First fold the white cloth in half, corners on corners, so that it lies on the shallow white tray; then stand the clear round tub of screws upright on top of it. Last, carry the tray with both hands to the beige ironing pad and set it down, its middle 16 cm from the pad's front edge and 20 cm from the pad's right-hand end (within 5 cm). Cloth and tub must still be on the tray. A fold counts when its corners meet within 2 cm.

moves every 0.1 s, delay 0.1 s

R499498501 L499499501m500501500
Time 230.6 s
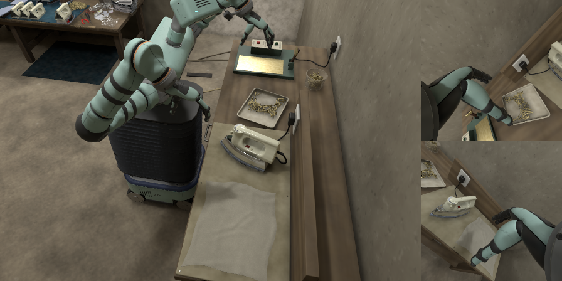C548 R486640401500600500598500482080t513490603i518589604m503590605e415651400 L540637487500600500402500518080t513510603i518411604m503410605e527613563

L502513500500502500500t500494501i500506501m500506500
L507534498500506500500t500489501i500511501m500512500
L511547497500508500500t500488501i500513501m500512500
L511551497500508500500t500488500i500511500m500512500e529539501
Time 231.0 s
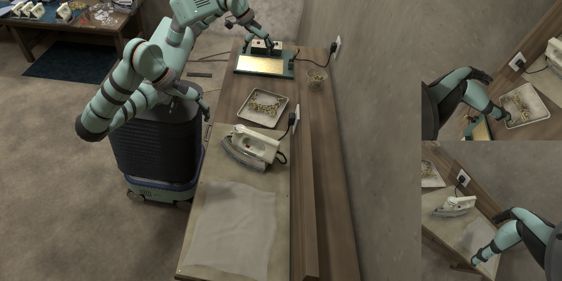C548 R486640401500600500598500482080t513490603i518589604m503590605e415651400 L543650485500600500403500525066t513501605i518422606m503421605e535621564

L510551496499508500500t500489500i500511500m500512500e528543500
L510550496499508500500t500488500i500510500m500512500e525544501
L510550496500508500500t500488500i500511500m500512500e521545500
L510551496500508500500t500489500i500512500m500512500
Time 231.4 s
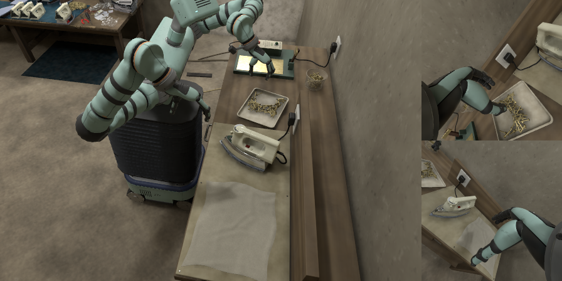C548 R486640401500600500598500482080t513490603i518589604m503590605e415651400 L548673483500600500407500537039t513487605i518435606m503436605e545640564

L509549497500508500500t500490500i500513500m500512500
L508546498500507500500t500490500i500507500m500505500
L505542499499504500500t500496500i500506500m500506500
L502537500499502500500t500496500
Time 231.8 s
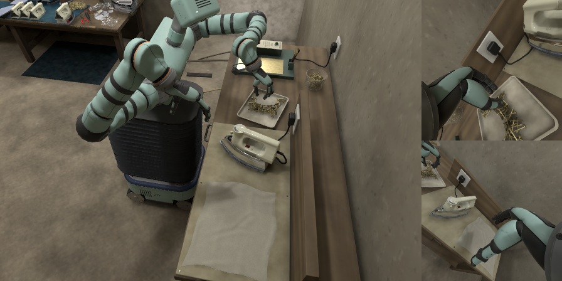C548 R486640401500600500598500482080t513490603i518589604m503590605e415651400 L552692481500600500411500545018t513477605i518446606m503445605e550654564

L500533500t500498499i500503499m500501499e503530500
L500531501t501490497i500507497m500503498
L499522501t500498500i500501500m500501500
L499508501t500495499i500503499m500502500
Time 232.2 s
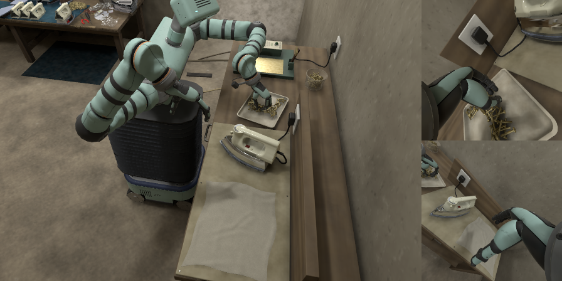C548 R486640401500600500598500482080t513490603i518589604m503590605e415651400 L553707481500600500411500546007t513471603i518452604m504449604e551666565

Lt501488496i499507498m500504499
Lt499502501i500498501m500500501
Lt499505502m500498501
hold
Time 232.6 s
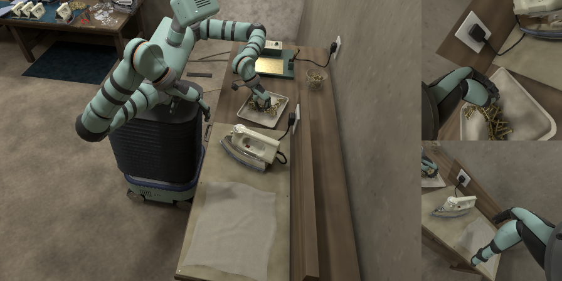C548 R486640401500600500598500482080t513490603i518589604m503590605e415651400 L552708481500600500411500546002t513467603i517453605m503451605e551668565

Lm500499500
L499497502i500499500
hold
L499498502
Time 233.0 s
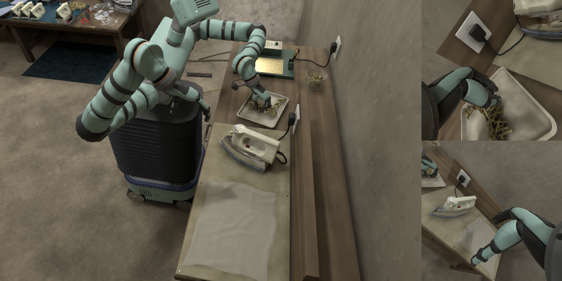C548 R486640401500600500598500482080t513490603i518589604m503590605e415651400 L552708481500600500411500546010t512472605i518449606m503449605e551668565

hold
hold
L499505500
L500511500500501500500
L500513500
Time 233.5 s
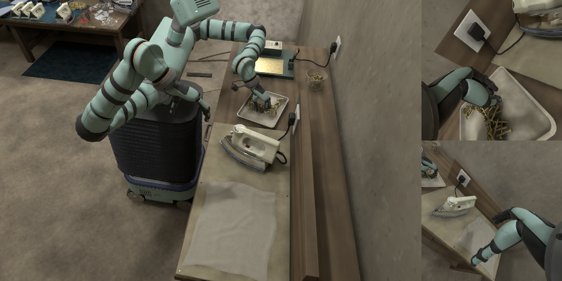C548 R486640401500600500598500482080t513490603i518589604m503590605e415651400 L553711481500600500412500547010t512472605i518449606m503449605e551670565

L500512500
L499508500
hold
hold
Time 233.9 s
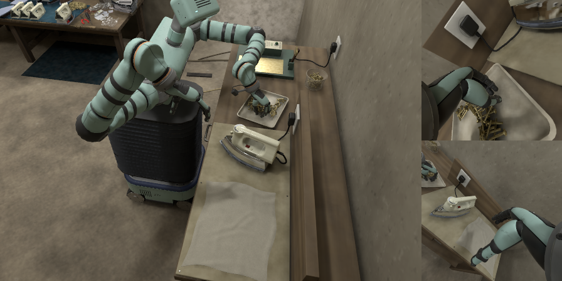C548 R486640401500600500598500482080t513490603i518589604m503590605e415651400 L553715481500600500412500547010t512472605i518449606m503449605e551672565

hold
L499499501
L499501501
L499503501
L499503501
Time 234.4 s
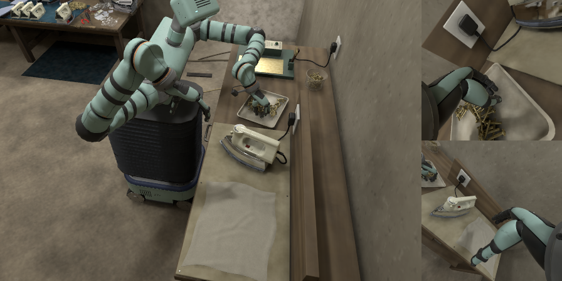C548 R486640401500600500598500482080t513490603i518589604m503590605e415651400 L553716481500600500412500547010t512472605i518449606m503449605e551673565

L499502501
L499502501
L499504501
L500498501
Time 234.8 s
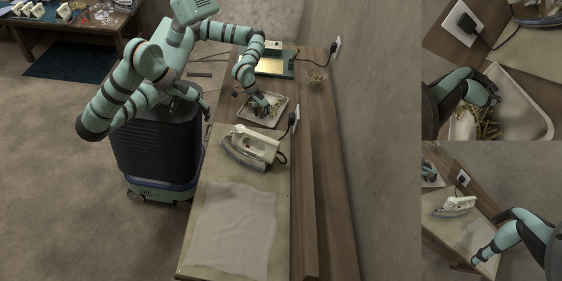C548 R486640401500600500598500482080t513490603i518589604m503590605e415651400 L552717481500600500412500547010t512472605i518449606m503449605e551674565

Lt501501500
L500499501
hold
hold
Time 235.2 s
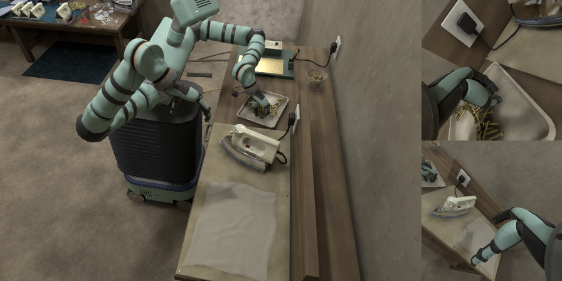C548 R486640401500600500598500482080t513490603i518589604m503590605e415651400 L553717481500600500412500547010t513472605i518449605m503449605e551673565

hold
L502498507501499499500
L504498512
L506498515
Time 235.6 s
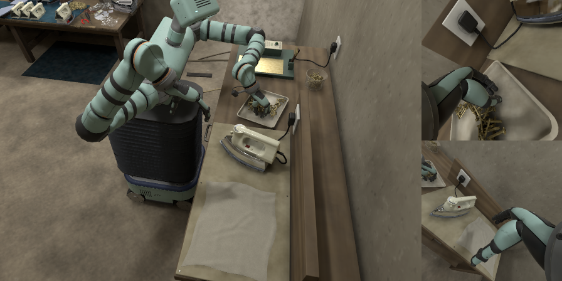C548 R486640401500600500598500482080t513490603i518589604m503590605e415651400 L553717483501600501411500546010t513472605i518449606m503449605e551673566

L507498516
L507498515
L506498515
L506499516t499500500
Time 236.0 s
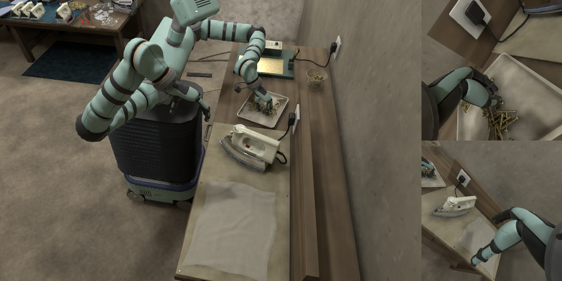C548 R486640401500600500598500482080t513490603i518589604m503590605e415651400 L557716489501600501411500546010t513472605i518449606m504449605e552673572

L507499515
L507499515
L507499516
L506499516
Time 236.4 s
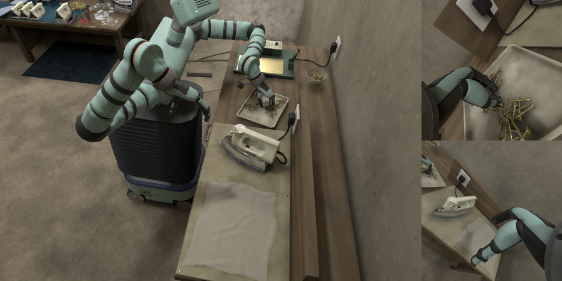C548 R486640401500600500598500482080t513490603i518589604m503590605e415651400 L561716496501600501411500546010t512472605i518449606m504449605e553674581

L506499515
L507499515
L506499514
L503497509
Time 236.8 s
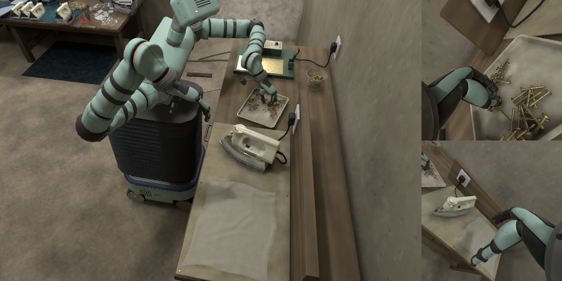C548 R486640401500600500598500482080t513490603i518589604m503590605e415651400 L563716502501600501411500546010t512472605i518449606m504449605e552674586

L500493503
L494488495t501500500
L488485487
L480489479
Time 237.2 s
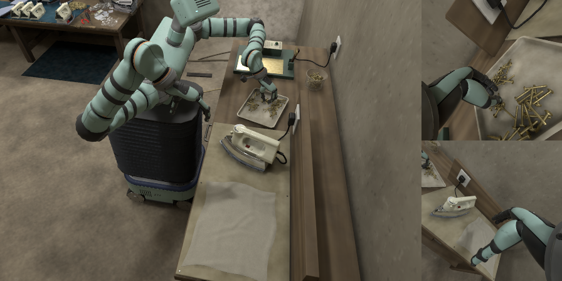C548 R486640401500600500598500482080t513490603i518589604m503590605e415651400 L562713501501600501411500546010t513472605i518449606m504449605e552672587

L472497474
L469501472
L470501474
L478505481
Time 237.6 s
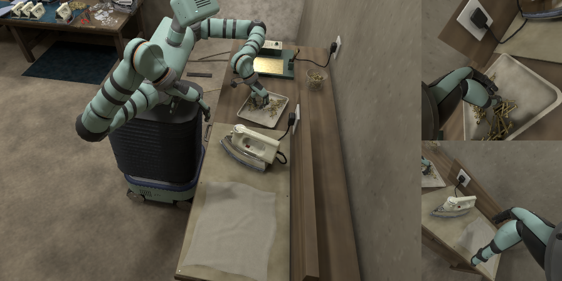C548 R486640401500600500598500482080t513490603i518589604m503590605e415651400 L551712489501600501411500546010t513472605i518449606m504449605e553668574

L487509490
L496508501
L502504509
L505501513
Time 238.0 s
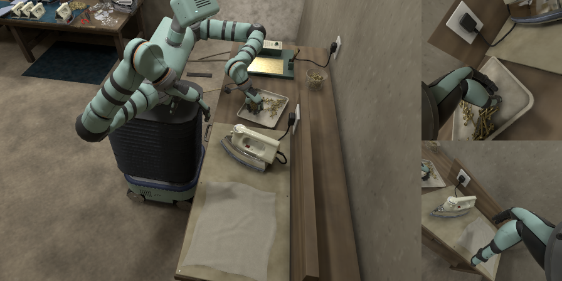C548 R486640401500600500598500482080t513490603i518589604m503590605e415651400 L547716487501600501411500546010t513472605i518449606m504449605e552670568

L506500515
L506499515
L507498515
L508498515t499500500
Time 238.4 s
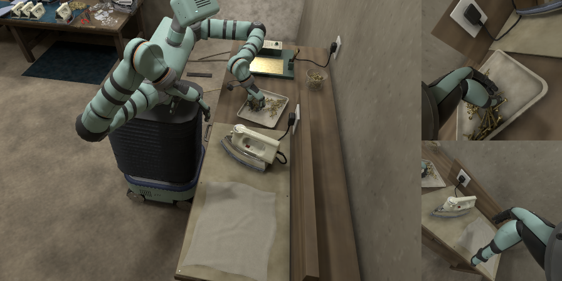C548 R486640401500600500598500482080t513490603i518589604m503590605e415651400 L549716492501600501411500546010t513472605i518449606m504449605e553670573

L508499515
L509499514
L510499513
L510499513
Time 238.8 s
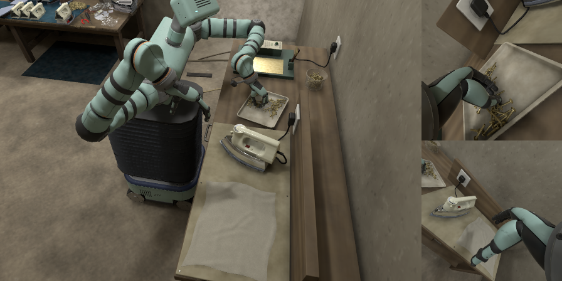C548 R486640401500600500598500482080t513490603i518589604m503590605e415651400 L554716498501600501411500546010t513472605i518449606m504449605e553671581

L509498513
L509498513
L507498511
L502493504
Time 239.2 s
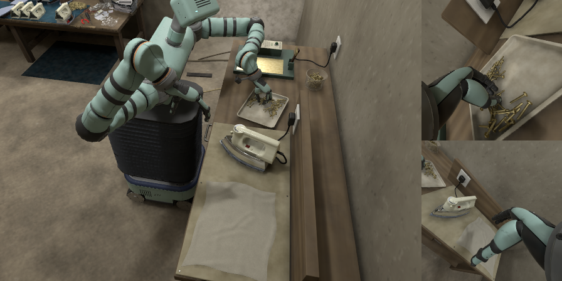C548 R486640401500600500598500482080t513490603i518589604m503590605e415651400 L558716503501600501411500546010t513472605i518449606m504449605e552672587

L497488496
L496487485
L498488475
L501492466
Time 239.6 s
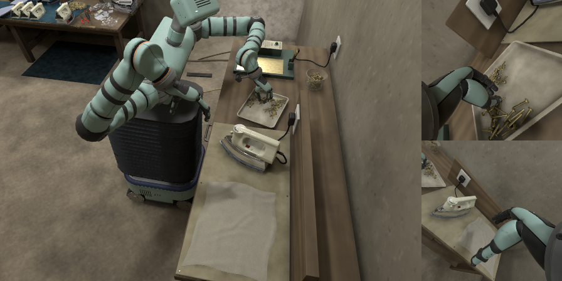C548 R486640401500600500598500482080t513490603i518589604m503590605e415651400 L558712499501600501411500546010t512472604i518449606m504449605e553669585

L503496460
L503498458
L503499462
L501498477
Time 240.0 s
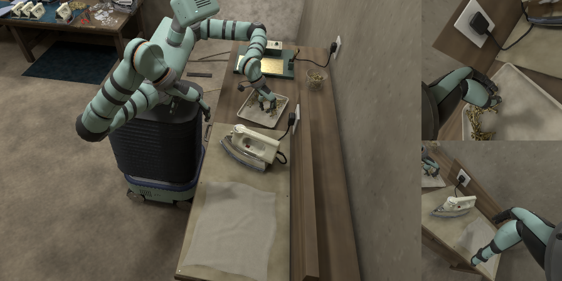C548 R486640401500600500598500482080t513490603i518589604m503590605e415651400 L559711481500600502411499546010t512472604i518449606m504449605e552668568

L500498493
hold
L499499502
hold
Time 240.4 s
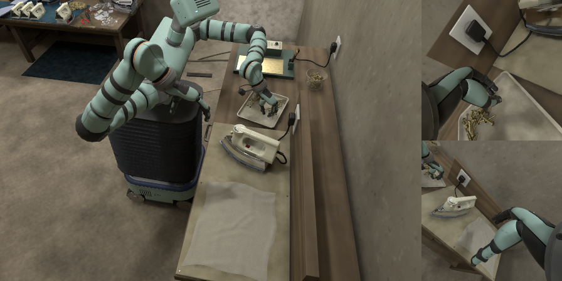C548 R486640401500600500598500482080t513490603i518589604m503590605e415651400 L559711477500600501411500546010t512472604i518449606m504449605e551669562

hold
L507504492499500500500
L514510486
L511511493
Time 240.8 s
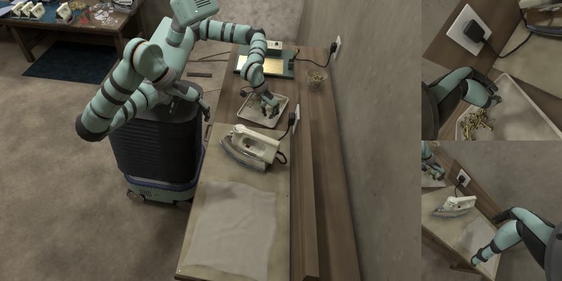C548 R486640401500600500598500482080t513490603i518589604m503590605e415651400 L561713475500600500411500546010t512472604i518449606m504449605e551670561

L506509503499500500500
L505504510
L506502515
L507502516m500498501
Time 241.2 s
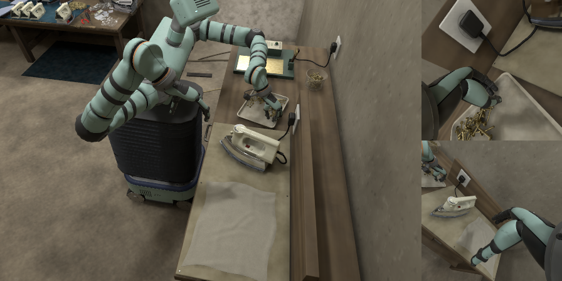C548 R485640401500600500598500482080t513490603i518589604m503590605e415651400 L565716476500600499411501547010t512472604i518449606m504451604e551673562

L507501516
L506500516
L504498516m499498501
L502498517
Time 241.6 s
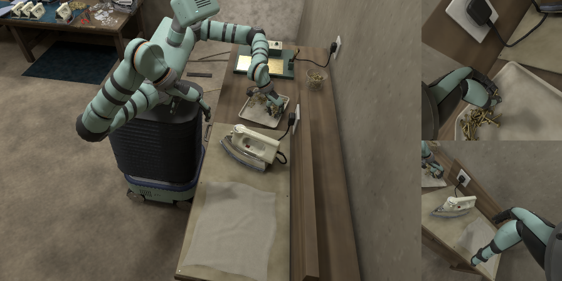C548 R486640401500600500598500482080t513490603i518589604m503590605e415651400 L568717483500600499411500546010t512472604i518449606m504449605e552674568

L502498518
L502499517
L501499517
L500499517m501500500
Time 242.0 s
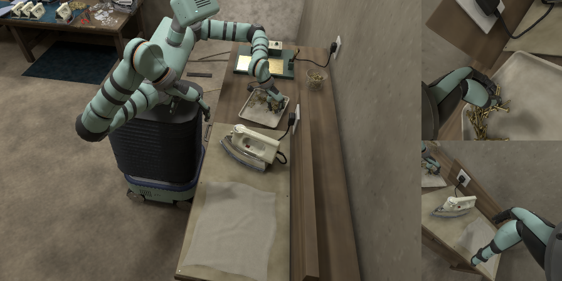C548 R486640401500600500598500482080t513490603i518589604m503590605e415651400 L569716490500600499411501546011t512472604i518449606m503448606e553674575

L500499517t501500500m501501499
L499498516
L499497513
L499493504
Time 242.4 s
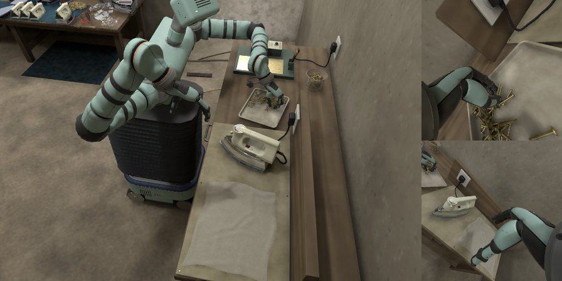C548 R486640401500600500598500482080t513490603i518589604m503590605e415651400 L569716497500600499411501546011t513472605i518449606m504449605e553674584

L497488496
L488487493
L476490493t499500500
L466494494
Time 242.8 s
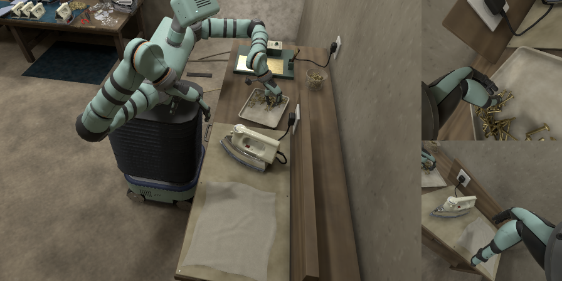C548 R486640401500600500598500482080t513490603i518589604m503590605e415651400 L564712494500600500411500546011t513472605i518449606m504449605e553670580

L459498495
L457500495
L459502496
L469506498e499501485
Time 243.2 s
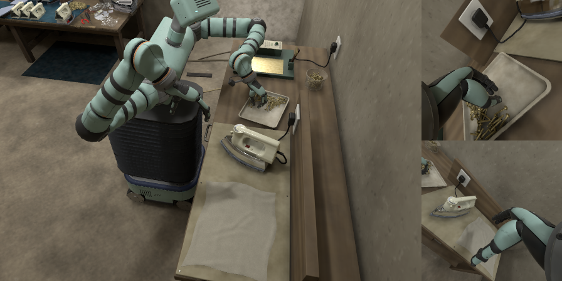C548 R486640401500600500598500482080t513490603i518589604m503590605e415651400 L548712492501600499411501546011t512472605i518449606m504449605e553667575

L480508500
L492508505
L501505509
L505502513
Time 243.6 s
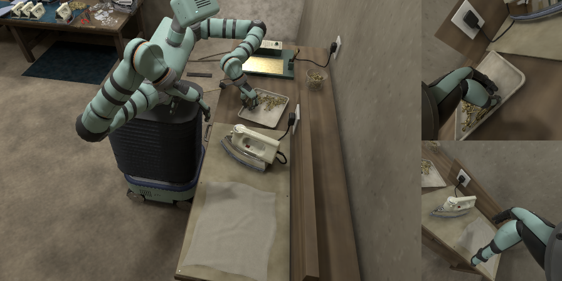C548 R486640401500600500598500482080t513490603i518589604m503590605e415651400 L542716493500600500411500546010t512471604i518449606m504449605e552667572

L506499515
L507499515
L507499515
L507499515
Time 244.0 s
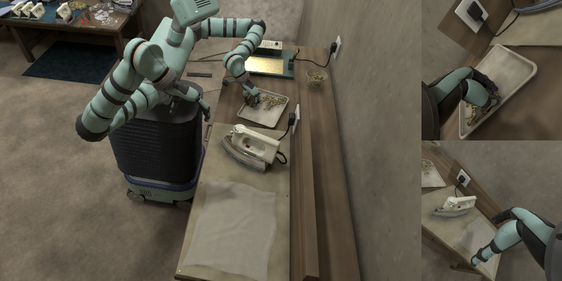C548 R486640401500600500598500482080t513490603i518589604m503590605e415651400 L545716499500600499411500546010t512472604i518449606m504449605e553669578

L508499514
L509498513
L509498513
L508498511
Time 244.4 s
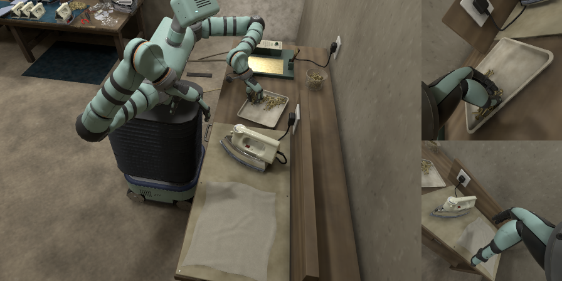C548 R486640401500600500598500482080t513490603i518589604m503590605e415651400 L549716505500600499411500546010t512472604i518449606m504449605e553669586

L505496507
L499490498
L496484490
L498485478
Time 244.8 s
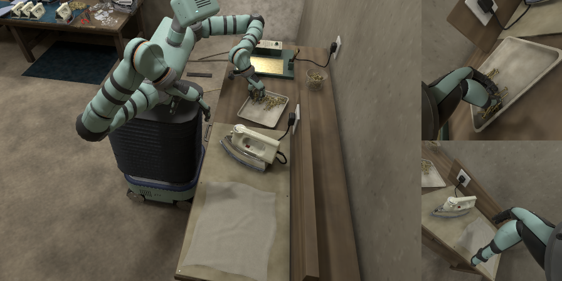C548 R486640401500600500598500482080t513490603i518589604m503590605e415651400 L550713505500600500411500546010t512472604i518449606m504449605e553667587

L503488468
L506491463
L507493464
L504495477
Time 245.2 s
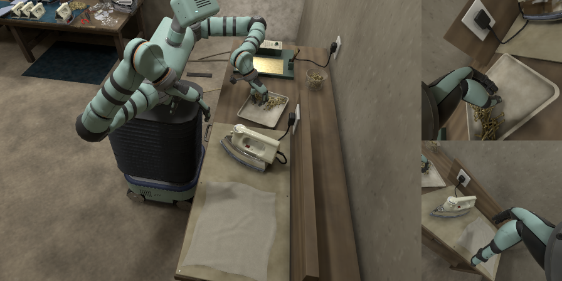C548 R486640401500600500598500482080t513490603i518589604m503590605e415651400 L552709491500600500411500546010t512472604i518449606m504449605e553665576

hold
hold
hold
L517504497
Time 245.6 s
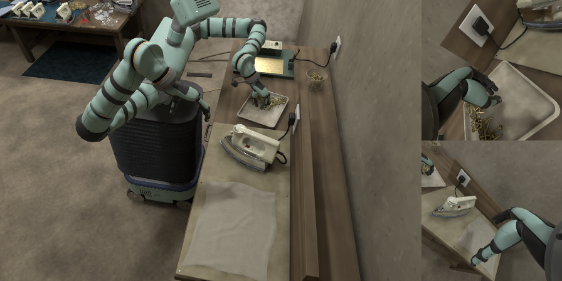C548 R486640401500600500598500482080t513490603i518589604m503590605e415651400 L553709487500600500411500546010t512472604i518449606m504449605e552665571

L532510492
L528514494500501500500
L518514499
L507510506499500499500
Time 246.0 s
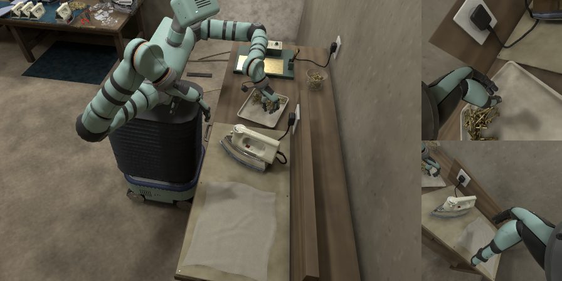C548 R486640401500600500598500482080t513490603i518589604m503590605e415651400 L564715484499600500412499547010t512472604i518449606m504449605e552672570

L500505512
L498501516
L498500517
L498499517
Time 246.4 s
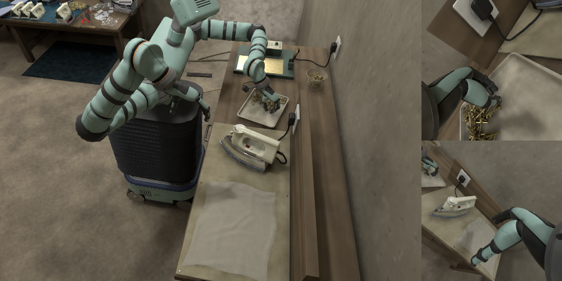C548 R486640401500600500598500482080t513490603i518589604m503590605e415651400 L564716489500600499412501547010t512472604i518449606m504449605e553673575

L498498517
L498499518
L499499518
L499499517
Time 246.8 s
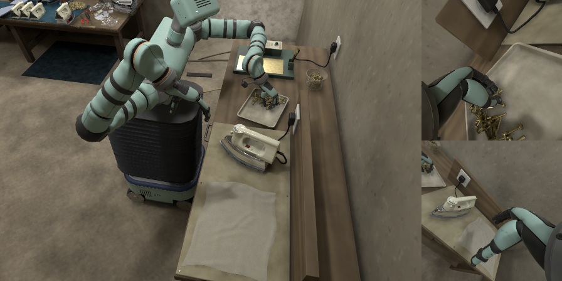C548 R486640401500600500598500482080t513490603i518589604m503590605e415651400 L564716497501600499412501547010t512472604i518449606m504449605e553673582

L499499516
L500495509m499500501
L499491500
L492487494m499500501
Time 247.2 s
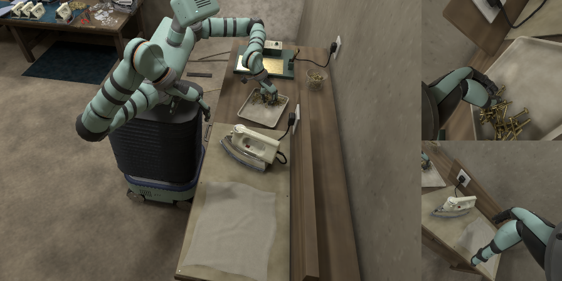C548 R486640401500600500598500482080t513490603i518589604m503590605e415651400 L564715501500600499412501547010t512472604i518449606m503449605e552672588

L482487493
L470492494m501500500
L461499495
L462504496e500499484
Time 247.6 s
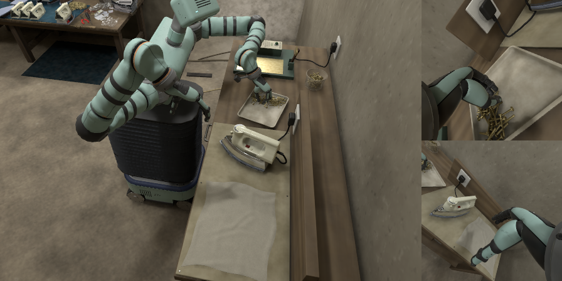C548 R486640401500600500598500482080t513490603i518589604m503590605e415651400 L554712498501600499412501547010t512472604i518449606m503449606e553668583

L471506498e500503487
L485508502
L498508506
L506504510
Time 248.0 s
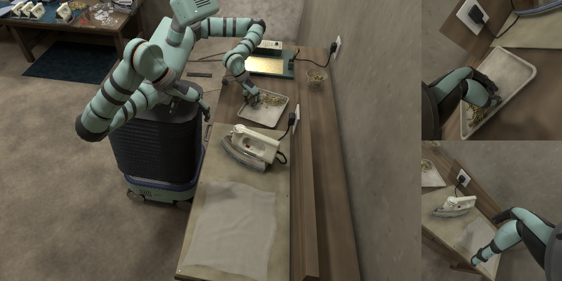C548 R486640401500600500598500482080t513490603i518589604m503590605e415651400 L545716498501600499412501547010t512472604i518449606m504449606e553669579

L508501513
L510499514
L511498513
L511498513
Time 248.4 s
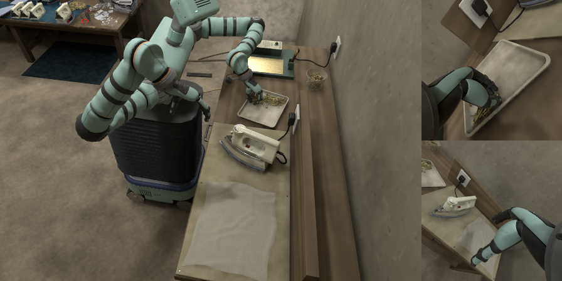C548 R486640401500600500598500482080t513490603i518589604m503590605e415651400 L548716503500600499412501547010t512472604i518449606m504449606e553670585

L512499512
L512499511
L510498510
L504494505
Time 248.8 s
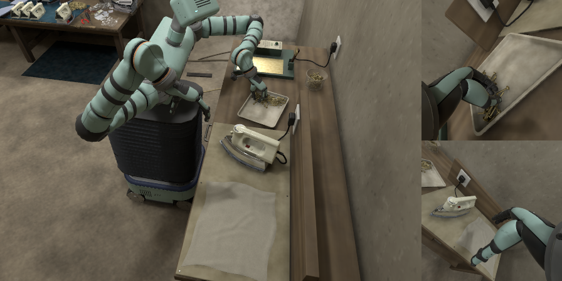C548 R486640401500600500598500482080t513490603i518589604m503590605e415651400 L554716508500600499412500547010t512472605i518449606m504449606e552671591

L498489498m499499500
L496484487
L496483477
L498485467
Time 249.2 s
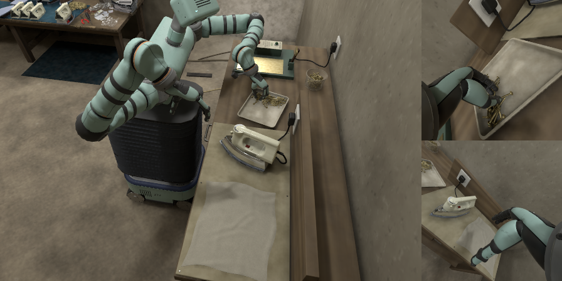C548 R486640401500600500598500482080t513490603i518589604m503590605e415651400 L554712504500600499412500547010t512472605i518449606m503449606e552668590

L501489464
L501493477
L500496493
L499498501
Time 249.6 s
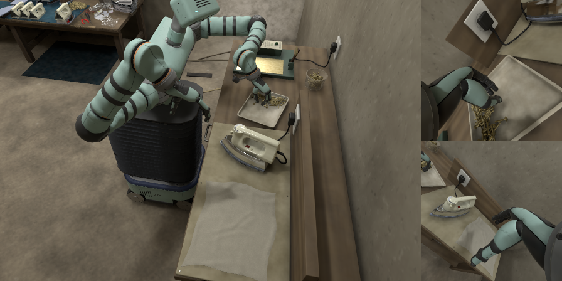C548 R486641400500600500598500482080t513490603i518589604m503590605e415651400 L554708492500600500412500547011t512472605i518449606m503449606e553665577

hold
L499499501
hold
L499499500
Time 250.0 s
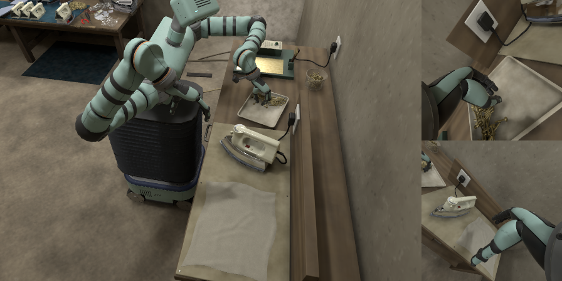C548 R486640401500600500598500482080t513490603i518589604m503590605e415651400 L554708492500600499412500547011t512472605i518449606m503449606e553665576

hold
hold
L503500500t500497500i500504500m501504500
L507501499t500495500i500506500m501506500
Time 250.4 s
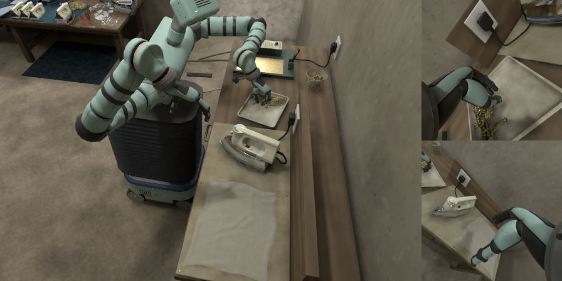C548 R486640401500600500598500482080t513490603i518589604m503590605e415651400 L554708492500600499412500547010t512472605i518449606m503449606e553665576

L508501498t500495500i500506500m500506500
L508502498t500495500i500506500m500506500
L507505499500500500500t500495500m500505500
L506508499t500496499i500504499m500502499
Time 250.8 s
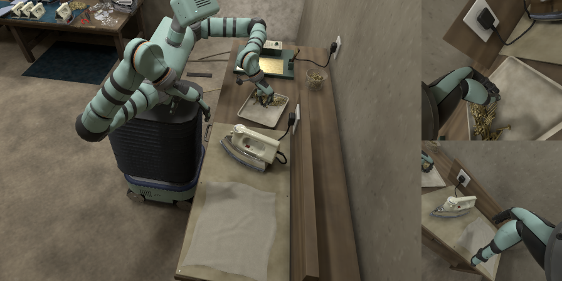C548 R486640401500600500598500482080t513490603i518589604m503590605e415651400 L558710491500600500412500547000t513467605i518456606m503456606e553667576

L503512500t502485494i499512495m500506497
L502514503t502482492i499513494m500506496
L502509507t501490496i499508497m500504498
L502503510t501498499i498502499m501500500
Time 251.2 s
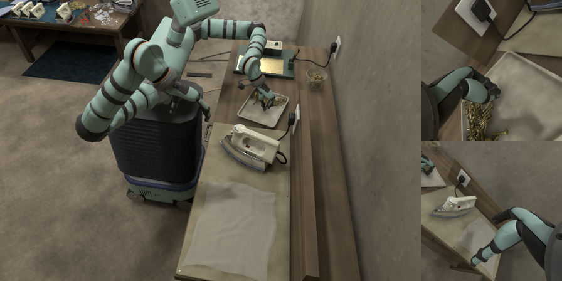C548 R486640401500600500598500482080t513490603i518589604m503590605e415651400 L560716491500600500412500547000t512461603i521461604m503459604e553671576

L503500512t501501501i497499501
L503499513t501500500m500501500
L502498513
L501498513t501498499i500504499
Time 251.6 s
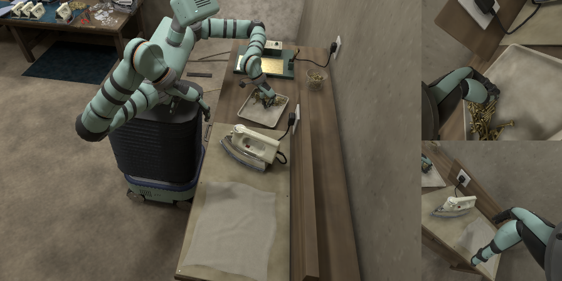C548 R486640401500600500598500482080t513490603i518589604m503590605e415651400 L562716497500600499412500547000t511463604i518458605m503458605e553672582

L500499514t503486494i499511495m501505497
L500499513t505474486i497520489m501510494
L499496507t506469481i495521487m501512493
L498492501t505472483i495517490
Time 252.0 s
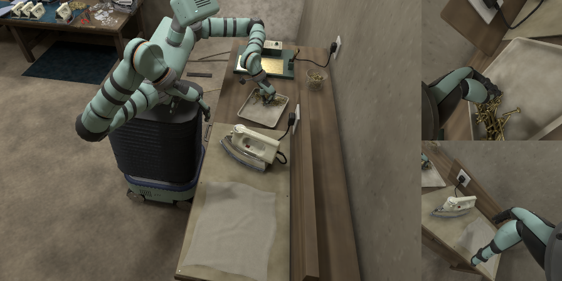C548 R486640401500600500598500482080t513490603i518589604m503590605e415651400 L562716501500600499412500547000t512458602i519463603m505458605e552672587

L493488495i497518489
L486487492i497518489
L475491493t506473482i497519488m501513493
L466499495
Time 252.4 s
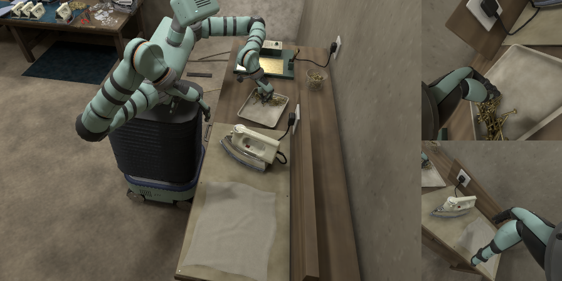C548 R486640401500600500598500482080t513490603i518589604m503590605e415651400 L558712499500600500412500547000t511458602i518463603m504458605e553669584

L471506498
L482509500
L493508504m502512493
L501505508t502500500i500499500m501501499
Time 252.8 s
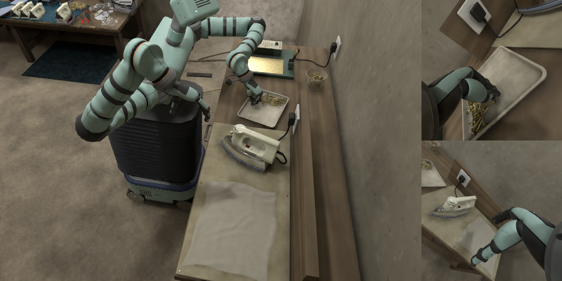C548 R486640401500600500598500482080t513490603i518589604m503590605e415651400 L547716498500600500412500547000t511457602i517464603m503459605e553668580

L505502510t501501501i501498501m501501500
L506499511t501493497i501503499m500503499
L507498511t501498498i501502499m500502499
L507498512t500502500i500502499m500502499
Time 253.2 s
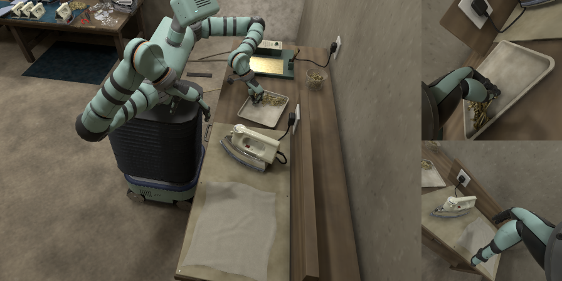C548 R486640401500600500598500482080t513490603i518589604m503590605e415651400 L550716502500600500412500547000t511458602i520461604m503458605e553669584

L506499512t502490495i497508496m501506497
L506499511t504477487i496515492m501510495
L503496507t505471482i496517490m502512493
L500492502
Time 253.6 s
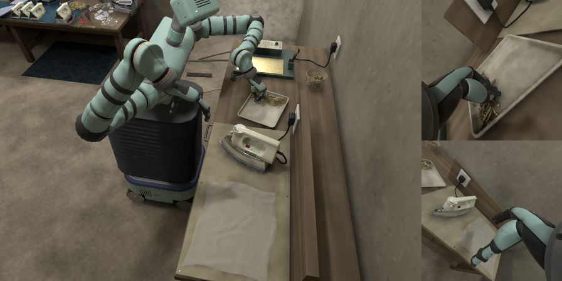C548 R486640401500600500598500482080t513490603i518589604m503590605e415651400 L553716506500600500412500547000t512458602i518465603m505460605e552669590

L498485498t505472482i497517489
L496477496t506473483
L498471499e499484498
L501470504e498485503
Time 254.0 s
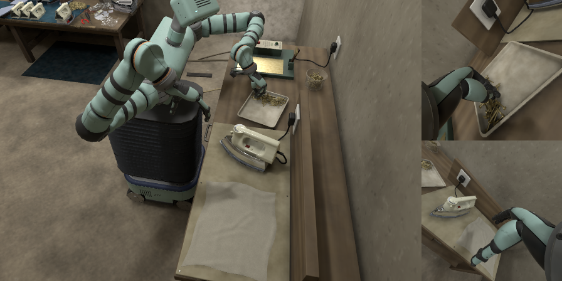C548 R486640401500600500598500482080t513490603i518589604m503590605e415651400 L552709505500600500412500547000t511455601i517466602m503460605e552665589

L501481504
L500493502t506476484
Lt502501501i500497501m501501499
Lt501503503i501495501
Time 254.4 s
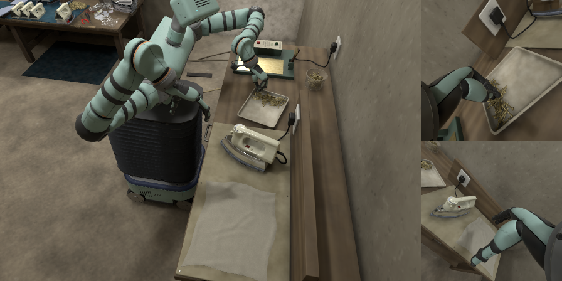C548 R486640401500600500598500482080t513490603i518589604m503590605e415651400 L553703506500600500412500547000t511455601i517466602m503459605e552660590

Lt502496500i501500498m500504498
Lt500504503i502497501m500503499
Lt499507503i502496502m500502500
Lt499509503i501495502m501500500
Lt498508502i501496501
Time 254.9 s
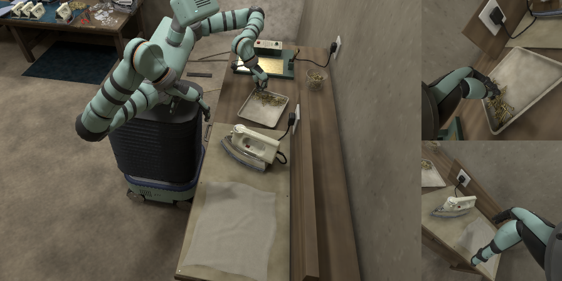C548 R486640401500600500598500482080t513490603i518589604m503590605e415651400 L553703506500600500412500547000t512456603i519461603m503458606e552660590

Lt498508502
Li502497501
L499504495
L501516482t497508502i502497502
L502524474t497505501i501499501m500501499
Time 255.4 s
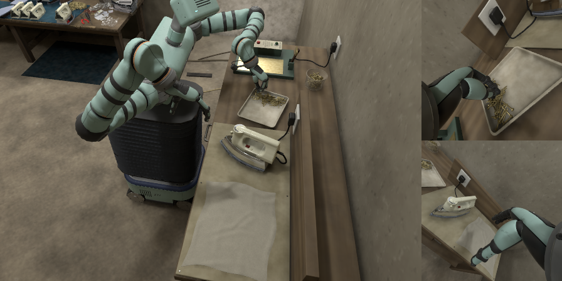C548 R486640401500600500598500482080t513490603i518589604m503590605e415651400 L553703505500600500412500547000t512456603i520461603m503457606e552661589

L501525477500500500500i501499501
L501521487
L502514497i501498501m500501500
L504508503
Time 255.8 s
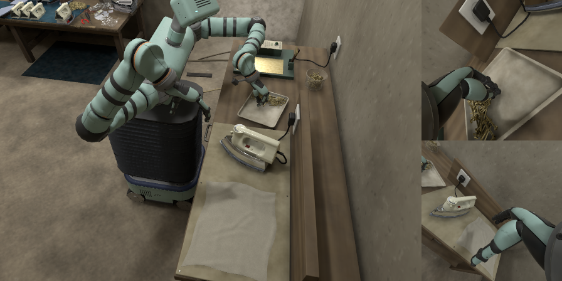C548 R486640401500600500598500482080t513490603i518589604m503590605e415651400 L554714495499600500412499547000t512456602i521461604m503458606e553668579

L507503506t496505502
L510499507t496506502
L511499507i501498501
L510500506t496508501i501497501m500499500
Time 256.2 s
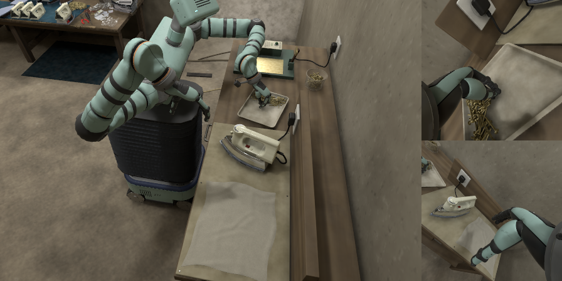C548 R486640401500600500598500482080t513490603i518589604m503590605e415651400 L557716497500600500412500547000t512457603i521460604m503458606e553671582

L510499505
L510499503t499490495i498509496m500506498
L509498502t501478488i497518491m501511495
L504495502t504470482i495520489m502513493
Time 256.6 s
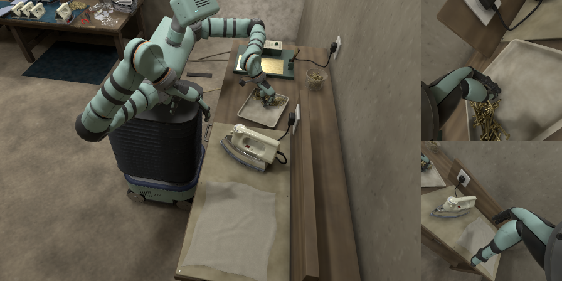C548 R486640401500600500598500482080t513490603i518589604m503590605e415651400 L562717499500600500412500547000t511458603i522461604m502460605e553672584

L497489501t504475484i497516490
L491482502i499518488
L487476506i499518488
L486473510
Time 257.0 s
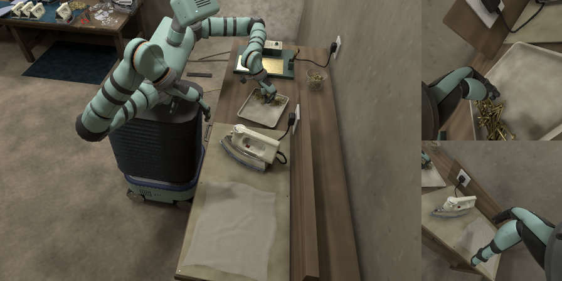C548 R486640401500600500598500482080t513490603i518589604m503590605e415651400 L562713499500600500412500547000t511453601i517465602m503461605e553669585

L487472514i498517489
L489477513t505477484
L494488507
L498495502t506477485i497518489
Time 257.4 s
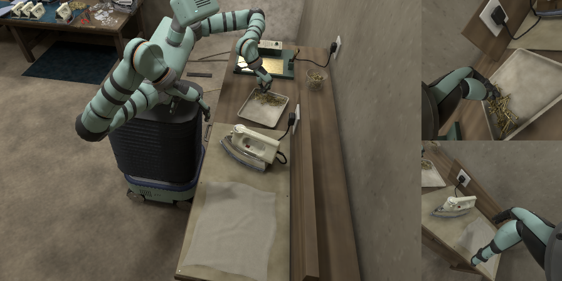C548 R486640401500600500598500482080t513490603i518589604m503590605e415651400 L556702504500600500412500547000t511452601i517465602m503461605e552660589

hold
hold
Lt501511504i501494501m500497500
Lt500512505
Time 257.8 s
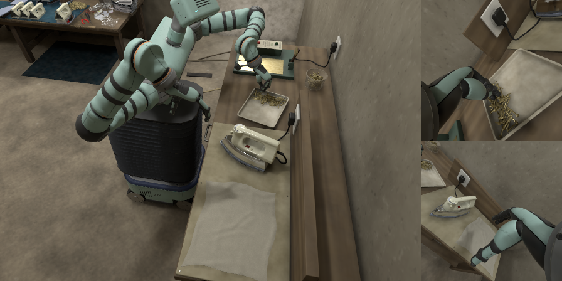C548 R486640401500600500598500482080t513490603i518589604m503590605e415651400 L556701504500600500412500547000t511452601i518464603m503461605e552659589

Lt500508503i501497499m500499500
Lt500508503i501497500
Lt499511504i502496502m499499501
Lt499507503i502498501m499501500
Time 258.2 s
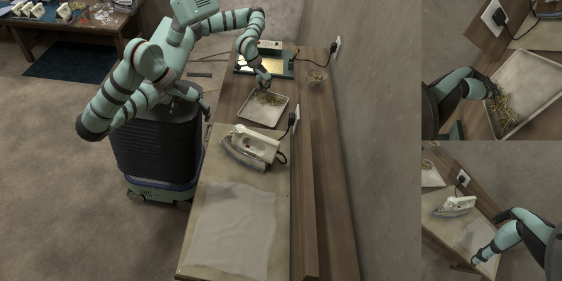C548 R486640401500600500598500482080t513490603i518589604m503590605e415651400 L556701504500600500412500547000t512453601i519462602m503459606e552659589

L499499501t498507503i502498502
R501503500500502500500t500505501i500495501m500494500 L499501499t498508502m500499500
R506512498500506500500t500511501i500489501m500489500e505510495 L499504495t498511502i501496501m500496500
R509519497500509500500t500511501i500488501m500488500e506514494 L499506492t498515503i502493501m500493501
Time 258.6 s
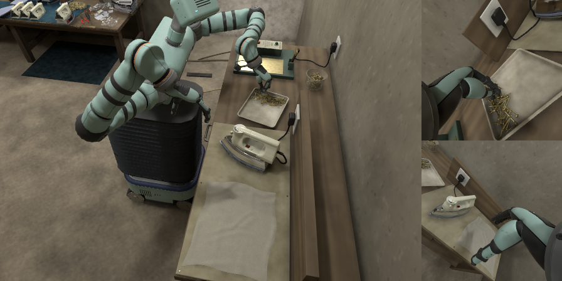C548 R487642400500600500598500479080t513493604i518585605m503586605e414651400 L556702503500600500412500547000t512454602i520461604m502459605e552660588

R511520497500510500500t500512500i500489500m500488500 L499507492500499500500t497516503i502491501m500492501
R510520497500510500500t500511500i500489500m500488500 L499506492t497516504
R509519497500510500500t500511500i500489500m500488500 L499505492m500497500
R509519497499510499500t500504500i500499500m500499500 L498506492t500504501i499498501m501499500
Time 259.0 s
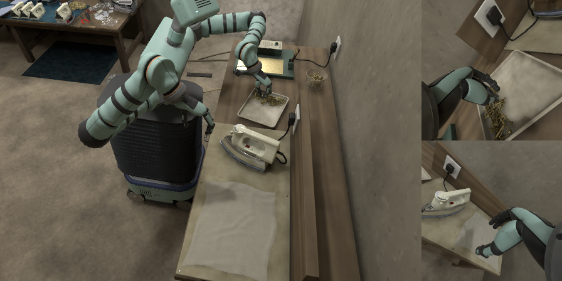C548 R492653398500600500593501463047t513509605i518568606m503569605e415657399 L556706499500600500411500546004t509469605i522452604m502452606e552662583

R510520497499510499500t501516498i500492499m500495499 L499507492t501501500
R510520497500510500500t500503500i500497500m500497500 L499509493t502500500
R510520497500510500500t500502500m500498500 L499512494i499501500
R509519497500509500500m500498500 L499515497i499501500
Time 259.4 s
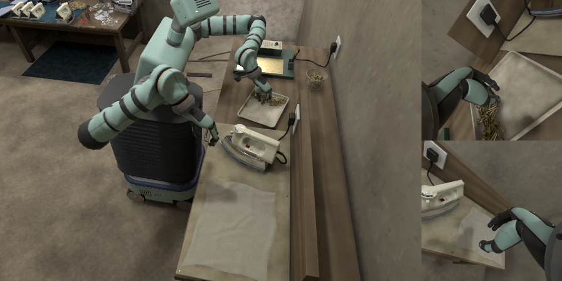C548 R497663396500600500586500449036t513516604i518564606m503565605e414658399 L556711495500600500411500546005t511470605i521451605m503451606e553666579

R507519498500509500500m500499500 L499516500i499500500
R505519499500508499500t500499500 L501513504t501500499i499500500m500500499
R503518499500506499500 L503506508i498500500
R501518500500505500500 L503501511t502500499i498500500
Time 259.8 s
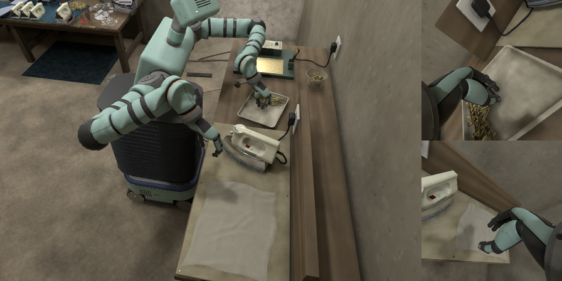C548 R500671395500600500580500440037t513515604i518564606m503564605e414659399 L556716496500600500411500546005t511469605i520452605m503452605e553669579

R500518501500505500500 L504498512t501500500
R500517500500506500500 L504498512
R500517500499505500500e501505499 L505499512
R501518500499505500500 L504498510
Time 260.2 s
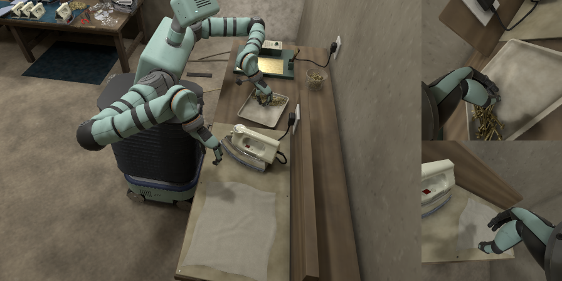C548 R500680394500600500575500434037t513515604i518564606m503564605e413660399 L558716500500600500411500546005t512469604i518452605m503452605e553670585

R501518500500505500500 L502497507
R500518500500505500500 L499491502
R500517500500505500500e504510496 L497483497
R500517500500505500500e505510496 L496476499
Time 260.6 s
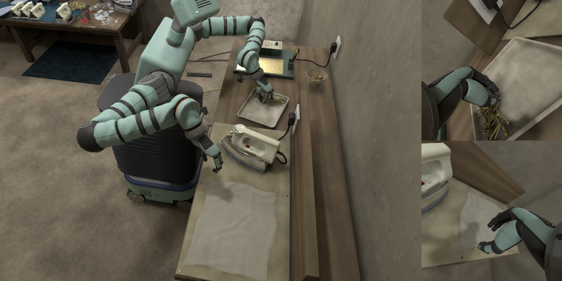C548 R501690394500600500569500427037t513515604i518564606m503564605e413664399 L559713502500600500411500546005t513469604i518452605m503452605e553668587

R501518500500505499500e504504498 L498471505
R501518501500506500500e504500498 L499469512
R500517501500505500500 L500468515
R500513500500504500500 L500476512
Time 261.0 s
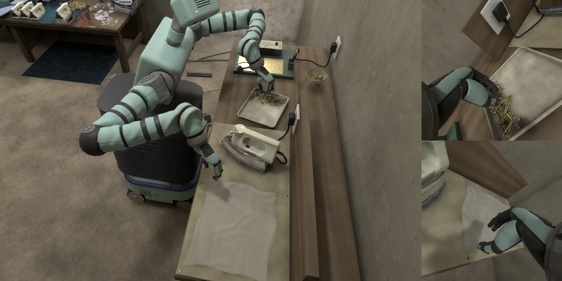C548 R502698393500600500563500422037t513515604i518564606m503564605e413665398 L559702505500600500411500546005t513469604i518452605m503452605e552661589

L499487505
L499496502501500500500
R499499501
hold
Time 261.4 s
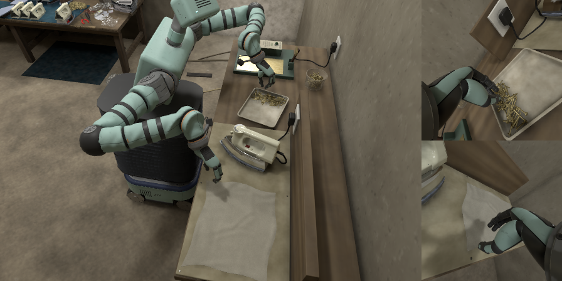C548 R502700393500600501561500421037t513515604i518564606m503564605e413665398 L559697507500600501411500546005t513469604i518452605m503452605e551657592

hold
hold
R499497501
R499496501
R498496502
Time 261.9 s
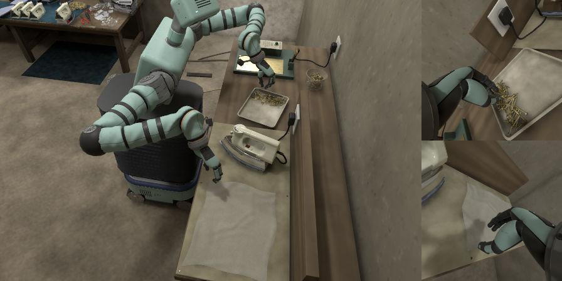C548 R502700393500600501561500421037t513515604i518564606m503564605e413665398 L559698507500600501411500546005t513469604i518452605m503452605e551657592

hold
R499498501
hold
R500499501
R500508501
R500520500
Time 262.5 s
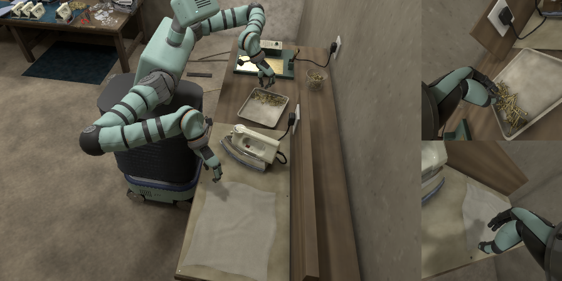C548 R502700393500600501561500421037t513515604i518564606m503564605e413665398 L559698507500600501411500546005t513469604i518452605m503452605e551657592

R500525499
R500525499
R500516500
R500505501
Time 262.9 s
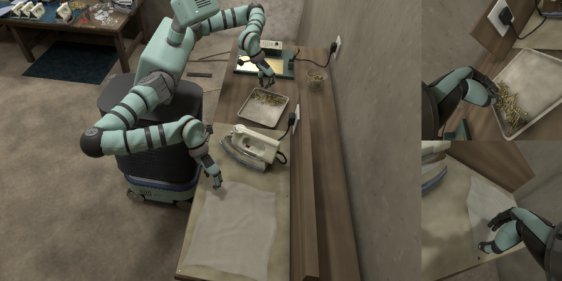C548 R502712393500600501561501421037t513515604i518564606m503564605e413668398 L559698507500600501411500546005t513469604i518452605m503452605e551657592

hold
hold
hold
R499500501
R499502501
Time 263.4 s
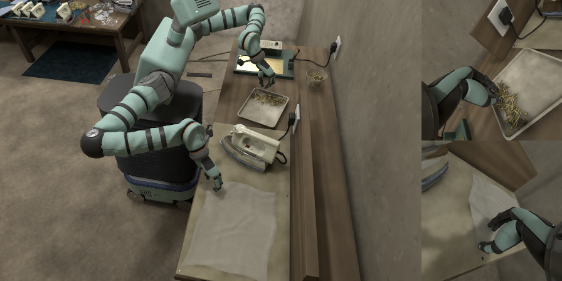C548 R502713393500600501561500421037t513515604i518564606m503564605e413668398 L559698507500600501411500546005t513469604i518452605m503452605e551657592

R499503501
R499503501
R499503501
R499503501
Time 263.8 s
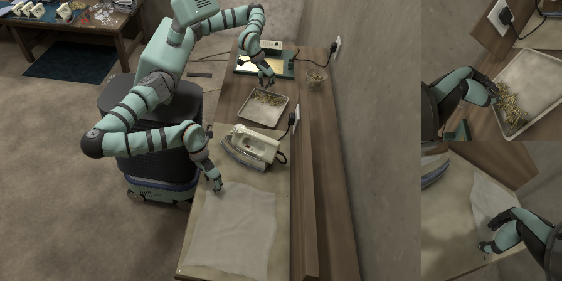C548 R502715393500600501561500421037t513515604i518564606m503564605e413668398 L559698507500600501411500546005t513469604i518452605m503452605e551657592

R499503501
R499504501
R499498501
hold
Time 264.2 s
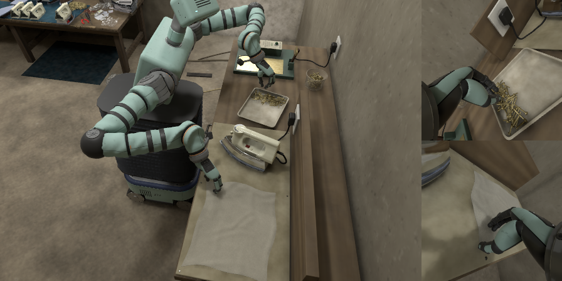C548 R502716393501600500561499421037t513515604i518564606m503564605e413668398 L559697507500600501411500546005t513469604i518452605m503452605e551657592

hold
hold
hold
Ri500499499
Rt500505500i500494499m500495500
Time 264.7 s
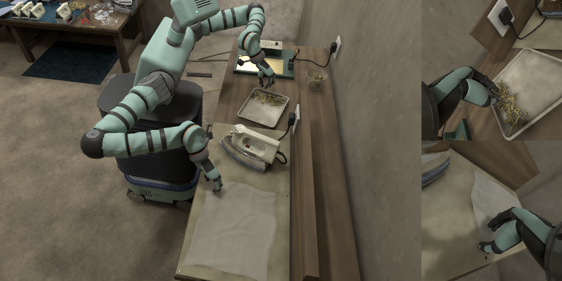C548 R502716393500600500561500421037t513515604i518564605m503564605e413668398 L559698507500600501411500546005t513469604i518452605m503452605e551657592

R499500501i500495500
R499501501i500496500m500495500
R499502501t500504500i500496500m500495500
Rt500504500i500495500m500495500
R499502501500500500500t500505500m500495500
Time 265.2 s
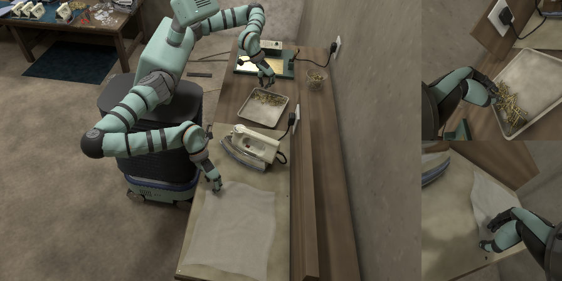C548 R502716393500600500561500421029t513518605i518559605m503560605e413668398 L559697507500600501411500546005t513469604i518452605m503452605e551657592

Rt500506500i500495500m500495500
Rt500506500i500494500m500495500
Rt500507500i500494500m500495500
R499502500t500508499i500498499m500495500
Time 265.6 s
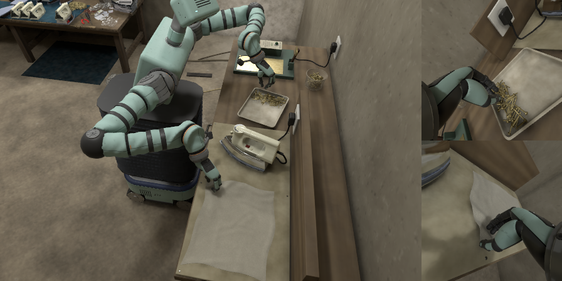C548 R502716393500600500561500421023t513520605i518557606m503555605e413668398 L559698507500600501411500546005t513469604i518452605m503452605e551657592

Rt500508499m500495500
R499502501t500507499m500495500
R499501501m500495500
Rt501506500i500501501m500494500
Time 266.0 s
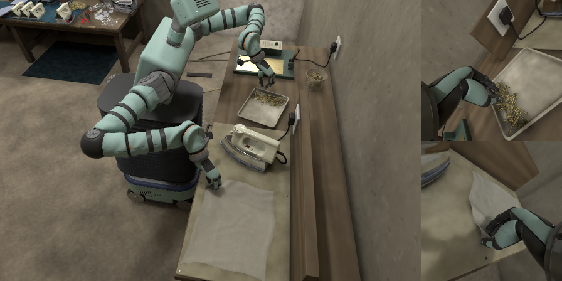C548 R502716393500600500561500421014t512525605i518555605m503549605e413668398 L559698507500600501411500546005t513469604i518452605m503452605e551657592

Rt501506500m500494500
Rt500505500i500501500m500501500
Rt500507500
Rt500506500m500502500
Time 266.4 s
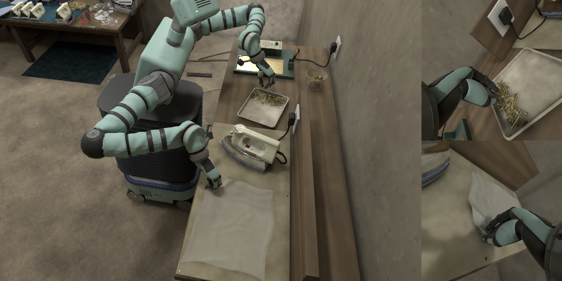C548 R502716393500600500561500421007t513531605i518555606m503545606e413668398 L559698507500600501411500546005t513469604i518452605m503452605e551657592

Rt500507499
Rt501510497i500497499m500498499
R500502499t502521491i500488497m500493497
Rt504530483i499481493m501489495
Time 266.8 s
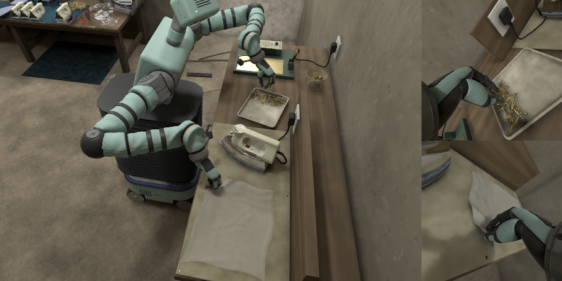C548 R502716393500600500561500421003t512536605i518555605m503547605e413668398 L559697507500600501411500546005t513469604i518452605m503452605e551657592

Rt505531480i499481492m501488494
R498501501
hold
hold
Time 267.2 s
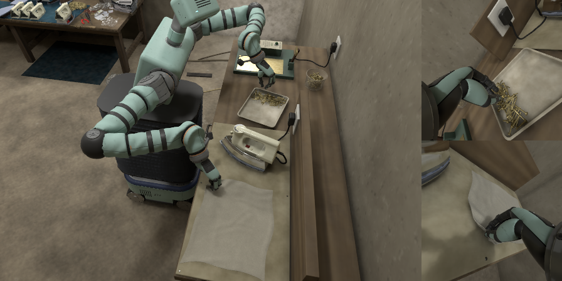C548 R502716393500600500561500421000t514541603i518551604m504545604e413668398 L559698507500600501411500546005t513469604i518452605m503452605e551657592

hold
R499502501
hold
hold
R499501501
hold
hold
R499502501
hold
hold
R499501501
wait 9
R498497502e502497498 L499493501e498493501
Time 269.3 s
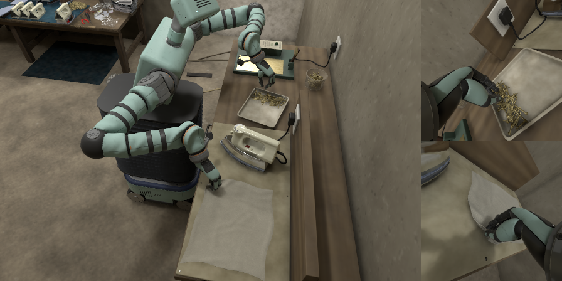C548 R502716392500600500561499421000t514542603i518551604m504545604e413669398 L559697507500600501411500546005t513469604i518452605m503452605e551657592

R498488502e501491498 L498484501500500499500e493479501
R498478501500500499500e501484497 L497476501e490470502
R498472501e502480496 L497472502e488468502
R498473502e503476496 L498474502e489471501
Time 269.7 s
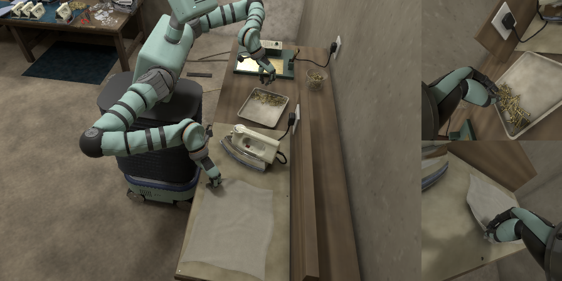C548 R502711392501600500561499421000t514542603i518551604m504545604e412665398 L559691507501600501411500546005t513469604i518452605m503452605e548648592

R499480502e504477496 L499481501e491479500
R501481501e504478496 L501482501e491480500
R501478500e503474496 L501479501e490477501
R499478501e503474497 L499480501e491478500
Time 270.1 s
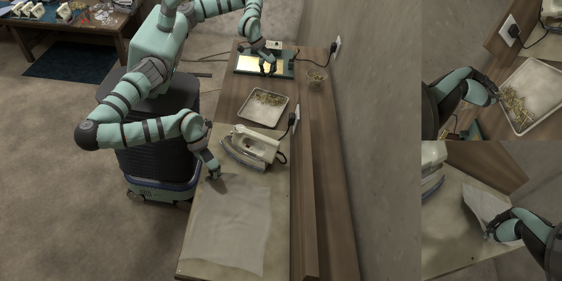C548 R502700393501600500561499421000t514542603i518551604m504545604e413653396 L558680507501600501411500546005t513469604i518452605m503452605e542633593

R499481502e504477497 L499483501e492481500
R500488501e505478497 L500490501e493486499
R500496500500500501500e505488498 L502498501500500501500e497495499
hold
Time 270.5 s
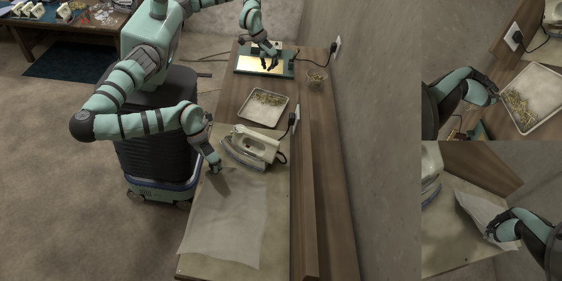C548 R502694393501600500561499421000t514542603i518551604m504544604e414645395 L558674507501600501411500546005t513469604i518452605m503452605e540627593

hold
hold
hold
hold
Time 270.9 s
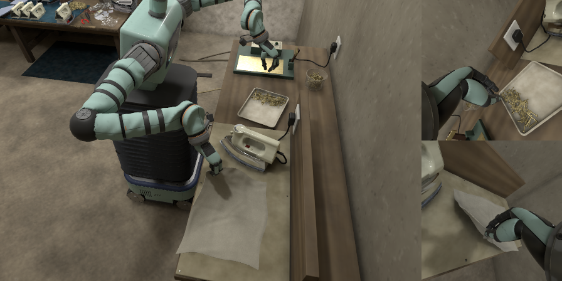C548 R502695392500600500561500421000t514542603i518551604m504544604e414645395 L559675507499600501411499546005t513469604i518452605m503452605e540627593

hold
hold
R500498501
hold
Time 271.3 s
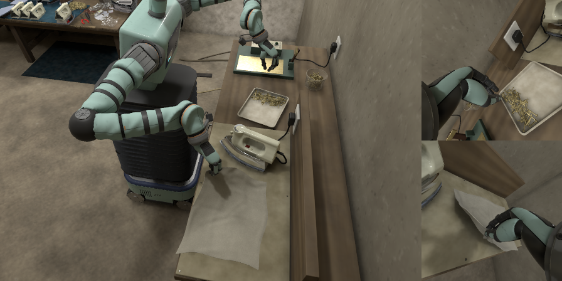C548 R502694393500600500561500421000t514542603i518551604m504544604e414645395 L559675507500600501411499546005t513469604i518452605m503452605e540627593

hold
hold
Re500507499
Re502526501
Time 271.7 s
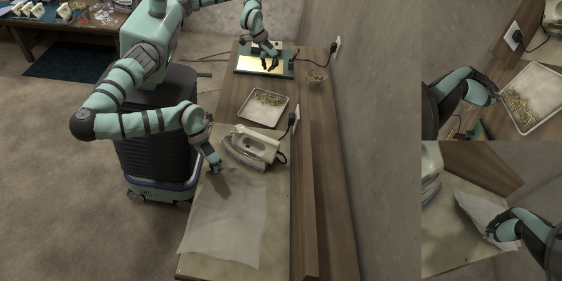C548 R502694393500600500561500421000t514542603i518551604m504544604e414645395 L559675507500600501411499546005t513469604i518452605m503452605e540627593

Re503541503
R499498501e504547505
Re508548508
Re511550511
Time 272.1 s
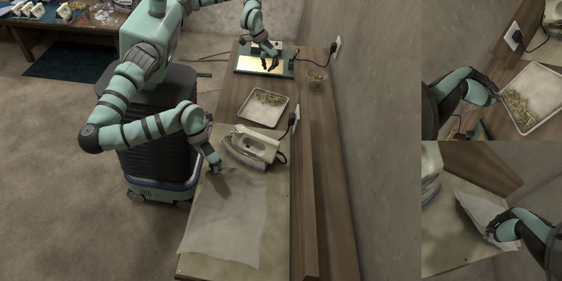C548 R502694392500600500561500421000t514542603i518551604m504544604e415667398 L559675507500600501411499546005t513469604i518452605m503452605e540627593

Re516549515
Re515536512
hold
hold
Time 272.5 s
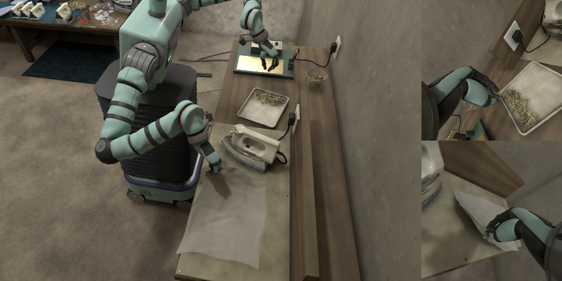C548 R502694393500600500561500421000t514542603i518551604m504544604e420681402 L559675507500600501411499546005t513469604i518452605m503452605e539627593

hold
R499498501
R499497501 Lt500503500i500498500m500498500
R500485501497495496500 L498497502499502499500t500508500i500492500m500492500
R500471501494490491500 L496495502498505498500t500513500i500487500m500487500
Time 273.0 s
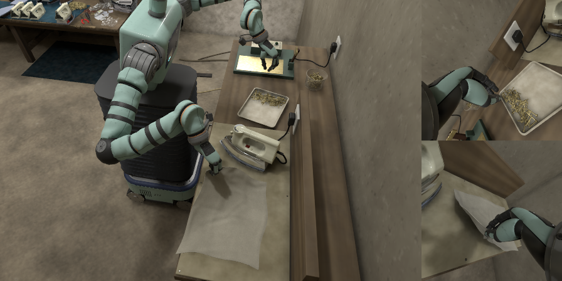C548 R502693393501600500562499422000t514542603i518551604m504544604e420681402 L559675507500600501412500547007t513471604i518451605m503450605e539627593

R500464501493488489500e500510506 L495494503498506498500
R500463501493487490500e503510505 L495495503498505498500
R500463500493487490500 L496495502498505498500
R500464499493488489500 L496495502498506498500
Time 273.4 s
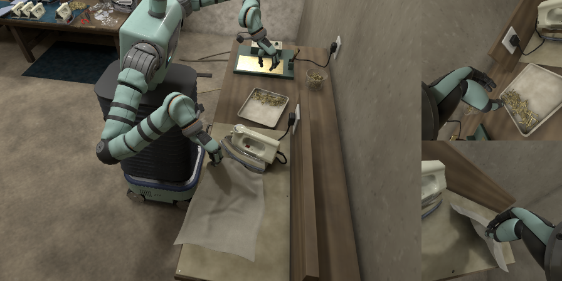C548 R503680392515599492573483433000t514542603i518551604m504544604e419684404 L557673508503600498415503553030t512482604i518439605m503439605e539628596

R501464500493488489500 L496495502498506498500
R501464500493487489500e510506501 L496495502498506498500
R500464500493487489500e513506501 L496495503498506498500
R500464500493488489500e514504499 L496494503497505498500
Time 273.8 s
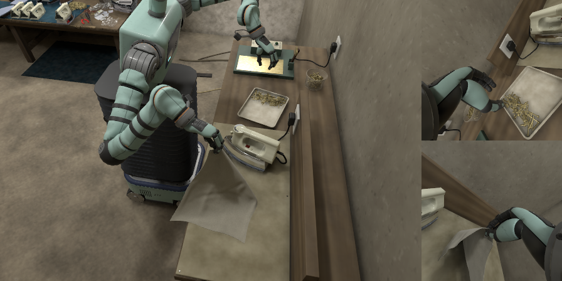C548 R504663391535593486580463453000t514542603i518551604m504544604e423687405 L556672508506600495421508561032t512483604i518438605m503438605e538629600

R500464500493488489500e514501497 L496494503498505499500
R501464501493487489500e515499496 L496495502498506499500
R501464503495487489500e516497495 L496495502498506498500
R501464505496487490500e517495494 L495495502498506498500
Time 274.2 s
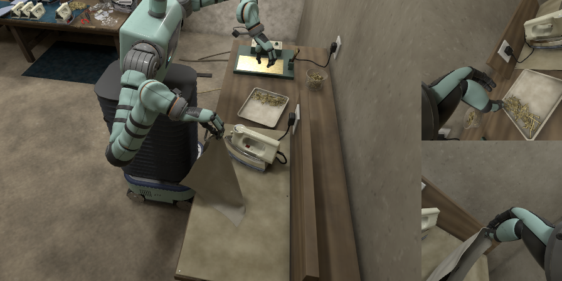C548 R505649391550585485580448471000t514542603i518551604m504544604e427687404 L555670508507599491426511567032t512483604i518438605m503438605e538630603

R501465507498486490500 L495495503498506498500
R502464509499486489500 L496495503498505498500
R502464510500486489500 L496495502498505498500
R503464511500485490500e519488493 L496495502498506498500
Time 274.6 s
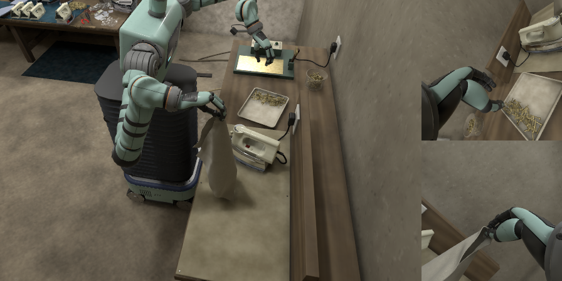C548 R507634394565576494575435490000t514543603i518551604m504544604e433683400 L553668509510599488433516572032t512483604i518438605m503438605e537631606

R503464511500485490500e522488493 L496495503498506498500
R503464511500486490500 L496495503498505498500
R504467514500487490500 L496495503498506499500
R505470518500488491500 L496494502497506499500
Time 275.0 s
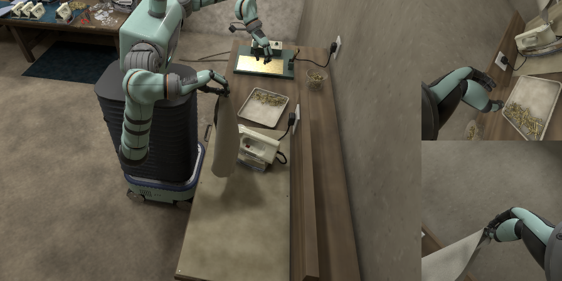C548 R509618399575565510565424506000t515543603i518551604m504545604e441676397 L552667509512598484440520577032t512483604i518438605m503438605e536632609

R507477524500490493500 L496495503497505498500
R510483530501493495500e517495500 L496496503498506498500
R512487535501495496500e517497501 L497496503498506498500
R513491539501496497500e514497501 L497495503498505498500
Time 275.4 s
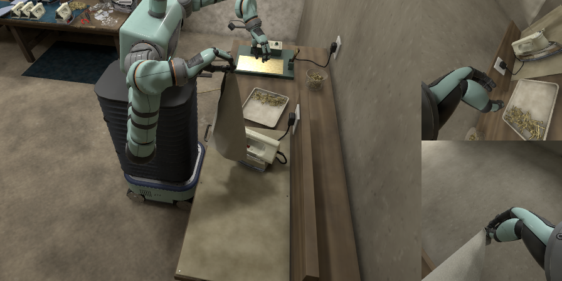C548 R513608409579557522556418515000t515543603i518551604m504544604e448671395 L551665510512597479448524582032t512483604i518438605m503438605e535634612

R514493541501497498500e513496500 L497495503498505499500
R514493540500497498500 L497495503497506499500
R515495539 L497496503497506499500
R516497537 L497496503497506499500
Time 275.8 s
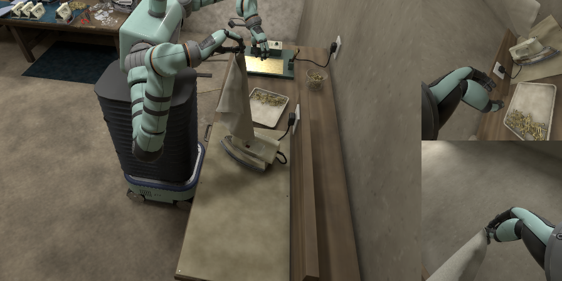C548 R520605426579555526552416517000t515543603i518551604m504544604e453668395 L550664511512596475455528585032t512483604i518438605m503438605e534635615

R519500533500501501500e511487498 L498496503497506499500
R522503530500503503500e513484498 L498496503497505499500
R524506527499504504500 L498496503497505499500
R525507525499505504500 L498496503498506499500
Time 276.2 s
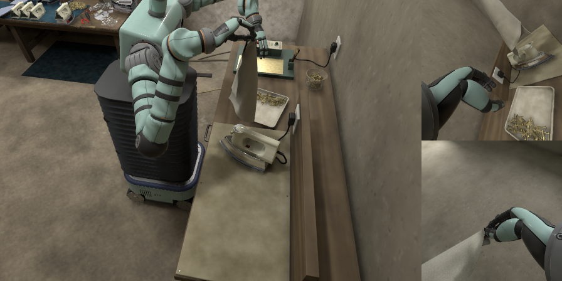C548 R529605440579557524554418516000t515543603i518551604m504544604e458661394 L549662511512595470463532587032t512483604i518438605m503438605e532636618

R525507525499506505500 L498496503498506499500
R525508525499506505500e517472502 L497496503497506499500
R524508524499506504500e524477506 L498496503497506499500
R524507523499506505500e530481509 L499496503497505499500
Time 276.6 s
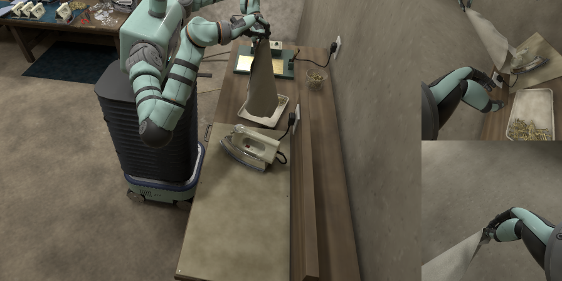C548 R541609451576563517562422513000t515543603i518551604m504544604e463649393 L548661512510593465472536589032t512483604i518438605m503438605e531637621

R523507519499506505500 L499496502497505499500
R520506517499506504500 L498496502497506499500
R516506515499505503500i498481491 L497496502497506499500
R512505512499504503500 L497496503497505499500
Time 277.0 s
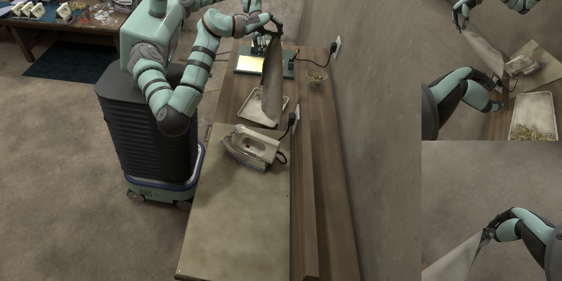C548 R551613459572569509568427508000t515543603i518552604m504544604e476642398 L548660513508592461480540589032t512483604i518438605m503438605e530639623

R506503507 L498497502
R501500503500501500500t503527482 L499498501500501500500
L498498499500501500500
hold
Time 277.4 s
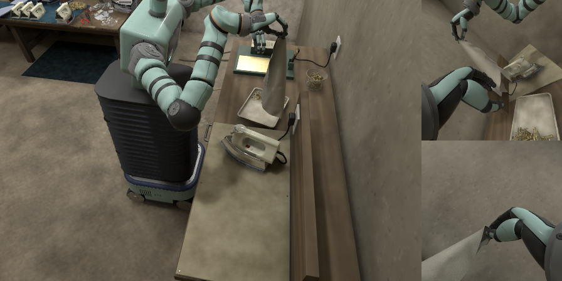C548 R555616462570571506571429506000t515544602i514553605m504543604e482641401 L548659513507591458484542589032t512483604i518438605m503438605e529640624

R499498500
hold
hold
L499498501
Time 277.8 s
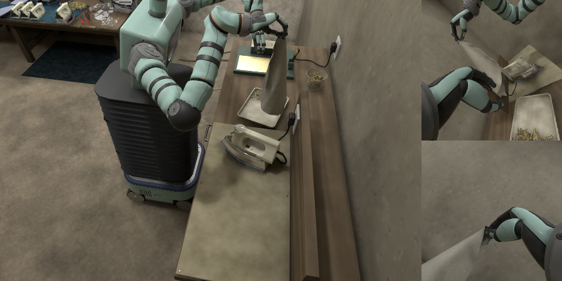C548 R555616462570571506570429506000t515544602i514553605m504543604e482641401 L548659513507590458485543589032t512483604i518438605m503438605e529640624

hold
hold
hold
hold
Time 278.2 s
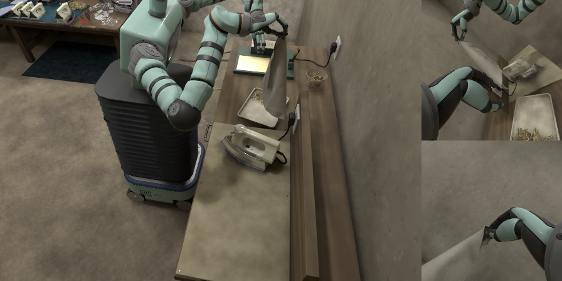C548 R555615462570571506570429506000t515544602i514553605m504543604e482641401 L548659513507590458485543589032t512483604i518438605m503438605e529640624

hold
hold
hold
hold
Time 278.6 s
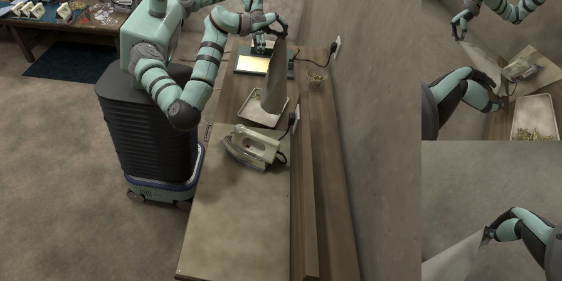C548 R555615462570571506570429506000t515544602i514553605m504543604e482641401 L548659513507590458485543589032t512483604i518438605m503438605e529640624

hold
hold
hold
hold
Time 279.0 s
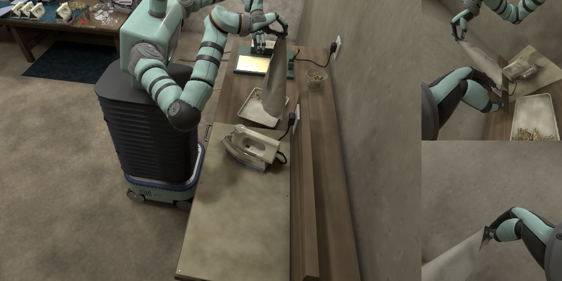C548 R555615462570571506570429506000t515544602i514553605m504543604e482641401 L548659513507590458485543589032t512483604i518438605m503438605e529640624

hold
hold
hold
hold
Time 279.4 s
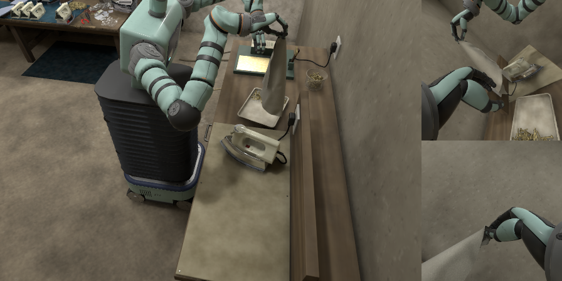C548 R555615462570571506570429506000t515544602i514553605m504543604e482641401 L548659513507590458485543589032t512483604i518438605m503438605e529640624

hold
hold
hold
hold
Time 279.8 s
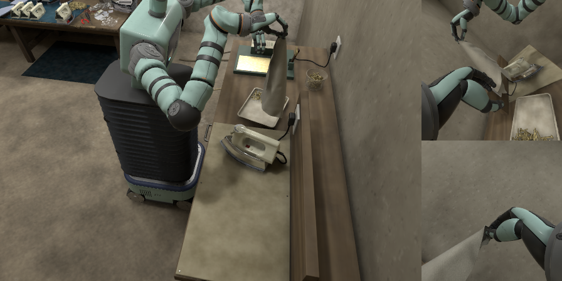C548 R555615462570571506570429506000t515544602i514553605m504543604e482641401 L548659513507590458485543589032t512483604i518438605m503438605e529640624

hold
hold
hold
hold
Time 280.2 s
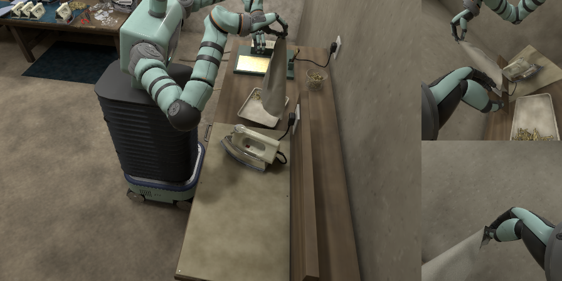C548 R555615462570571506570429506000t515544602i514553605m504543604e482641401 L548659513507590458485543589032t512483604i518438605m503438605e529640624

hold
hold
hold
hold
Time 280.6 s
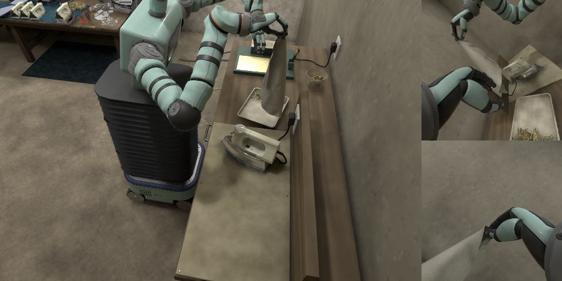C548 R555615462570571506570429506000t515544602i514553605m504543604e482641401 L548659513507590458485543589032t512483604i518438605m503438605e529640624

hold
hold
hold
hold
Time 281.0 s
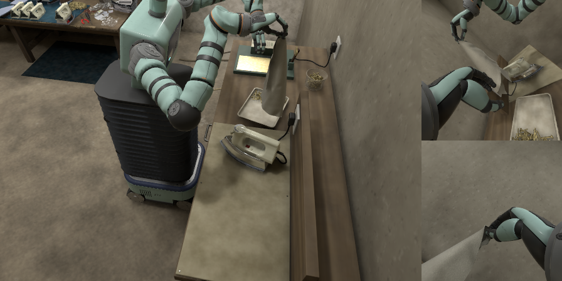C548 R555615462570571506570429506000t515544602i514553605m504543604e482641401 L548659513507590458485543589032t512483604i518438605m503438605e529640624

hold
hold
hold
hold
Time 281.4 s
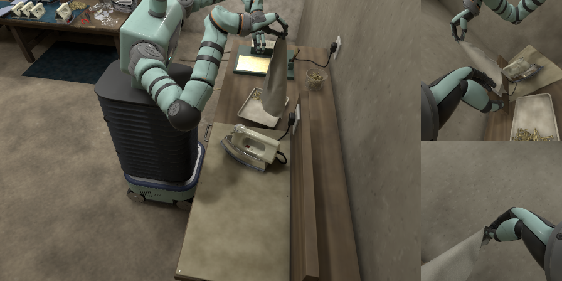C548 R555615462570571506570429506000t515544602i514553605m504543604e482641401 L548659513507590458485543589032t512483604i518438605m503438605e529640624

hold
hold
hold
hold
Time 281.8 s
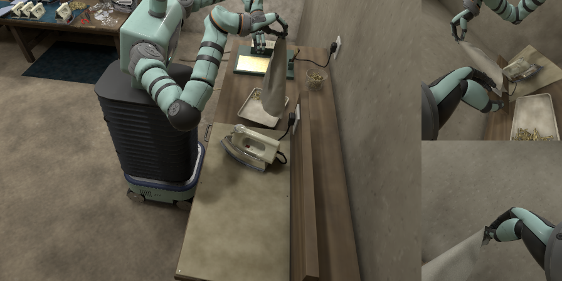C548 R555615462570571506570429506000t515544602i514553605m504543604e482641401 L548659513507590458485543589032t512483604i518438605m503438605e529640624

hold
hold
hold
hold
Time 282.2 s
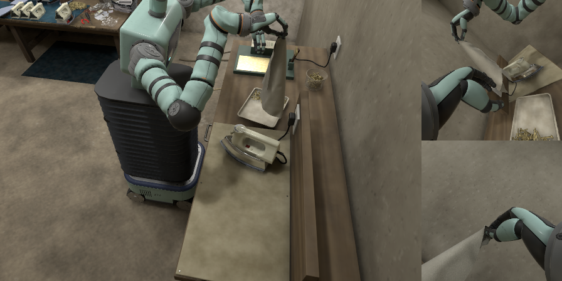C548 R555615462570571506570429506000t515544602i514553605m504543604e482641401 L548659513507590458485543589032t512483604i518438605m503438605e529640624

hold
hold
hold
hold
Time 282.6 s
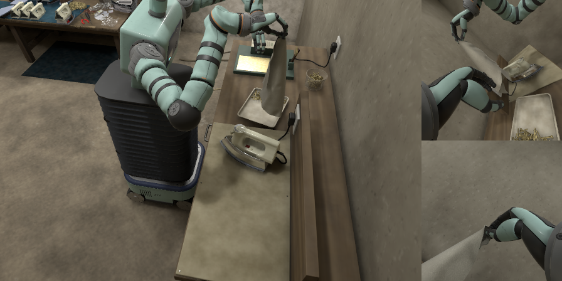C548 R555615462570571506570429506000t515544602i514553605m504543604e482641401 L548659513507590458485543589032t512483604i518438605m503438605e529640624

hold
hold
hold
hold
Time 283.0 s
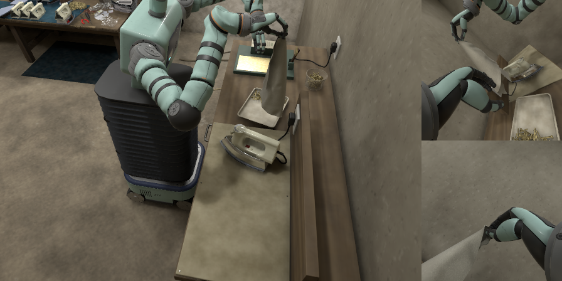C548 R555615462570571506570429506000t515544602i514553605m504543604e482641401 L548659513507590458485543589032t512483604i518438605m503438605e529640624

hold
hold
hold
hold
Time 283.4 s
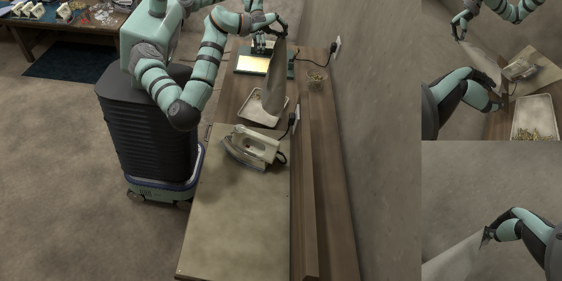C548 R555615462570571506570429506000t515544602i514553605m504543604e482641401 L548659513507590458485543589032t512483604i518438605m503438605e529640624

hold
hold
hold
hold
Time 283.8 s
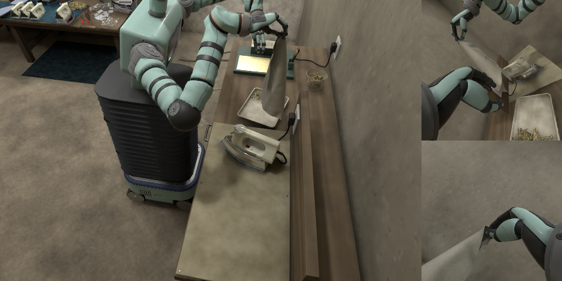C548 R555615462570571506570429506000t515544602i514553605m504543604e482641401 L548659513507590458485543589032t512483604i518438605m503438605e529640624

hold
hold
hold
hold
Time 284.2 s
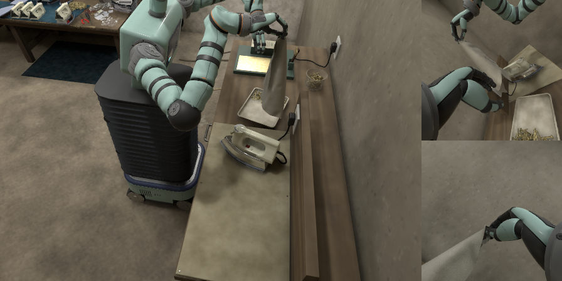C548 R555615462570571506570429506000t515545602i514554605m504542603e482641401 L548659513507590458485543589032t512483604i518438605m503438605e529640624

hold
hold
hold
hold
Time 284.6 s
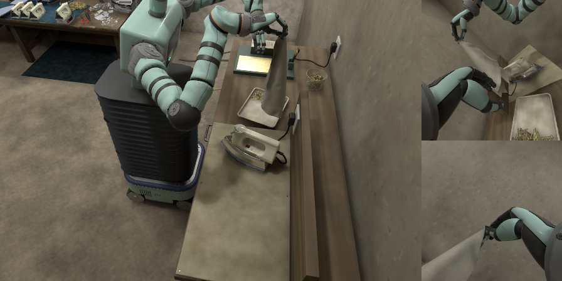C548 R555615462570571506570429506000t516546602i513554605m504540602e482641401 L548659513507590458485543589032t512483604i518438605m503438605e529640624

hold
hold
hold
hold
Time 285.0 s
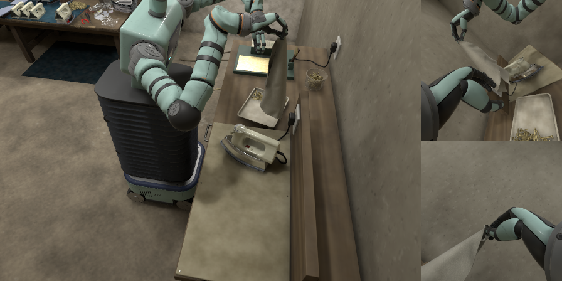C548 R555615462570571506570429506000t516546602i513554605m504539601e482641401 L548659513507590458485543589032t512483604i518438605m503438605e529640624

Rm500496498
hold
hold
hold
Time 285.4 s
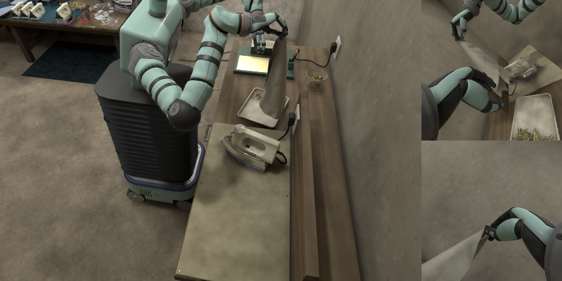C548 R555616462570571506570429506000t516546602i513555605m504536600e482641401 L548659513507590458485543589032t512483604i518438605m503438605e529640624

hold
Rt502524483
Ri504477491
hold
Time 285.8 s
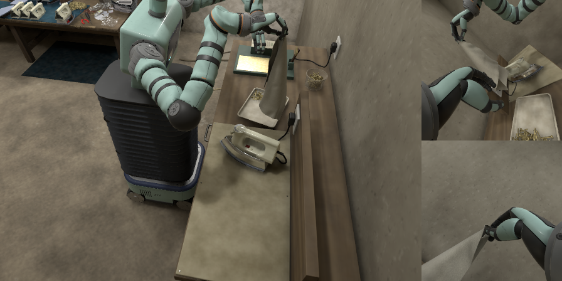C548 R555615462570571506570429506000t516546601i513555605m504535600e482641401 L548659513507590458485543589032t512483604i518438605m503438605e529640624

hold
hold
hold
hold
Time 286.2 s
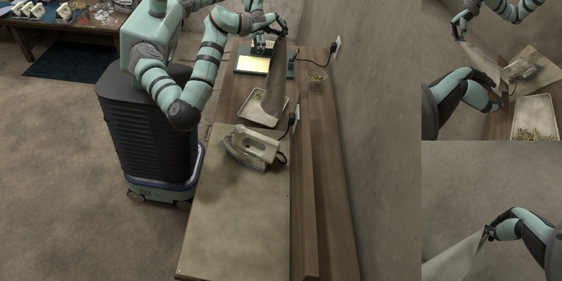C548 R555615462570571506570429506000t518546601i515555605m504535600e482641401 L548659513507590458485543589032t512483604i518438605m503438605e529640624

hold
hold
hold
hold
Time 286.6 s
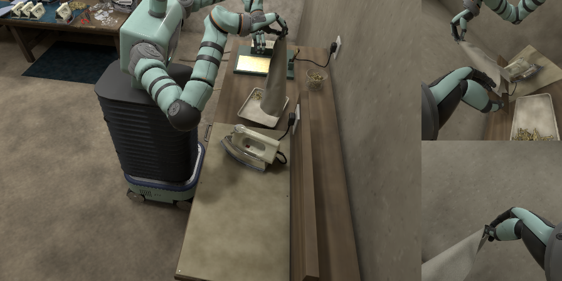C548 R555615462570571506570429506000t518546601i515555605m504535600e482641401 L548659513507590458485543589032t512483604i518438605m503438605e529640624

hold
hold
hold
hold
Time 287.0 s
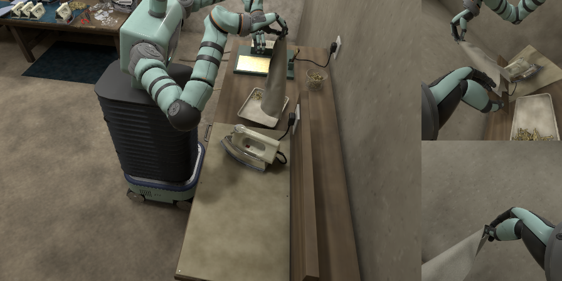C548 R555615462570571506570429506000t518546601i515555605m504535600e482641401 L548659513507590458485543589032t512483604i518438605m503438605e529640624

hold
hold
hold
hold
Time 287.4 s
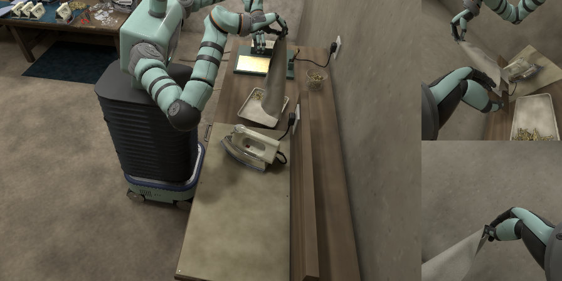C548 R555615462570571506570429506000t518546601i515555605m504535600e482641401 L548659513507590458485543589032t512483604i518438605m503438605e529640624

hold
hold
hold
hold
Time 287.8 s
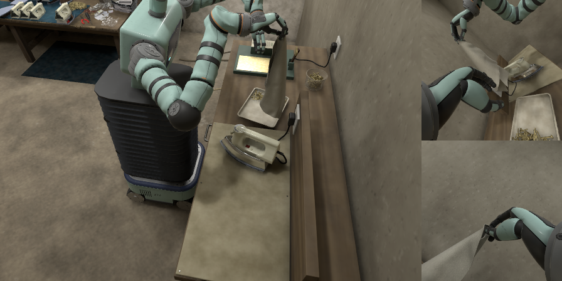C548 R555615462570571506570429506000t518546601i515555605m504535600e482641401 L548659513507590458485543589032t512483604i518438605m503438605e529640624

hold
hold
hold
hold
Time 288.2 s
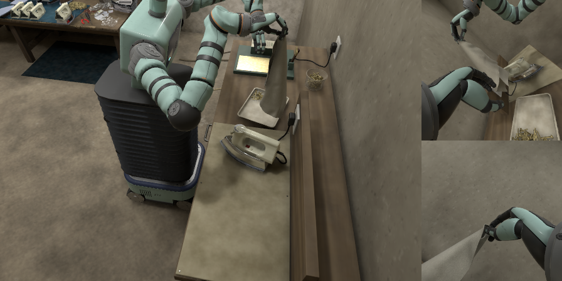C548 R555615462570571506570429506000t518546601i515555605m504535600e482641401 L548659513507590458485543589032t512483604i518438605m503438605e529640624

hold
hold
hold
hold
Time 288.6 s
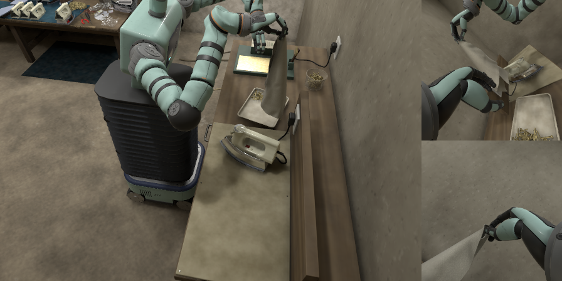C548 R555615462570571506570429506000t518546601i515555605m504535600e482641401 L548659513507590458485543589032t512483604i518438605m503438605e529640624

hold
hold
hold
hold
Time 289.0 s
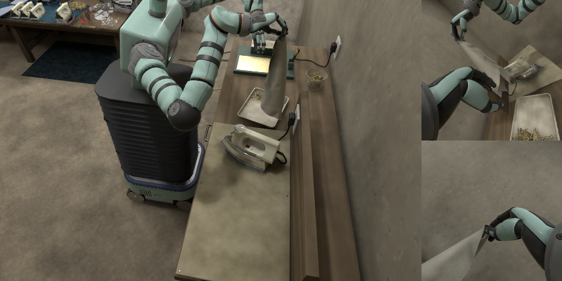C548 R555615462570571506570429506000t518546601i515555605m504535600e482641401 L548659513507590458485543589032t512483604i518438605m503438605e529640624

hold
hold
hold
R499498501500501500500 L498499499
R499499502501505502500 L495498493502499497500
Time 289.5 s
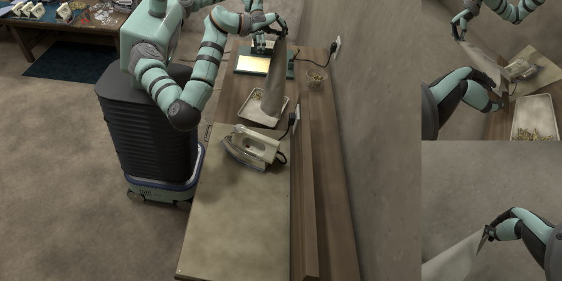C548 R555615462570571506571429505000t518546601i515555605m504535600e482641401 L548659513507590458485543589032t512483604i518438605m503438605e529640624

R500499502502509504500 L491498486504498495500
R500498502502511505500 L488497483504498495500
R500498502502512505500 L488497482504498495500
R500498503502512505500 L489498483505498494500
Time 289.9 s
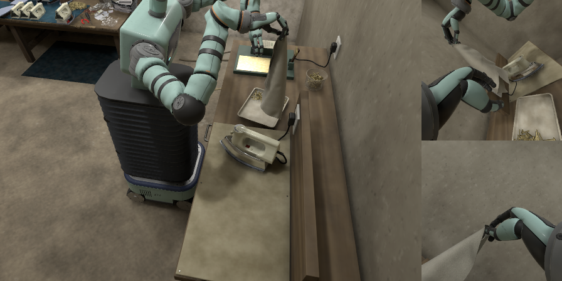C548 R555616462567574499574433495000t518546601i515555605m504535599e485636403 L545659508513592462485539591032t512483604i518438605m503438605e532637618

R501498503502511505500 L489498483505497494500
R501498503502511505500 L489497483505497494500
R500498502502512505500 L489497483504498494500
R500498503502512505500 L489498483504498495500
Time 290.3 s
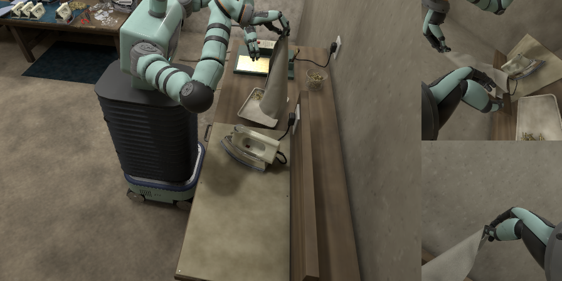C548 R556616463560579491577439480000t518546601i515555605m504535599e491629408 L541658500522593470485534593032t512483604i518438605m503438605e537634608

R500498503502511505500 L490498483504498495500
R500498503502511505500 L491497484504498495500
R501498503502511505500 L491497484504498495500
R501498503502511504500 L492498484504498495500
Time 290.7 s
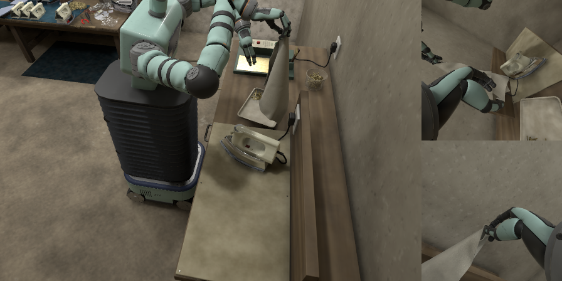C548 R557616464550585483576447462000t518546601i515555605m504535599e495618415 L537658492531592478484528595032t512483604i518438605m503438605e540629594

R500498503501512505500 L493499484503498496500
R500498503502512505500e498472514 L493498484503498496500
R501498503502511505500 L493498485503498496500
R501498503502511505500e497474516 L493498485503497496500
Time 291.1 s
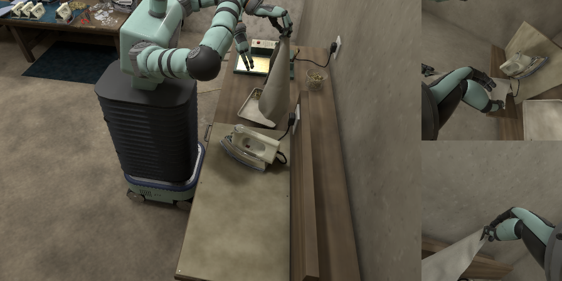C548 R557616464542588478572453449000t518547601i515555605m504535599e494609420 L535658486536592483483524595032t512483604i518438605m503438605e540626585

R501498503502511505500t500524484 L494499485503497496500
R500498503502511504500e497476519 L494499485502498496500
R501499503502511504500 L494499485502498496500
R501498503502512505500e498479521 L494498485503498496500
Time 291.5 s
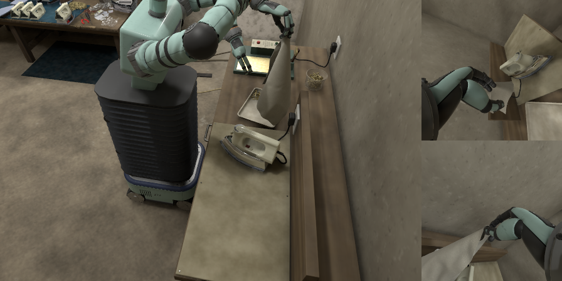C548 R558617465531592474565460436000t518547601i515556605m504535599e493597427 L533658479542590489481521596032t512483604i518438605m503438605e539622574

R501498503502511505500 L494498485503498496500
R499497502501506502500e499490513 L496498492
L498499498
R499498501500500500500
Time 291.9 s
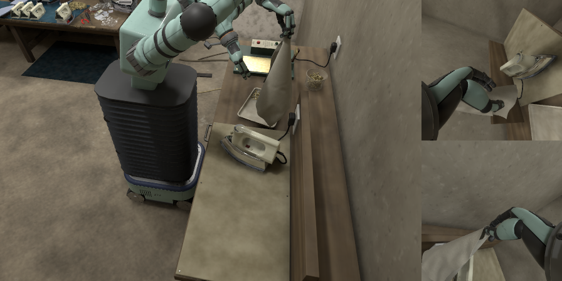C548 R558617465521594473557466426000t518547601i515556605m504535599e491590435 L531658473547588493479518596032t512483604i518438605m503438605e537619566

hold
hold
hold
R498499501
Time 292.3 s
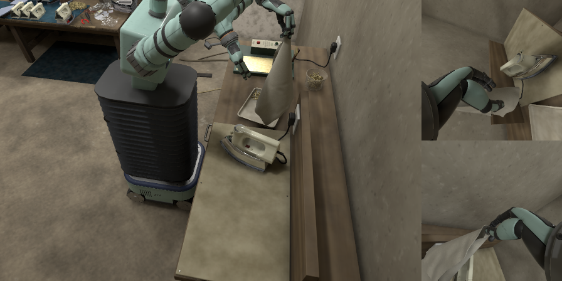C548 R558616465521594473557466426000t518547601i515556605m504535599e491590435 L531658473547588493479519596032t512483604i518438605m503438605e537619566

L498498502
R499499502
R499499502 L499498501
hold
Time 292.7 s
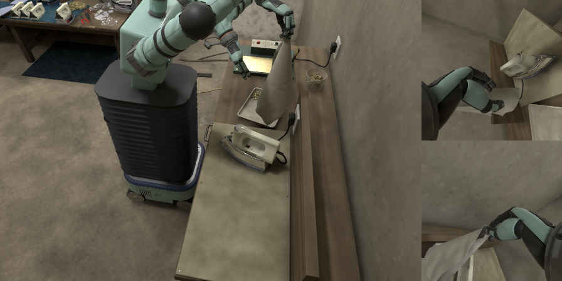C548 R558617465521594473557466426000t518547601i515556605m504535599e491590435 L531658473547588493479519596032t512483604i518438605m503438605e537619566

hold
hold
hold
hold
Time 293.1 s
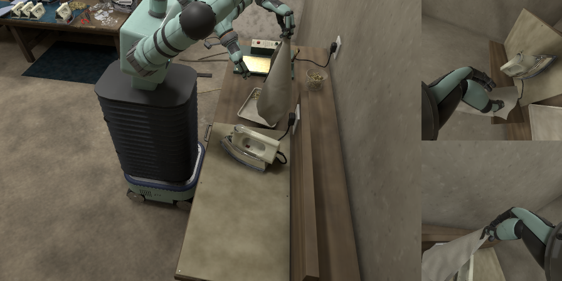C548 R558617466521594473557466426000t518547601i515556605m504535599e491590435 L531658473547588493479519596032t512483604i518438605m503438605e537619566

hold
hold
hold
hold
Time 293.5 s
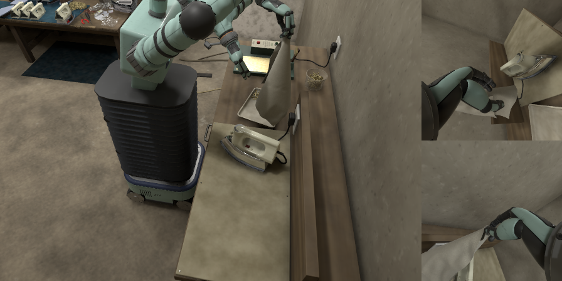C548 R558617466521594473557466426000t518547601i515556605m504535599e491590435 L531658473547588493479519596032t512483604i518438605m503438605e537619566

hold
hold
hold
hold
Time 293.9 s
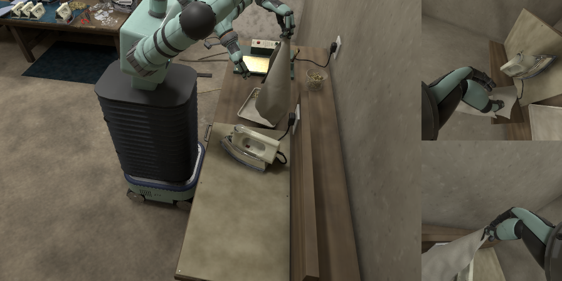C548 R558617466521594473557466426000t518547601i515556605m504535599e491590435 L531658473547588493479519596032t512483604i518438605m503438605e537619566

hold
hold
hold
hold
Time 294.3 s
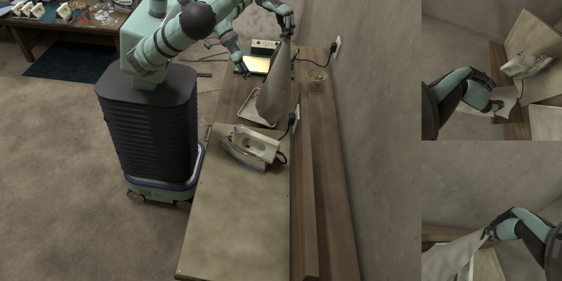C548 R558617466521594473557466426000t518547601i515556605m504535599e491590435 L531658473547588493479519596032t512483604i518438605m503438605e537619566

hold
hold
hold
hold
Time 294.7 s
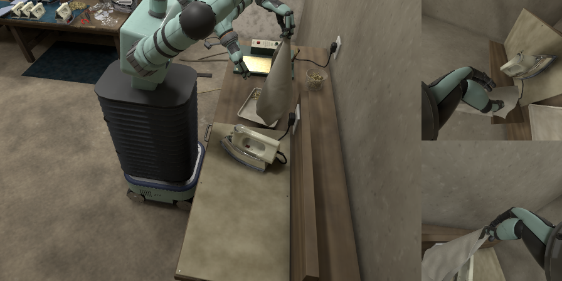C548 R558617466521594473557466426000t518547601i515556605m504535599e491590435 L531658473547588493479519596032t512483604i518438605m503438605e537619566

hold
hold
hold
hold
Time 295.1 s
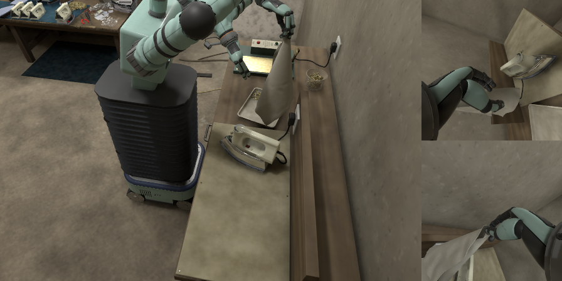C548 R558617466521594473557466426000t518547601i515556605m504535599e491590435 L531658473547588493479519596032t512483604i518438605m503438605e537619566

hold
hold
L504501500502500496500
L509503499503501492500
L511503499503502491500
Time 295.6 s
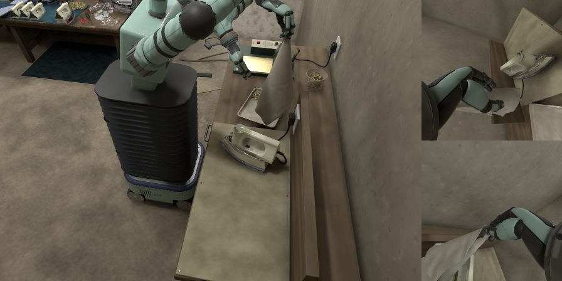C548 R558617466521594473557466426000t518547601i515556605m504535599e491590435 L532658473551586495480518596032t512483604i518438605m503438605e537619565

L511504499503502492500
L511504499503502492500
L511503499503502491500
L511503499504501491500
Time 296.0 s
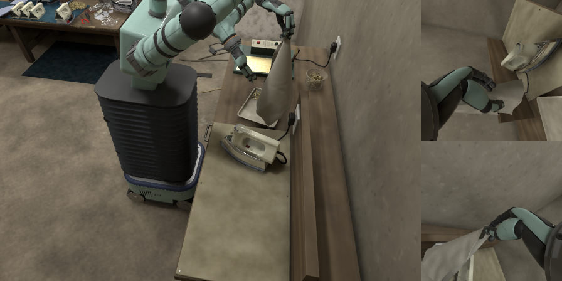C548 R558617466521594473557466426000t518547601i515556605m504535599e491590435 L538661472561579497485515598032t512483604i518438605m503438605e537621564

L510503499503501492500
L505501500502501495500
L501499501
hold
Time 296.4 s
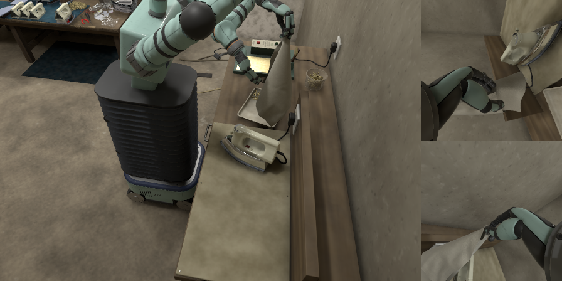C548 R558617465521594473557466426000t518547601i515556605m504535599e491590435 L542662471568573499488513598032t512483604i518438605m503438605e537622563

hold
hold
hold
hold
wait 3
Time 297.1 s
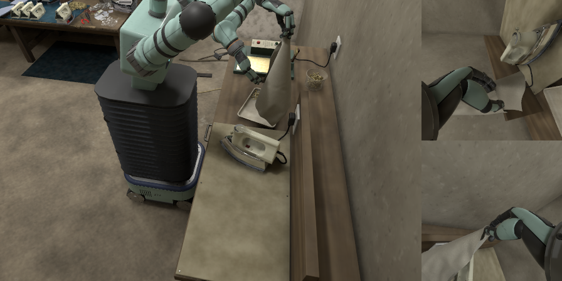C548 R558617465521594473557466426000t518547601i515556605m504535599e491590435 L542662471568573499488513598032t512483604i518438605m503438605e537622563

hold
hold
hold
hold
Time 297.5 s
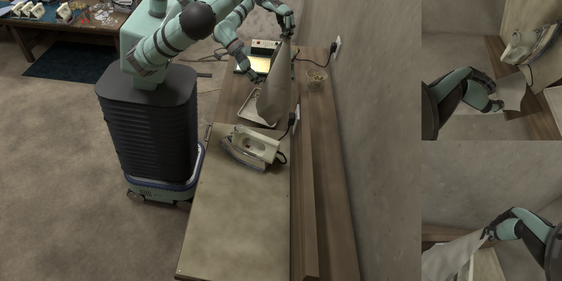C548 R558617466521594473557466426000t518547601i515556605m504535599e491590435 L542662471568573499488513598032t512483604i518438605m503438605e537622563

hold
hold
hold
hold
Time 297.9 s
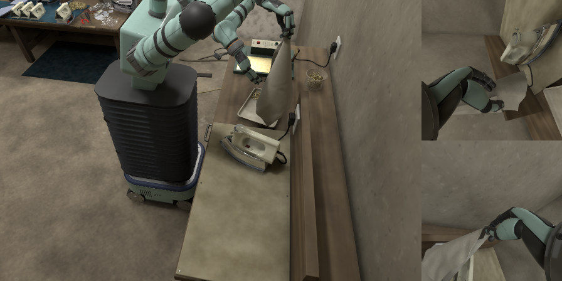C548 R558617466521594473557466426000t518547601i515556605m504535599e491590435 L542662471568573499488513598032t512483604i518438605m503438605e537622563

hold
hold
hold
hold
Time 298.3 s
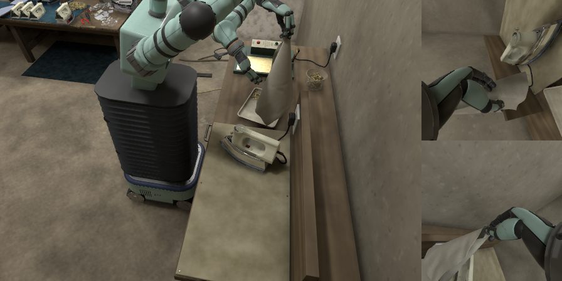C548 R558617466521594473557466426000t518547601i515556605m504535599e491590435 L542662471568573499488513598032t512483604i518438605m503438605e537622563

hold
hold
hold
hold
hold
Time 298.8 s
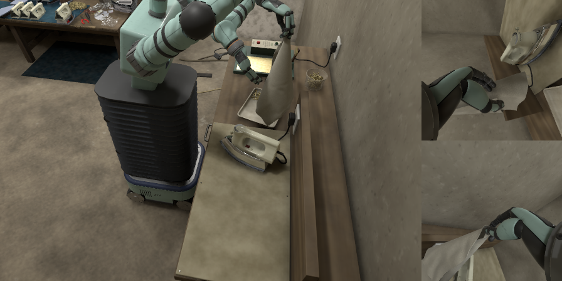C548 R558617466521594473557466426000t518547601i515556605m504535599e491590435 L542662471568573499488513598032t512483604i518438605m503438605e537622563

hold
hold
hold
hold
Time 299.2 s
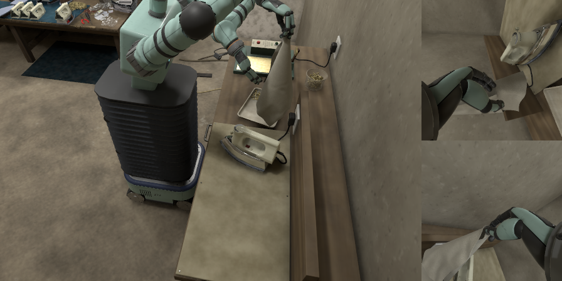C548 R558617466521594473557466426000t518547601i515556605m504535599e491590435 L542662471568573499488513598032t512483604i518438605m503438605e537622563

hold
hold
hold
hold
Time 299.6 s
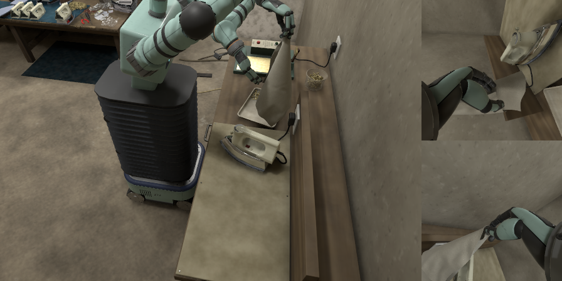C548 R558617466521594473557466426000t518547601i515556605m504535599e491590435 L542662471568573499488513598032t512483604i518438605m503438605e537622563

hold
hold
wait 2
L500499500500498500500
L500499498500495500500
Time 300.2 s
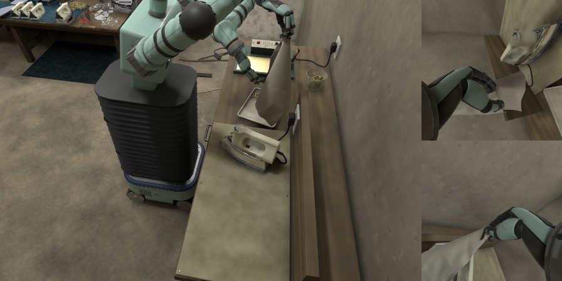C548 R558617466521594473557466426000t518547601i515556605m504535599e491590435 L542662471568573499487513598032t512483604i518438605m503438605e537622563

L500498498499494500500
L500498498499494500500
L502499500500494500500
L502499501500495499500
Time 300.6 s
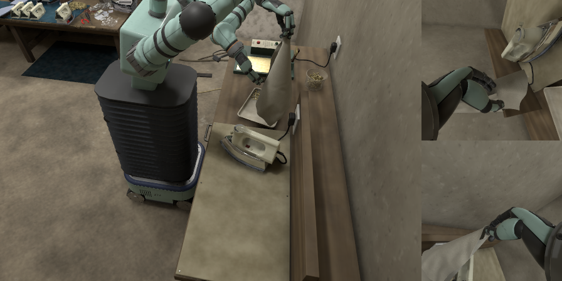C548 R558617465521594473557466426000t518547601i515556605m504535599e491590435 L543662470568573505478513597032t512483604i518438605m503438605e536621560

L502499502500495499500
L503499503500495500500
L503499504500496500500
L503498504500497500500
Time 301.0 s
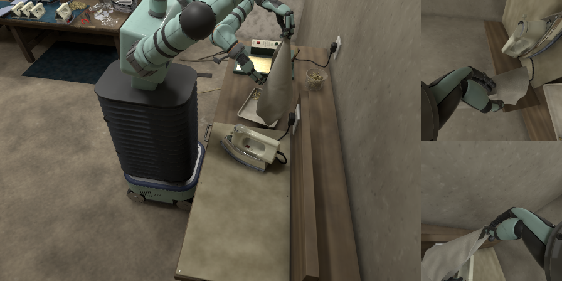C548 R558617465521594473557466426000t518547601i515556605m504535599e491590435 L545662471567573510471513595032t512483604i518438605m503438605e535620558

L503498504
L503499505
L504499505
L504499505
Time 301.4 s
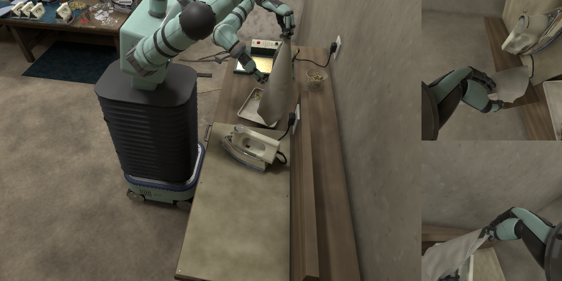C548 R558617465521594473557466426000t518547601i515556605m504535599e491590435 L547662473567573512470513594032t512483604i518438605m503438605e535620559

L503499505
L503499504
L502499503
hold
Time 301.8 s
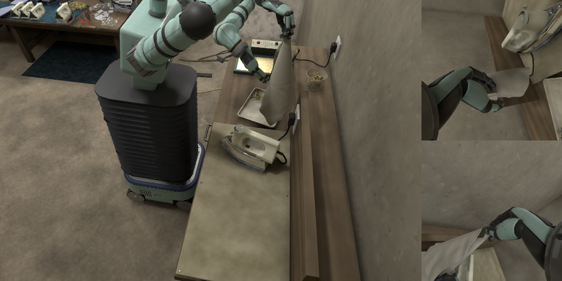C548 R558617466521594473557466426000t518547601i515556605m504535599e491590435 L549662474567573511470513594032t512483604i518438605m503438605e536621561

hold
hold
hold
hold
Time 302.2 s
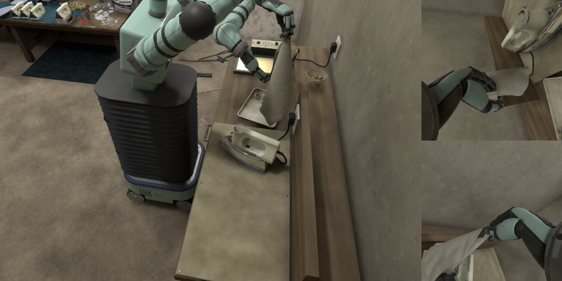C548 R558617465521594473557466426000t518547601i515556605m504535599e491590435 L549663474567573512470513594032t512483604i518438605m503438605e536621561

hold
hold
hold
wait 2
L504499503
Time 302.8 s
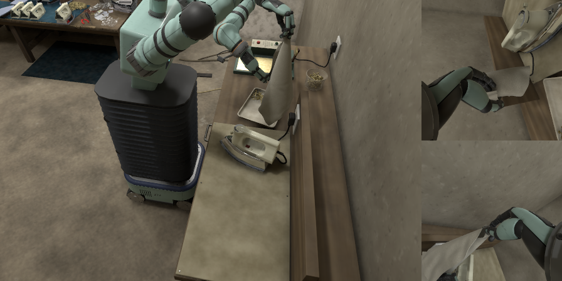C548 R558617466521594473557466426000t518547601i515556605m504535599e491590435 L549663474567573512470513594032t512483604i518438605m503438605e536621561

L509500505
L511500506
L510499506e502500508
L505499504
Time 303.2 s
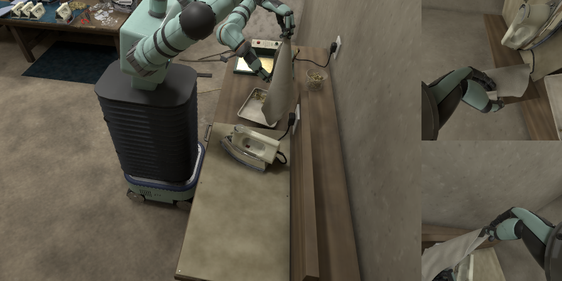C548 R558617466521594473557466426000t518547601i515556605m504535599e491590435 L552663476567573512470513594032t512483604i518438605m503438605e537622563

hold
hold
L499498501
hold
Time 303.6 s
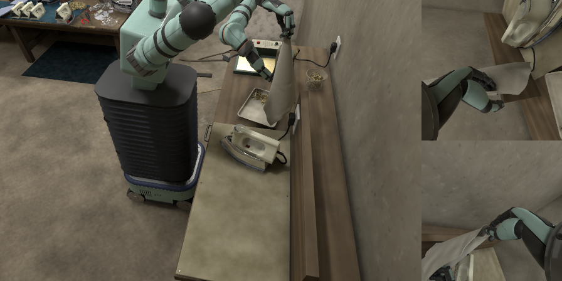C548 R558617466521594473557466426000t518547601i515556605m504535599e491590435 L554663477567573512470513594032t512483604i518438605m503438605e537621564

hold
hold
hold
hold
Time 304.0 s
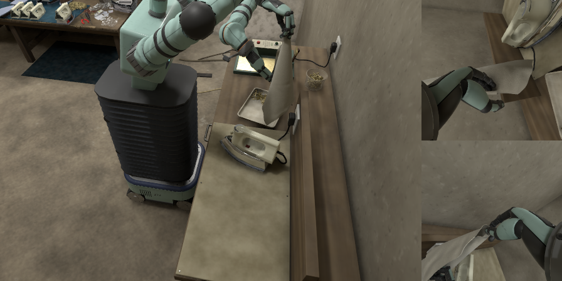C548 R558617466521594473557466426000t518547601i515556605m504535599e491590435 L554663477567573512470513594032t512483604i518438605m503438605e537621564

hold
hold
hold
hold
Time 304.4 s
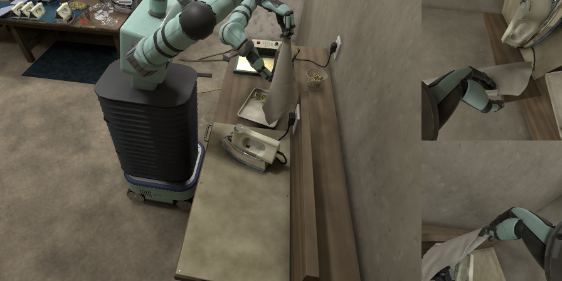C548 R558617466521594473557466426000t518547601i515556605m504535599e491590435 L554663477567573512470513594032t512483604i518438605m503438605e537621564

hold
hold
hold
hold
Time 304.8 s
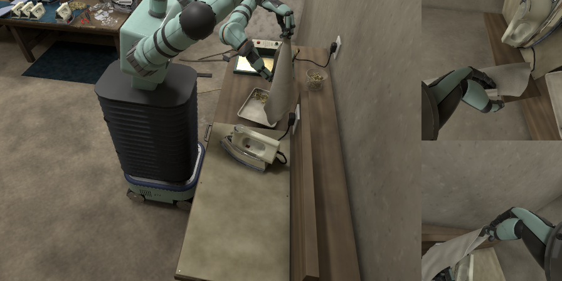C548 R558617466521594473557466426000t518547601i515556605m504535599e491590435 L554663477567573512470513594032t512483604i518438605m503438605e537621564

hold
hold
hold
hold
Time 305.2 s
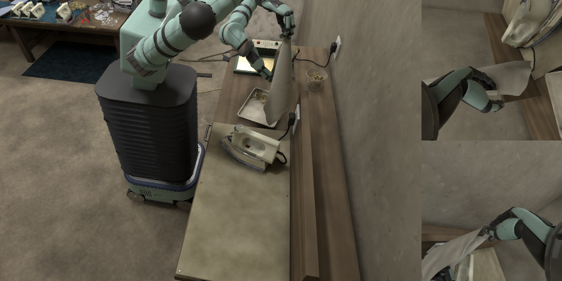C548 R558617466521594473557466426000t518547601i515556605m504535599e491590435 L554663477567573512470513594032t512483604i518438605m503438605e537621564

hold
hold
hold
hold
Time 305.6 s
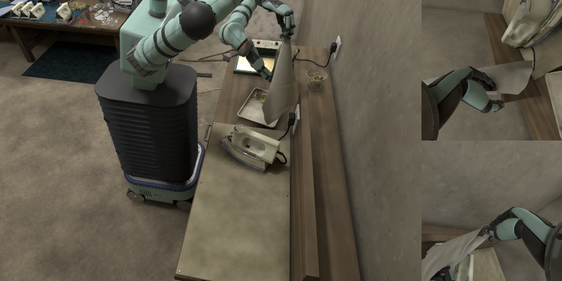C548 R558617466521594473557466426000t518547601i515556605m504535599e491590435 L554663477567573512470513594032t512483604i518438605m503438605e537621564

hold
hold
hold
hold
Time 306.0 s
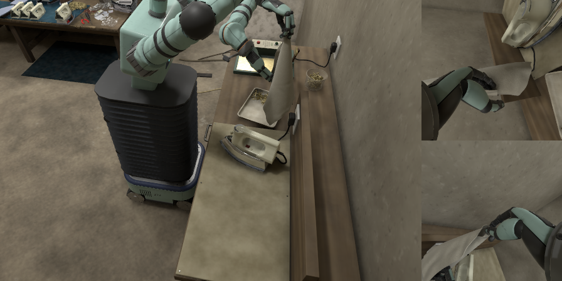C548 R558617466521594473557466426000t518547601i515556605m504535599e491590435 L554663477567573512470513594032t512483604i518438605m503438605e537621564

hold
hold
hold
hold
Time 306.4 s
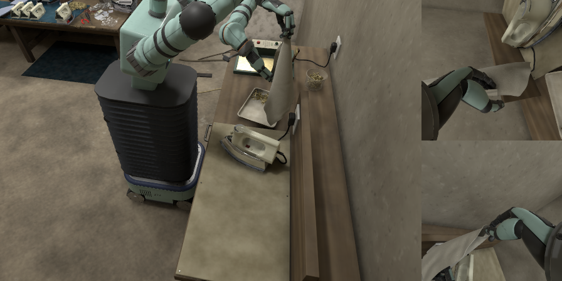C548 R558617466521594473557466426000t518547601i515556605m504535599e491590435 L554663477567573512470513594032t512483604i518438605m503438605e537621564

hold
hold
hold
hold
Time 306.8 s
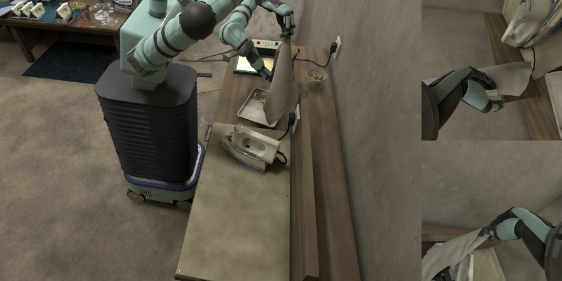C548 R558617466521594473557466426000t518547601i515556605m504535599e491590435 L554663477567573512470513594032t512483604i518438605m503438605e537621564

hold
hold
hold
hold
L500498502500505499500
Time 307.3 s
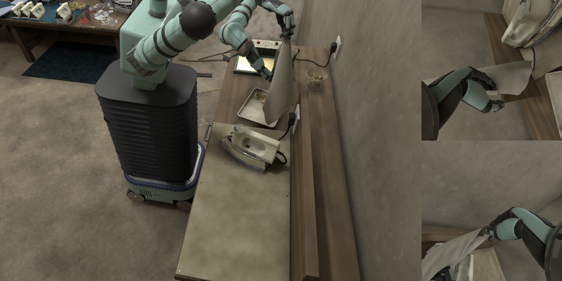C548 R558617466521594473557466426000t518547601i515556605m504535599e491590435 L554663477567573512470513594032t512483604i518438605m503438605e537621564

L502498503500510499500
L503498504500511500500
L503498504500511500500
L503498503500511500500
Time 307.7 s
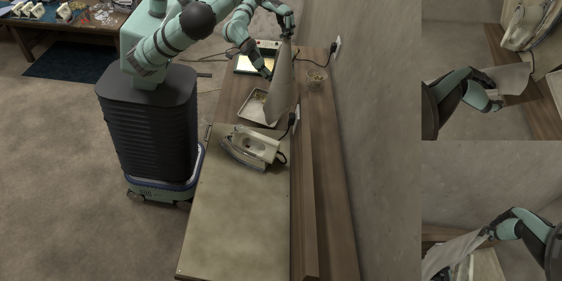C548 R558617466521594473557466426000t518547601i515556605m504535599e491590435 L555663477569573502483513598032t512483604i518438605m503438605e538623569

L503498503500511500500
L502498503500512500500
L502498503499511500500
L501498503499506500500
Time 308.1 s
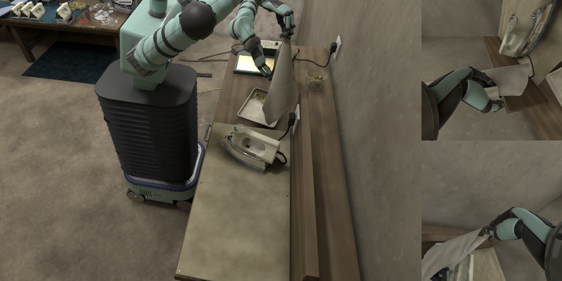C548 R558617466521594473557466426000t518547601i515556605m504535599e491590435 L557663478568573490500513599032t512483604i518438605m503438605e540625576

hold
hold
hold
hold
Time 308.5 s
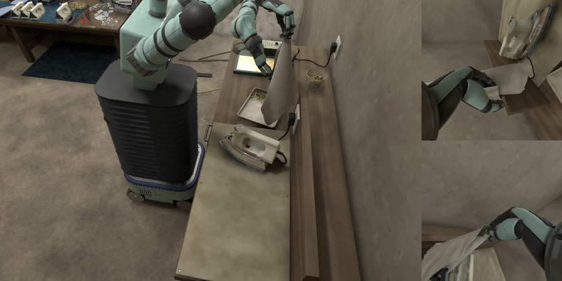C548 R558617466521594473557466426000t518547601i515556605m504535599e491590435 L557663478568573488503513599032t512483604i518438605m503438605e540626579

hold
hold
hold
hold
hold
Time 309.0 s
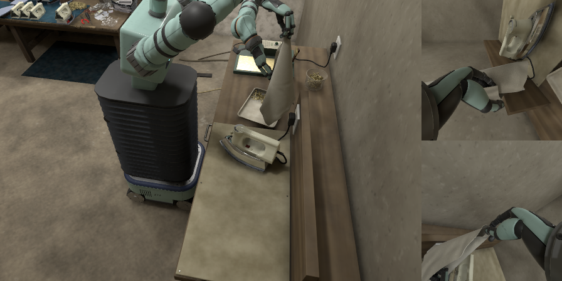C548 R558617466521594473557466426000t518547601i515556605m504535599e491590435 L557663478568573488503513599032t512483604i518438605m503438605e540626579

hold
hold
hold
hold
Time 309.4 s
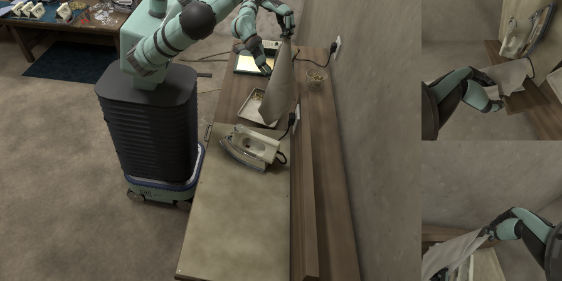C548 R558617466521594473557466426000t518547601i515556605m504535599e491590435 L557663478568573488503513599032t512483604i518438605m503438605e540626579

hold
hold
hold
hold
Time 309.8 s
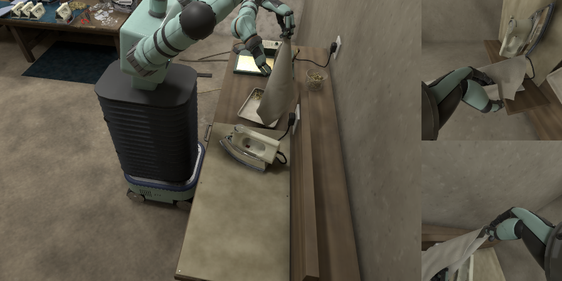C548 R558617466521594473557466426000t518547601i515556605m504535599e491590435 L557663478568573488503513599032t512483604i518438605m503438605e540626579

hold
hold
hold
hold
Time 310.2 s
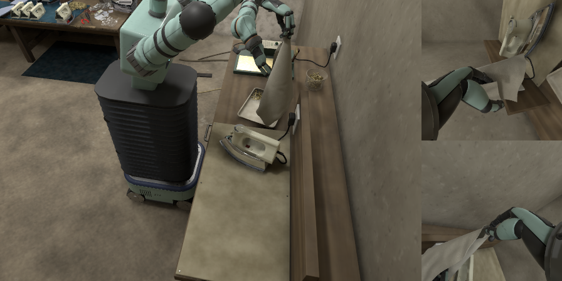C548 R558617466521594473557466426000t518547601i515556605m504535599e491590435 L557663478568573488503513599032t512483604i518438605m503438605e540626579

hold
hold
hold
hold
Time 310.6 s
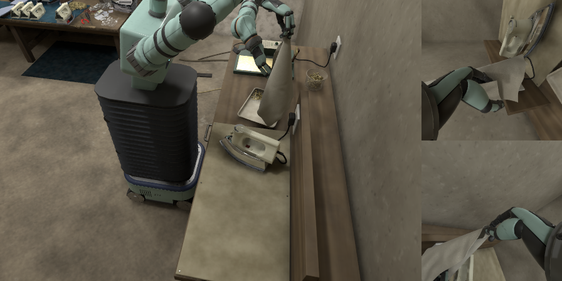C548 R558617466521594473557466426000t518547601i515556605m504535599e491590435 L557663478568573488503513599032t512483604i518438605m503438605e540626579

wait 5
Lt500497500i500503500m500503500
Lt500495500i500505500m500505500
Lt500495500i500505500
Lt500495500i500505500m500505500
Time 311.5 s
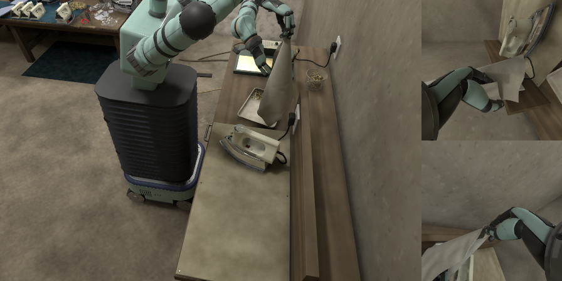C548 R558617466521594473557466426000t518547601i515556605m504535599e491590435 L557663478568573488503513599027t513480604i518441605m503441605e540626579

Lt500496500i500505500m500505500
Lt500496500i500505500m500505500
Lt500496500i500505500m500505500
Lt500496500i500505500m500505500
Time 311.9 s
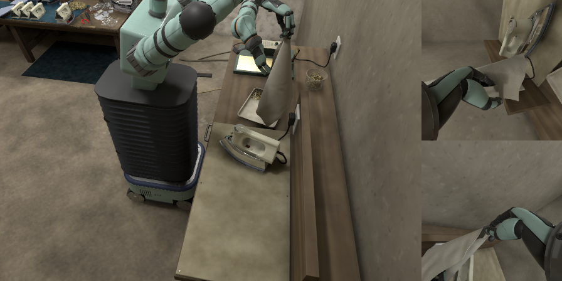C548 R558617466521594473557466426000t518547601i515556605m504535599e491590435 L557663478568573488503513599016t513475604i518447605m503447605e540626579

Lt500496500i500505500m500505500
Lt500496500i500506500m500505500
Lt500496500i500506500m500505500
Lt500496500i500506499m500505500
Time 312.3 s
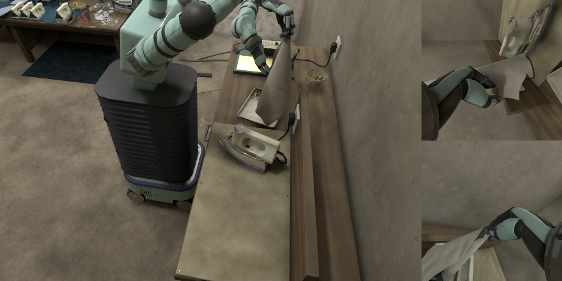C548 R558617466521594473557466426000t518547601i515556605m504535599e491590435 L557663478568573488503513599005t513471604i518453606m503453605e540626579

Lt500495500i500506499m500505500
Lt500495500i500505499m500506500
Lt500494499i500505498m500506499
Lt500490497i499506498m501504498
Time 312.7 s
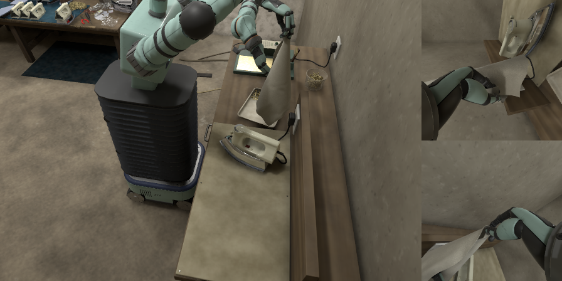C548 R558617466521594473557466426000t518547601i515556605m504535599e491590435 L557663478568573488503513599000t513469606i519457606m503458607e540626579

Lt502475490i497515493m501509495
Lt504463481i496522488m502513493
Lt505461477i496525485m502513492
hold
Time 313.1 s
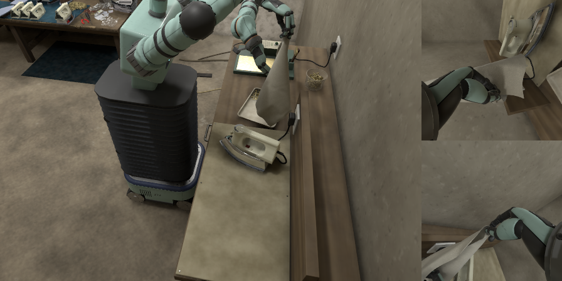C548 R558617466521594473557466426000t518547601i515556605m504535599e491590435 L557663478568573488503513599000t512465605i519459605m503462605e540626579

Lm502511493
Lt506464478
hold
hold
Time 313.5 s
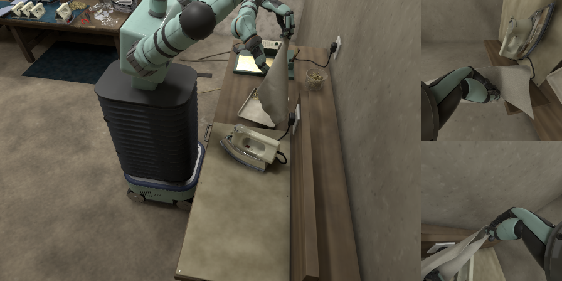C548 R558617466521594473557466426000t518547601i515556605m504535599e491590435 L557663478568573488503513599000t512465605i518459605m503462605e540626579

hold
hold
hold
hold
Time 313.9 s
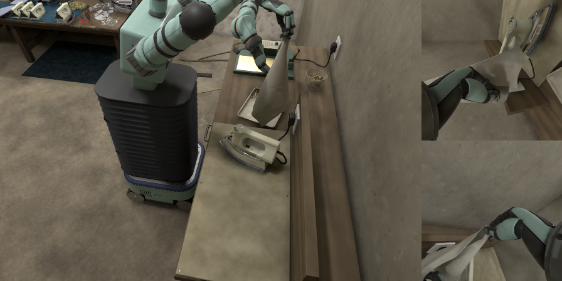C548 R558617466521594473557466426000t518547601i515556605m504535599e491590435 L557663478568573488503513599000t513465605i518459605m503462605e540626579

hold
hold
hold
hold
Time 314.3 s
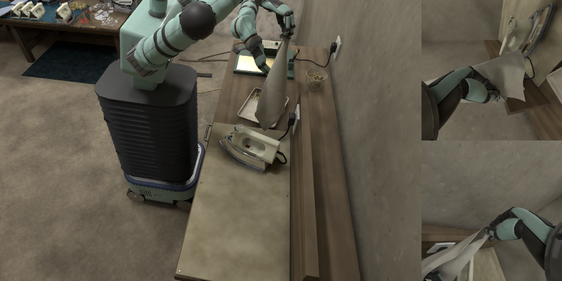C548 R558617466521594473557466426000t518547601i515556605m504535599e491590435 L557663478568573488503513599000t513465605i518459605m503462605e540626579

hold
hold
hold
hold
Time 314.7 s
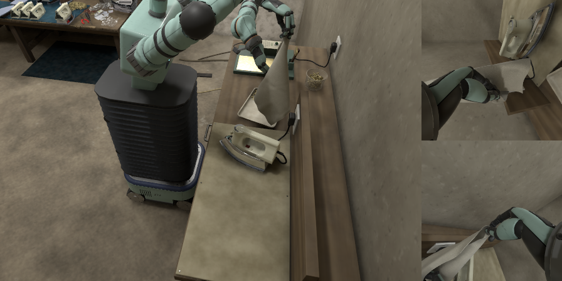C548 R558617466521594473557466426000t518547601i515556605m504535599e491590435 L557663478568573488503513599000t513465605i518459605m503462605e540626579

hold
hold
hold
hold
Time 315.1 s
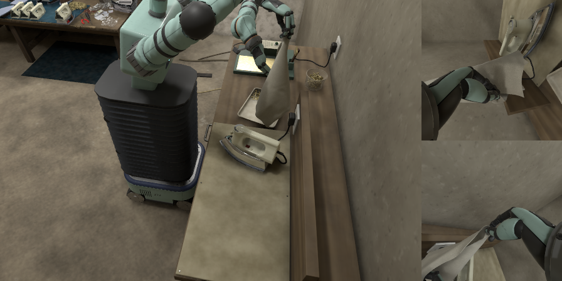C548 R558617466521594473557466426000t518547601i515556605m504535599e491590435 L557663478568573488503513599000t513465605i518459605m503462605e540626579

hold
hold
hold
hold
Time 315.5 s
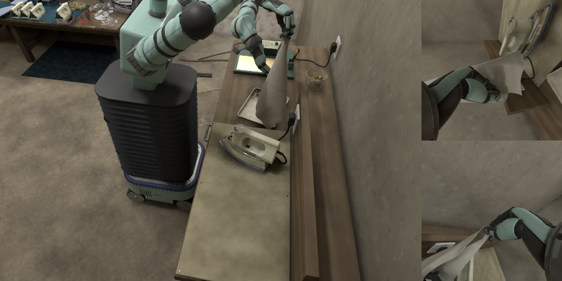C548 R558617466521594473557466426000t518547601i515556605m504535599e491590435 L557663478568573488503513599000t513465605i518459605m503462605e540626579

hold
hold
hold
hold
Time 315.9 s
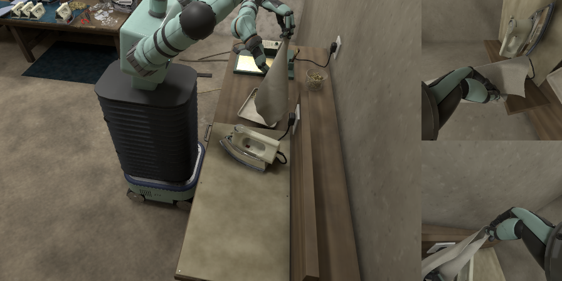C548 R558617466521594473557466426000t518547601i515556605m504535599e491590435 L557663478568573488503513599000t513465605i518459605m503462605e540626579

hold
hold
hold
hold
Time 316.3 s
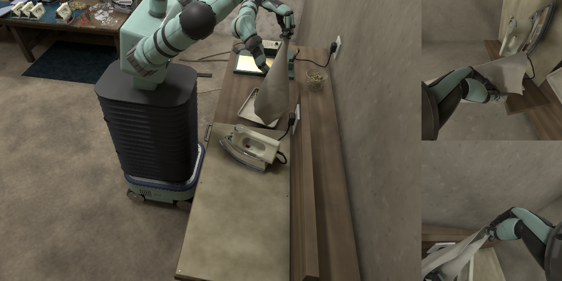C548 R558617466521594473557466426000t518547601i515556605m504535599e491590435 L557663478568573488503513599000t513465605i518459605m503462605e540626579

hold
hold
hold
hold
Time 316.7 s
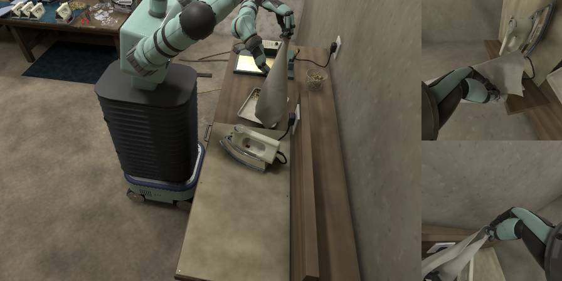C548 R558617466521594473557466426000t518547601i515556605m504535599e491590435 L557663478568573488503513599000t513465605i518459605m503462605e540626579

hold
hold
hold
hold
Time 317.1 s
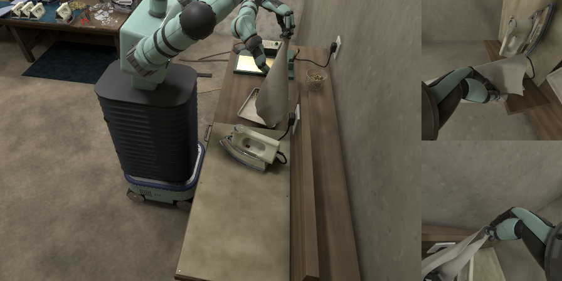C548 R558617466521594473557466426000t518547601i515556605m504535599e491590435 L557663478568573488503513599000t513465605i518459605m503462605e540626579

hold
hold
hold
hold
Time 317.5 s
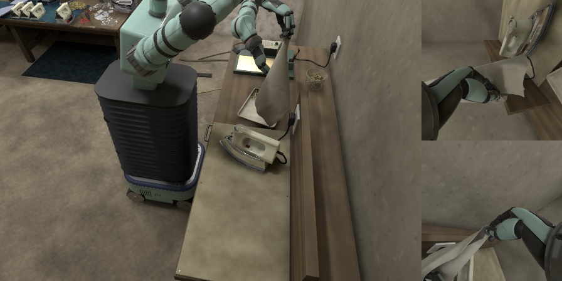C548 R558617466521594473557466426000t518547601i515556605m504535599e491590435 L557663478568573488503513599000t513465605i518459605m503462605e540626579

hold
hold
hold
hold
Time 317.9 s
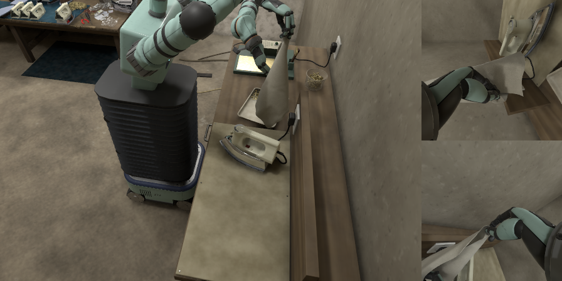C548 R558617466521594473557466426000t518547601i515556605m504535599e491590435 L557663478568573488503513599000t513465605i518459605m503462605e540626579

hold
hold
hold
R498498499500495500500e500504494 L500492507500501505500
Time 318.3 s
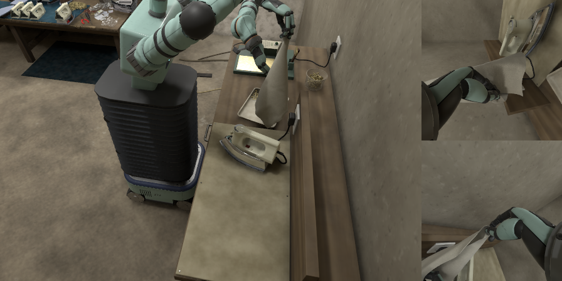C548 R558617466521594473557466426000t518547601i515556605m504535599e491590435 L557663478568573488503513599000t513465605i518459605m503462605e540626579

R498498499499490501500e498507488 L501485513501502509500
R498499499499488502500 L500482515501502510500
R499500499499487502500 L500482516500502510500
R500499498499487502500 L501483515500502510500
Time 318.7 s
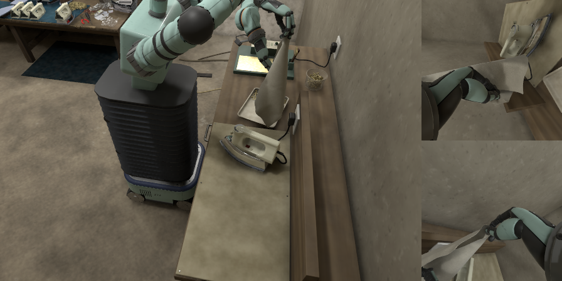C548 R558617465523594475567466434000t518547601i515556605m504535599e490592431 L557658483559579487504513599000t513465605i518459605m503462605e539622584

R499499498499488502500 L502483515500501511500
R499499498499488501500i501475490 L501482515501501511500
R499499499500487501500 L500482515501502510500
R498499499500487502500t499524484 L500483515500502510500
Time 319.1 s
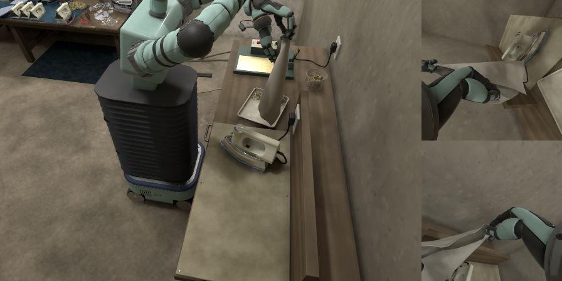C548 R559617464525594478579467448000t519547601i517556605m504535599e490598424 L558651489546588487504513599000t513465605i518459605m503462605e537617591

R499500498499488502500e502518487 L500484515500502510500
R500501498499488501500m500499500 L498484513501502510500
R500502498499487501500 L496484512502502510500
R499502498498486502500t505512492i495488494 L494485510502502510500
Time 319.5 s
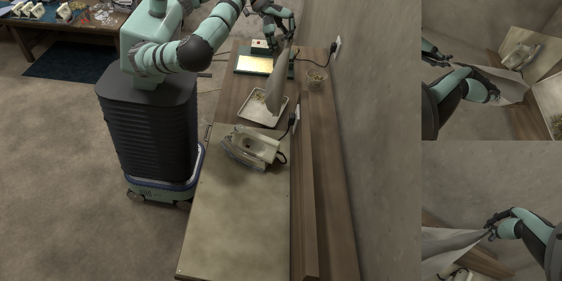C548 R559618463526595482588469465000t512558596i522545602m504535600e489604418 L557645495532594486506513599000t513465605i518459605m504463605e536616596

R499502498498486502500t502502499i498498499 L492486509502502509500
R500503499499485502500t502501500m500499500 L491486508502502509500
R500503499499486502500t502502499i498497499 L491487507503502509500
R500502499499491501500t504503499i499495498 L495492505
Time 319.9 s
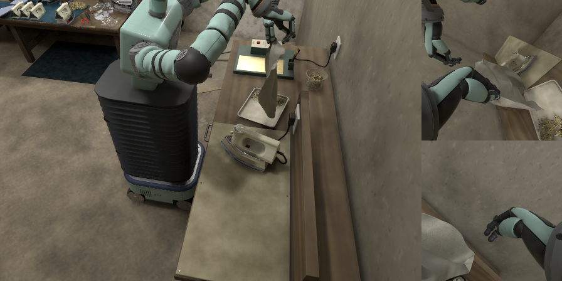C548 R559620463527595485595471486000t512565591i518538599m504534600e487610413 L554639499518598488507511599000t513465605i518459605m504463605e535614597

Rt505504498i499494497 L498496502
Rt505497501i499496499m500500501
hold
Rt504491505i502500501m500502502
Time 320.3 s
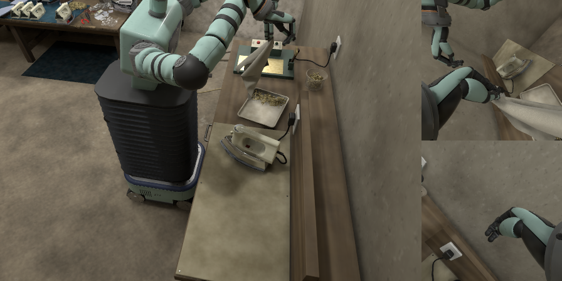C548 R559621462527595487596472494000t509564592i516539600m504534600e487613411 L553637500513599490507509599000t513465605i518459605m504463604e535613597

Rt503489507i502501501
Rt501483510i502506502m499505502
Rt499478512i502510503m499506503
Rt498479512 L499490501
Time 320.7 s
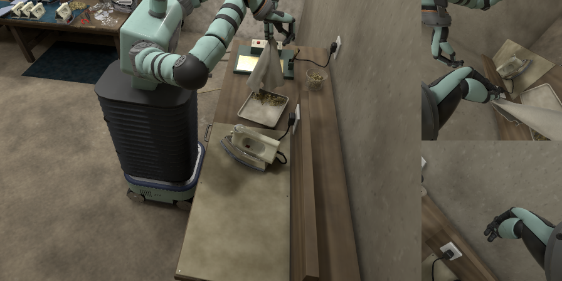C548 R559621462527595487596472494000t512562592i518539601m504534601e487613411 L553637500513599490508509599000t513465605i518459605m504463604e535613597

Ri502508502m499505503 L499475501
L498465501
Rt498487505i501504501 L498463501
L499462501
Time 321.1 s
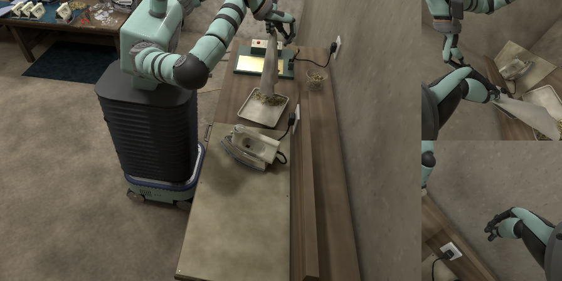C548 R560621462527595487596472494000t512553600i520546603m503537603e487613411 L553628500513599490508509599000t513465605i518459605m504463604e533609595

L499462501
Rt497488504i501503501 L499471500
L499486501
L499496501
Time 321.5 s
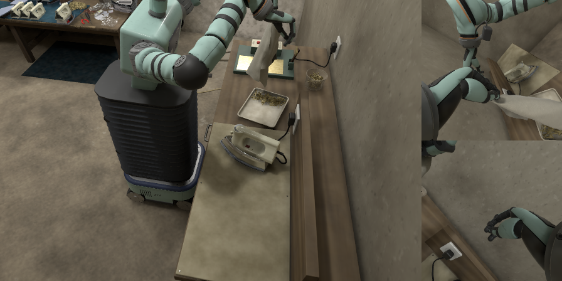C548 R559621462527595487596472494000t512552600i520546603m503537603e487613411 L553613500513599490508509599000t513464605i518459605m504463604e531603591

Rt497490504
hold
Ri501503502
Rt496489504
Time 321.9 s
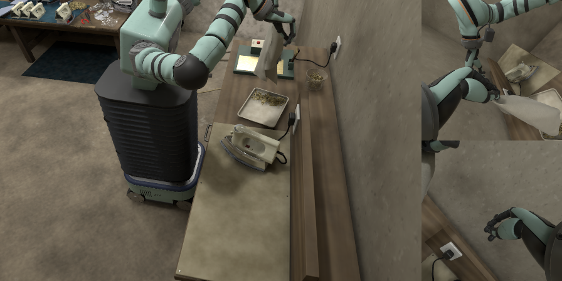C548 R560621462527595487596472494000t512551600i521546603m503537603e487613411 L553613500513599490508509599000t513464605i518459605m504463604e531602590

hold
Rt496488504i501503501
hold
hold
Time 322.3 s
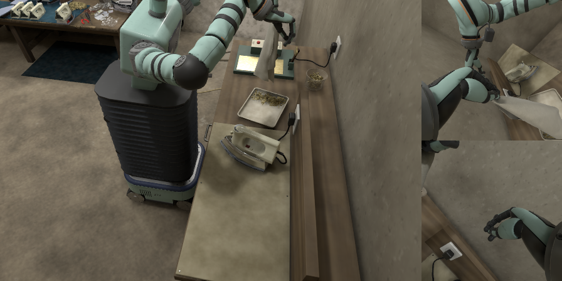C548 R559621462527595487596472494000t512549601i521547604m503537603e487613411 L553613500513599490508509599000t513464605i518459605m504463604e531602590

hold
hold
hold
hold
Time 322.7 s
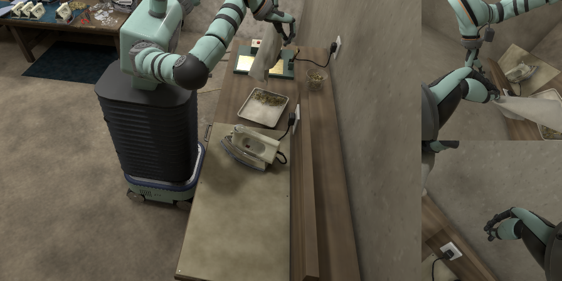C548 R559621462527595487596472494000t512548601i522549605m503537603e487613411 L553613500513599490508509599000t513464605i518459605m504463604e531602590

hold
Rt496492503
Rm500504502
hold
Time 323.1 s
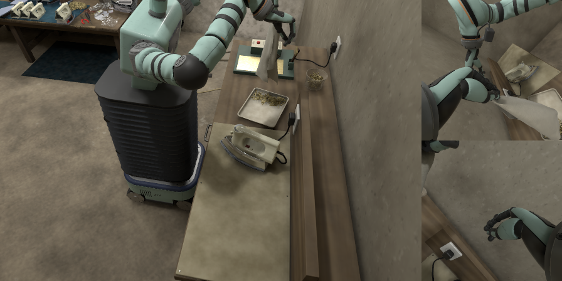C548 R559621462527595487596472494000t513547602i522549605m503537603e487613411 L553613500513599490508509599000t513464605i518459605m504463604e531602590

Rt496492502
hold
hold
Ri500500499
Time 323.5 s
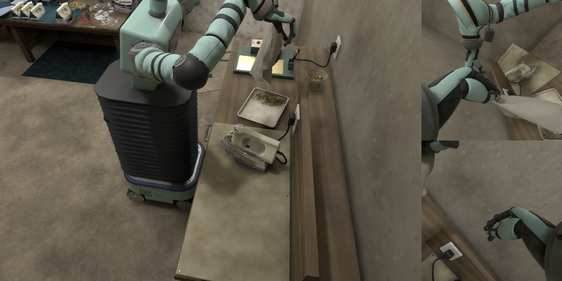C548 R559621462527595487596472494000t513547602i522550605m504537603e487613411 L553613500513599490508509599000t513464605i518459605m504463604e531602590

Rt496495502i500498499m500504501
hold
hold
Rt496494502i499500500
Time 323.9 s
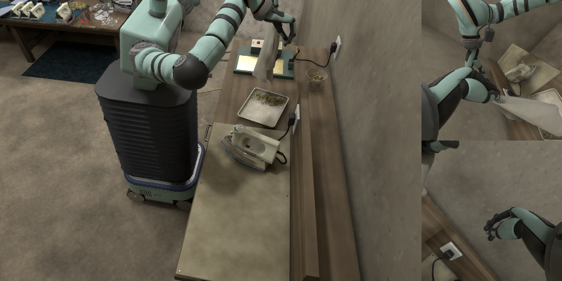C548 R559621462527595487596472494000t513547602i522549604m504537602e487613411 L553613500513599490508509599000t513464605i518459605m504463604e531602590

hold
hold
hold
Rt495494501
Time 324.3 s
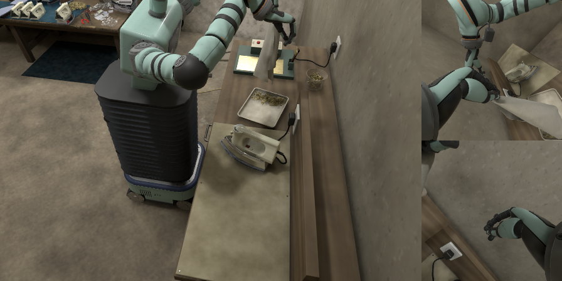C548 R559621462527595487596472494000t513547602i522549605m504537602e487613411 L553613500513599490508509599000t513464605i518459605m504463604e531602590

Ri500499500
hold
hold
hold
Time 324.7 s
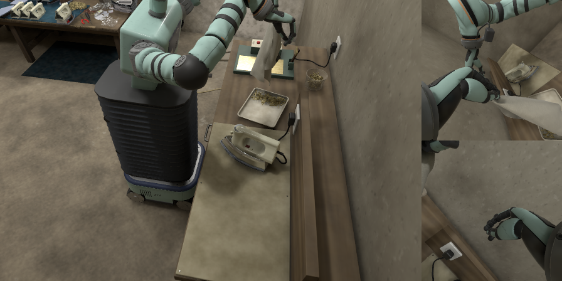C548 R559621462527595487596472494000t513547602i522549605m504537602e487613411 L553613500513599490508509599000t513464605i518459605m504463604e531602590

hold
hold
hold
hold
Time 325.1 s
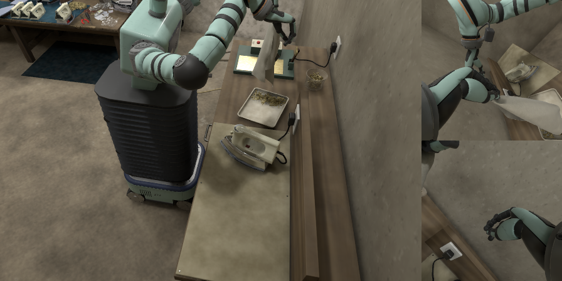C548 R559621462527595487596472494000t513547601i522549605m504537602e487613411 L553613500513599490508509599000t513464605i518459605m504463604e531602590

hold
hold
hold
hold
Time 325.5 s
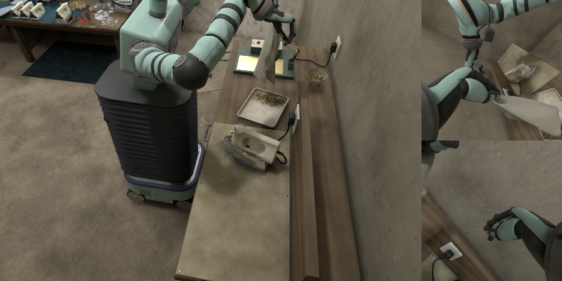C548 R559621462527595487596472494000t513547601i522549605m504537602e487613411 L553613500513599490508509599000t513464605i518459605m504463604e531602590

hold
hold
hold
hold
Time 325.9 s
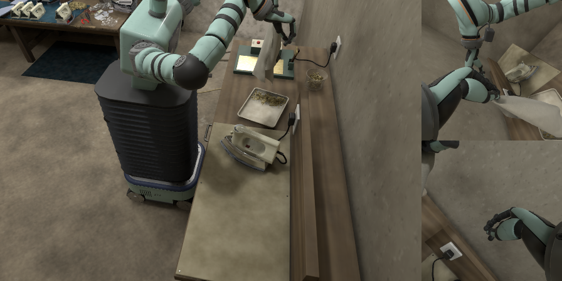C548 R559621462527595487596472494000t513547601i522549605m504537602e487613411 L553613500513599490508509599000t513464605i518459605m504463604e531602590

hold
hold
hold
hold
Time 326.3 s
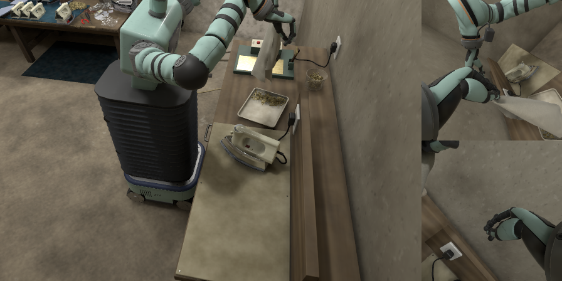C548 R559621462527595487596472494000t513547601i522549605m504537602e487613411 L553613500513599490508509599000t513464605i518459605m504463604e531602590

hold
hold
hold
hold
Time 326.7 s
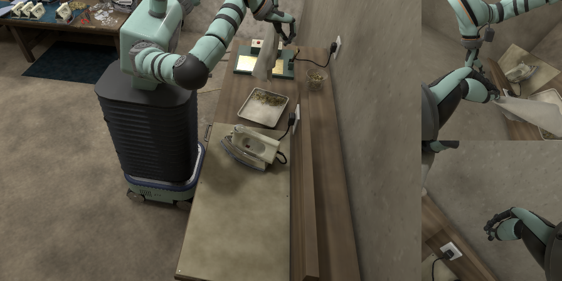C548 R559621462527595487596472494000t513547601i522549605m504537602e487613411 L553613500513599490508509599000t513464605i518459605m504463604e531602590

hold
hold
hold
hold
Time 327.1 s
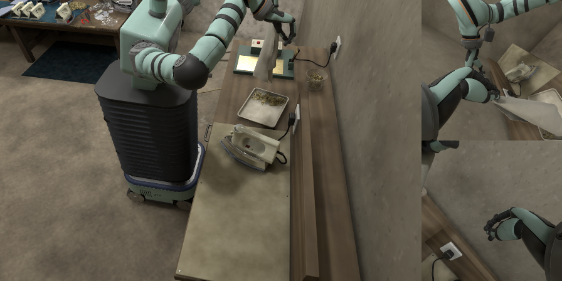C548 R559621462527595487596472494000t513547601i522549605m504537602e487613411 L553613500513599490508509599000t513464605i518459605m504463604e531602590

hold
Rt496495502
hold
Ri499499499
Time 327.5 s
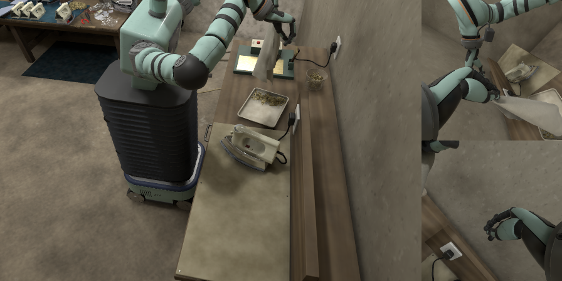C548 R559621462527595487596472494000t513547602i522549605m504537602e487613411 L553613500513599490508509599000t513464605i518459605m504463604e531602590

hold
hold
Ri500499500
hold
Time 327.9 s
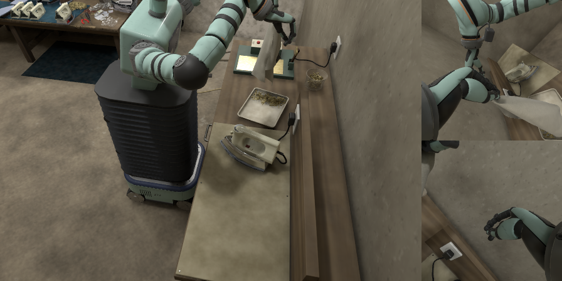C548 R559621462527595487596472494000t513547602i522549604m504537602e487613411 L553613500513599490508509599000t513464605i518459605m504463604e531602590

hold
hold
hold
hold
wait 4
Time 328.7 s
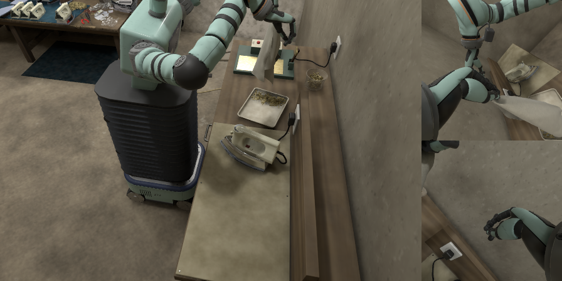C548 R559621462527595487596472494000t513547602i522549605m504537602e487613411 L553613500513599490508509599000t513464605i518459605m504463604e531602590

hold
hold
hold
hold
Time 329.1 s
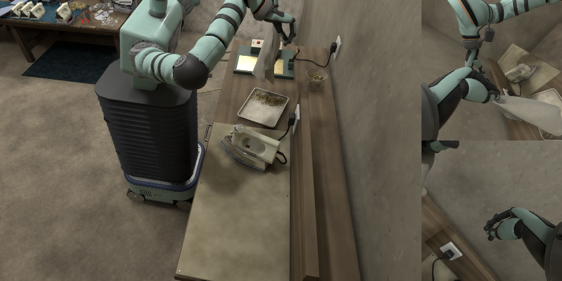C548 R559621462527595487596472494000t513547602i522549605m504537602e487613411 L553613500513599490508509599000t513464605i518459605m504463604e531602590

hold
hold
hold
hold
Rt495494501
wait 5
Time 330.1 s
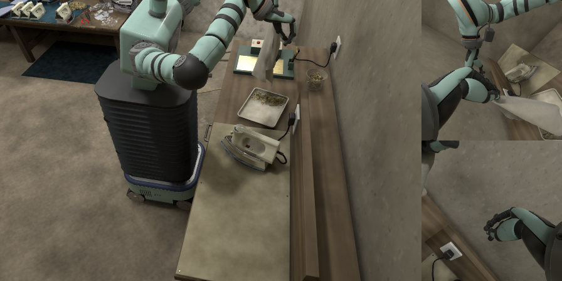C548 R559621462527595487596472494000t513546601i522549605m504537602e487613411 L553613500513599490508509599000t513464605i518459605m504463604e531602590

hold
Rt496495502
hold
hold
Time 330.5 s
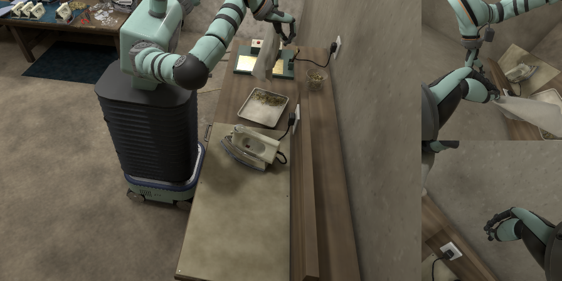C548 R559621462527595487596472494000t513546601i522549605m504537602e487613411 L553613500513599490508509599000t513464605i518459605m504463604e531602590

hold
hold
R500502500502495501500t496494503i500499500m499504503 L496499499500503500500
R502506499503490502500t495485504i500504501m499512504 L494499497500505500500
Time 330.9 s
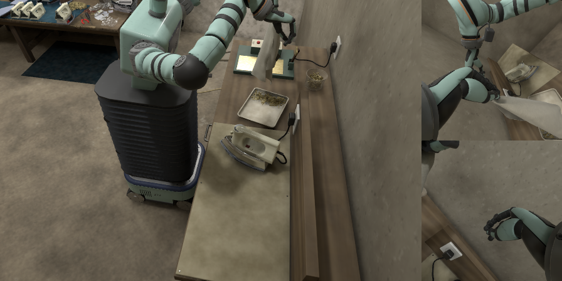C548 R559621462527595487596472495000t513546602i522549605m504537602e487613411 L553613500513599490508509599000t513464605i518459605m504463604e531602590

R502508497504488503500t495475504i500511501m499518503 L493499496500506500500
R502508497505488503500t496472502i500514500m499521502 L493499496500507500500
R502508498505488503500t498479500m500518500 L493499497500507500500
R503508499504488503500t501488499i499506499m501511500 L493499498500506500500
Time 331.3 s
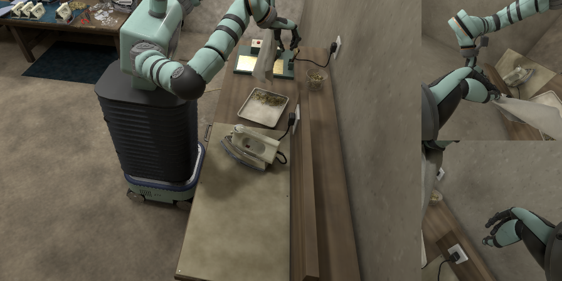C548 R561625461524597500596477513026t509521605i522562605m503558605e485620407 L550613498512599489519509598000t513464605i518459605m504463604e532604588

R503507499504489503500i498502500 L493500497500506501500
R502507499504489503500 L493500497501507501500
R502508499504488503500t501498500i498500500 L493499497501507500500
R503508499505488503500t501499500i498500500 L492499497500506500500
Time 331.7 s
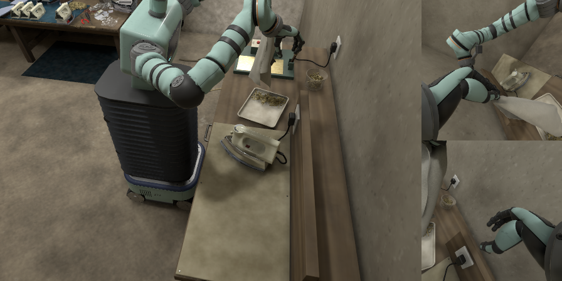C548 R562629461519598508594480527035t510516605i521564605m504564605e484623405 L548614497510599488527508596000t513464605i518459605m504463604e532604586

R503508499505488503500t501499500 L493499497500506500500
R502508499504488503500 L493499497500506500500e504507490
R502508499504489503500t501500500i499500500 L493499497500506500500e505511490
R503508499504489503500t501500500 L493500497500507500500e504510491
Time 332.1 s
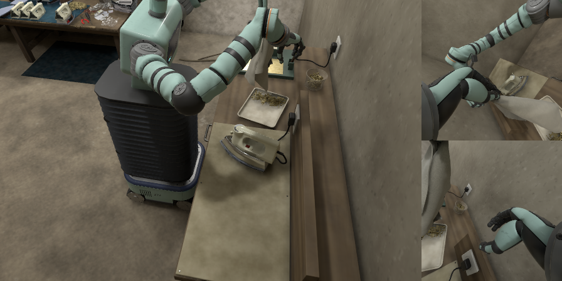C548 R564634460511598519588482544036t512515605i519564605m504564605e485630404 L544614494509599488537508593000t513464605i518459605m504463604e534607582

R503507500504489503500 L493500497500507501500e503506490
R502508501503489504500 L493499498500506501500e503506490
R500508503502489504500 L492499498501506500500e503508488
R500509504502489504500 L493500497501506500500e502508489
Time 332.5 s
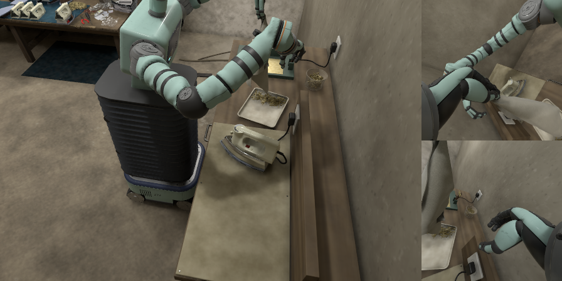C548 R565638460502597525580484558036t512515605i518564605m504564605e489634406 L542614493507599487546508589000t513464605i518459605m504463604e535609578

R501509505501490504500 L494499497500507500500e502508489
R501508505501490504500 L493499497500507500500e502507488
R500508505501490504500 L492499497500506500500
R499508505501490504500 L493499498500506500500
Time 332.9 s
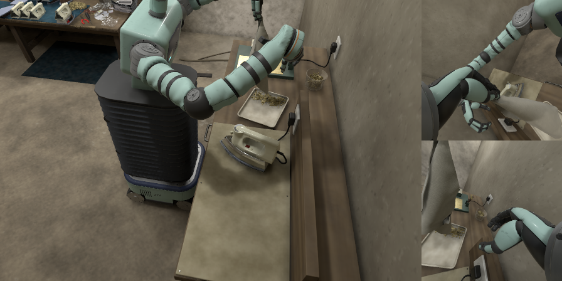C548 R565642461492596526572487568036t512515605i518564605m504564605e492636408 L539614491506599487553508584000t513464605i518459605m504463604e535611574

R499508505501489504500 L493499498500506500500
R500509505501489504500 L493499497500506501500
R501509505501490504500 L493500497500507500500e501506488
R500509506501490504500 L493500497500507500500e501509485
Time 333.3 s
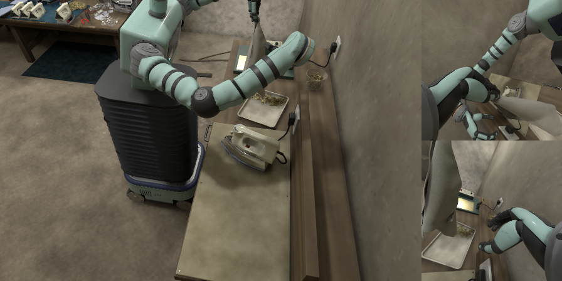C548 R565646463482595526561489579036t512515605i518564605m504564605e497638412 L537615489504599487561508579000t513464605i518459605m504463604e535612571

R500509506501490504500 L493499497500506500500e500507488
R500508505501490504500 L493499498500506500500e500504487
R499509505501490504500 L492500498501506500500e499504487
R500509506501490504500 L493499497501506500500e498504486
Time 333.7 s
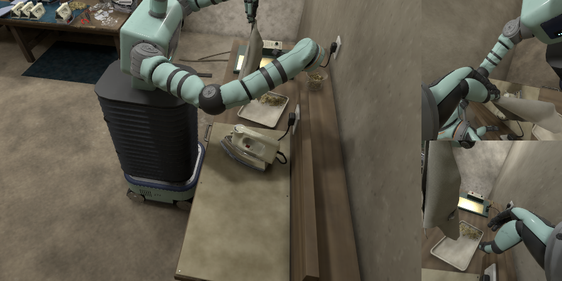C548 R565651465472593525548491587036t512515605i518564605m504564605e502640417 L534615487503599487569507572000t513464605i518459605m504463604e535614566

R500508506501490504500 L493498497500507500500
R499509505501490504500e515507520 L493500498500506500500
R499504504501494502500e511506515 L496499499500503500500
Li496526485
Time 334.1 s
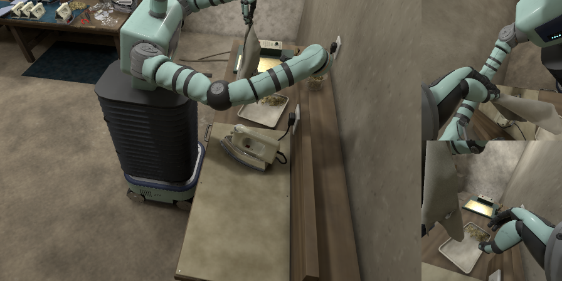C548 R566655466463590522535491593036t512515605i518564605m504564605e508642424 L532615485502599487575507566000t514462604i518457606m504463604e534615561

hold
hold
hold
L499499502
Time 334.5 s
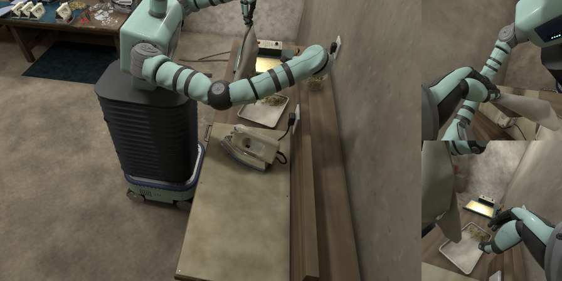C548 R565655466463590522535491593036t512515605i518564605m504564605e508642425 L532615485502599487575507566000t515463605i518458606m504465604e534615561

hold
hold
hold
hold
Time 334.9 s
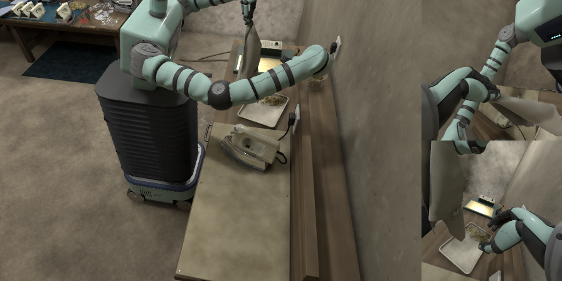C548 R566655466463590522535491593036t512515605i518564605m504564605e508642425 L532615485502599487575507566000t515463605i518458606m504465604e534615561

hold
hold
hold
hold
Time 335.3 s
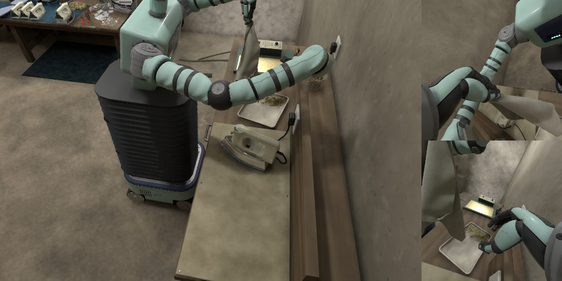C548 R565655466463590522535491593036t512515605i518564605m504564605e508642424 L532615485502599487575507566000t515463605i518458606m504465604e534615561

hold
hold
hold
hold
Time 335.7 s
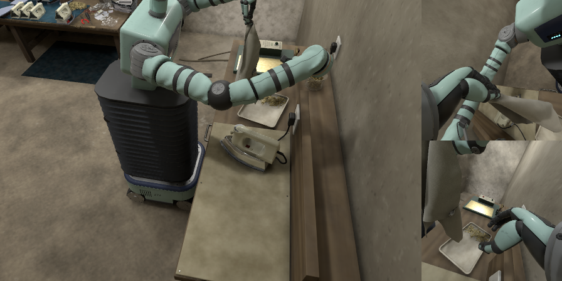C548 R565655466463590522535491593036t512515605i518564605m504564605e508642424 L532615485502599487575507566000t515463605i518458606m504465604e534615561

hold
hold
hold
hold
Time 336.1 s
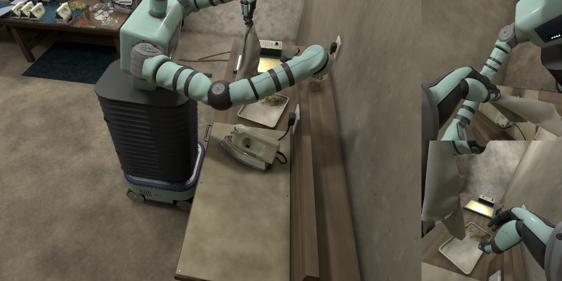C548 R565655466463590522535491593036t512515605i518564605m504564605e508642424 L532615485502599487575507566000t515463605i518458606m504465604e534615561

hold
hold
hold
hold
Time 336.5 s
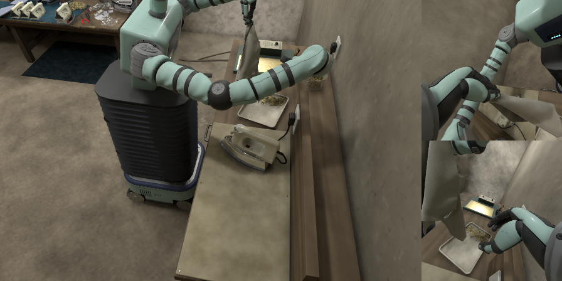C548 R565655466463590522535491593036t512515605i518564605m504564605e508642424 L532615485502599487575507566000t515463605i518458606m504465604e534615561

hold
hold
hold
hold
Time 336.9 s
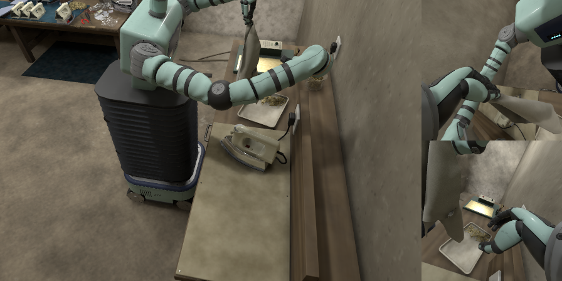C548 R565655466463590522535491593036t512515605i518564605m504564605e508642424 L532615485502599487575507566000t515463605i518458606m504465604e534615561

hold
hold
hold
hold
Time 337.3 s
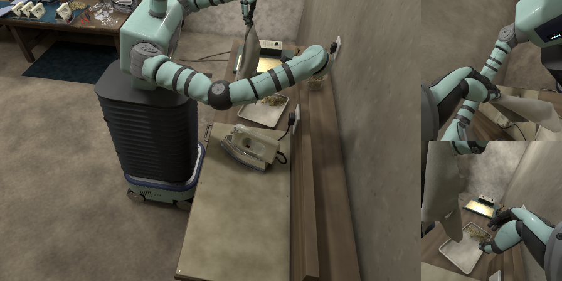C548 R565655466463590522535491593036t512515605i518564605m504564605e508642424 L532615485502599487575507566000t515463605i518458606m504465604e534615561

hold
hold
hold
hold
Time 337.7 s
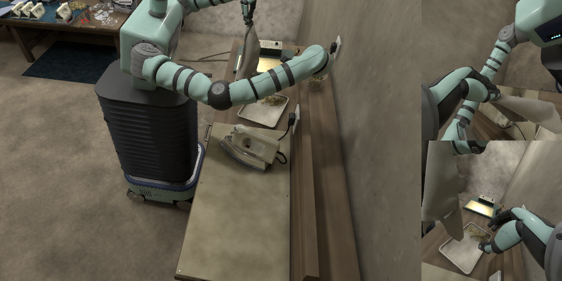C548 R565655466463590522535491593036t512515605i518564605m504564605e508642424 L532615485502599487575507566000t515463605i518458606m504465604e534615561

hold
hold
hold
hold
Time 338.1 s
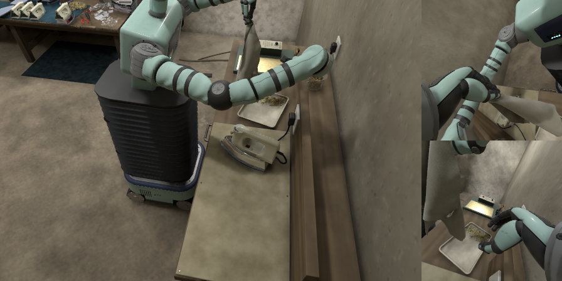C548 R565655466463590522535491593036t512515605i518564605m504564605e508642424 L532615485502599487575507566000t515463605i518458606m504465604e534615561

hold
hold
hold
hold
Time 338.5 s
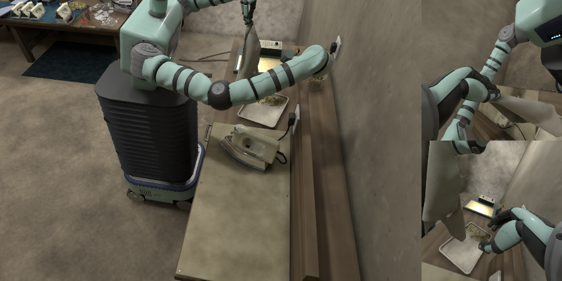C548 R565655466463590522535491593036t512515605i518564605m504564605e508642424 L532615485502599487575507566000t515463605i518458606m504465604e534615561

hold
hold
hold
hold
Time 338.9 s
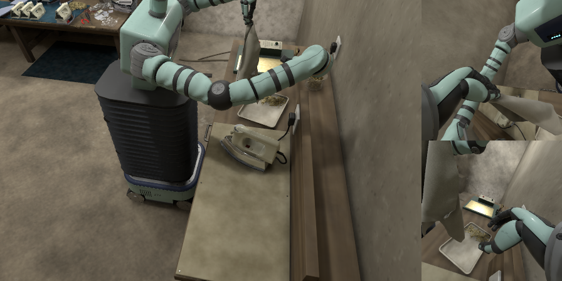C548 R565655466463590522535491593036t512515605i518564605m504564605e508642424 L532615485502599487575507566000t515463605i518458606m504465604e534615561

hold
hold
hold
hold
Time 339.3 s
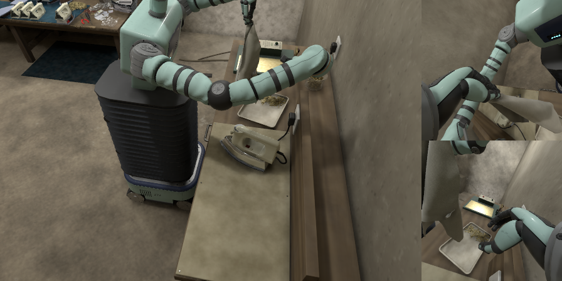C548 R565655466463590522535491593036t512515605i518564605m504564605e508642424 L532615485502599487575507566000t515463605i518458606m504465604e534615561

hold
hold
hold
R496499501500505505500t501504500i500497501m500497501e501505501
R493499500501510510500t501506500i500496501m500496501e498509497
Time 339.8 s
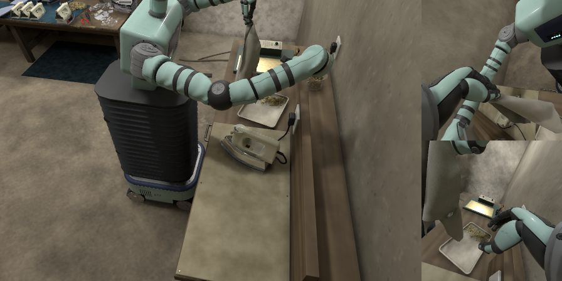C548 R565655466463590522535491593036t512515605i518564605m504564605e508642424 L532615485502599487575507566000t515463605i518458606m504465604e534615561

R492499500502512511500i500495500m500496500e495508493
R491499501502512512500t500504499m500498499e494506492
R491499501502512512500t501513497i499490498m500495499
R492500500502512512500t500503499i500497499m500499500
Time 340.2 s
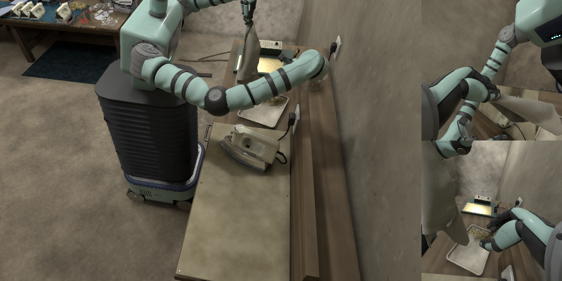C548 R562656466453583531551497586026t513520604i518559605m504560605e505646421 L532615485502599487575507566000t515463605i518458606m504465604e534615561

R492500501502512512500t501509498i500493498m500497499
R491500501502512511500t499494502i500504501m500501501
R491499500501512511500e493510493
R491499500501512512500
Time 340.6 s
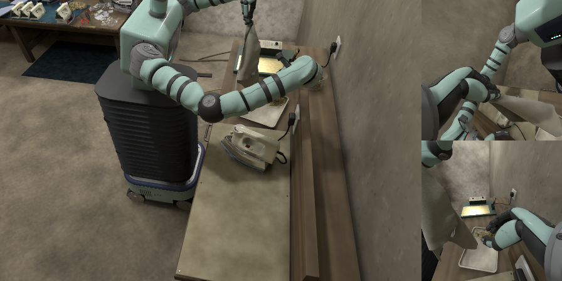C548 R559656467446572543566505575015t514528603i518553604m504557604e500648415 L532615485502599487575507566000t515463605i518458606m504465604e534615561

R491500501502512512500t500497500
R491500501502512511500
R492500500502512511500
R491500500502512512500
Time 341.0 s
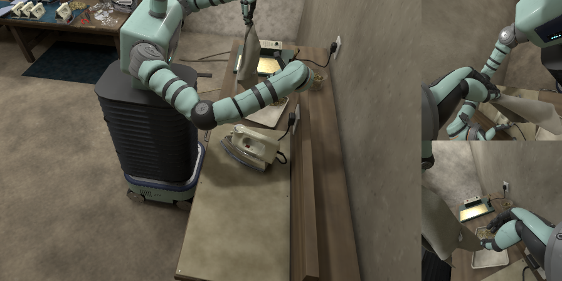C548 R555656467444561555577516561024t513521604i518557605m504558606e495650411 L532615485502599487575507566000t515463605i518458606m504465604e534615561

R491499501502512512500
R491499501502512511500
R491499500502512511500
R491500500502511512500
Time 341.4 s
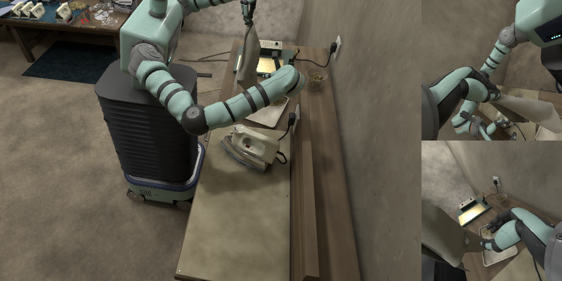C548 R552656467445549568584529547024t513521604i518558605m504558606e489651406 L532615485502599487575507566000t515463605i518458606m504465604e534615561

R491500501502511512500
R491500501501512511500
R490499500501512511500
R491499500502511511500
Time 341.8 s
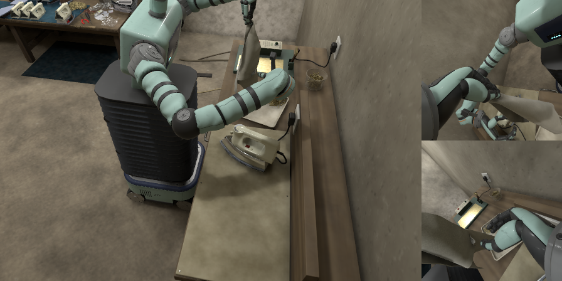C548 R549656467451538578585543532024t513521604i518558605m504558606e482649401 L532615485502599487575507566000t515463605i518458606m504465604e534615561

R494499501501507507500
hold
hold
hold
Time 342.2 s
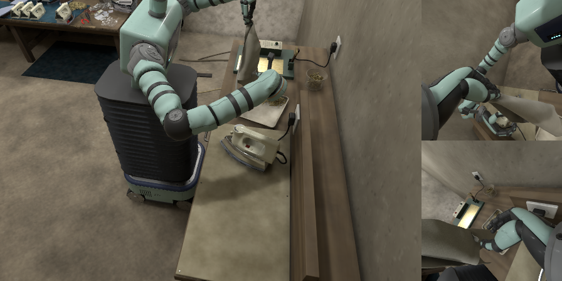C548 R546656467456532584583551524024t513521604i518558605m504558606e478648399 L532615485502599487575507566000t515463605i518458606m504465604e534615561

hold
R496500506
R494502511
R494504512
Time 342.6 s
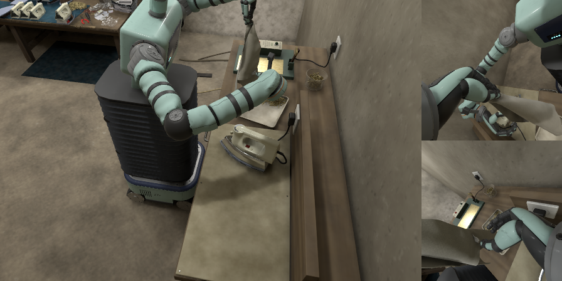C548 R546657468456532584583551524024t513521604i518558605m504558606e478648399 L532615485502599487575507566000t515463605i518458606m504465604e534615561

R494504513
R494503513
R494503512
R494504512
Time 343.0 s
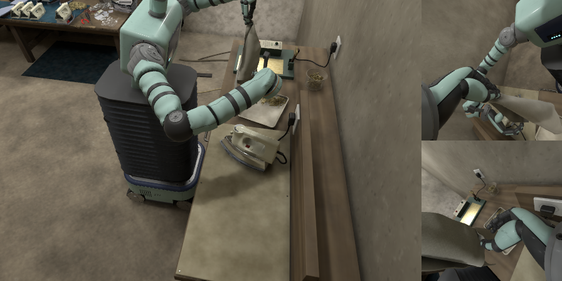C548 R544659473456532584583551524024t513521604i518558605m504558606e478649399 L532615485502599487575507566000t515463605i518458606m504465604e534615561

R495503512
R496502508500500499500
hold
R499498501
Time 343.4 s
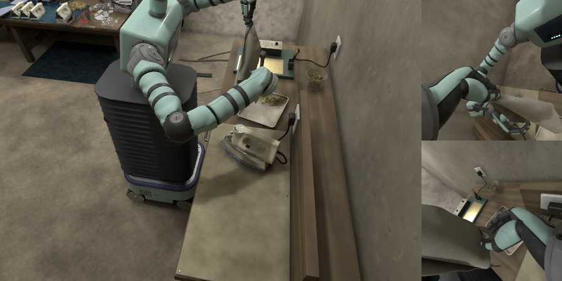C548 R542661477456532584583551524024t513521604i518558605m504558606e478650399 L532615485502599487575507566000t515463605i518458606m504465604e534615561

hold
hold
hold
hold
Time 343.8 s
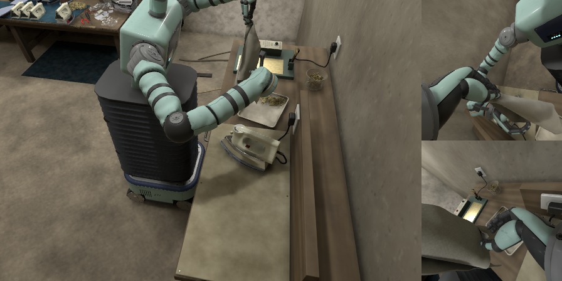C548 R542661477456532584583550524024t513521604i518558605m504558606e478650399 L532615485502599487575507566000t515463605i518458606m504465604e534615561

hold
hold
hold
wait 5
R500498502499493497500
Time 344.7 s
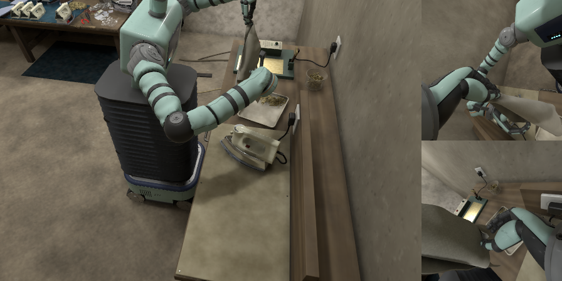C548 R542661477456532584583550524024t513521604i518558605m504558606e478650399 L532615485502599487575507566000t515463605i518458606m504465604e534615561

R501497502498486494500
R502496502498484492500
R502496502497484492500
R501496503497484492500
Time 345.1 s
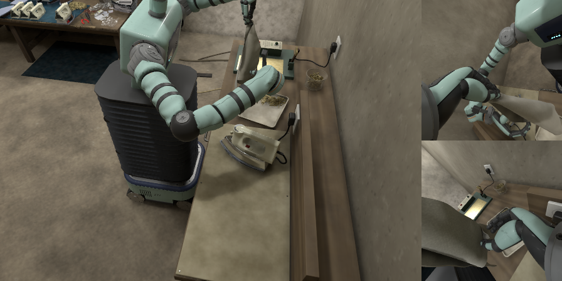C548 R542660477446538575582544537024t513521604i518558605m504558606e483652402 L532615485502599487575507566000t515463605i518458606m504465604e534615561

R501496503498484492500
R500497504498484492500
R500498505497484492500
R500498505497484493500
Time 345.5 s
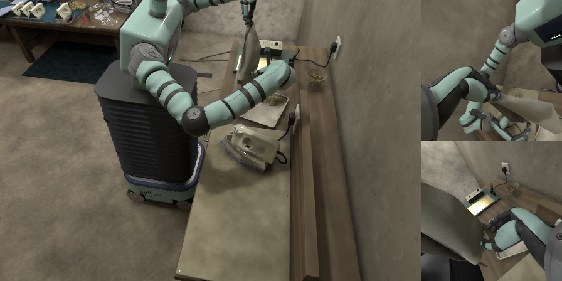C548 R543660477433549556574536557024t513521604i518558605m504558606e492651408 L532615485502599487575507566000t515463605i518458606m504465604e534615561

R499499506497484493500
R498499506497484492500
R499498505498485492500
R499498504499491495500
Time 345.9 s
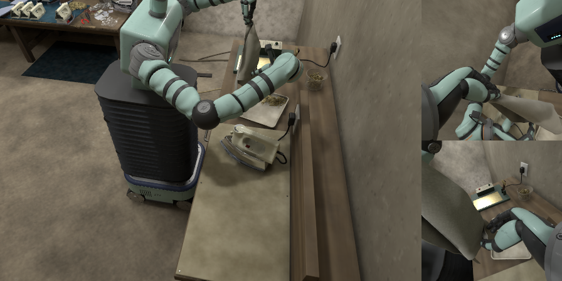C548 R543661479428557539563531571024t513521604i518558605m504558606e497650413 L532615485502599487575507566000t515463605i518458606m504465604e534615561

hold
hold
hold
hold
hold
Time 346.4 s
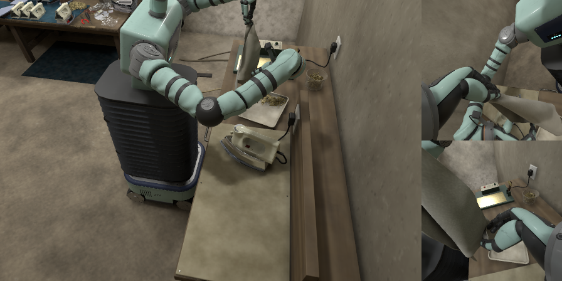C548 R543661479428561533559529575024t513521604i518558605m504558606e499650415 L532615485502599487575507566000t515463605i518458606m504465604e534615561

hold
Rt500503500i500497500m500496500
Rt500505500i500495500m500494500
Rt500505500i500495500m500494500
Rt500504500i500494500m500494500
Rt500504500i500494500m500494500
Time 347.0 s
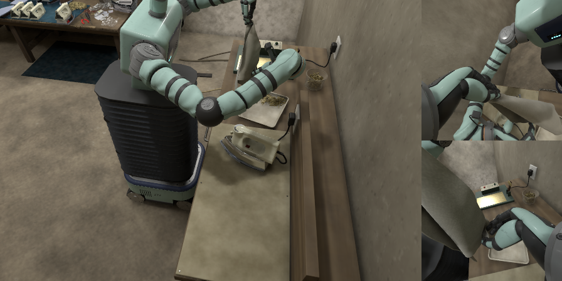C548 R543661479428561533559529575015t513525604i518553605m504552606e499650415 L532615485502599487575507566000t515463605i518458606m504465604e534615561

Rt500504500i500494500m500494499
Rt500504500i500494499m500494499
Rt500504500i500494500m500494500
Rt500504500i500495500
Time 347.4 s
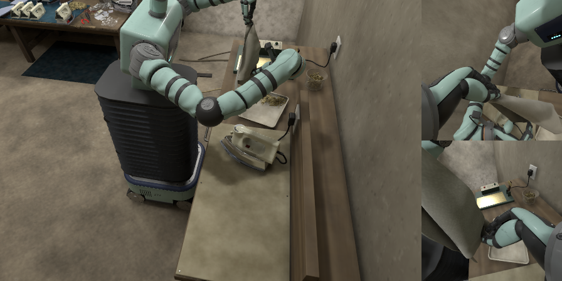C548 R543661479428561533559529575003t513530604i518546605m504545605e499650415 L532615485502599487575507566000t515463605i518458606m504465604e534615561

Rt500504500i500494499m500495500
Rt500505500i500494498m500495500
hold
Rt500507499
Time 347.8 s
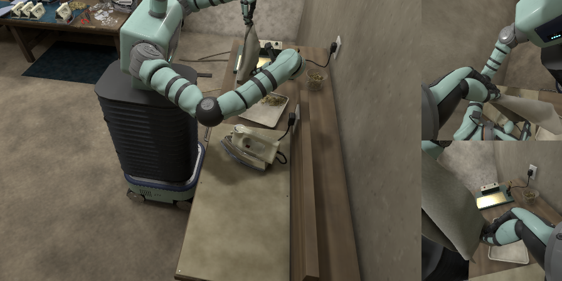C548 R543661479428561533559529575000t513531605i518542605m504540606e499650415 L532615485502599487575507566000t515463605i518458606m504465604e534615561

Rt501509497i499494498m500497498
Rt501515495i498490496m500495497
Rt502520492i498486494m501493496
hold
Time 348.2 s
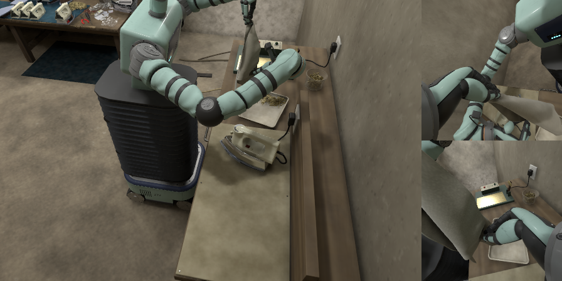C548 R543661479428561533559529575000t512533605i517541605m503538605e499650415 L532615485502599487575507566000t515463605i518458606m504465604e534615561

hold
hold
hold
hold
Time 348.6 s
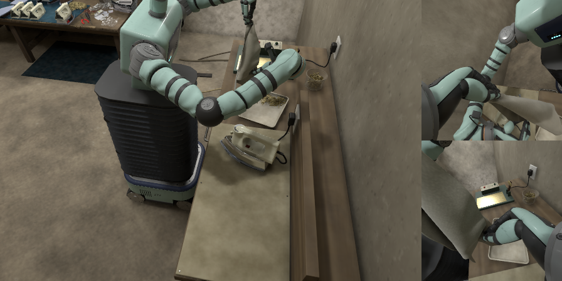C548 R543661479428561533559529575000t513533605i517540605m506538606e499650415 L532615485502599487575507566000t515463605i518458606m504465604e534615561

hold
hold
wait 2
R504492499498498493500
R510485496497496486500
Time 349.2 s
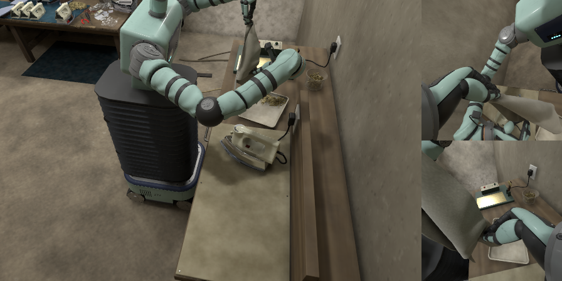C548 R543661479428561533559529575000t513532605i517540605m506538606e499650415 L532615485502599487575507566000t515463605i518458606m504465604e534615561

R511484496497496483500
R510484497497496483500
R511484496496495483500
R511484496496495483500
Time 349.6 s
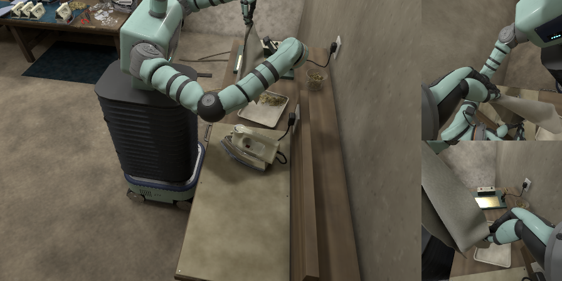C548 R549654476444579525560518578000t513532605i517539605m506538605e501645416 L532615485502599487575507566000t515463605i518458606m504465604e534615561

R510484496497496484500
R510483496497496484500
R509482496497496485500
R508481497497496485500
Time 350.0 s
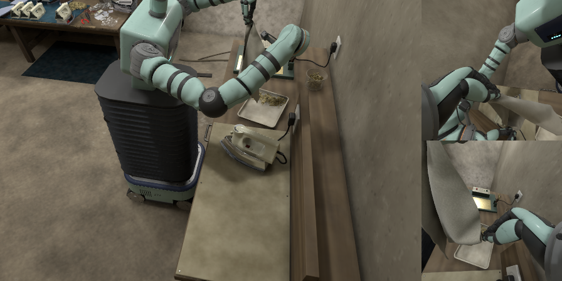C548 R554649474462591518558508581000t513532605i517539604m506538605e502642417 L532615485502599487575507566000t515463605i518458606m504465604e534615561

R508480497497496485500
R508480497497496486500
R507480496497496486500
R507480496497496486500
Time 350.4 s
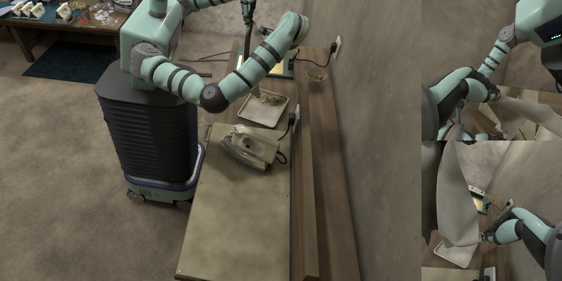C548 R560640471484598511553499585000t513532605i517539604m506538605e503638419 L532615485502599487575507566000t515463605i518458606m504465604e534615561

R507480496497497486500
R508480497498497486500
R508480497498496486500
R507480497497496486500
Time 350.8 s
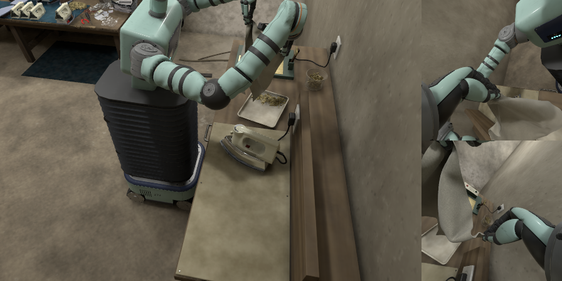C548 R564633469502600508548492587000t513532605i517539604m506538605e504637419 L532615485502599487575507566000t515463605i518458606m504465604e534615561

R507480497497497486500
R507482497497497487500e505500507
R504488498498498492500e504503506
hold
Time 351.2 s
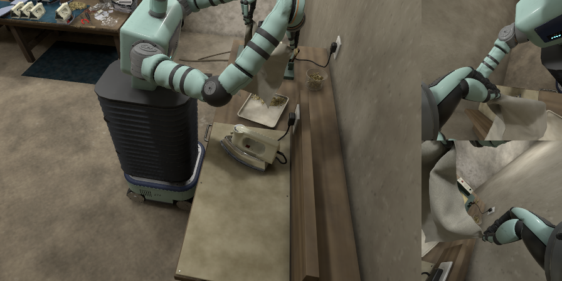C548 R568624467524597504540487591000t513532605i517539604m506538605e505635421 L532615485502599487575507566000t515463605i518458606m504465604e534615561

hold
hold
hold
hold
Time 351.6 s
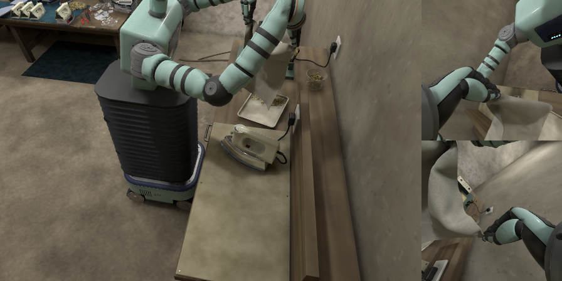C548 R569624466524597503540487591000t513532605i517539604m506538605e505636421 L532615485502599487575507566000t515463605i518458606m504465604e534615561

hold
hold
hold
hold
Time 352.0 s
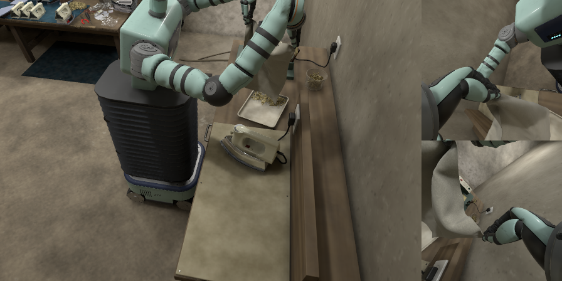C548 R569624466524597503540487591000t513532605i517539604m506538605e505636421 L532615485502599487575507566000t515463605i518458606m504465604e534615561

hold
hold
hold
hold
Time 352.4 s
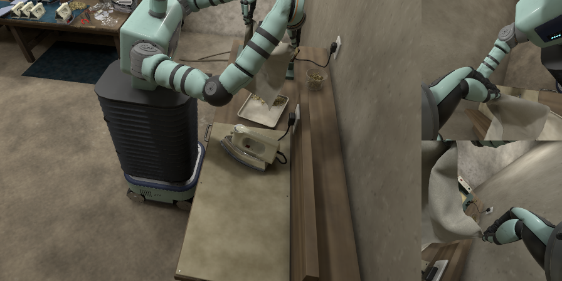C548 R569624466524597503540487591000t513532605i517539604m506538605e505636421 L532615485502599487575507566000t515463605i518458606m504465604e534615561

hold
hold
hold
hold
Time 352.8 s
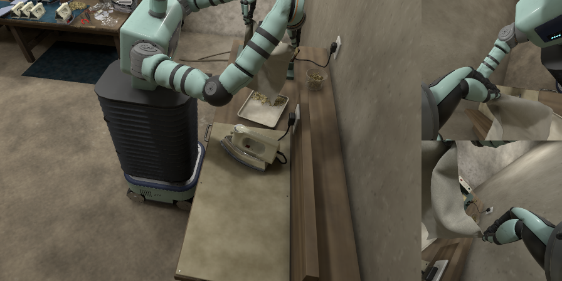C548 R569624466524597503540487591000t513532605i517539604m506538605e505636421 L532615485502599487575507566000t515463605i518458606m504465604e534615561

hold
hold
hold
hold
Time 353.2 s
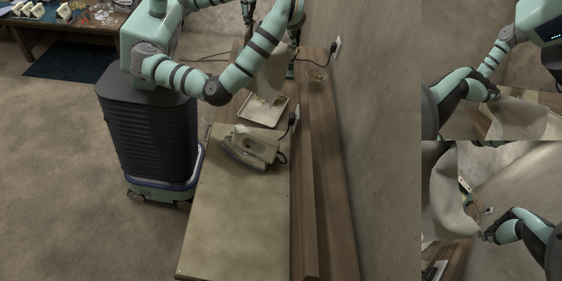C548 R569624466524597503540487591000t513532605i517539604m506538605e505636421 L532615485502599487575507566000t515463605i518458606m504465604e534615561

hold
hold
hold
hold
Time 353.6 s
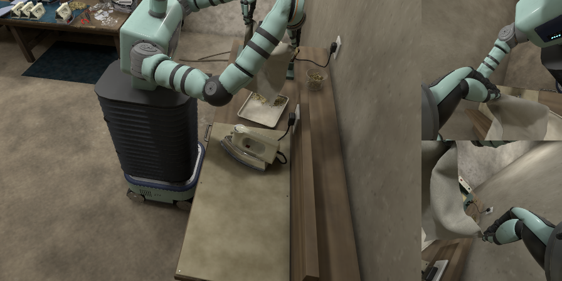C548 R569624466524597503540487591000t513532605i517539604m506538605e505636421 L532615485502599487575507566000t515463605i518458606m504465604e534615561

hold
hold
hold
hold
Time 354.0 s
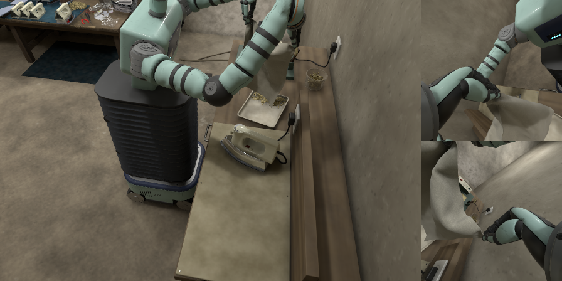C548 R569624466524597503540487591000t513532605i517539604m506538605e505636421 L532615485502599487575507566000t515463605i518458606m504465604e534615561

hold
hold
hold
hold
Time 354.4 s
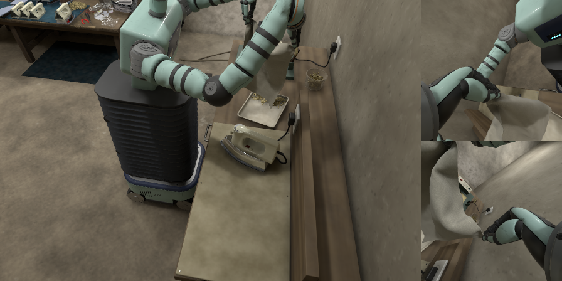C548 R569624466524597503540487591000t513532605i517539604m506538605e505636421 L532615485502599487575507566000t515463605i518458606m504465604e534615561

hold
hold
hold
hold
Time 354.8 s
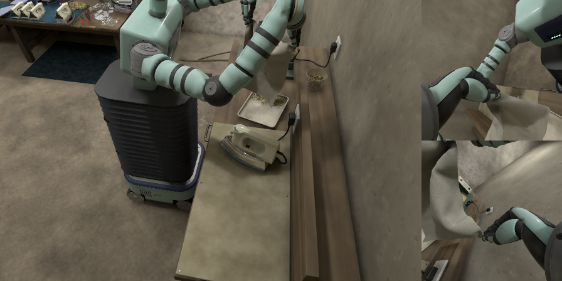C548 R569624466524597503540487591000t513532605i517539604m506538605e505636421 L532615485502599487575507566000t515463605i518458606m504465604e534615561

hold
hold
hold
hold
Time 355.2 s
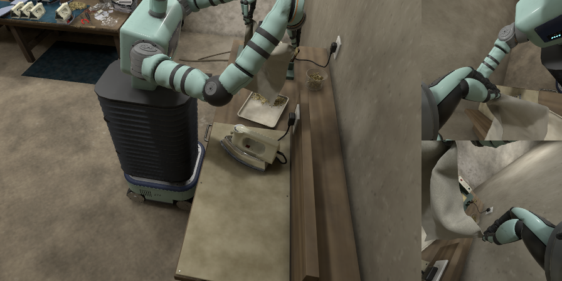C548 R569624466524597503540487591000t513532605i517539604m506538605e505636421 L532615485502599487575507566000t515463605i518458606m504465604e534615561

hold
hold
hold
hold
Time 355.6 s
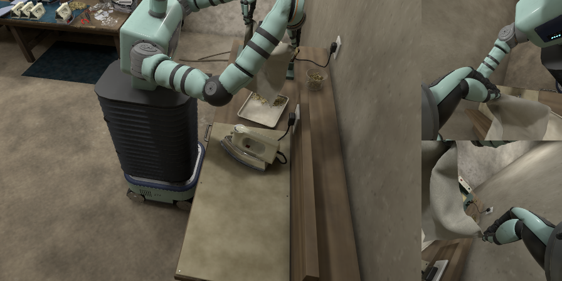C548 R569624466524597503540487591000t513532605i517539604m506538605e505636421 L532615485502599487575507566000t515463605i518458606m504465604e534615561

hold
hold
hold
hold
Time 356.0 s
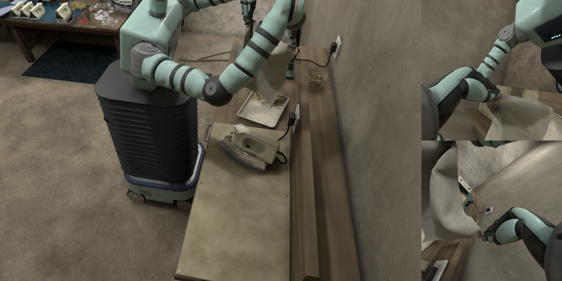C548 R569624466524597503540487591000t513532605i517539604m506538605e505636421 L532615485502599487575507566000t515463605i518458606m504465604e534615561

hold
hold
hold
hold
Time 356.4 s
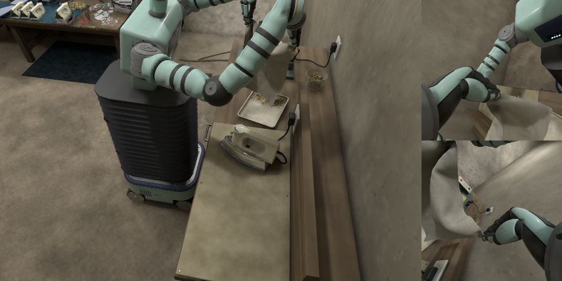C548 R569624466524597503540487591000t513532605i517539604m506538605e505636421 L532615485502599487575507566000t515463605i518458606m504465604e534615561

hold
hold
hold
hold
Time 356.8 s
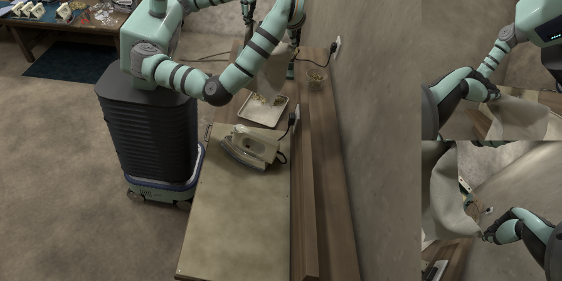C548 R569624466524597503540487591000t513532605i517539604m506538605e505636421 L532615485502599487575507566000t515463605i518458606m504465604e534615561

hold
hold
R495508504501498505500
R492518506502497511500
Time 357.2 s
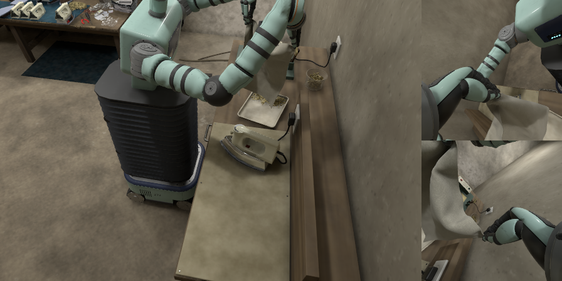C548 R568625467523597504540487591000t513532605i517539604m506538605e505636421 L532615485502599487575507566000t515463605i518458606m504465604e534615561

R492522507503497513500
R492522507503497512500
R491522506503497512500
R491521506503497513500
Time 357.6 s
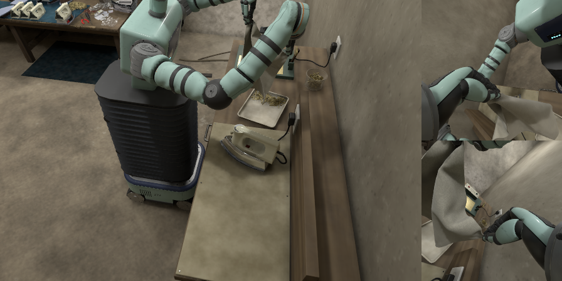C548 R565635469505599509538490592000t513532606i517539604m506537605e505640421 L532615485502599487575507566000t515463605i518458606m504465604e534615561

R491521507503497513500
R491520507503497512500
R492519506502498511500
R492516506502498510500
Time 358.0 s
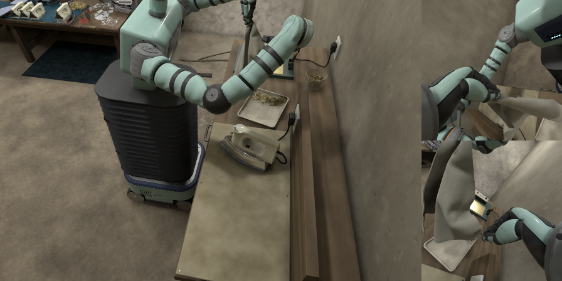C548 R561644471487598513536492593000t513532606i517539604m506537605e505643421 L532615485502599487575507566000t515463605i518458606m504465604e534615561

R492515506502498509500
R492513505502498509500
R491511505502498508500
R491510506502498507500
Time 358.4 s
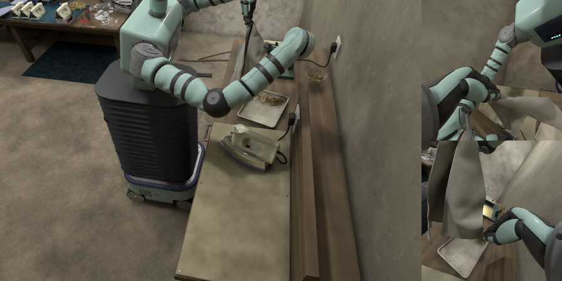C548 R557651473473595515534494594000t513531606i517538604m506537605e505647421 L532615485502599487575507566000t515463605i518458606m504465604e534615561

R492510506501498507500
R492510505501498508500
R492511505502498508500
R492511505502498507500
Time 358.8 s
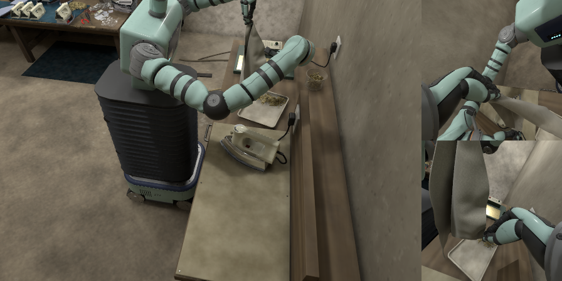C548 R554656475462591517532496595000t513531606i517538604m506537605e505649421 L532615485502599487575507566000t515463605i518458606m504465604e534615561

R491510505501499507500
R491510506501499507500
R491511506502498507500
R492510505502498507500
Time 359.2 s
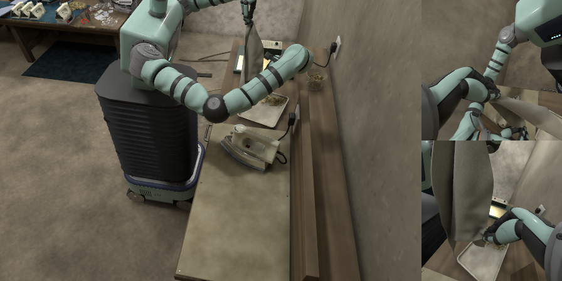C548 R550662477451586518530497595000t513531606i517538604m506537605e504653421 L532615485502599487575507566000t515463605i518458606m504465604e534615561

R495505503
hold
hold
hold
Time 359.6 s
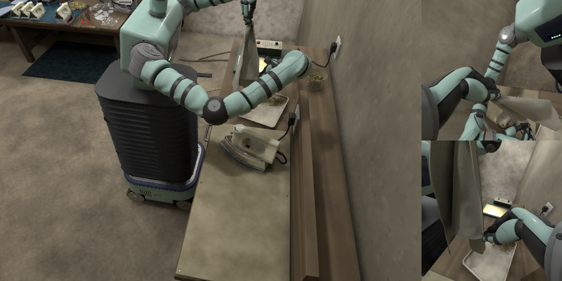C548 R548665479446582519528497596000t513531606i517538604m506537605e504655421 L532615485502599487575507566000t515463605i518458606m504465604e534615561

hold
hold
hold
hold
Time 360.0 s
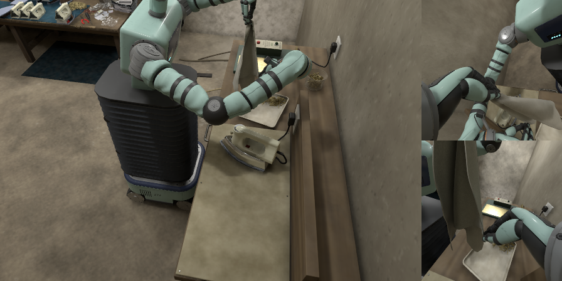C548 R548665479446582519528497596000t512531606i517537604m506537605e504655421 L532615485502599487575507566000t515463605i518458606m504465604e534615561

hold
hold
hold
hold
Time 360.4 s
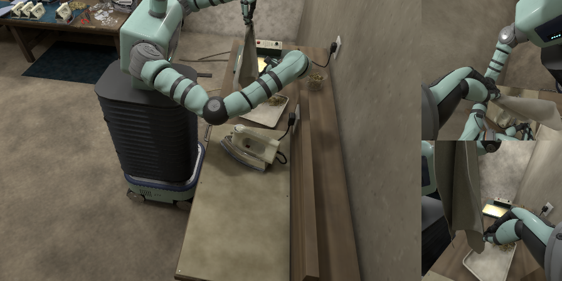C548 R548665479446582519528497596000t512531606i517537604m506537605e504655421 L532615485502599487575507566000t515463605i518458606m504465604e534615561

hold
hold
Rt502519492i500492496m498496497
Rt501509496i501502500m498505500
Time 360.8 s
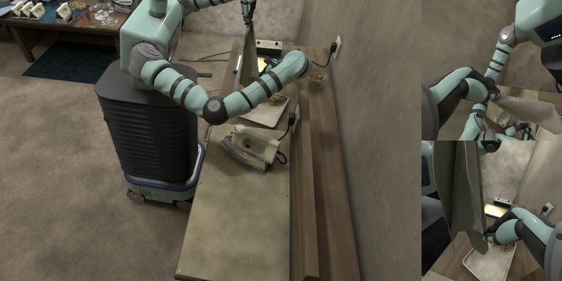C548 R548665478446582519528497596000t513531606i517538604m506536605e504655421 L532615485502599487575507566000t515463605i518458606m504465604e534615561

Rt500493499i501516503m499519502
Rt501486499i502522501m500524502
Rt501484500i501521500
Rt500490500i501512499m500510499
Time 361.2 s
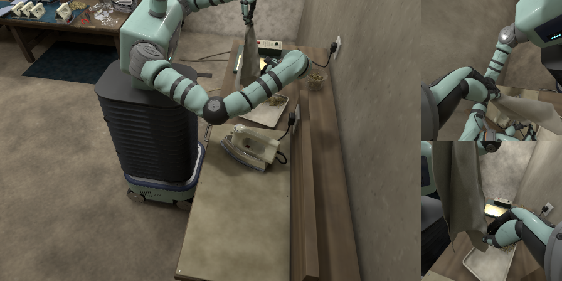C548 R548665479446582519528497596012t513526605i517550606m503551606e504655421 L532615485502599487575507566000t515463605i518458606m504465604e534615561

hold
Ri500501500m500502500
hold
Rt500501500
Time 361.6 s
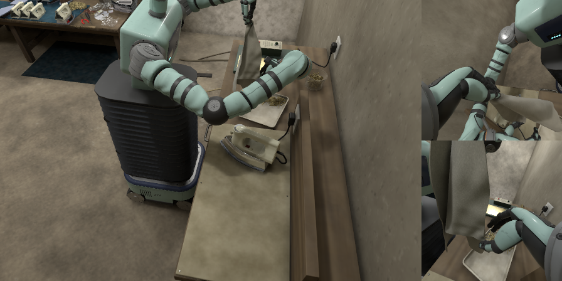C548 R548665479446582519528497596032t513517604i518562605m503561605e504655421 L532615485502599487575507566000t515463605i518458606m504465604e534615561

Rt500501500i500499500
hold
hold
hold
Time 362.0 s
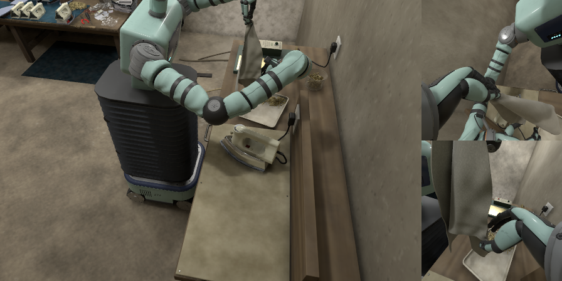C548 R548665479446582519528497596032t513517604i518561605m503562605e504655421 L532615485502599487575507566000t515463605i518458606m504465604e534615561

hold
hold
hold
hold
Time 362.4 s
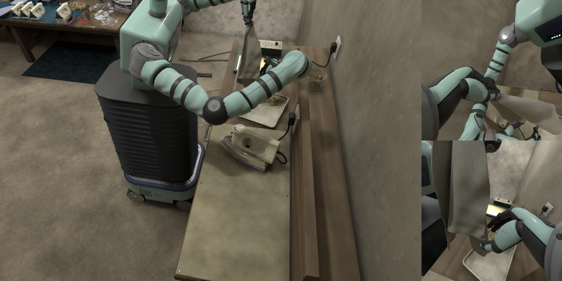C548 R548665479446582519528497596031t513517604i518561605m503562605e504655421 L532615485502599487575507566000t515463605i518458606m504465604e534615561

hold
hold
hold
hold
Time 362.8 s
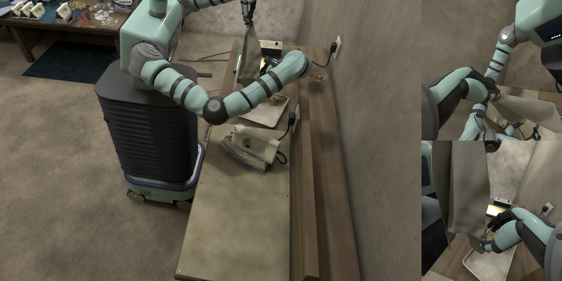C548 R548665479446582519528497596031t513517604i518561605m503562605e504655421 L532615485502599487575507566000t515463605i518458606m504465604e534615561

hold
hold
hold
hold
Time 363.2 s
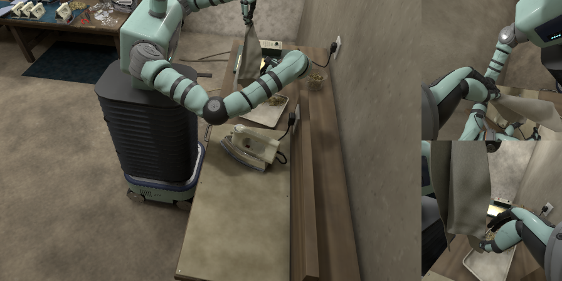C548 R548665479446582519528497596031t513517604i518561605m503562605e504655421 L532615485502599487575507566000t515463605i518458606m504465604e534615561

hold
hold
hold
hold
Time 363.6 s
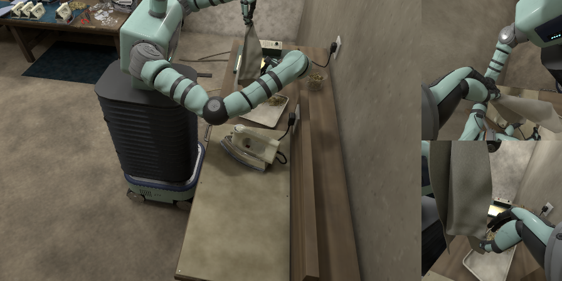C548 R548665479446582519528497596031t513517604i518561605m503562605e504655421 L532615485502599487575507566000t515463605i518458606m504465604e534615561

hold
hold
hold
hold
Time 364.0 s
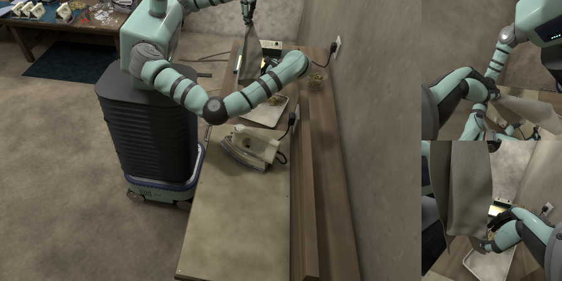C548 R548665479446582519528497596031t513517604i518561605m503562605e504655421 L532615485502599487575507566000t515463605i518458606m504465604e534615561

hold
hold
hold
hold
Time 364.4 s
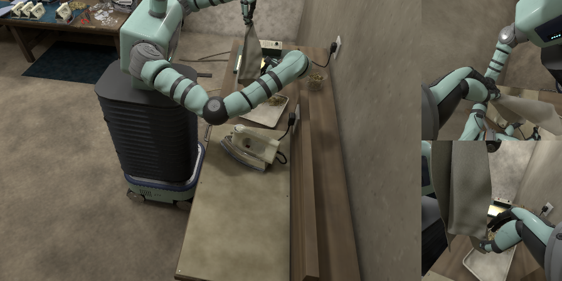C548 R548665479446582519528497596031t513517604i518561605m503562605e504655421 L532615485502599487575507566000t515463605i518458606m504465604e534615561

hold
hold
hold
hold
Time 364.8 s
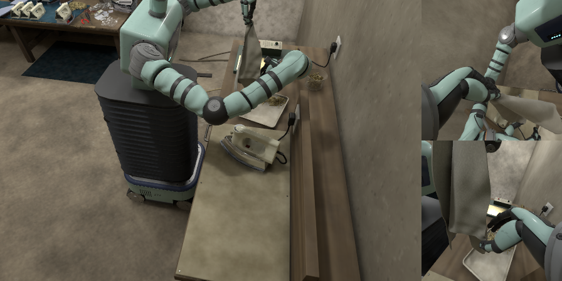C548 R548665479446582519528497596031t513517604i518561605m503562605e504655421 L532615485502599487575507566000t515463605i518458606m504465604e534615561

hold
hold
hold
hold
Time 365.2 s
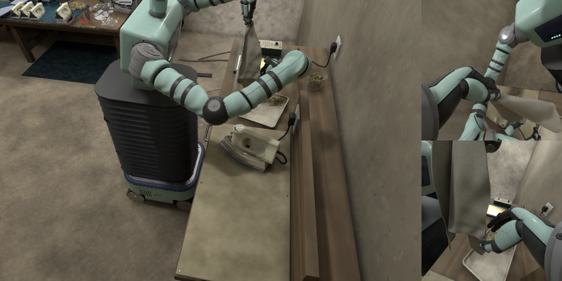C548 R548665479446582519528497596031t513517604i518561605m503562605e504655421 L532615485502599487575507566000t515463605i518458606m504465604e534615561

hold
hold
hold
hold
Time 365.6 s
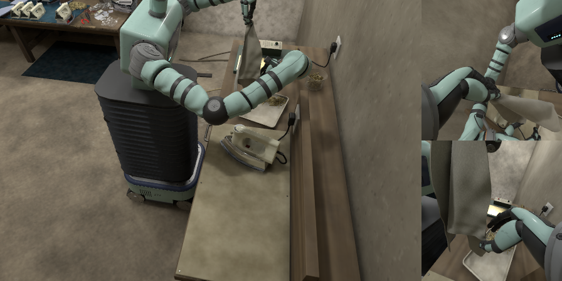C548 R548665479446582519528497596031t513517604i518561605m503562605e504655421 L532615485502599487575507566000t515463605i518458606m504465604e534615561

hold
hold
hold
hold
hold
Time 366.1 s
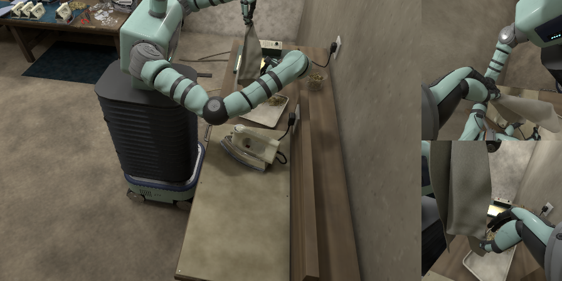C548 R548665479446582519528497596031t513517604i518561605m503562605e504655421 L532615485502599487575507566000t515463605i518458606m504465604e534615561

hold
hold
hold
hold
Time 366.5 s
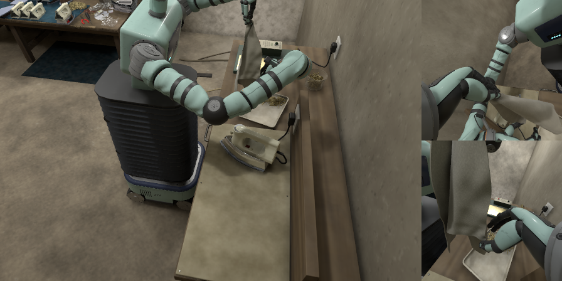C548 R548665479446582519528497596031t513517604i518561605m503562605e504655421 L532615485502599487575507566000t515463605i518458606m504465604e534615561

hold
hold
hold
hold
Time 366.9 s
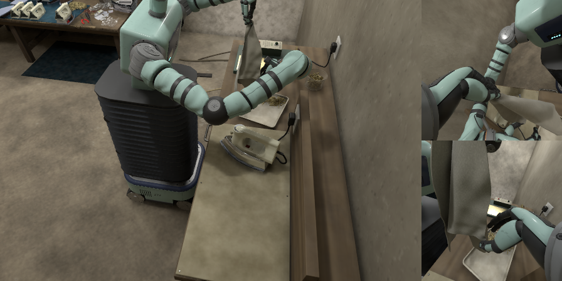C548 R548665479446582519528497596031t513517604i518561605m503562605e504655421 L532615485502599487575507566000t515463605i518458606m504465604e534615561

Re503504505
Re505513510
Re506520515
Re507522518
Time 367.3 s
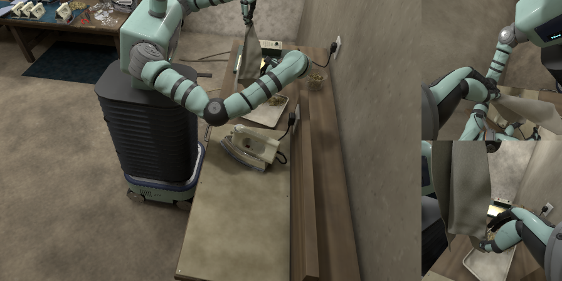C548 R548664478446582519528497596031t513517604i518561605m503562605e504657422 L532615485502599487575507566000t515463605i518458606m504465604e534615561

Re507520520
Re507517520
R498499499
R497498496e500495496
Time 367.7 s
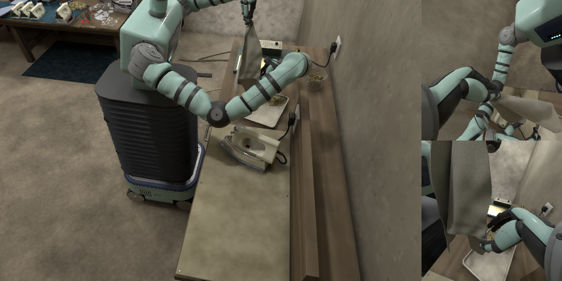C548 R548665478446582519529496596031t513517604i518561605m503562605e507667430 L532615485502599487575507566000t515463605i518458606m504465604e534615561

R495496495499499500500e496483484
R494495496499500500500e493477478
R493496497e492481481
R492495499500501500500e493490487
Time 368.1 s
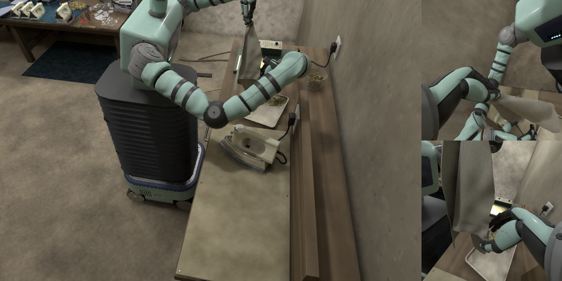C548 R546664476446582518528498596031t513517604i518561605m503562605e504661424 L532615485502599487575507566000t515463605i518458606m504465604e534615561

R493496501e497496494
Re499499499
hold
hold
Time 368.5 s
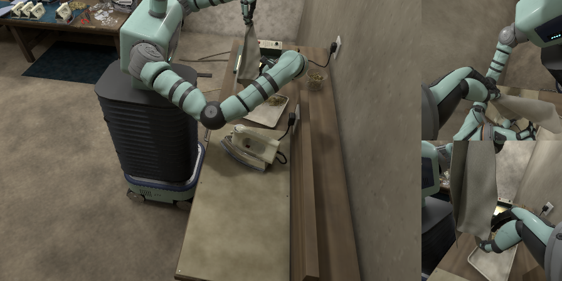C548 R544663476446582519529498596031t513517604i518561605m503562605e502659420 L532615485502599487575507566000t515463605i518458606m504465604e534615561

hold
hold
hold
hold
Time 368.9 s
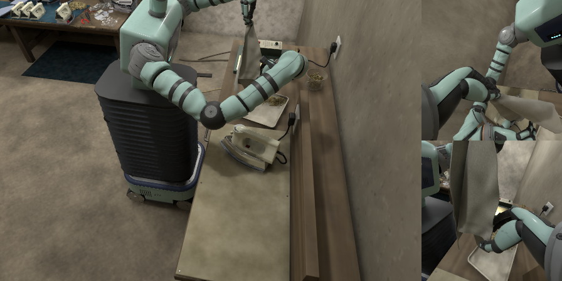C548 R544663476446582519529497596031t513517604i518561605m503562605e502659420 L532615485502599487575507566000t515463605i518458606m504465604e534615561

hold
hold
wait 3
Rt500504500i500496500m500495500
Rt500505500
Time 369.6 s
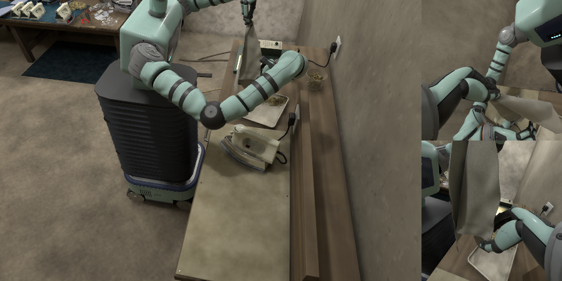C548 R544663476446582519529497596031t513517604i518561605m503562605e502659420 L532615485502599487575507566000t515463605i518458606m504465604e534615561

Rt500505500i500496500m500495500
Rt500504500i500496500m500495500
Rt500504500i500496500m500495500
Rt500504500i500496500m500495500
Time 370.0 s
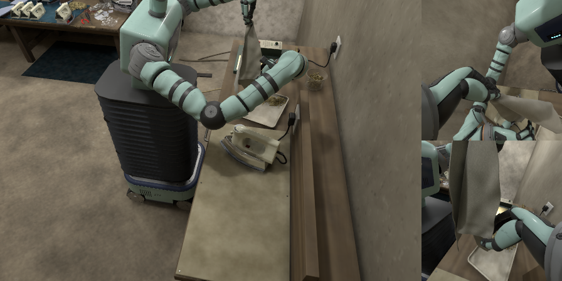C548 R544663476446582519529497596021t513523605i518556605m504556605e502659420 L532615485502599487575507566000t515463605i518458606m504465604e534615561

Rt500504500i500496500m500495500
Rt500504500i500496500m500495500
Rt500504500i500496500m500494500
Rt500505500i500495500m500494500
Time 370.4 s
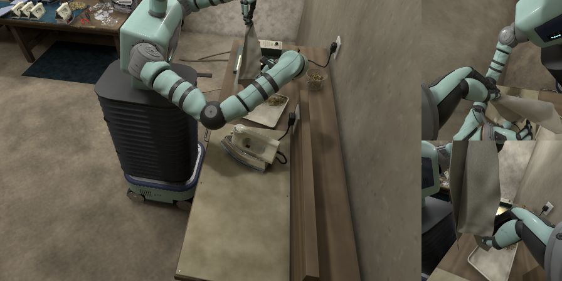C548 R544663476446582519529497596010t513527605i518551605m504549606e502659420 L532615485502599487575507566000t515463605i518458606m504465604e534615561

Rt500505500i500495500m500494500
Rt500505500i500495500
Rt500505500i500495500m500494500
Rt500505500i500495500
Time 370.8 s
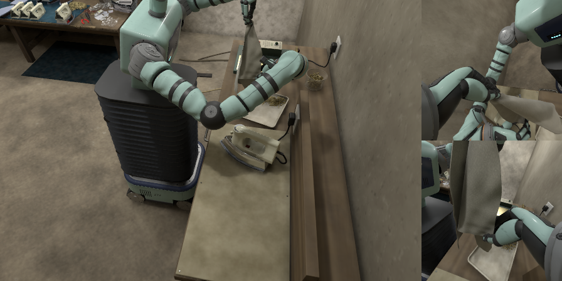C548 R544663476446582519529497596000t513533605i518546605m503543606e502659420 L532615485502599487575507566000t515463605i518458606m504465604e534615561

Rt500506500i500494499m500496499
Rt500508499i500494498
Rt500510497i499494498m501495497
Rt501518494i498489496m501493496
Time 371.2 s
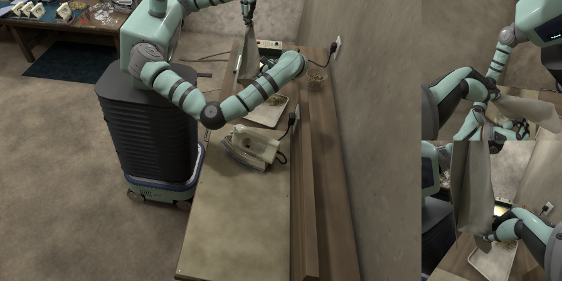C548 R544663476446582519529497596000t513533606i518543606m503541607e502659420 L532615485502599487575507566000t515463605i518458606m504465604e534615561

Rt501523491i498485494m501491495
hold
hold
hold
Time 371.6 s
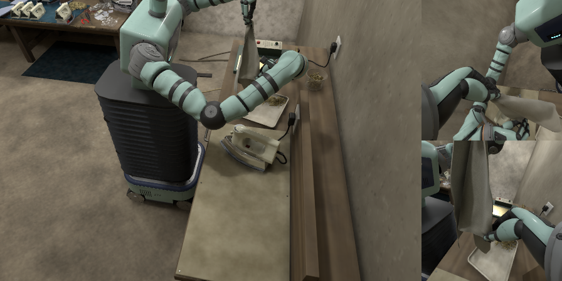C548 R544663476446582519529497596000t512534606i515543605m505541607e502659420 L532615485502599487575507566000t515463605i518458606m504465604e534615561

hold
R500496501500500499500
R505488498499500495500
R510481496498502490500
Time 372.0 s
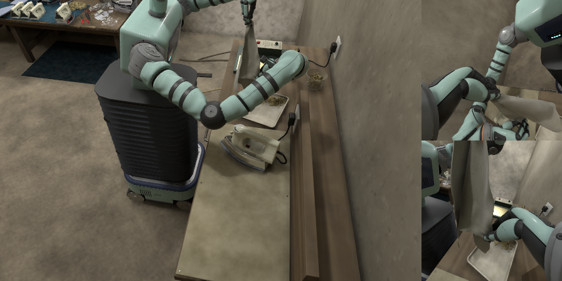C548 R546661475449584518529497596000t512534606i515543605m505541607e502657420 L532615485502599487575507566000t515463605i518458606m504465604e534615561

R512480495497503487500
R512480495497503487500
R512479495497503487500
R512480495497503487500
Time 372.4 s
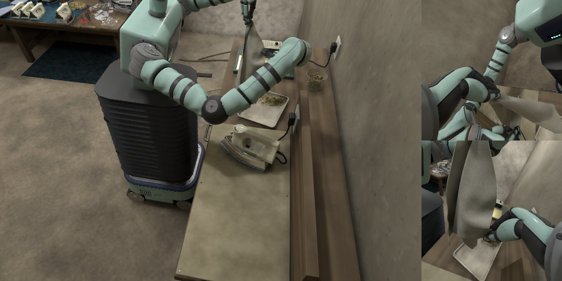C548 R551654473464592517532495595000t512534606i515543605m505541607e503653420 L532615485502599487575507566000t515463605i518458606m504465604e534615561

R512479496497502487500
R511478496497502488500
R510477496497503488500
R509476497497503489500
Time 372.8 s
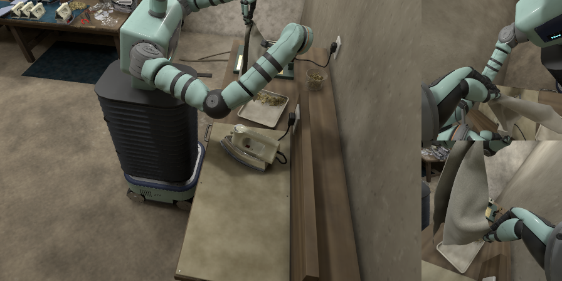C548 R558645470482598513534493594000t512534606i515542605m505541607e505648421 L532615485502599487575507566000t515463605i518458606m504465604e534615561

R508475497497502489500
R508474497498502489500e506491507
R508475498498503489500
R508475497497503489500
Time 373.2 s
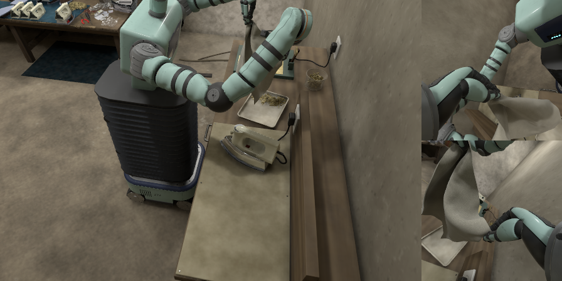C548 R562635468499599510537491593000t512534606i515542605m505541607e506642422 L532615485502599487575507566000t515463605i518458606m504465604e534615561

R508474497497502488500
R508475498497502488500
R508475498498503489500
R507476498498503490500
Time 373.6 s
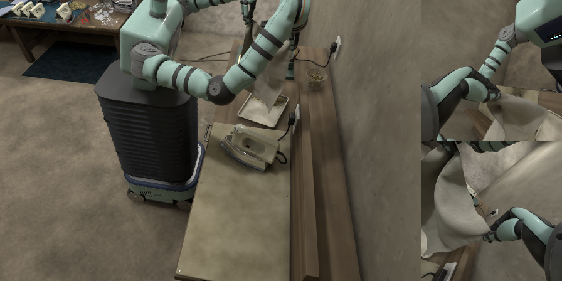C548 R567624466517598506538488592000t512533606i515542605m505541607e507637424 L532615485502599487575507566000t515463605i518458606m504465604e534615561

R504485499498501494500
hold
R499499501500500499500
R499499501
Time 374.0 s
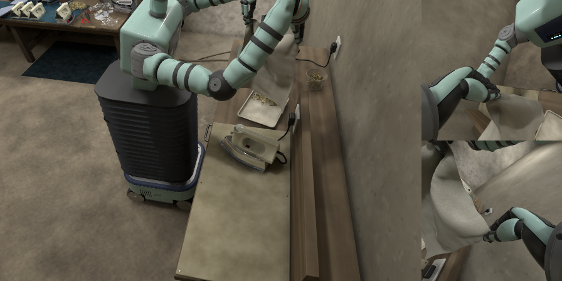C548 R569620465524597504539487591000t512533606i515542605m505541607e508634426 L532615485502599487575507566000t515463605i518458606m504465604e534615561

hold
hold
hold
hold
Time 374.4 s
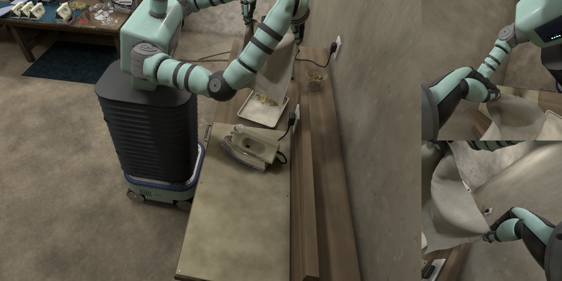C548 R569620465524597504539487591000t512533606i515542605m505541607e508634426 L532615485502599487575507566000t515463605i518458606m504465604e534615561

hold
hold
hold
hold
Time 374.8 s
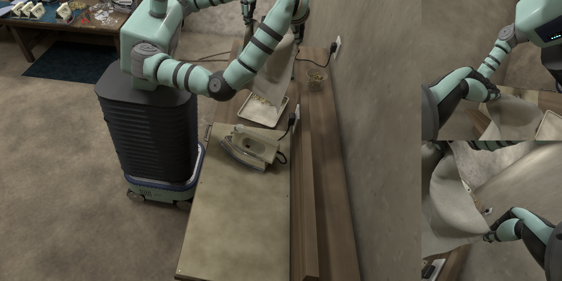C548 R569620465524597504539487591000t512533606i515542605m505541607e508634426 L532615485502599487575507566000t515463605i518458606m504465604e534615561

hold
hold
hold
hold
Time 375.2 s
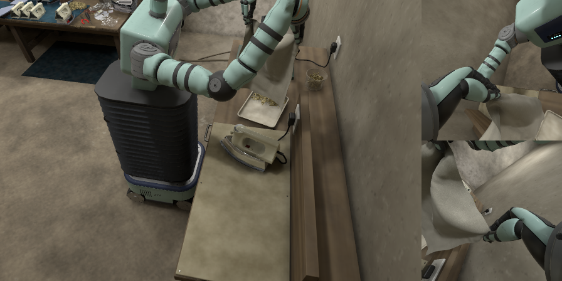C548 R569620465524597504539487591000t512533606i515542605m505541607e508634426 L532615485502599487575507566000t515463605i518458606m504465604e534615561

hold
hold
hold
hold
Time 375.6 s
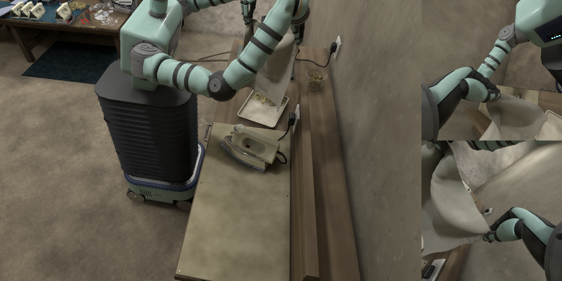C548 R569620465524597504539487591000t512533606i515542605m505541607e508634426 L532615485502599487575507566000t515463605i518458606m504465604e534615561

hold
hold
hold
hold
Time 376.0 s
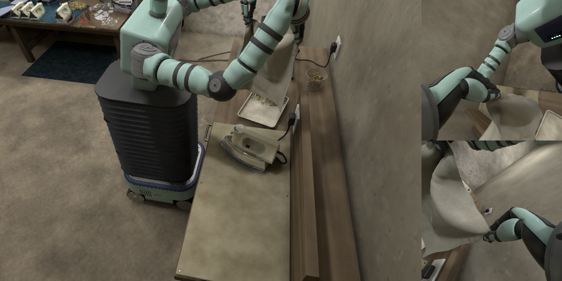C548 R569620465524597504539487591000t512533606i515542605m505541607e508634426 L532615485502599487575507566000t515463605i518458606m504465604e534615561

hold
hold
hold
hold
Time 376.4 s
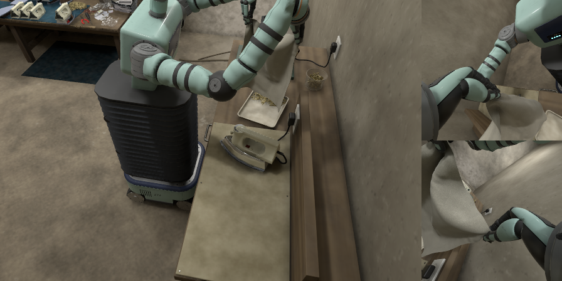C548 R569620465524597504539487591000t512533606i515542605m505541607e508634426 L532615485502599487575507566000t515463605i518458606m504465604e534615561

hold
hold
hold
hold
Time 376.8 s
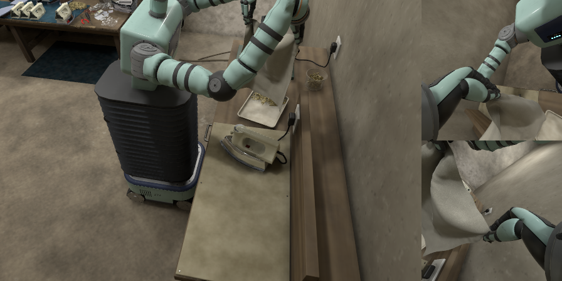C548 R569620465524597504539487591000t512533606i515542605m505541607e508634426 L532615485502599487575507566000t515463605i518458606m504465604e534615561

hold
hold
hold
hold
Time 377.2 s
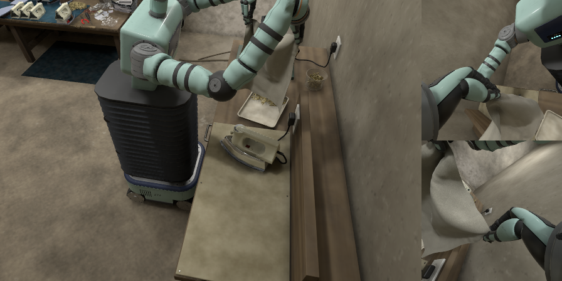C548 R569620465524597504539487591000t512533606i515542605m505541607e508634426 L532615485502599487575507566000t515463605i518458606m504465604e534615561

hold
hold
hold
hold
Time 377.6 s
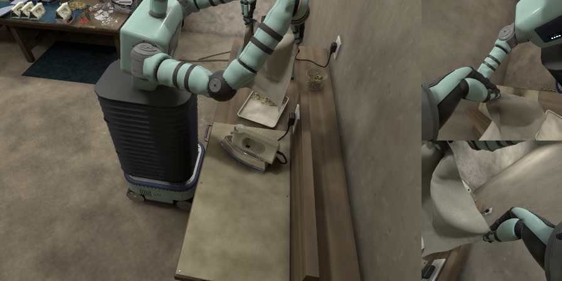C548 R569620465524597504539487591000t512533606i515542605m505541607e508634426 L532615485502599487575507566000t515463605i518458606m504465604e534615561

hold
hold
hold
hold
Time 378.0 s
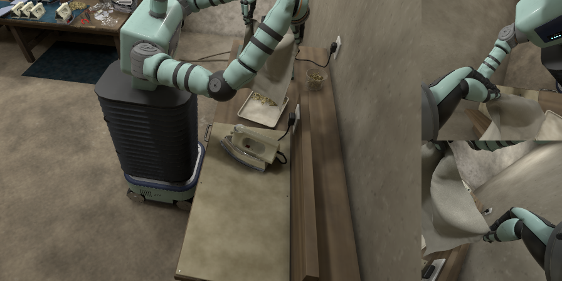C548 R569620465524597504539487591000t512533606i515542605m505541607e508634426 L532615485502599487575507566000t515463605i518458606m504465604e534615561

hold
hold
hold
hold
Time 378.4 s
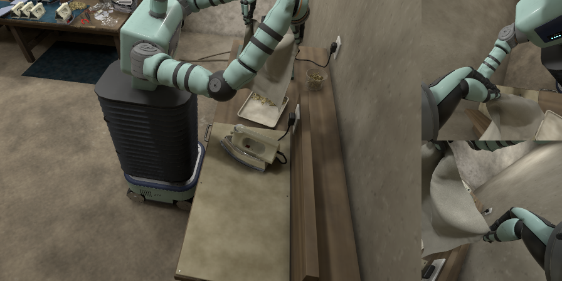C548 R569620465524597504539487591000t512533606i515542605m505541607e508634426 L532615485502599487575507566000t515463605i518458606m504465604e534615561

hold
hold
hold
hold
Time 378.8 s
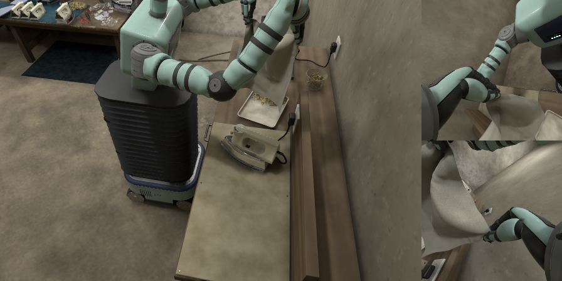C548 R569620465524597504539487591000t512533606i515542605m505541607e508634426 L532615485502599487575507566000t515463605i518458606m504465604e534615561

hold
hold
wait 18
R498501500 L497502500501498501500
R498504499 L496506499503495502500
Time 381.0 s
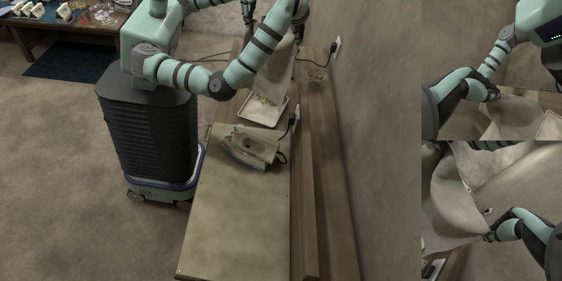C548 R569620465524597504539487591000t512533606i515542605m505541607e508634426 L532615485502599487575507566000t515463605i518458606m504465604e534615561

R498505498 L496508499503494502500
R498504498500501500500 L496508499503493502500
R497505498 L496507498503493503500
R497505499 L497507499503494503500
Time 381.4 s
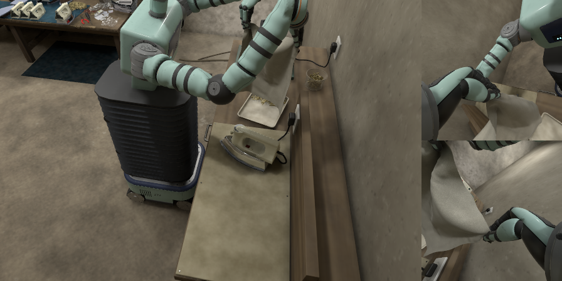C548 R569622464524597504539487591000t512533606i515542605m505541607e507637424 L530619484500600492568506573000t515463605i518457606m504465603e535617562

R498504498 L496507499503494503500
R498505498 L496508499503494502500t504467479
R497505498 L496508498503494502500
R497504498 L496507498503493503500
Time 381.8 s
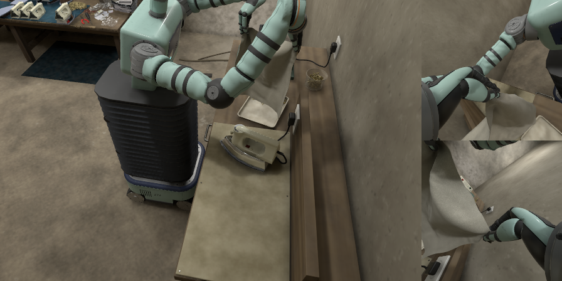C548 R569625463524597504540487591000t512533606i515542605m505541607e506639423 L529623483496600497561505579000t514462604i519455606m504465603e535618562

R498505498 L496507499503493503500
R498505498e501509502 L496507499503494503500
R498505498 L497508499503494502500
R498505499 L497508499503493502500
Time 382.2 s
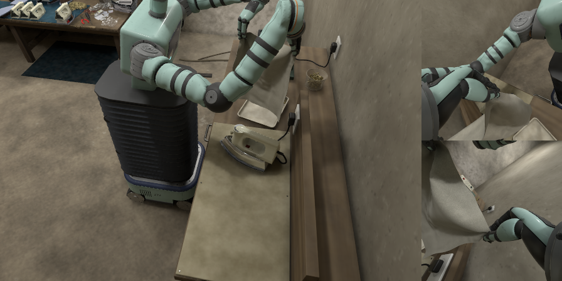C548 R568628461524597504540487591000t512533606i515542605m505541607e506642422 L528627482492600502553503585000t514462604i519455606m504465604e536619563

R498504499 L496507499503493503500
R498504498 L496506499503494503500
R498502499 L497504500
hold
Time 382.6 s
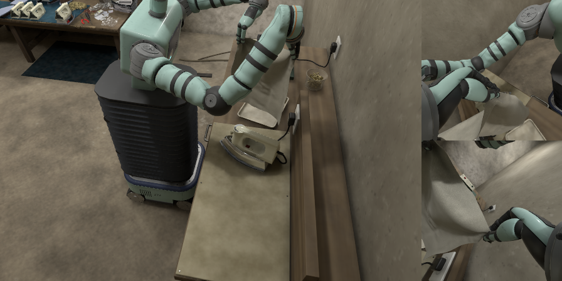C548 R568631460524597504540487591000t512533606i515542605m505541607e505645421 L526631481488599506544500590000t514462604i519455606m504465604e536620563

L499498501
hold
R498498501500501499500
hold
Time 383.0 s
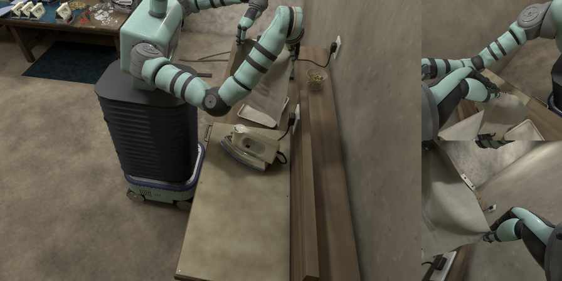C548 R567631460524597504540487591000t512533606i515542605m505541607e504645420 L526631481487599506543500590000t514462604i519455606m504465604e536620563

R499499501500500500500
hold
R499498502
hold
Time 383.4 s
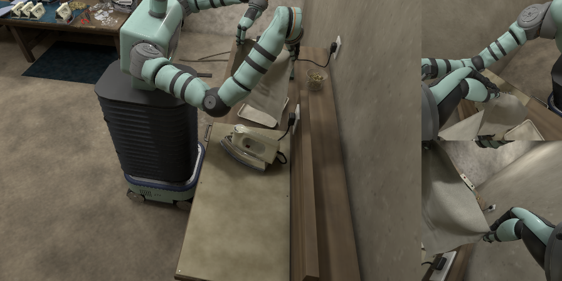C548 R567631459525597504540486591000t512533606i515542605m505541607e504645420 L526631481487599506543500590000t514462604i519455606m504465604e536620563

hold
hold
hold
hold
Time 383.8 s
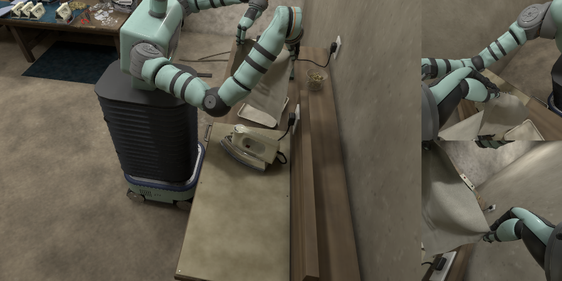C548 R567631460525597504540486591000t512533606i515542605m505541607e505645420 L526631481487599506543500590000t514462604i519455606m504465604e536620563

hold
hold
hold
Li495529484
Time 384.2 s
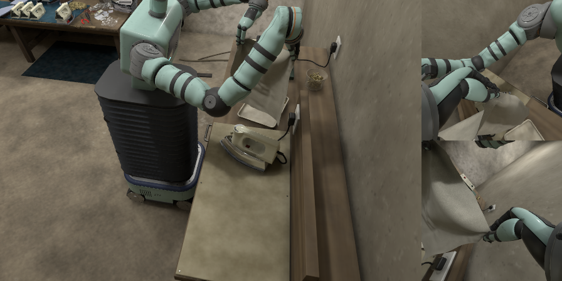C548 R567631460525597504540486591000t512533606i515542605m505541607e505645420 L526631481487599506543500590000t514462604i519455606m504465604e536620563

hold
hold
hold
hold
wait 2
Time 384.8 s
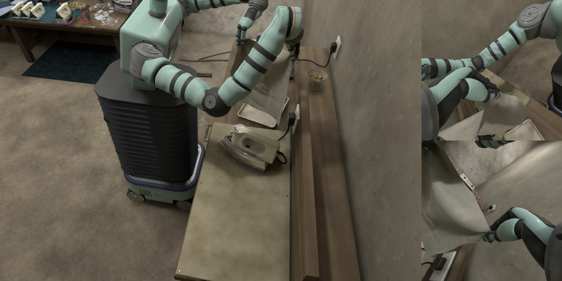C548 R567631460525597504540486591000t512533606i515542605m505541607e505645420 L526631481487599506543500590000t514462604i519455606m504465604e536620563

hold
hold
hold
hold
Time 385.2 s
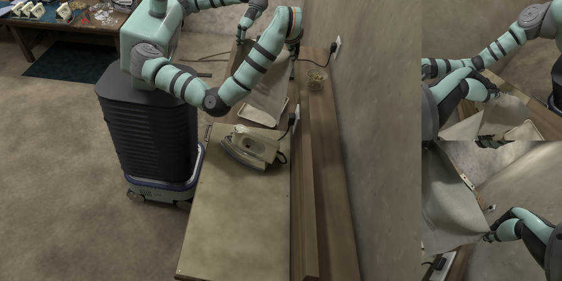C548 R567631460525597504540486591000t512533606i515542605m505541607e505645420 L526631481487599506543500590000t514462604i519455606m504465604e536620563

hold
hold
hold
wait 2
Re499498499
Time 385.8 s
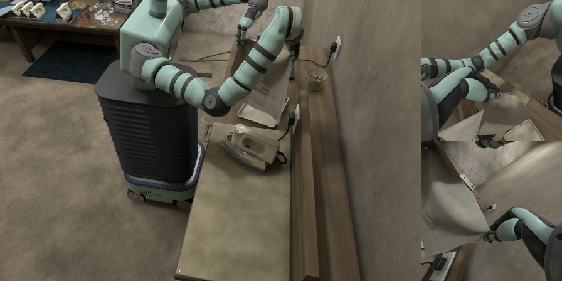C548 R567631460525597504540486591000t512533606i515542605m505541607e505645420 L526631481487599506543500590000t514462604i519455606m504465604e536620563

Re492489490
Re487479484
Re484476483
Re483474485
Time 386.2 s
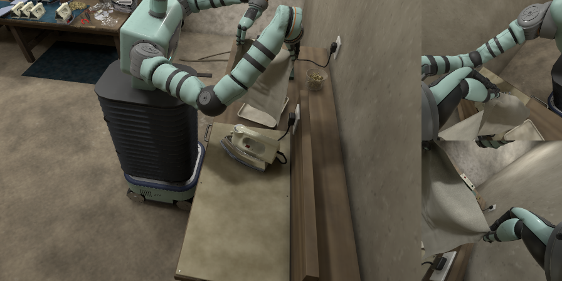C548 R567631460524597503540487591000t512533606i515542605m505541607e499638414 L526631481487599506543500590000t514462604i519455606m504465604e536620563

Re483473488
Re486474492
Re487473495
Re487472497
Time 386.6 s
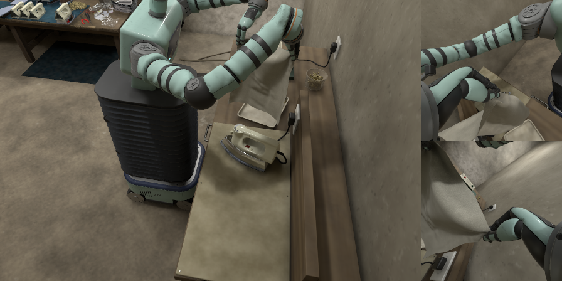C548 R567632460524597503540487591000t512534606i515542605m505541607e493628410 L526631481487599506543500590000t514462604i519455606m504465604e536620563

Re488474499 Le500500499
hold
hold
Re502498502
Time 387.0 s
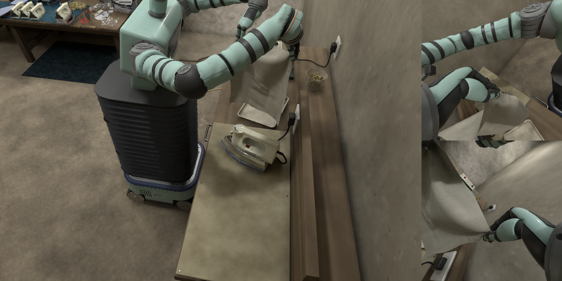C548 R567631460525597504540487591000t512534606i515542605m505541607e488619409 L526631481487599506543500590000t514462604i519455606m504465604e536620563

hold
hold
hold
hold
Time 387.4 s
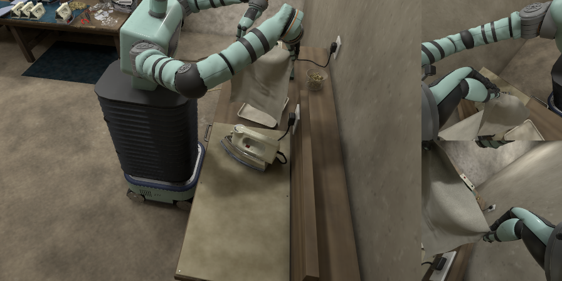C548 R567631460525597504540486591000t512534606i515542605m505541607e487618409 L526631481487599506543500590000t514462604i519455606m504465604e536620563

R499504500 L498504500
R498508499 L497509499
R497509498 L497510498
R497509498 L497509498
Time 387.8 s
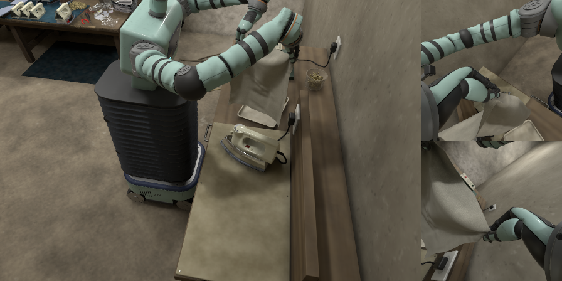C548 R567634459525597504540486591000t512534606i515542605m505541607e487619408 L526634480487599506543500590000t514462604i519455606m504465604e537622563

R497509498 L497509499
R498509498 L497509499
R498509499 L497509499
R498510498 L498510499500499500500
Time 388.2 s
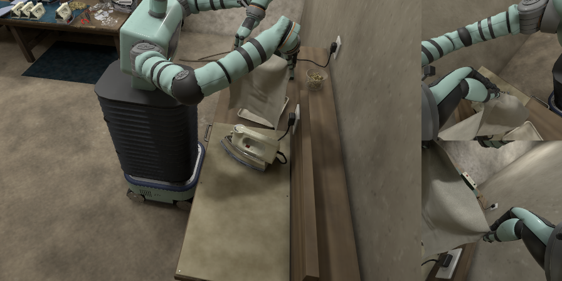C548 R566639458525597504540486591000t512534606i515542605m505541607e485621406 L525639479487599506543500590000t514462604i519455606m504465604e537625563

R498510498 L497510499
R497509498 L497509498
R497509498 L497509498
R498508499 L497509499500500499500
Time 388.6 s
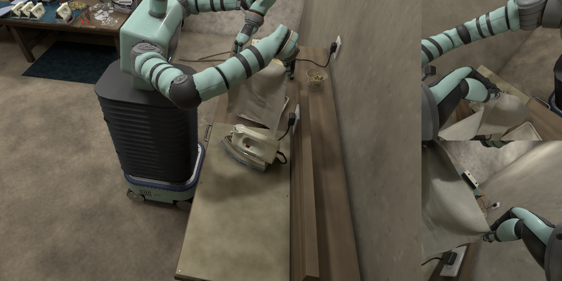C548 R566644456525597504540486591000t512534606i515542605m505541607e484624405 L524644478487599506542500591000t514462604i519455606m504465604e538628563

R498504500 L498505500
hold
hold
hold
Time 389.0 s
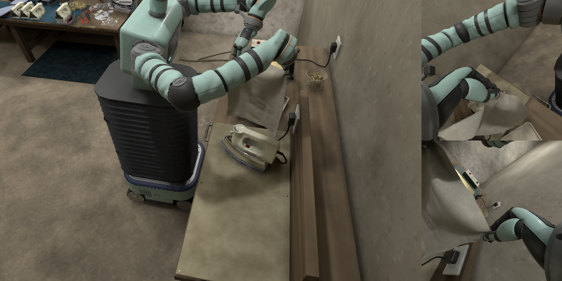C548 R566646455525597504540486591000t512534606i515542605m505541607e483625404 L524646477488599506543500590000t514462604i519455606m504465604e538629562

hold
hold
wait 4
R500503503500499500500 L499503503
R501508504 L500508505
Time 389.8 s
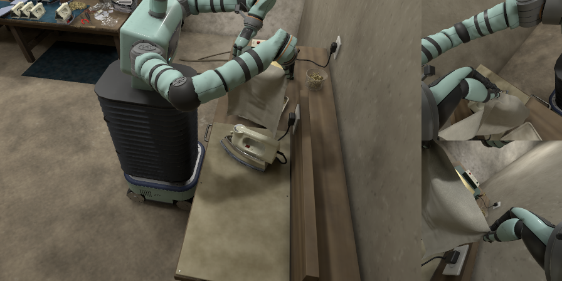C548 R566646455525597504540486591000t512534606i515542605m505541607e483625404 L524646477488599506543500590000t514462604i519455606m504465604e538629562

R502510505 L501510506500500501500
R503510505e504502502 L500510506
R502509506 L501509507
R502507507 L502507508
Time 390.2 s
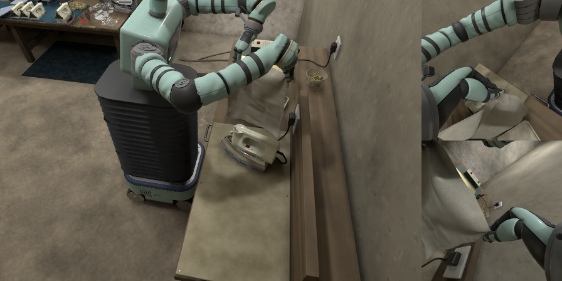C548 R567651457524597504539486591000t512534606i515542605m505541607e484626404 L524651479487599506543500590000t514462604i519455606m504465604e540634565

R503506508 L503506509
R503506510 L503506509
R503506511 L503506510
R504505510 L504506510
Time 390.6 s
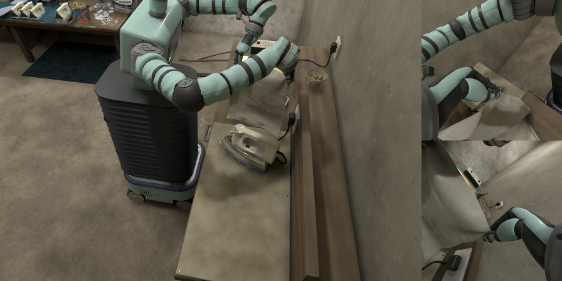C548 R568654460524597504539486591000t512534606i515542605m505541607e486627405 L526654482487599506543500590000t514462604i519455606m504465604e540636568

R504505510 L504505510
R503505510 L503505510
R503505510 L503505510
R503505510 L503505510
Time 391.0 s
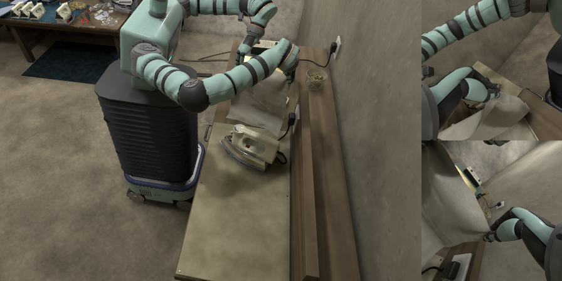C548 R571658464524597504539487591000t512534606i515542605m505541607e489629407 L528658486487599506543500590000t514462604i519455606m504465604e541639572

R503505510 L503505511
R504505510 L504505511
R504504511 L504505510
R503505511 L504506510
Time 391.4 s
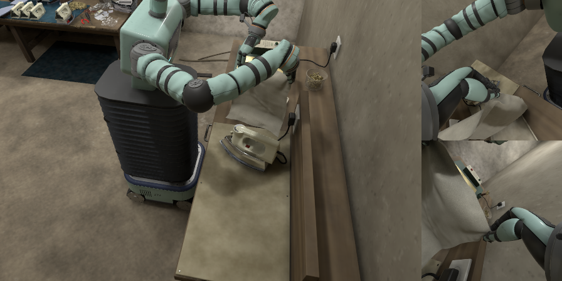C548 R573661468524597504539486591000t512534606i515542605m505541607e492630409 L530660490487599506543500591000t514462604i519455606m504465604e542641576

R503505510 L504505510
R503505510 L503505510
R504505510 L503505510
R504505510 L503505511
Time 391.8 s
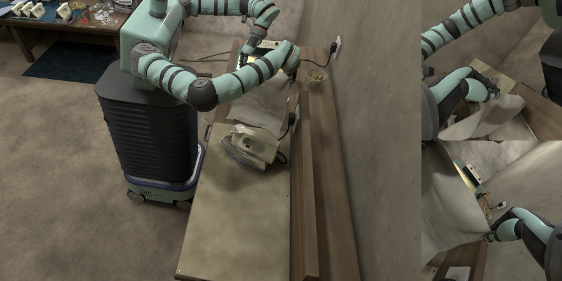C548 R575663472524597504539486591000t512534606i515542605m505541607e495632411 L532664494487599506543500590000t514462604i519455606m504465604e542644580

R503505510 L504505511
R503505510 L504505510
R503505510 L503505509
R503505510 L503506509
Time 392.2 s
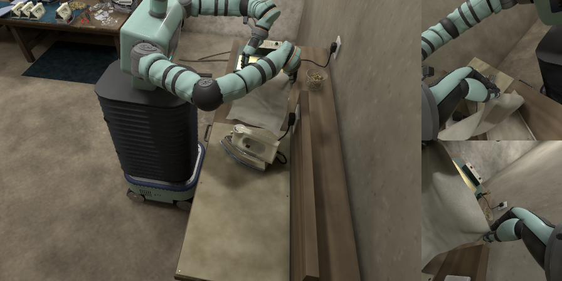C548 R577667476524597504539486591000t512534606i515542605m505541607e498633414 L534666499487599506543500590000t514462604i519455606m504465604e542646584

R503506509 L503507509
R503507508 L503507509
R503507508 L503507509
R502507508 L503507508
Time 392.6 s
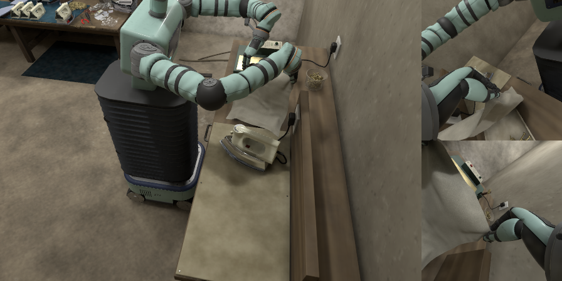C548 R579670480524597504539486591000t512534606i515542605m505541607e500635416 L536670502487599506543500590000t514462604i519455606m504465604e541649588

R502507508 L502507508
R502507508 L502507507
R501503505 L501503505
hold
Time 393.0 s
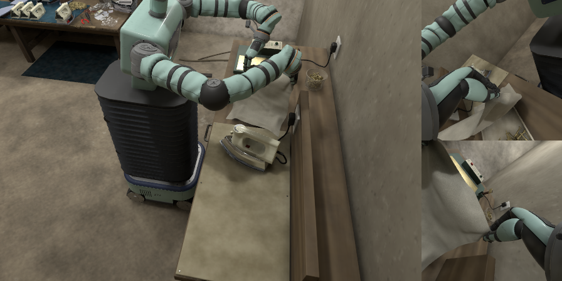C548 R581674483524597504539487591000t512534606i515542605m505541607e503637418 L538674506487599506543500591000t514462604i519455606m504465604e541651591

hold
hold
L499499500
R499499501
R499499500 L500499500
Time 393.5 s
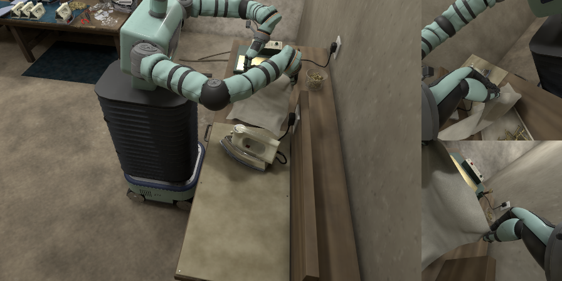C548 R581674483524597504539486591000t512533606i515542605m505541607e503637418 L538674506487599506543500590000t514462604i519455606m504465604e541651591

R499498500
L499499500
hold
hold
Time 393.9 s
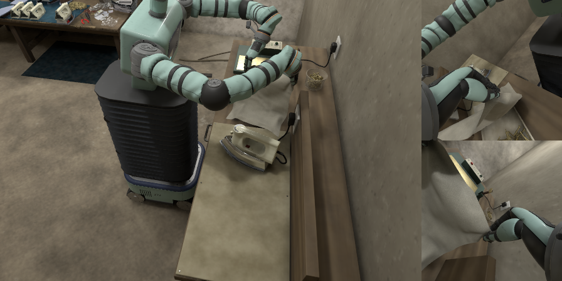C548 R581674483524597504539486591000t512533606i515542605m505541607e503637418 L538674505487599506543500590000t514462604i519455606m504465604e541652591

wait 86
R499503501 L499503503
R500509502 L499508505
R500511503e502504503 L500510505
R499510502 L500510504
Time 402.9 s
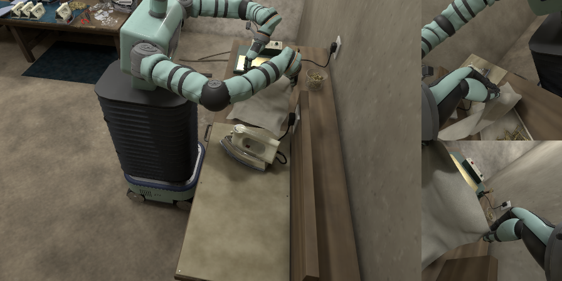C548 R581676484525597504539486591000t512533606i515542605m505541607e503638418 L538676506487599506543500590000t514462604i519455606m504465604e540653592

R498509500499501499500 L498509501
R497509497 L497508498500500499500
R496508493498500499500 L496508495
R494508492 L494508493
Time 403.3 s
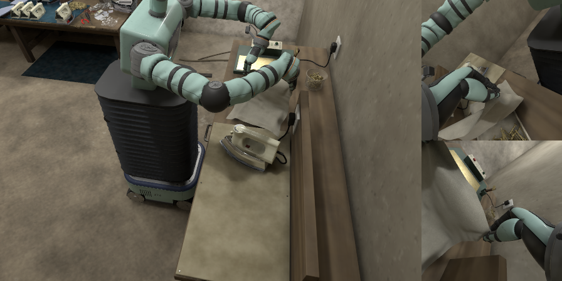C548 R581681483525597503540487591000t512533606i515542605m505541607e503639418 L538681507488599506543500590000t514462604i519455606m504465604e540656593

R494507492498500500500 L494508492
R494507491498501500500 L494508491
R494507491498501499500 L494508491
R494507491498500499500 L493507491
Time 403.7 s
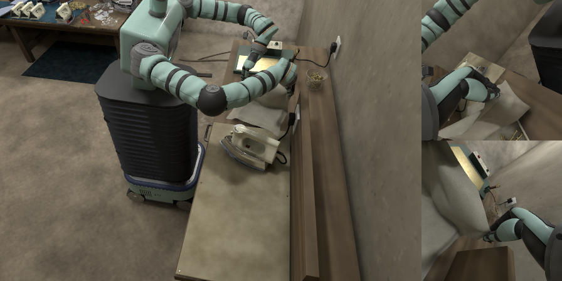C548 R579685479526597500540489591000t512533606i515542605m505541607e500640415 L536685503488599506543500590000t514462604i519455606m504465604e540659590

R494508491498500499500 L494507492
R494508492 L494508492
R494507492498500500500 L493508492
R494507491497500500500 L494508492
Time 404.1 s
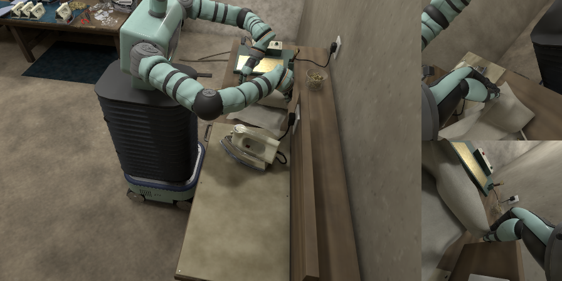C548 R577689475527596498540491591000t512534606i515542605m505541607e497642413 L533689499488599506543500590000t514462604i519455606m504465604e539661586

R494507491498501499500 L494508492
R494507492 L494507492
R495507493499500500500 L494507493
R495507493 L495508494
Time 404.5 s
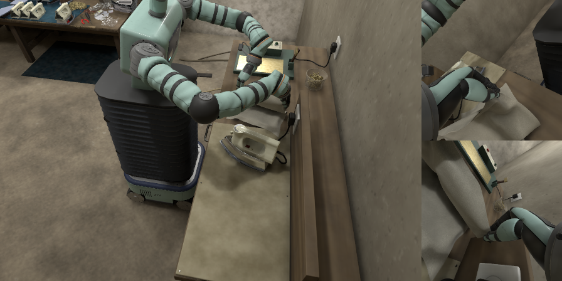C548 R574693471528596495541493591000t512534606i515542605m505541607e495643410 L531694495488599506543500590000t514462604i519455606m504465604e539664583

R496507494 L496508494
R496507494 L495507494
R496507493 L495507494
R495507494 L495508494
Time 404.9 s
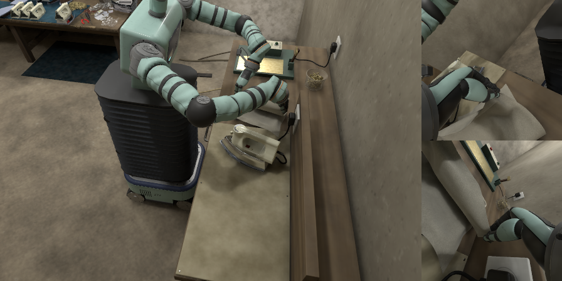C548 R573697467528596494541494591000t512534606i515542605m505541607e493645408 L529698492488599506543500590000t514462604i519455606m504465604e538667580

R495508494 L495508495
R496507494 L496507495
R496507494 L495507494
R496507494 L495507494
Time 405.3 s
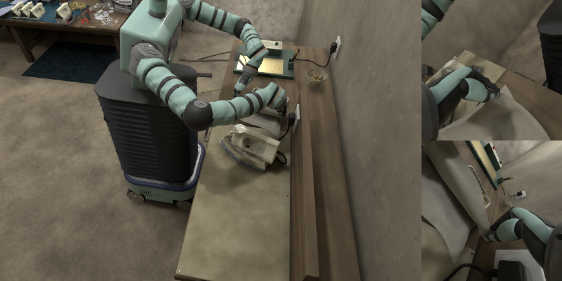C548 R571701464528596494541494591000t512534606i515542605m505541607e491647407 L528702489488599506543500590000t514462604i519455606m504465604e537669578

R496507494 L496507495
R496506494 L496507495
R497503497 L496504497
hold
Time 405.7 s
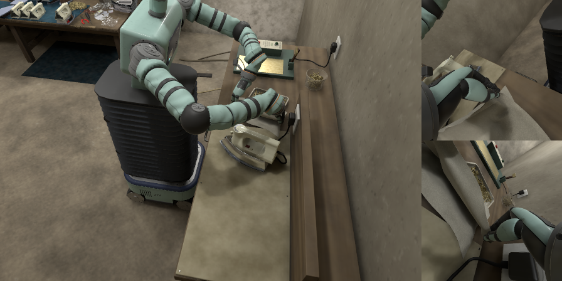C548 R570705461528596494541494591000t512534606i515542605m505541607e489649405 L526706486488599506543500590000t514462604i519455606m504465604e536671575

hold
hold
hold
hold
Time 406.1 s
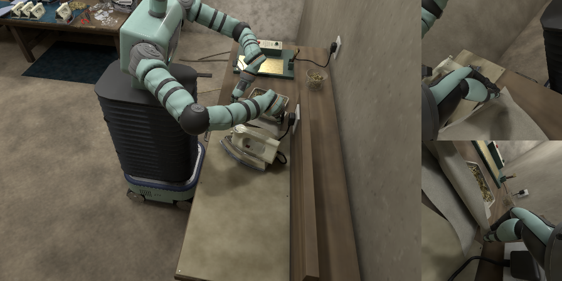C548 R570706461528596494541494591000t512534606i515542605m505541607e488649405 L525706486488599506543500590000t514462604i519455606m504465604e536672575

L500498502
hold
hold
hold
R498501500 L498501500
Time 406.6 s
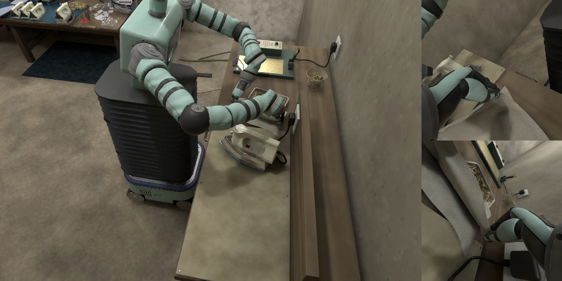C548 R570706461528596494541494591000t512534606i515542605m505541607e488649405 L526706486488599506543500590000t514462604i519455606m504465604e536672575

R498503498499501500500 L497504499
R498504498498501500500 L497505498
R498504498 L497504498
R497504498499500501500 L497504498
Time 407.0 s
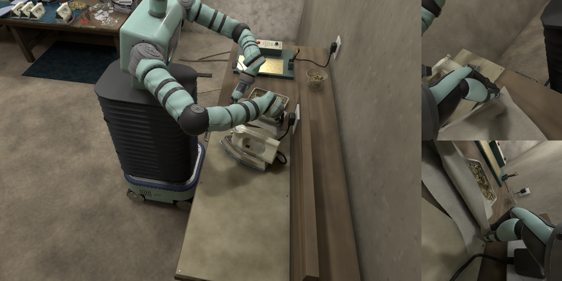C548 R569708460528596493542495591000t512534606i515542605m505541607e488649405 L525708485488599506543500590000t514462604i519455606m504465604e535673574

R497503498498501501500 L497504498
R498504498 L497505499
R498504499498500500500e503499502 L497505499
R498504499 L497504498
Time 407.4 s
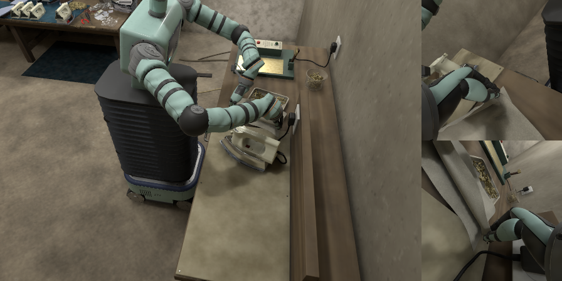C548 R568711458526596490542498591000t512534606i515542605m505541607e488649405 L524711484488599506543500590000t514462604i519455606m504465604e534675573

R498503498499501501500 L497504498
R497504498499501501500 L497505498
R497504498498500500500 L497504499
L498502500500500500500
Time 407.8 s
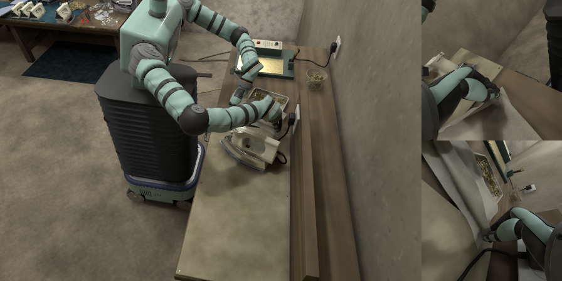C548 R568713457526596488543500590000t512534606i515542605m505541607e488650405 L523714482488599506543500590000t514462604i519455606m504465604e533676572

hold
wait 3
Rt503520493i501488495m499493496 Lt503472483i496525487m501506496
Rt502506497i502499499m499503498 Lt500490494i498510495m500494500
Rt501491499i503514501m499514499 Lt499511500i499491500m499480502
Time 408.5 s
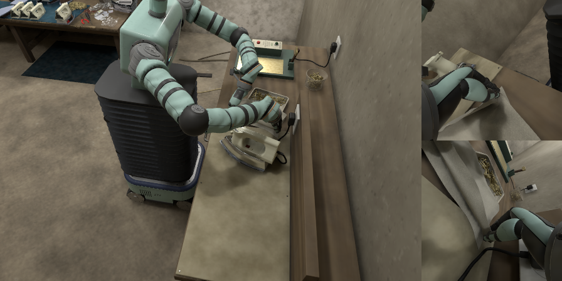C548 R568713457526596488543500590000t511534606i514542605m504541607e488650405 L523714482488599506543500590000t514462604i519455606m504465604e533676572

Rt502485499i502516501m501515500 Lt498520501i499486500m499479502
Rt501483498i503517499m500514499 Lt499523502i498484499m500483501
Rt500490499i501508499m500508499 Lt499514501i499490499m501490500
Rt500497500 Lt500504500i500497499m501495500
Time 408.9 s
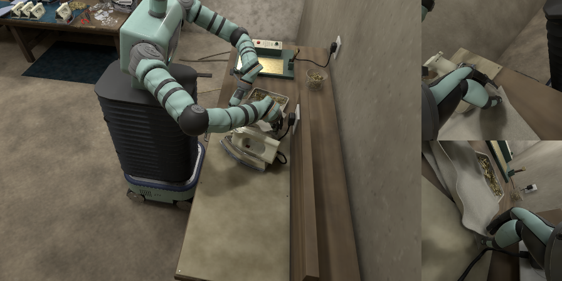C548 R568713456526596488543500590022t513522605i517558606m504556606e488650405 L523714482488599506543500590021t513477605i518443606m503445605e533676572

Ri500499500 Lm500498500
Ri500499500
Li500501500
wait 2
R498495500 L499495500
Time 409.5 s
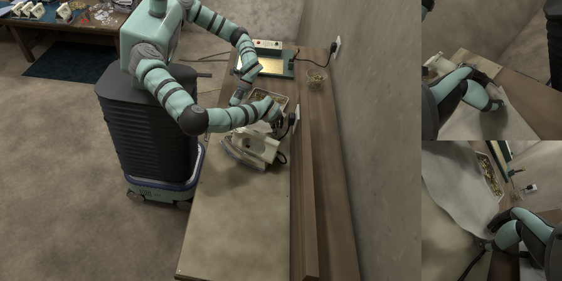C548 R568713457526596488543500590028t513519605i518560605m503560605e488650405 L523714482488599506543500590028t513481605i518440605m503440605e533676572

R497491500500500501500 L499491499
R497489500 L498489498
R497489500 L498489498
R496488501 L498489500
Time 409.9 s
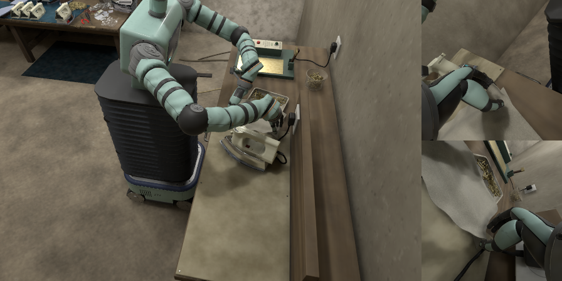C548 R567711456525596488543500590028t513519605i518560605m503560605e487648404 L523711481488599506543500590028t513481605i518440605m503440605e534675571

R496486503 L499487501
R497484505 L500484502
R497483506 L501482504
R496482507 L501482505
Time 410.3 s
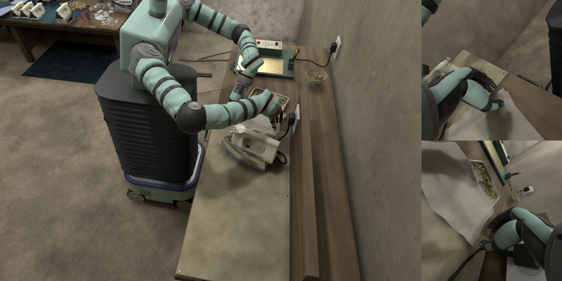C548 R566704457525596488543500590028t513519605i518560605m503560605e486644403 L523705481488599506543500590028t513481605i518440605m503440605e536670571

R496483507 L501483504
R497489504 L500489503
R498495502 L499495502
hold
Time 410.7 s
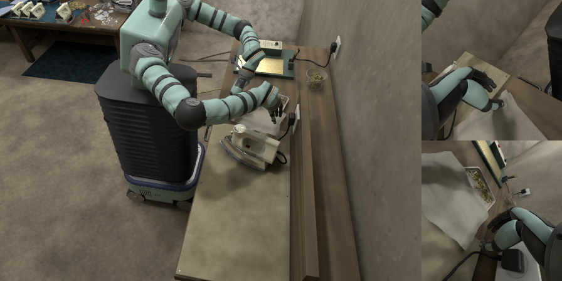C548 R565699459525596488543500590028t513519605i518560605m503560605e486642403 L523700483488599506543500590028t513481605i518440605m503440605e537668572

hold
R497496500 L512498506497501500500t500497500i500502500m500503500e498508506
R495493499501500500500 L524497512494501499500t500495500i500504500m500505500
R494491499 L527497514493500499500t500495500i500504500m500505500
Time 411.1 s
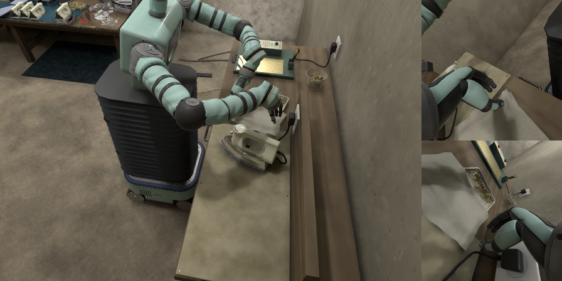C548 R564699459525596488543500590028t513519605i518560605m503560605e485642403 L526700483488599504543501590027t513481605i518441605m503441605e536669573

R494491499 L527498513493500499500t500496499m500501500
R494492498 L526501511494501498500t501485496i500509498m500504499
R495493498 L525503509496501498500t500497500i500502500m500501500
R495493499 L524505508496500499500t501491497i500506498m500505498
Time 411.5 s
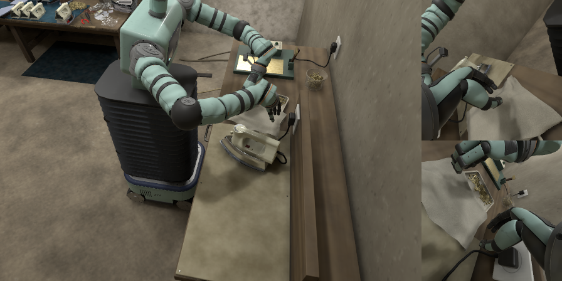C548 R562696458525596489543500590028t513519605i518560605m503560605e483640401 L538700488489599494544510589014t513473604i518446605m503445605e536672579

R495493499 L525506507496500499500t499507502i500497501m500499501
R495494499 L524506508497500499500
R496494499 L524506508497500499500m500498501
R496494499 L524506508496501498500
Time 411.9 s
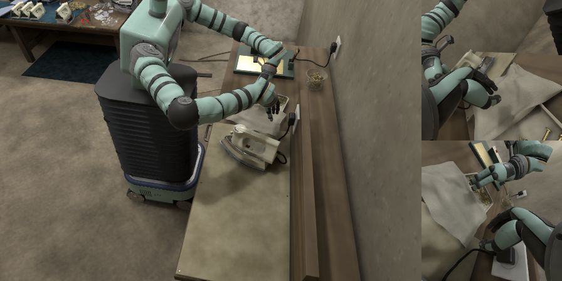C548 R560694457525596489543499590028t513519605i518560605m503560605e481639400 L549703491490599489545514588013t513473604i518447605m503446605e535674580

R496495499 L522506507496501498500i500499500
R497496500 L513503505
hold
hold
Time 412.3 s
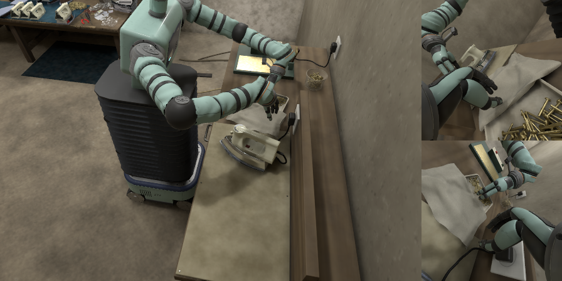C548 R559692456525596489543500590028t513519605i518560605m503560605e480638400 L559706493491598484546518587017t512476605i518446605m503446605e535675579

hold
hold
L499504500501499500500t501502500i500498500m500497500
L500509500502499499500t501503500i500497500
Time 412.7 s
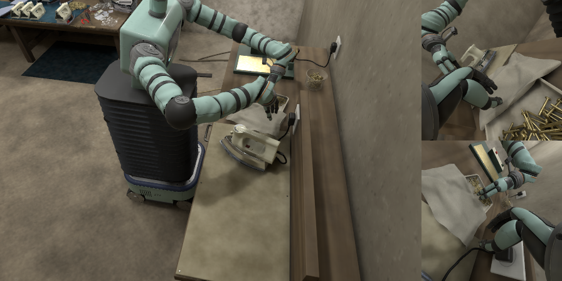C548 R559692456525596489543500590028t513519605i518560605m503560605e480638400 L559706493491598484546518587017t512476605i518446605m503446605e535674579

L500510500502500498500i500498500
L499510500502500498500
L499511500
L499510500502500499500
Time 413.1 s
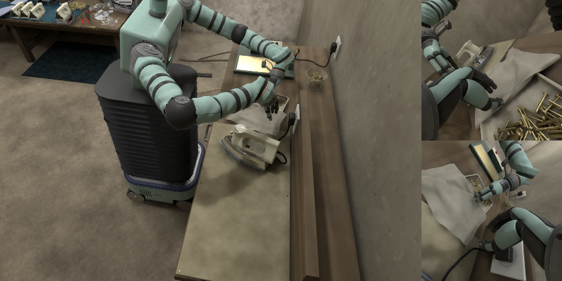C548 R559692456525596489543500590028t513519605i518560605m503560605e480638400 L559711493493599487545514588022t513478605i518443605m503443605e534676577

L499506501
hold
hold
hold
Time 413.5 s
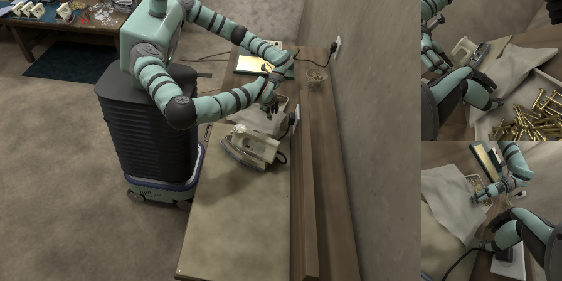C548 R559692456525596489543500590028t513519605i518560605m503560605e480638400 L559714493494599489546512588023t513479605i518443605m503443605e534677576

L499499501
L499500501
L499502501
L498502501
L498502501
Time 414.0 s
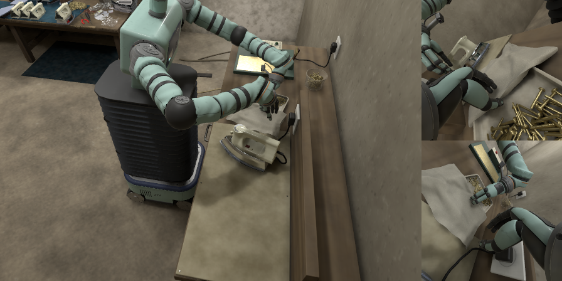C548 R559692456525596489543500590028t513519605i518560605m503560605e480638400 L559715492494599489546512588023t513479605i518443605m503443605e533677576

L499502501
L499502501
L499502501
L499499501
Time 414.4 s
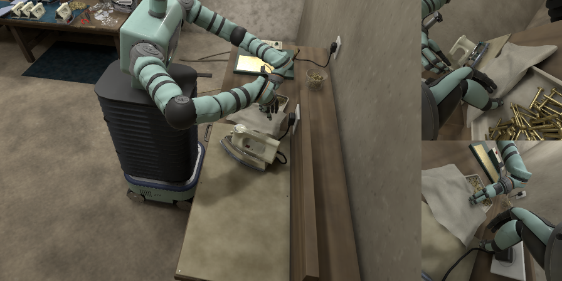C548 R559692456525596489543500590028t513519605i518560605m503560605e480638400 L559716492494599489546512588023t513479605i518443605m503443605e533678576

hold
hold
Lt499500500
hold
hold
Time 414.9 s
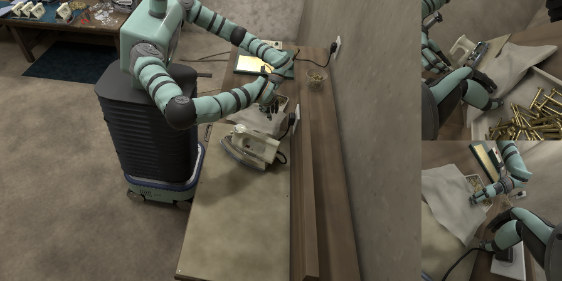C548 R559692456525596489543500590028t513519605i518560605m503560605e480638400 L559716492494599489546512588023t513479605i518443605m503443605e533678576

L499499500502499498500t500498500i500501500m500502500
L499499499505499497500t500494500i500504500m500505500
L498499498m500505500
L497498497t500495500i500505500m500505500
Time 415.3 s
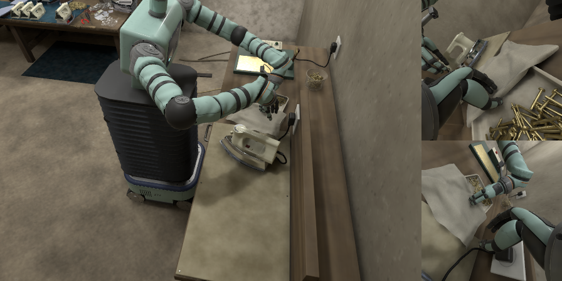C548 R559692456525596489543500590028t513519605i518560605m503560605e480638400 L559716492497600494545507589017t513475605i518445605m503446605e533677575

L497498498t500495500i500505500m500505500
L497498498t500495500i500505500m500505500
Lt500495500i500505500m500505500
Lt500495500i500505500m500506500
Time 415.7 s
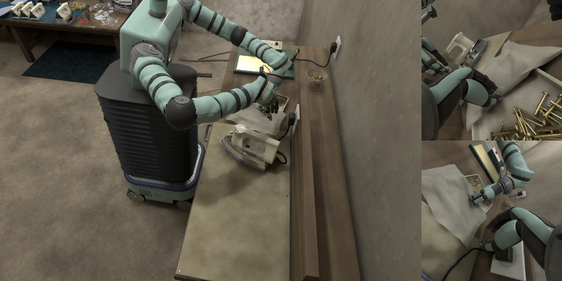C548 R559692456525596489543500590028t513519605i518560605m503560605e480638400 L558716490497600494545507589004t513469605i518452605m503453606e533676574

Lt500495500i500505500m500506500
Lt500494500i500506500m500506500
Lt500493499i500506499m500507499
Lt500494499i500507498
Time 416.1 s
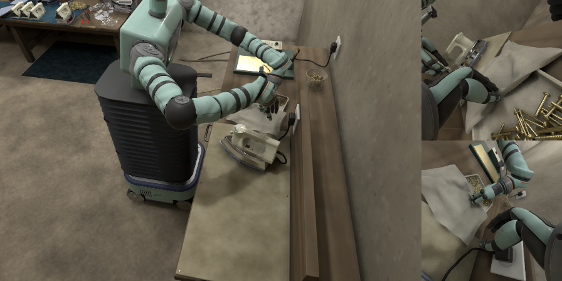C548 R559692456525596489543499590028t513519605i518560605m503560605e480638400 L558716490497600494545507589000t513468606i518455606m503457607e533676574

Lt500491498i499505499m501504498
Lt501485495i499508497m501505497
Lt501479493i498511496m501507496
Lt502479493i499511496m501508496
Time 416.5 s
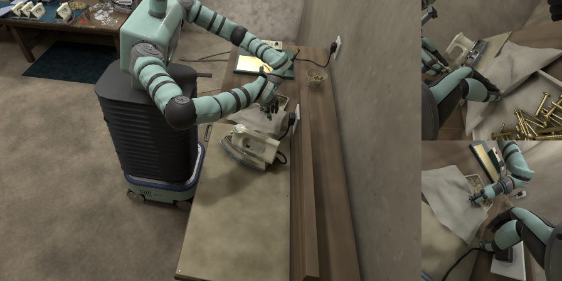C548 R559692456525596489543500590028t513519605i518560605m503560605e480638400 L558716490497600494545507589000t513468606i518457606m503458607e533676574

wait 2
Lt501479493
hold
L499500502
L501499503501501499500t501478492i497512495m500509495
L502498504
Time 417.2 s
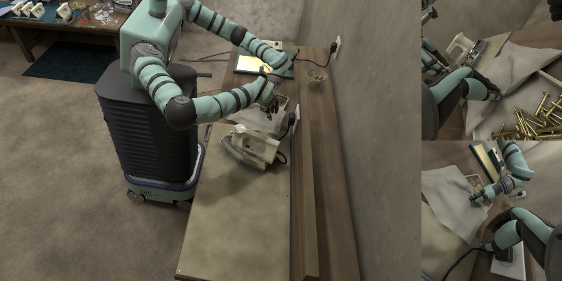C548 R559692456525596489543499590028t513519605i518560605m503560605e480638400 L558716491497600494545507589000t513467606i520457606m504458607e534676574

L502498505m501509496
L502498506500501500500
L503498506t501478492
L503498506500501500500
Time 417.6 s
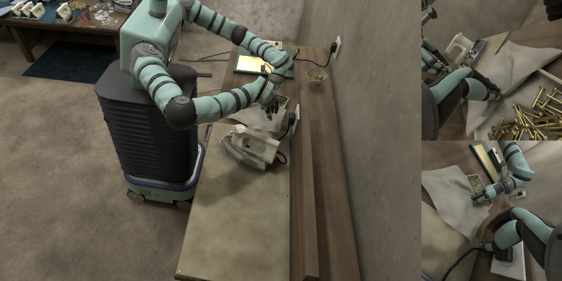C548 R559692456525596489543500590028t513519605i518560605m503560605e480638400 L560715492498600495547506588000t514467606i520457606m503460606e534676575

L503499506500501500500
L503499505500501500500
L503499505500502500500
L502498505
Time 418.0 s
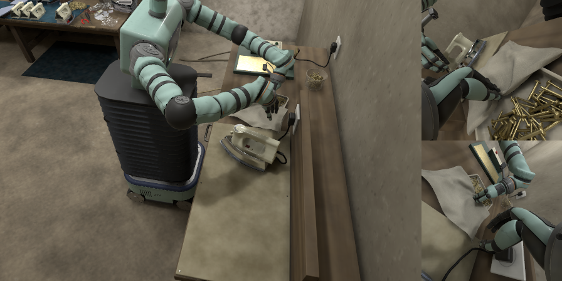C548 R559692456525596489543499590028t513519605i518560605m503560605e480638400 L562715495497600495549506587000t514467606i520457606m503460606e534675575

hold
L500499502
hold
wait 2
L498498500t501479493i497511496m501505497
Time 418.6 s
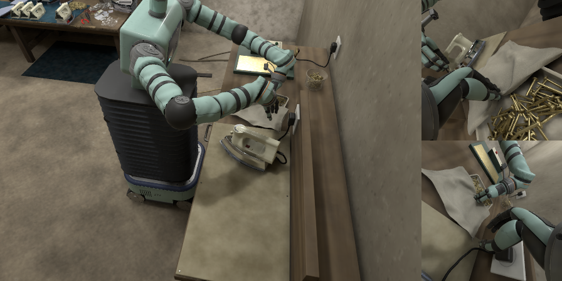C548 R559692456525596489543499590028t513519605i518560605m503560605e480638400 L562715495497600495549506587000t514467606i520457606m503461606e534675575

L498498499t500489496i498504498m500499498
L498498499t499502498i499494499m500488500
L498497499t499509498i499491499m500490498
L498495500t500510498i499487499m501487500
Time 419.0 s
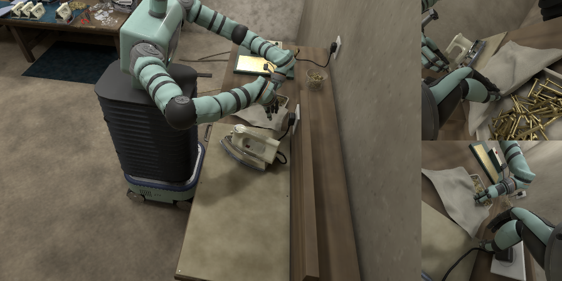C548 R559692456525596489543500590028t513519605i518560605m503560605e480638400 L562715494497600495549506587000t513468605i518455606m503454605e534675575

L498493500i500490500
L499491501t500503500i500496501m500496501
L499488501
L499483501i500501500
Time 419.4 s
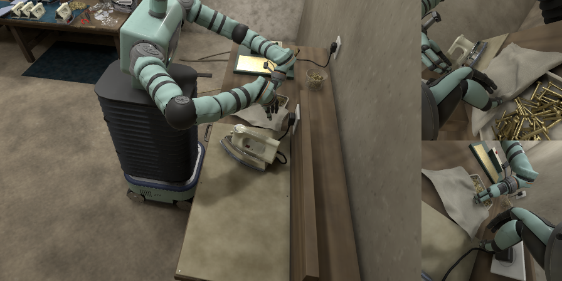C548 R559692456525596489543499590028t513519605i518560605m503560605e480638400 L562713494497600495549506587019t513476604i518445606m503445605e535674575

L499480501
L499479501
L499479501
L499486501
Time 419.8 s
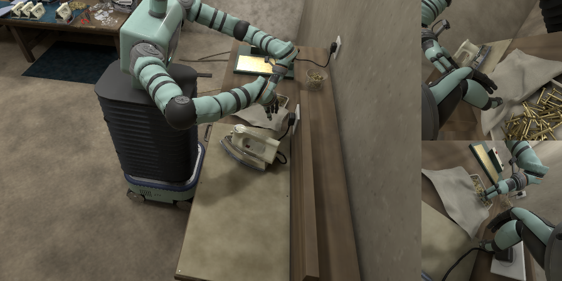C548 R559692456525596489543499590028t513519605i518560605m503560605e480638400 L562704494498600495549506587018t513476604i518446605m503445606e536670575

hold
hold
hold
R496490501500506500500t500502499 L502485506498492501500t500506500i500494500m500494500
R494483500501511501500t500509498i500495499m500498500 L506471510497485501500t500509500i500491500m500491500
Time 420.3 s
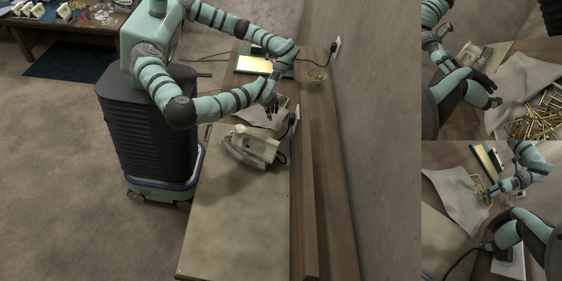C548 R559692456524596489544499590028t513519605i518560605m503560605e479637400 L562702494497600495547506588018t513476604i518445605m503445606e537668578

R492480500501513501500t500502500i500498500m500499500 L507466512496482501500
R492480500501513501500t500505500i500497500m500498500 L507468512496482501500t500504500i500496500
R493481499501513501500t501513496i500491498m500495499 L509472513496482501500
R494481499501514502500t500498500i500501500m500499500 L512477514496482501500
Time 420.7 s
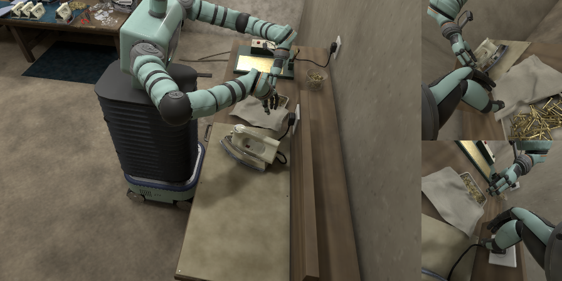C548 R556684455521597486561499579020t513525604i518556605m503558605e475631399 L565688499498599488522512597035t513484604i518437605m503437606e539664588

R494481499501514502500 L516484518497482500500
R493481499500513501500t499491502m500502501 L519490521497482499500
R493481499500513501500 L520492522497482499500
R493481500501513501500 L520493522498482499500
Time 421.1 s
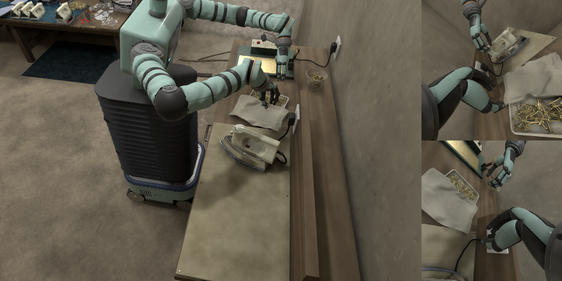C548 R554677454516597483574499567021t513523604i518557605m503557605e474627399 L572682505502599484498516599035t512484604i518437605m503436606e538663596

R493481500501513501500 L520493522498482498500
R493482499500513502500 L520494522498482498500
R493483500500513502500 L520494522498482499500
R493483500501513502500 L520493521498482499500
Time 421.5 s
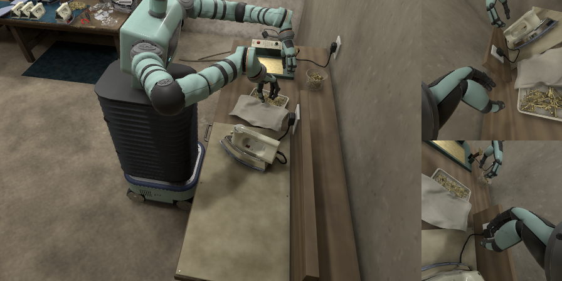C548 R551669454510598482586500550024t513521604i518558605m503558605e472623399 L582680515508598482471520594035t512485604i518437605m503436606e536661604

R493483500500513502500 L520493521498482498500
R493483500500513501500 L520493521498481498500
R493483500500513501500 L520493521498481498500
R494484500500513502500 L520494521498482498500
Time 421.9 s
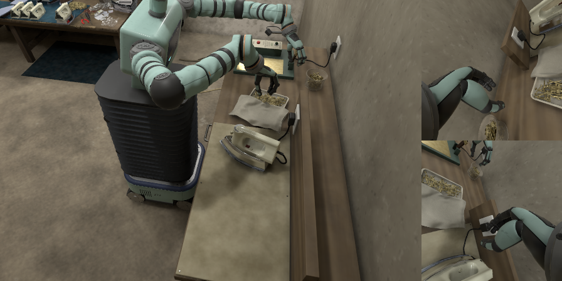C548 R548662453504598481595502532024t513521604i518558605m503558605e472619400 L592677524515597482446523581035t512485604i518437605m503436606e535660610

R494484500500514502500 L520494521498482498500
R493484500500514502500 L521493521498482498500
R493484500500513502500 L521493521498482498500
R493484500500513501500 L520493521498481498500
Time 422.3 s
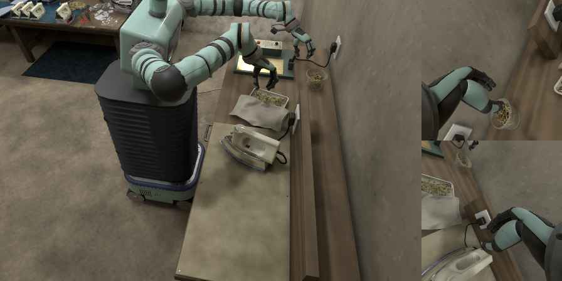C548 R545656453498598482599505511024t513521604i518558605m503558605e473615402 L602675533522596484427527562035t512485604i518437605m503436606e534658613

R493483499500513501500 L520493521498481498500
R494484499500512502500 L518493519498483498500
R496490500500507501500 L511495512499490499500
hold
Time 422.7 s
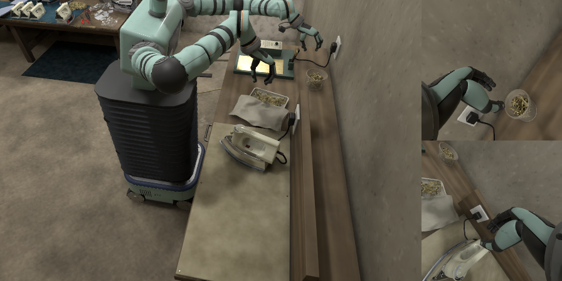C548 R542649453492598483599507492024t513521604i518558605m503558605e474610405 L611673542528595487413531539035t512485604i518437605m503436606e534657613

hold
R499499500500500500500
hold
hold
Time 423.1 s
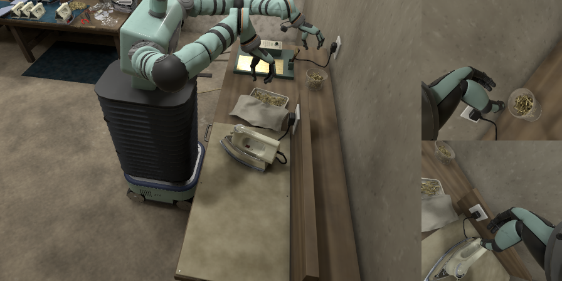C548 R542649453491598483599507490024t513521604i518558605m503558605e474609405 L612673543528595488412531536035t512485604i518437605m503436606e534657613

hold
L498499500
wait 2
L499498500
hold
R499501501 L499502500
R500509500500500501500e506511500 L500510500e503516497
R501518500e510524498 L500519500500499501500e506529497
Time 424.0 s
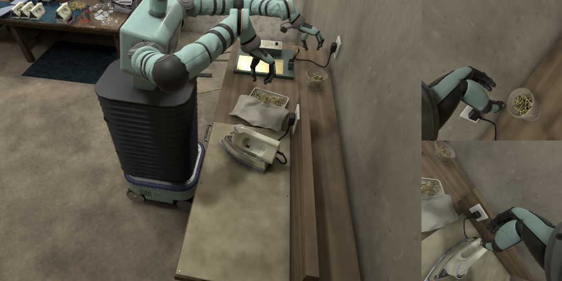C548 R542650453491598483599507490024t513521604i518558605m503558605e474610405 L612673543528595488412531537035t512485604i518437605m503436606e534658612

R502525500e511532496 L501527500e508535498
R501526500e510532496 L501526500e507534500
R499521500e509529496 L499521500e507531501
R497517500e508527497 L498516500e508528500
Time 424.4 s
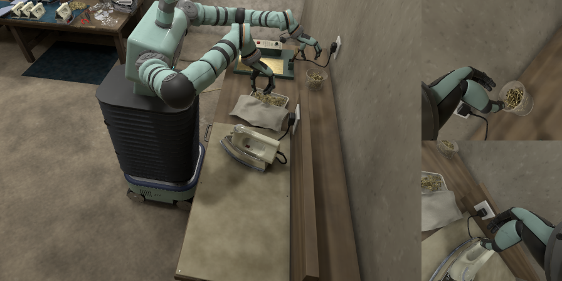C548 R543662453490598483599508490024t513521604i518558605m503558605e478622403 L613686543527596488411530536035t512485604i518437605m503436606e536672612

R497516501e509526497 L497514501e508527500
R497514501e509525497 L497512501e508525501
R497508501e508523498 L498507501500500499500e510521501
R497500501e506514499 L498499500e508512500
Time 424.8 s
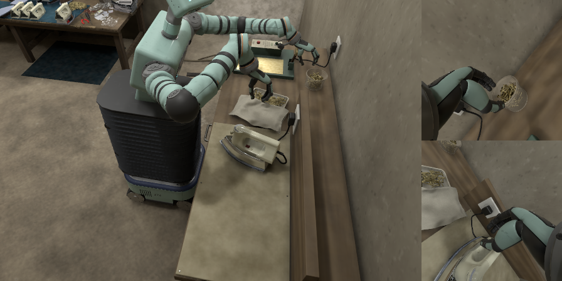C548 R543669453491598483599508490024t513521604i518558605m503558605e480633401 L613693543528595488412530536035t512485604i518437605m503436606e539683614

R497496500500500499500 L498495500e504503498
hold
hold
R500500501
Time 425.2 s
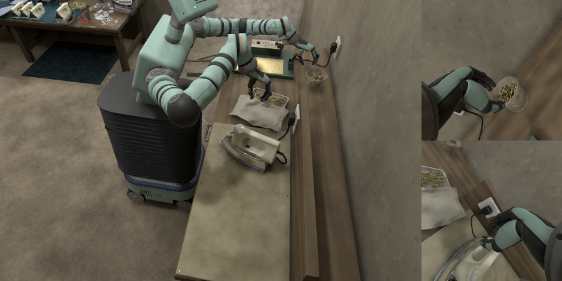C548 R542668453492598483599506490024t513521604i518558605m503558605e481636401 L612692543529595488412531536035t512485604i518437605m503436606e541686614

hold
L500500500e500490504
R499499500 Le500477509
Le500473509
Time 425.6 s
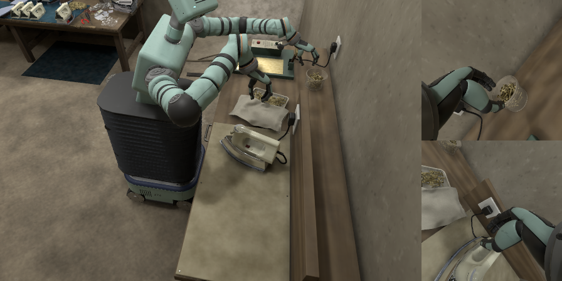C548 R542669453491598483599507490024t513521604i518558605m503558605e481636401 L613693543528595488412531536035t512485604i518437605m503436606e541684615

Le500474507
Le500481504
L500499501
hold
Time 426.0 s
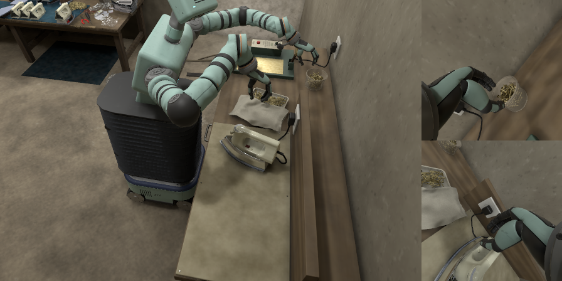C548 R542669453492598483599507490024t513521604i518558605m503558605e481636401 L612693543528595488412531536035t512485604i518437605m503436606e541673619

hold
L501512498500501499500
L503525496
L503527496
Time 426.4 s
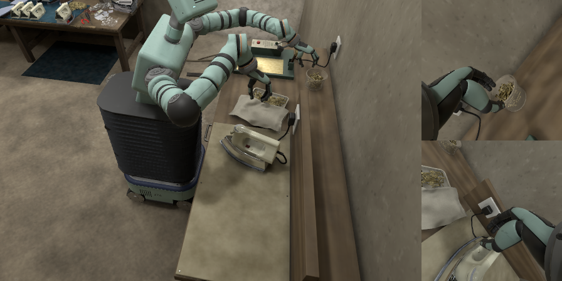C548 R542669453492598483599507490024t513521604i518558605m503558605e481636401 L613697542529595488412531536035t512485604i518437605m503436606e541674619

L502524497
L500520499
L499516500
L499508500
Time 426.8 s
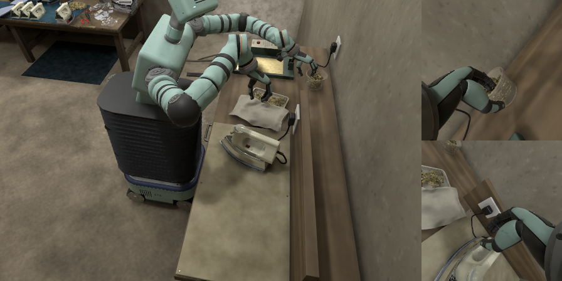C548 R542669453492598483599507490024t513521604i518558605m503558605e481636401 L614707541529595488412531537035t512485604i518437605m503436606e541680617

hold
hold
hold
hold
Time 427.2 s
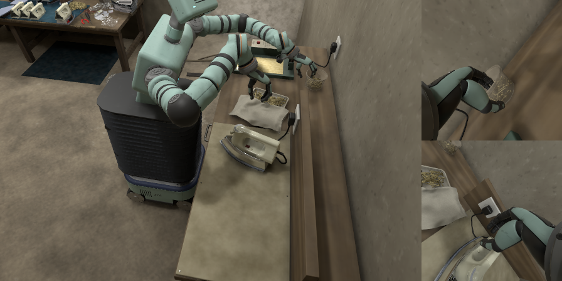C548 R542669453492598483599507490024t513521604i518558605m503558605e481636401 L614709541529595488412531536035t512485604i518437605m503436606e540682617

hold
hold
Li500501500
hold
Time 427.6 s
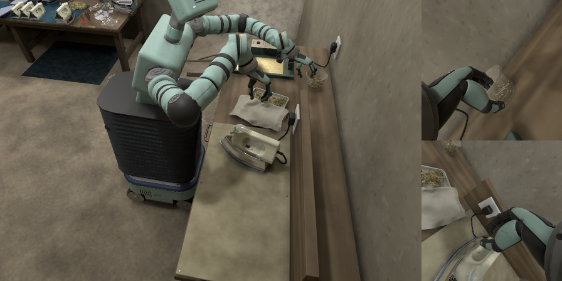C548 R542669453492598483599507490024t513521604i518558605m503558605e481636401 L614709541529595488412531536035t512485604i518437605m503436606e540682617

Lt500494500i500505500m500505500
Lt500495500i500505500m500506500
Lt500495500i500505500m500506500
Lt500496500i500505500m500506500
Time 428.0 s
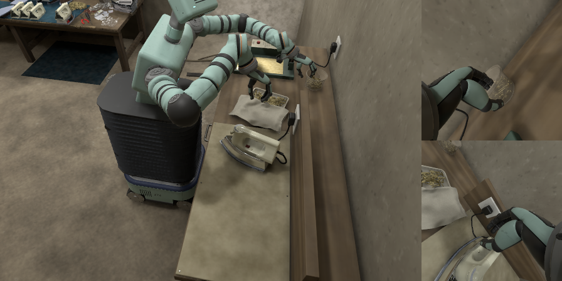C548 R542669453492598483599507490024t513521604i518558605m503558605e481636401 L614709541529595488412531536027t513480604i518441605m503441606e540682617

Lt500496500i500505500m500506500
Lt500496500i500505500m500506500
Lt500496500i500506500m500506500
Lt500496500i500506500m500506500
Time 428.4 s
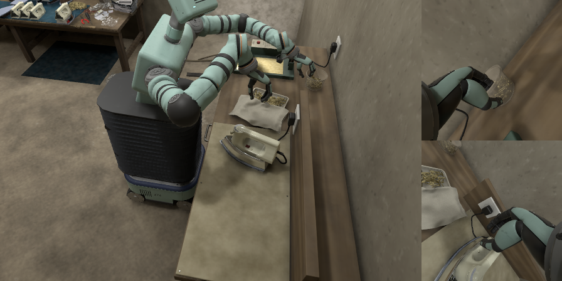C548 R542669453492598483599507490024t513521604i518558605m503558605e481636401 L614709541529595488412531536016t513476605i518446606m503448606e540682617

Lt500496500i500506500m500506500
Lt500495500i500506500m500506500
Lt500495500i500506500m500502499
Lt500495500i500507499
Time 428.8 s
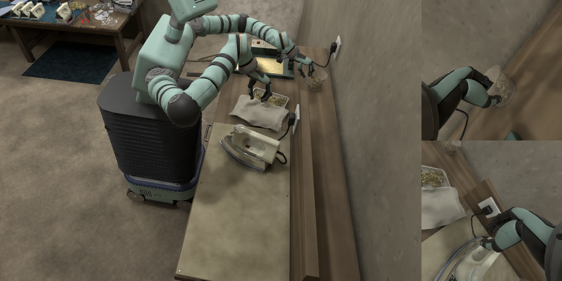C548 R542669453492598483599507490024t513521604i518558605m503558605e481636401 L614709541529595488412531537005t513471605i518453606m503454606e541682617

Lt500495500i500507498m500499499
Lt500497500i500503499m500501500
Lt501488495i499509496m501505498
Lt503475488i498518492m501510496
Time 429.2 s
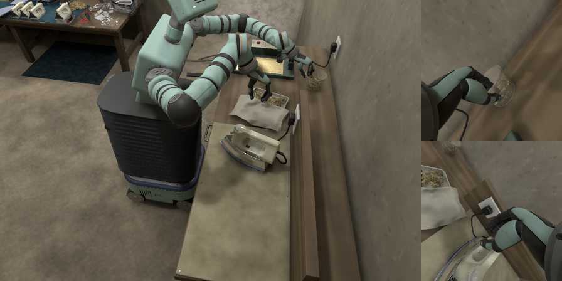C548 R542669453492598483599507490024t513521604i518558605m503558605e481636401 L614709541529595488412531536001t513468605i518456606m503454605e541682617

Lt505466479i497526486m501513493
hold
Lt504472485i498521489m501510495
Lt503476488i498518491m501508496
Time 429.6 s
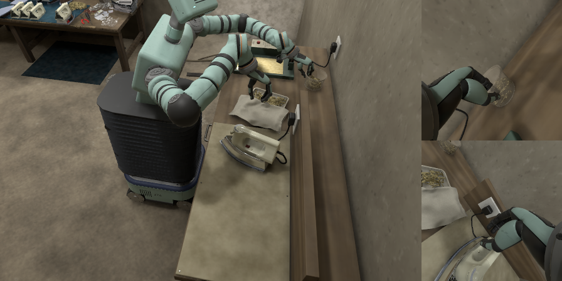C548 R542669453492598483599507490024t513521604i518558605m503558605e481636401 L614709541529595488412531536000t513466604i517457606m503456605e541682617

hold
hold
hold
hold
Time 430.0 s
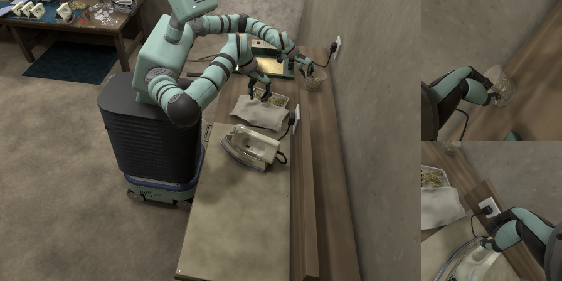C548 R542669453492598483599507490024t513521604i518558605m503558605e481636401 L614709541529595488412531536000t513467604i518458606m503456605e541682617

hold
hold
L499489500
L498479500
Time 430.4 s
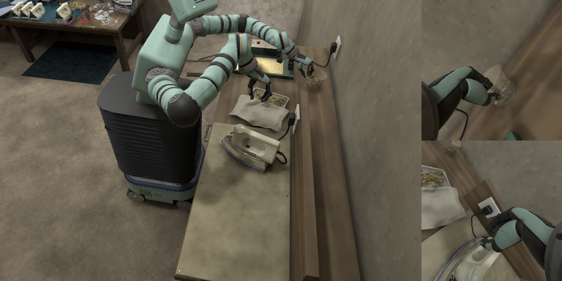C548 R542669453491598483599507490024t513521604i518558605m503558605e481636401 L614708541529595488412531537000t513467604i518458606m503456605e541682617

L494475497500502500500t503473487i497519491m501510495
L490475493500504500500t504470484i497521489m502511494
L484477488500506500500t505467482i497523487m502512494
L478479484500509500500t505465480i497524486m501512493
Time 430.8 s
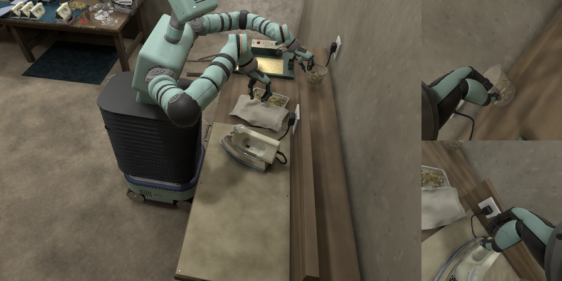C548 R542669453492598483599507490024t513521604i518558605m503558605e481636401 L611699539528595487414531540000t513467604i518458605m505457605e541677617

L474483481500512500500
L472487479500514500500
L472491478499516500500e501497499
L471495478499517500500e501499498
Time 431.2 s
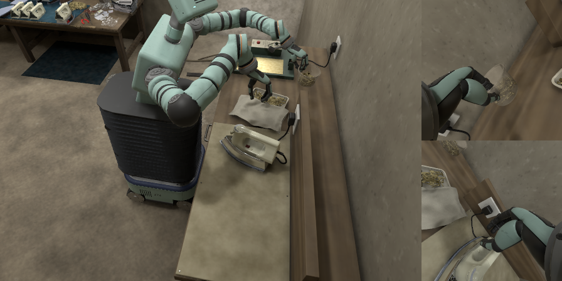C548 R542669453491598483599507490024t513521604i518558605m503558605e481636401 L600693530525595483423530556000t511467604i518459605m506456606e542674617

L470497478499517500500e501502498
L470498478499517500500
L471498477500517500500
L471498477500518500500
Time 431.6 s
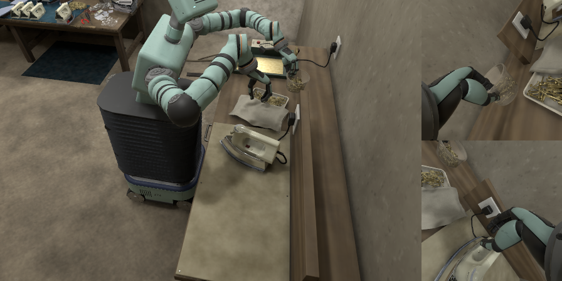C548 R542669453491598483599507490024t513521604i518558605m503558605e481636401 L587693520520595477439531573000t511467604i518459605m506456606e542674617

L471498477499518500500
L470499477499518500500
L470499478499517500500
L470498478499517500500
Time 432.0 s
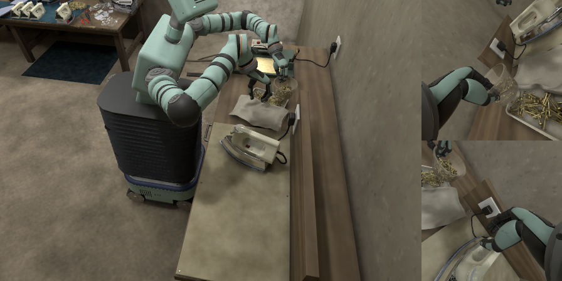C548 R542669453491598483599507490024t513521604i518558605m503558605e481636401 L574693510513595472461531587000t511467604i518459605m506456606e544675613

L471498478500518500500
L472499478500517501500
L476502482499514501500
L482506487499511500500
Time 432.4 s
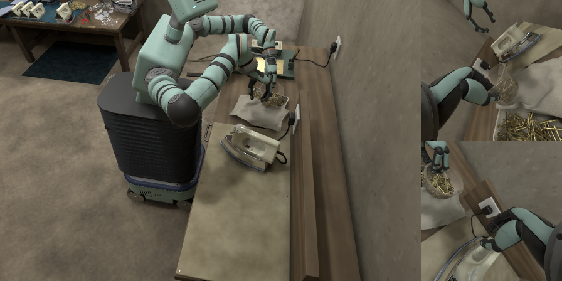C548 R542669453492598483599507490024t513521604i518558605m503558605e481636401 L562694500505595470484530594000t511467604i518459605m506456606e547677606

L489511492499506500500
L494513497500503500500
L497509500500501500500m498515492
hold
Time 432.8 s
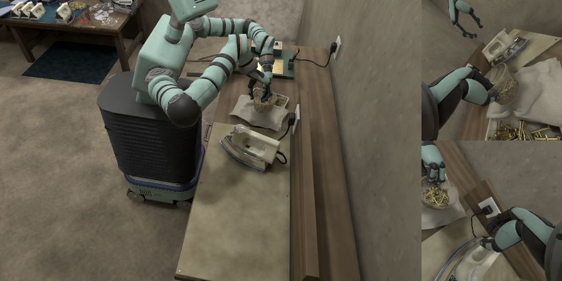C548 R542669453491598484599507490024t513521604i518558605m503558605e481637401 L558699497503595470493530595000t510467604i518460605m506455606e547681602

L499498501499500500500
L499497501
hold
hold
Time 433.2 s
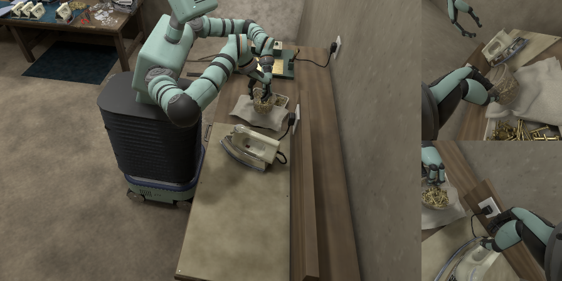C548 R542669453492598484599507490024t513521604i518558605m503558605e481636401 L558700497503595469492531595000t510467604i518460605m505455606e547682603

hold
hold
hold
hold
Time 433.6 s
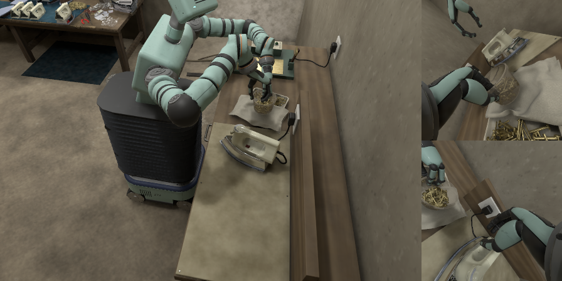C548 R542669453491598484599507490024t513521604i518558605m503558605e481636401 L558700497503595469492531595000t510467604i518460605m505455606e547682603

hold
hold
L501501500498500501500t509466480m499516491
L503504500497500502500
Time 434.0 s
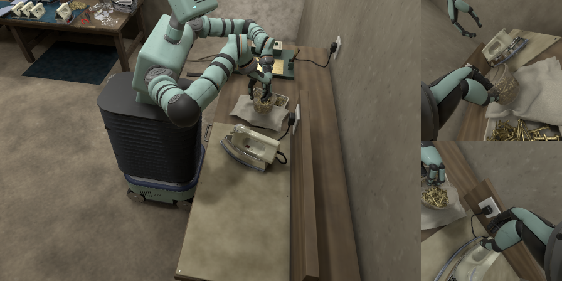C548 R542669453492598484599507490024t513521604i518558605m503558605e481636401 L558700497502595469492531595000t510467604i518460605m505455606e547682603

L503505500496500503500
L503505500496500503500
L503505500496500503500
L503504500496500502500
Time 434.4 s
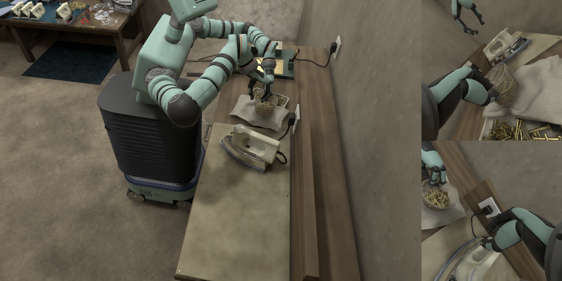C548 R542669453491598484599507490024t513521604i518558605m503558605e481637401 L560703496498593464491535593000t511467604i518460605m505455606e546686603

L501502500
hold
hold
hold
L499498501
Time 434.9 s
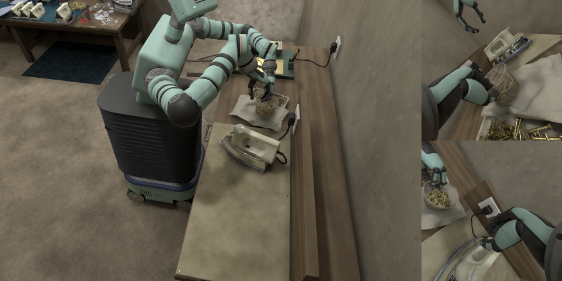C548 R542669453492598484599507490024t513521604i518558605m503558605e481636401 L561705496497593462491537592000t511467604i518460605m505455606e545689603

L499500501
L499502501500500501500
L499502500
L499502500
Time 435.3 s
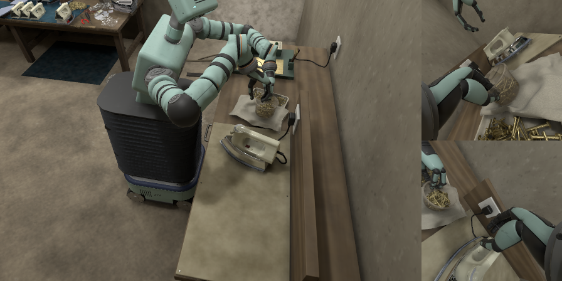C548 R542669453491598484599507490024t513521604i518558605m503558605e481636401 L561706496496593463490537592000t511467604i518460605m505455606e545689603

L499502501
L499501501
L499501501
L499501501
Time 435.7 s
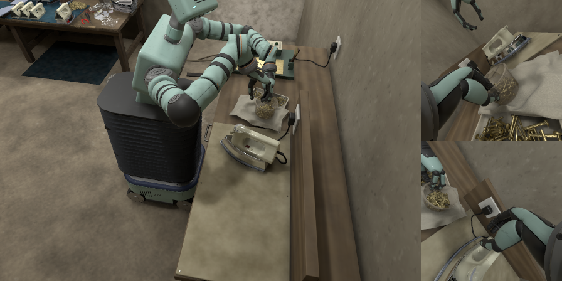C548 R542669453492598483599507490024t513521604i518558605m503558605e481636401 L561707496496593462490537592000t511467604i518460605m505455606e544690603

L499498501
hold
L499498500m500516490
hold
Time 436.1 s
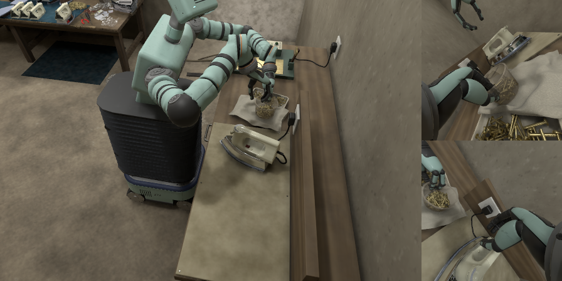C548 R542669453491598484599507490024t513521604i518558605m503558605e481637401 L561707496496593462490537592000t511467604i518460605m505455606e544690603

hold
hold
hold
hold
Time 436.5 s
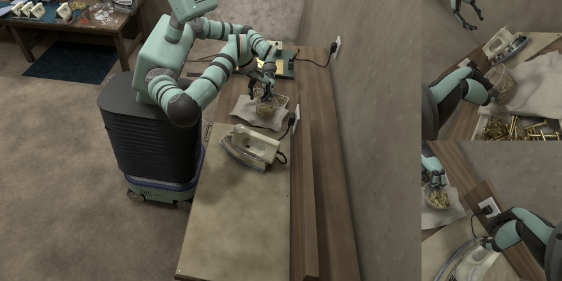C548 R542669453492598484599507490024t513521604i518558605m503558605e481637401 L561707496496593462490537592000t511467604i518459605m503456606e545690603

hold
hold
hold
hold
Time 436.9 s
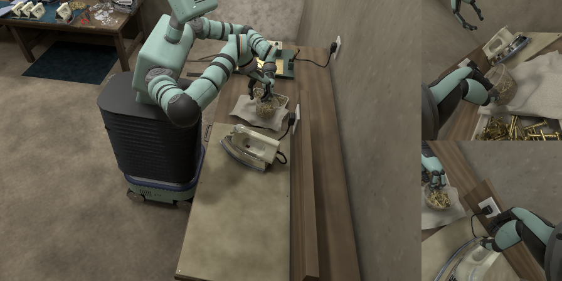C548 R542669453492598484599507490024t513521604i518558605m503558605e481637401 L561707496496593462490537592000t511467604i518459605m503456606e545690603

hold
hold
hold
hold
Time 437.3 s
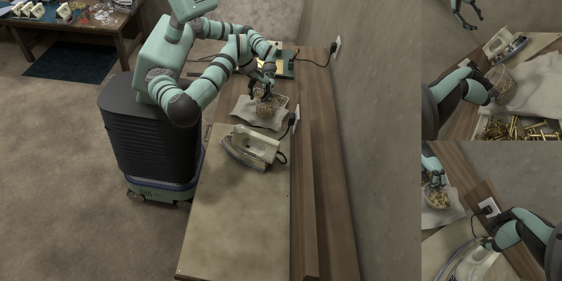C548 R542669453492598484599507490024t513521604i518558605m503558605e481637401 L561707496496593462490537592000t511467604i518459605m503456606e545690603

hold
L499499500t505476489i498515492m501511494
Lt501494499i500504499m500503499
Lt500501500i500499500m499499500
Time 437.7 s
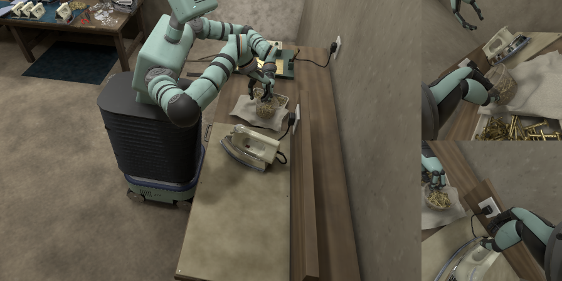C548 R542669453492598484599507490024t513521604i518558605m503558605e481636401 L561707496496593462490537592000t511468605i518459605m504455606e545690603

Lt500501500i500499500m499499500
Lt500501499i500496500m500498499
Lt500501499i500496500m500497499
Lt501505499i500489499m500493499
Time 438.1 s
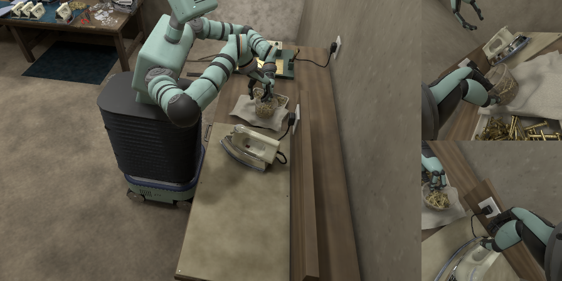C548 R542669453492598484599507490024t513521604i518558605m503558605e481637401 L561707496496593462490537592002t510471605i518458605m503454606e545690603

Lt502511500i500482499m500489500
L499498501t502512500i500481498m500488500
Lt501507500i500489500m500492500
Lt501502500
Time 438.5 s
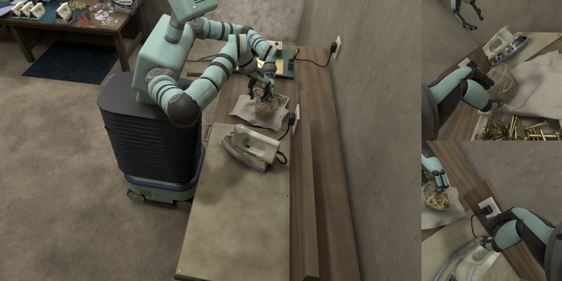C548 R542669453492598484599507490024t513521604i518558605m503558605e481637401 L561707496496593462490537592027t512481604i518440604m503442605e544690603

Li500501501
hold
hold
hold
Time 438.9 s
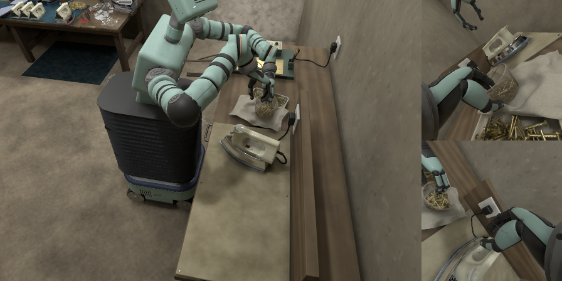C548 R542669453492598484599507490024t513521604i518558605m503558605e481637401 L561707496496593462490537592029t513482604i518440605m503440605e544690603

hold
L499493501
L499487501
L499483501
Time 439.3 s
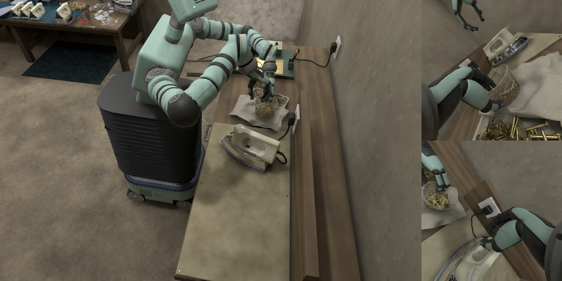C548 R542669453492598484599507490024t513521604i518558605m503558605e481637401 L561706496496592462490537592029t513482604i518440606m503440605e545690603

L498481501500500499500
L498479500
L499478500
L499485501
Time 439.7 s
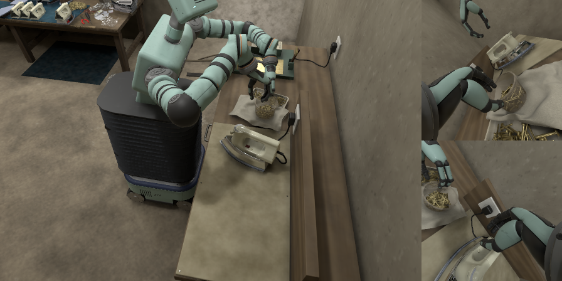C548 R542669453492598483599507490024t513521604i518558605m503558605e481637401 L561698496497593462490537592029t513482604i518440606m503440605e546685603

hold
hold
hold
L499498500
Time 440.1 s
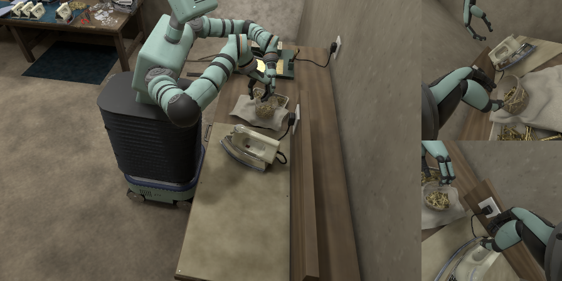C548 R542669453491598484599507490024t513521604i518558605m503558605e481637401 L561695496497593462490537592029t513482604i518440606m503440605e547683603

hold
R498499502500504501500 L501498502501502500500t500495500i500506500m500505500
R496501504501512502500 L504498506501505499500
R495502505501517502500 L506498509501506498500t500495500m500505500
R495502506500518503500 L506497510501507498500t500499500m500501500
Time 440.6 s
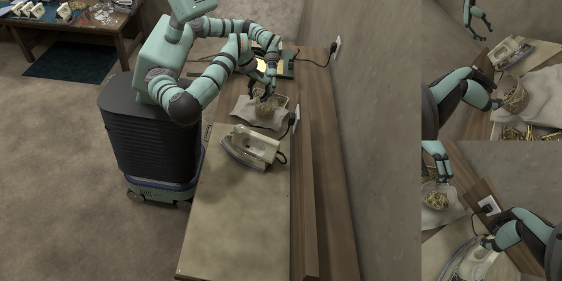C548 R541669453489598485598509482024t513521604i518558605m503558605e482635402 L562695497496593463494536593022t513479604i518444606m503443605e547683603

R495502506501518503500 L507497510501507497500t501492498i500507498m500503499
R495502505501518503500 L507497509501507498500t500499500i500501500m500502500
R495502505501518503500 L507498508501507498500t500495499i500503499m500502499
R495503505501518503500 L507498508501507498500t501488497i499507498m500504499
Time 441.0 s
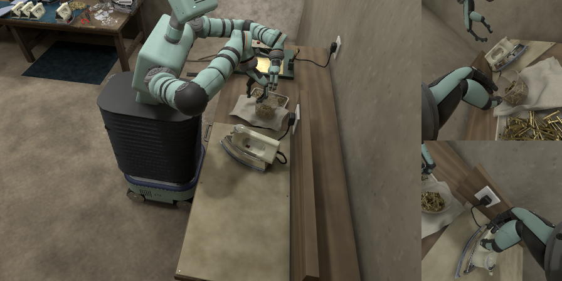C548 R539671456481598491589513456024t513521604i518558605m503558605e486630407 L565695501495594465505535593013t513473604i518449605m503446605e546683603

R495505506501518503500 L508499508501508499500t500501501i500498501m500500501
R495507507502518502500 L508500508500508499500i500495501m500499501
R496509507502518502500 L509501508500507499500
R496511508502517502500 L509502507501507500500
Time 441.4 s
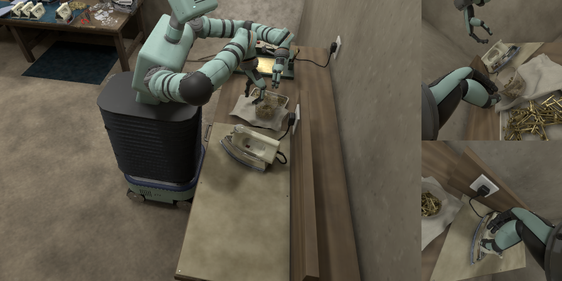C548 R538674458476597500572518433024t513521604i518558605m503558605e490626412 L569695505493594466517534592010t513471604i517449605m503447605e547683602

R496512508503517501500 L510502507501508500500
R496512508503518501500e507492511 L510502507500508499500
R496512508503518501500e506489514 L510502506500507499500
R496512508503518501500e506490514 L510503507500507500500
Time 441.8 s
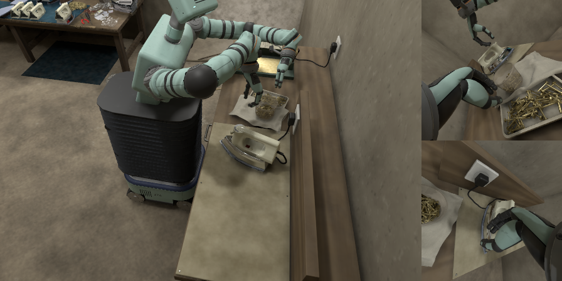C548 R536680462474596510551523417024t513521604i518558605m503558605e493622416 L574696508489594468528534590015t513474605i518446605m503447605e547684599

R496513508503518501500 L509504507500507500500
R497514509502516501500 L508503505500507500500
R499515509501515501500e512498514 L507504504500507500500
R500516510501514500500e511494518 L506505504500506499500
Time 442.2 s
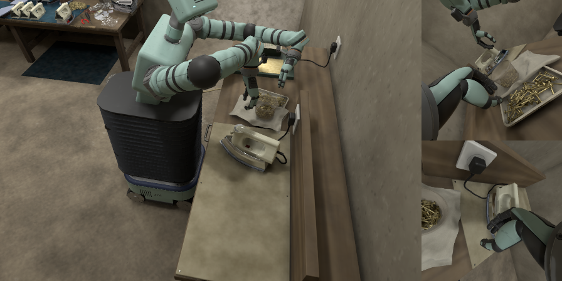C548 R535687466477595521527527407024t513521604i518558605m503558605e495619421 L578698510486594469538534586015t513474605i518446605m503447605e548683595

R501517511501513500500e510490522 L505504504500506499500
R501516511500513500500e510488527 L504504503500506500500
R501517511500513500500e510489529 L504506503500505500500
R501517511500512499500e510491530 L504507503501505499500
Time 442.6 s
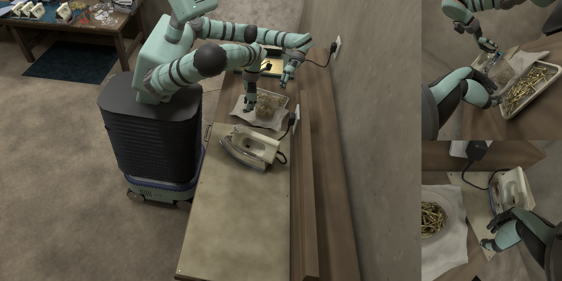C548 R536695471481595526506527404024t513521604i518558605m503558605e499614431 L581701512483594470546535582015t513474605i518446605m503447605e549683590

R501517511500512499500e511493530 L504506502501506499500
R501517510500513500500e511496530 L503506502500505500500e501502482
R501512508500510500500e509499524 L501504501500504500500e500504485
R500505504e505501511 L500502501
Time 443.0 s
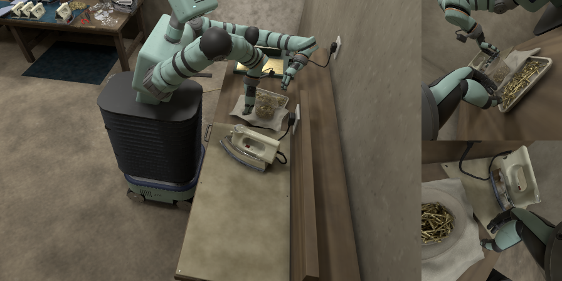C548 R537703476487595529487527405024t513521604i518558605m503558605e503610444 L583705513481594472553534578015t513474605i518446605m503447605e550683585

hold
hold
hold
hold
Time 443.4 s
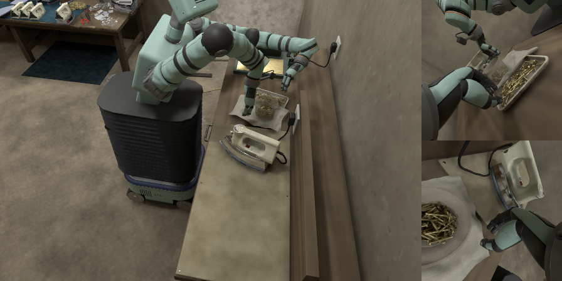C548 R538705477488595529484527405024t513521604i518558605m503558605e504610447 L584706513480594472554534577015t513474605i518446605m503447605e550684584

R499506499 L499505501
R499513499500501499500 L498511502e497512494
R499515499 L498513502e497514494
R499513499e509507505 L497513502
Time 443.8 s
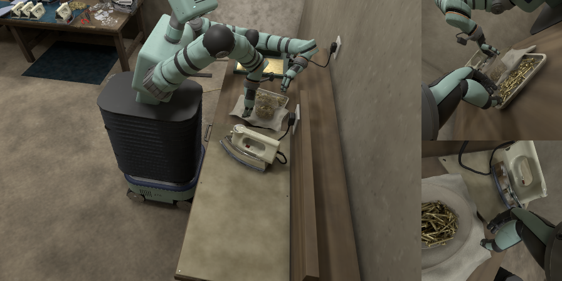C548 R538709476489595529483527405024t513521604i518558605m503558605e506612448 L584709514480594472554534577015t513474605i518446605m503447605e549688583

R498510499 L497509501
R498507500 L498505501
R499505500 L498505500
R499504500 L499504500
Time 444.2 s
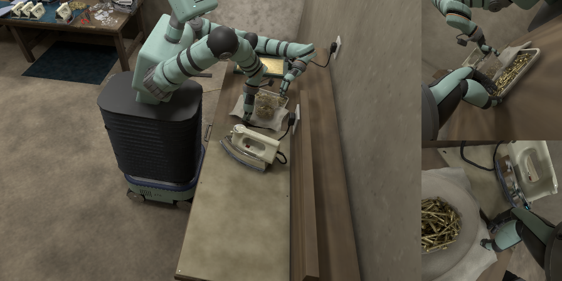C548 R537713476489595529483527405024t513521604i518558605m503558605e508613449 L583713514480594472554534577015t513474605i518446605m503447605e548689584

R499504500 L499504500
R499503500 L498503500
R499501500 L498501500
hold
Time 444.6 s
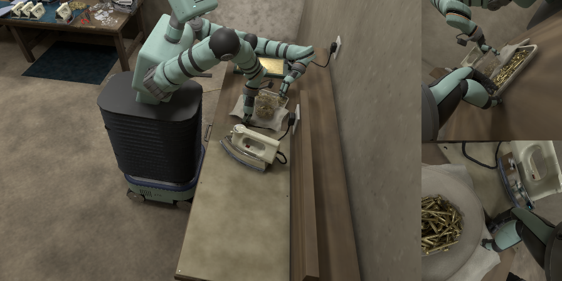C548 R538716476489595529483527405024t513521604i518558605m503558605e509614449 L583716514480594472554534577015t513474605i518446605m503447605e548691583

hold
hold
hold
hold
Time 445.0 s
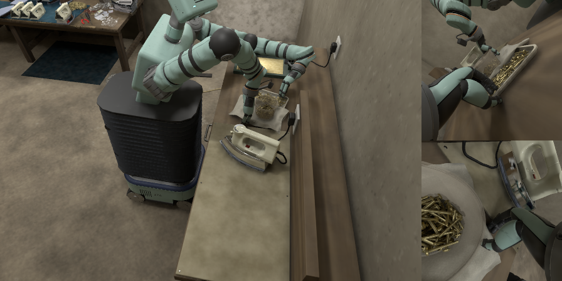C548 R538716476489595529483527405024t513521604i518558605m503558605e509614449 L583716514480594472554534577015t513474605i518446605m503447605e548691583

hold
Li500501501
hold
hold
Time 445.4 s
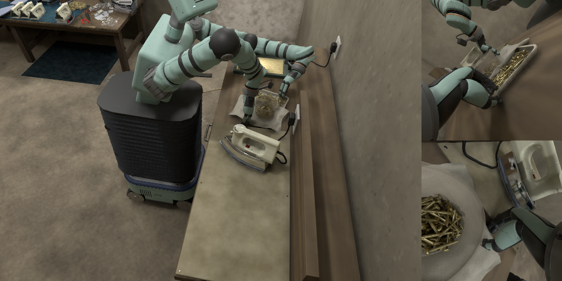C548 R538716476489595529483527405024t513521604i518558605m503558605e509614449 L583716514480594472554534577015t513474605i517447606m503447605e548691583

Li501500500
hold
hold
Li500499499
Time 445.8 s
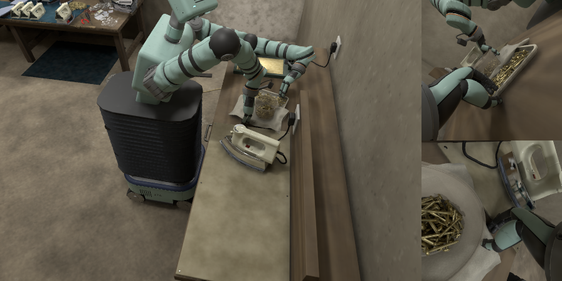C548 R538716476489595529483527405024t513521604i518558605m503558605e509614449 L583716514480594472554534577015t513475605i518447606m503447605e548691583

hold
R499499500t500504500i500497500m500495500 Lt500495500i500505500m500505500
Rt500505500i500496500 Lt500494500i500504500
R499499500m500495500 Lt500494500i500505500m500505500
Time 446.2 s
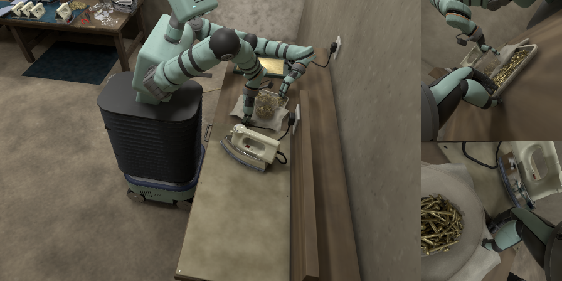C548 R538716476489595529483527405022t513522604i518557605m503557605e509614449 L583716514480594472554534577013t513474605i518448605m503448605e548691583

Rt500504500i500496500m500495500 Lt500494500i499501500m500506500
Rt500503500i500496500m500495500 Lt500494500m500506500
Rt500503500i500496500m500495500 Lt500494500m500507499
Rt500504500i500496500m500494500 Lt500494500m500508499
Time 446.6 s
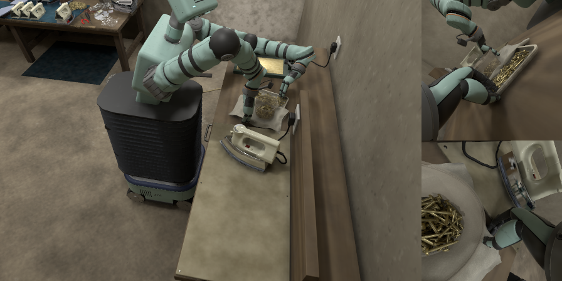C548 R537716476489595529483527405010t513528604i518551605m503549605e509615449 L583716514480594472554534577002t513466605i517450606m503452607e548691583

Rt500504500i500496500m500494500 Lt500494498i500505499m501506498
Rt500504500i500496500m500494499 Lt502480491i499514495m501510495
Rt500505500i500495500m500494500 Lt504466482i499523490m502516491
Rt500506500i500494500m500495500 Lt505462478i499525487m501518490
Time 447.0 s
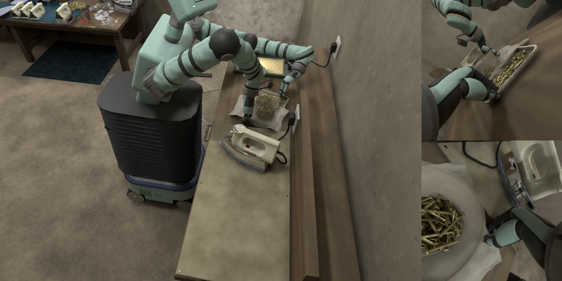C548 R538716476489595529483527405003t513530605i518548606m503543605e509615449 L583716514480594472554534577000t513463605i517452605m503454607e548691583

Ri500493499m500500499 Li499525487
Rt500508498m501496498
Rt502523491i498484494m501491496
Rt504535482i497476488m501486493
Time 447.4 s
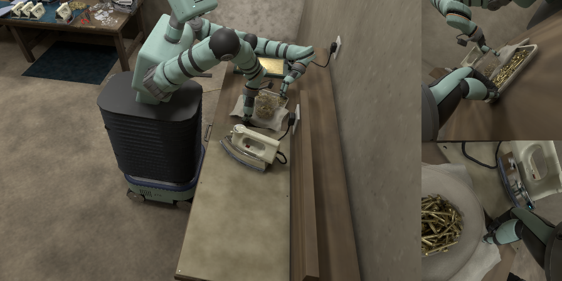C548 R538716476489595529483527405002t513529606i518547607m503542606e509614449 L583716514480594472554534577000t514462605i518453606m504454607e548690583

Rt505540477i498473485m502485491
Ri499473485 L498500500
R500500500
hold
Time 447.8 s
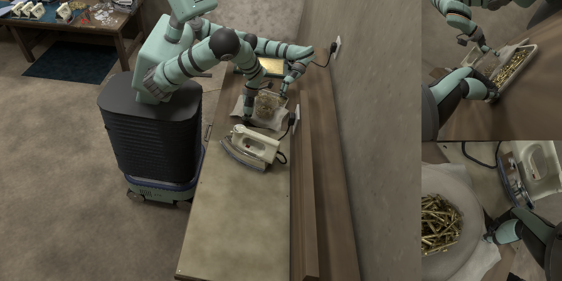C548 R537716476489595529483527405000t515531606i518546606m503540606e509615449 L583716514480594472554534577000t514462605i518453606m504455607e548690583

R500501501
L498500499
hold
hold
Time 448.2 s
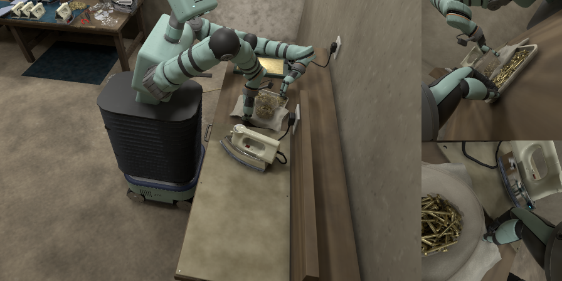C548 R537716476489595529483527405000t515531606i517546606m503540606e509615449 L583716514480594472554534577000t514463605i518453606m504455607e548690583

hold
hold
hold
hold
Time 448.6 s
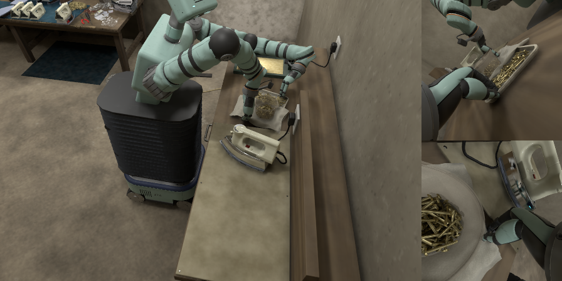C548 R537716476489595529483527405000t515531606i517546606m503539606e509615449 L583716514480594472554534577000t514463605i518453606m504455607e548690583

hold
hold
hold
hold
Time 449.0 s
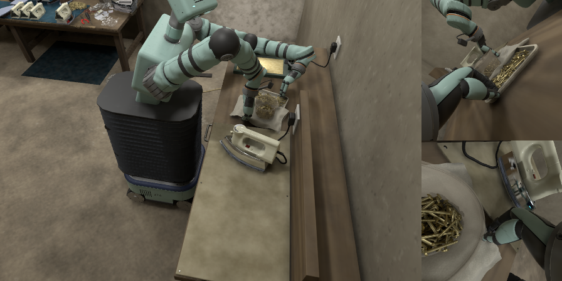C548 R537716476489595529483527405000t515531606i517545606m503539606e509615449 L583716514480594472554534577000t514463605i518453606m504455607e548690583

hold
hold
hold
hold
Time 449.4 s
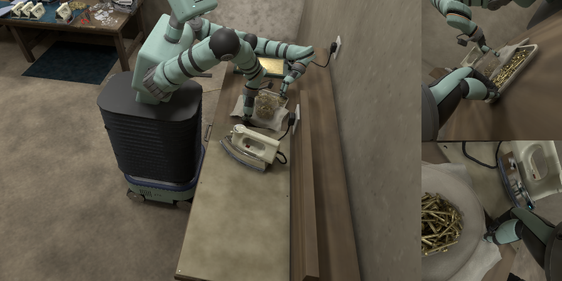C548 R538716476489595529483527405000t515531606i517545606m503539606e509615449 L583716514480594472554534577000t514463605i518453606m504455607e548690583

hold
hold
hold
hold
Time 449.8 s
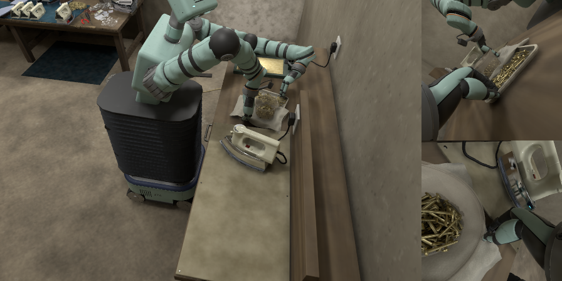C548 R538716476489595529483527405000t515531606i517545606m503539606e509615449 L583716514480594472554534577000t514463605i518453606m504455607e548690583

hold
hold
hold
R499498501 L497498500
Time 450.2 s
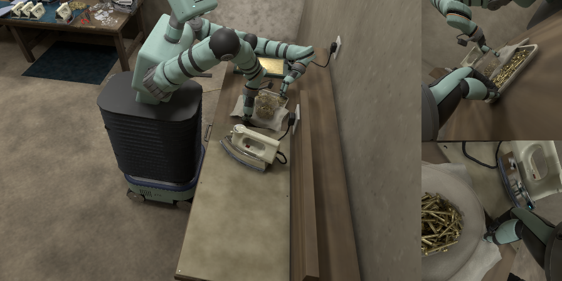C548 R538716476489595529483527405000t515531606i517545606m503539606e509615449 L583716514480594472554534577000t514463605i518453606m504455607e548690583

R498496501 L497496500
R498493501 L497493500
R498489501 L496490500
R497487501 L496487501
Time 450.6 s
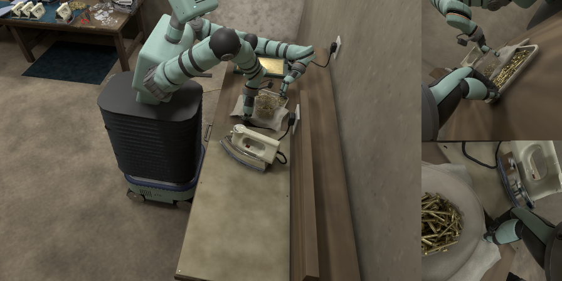C548 R537715476489595529483527405000t516531606i518545606m503539606e509614449 L583715514480594473554534577000t514463605i518454605m504455607e548690584

R497487501 L496486501
R498487501 L496486501
R498487501 L497487501
hold
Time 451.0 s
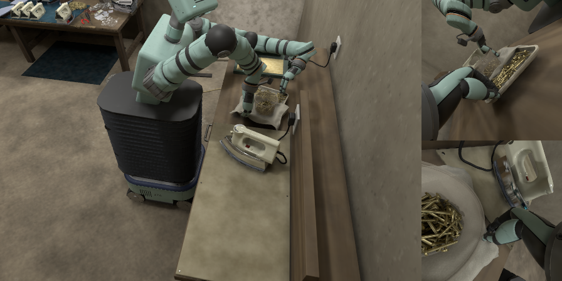C548 R536710477489595529483527405000t516531606i518545606m503539606e506611449 L582710514480594473554534577000t514464605i518454605m504456607e548689585

R499496501 L498496500
hold
hold
R499498500
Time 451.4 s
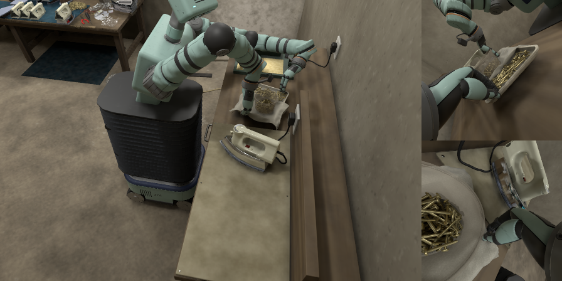C548 R536709477489595529483527405000t516531606i518545606m503539606e505610449 L582708514480594472554534577000t514464605i518454605m504456607e548688585

hold
hold
hold
hold
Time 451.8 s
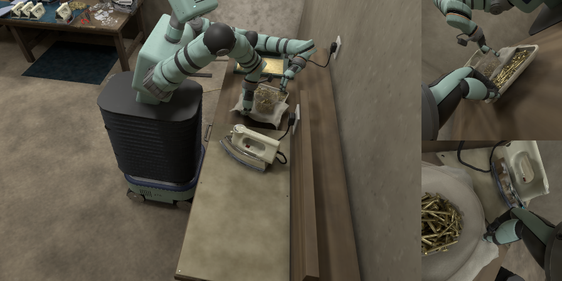C548 R536709477489595529483527405000t516531606i518545606m503539606e505610449 L582708514480594472554534577000t514464605i518454605m504456607e548688585

hold
hold
hold
hold
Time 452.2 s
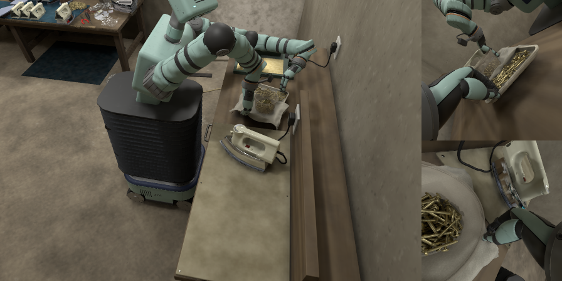C548 R536709477489595529483527405000t516531606i518545606m503539606e505610449 L582708514480594472554534577000t514464605i518454605m504456607e548688585

hold
hold
hold
hold
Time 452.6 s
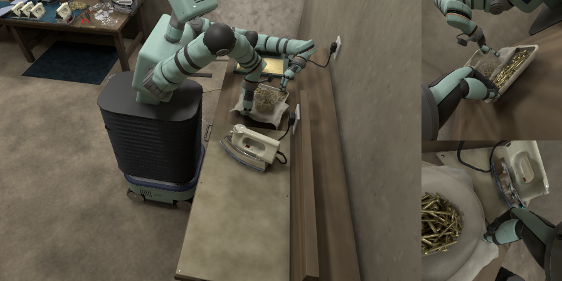C548 R536709477489595529483527405000t516531606i518545606m503539606e505610449 L582708514480594472554534577000t514464605i518454605m504456607e548688585

hold
hold
hold
hold
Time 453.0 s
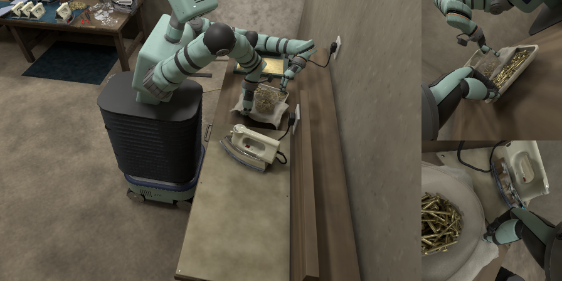C548 R536709477489595529483527405000t516531606i518545606m503539606e505610449 L582708514480594472554534577000t514464605i518454605m504456607e548688585

hold
hold
hold
hold
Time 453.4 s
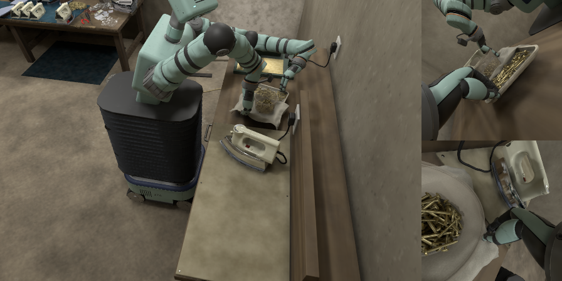C548 R536709477489595529483527405000t516531606i518545606m503539606e505610449 L582708514480594472554534577000t514464605i518454605m504456607e548688585

hold
hold
hold
hold
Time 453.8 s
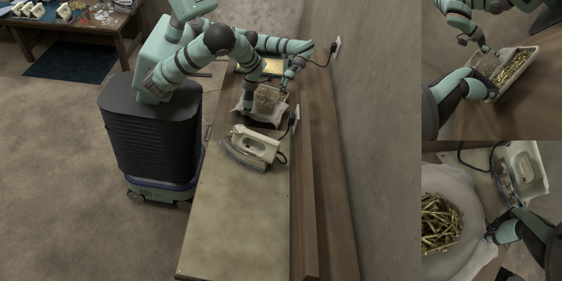C548 R536709477489595529483527405000t516531606i518545606m503539606e505610449 L582708514480594472554534577000t514464605i518454605m504456607e548688585

hold
hold
hold
hold
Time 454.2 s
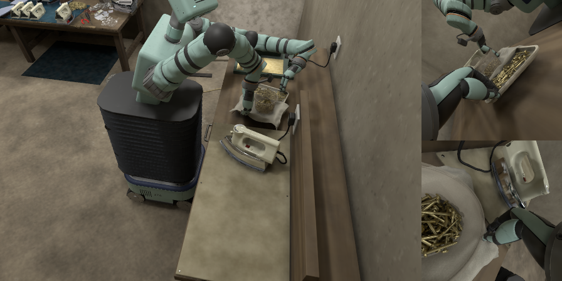C548 R536709477489595529483527405000t516531606i518545606m503539606e505610449 L582708514480594472554534577000t514464605i518454605m504456607e548688585

hold
hold
hold
hold
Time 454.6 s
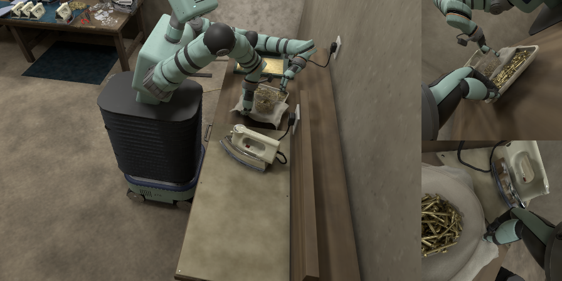C548 R536709477489595529483527405000t516531606i518545606m503539606e505610449 L582708514480594472554534577000t514464605i518454605m504456607e548688585

hold
hold
hold
hold
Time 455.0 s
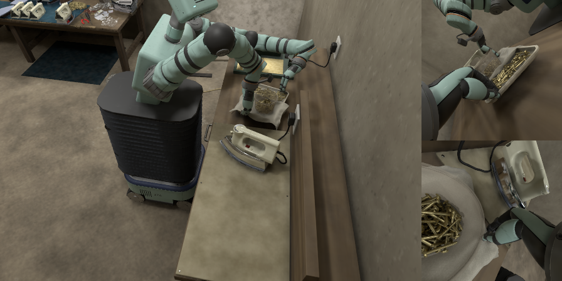C548 R536709477489595529483527405000t516531606i518545606m503539606e505610449 L582708514480594472554534577000t514464605i518454605m504456607e548688585

hold
hold
hold
hold
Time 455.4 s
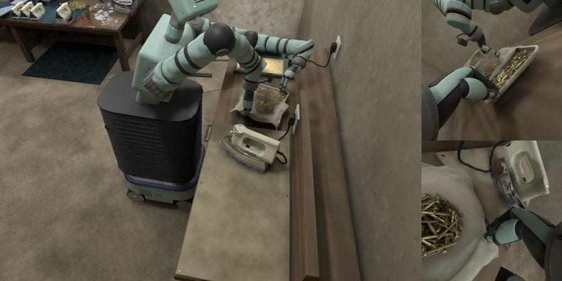C548 R536709477489595529483527405000t516531606i518545606m503539606e505610449 L582708514480594472554534577000t514464605i518454605m504456607e548688585

hold
hold
hold
hold
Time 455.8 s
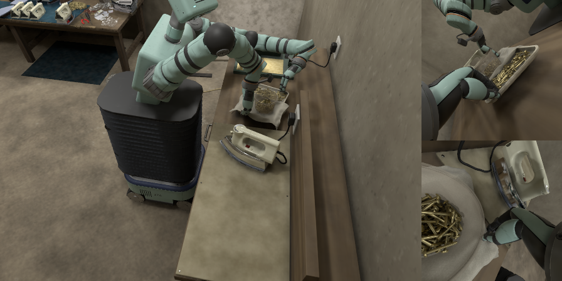C548 R536709477489595529483527405000t516531606i518545606m503539606e505610449 L582708514480594472554534577000t514464605i518454605m504456607e548688585

hold
hold
hold
hold
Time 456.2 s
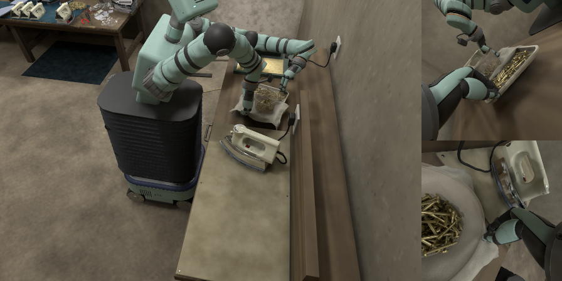C548 R536709477489595529483527405000t516531606i518545606m503539606e505610449 L582708514480594472554534577000t514464605i518454605m504456607e548688585

hold
hold
hold
hold
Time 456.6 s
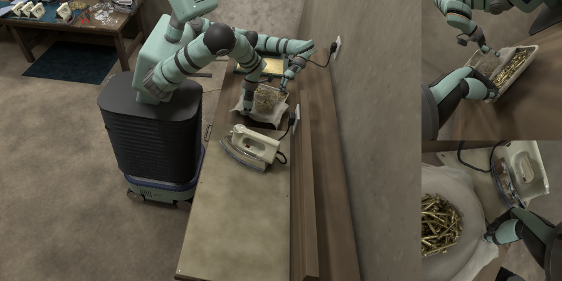C548 R536709477489595529483527405000t516531606i518545606m503539606e505610449 L582708514480594472554534577000t514464605i518454605m504456607e548688585

hold
hold
hold
hold
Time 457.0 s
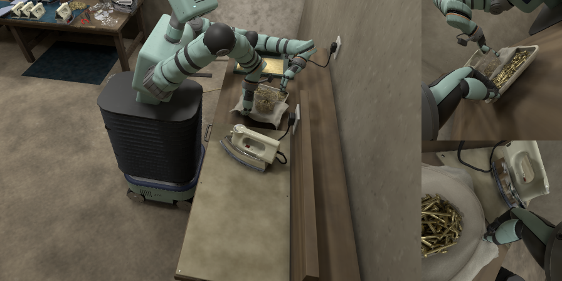C548 R536709477489595529483527405000t516531606i518545606m503539606e505610449 L582709514480594472554534577000t514464605i518454605m504456607e548688585

hold
hold
hold
hold
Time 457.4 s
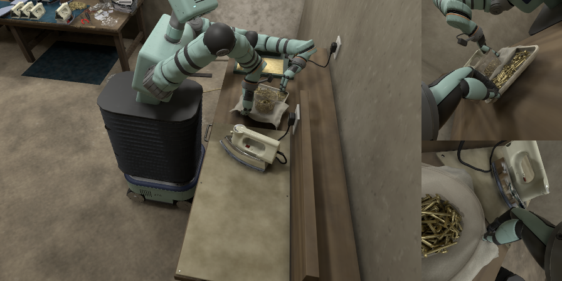C548 R536709477489595529483527405000t516531606i518545606m503539606e505610449 L582709514480594472554534577000t514464605i518454605m504456607e548688585

hold
hold
hold
hold
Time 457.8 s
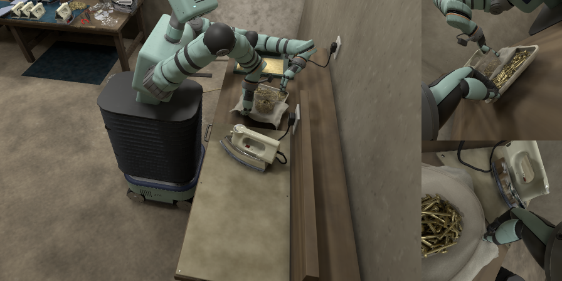C548 R536709477489595529483527405000t516531606i518545606m503539606e505610449 L582708514480594472554534577000t514464605i518454605m504456607e548688585

hold
hold
hold
hold
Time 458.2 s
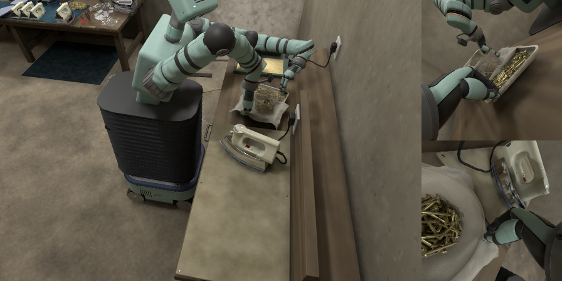C548 R536709477489595529483527405000t516531606i518545606m503539606e505610449 L582709514480594472554534577000t514464605i518454605m504456607e548688585

hold
hold
hold
hold
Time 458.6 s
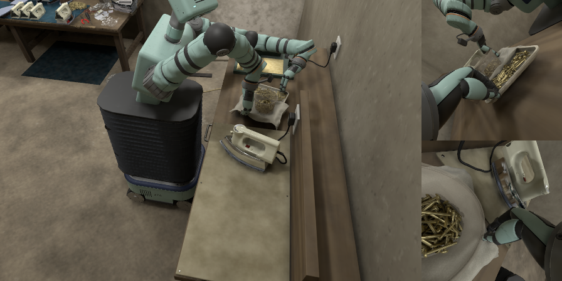C548 R536709477489595529483527405000t516531606i518545606m503539606e505610449 L582709514480594472554534577000t514464605i518454605m504456607e548688585

hold
hold
hold
hold
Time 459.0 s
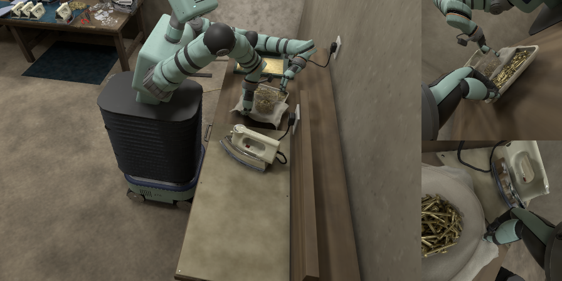C548 R536709477489595529483527405000t516531606i518545606m503539606e505610449 L582709514480594472554534577000t514464605i518454605m504456607e548688585

hold
hold
hold
hold
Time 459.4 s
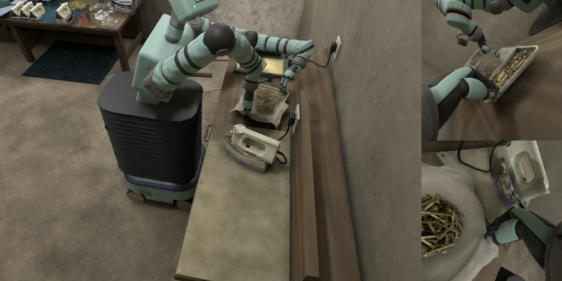C548 R536709477489595529483527405000t516531606i518545606m503539606e505610449 L582709514480594472554534577000t514464605i518454605m504456607e548688585

hold
hold
hold
hold
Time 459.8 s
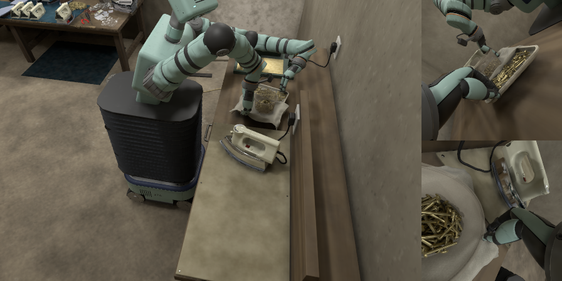C548 R536709477489595529483527405000t516531606i518545606m503539606e505610449 L582709514480594472554534577000t514464605i518454605m504456607e548688585

hold
hold
hold
hold
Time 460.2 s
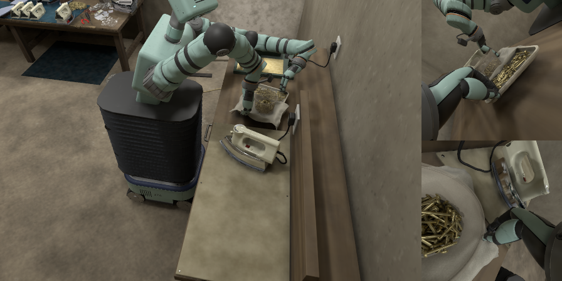C548 R536709477489595529483527405000t516531606i518545606m503539606e505610449 L582709514480594472554534577000t514464605i518454605m504456607e548688585

hold
hold
hold
hold
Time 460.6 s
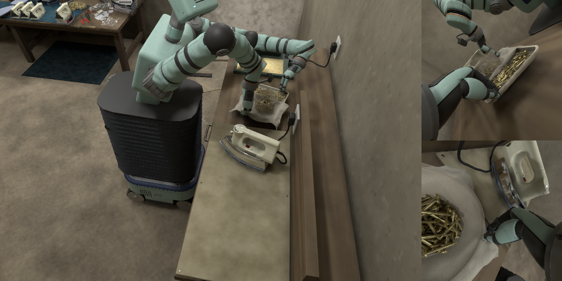C548 R536709477489595529483527405000t516531606i518545606m503539606e505610449 L582709514480594472554534577000t514464605i518454605m504456607e548688585

hold
hold
hold
hold
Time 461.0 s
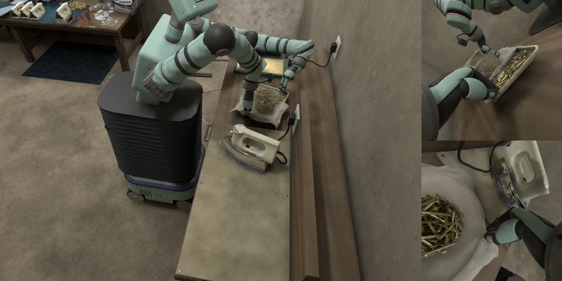C548 R536709477489595529483527405000t516531606i518545606m503539606e505610449 L582709514480594472554534577000t514464605i518454605m504456607e548688585

hold
hold
hold
hold
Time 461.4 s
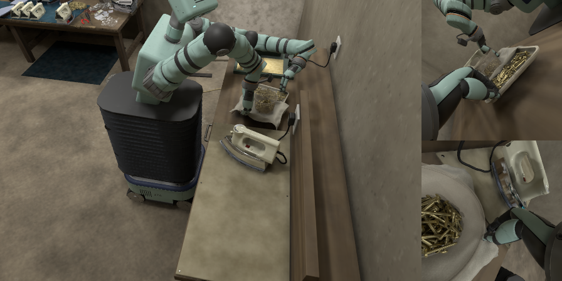C548 R536709477489595529483527405000t516531606i518545606m503539606e505610449 L582708514480594472554534577000t514464605i518454605m504456607e548688585

hold
hold
hold
hold
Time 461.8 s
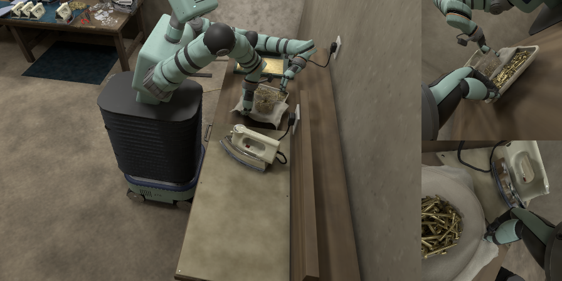C548 R536709477489595529483527405000t516531606i518545606m503539606e505610449 L582709514480594472554534577000t514464605i518454605m504456607e548688585

hold
hold
hold
hold
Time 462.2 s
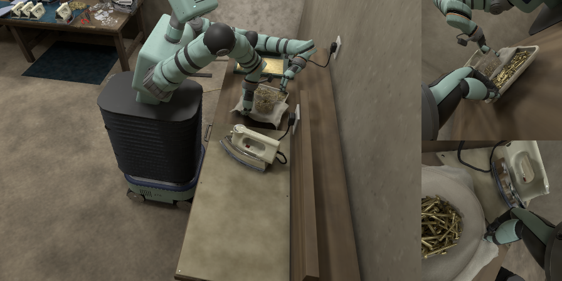C548 R536709477489595529483527405000t516531606i518545606m503539606e505610449 L582709514480594472554534577000t514464605i518454605m504456607e548688585

hold
hold
hold
hold
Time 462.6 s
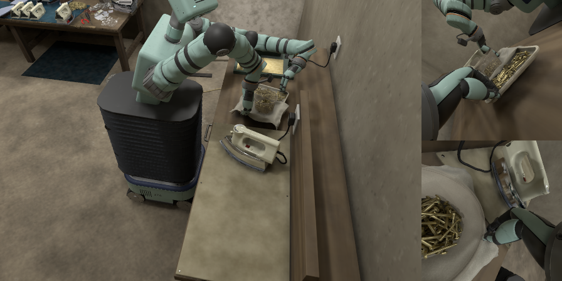C548 R536709477489595529483527405000t516531606i518545606m503539606e505610449 L582709514480594472554534577000t514464605i518454605m504456607e548688585

hold
hold
hold
hold
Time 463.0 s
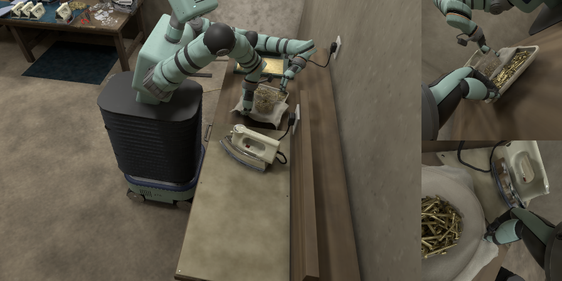C548 R536709477489595529483527405000t516531606i518545606m503539606e505610449 L582709514480594472554534577000t514464605i518454605m504456607e548688585

R498492500 L496491501
R497485500500499500500 L494485501500499500500
R496479499500498500500 L492479501500498500500
R495476498500498500500e490495490 L491476502500498500500
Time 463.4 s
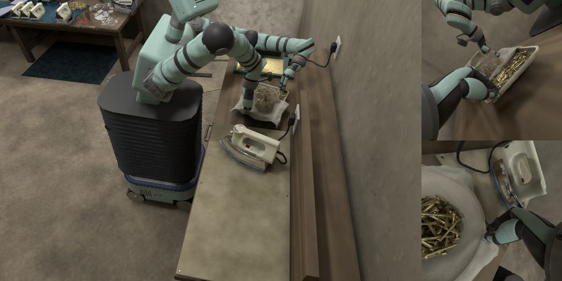C548 R536706477489595529484527405000t516531606i518545606m503539606e503609448 L581706515480594472554534577000t514464605i518455605m504456607e549687587

R494473497500498500500e488495488 L490472501499497500500
R494470496500497500500e487495486 L488470501499497500500
R494467495500496500500e485495485 L486468501500496500500
R493466493500495500500e485496483 L485466500500495500500
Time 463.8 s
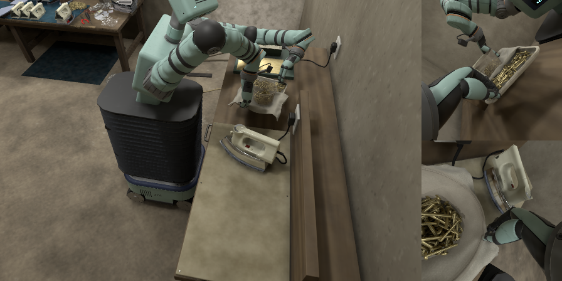C548 R534696476488595529488527405000t516531606i518545606m503539606e497605443 L578695515482594471551534579000t514464606i518455605m504456607e549684591

R493467491500494500500e485499481 L483467498500494500500
R493469487500493500500e486501478 L482469495500494500500
R492471479500493500500e484506472 L480471488499494501500
R492471471500492500500e482511466 L479471481498493501500
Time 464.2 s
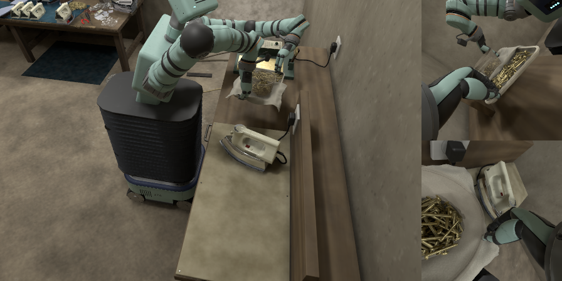C548 R531682471485595527496527404000t516531606i518545606m503539606e489604435 L571682515484594470544534584000t514464606i518455605m504456607e549679596

R492474463500491501500e481518462 L476475474498492501500
R492477459500491500500e480520463 L475478470498492501500
R492485459500491500500e480522466 L475485470497493502500
R492491461499491500500e483525469 L475490471496493502500
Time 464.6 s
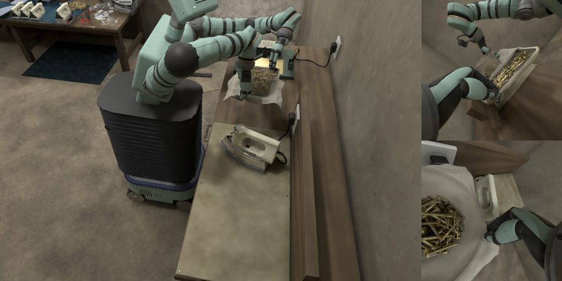C548 R528672456482595526509528404000t516532606i517545606m503539606e478611418 L562671504487593467533536587000t514464606i518455605m504456607e550676594

R492495462499491500500e484526473 L475496472495493502500
R493497463499491500500e483527475 L476497472495493501500
R492498463499491501500e484528477 L475498471495493501500
R492498462499491501500 L474498470494494501500
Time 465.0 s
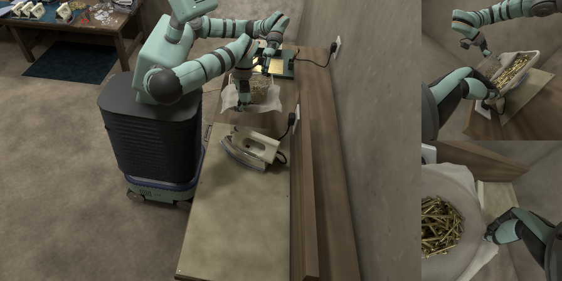C548 R524670436478595523524528407000t516532606i517545606m503539606e467626402 L550670489489591459521542588000t514465606i517459604m504457607e551677588

R493497461499490500500 L473498469494494501500i498518489
R493497462499490500500 L474499469495493501500
R492497463499491500500 L474498468495493501500t504460477
R492497463500491500500 L474498468494494501500
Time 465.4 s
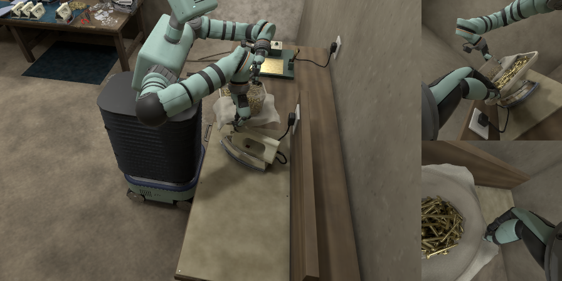C548 R522670421475595520535528411000t516532606i517545606m503540606e459634397 L541669477491588452513548587000t514465606i518459604m504457606e551677581

R493498463500491500500 L474498467494494500500
R493497463499491500500 L474499467495493500500
R493497464499491500500 L474499467495493500500
R493497465499491500500 L475499466495494500500
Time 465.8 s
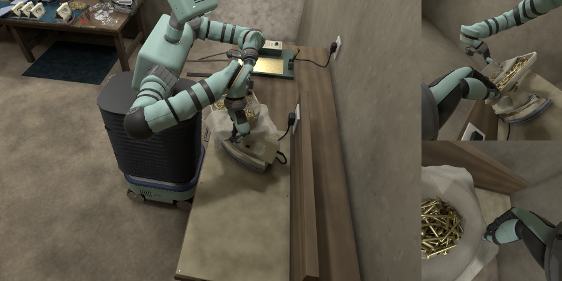C548 R519670403473595516547528416000t517532605i517545606m503540606e451643394 L530669462495584445504555584000t515464606i518458604m504457606e550677569

R492499464499491500500 L474500465495493500500
R491500463499491500500 L472501464496492499500t502461477i498520488e486504459
R491502463499491500500e489507500 L472503463497492499500e485499459
R491504465499491499500e490504501 L473505464497492499500e481501460
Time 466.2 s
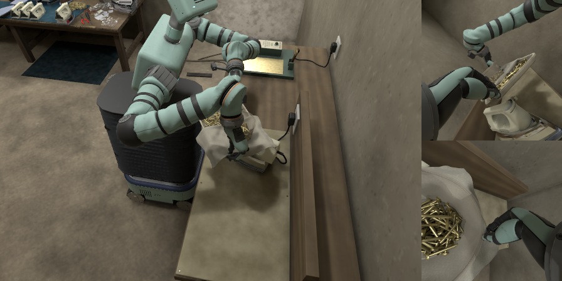C548 R515671384470595512560528425000t517532605i517545606m503540606e444649393 L517670444502580440494560580000t515464605i517458604m504457606e543679548

R492505469499492499500e491502501 L476506467497493499500
R492505473499494500500e495503500 L480507471498494500500
R494510477499496500500 L485513476499496500500e485499478
R496517481499497499500 L490520479499497499500e492491486
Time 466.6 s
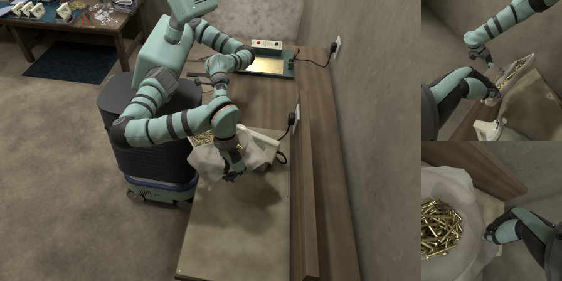C548 R512675370469595509567528431000t517532605i517545606m503540606e440652393 L507674429508578438487562577000t515464605i517458604m504457606e535680535

R497525484498498499500 L494528482498498499500t501462478e495491491
R498530487498498499500 L496534485498498499500e495494493
R499531490498499498500 L498535489498499499500e495497495
R500529493498500498500 L500532492498500499500e496500496
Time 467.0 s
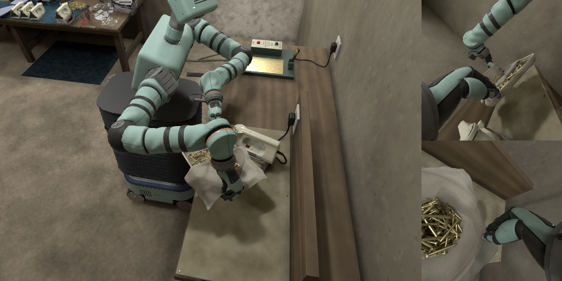C548 R511686363470595506569527433000t517532605i517545606m503540606e438654393 L505686422511577437485564576000t515464605i517458604m504457606e533677532

R501526496498500499500 L501529495498500499500e496503496
R501523497498499499500 L502526496e495510496
R501519498 L502522497e495513497
R501517499499500499500 L501519498499500499500e495510497
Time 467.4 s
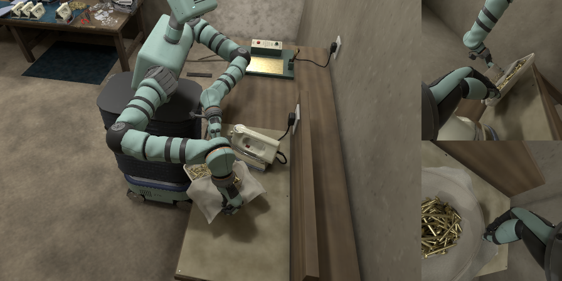C548 R512700359471596504570524433000t517532605i517545606m503540606e436656393 L506702418512575435486566574000t515464605i517458604m504457606e531681530

R501514500e504492500 L500515499e496508497
R500511500 L500512499
R500509501 L500509500
R500506502 L500506501
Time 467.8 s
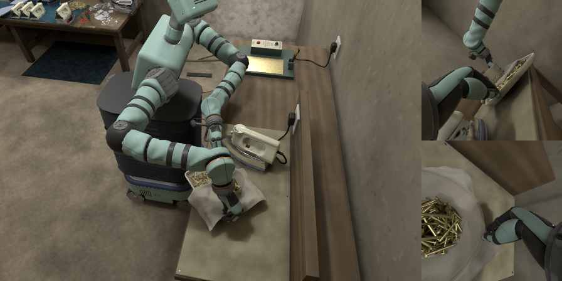C548 R513706358471596503570523433000t517532605i517545606m503539606e437655394 L507709417513575435486566574000t515464605i517458604m504457606e530684530

R499502502 L500502501
L499499501
R500497503
R500497503
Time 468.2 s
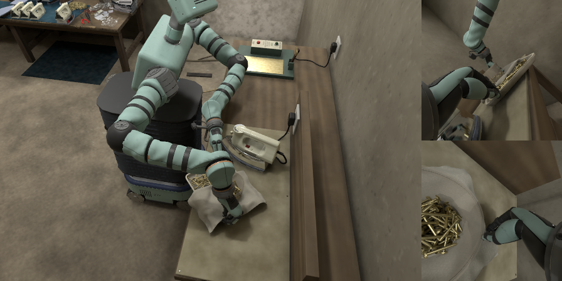C548 R513709358472596503570523433000t517532605i517545606m503539606e437654394 L507712417513575435486566574000t515464605i517458604m504457606e529686530

hold
Lt500462478
hold
hold
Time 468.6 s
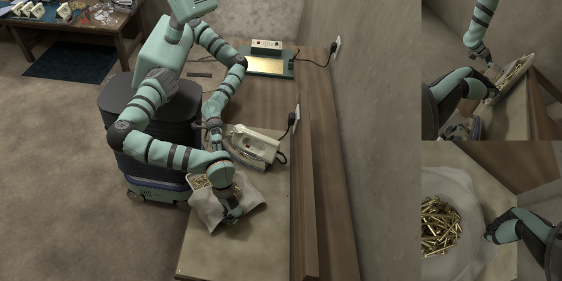C548 R513709358472596503570523433000t517532605i517545606m503540606e437654394 L507712417513575435486566574000t515464605i517458604m504457606e530686530

hold
hold
hold
hold
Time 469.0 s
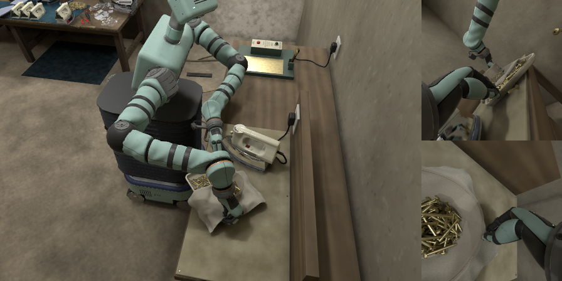C548 R513709358472596503570523433000t517532605i517545606m503540606e437654394 L507712417513575435486566574000t515464605i517458604m504457606e529686530

hold
L499497501
L499499502e499495498
L500501502e500494498
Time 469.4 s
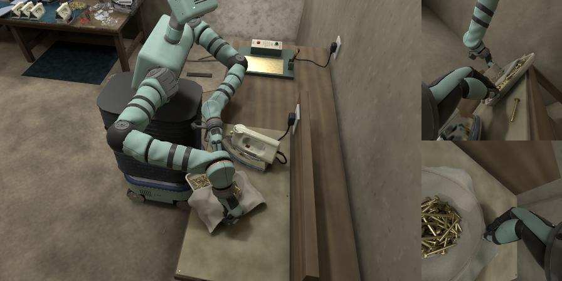C548 R513709358472596503570523433000t517532605i517545606m503540606e437654394 L507712417513575435486566574000t515464605i517458604m504457606e529686530

L500501502t499463478i498521487e500495498
R499497502 L500501502e499497498
L500500501e499499499
L499501502e499500499
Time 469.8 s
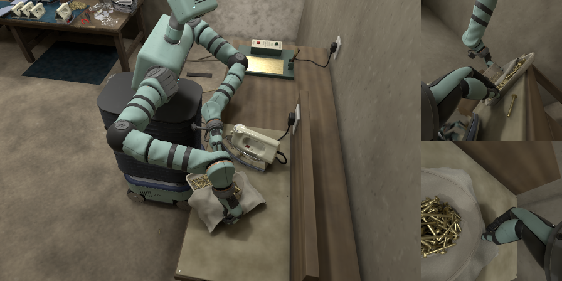C548 R513709358472596503570523433000t517532605i517545606m503539606e437654394 L507713417513575435486566574000t515464605i517457604m504457606e530684530

L499503502e499499498
L499503501e499498498
R499498501 L499498501t499465479i498522487e499501499
hold
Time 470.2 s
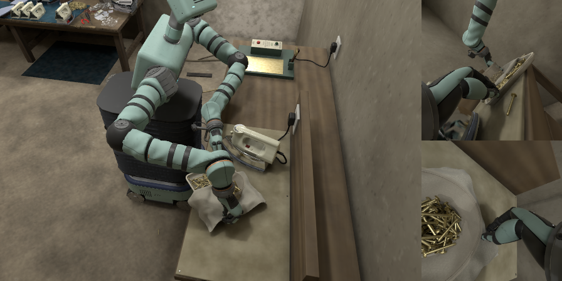C548 R513709358472596503570523433000t517532605i517545606m503539606e437654393 L507714418513574434486567573000t514462605i518456605m504456607e530683530

Rm502487492 Lt498465480i498523486
L499498501
hold
hold
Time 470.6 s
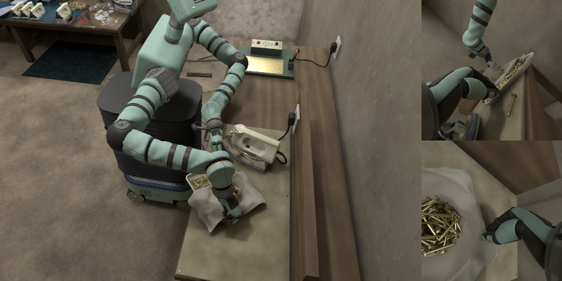C548 R513709358472596503570523433000t517532605i517545606m503539606e437654394 L507713417513575435486566574000t514463605i517457605m504456607e530684530

hold
hold
hold
hold
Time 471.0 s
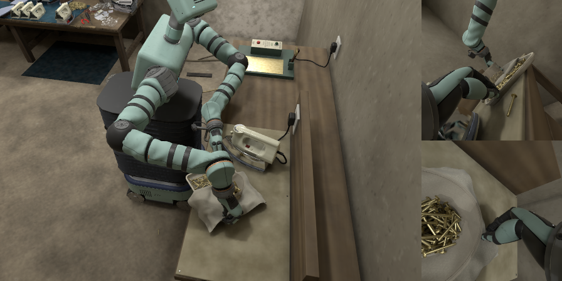C548 R513709358472596503570523433000t517532605i517545606m503539606e437654394 L507713417513575435486566574000t514463605i517457605m504456607e530684530

hold
hold
hold
hold
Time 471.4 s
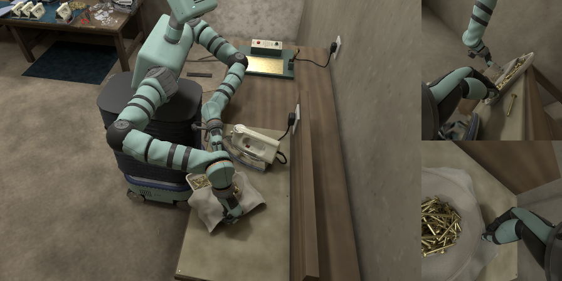C548 R513709358472596503570523433000t517532605i517545606m503539606e437654394 L507713417513575435486566574000t514463605i517457605m504456607e530684530

hold
hold
hold
hold
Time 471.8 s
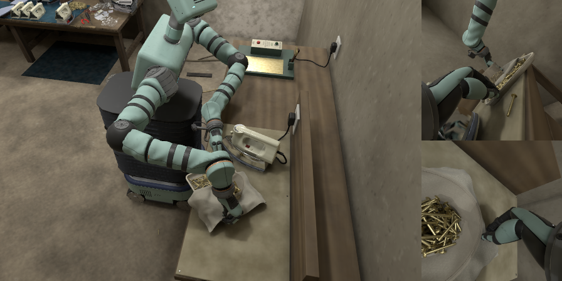C548 R513709358472596503570523433000t517532605i517545606m503539606e437654394 L507713417513575435486566574000t514463605i517457605m504456607e530684530

hold
hold
hold
hold
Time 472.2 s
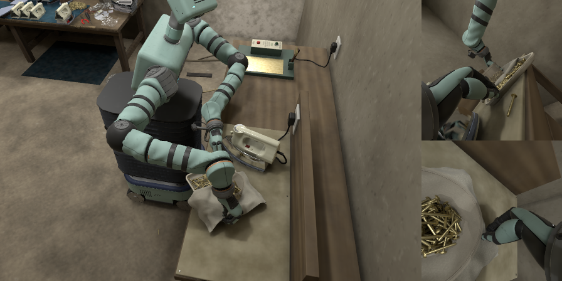C548 R513709358472596503570523433000t517532605i517545606m503539606e437654394 L507713417513575435486566574000t514463605i517457605m504456607e530684530

hold
hold
hold
hold
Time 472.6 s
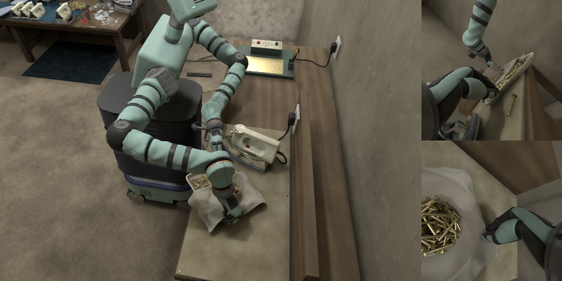C548 R513709358472596503570523433000t517532605i517545606m503539606e437654394 L507713417513575435486566574000t514463605i517457605m504456607e530684530

hold
hold
hold
Lt498465480i498524485
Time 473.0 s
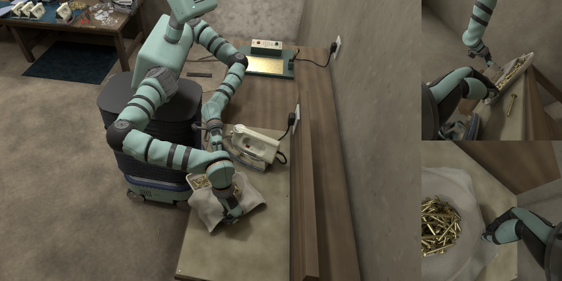C548 R513709358472596503570523433000t517532605i517545606m503539606e437654394 L507713417513575435486566574000t514463605i517457605m504456607e530684530

hold
hold
hold
hold
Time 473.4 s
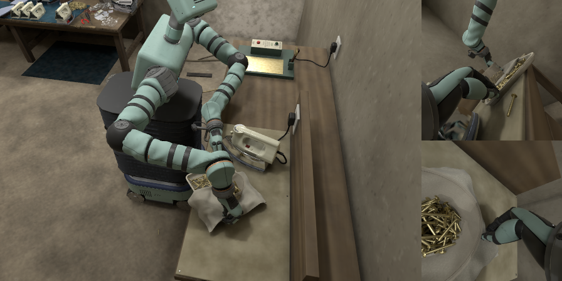C548 R513709358472596503570523433000t517532605i517545606m503539606e437654394 L507713417513575435486566574000t514463605i517457605m504456607e530684530

hold
hold
hold
hold
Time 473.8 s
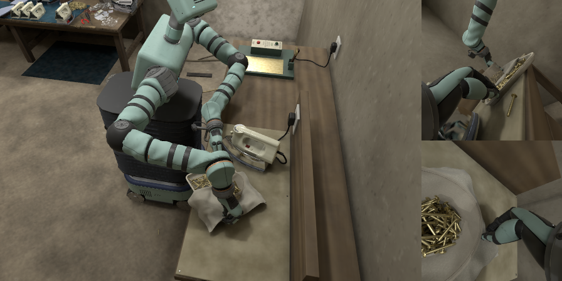C548 R513709358472596503570523433000t517532605i517545606m503539606e437654394 L507713417513575435486566574000t514463605i517457605m504456607e530684530

hold
hold
hold
hold
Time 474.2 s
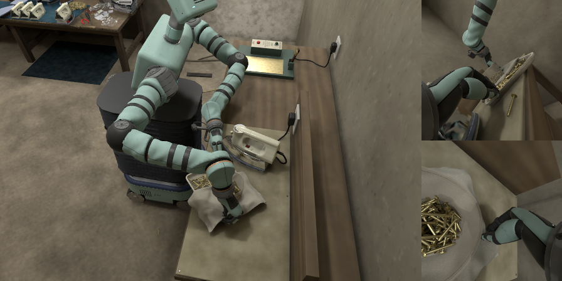C548 R513709358472596503570523433000t517532605i517545606m503539606e437654394 L507713417513575435486566574000t514463605i517457605m504456607e530684530

hold
hold
hold
hold
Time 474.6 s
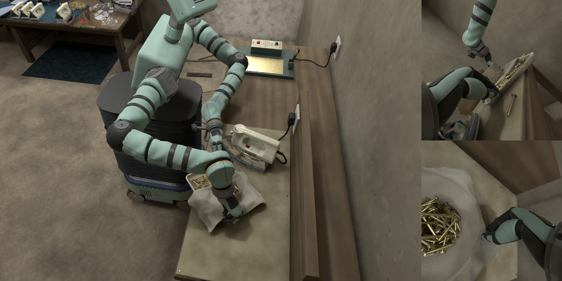C548 R513709358472596503570523433000t517532605i517545606m503539606e437654394 L507713417513575435486566574000t514463605i517457605m504456607e530684530

hold
hold
hold
hold
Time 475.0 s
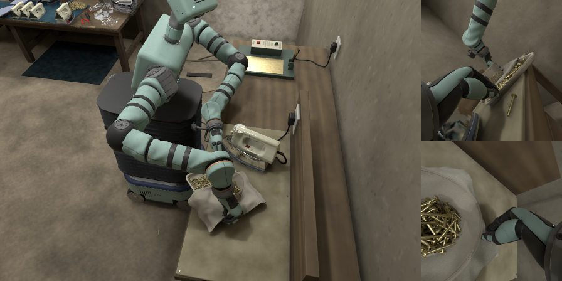C548 R513709358472596503570523433000t517532605i517545606m503539606e437654394 L507713417513575435486566574000t514463605i517457605m504456607e530684530

hold
Lt497466481
hold
hold
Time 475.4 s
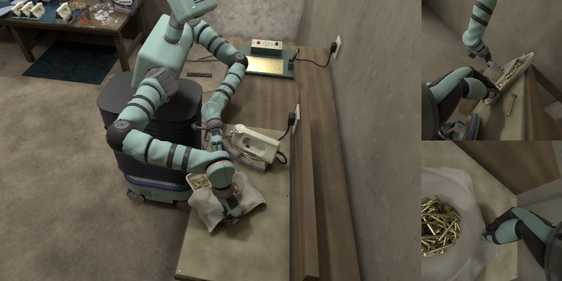C548 R513709358472596503570523433000t517532605i517545606m503539606e437654394 L507713417513575435486566574000t514463605i517457605m504456607e530684530

hold
hold
hold
hold
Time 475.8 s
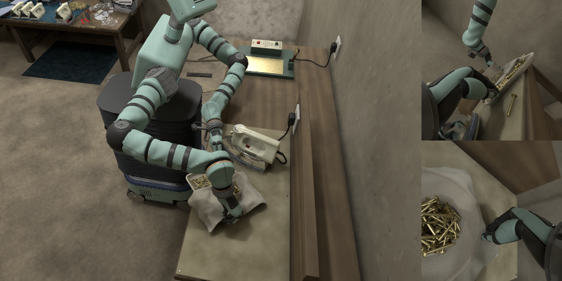C548 R513709358472596503571523433000t517532605i517545606m503539606e437654394 L507713417513575435486566574000t514463605i517457605m504456607e530684530

hold
hold
hold
hold
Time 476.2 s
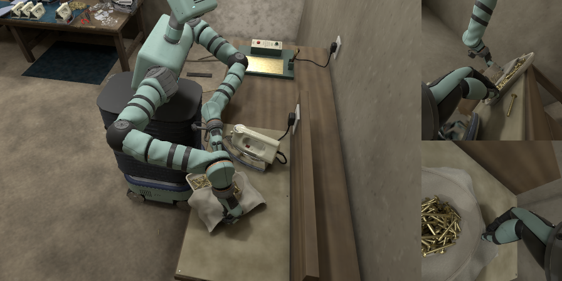C548 R513709358472596503571523433000t517532605i517545606m503539606e437654394 L507713417513575435486566574000t514463605i517457605m504456607e530684530

hold
hold
hold
hold
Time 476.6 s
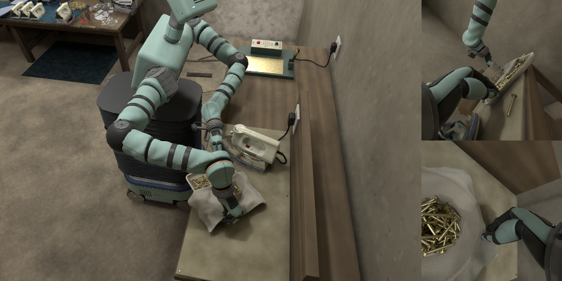C548 R513709358472596503571523433000t517532605i517545606m503539606e437654394 L507713417513575435486566574000t514463605i517457605m504456607e530684530

hold
hold
Li498525484m501516490
hold
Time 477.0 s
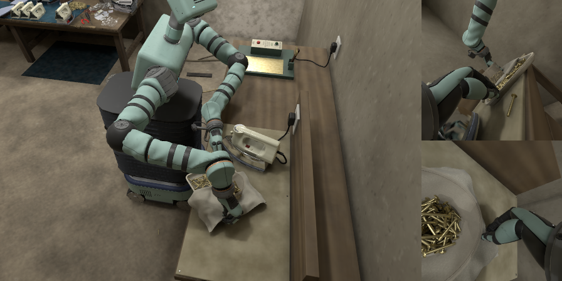C548 R513709358472596503571523433000t517532605i517545606m503539606e437654394 L507713417513575435486566574000t514463605i517457605m504456607e530684530

hold
hold
hold
hold
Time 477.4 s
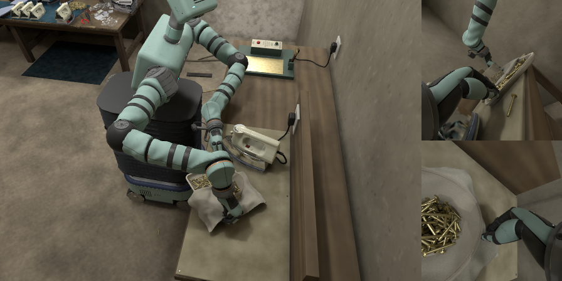C548 R513709358472596503571523433000t517532605i517545606m503539606e437654394 L507713417513575435486566574000t513463605i517457605m502457607e530684530

hold
hold
hold
hold
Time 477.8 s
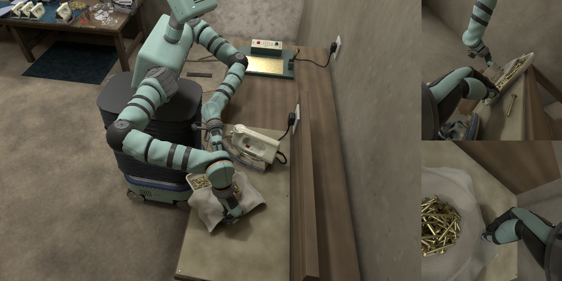C548 R513709358472596503571523433000t517532605i517545606m503539606e437654394 L507713417513575435486566574000t513463605i517457604m502457607e530684530

hold
hold
hold
hold
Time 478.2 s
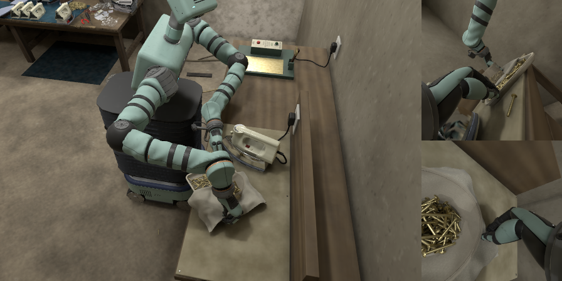C548 R513709358472596503571523433000t517532605i517545606m503539606e437654394 L507713417513575435486566574000t513463605i517457604m502457607e530684530

hold
hold
hold
hold
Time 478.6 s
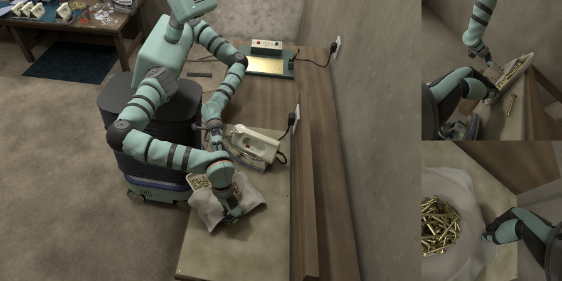C548 R513709358472596503571523433000t517532605i517545606m503539606e437654394 L507713417513575435486566574000t513463605i517457605m502457607e530684530

hold
hold
Lt496466481
hold
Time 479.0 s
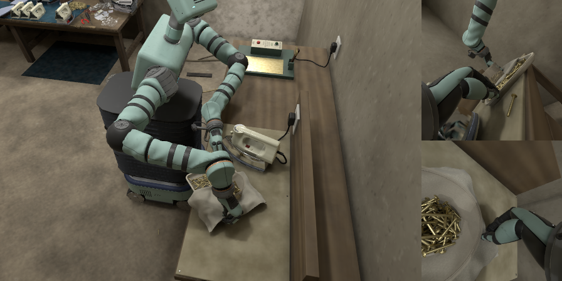C548 R513709358472596503571523433000t517532605i517545606m503539606e437654394 L507713417513575435486566574000t513463605i517457604m502457607e530684530

hold
hold
hold
hold
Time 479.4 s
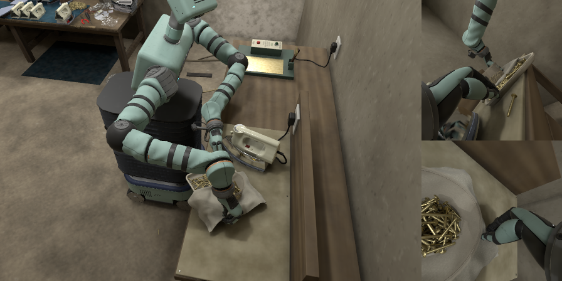C548 R513709358472596503571523433000t517532605i517545606m503539606e437654394 L507713417513575435486566574000t513463605i517457604m502457607e530684530

hold
Lm502517490
hold
Lt497480492i499515493m501510495
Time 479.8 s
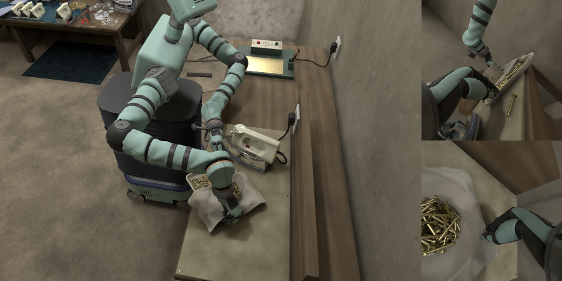C548 R513709358472596503571523433000t517532605i517545606m503539606e437654394 L507713417513575435486566573000t513463605i517457604m503457607e530684530

Lt500498499i500501499m500501499
Lt500501500i500499500m499499500
Lt500501500i500498500m500498500
Lt500501499i500497500m500498499
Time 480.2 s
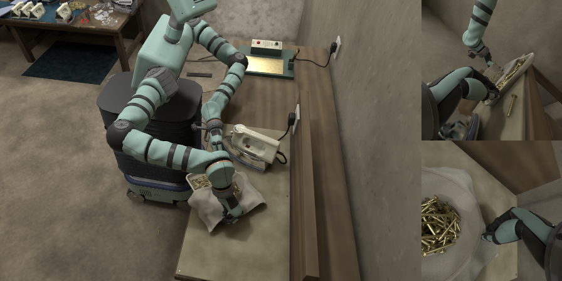C548 R513709358472596503571523433000t517532605i517545606m503539606e437654394 L507713417513575435486566574000t514465606i517456604m502455607e530684530

Lt499502499i500497500m500498499
Lt499508499i500490501m501493499
Lt499511499i500486501m501492499
Lt500507499m501494499
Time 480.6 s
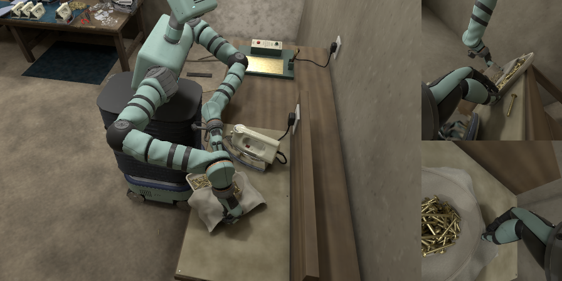C548 R513709358472596503571523433000t517532605i517545606m503539606e437654394 L507713417513575435486566574003t513468605i517452605m502452606e530684530

Lt500503500i500497500
Li500503500
Li500505500
Lm500501500
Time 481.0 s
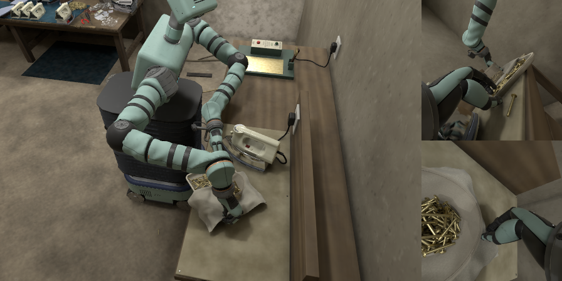C548 R513709358472596503571523433000t517532605i517545606m503539606e437654394 L507713417513575435486566574017t513475604i517443605m503446605e530684530

hold
hold
hold
hold
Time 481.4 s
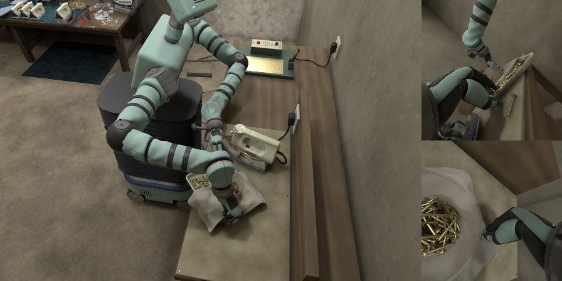C548 R513709358472596503571523433000t517532605i517545606m503539606e437654394 L507713417513575435486566574015t513475605i517447605m503447605e530684530

L500498502
hold
hold
hold
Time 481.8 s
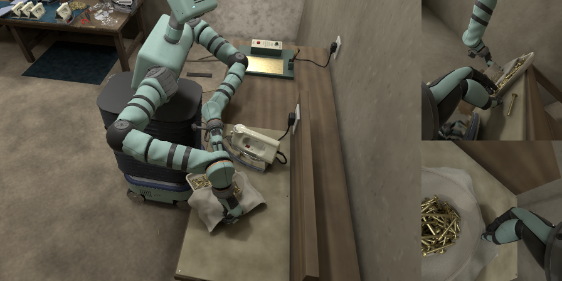C548 R513709358472596503571523433000t517532605i517545606m503539606e437654394 L507713417513575435486566574015t513475605i517447605m503447605e530684530

hold
hold
hold
hold
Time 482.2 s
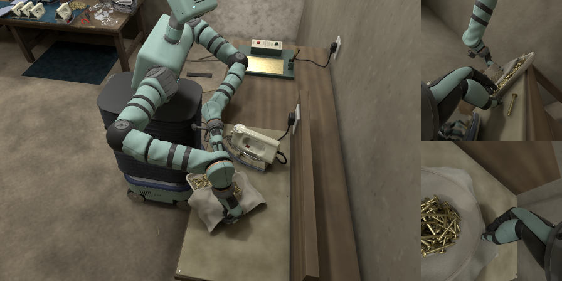C548 R513709358472596503571523433000t517532605i517545606m503539606e437654394 L507713417513575435486566574015t513475605i517447605m503447605e530684530

hold
hold
hold
hold
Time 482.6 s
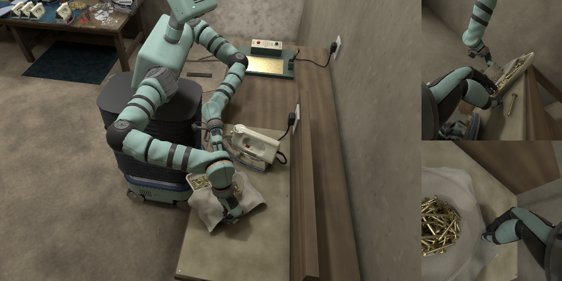C548 R513709358472596503571523433000t517532605i517545606m503539606e437654394 L507713417513575435486566574015t513475605i517447605m503447605e530684530

hold
hold
hold
hold
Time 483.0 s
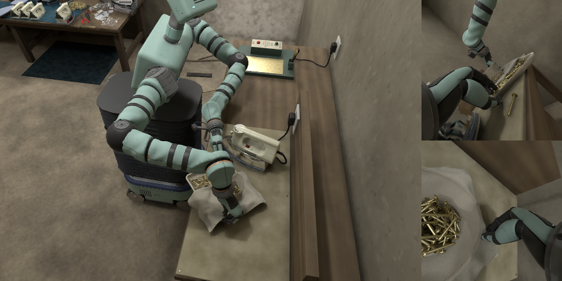C548 R513709358472596503571523433000t517532606i517545606m503539606e437654394 L507713417513575435486566574015t513475605i517447605m503447605e530684530

hold
hold
hold
hold
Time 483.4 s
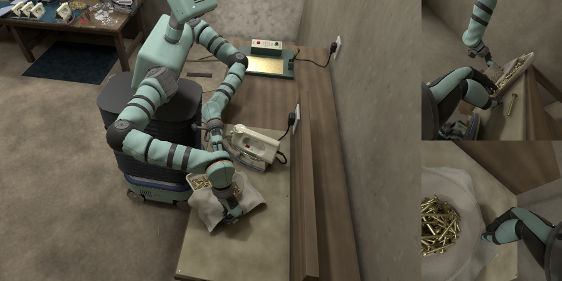C548 R513709358472596503571523433000t517532605i517545606m503539606e437654394 L507713417513575435486566574015t513475605i517447605m503447605e530684530

hold
hold
hold
hold
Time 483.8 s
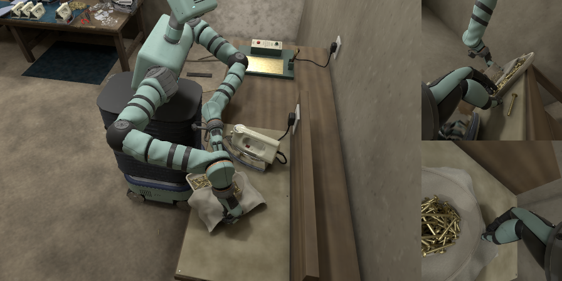C548 R513709358472596503571523433000t517532606i517545606m503539606e437654394 L507713417513575435486566574015t513475605i517447605m503447605e530684530

hold
hold
hold
hold
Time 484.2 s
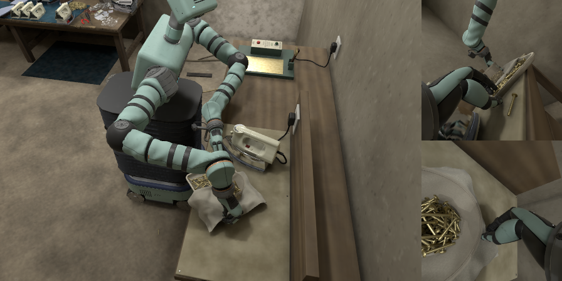C548 R513709358472596503571523433000t517532606i517545606m503539606e437654394 L507713417513575435486566574015t513475605i517447605m503447605e530684530

hold
hold
hold
hold
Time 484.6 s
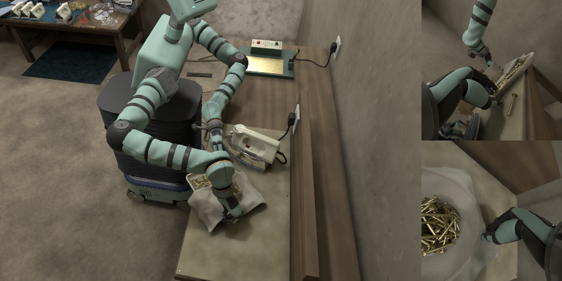C548 R513709358472596503571523433000t517532606i517545606m503539606e437654394 L507713417513575435486566574015t513475605i517447605m503447605e530684530

hold
hold
hold
hold
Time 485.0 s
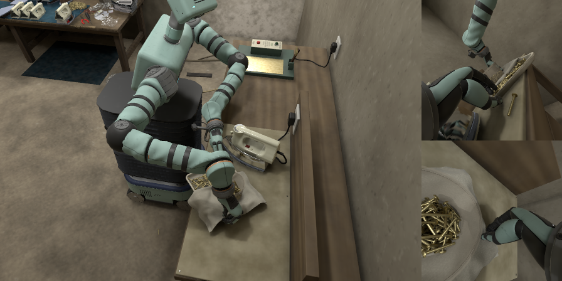C548 R513709358472596503571523433000t517532606i517545606m503539606e437654394 L507713417513575435486566574015t513475605i517447605m503447605e530684530

hold
hold
hold
hold
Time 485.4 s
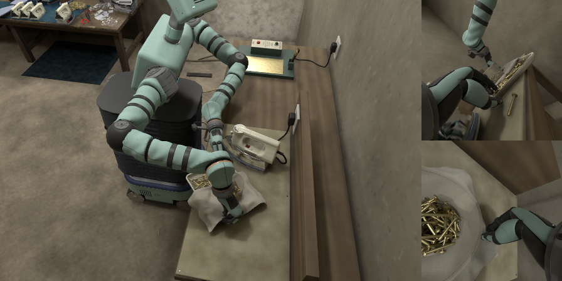C548 R513709358472596503571523433000t517532606i517545606m503539606e437654394 L507713417513575435486566574015t513475605i517447605m503447605e530684530

hold
hold
hold
hold
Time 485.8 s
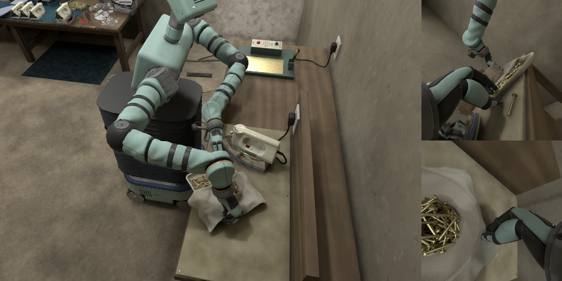C548 R513709358472596503571523433000t517532606i517545606m503539606e437654394 L507713417513575435486566574015t513475605i517447605m503447605e530684530

hold
hold
hold
hold
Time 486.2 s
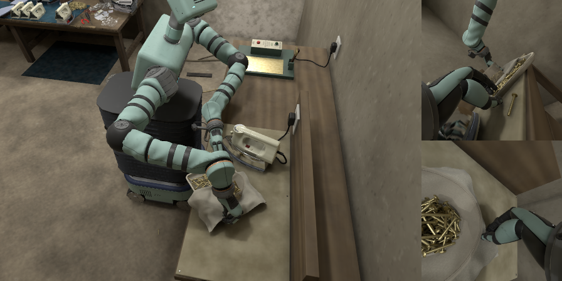C548 R513709358472596503571523433000t517532606i517545606m503539606e437654394 L507713417513575435486566574015t513475605i517447605m503447605e530684530

hold
hold
hold
hold
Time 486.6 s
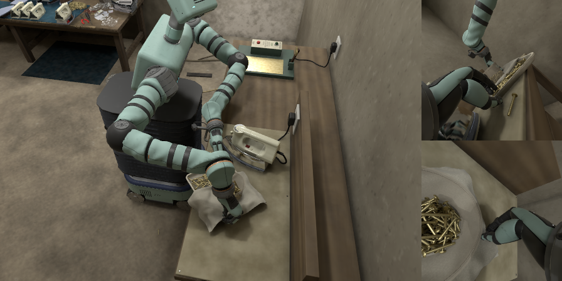C548 R513709358472596503571523433000t517532606i517545606m503539606e437654394 L507713417513575435486566574015t513475605i517447605m503447605e530684530

hold
hold
hold
hold
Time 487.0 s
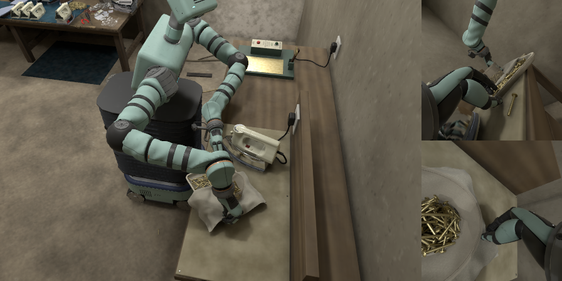C548 R513709358472596503571523433000t517532606i517545606m503539606e437654394 L507713417513575435486566574015t513475605i517447605m503447605e530684530

hold
hold
hold
hold
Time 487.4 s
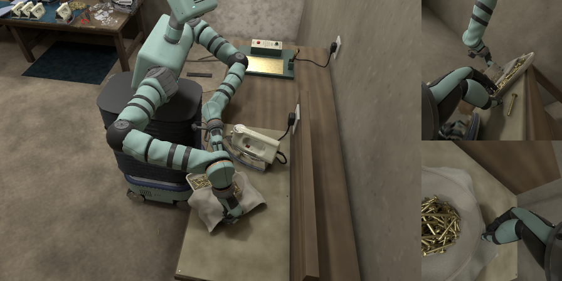C548 R513709358472596503571523433000t517532606i517545606m503539606e437654394 L507713417513575435486566574015t513475605i517447605m503447605e530684530

hold
L498496503
L497495504e501492499
L497493505e502488499
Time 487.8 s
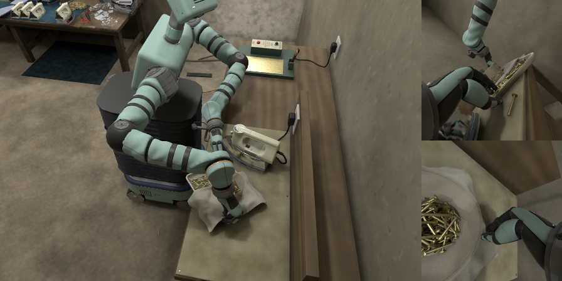C548 R513709358472596503571523433000t517532606i517545606m503539606e437654394 L507713418513575435486566574015t513475605i517447605m503447605e530683530

L497491505e503489500
L496488507e504490501
L495486509
R500497500 L495484510e505496505
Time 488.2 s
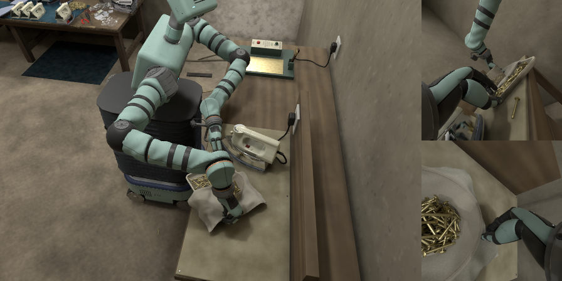C548 R513709358472596503570523433000t517532606i517545606m503539606e437654394 L506710420513575435486566574015t513475605i517447605m503447605e532678530

R501497499 L495483511501500500500e505495506
R502497497500499500500 L496483514e507490507
R502497496 L496482516502500500500
R503497495499499500500 L497482518503501501500
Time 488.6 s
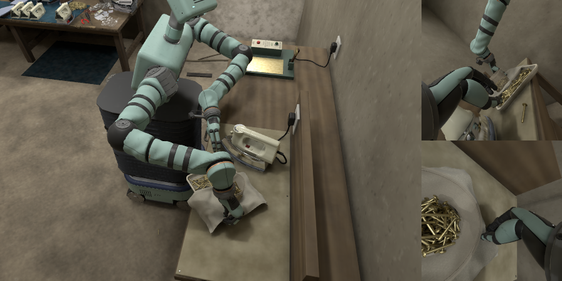C548 R514709357471596503571523434000t517532606i518545606m503539606e439653393 L504702425513576436486565574015t513475605i517447605m503447605e535673534

R504496494499498500500 L498481518503501501500
R504496495 L498481518
R504497495500499499500 L497481518502500500500
R504497494500499499500 L497481518503501501500e506479510
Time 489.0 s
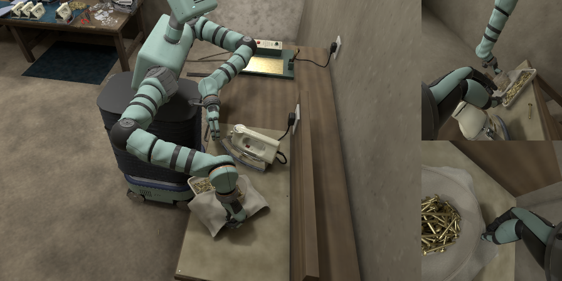C548 R515709354471596502572523435000t518532606i518545606m503539606e441652393 L504696432511578438486563577015t513475605i517447605m503447605e539668538

R503497494499499500500 L498482518503501501500e506478511
R503497495499498500500 L500483518503501501500
R504497494 L502485519503501500500
R504496494500499499500 L505486520503502500500
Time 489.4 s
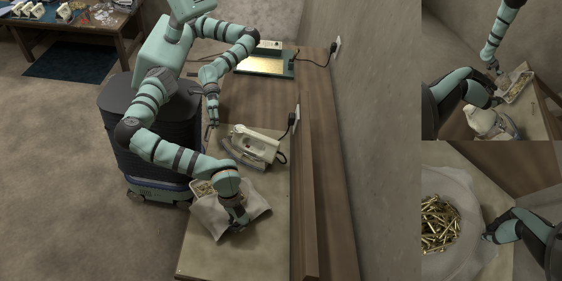C548 R517709351471596501574523437000t518532606i518545606m503539606e444651393 L503689440510581442486559579015t513475605i517447605m503447605e542660543

R504496495 L508487520504502500500
R504496495499499500500 L509487520504502501500
R503497494499499500500 L508487520503503501500e504480521
R503497494499499500500 L509488520503503500500
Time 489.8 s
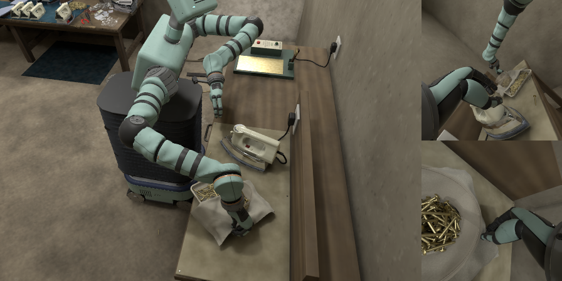C548 R520709347471596501575523438000t518532606i518545606m503539606e448649393 L507683450507584446489554583015t513475605i517447605m503447605e545650554

R504496494499499500500 L509488520504502500500
R504496495500499499500 L508488520504502500500
R503497495500498499500 L509488520503503500500
R504497495 L509488520503503501500
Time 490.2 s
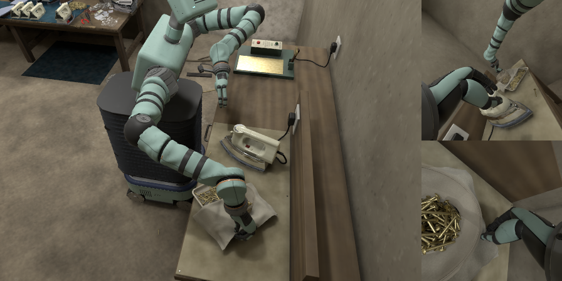C548 R522709345472596500576523439000t518532606i518545606m503538605e451647393 L511679457506586450492551586015t513475605i517447605m503447605e546643562

R504497494499499500500 L509488521504502501500
R504497494499499500500e512499500 L509488521504502500500
R503497495e513501499 L508488520504502500500
R503497495500499500500 L508488520504503500500
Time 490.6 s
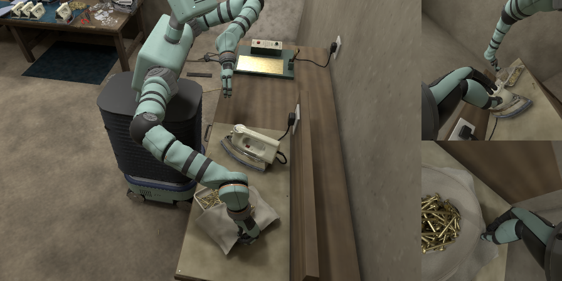C548 R524709341472596499578523441000t518532606i518545606m503538605e456647393 L516674467503589454495546589015t513475605i517447605m503447605e544633575

R504496495 L508489519503503500500
R504497494499499500500 L504492512
R504497494
R503497495499499500500
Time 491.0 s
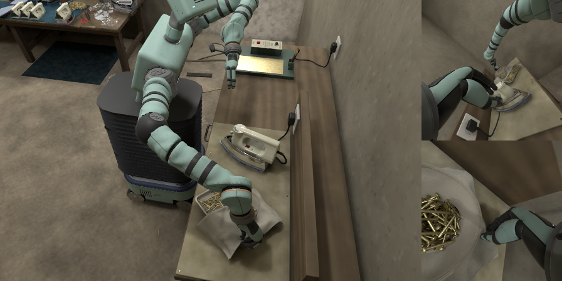C548 R526709338472596499579523443000t518532606i518545606m503538605e461647393 L519670473502590457498543590015t513475605i517447605m503447605e542629582

R503497496
R502496497500499500500
R501496498 L499498502
R500497499
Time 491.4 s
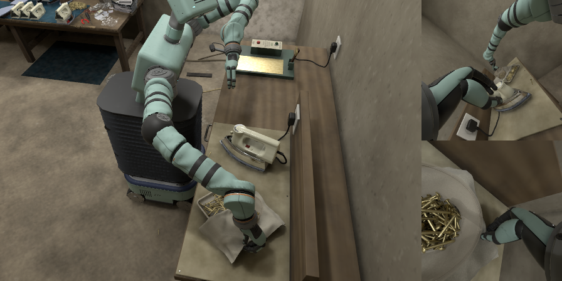C548 R527709336471596499579523444000t518532605i518545606m503538605e463647393 L519670473502591458497543590015t513475605i517447605m503447605e542629581

R500497500
R500497500 L499499501
hold
hold
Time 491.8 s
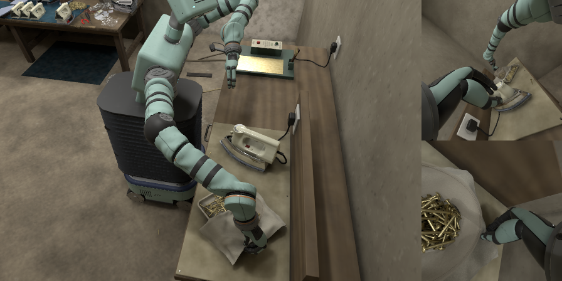C548 R528709335471596499580523444000t518532605i518545606m503538605e465647393 L519670473502591457498543590015t513475605i517447605m503447605e542628582

hold
hold
hold
R499496503
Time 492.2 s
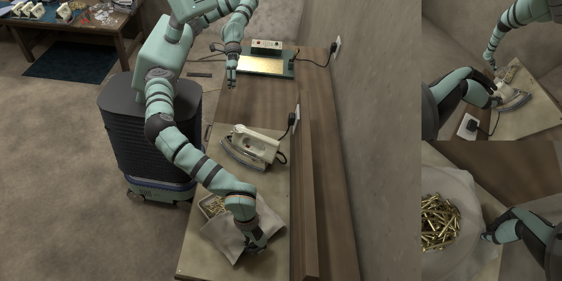C548 R528709335471596499580523444000t518532605i518545606m503538605e465647393 L519670473502591458498543590015t513475605i517447605m503447605e542629582

hold
hold
hold
hold
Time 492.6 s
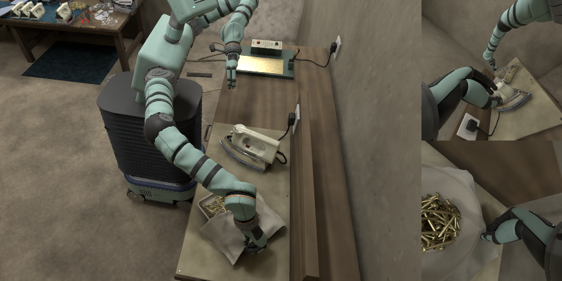C548 R528709335471596499580523444000t518532605i518545606m503538605e464647393 L519670473502591458498542590015t513475605i517447605m503447605e542629582

hold
hold
hold
hold
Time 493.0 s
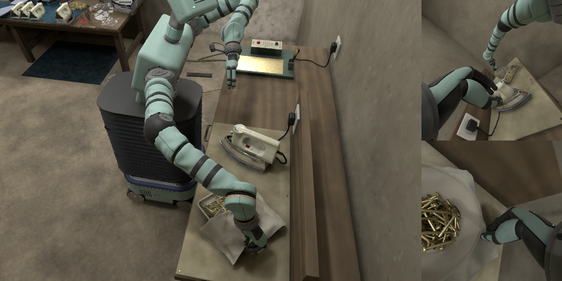C548 R528709335471596499580523444000t518532605i518545606m503538605e464647393 L519670473502591458497543590015t513475605i517447605m503447605e542629582

hold
hold
R499498502
R499500502
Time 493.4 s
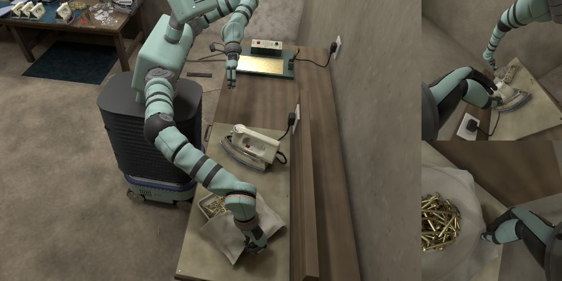C548 R528709335471596499580523444000t518532605i518545606m503538605e464647393 L519670473502591458497543590015t513475605i517447605m503447605e542629582

R499502502
R499502502
R499502502
R499502502
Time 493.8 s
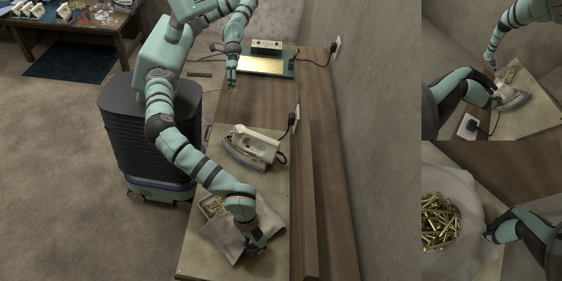C548 R528711335471596499580523444000t518532605i518545606m503538605e465648393 L519670473502591458497543590015t513475605i517447605m503447605e542629582

R499501502
R499500502
R499499502
R499499502
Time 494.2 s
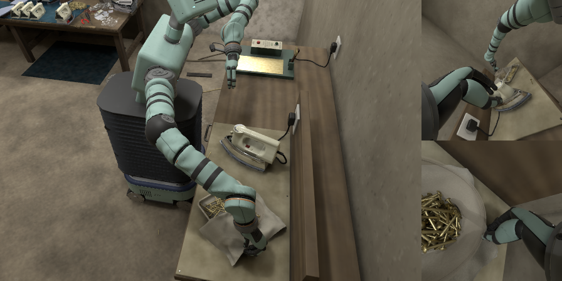C548 R528713335471596499580523444000t519532605i517545606m503538605e465648393 L519670473502591458498543590015t513475605i517447605m503447605e542629582

R499499502
R499499502
hold
hold
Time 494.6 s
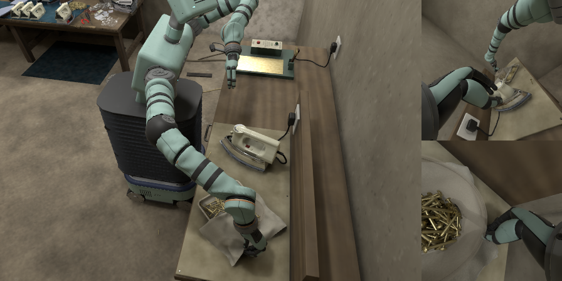C548 R528714335471596499580523444000t519532605i517545606m503538606e466648393 L519670473502591458497543590015t513475605i517447605m503447605e542629582

R499497502
hold
hold
hold
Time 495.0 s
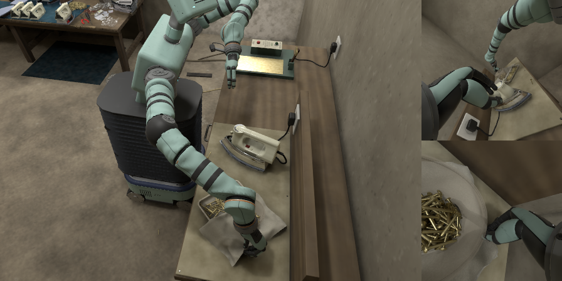C548 R528714335471596499580523444000t519532605i517545606m503538606e466648393 L519670473502591458498543590015t513475605i517447605m503447605e542629582

hold
hold
hold
hold
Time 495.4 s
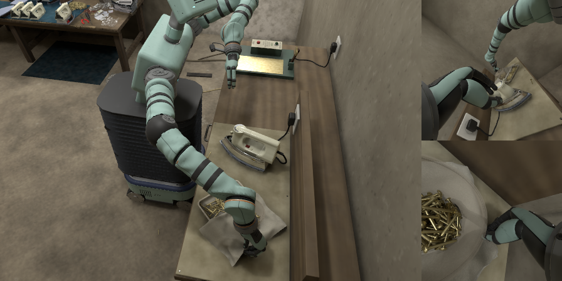C548 R528714335471596499580523444000t519532605i517545606m503538606e466648393 L519670473502591458497543590015t513475605i517447605m503447605e542629582

hold
hold
hold
hold
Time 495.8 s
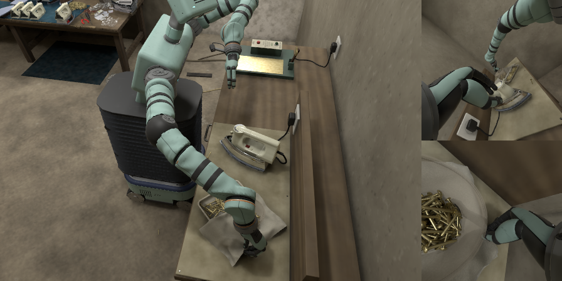C548 R528714335471596499580523444000t519532605i517545606m503538606e466648393 L519670473502591458497543590015t513475605i517447605m503447605e542629582

hold
hold
hold
hold
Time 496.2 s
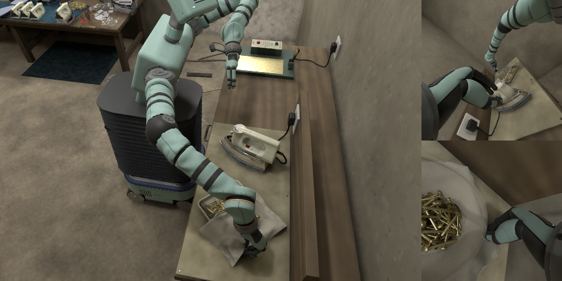C548 R528714335471596499580523444000t519532605i517545606m503538606e466648393 L519670473502591458497543590015t513475605i517447605m503447605e542629582

hold
hold
hold
hold
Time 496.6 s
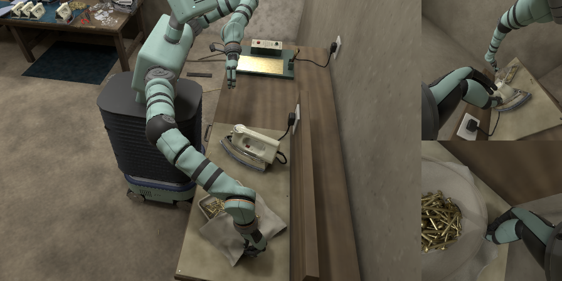C548 R528714335471596499580523444000t519532605i517545606m503538606e466648393 L519670473502591458497543590015t513475605i517447605m503447605e542629582

hold
hold
hold
hold
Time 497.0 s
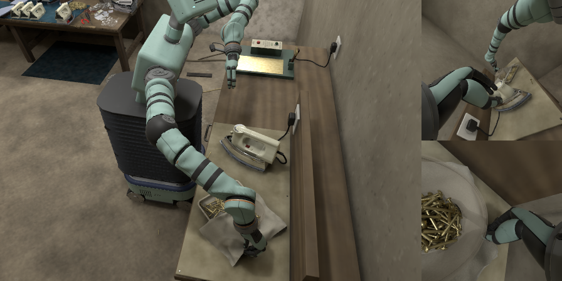C548 R528714335471596499580523444000t519532605i517545606m503538606e466648393 L519670473502591458497543590015t513475605i517447605m503447605e542629582

hold
hold
hold
hold
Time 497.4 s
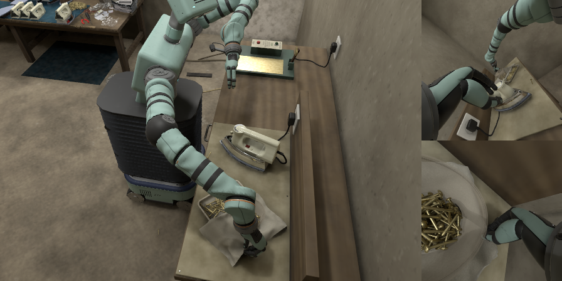C548 R528714335471596499580523444000t519532605i517545606m503538606e466648393 L519670473502591458497543590015t513475605i517447605m503447605e542629582

hold
hold
hold
hold
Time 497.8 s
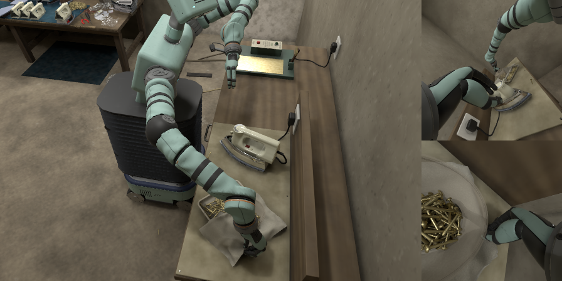C548 R528714335471596499580523444000t519532605i517545606m503538606e466648393 L519670473502591458497543590015t513475605i517447605m503447605e542629582

hold
hold
hold
hold
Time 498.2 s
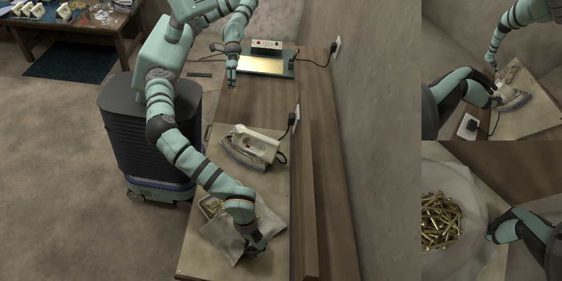C548 R528714335471596499580523444000t519532605i517545606m503538606e466648393 L519670473502591458497543590015t513475605i517447605m503447605e542629582

hold
hold
hold
hold
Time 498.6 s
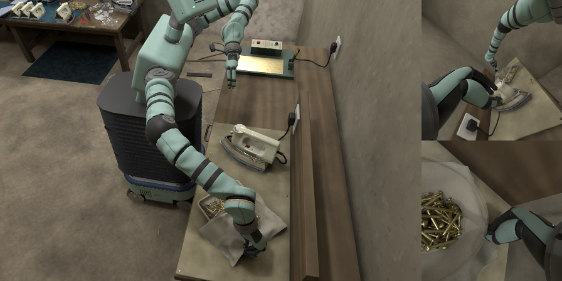C548 R528714335471596499580523444000t519532605i517545606m503538606e466648393 L519670473502591458497543590015t513475605i517447605m503447605e542629582

hold
hold
hold
hold
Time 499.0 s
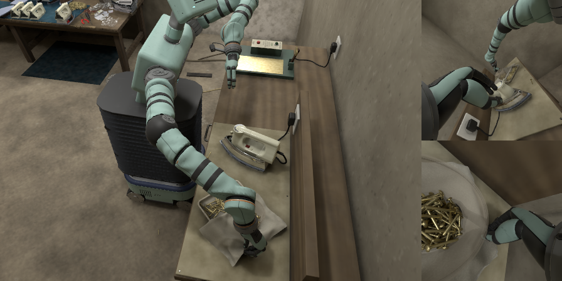C548 R528714335471596499580523444000t519532605i517545606m503538606e466648393 L519670473502591458497543590015t513475605i517447605m503447605e542629582

hold
hold
hold
hold
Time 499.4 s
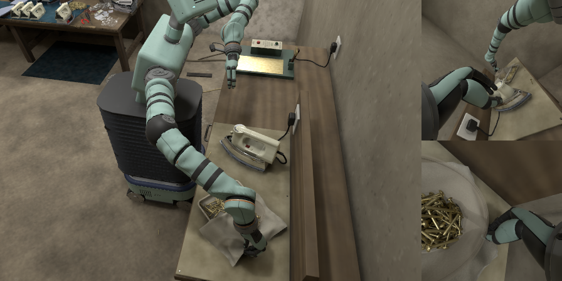C548 R528714335471596499580523444000t519532605i517545606m503538606e466648393 L519670473502591458497543590015t513475605i517447605m503447605e542629582

hold
hold
hold
hold
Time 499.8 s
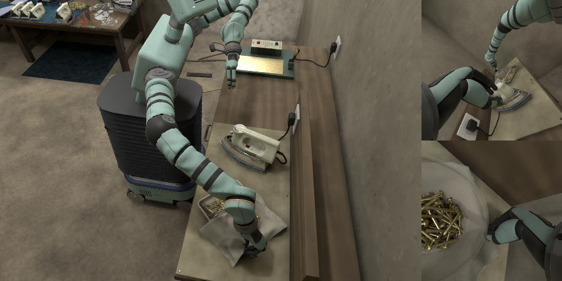C548 R528714335471596499580523444000t519532605i517545606m503538606e466648393 L519670473502591458497543590015t513475605i517447605m503447605e542629582

hold
hold
hold
hold
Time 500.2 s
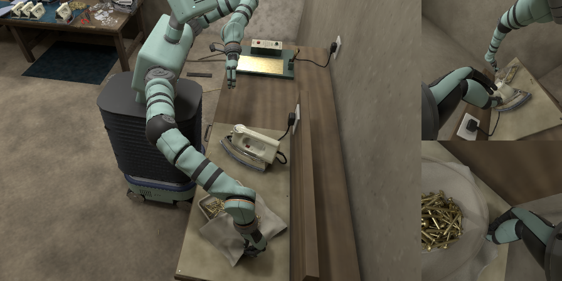C548 R528714335471596499580523444000t519532605i517545606m503538606e466648393 L519670473502591458497543590015t513475605i517447605m503447605e542629582

hold
hold
hold
hold
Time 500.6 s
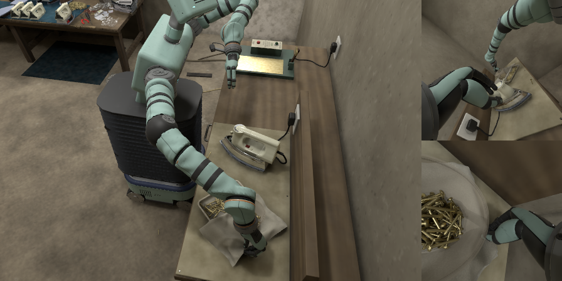C548 R528714335471596499580523444000t519532605i517545606m503538606e466648393 L519670473502591458497543590015t513475605i517447605m503447605e542629582

hold
hold
hold
hold
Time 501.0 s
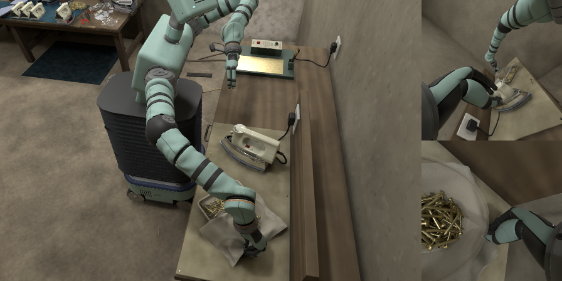C548 R528714335471596499580523444000t519532605i517545606m503538606e466648393 L519670473502591458497543590015t513475605i517447605m503447605e542629582

hold
hold
hold
hold
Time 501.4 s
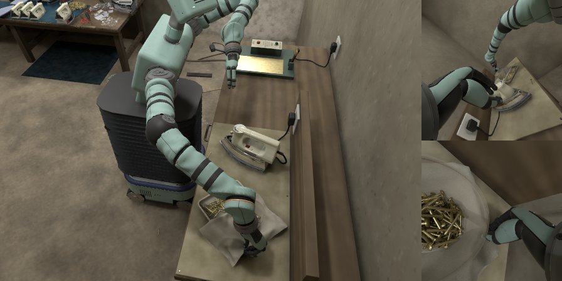C548 R528714335471596499580523444000t519532605i517545606m503538606e466648393 L519670473502591458498543590015t513475605i517447605m503447605e542629582

hold
hold
hold
hold
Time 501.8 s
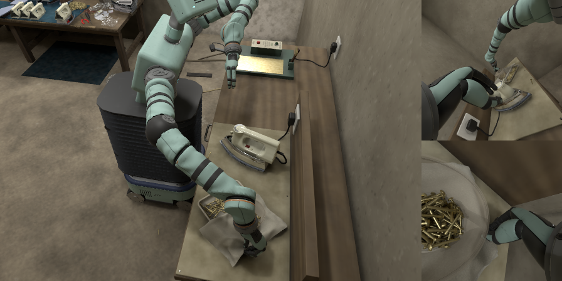C548 R528714335471596499580523444000t519532605i517545606m503538606e466648393 L519670473502591458497543590015t513475605i517447605m503447605e542629582

hold
hold
hold
hold
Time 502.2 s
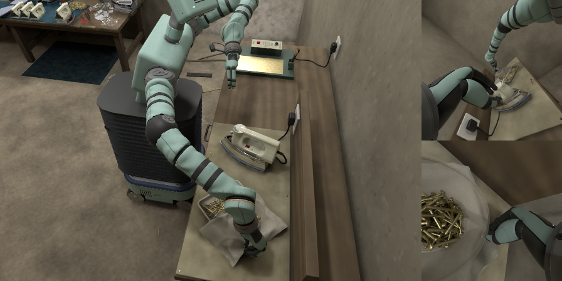C548 R528714335471596499580523444000t519532605i517545606m503538606e466648393 L519670473502591458497543590015t513475605i517447605m503447605e542629582

hold
hold
hold
hold
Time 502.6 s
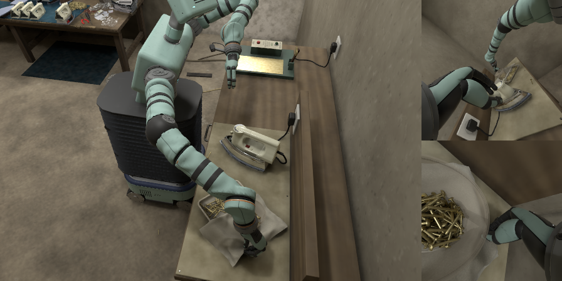C548 R528714335471596499580523444000t519532605i517545606m503538606e466648393 L519670473502591458498543590015t513475605i517447605m503447605e542629582

hold
hold
hold
hold
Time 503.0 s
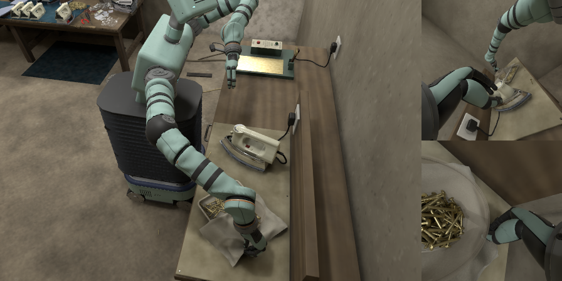C548 R528714335471596499580523444000t519532605i517545606m503538606e466648393 L519670473502591458497543590015t513475605i517447605m503447605e542629582

R498497502
R497497503
R496497504
R496498504
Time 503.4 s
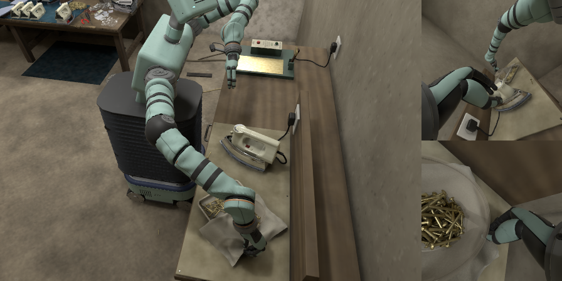C548 R527714335471596499580523444000t519532605i517545606m503538606e464648393 L519670473502591458497543590015t513475605i517447605m503447605e542629582

R496498504
R496498505
R496498504
R496498504
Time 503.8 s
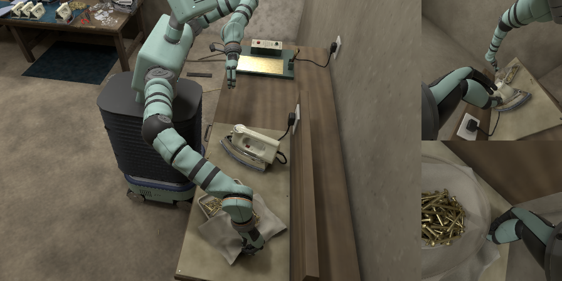C548 R526714336471596499580523444000t519533605i517545606m503538605e463648393 L519670473502590457498543590015t513475605i517447605m503447605e542629582

hold
hold
hold
hold
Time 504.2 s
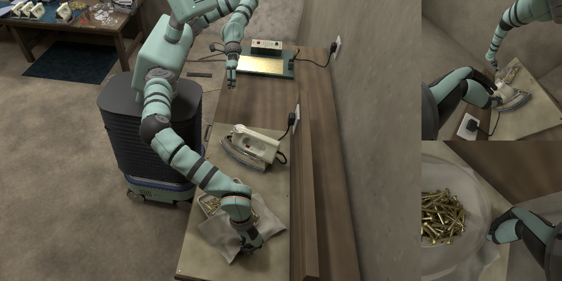C548 R526714337471596499580523444000t519533605i517545606m503538605e462648393 L519670473502591457497543590015t513475605i517447605m503447605e542629582

hold
hold
hold
hold
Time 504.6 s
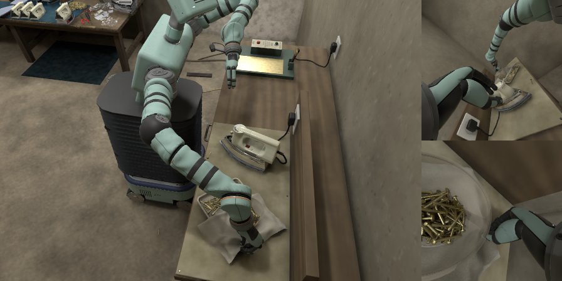C548 R526714337471596499580523444000t519533605i517545606m503538605e462648393 L519670473502591457497543590015t513475605i517447605m503447605e542629582

hold
hold
hold
hold
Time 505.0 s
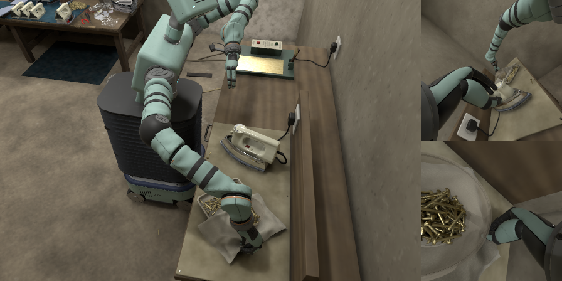C548 R526714337471596499580523444000t519533605i517545606m503538605e462648393 L519670473502591457498543590015t513475605i517447605m503447605e542629582

hold
R499497502
hold
hold
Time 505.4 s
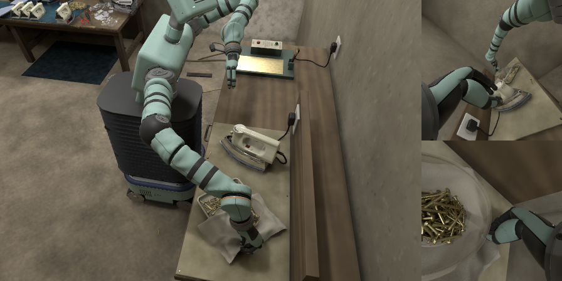C548 R526714337471596499580523444000t520533605i517545606m503538605e462648393 L519670473502591458497543590015t513475605i517447605m503447605e542629582

hold
hold
hold
hold
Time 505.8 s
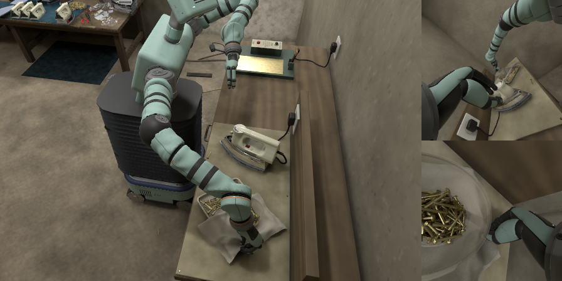C548 R526714337471596499580523444000t520533605i517545606m503538605e461648393 L519670473502591458498543590015t513475605i517447605m503447605e542629582

hold
Rt500536479i498475486
Rt498526487i499483491m501496496
Rt494505497i500502499m500509499
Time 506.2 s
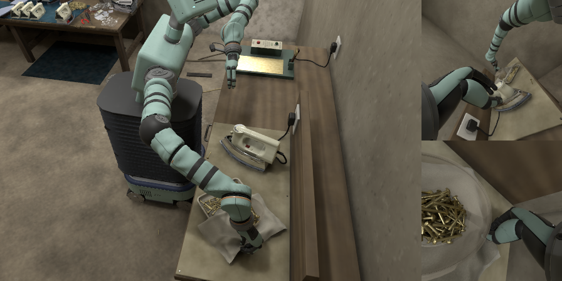C548 R526714337471596499580523444000t520533605i517545606m503538605e461648393 L519670473502591458498543590015t513475605i517447605m503447605e542629582

Rt493489499i501513500m500515500
Rt492486500i501513500m499517500
R499498501t494486500i501510499
Rt498494500i500503499
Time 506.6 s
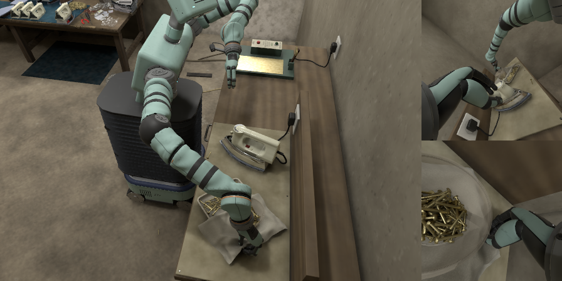C548 R526714337471596499580523444015t514526604i518555606m504552605e461648393 L519670473502590457497543590015t513475605i517447605m503447605e542629582

Rt500499500
Ri500499500
Rt501501500
hold
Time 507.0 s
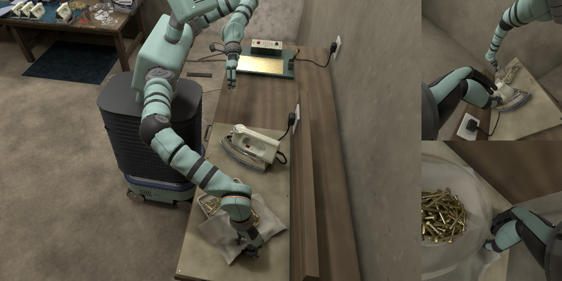C548 R526714337471596499580523444025t512520605i518558605m503558605e461648393 L519670473502590457498543590015t513475605i517447605m503447605e542629582

hold
hold
hold
R499495501
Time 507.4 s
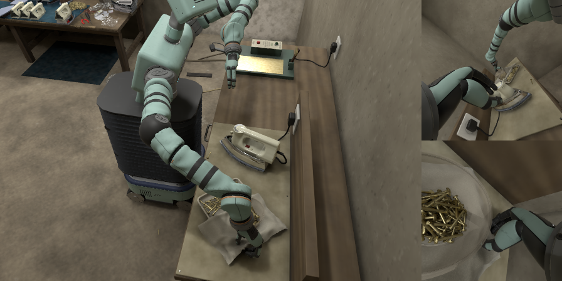C548 R526714337471596499580523444025t513521604i518558605m503558605e461648393 L519670473502590457497543590015t513475605i517447605m503447605e542629582

R499493501
R499492501
R499491501
R499489501
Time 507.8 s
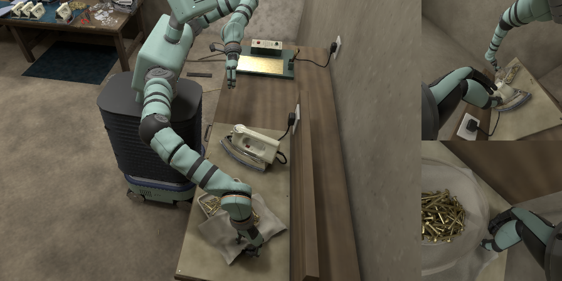C548 R526712337471596499580523444025t513521604i518558605m503558605e461647393 L519670473502590457498543590015t513475605i517447605m503447605e542629582

R499488500
R500486500
R500484500
R500483500
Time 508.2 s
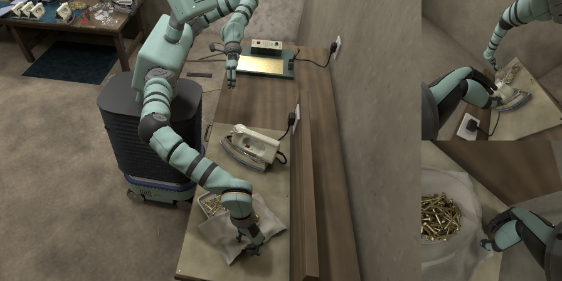C548 R526708336471596499580523444025t513521604i518558605m503558605e461647393 L519670473502590457498543590015t513475605i517447605m503447605e542629582

R500483500
R500489501
hold
hold
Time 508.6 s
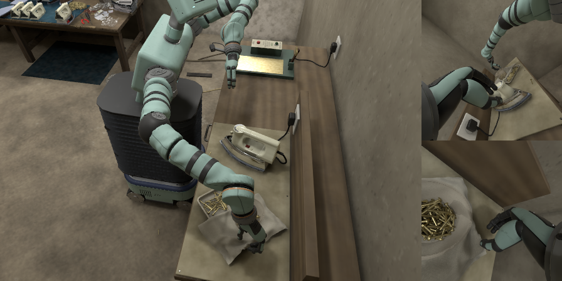C548 R526702336471596499580523444025t513521604i518558605m503558605e461646393 L519670473502590457498543590015t513475605i517447605m503447605e542629582

hold
hold
R499494502 L498496501
R498487502500500499500e501495500 L497489501e500499500
R497480502e500488500 L497482502e499495501
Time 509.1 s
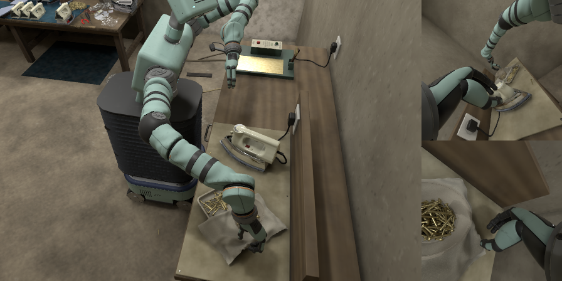C548 R526701336472596499580523444025t513521604i518558605m503558605e461646393 L519669473502591458497543590015t513475605i517447605m503447605e542628581

R497474502e502482501 L497476502500500499500e497488502
R497471502500500499500e504481501 L497472502e495484502
R499474502e505483502 L498474501e494484502
R500480501e506487501 L500481501e495487501
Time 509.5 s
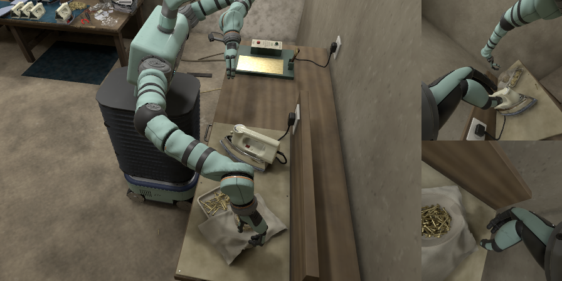C548 R525688336473596499580522444025t513521604i518558605m503558605e460637393 L517657473503591458498542591015t513475605i517447605m503447605e539620583

R501480501e505487501 L501481501e495487501
R500478501e505485502 L500478501e494484501
R499477502e506485503 L499478501e494483501
R499479502e506488503 L499480501e495486501
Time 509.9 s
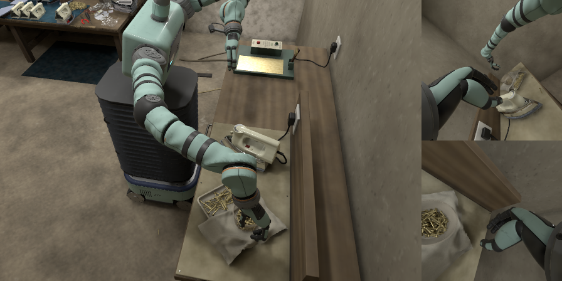C548 R526681336473596499580522444025t513521604i518558605m503558605e460632394 L518649473502591458498542591015t513475605i517447605m503447605e537615584

R500483502e507492502 L500484502e497489500
R500486501499499501500e506494502 L501486501e497490500
R500487501e507496503 L501487501e498491499
R500487501e507497503 L500488501500500501500e498494500
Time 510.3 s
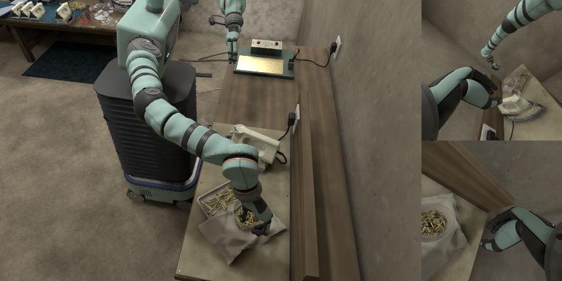C548 R526674336472596498580522445025t513521604i518558605m503558605e461627395 L519643473502591458498542591015t513475605i517447605m503447605e535609584

R499491502500501500500e508498504 L499490501e498497500
Re506503503 L499496501e502502499
R499500502500500501500
hold
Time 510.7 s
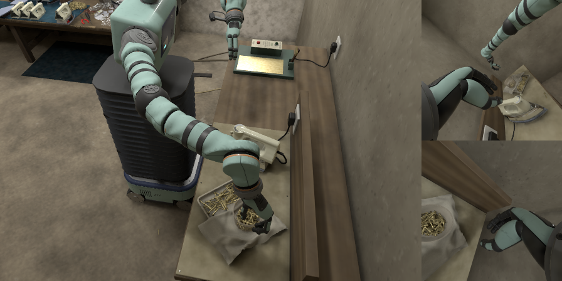C548 R526672336472596499580523444025t513521604i518558605m503558605e463625396 L518640473501591458497542591015t513475605i517447605m503447605e534607584

hold
R498496502 L499498502
R497496502
Rt500496501i499506502m500495497
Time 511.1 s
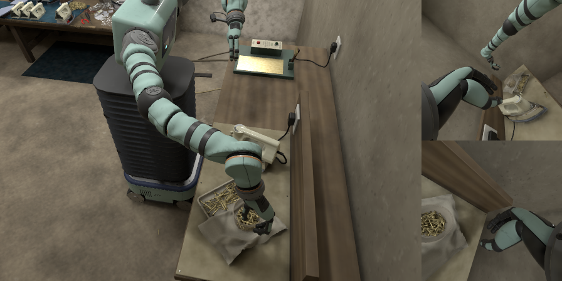C548 R526672336471596499580523444025t513521604i518558605m503558605e463626396 L519641473501591458497542591015t513475605i517447605m503447605e534608585

Rt500485502i498517502m501483486
Rt500475500i496525500m501479471
Rt500474498i495524497m502485464
Rt500482497m501497476
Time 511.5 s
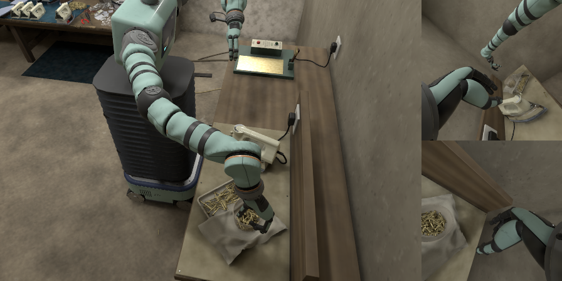C548 R526672336471596499580523444043t513503606i515579607m504538583e464626396 L519641473501591458497542591015t513475605i517447605m503447605e534608584

Rm501499489
Rm500500495
hold
R497499507500499498500t500504501i500496501
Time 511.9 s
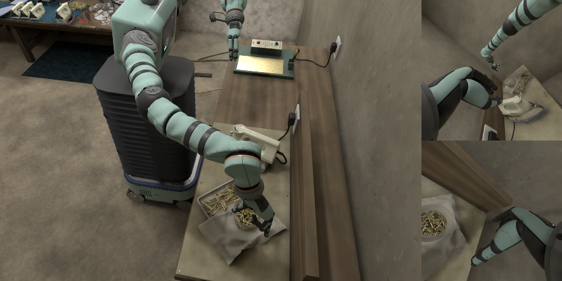C548 R526672336471596499580523444060t512490603i512588604m505536563e464626396 L519640473501591458497542591015t513475605i517447605m503447605e534608584

R490502523500498496500t500508500i500491497
R482505538500497494500t500511496i500488491
R478507547501496492500t500512490i500490489
R477508552502495491500t500512487i500491489
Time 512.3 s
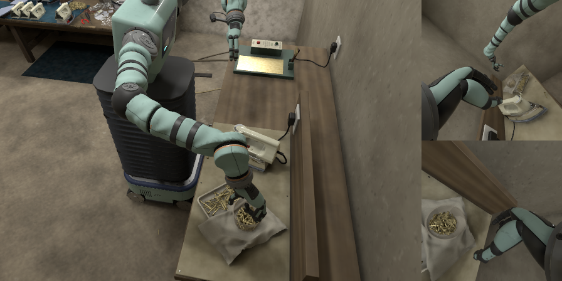C548 R521675350480598497584516448040t513502600i513573598m505536563e443618393 L519640473501591458497542591015t513475605i517447605m503447605e534608585

R478510553503495491500t501511490i501490494
R479510552503495492500t501511495i502490497
R479510551503495492500t501510498i501491499
R478511551503495492500t501512500i501492500
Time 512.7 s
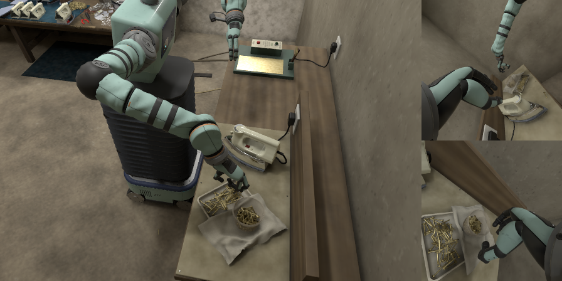C548 R512681372493600497589505454020t514516591i514561592m505536563e428605398 L519640473501591458497542591015t513475605i517447605m503447605e534608584

R480512551503495493500t501509500
R482514550502495495500i501495500e489492506
R485517548501496498500t500501499i500498499e494502500
R488518546501496499500t499500498i501491497m500500498
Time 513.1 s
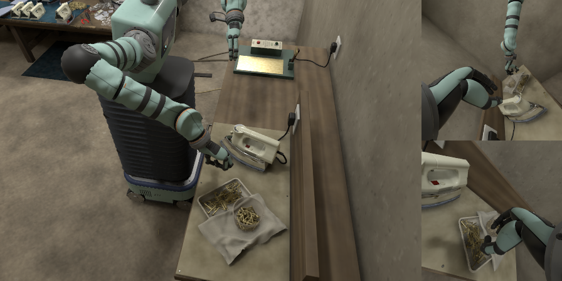C548 R506686391500600498592499460009t515524591i515555592m505536563e424600401 L519640473501591458497542591015t513475605i517447605m503447605e534608584

R489519544501496500500t500498500i500499500m500501500
R489520544501496500500t500500499i500498500
R489519543501497500500t500501500i499503501m500500501
R490518540501497500500t500502500
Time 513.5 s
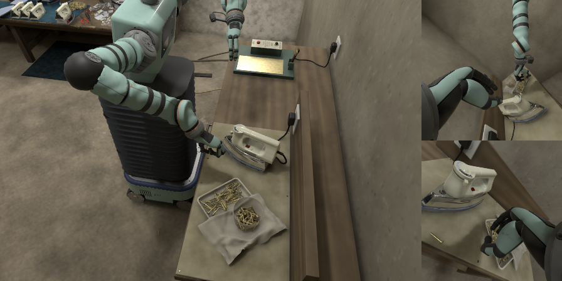C548 R501696410501600499594499465008t514524590i515552591m505537562e425603399 L519640473501591458497542591015t513475605i517447605m503447605e534608584

R492515530
R496512519500498500500
R498510513
R497510512
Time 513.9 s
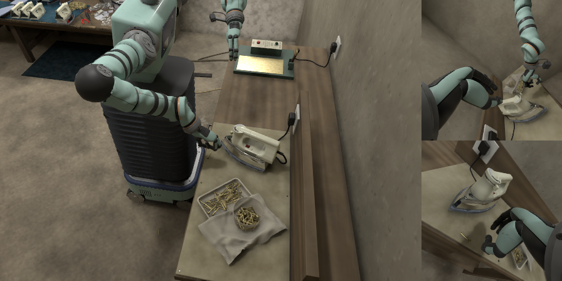C548 R499703421501600500595499468007t514525590i515554591m505537562e430610396 L519640473502591458497542591015t513475605i517447605m503447605e534608584

R497513513e507520494
R499517513
R498515510
R499505504500500500500
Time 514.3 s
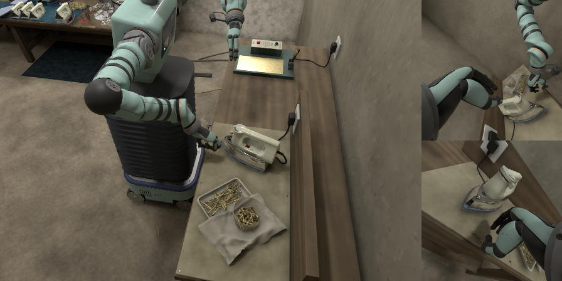C548 R499710426501600500595499468007t514525590i515554591m505537562e433618393 L519640473502591458497542591015t513475605i517447605m503447605e534608584

hold
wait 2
R499498501
hold
R499499500
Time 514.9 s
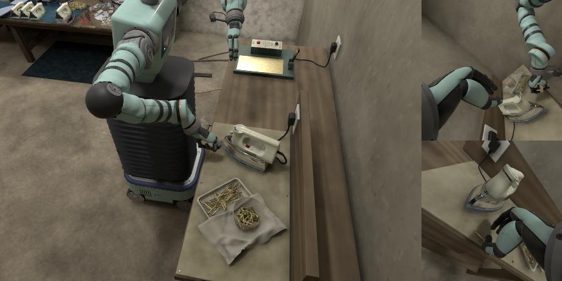C548 R499710427501600500595499469007t514525590i515554591m505537562e433621393 L519640473502591458497542591015t513475605i517447605m503447605e534608584

hold
hold
R500505501500504500500t500501500i500499500
R502512500500507501500t500502499i500498499
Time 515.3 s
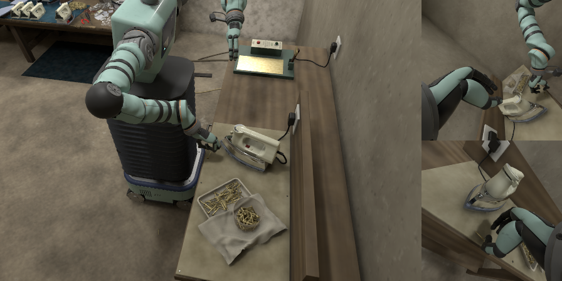C548 R499711426501600500594499466007t514525590i515554591m505537562e434623393 L519640473502591458497542591015t513475605i517447605m503447605e534608584

R502513500500506501500t500501500i500499500
R500511501500504500500t500503499i500497499m500500499
R499509501t501507497i501493497m500500497
R499507501t500499501i500500501m500500501
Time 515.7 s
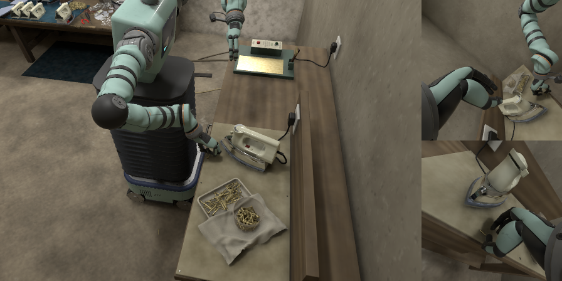C548 R500717426500600500592500460004t515528589i515552591m505536562e435629392 L519640473501591458497542591015t513475605i517447605m503447605e534608584

Rm500500501
hold
hold
Ri500501500
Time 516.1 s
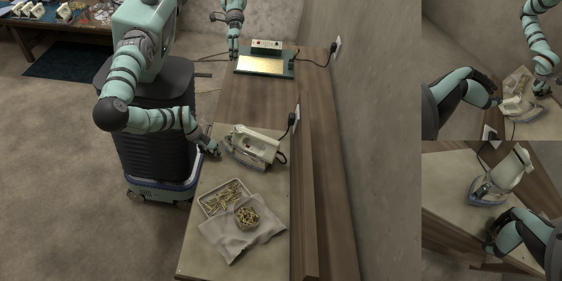C548 R500718426500600500592500460005t514526591i515552592m505536562e435632392 L519640473502591458497542591015t513475605i517447605m503447605e534608584

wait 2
R499499501
hold
R499499501
R499499501
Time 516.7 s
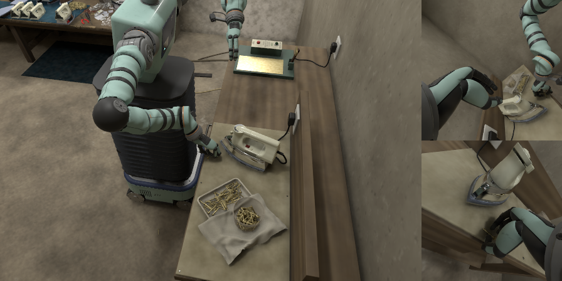C548 R499719426500600500592500460006t514526591i515553592m505536562e435632392 L519640473502591458497542591015t513475605i517447605m503447605e534608584

R499500501
hold
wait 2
Rt500505500i500495500
hold
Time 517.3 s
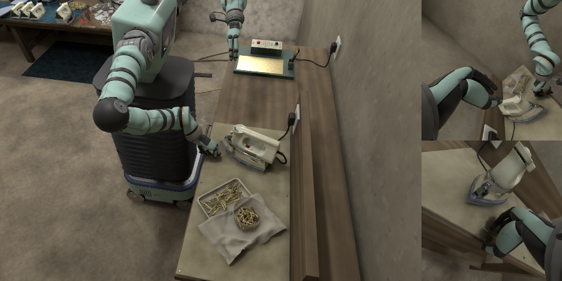C548 R499719426500600500592500460006t514526591i515553592m505536562e435632392 L519640473502591458497542591015t513475605i517447605m503447605e534608584

Rt500505500i500495500
Ri501494500
Rt500502500
Rt500503500i501495499
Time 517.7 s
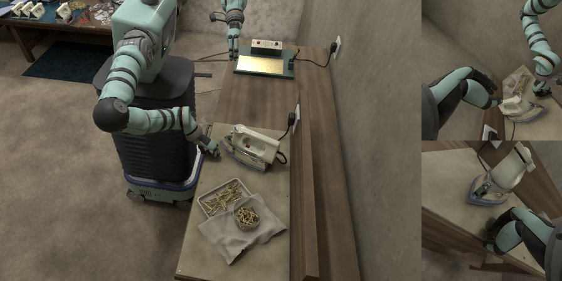C548 R499719426500600500592500460000t515531591i515547592m505536562e435632392 L519640473502591458497542591015t513475605i517447605m503447605e534608584

Rt500504500i501495499
R500499501t500505499i500495498
Rt500501499i500499499
R499500500t501504497i501496497
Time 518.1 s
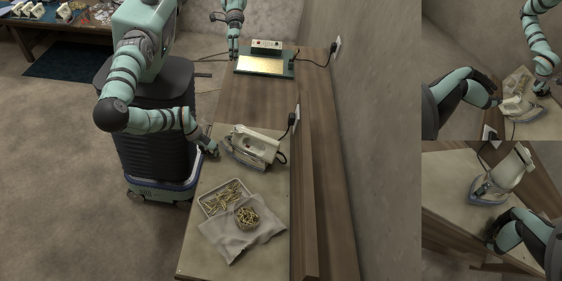C548 R500719426500600500592500460000t514532592i516544593m505536562e435632392 L519640473502591458497542591015t513475605i517447605m503447605e534608584

Rt501505497i501495497m500500497
R499499501
hold
Ri501495497m500500497
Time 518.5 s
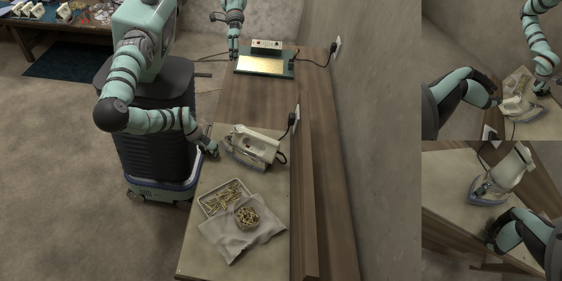C548 R499719426500600500592500460000t514533591i516543592m505536560e435632392 L519640473502591458497542591015t513475605i517447605m503447605e534608584

hold
Rm500500497
Rm500500497
hold
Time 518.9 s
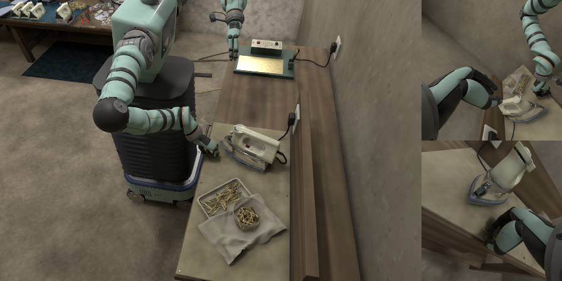C548 R499719426500600500592500460000t514533591i516543592m505537556e435632392 L519640473502591458497542591015t513475605i517447605m503447605e534608584

Rm500501498
hold
R499497501
R499493501
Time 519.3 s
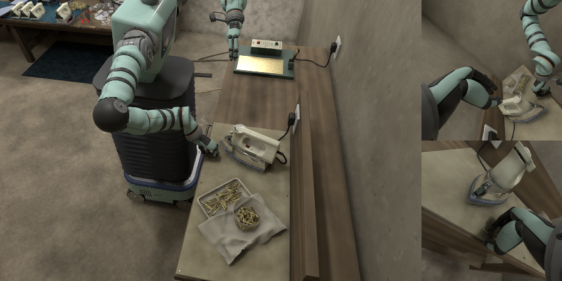C548 R499719426500600500592500460000t514533591i516543592m505537554e435632392 L519640473502591458497542591015t513475605i517447605m503447605e534608584

R500491501
R500490501
R499490501
R499490501
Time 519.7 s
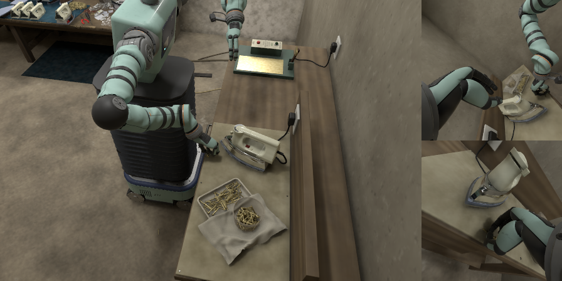C548 R500716426500600500592500460000t514533591i516543592m505538554e435629392 L519640473501591458497542591015t513475605i517447605m503447605e534608584

R499489501
R499489501
R499492501
hold
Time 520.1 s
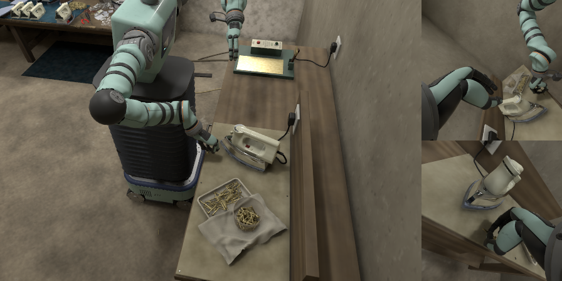C548 R499712426500600500592500460000t514533591i516543592m505538554e434625392 L519640473502591458497542591015t513475605i517447605m503447605e534608584

hold
hold
hold
hold
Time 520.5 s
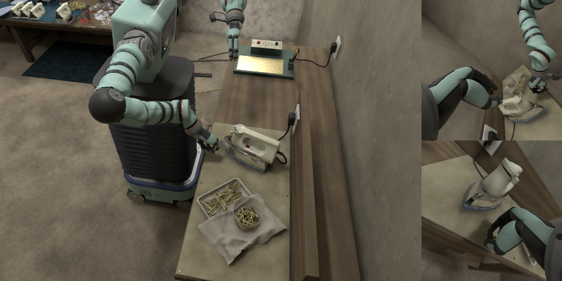C548 R499711426500600500592500460000t514533591i516543592m505538554e434625392 L519640473501591458497542591015t513475605i517447605m503447605e534608584

hold
hold
hold
hold
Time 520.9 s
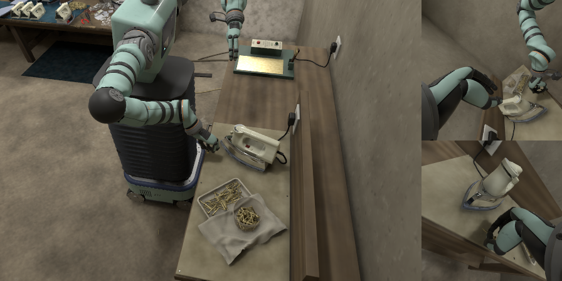C548 R499711426500600500592500460000t514533591i516543592m505538554e434625392 L519640473502591458497542591015t513475605i517447605m503447605e534608584

hold
hold
hold
hold
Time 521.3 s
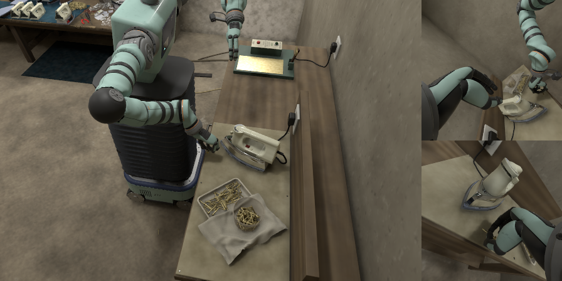C548 R499711426500600500592500460000t514533591i516543592m505538554e434625392 L519640473502591458497542591015t513475605i517447605m503447605e534608584

hold
hold
hold
hold
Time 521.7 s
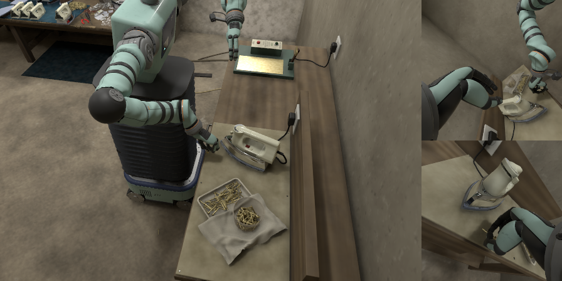C548 R499711426500600500592500460000t514533591i516543592m505538554e434625392 L519640473502591458497542591015t513475605i517447605m503447605e534608584

hold
hold
hold
hold
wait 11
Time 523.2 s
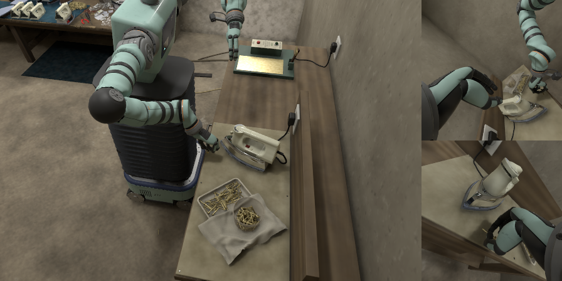C548 R499711426500600500592500460000t514533591i516543592m505538554e434625392 L519640473502591458497542591015t513475605i517447605m503447605e534608584

hold
hold
hold
hold
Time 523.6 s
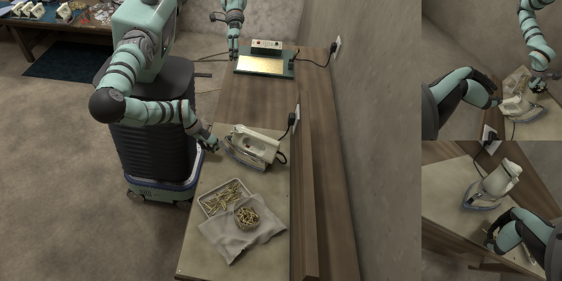C548 R499711426500600500592500460000t514533591i516543592m505538554e434625392 L519640473502591458497542591015t513475605i517447605m503447605e534608584

hold
hold
hold
hold
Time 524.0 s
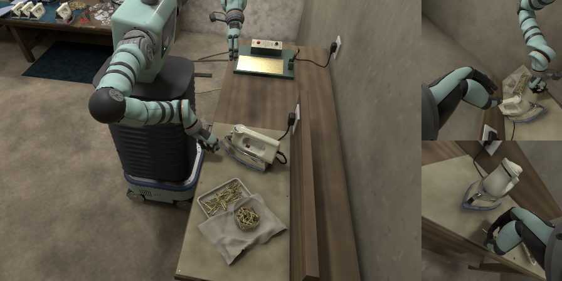C548 R499711426500600500592500460000t514533591i516543592m505538554e434625392 L519640473502591458497542591015t513475605i517447605m503447605e534608584

hold
hold
hold
hold
hold
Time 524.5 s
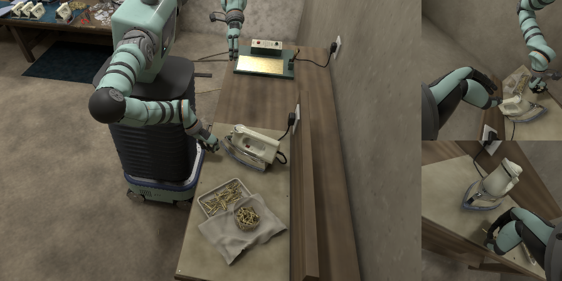C548 R499711426500600500592500460000t514533591i516543592m505538554e434625392 L519640473502591458497542591015t513475605i517447605m503447605e534608584

hold
hold
hold
hold
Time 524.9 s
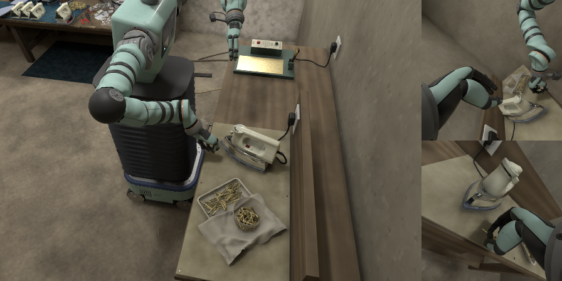C548 R499711426500600500592500460000t514533591i516543592m505538554e434625392 L519640473502591458497542591015t513475605i517447605m503447605e534608584

hold
hold
hold
hold
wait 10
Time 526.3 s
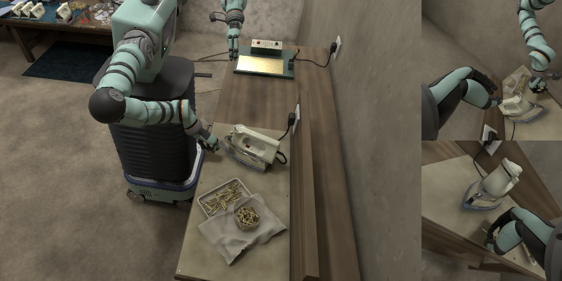C548 R499711426500600500592500460000t514533591i516543592m505538554e434625392 L519640473502591458497542591015t513475605i517447605m503447605e534608584

hold
hold
hold
hold
hold
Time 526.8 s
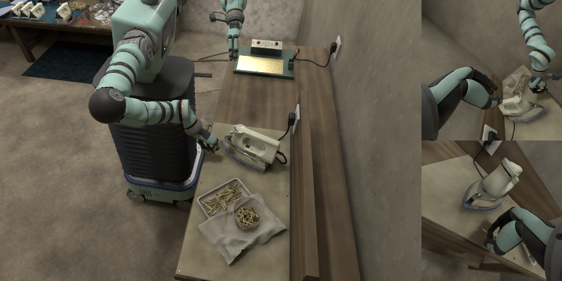C548 R499711426500600500592500460000t514533591i516543592m505538554e434625392 L519640473502591458497542591015t513475605i517447605m503447605e534608584

hold
hold
hold
hold
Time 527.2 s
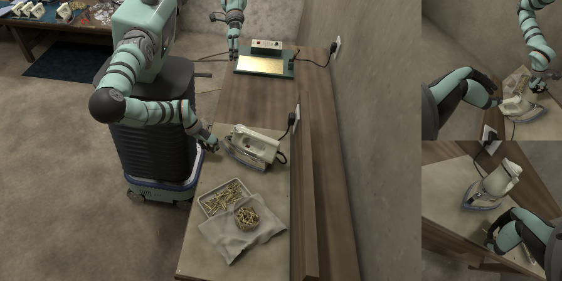C548 R499711426500600500592500460000t514533591i516543592m505538554e434625392 L519640473502591458497542591015t513475605i517447605m503447605e534608584

hold
hold
hold
hold
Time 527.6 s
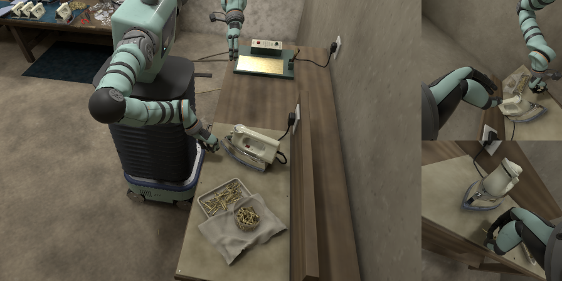C548 R499711426500600500592500460000t514533591i516543592m505538554e434625392 L519640473502591458497542591015t513475605i517447605m503447605e534608584

hold
hold
R500497498500501500500
R500494486500503500500
R500491474500506500500
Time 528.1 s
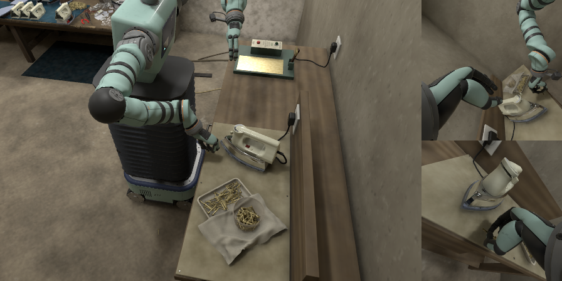C548 R500711426500600500592500460000t514533591i516543592m505538554e434624392 L519640473502591458497542591015t513475605i517447605m503447605e534608584

R501489468500507500500
R501489468500507500500
R501490468499507500500
R502492468499508500500
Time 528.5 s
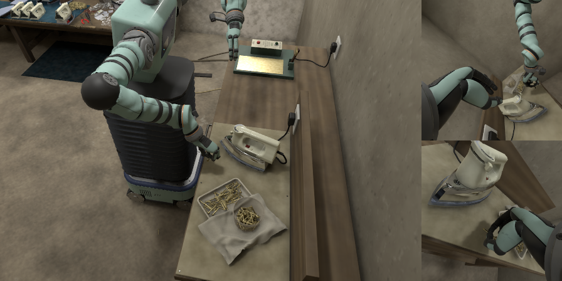C548 R500708413500600501587501451000t514533591i516543592m505538554e432614395 L519640473502591458497542591015t513475605i517447605m503447605e534608584

R503497469500509499500
R503500470499509499500
R503502471499509500500
R503503472500510500500
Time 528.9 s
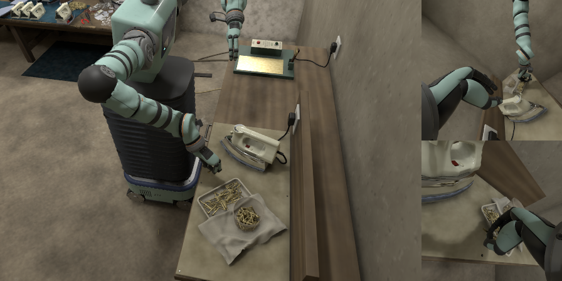C548 R501706398500600500580500440000t515533591i516543592m505538554e431610396 L519640473502591458497542591015t513475605i517447605m503447605e534608584

R503503472500510500500
R504503473499509500500
R503504478499508500500
R502505484499506500500
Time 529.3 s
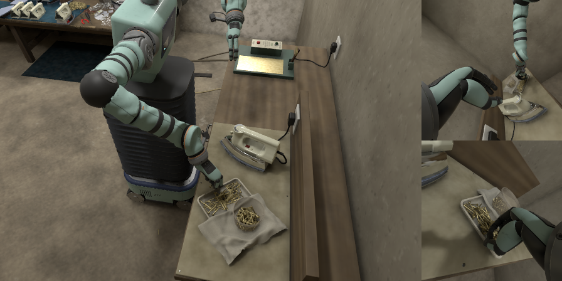C548 R503709384500600500570500428000t515533591i516543592m505538554e432615394 L519640473502591458497542591015t513475605i517447605m503447605e534608584

R501506491
R500508497499501500500
R499509501
R499508501
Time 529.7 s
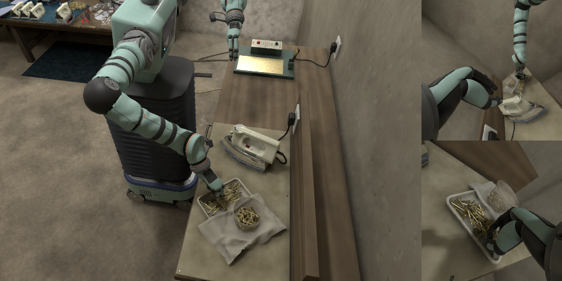C548 R504712380500600500567500426000t515533591i516543592m505538554e433618393 L519640473502591458497542591015t513475605i517447605m503447605e534608584

R499504501
hold
hold
hold
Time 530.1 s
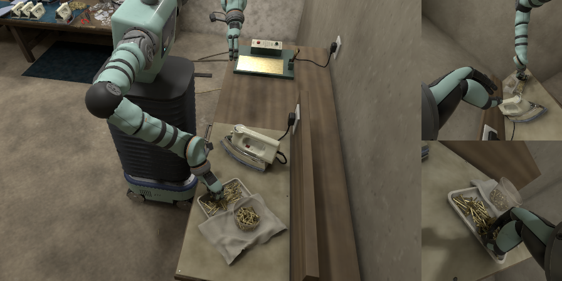C548 R504715380500600500567500425000t515533591i516543592m505538554e433621393 L519640473502591458497542591015t513475605i517447605m503447605e534608584

R499499501
hold
hold
hold
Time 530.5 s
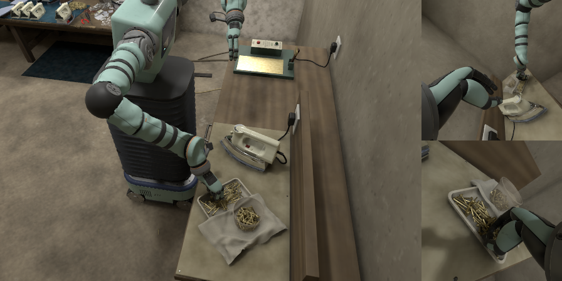C548 R504715380500600500567500425000t515533591i516543592m505538554e433621393 L519640473502591458497542591015t513475605i517447605m503447605e534608584

hold
hold
hold
Rt500502498i500499498m500500502
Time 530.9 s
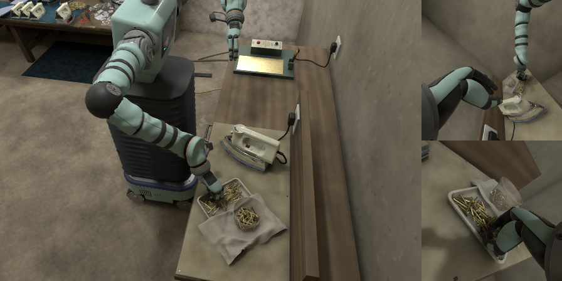C548 R504715380500600500567500425000t515533591i516543592m505538554e433621393 L519640473502591458497542591015t513475605i517447605m503447605e534608584

Rt500497499i499506499m500498504
Rt500494500i499509500m500499507
Rt500493500i499509500m500500503
Ri499505501m500500502
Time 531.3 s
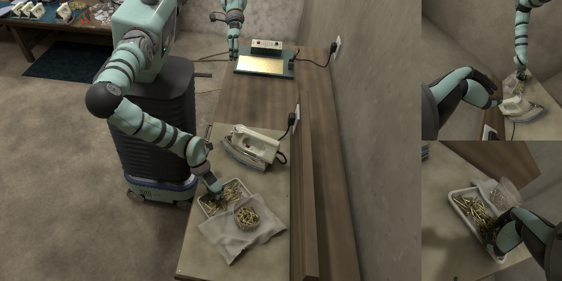C548 R504715380500600500567500425001t515529590i515550591m505536559e433621393 L519640473502591458497542591015t513475605i517447605m503447605e534608584

Rt500498500m500500502
hold
Rm500500502
hold
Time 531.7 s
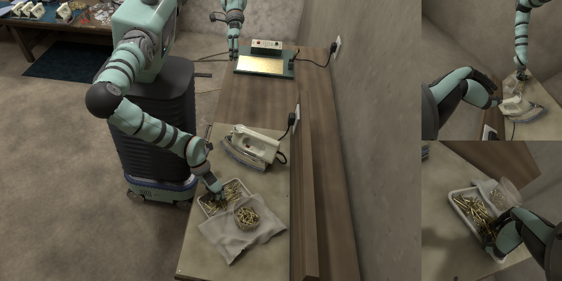C548 R504715380500600500567500425006t515526590i515553592m505536562e433621393 L519640473502591458497542591015t513475605i517447605m503447605e534608584

hold
R499496501
R499488501t499494501i499506499
R499478502500500499500
R499472506500499499500t500495500
R499468511500496500500i500502500
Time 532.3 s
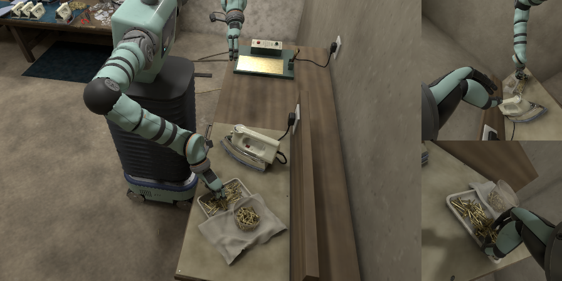C548 R504711380500600500567500425012t514522591i514557591m505536562e433617394 L519640473501591458497542591015t513475605i517447605m503447605e534608584

R499464517500493500500
R498461523501491500500
R498459527501490500500
R498458529500489500500
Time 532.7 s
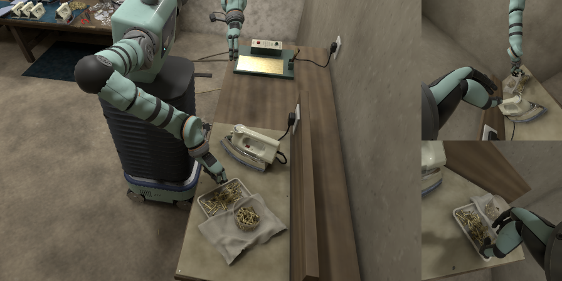C548 R504696387500600500573500432015t514520591i514559591m505536562e430603399 L519640473501591458497542591015t513475605i517447605m503447605e534608584

R498458529500489500500e489469521
R498461527501490500500
R498476517501493500500
R499492506
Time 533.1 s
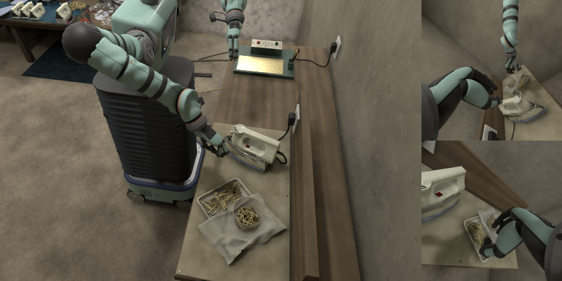C548 R503678399501600500583499444015t514520591i514559591m505536562e425588409 L519640473501591458497542591015t513475605i517447605m503447605e534608584

R500498501
hold
hold
hold
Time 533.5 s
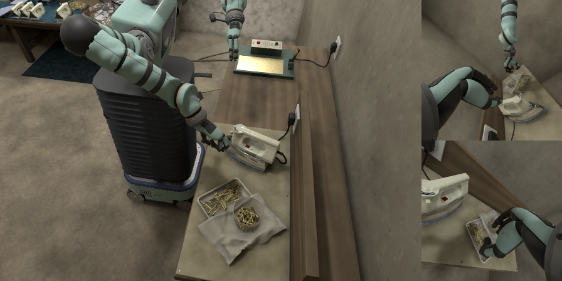C548 R504677400501600500584500446015t514520591i514559591m505536562e425586410 L519641473501591458497542591015t513475605i517447605m503447605e534608584

hold
hold
hold
hold
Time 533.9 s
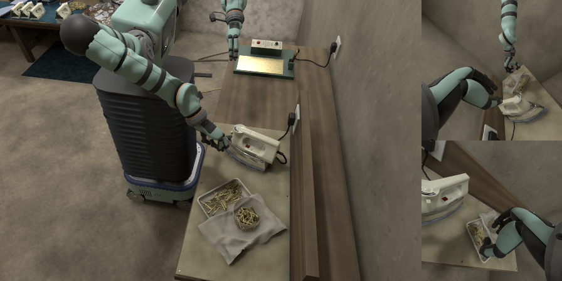C548 R503677401501600500584500446015t514520591i514559591m505536562e425586410 L519640473502591458497542591015t513475605i517447605m503447605e534608584

hold
hold
hold
hold
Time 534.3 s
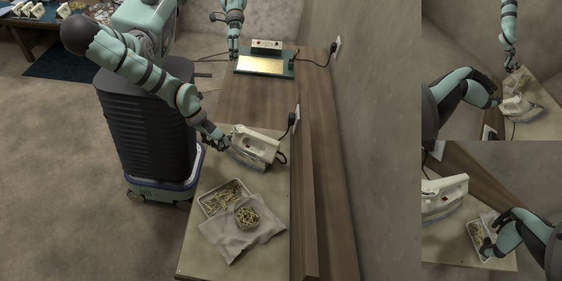C548 R503677400501600500584500446015t514520591i514559591m505536562e425586410 L519640473501591458497542591015t513475605i517447605m503447605e534608584

hold
hold
hold
hold
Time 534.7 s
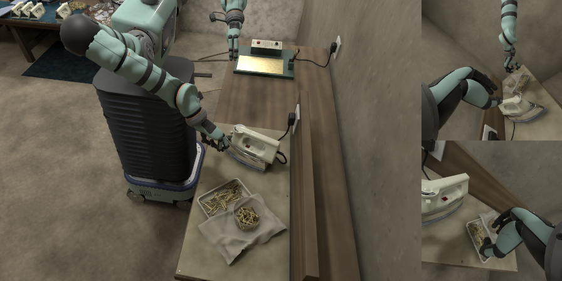C548 R503677401501600500584500446015t514520591i514559591m505536562e425586410 L519640473502591458497542591015t513475605i517447605m503447605e534608584

done
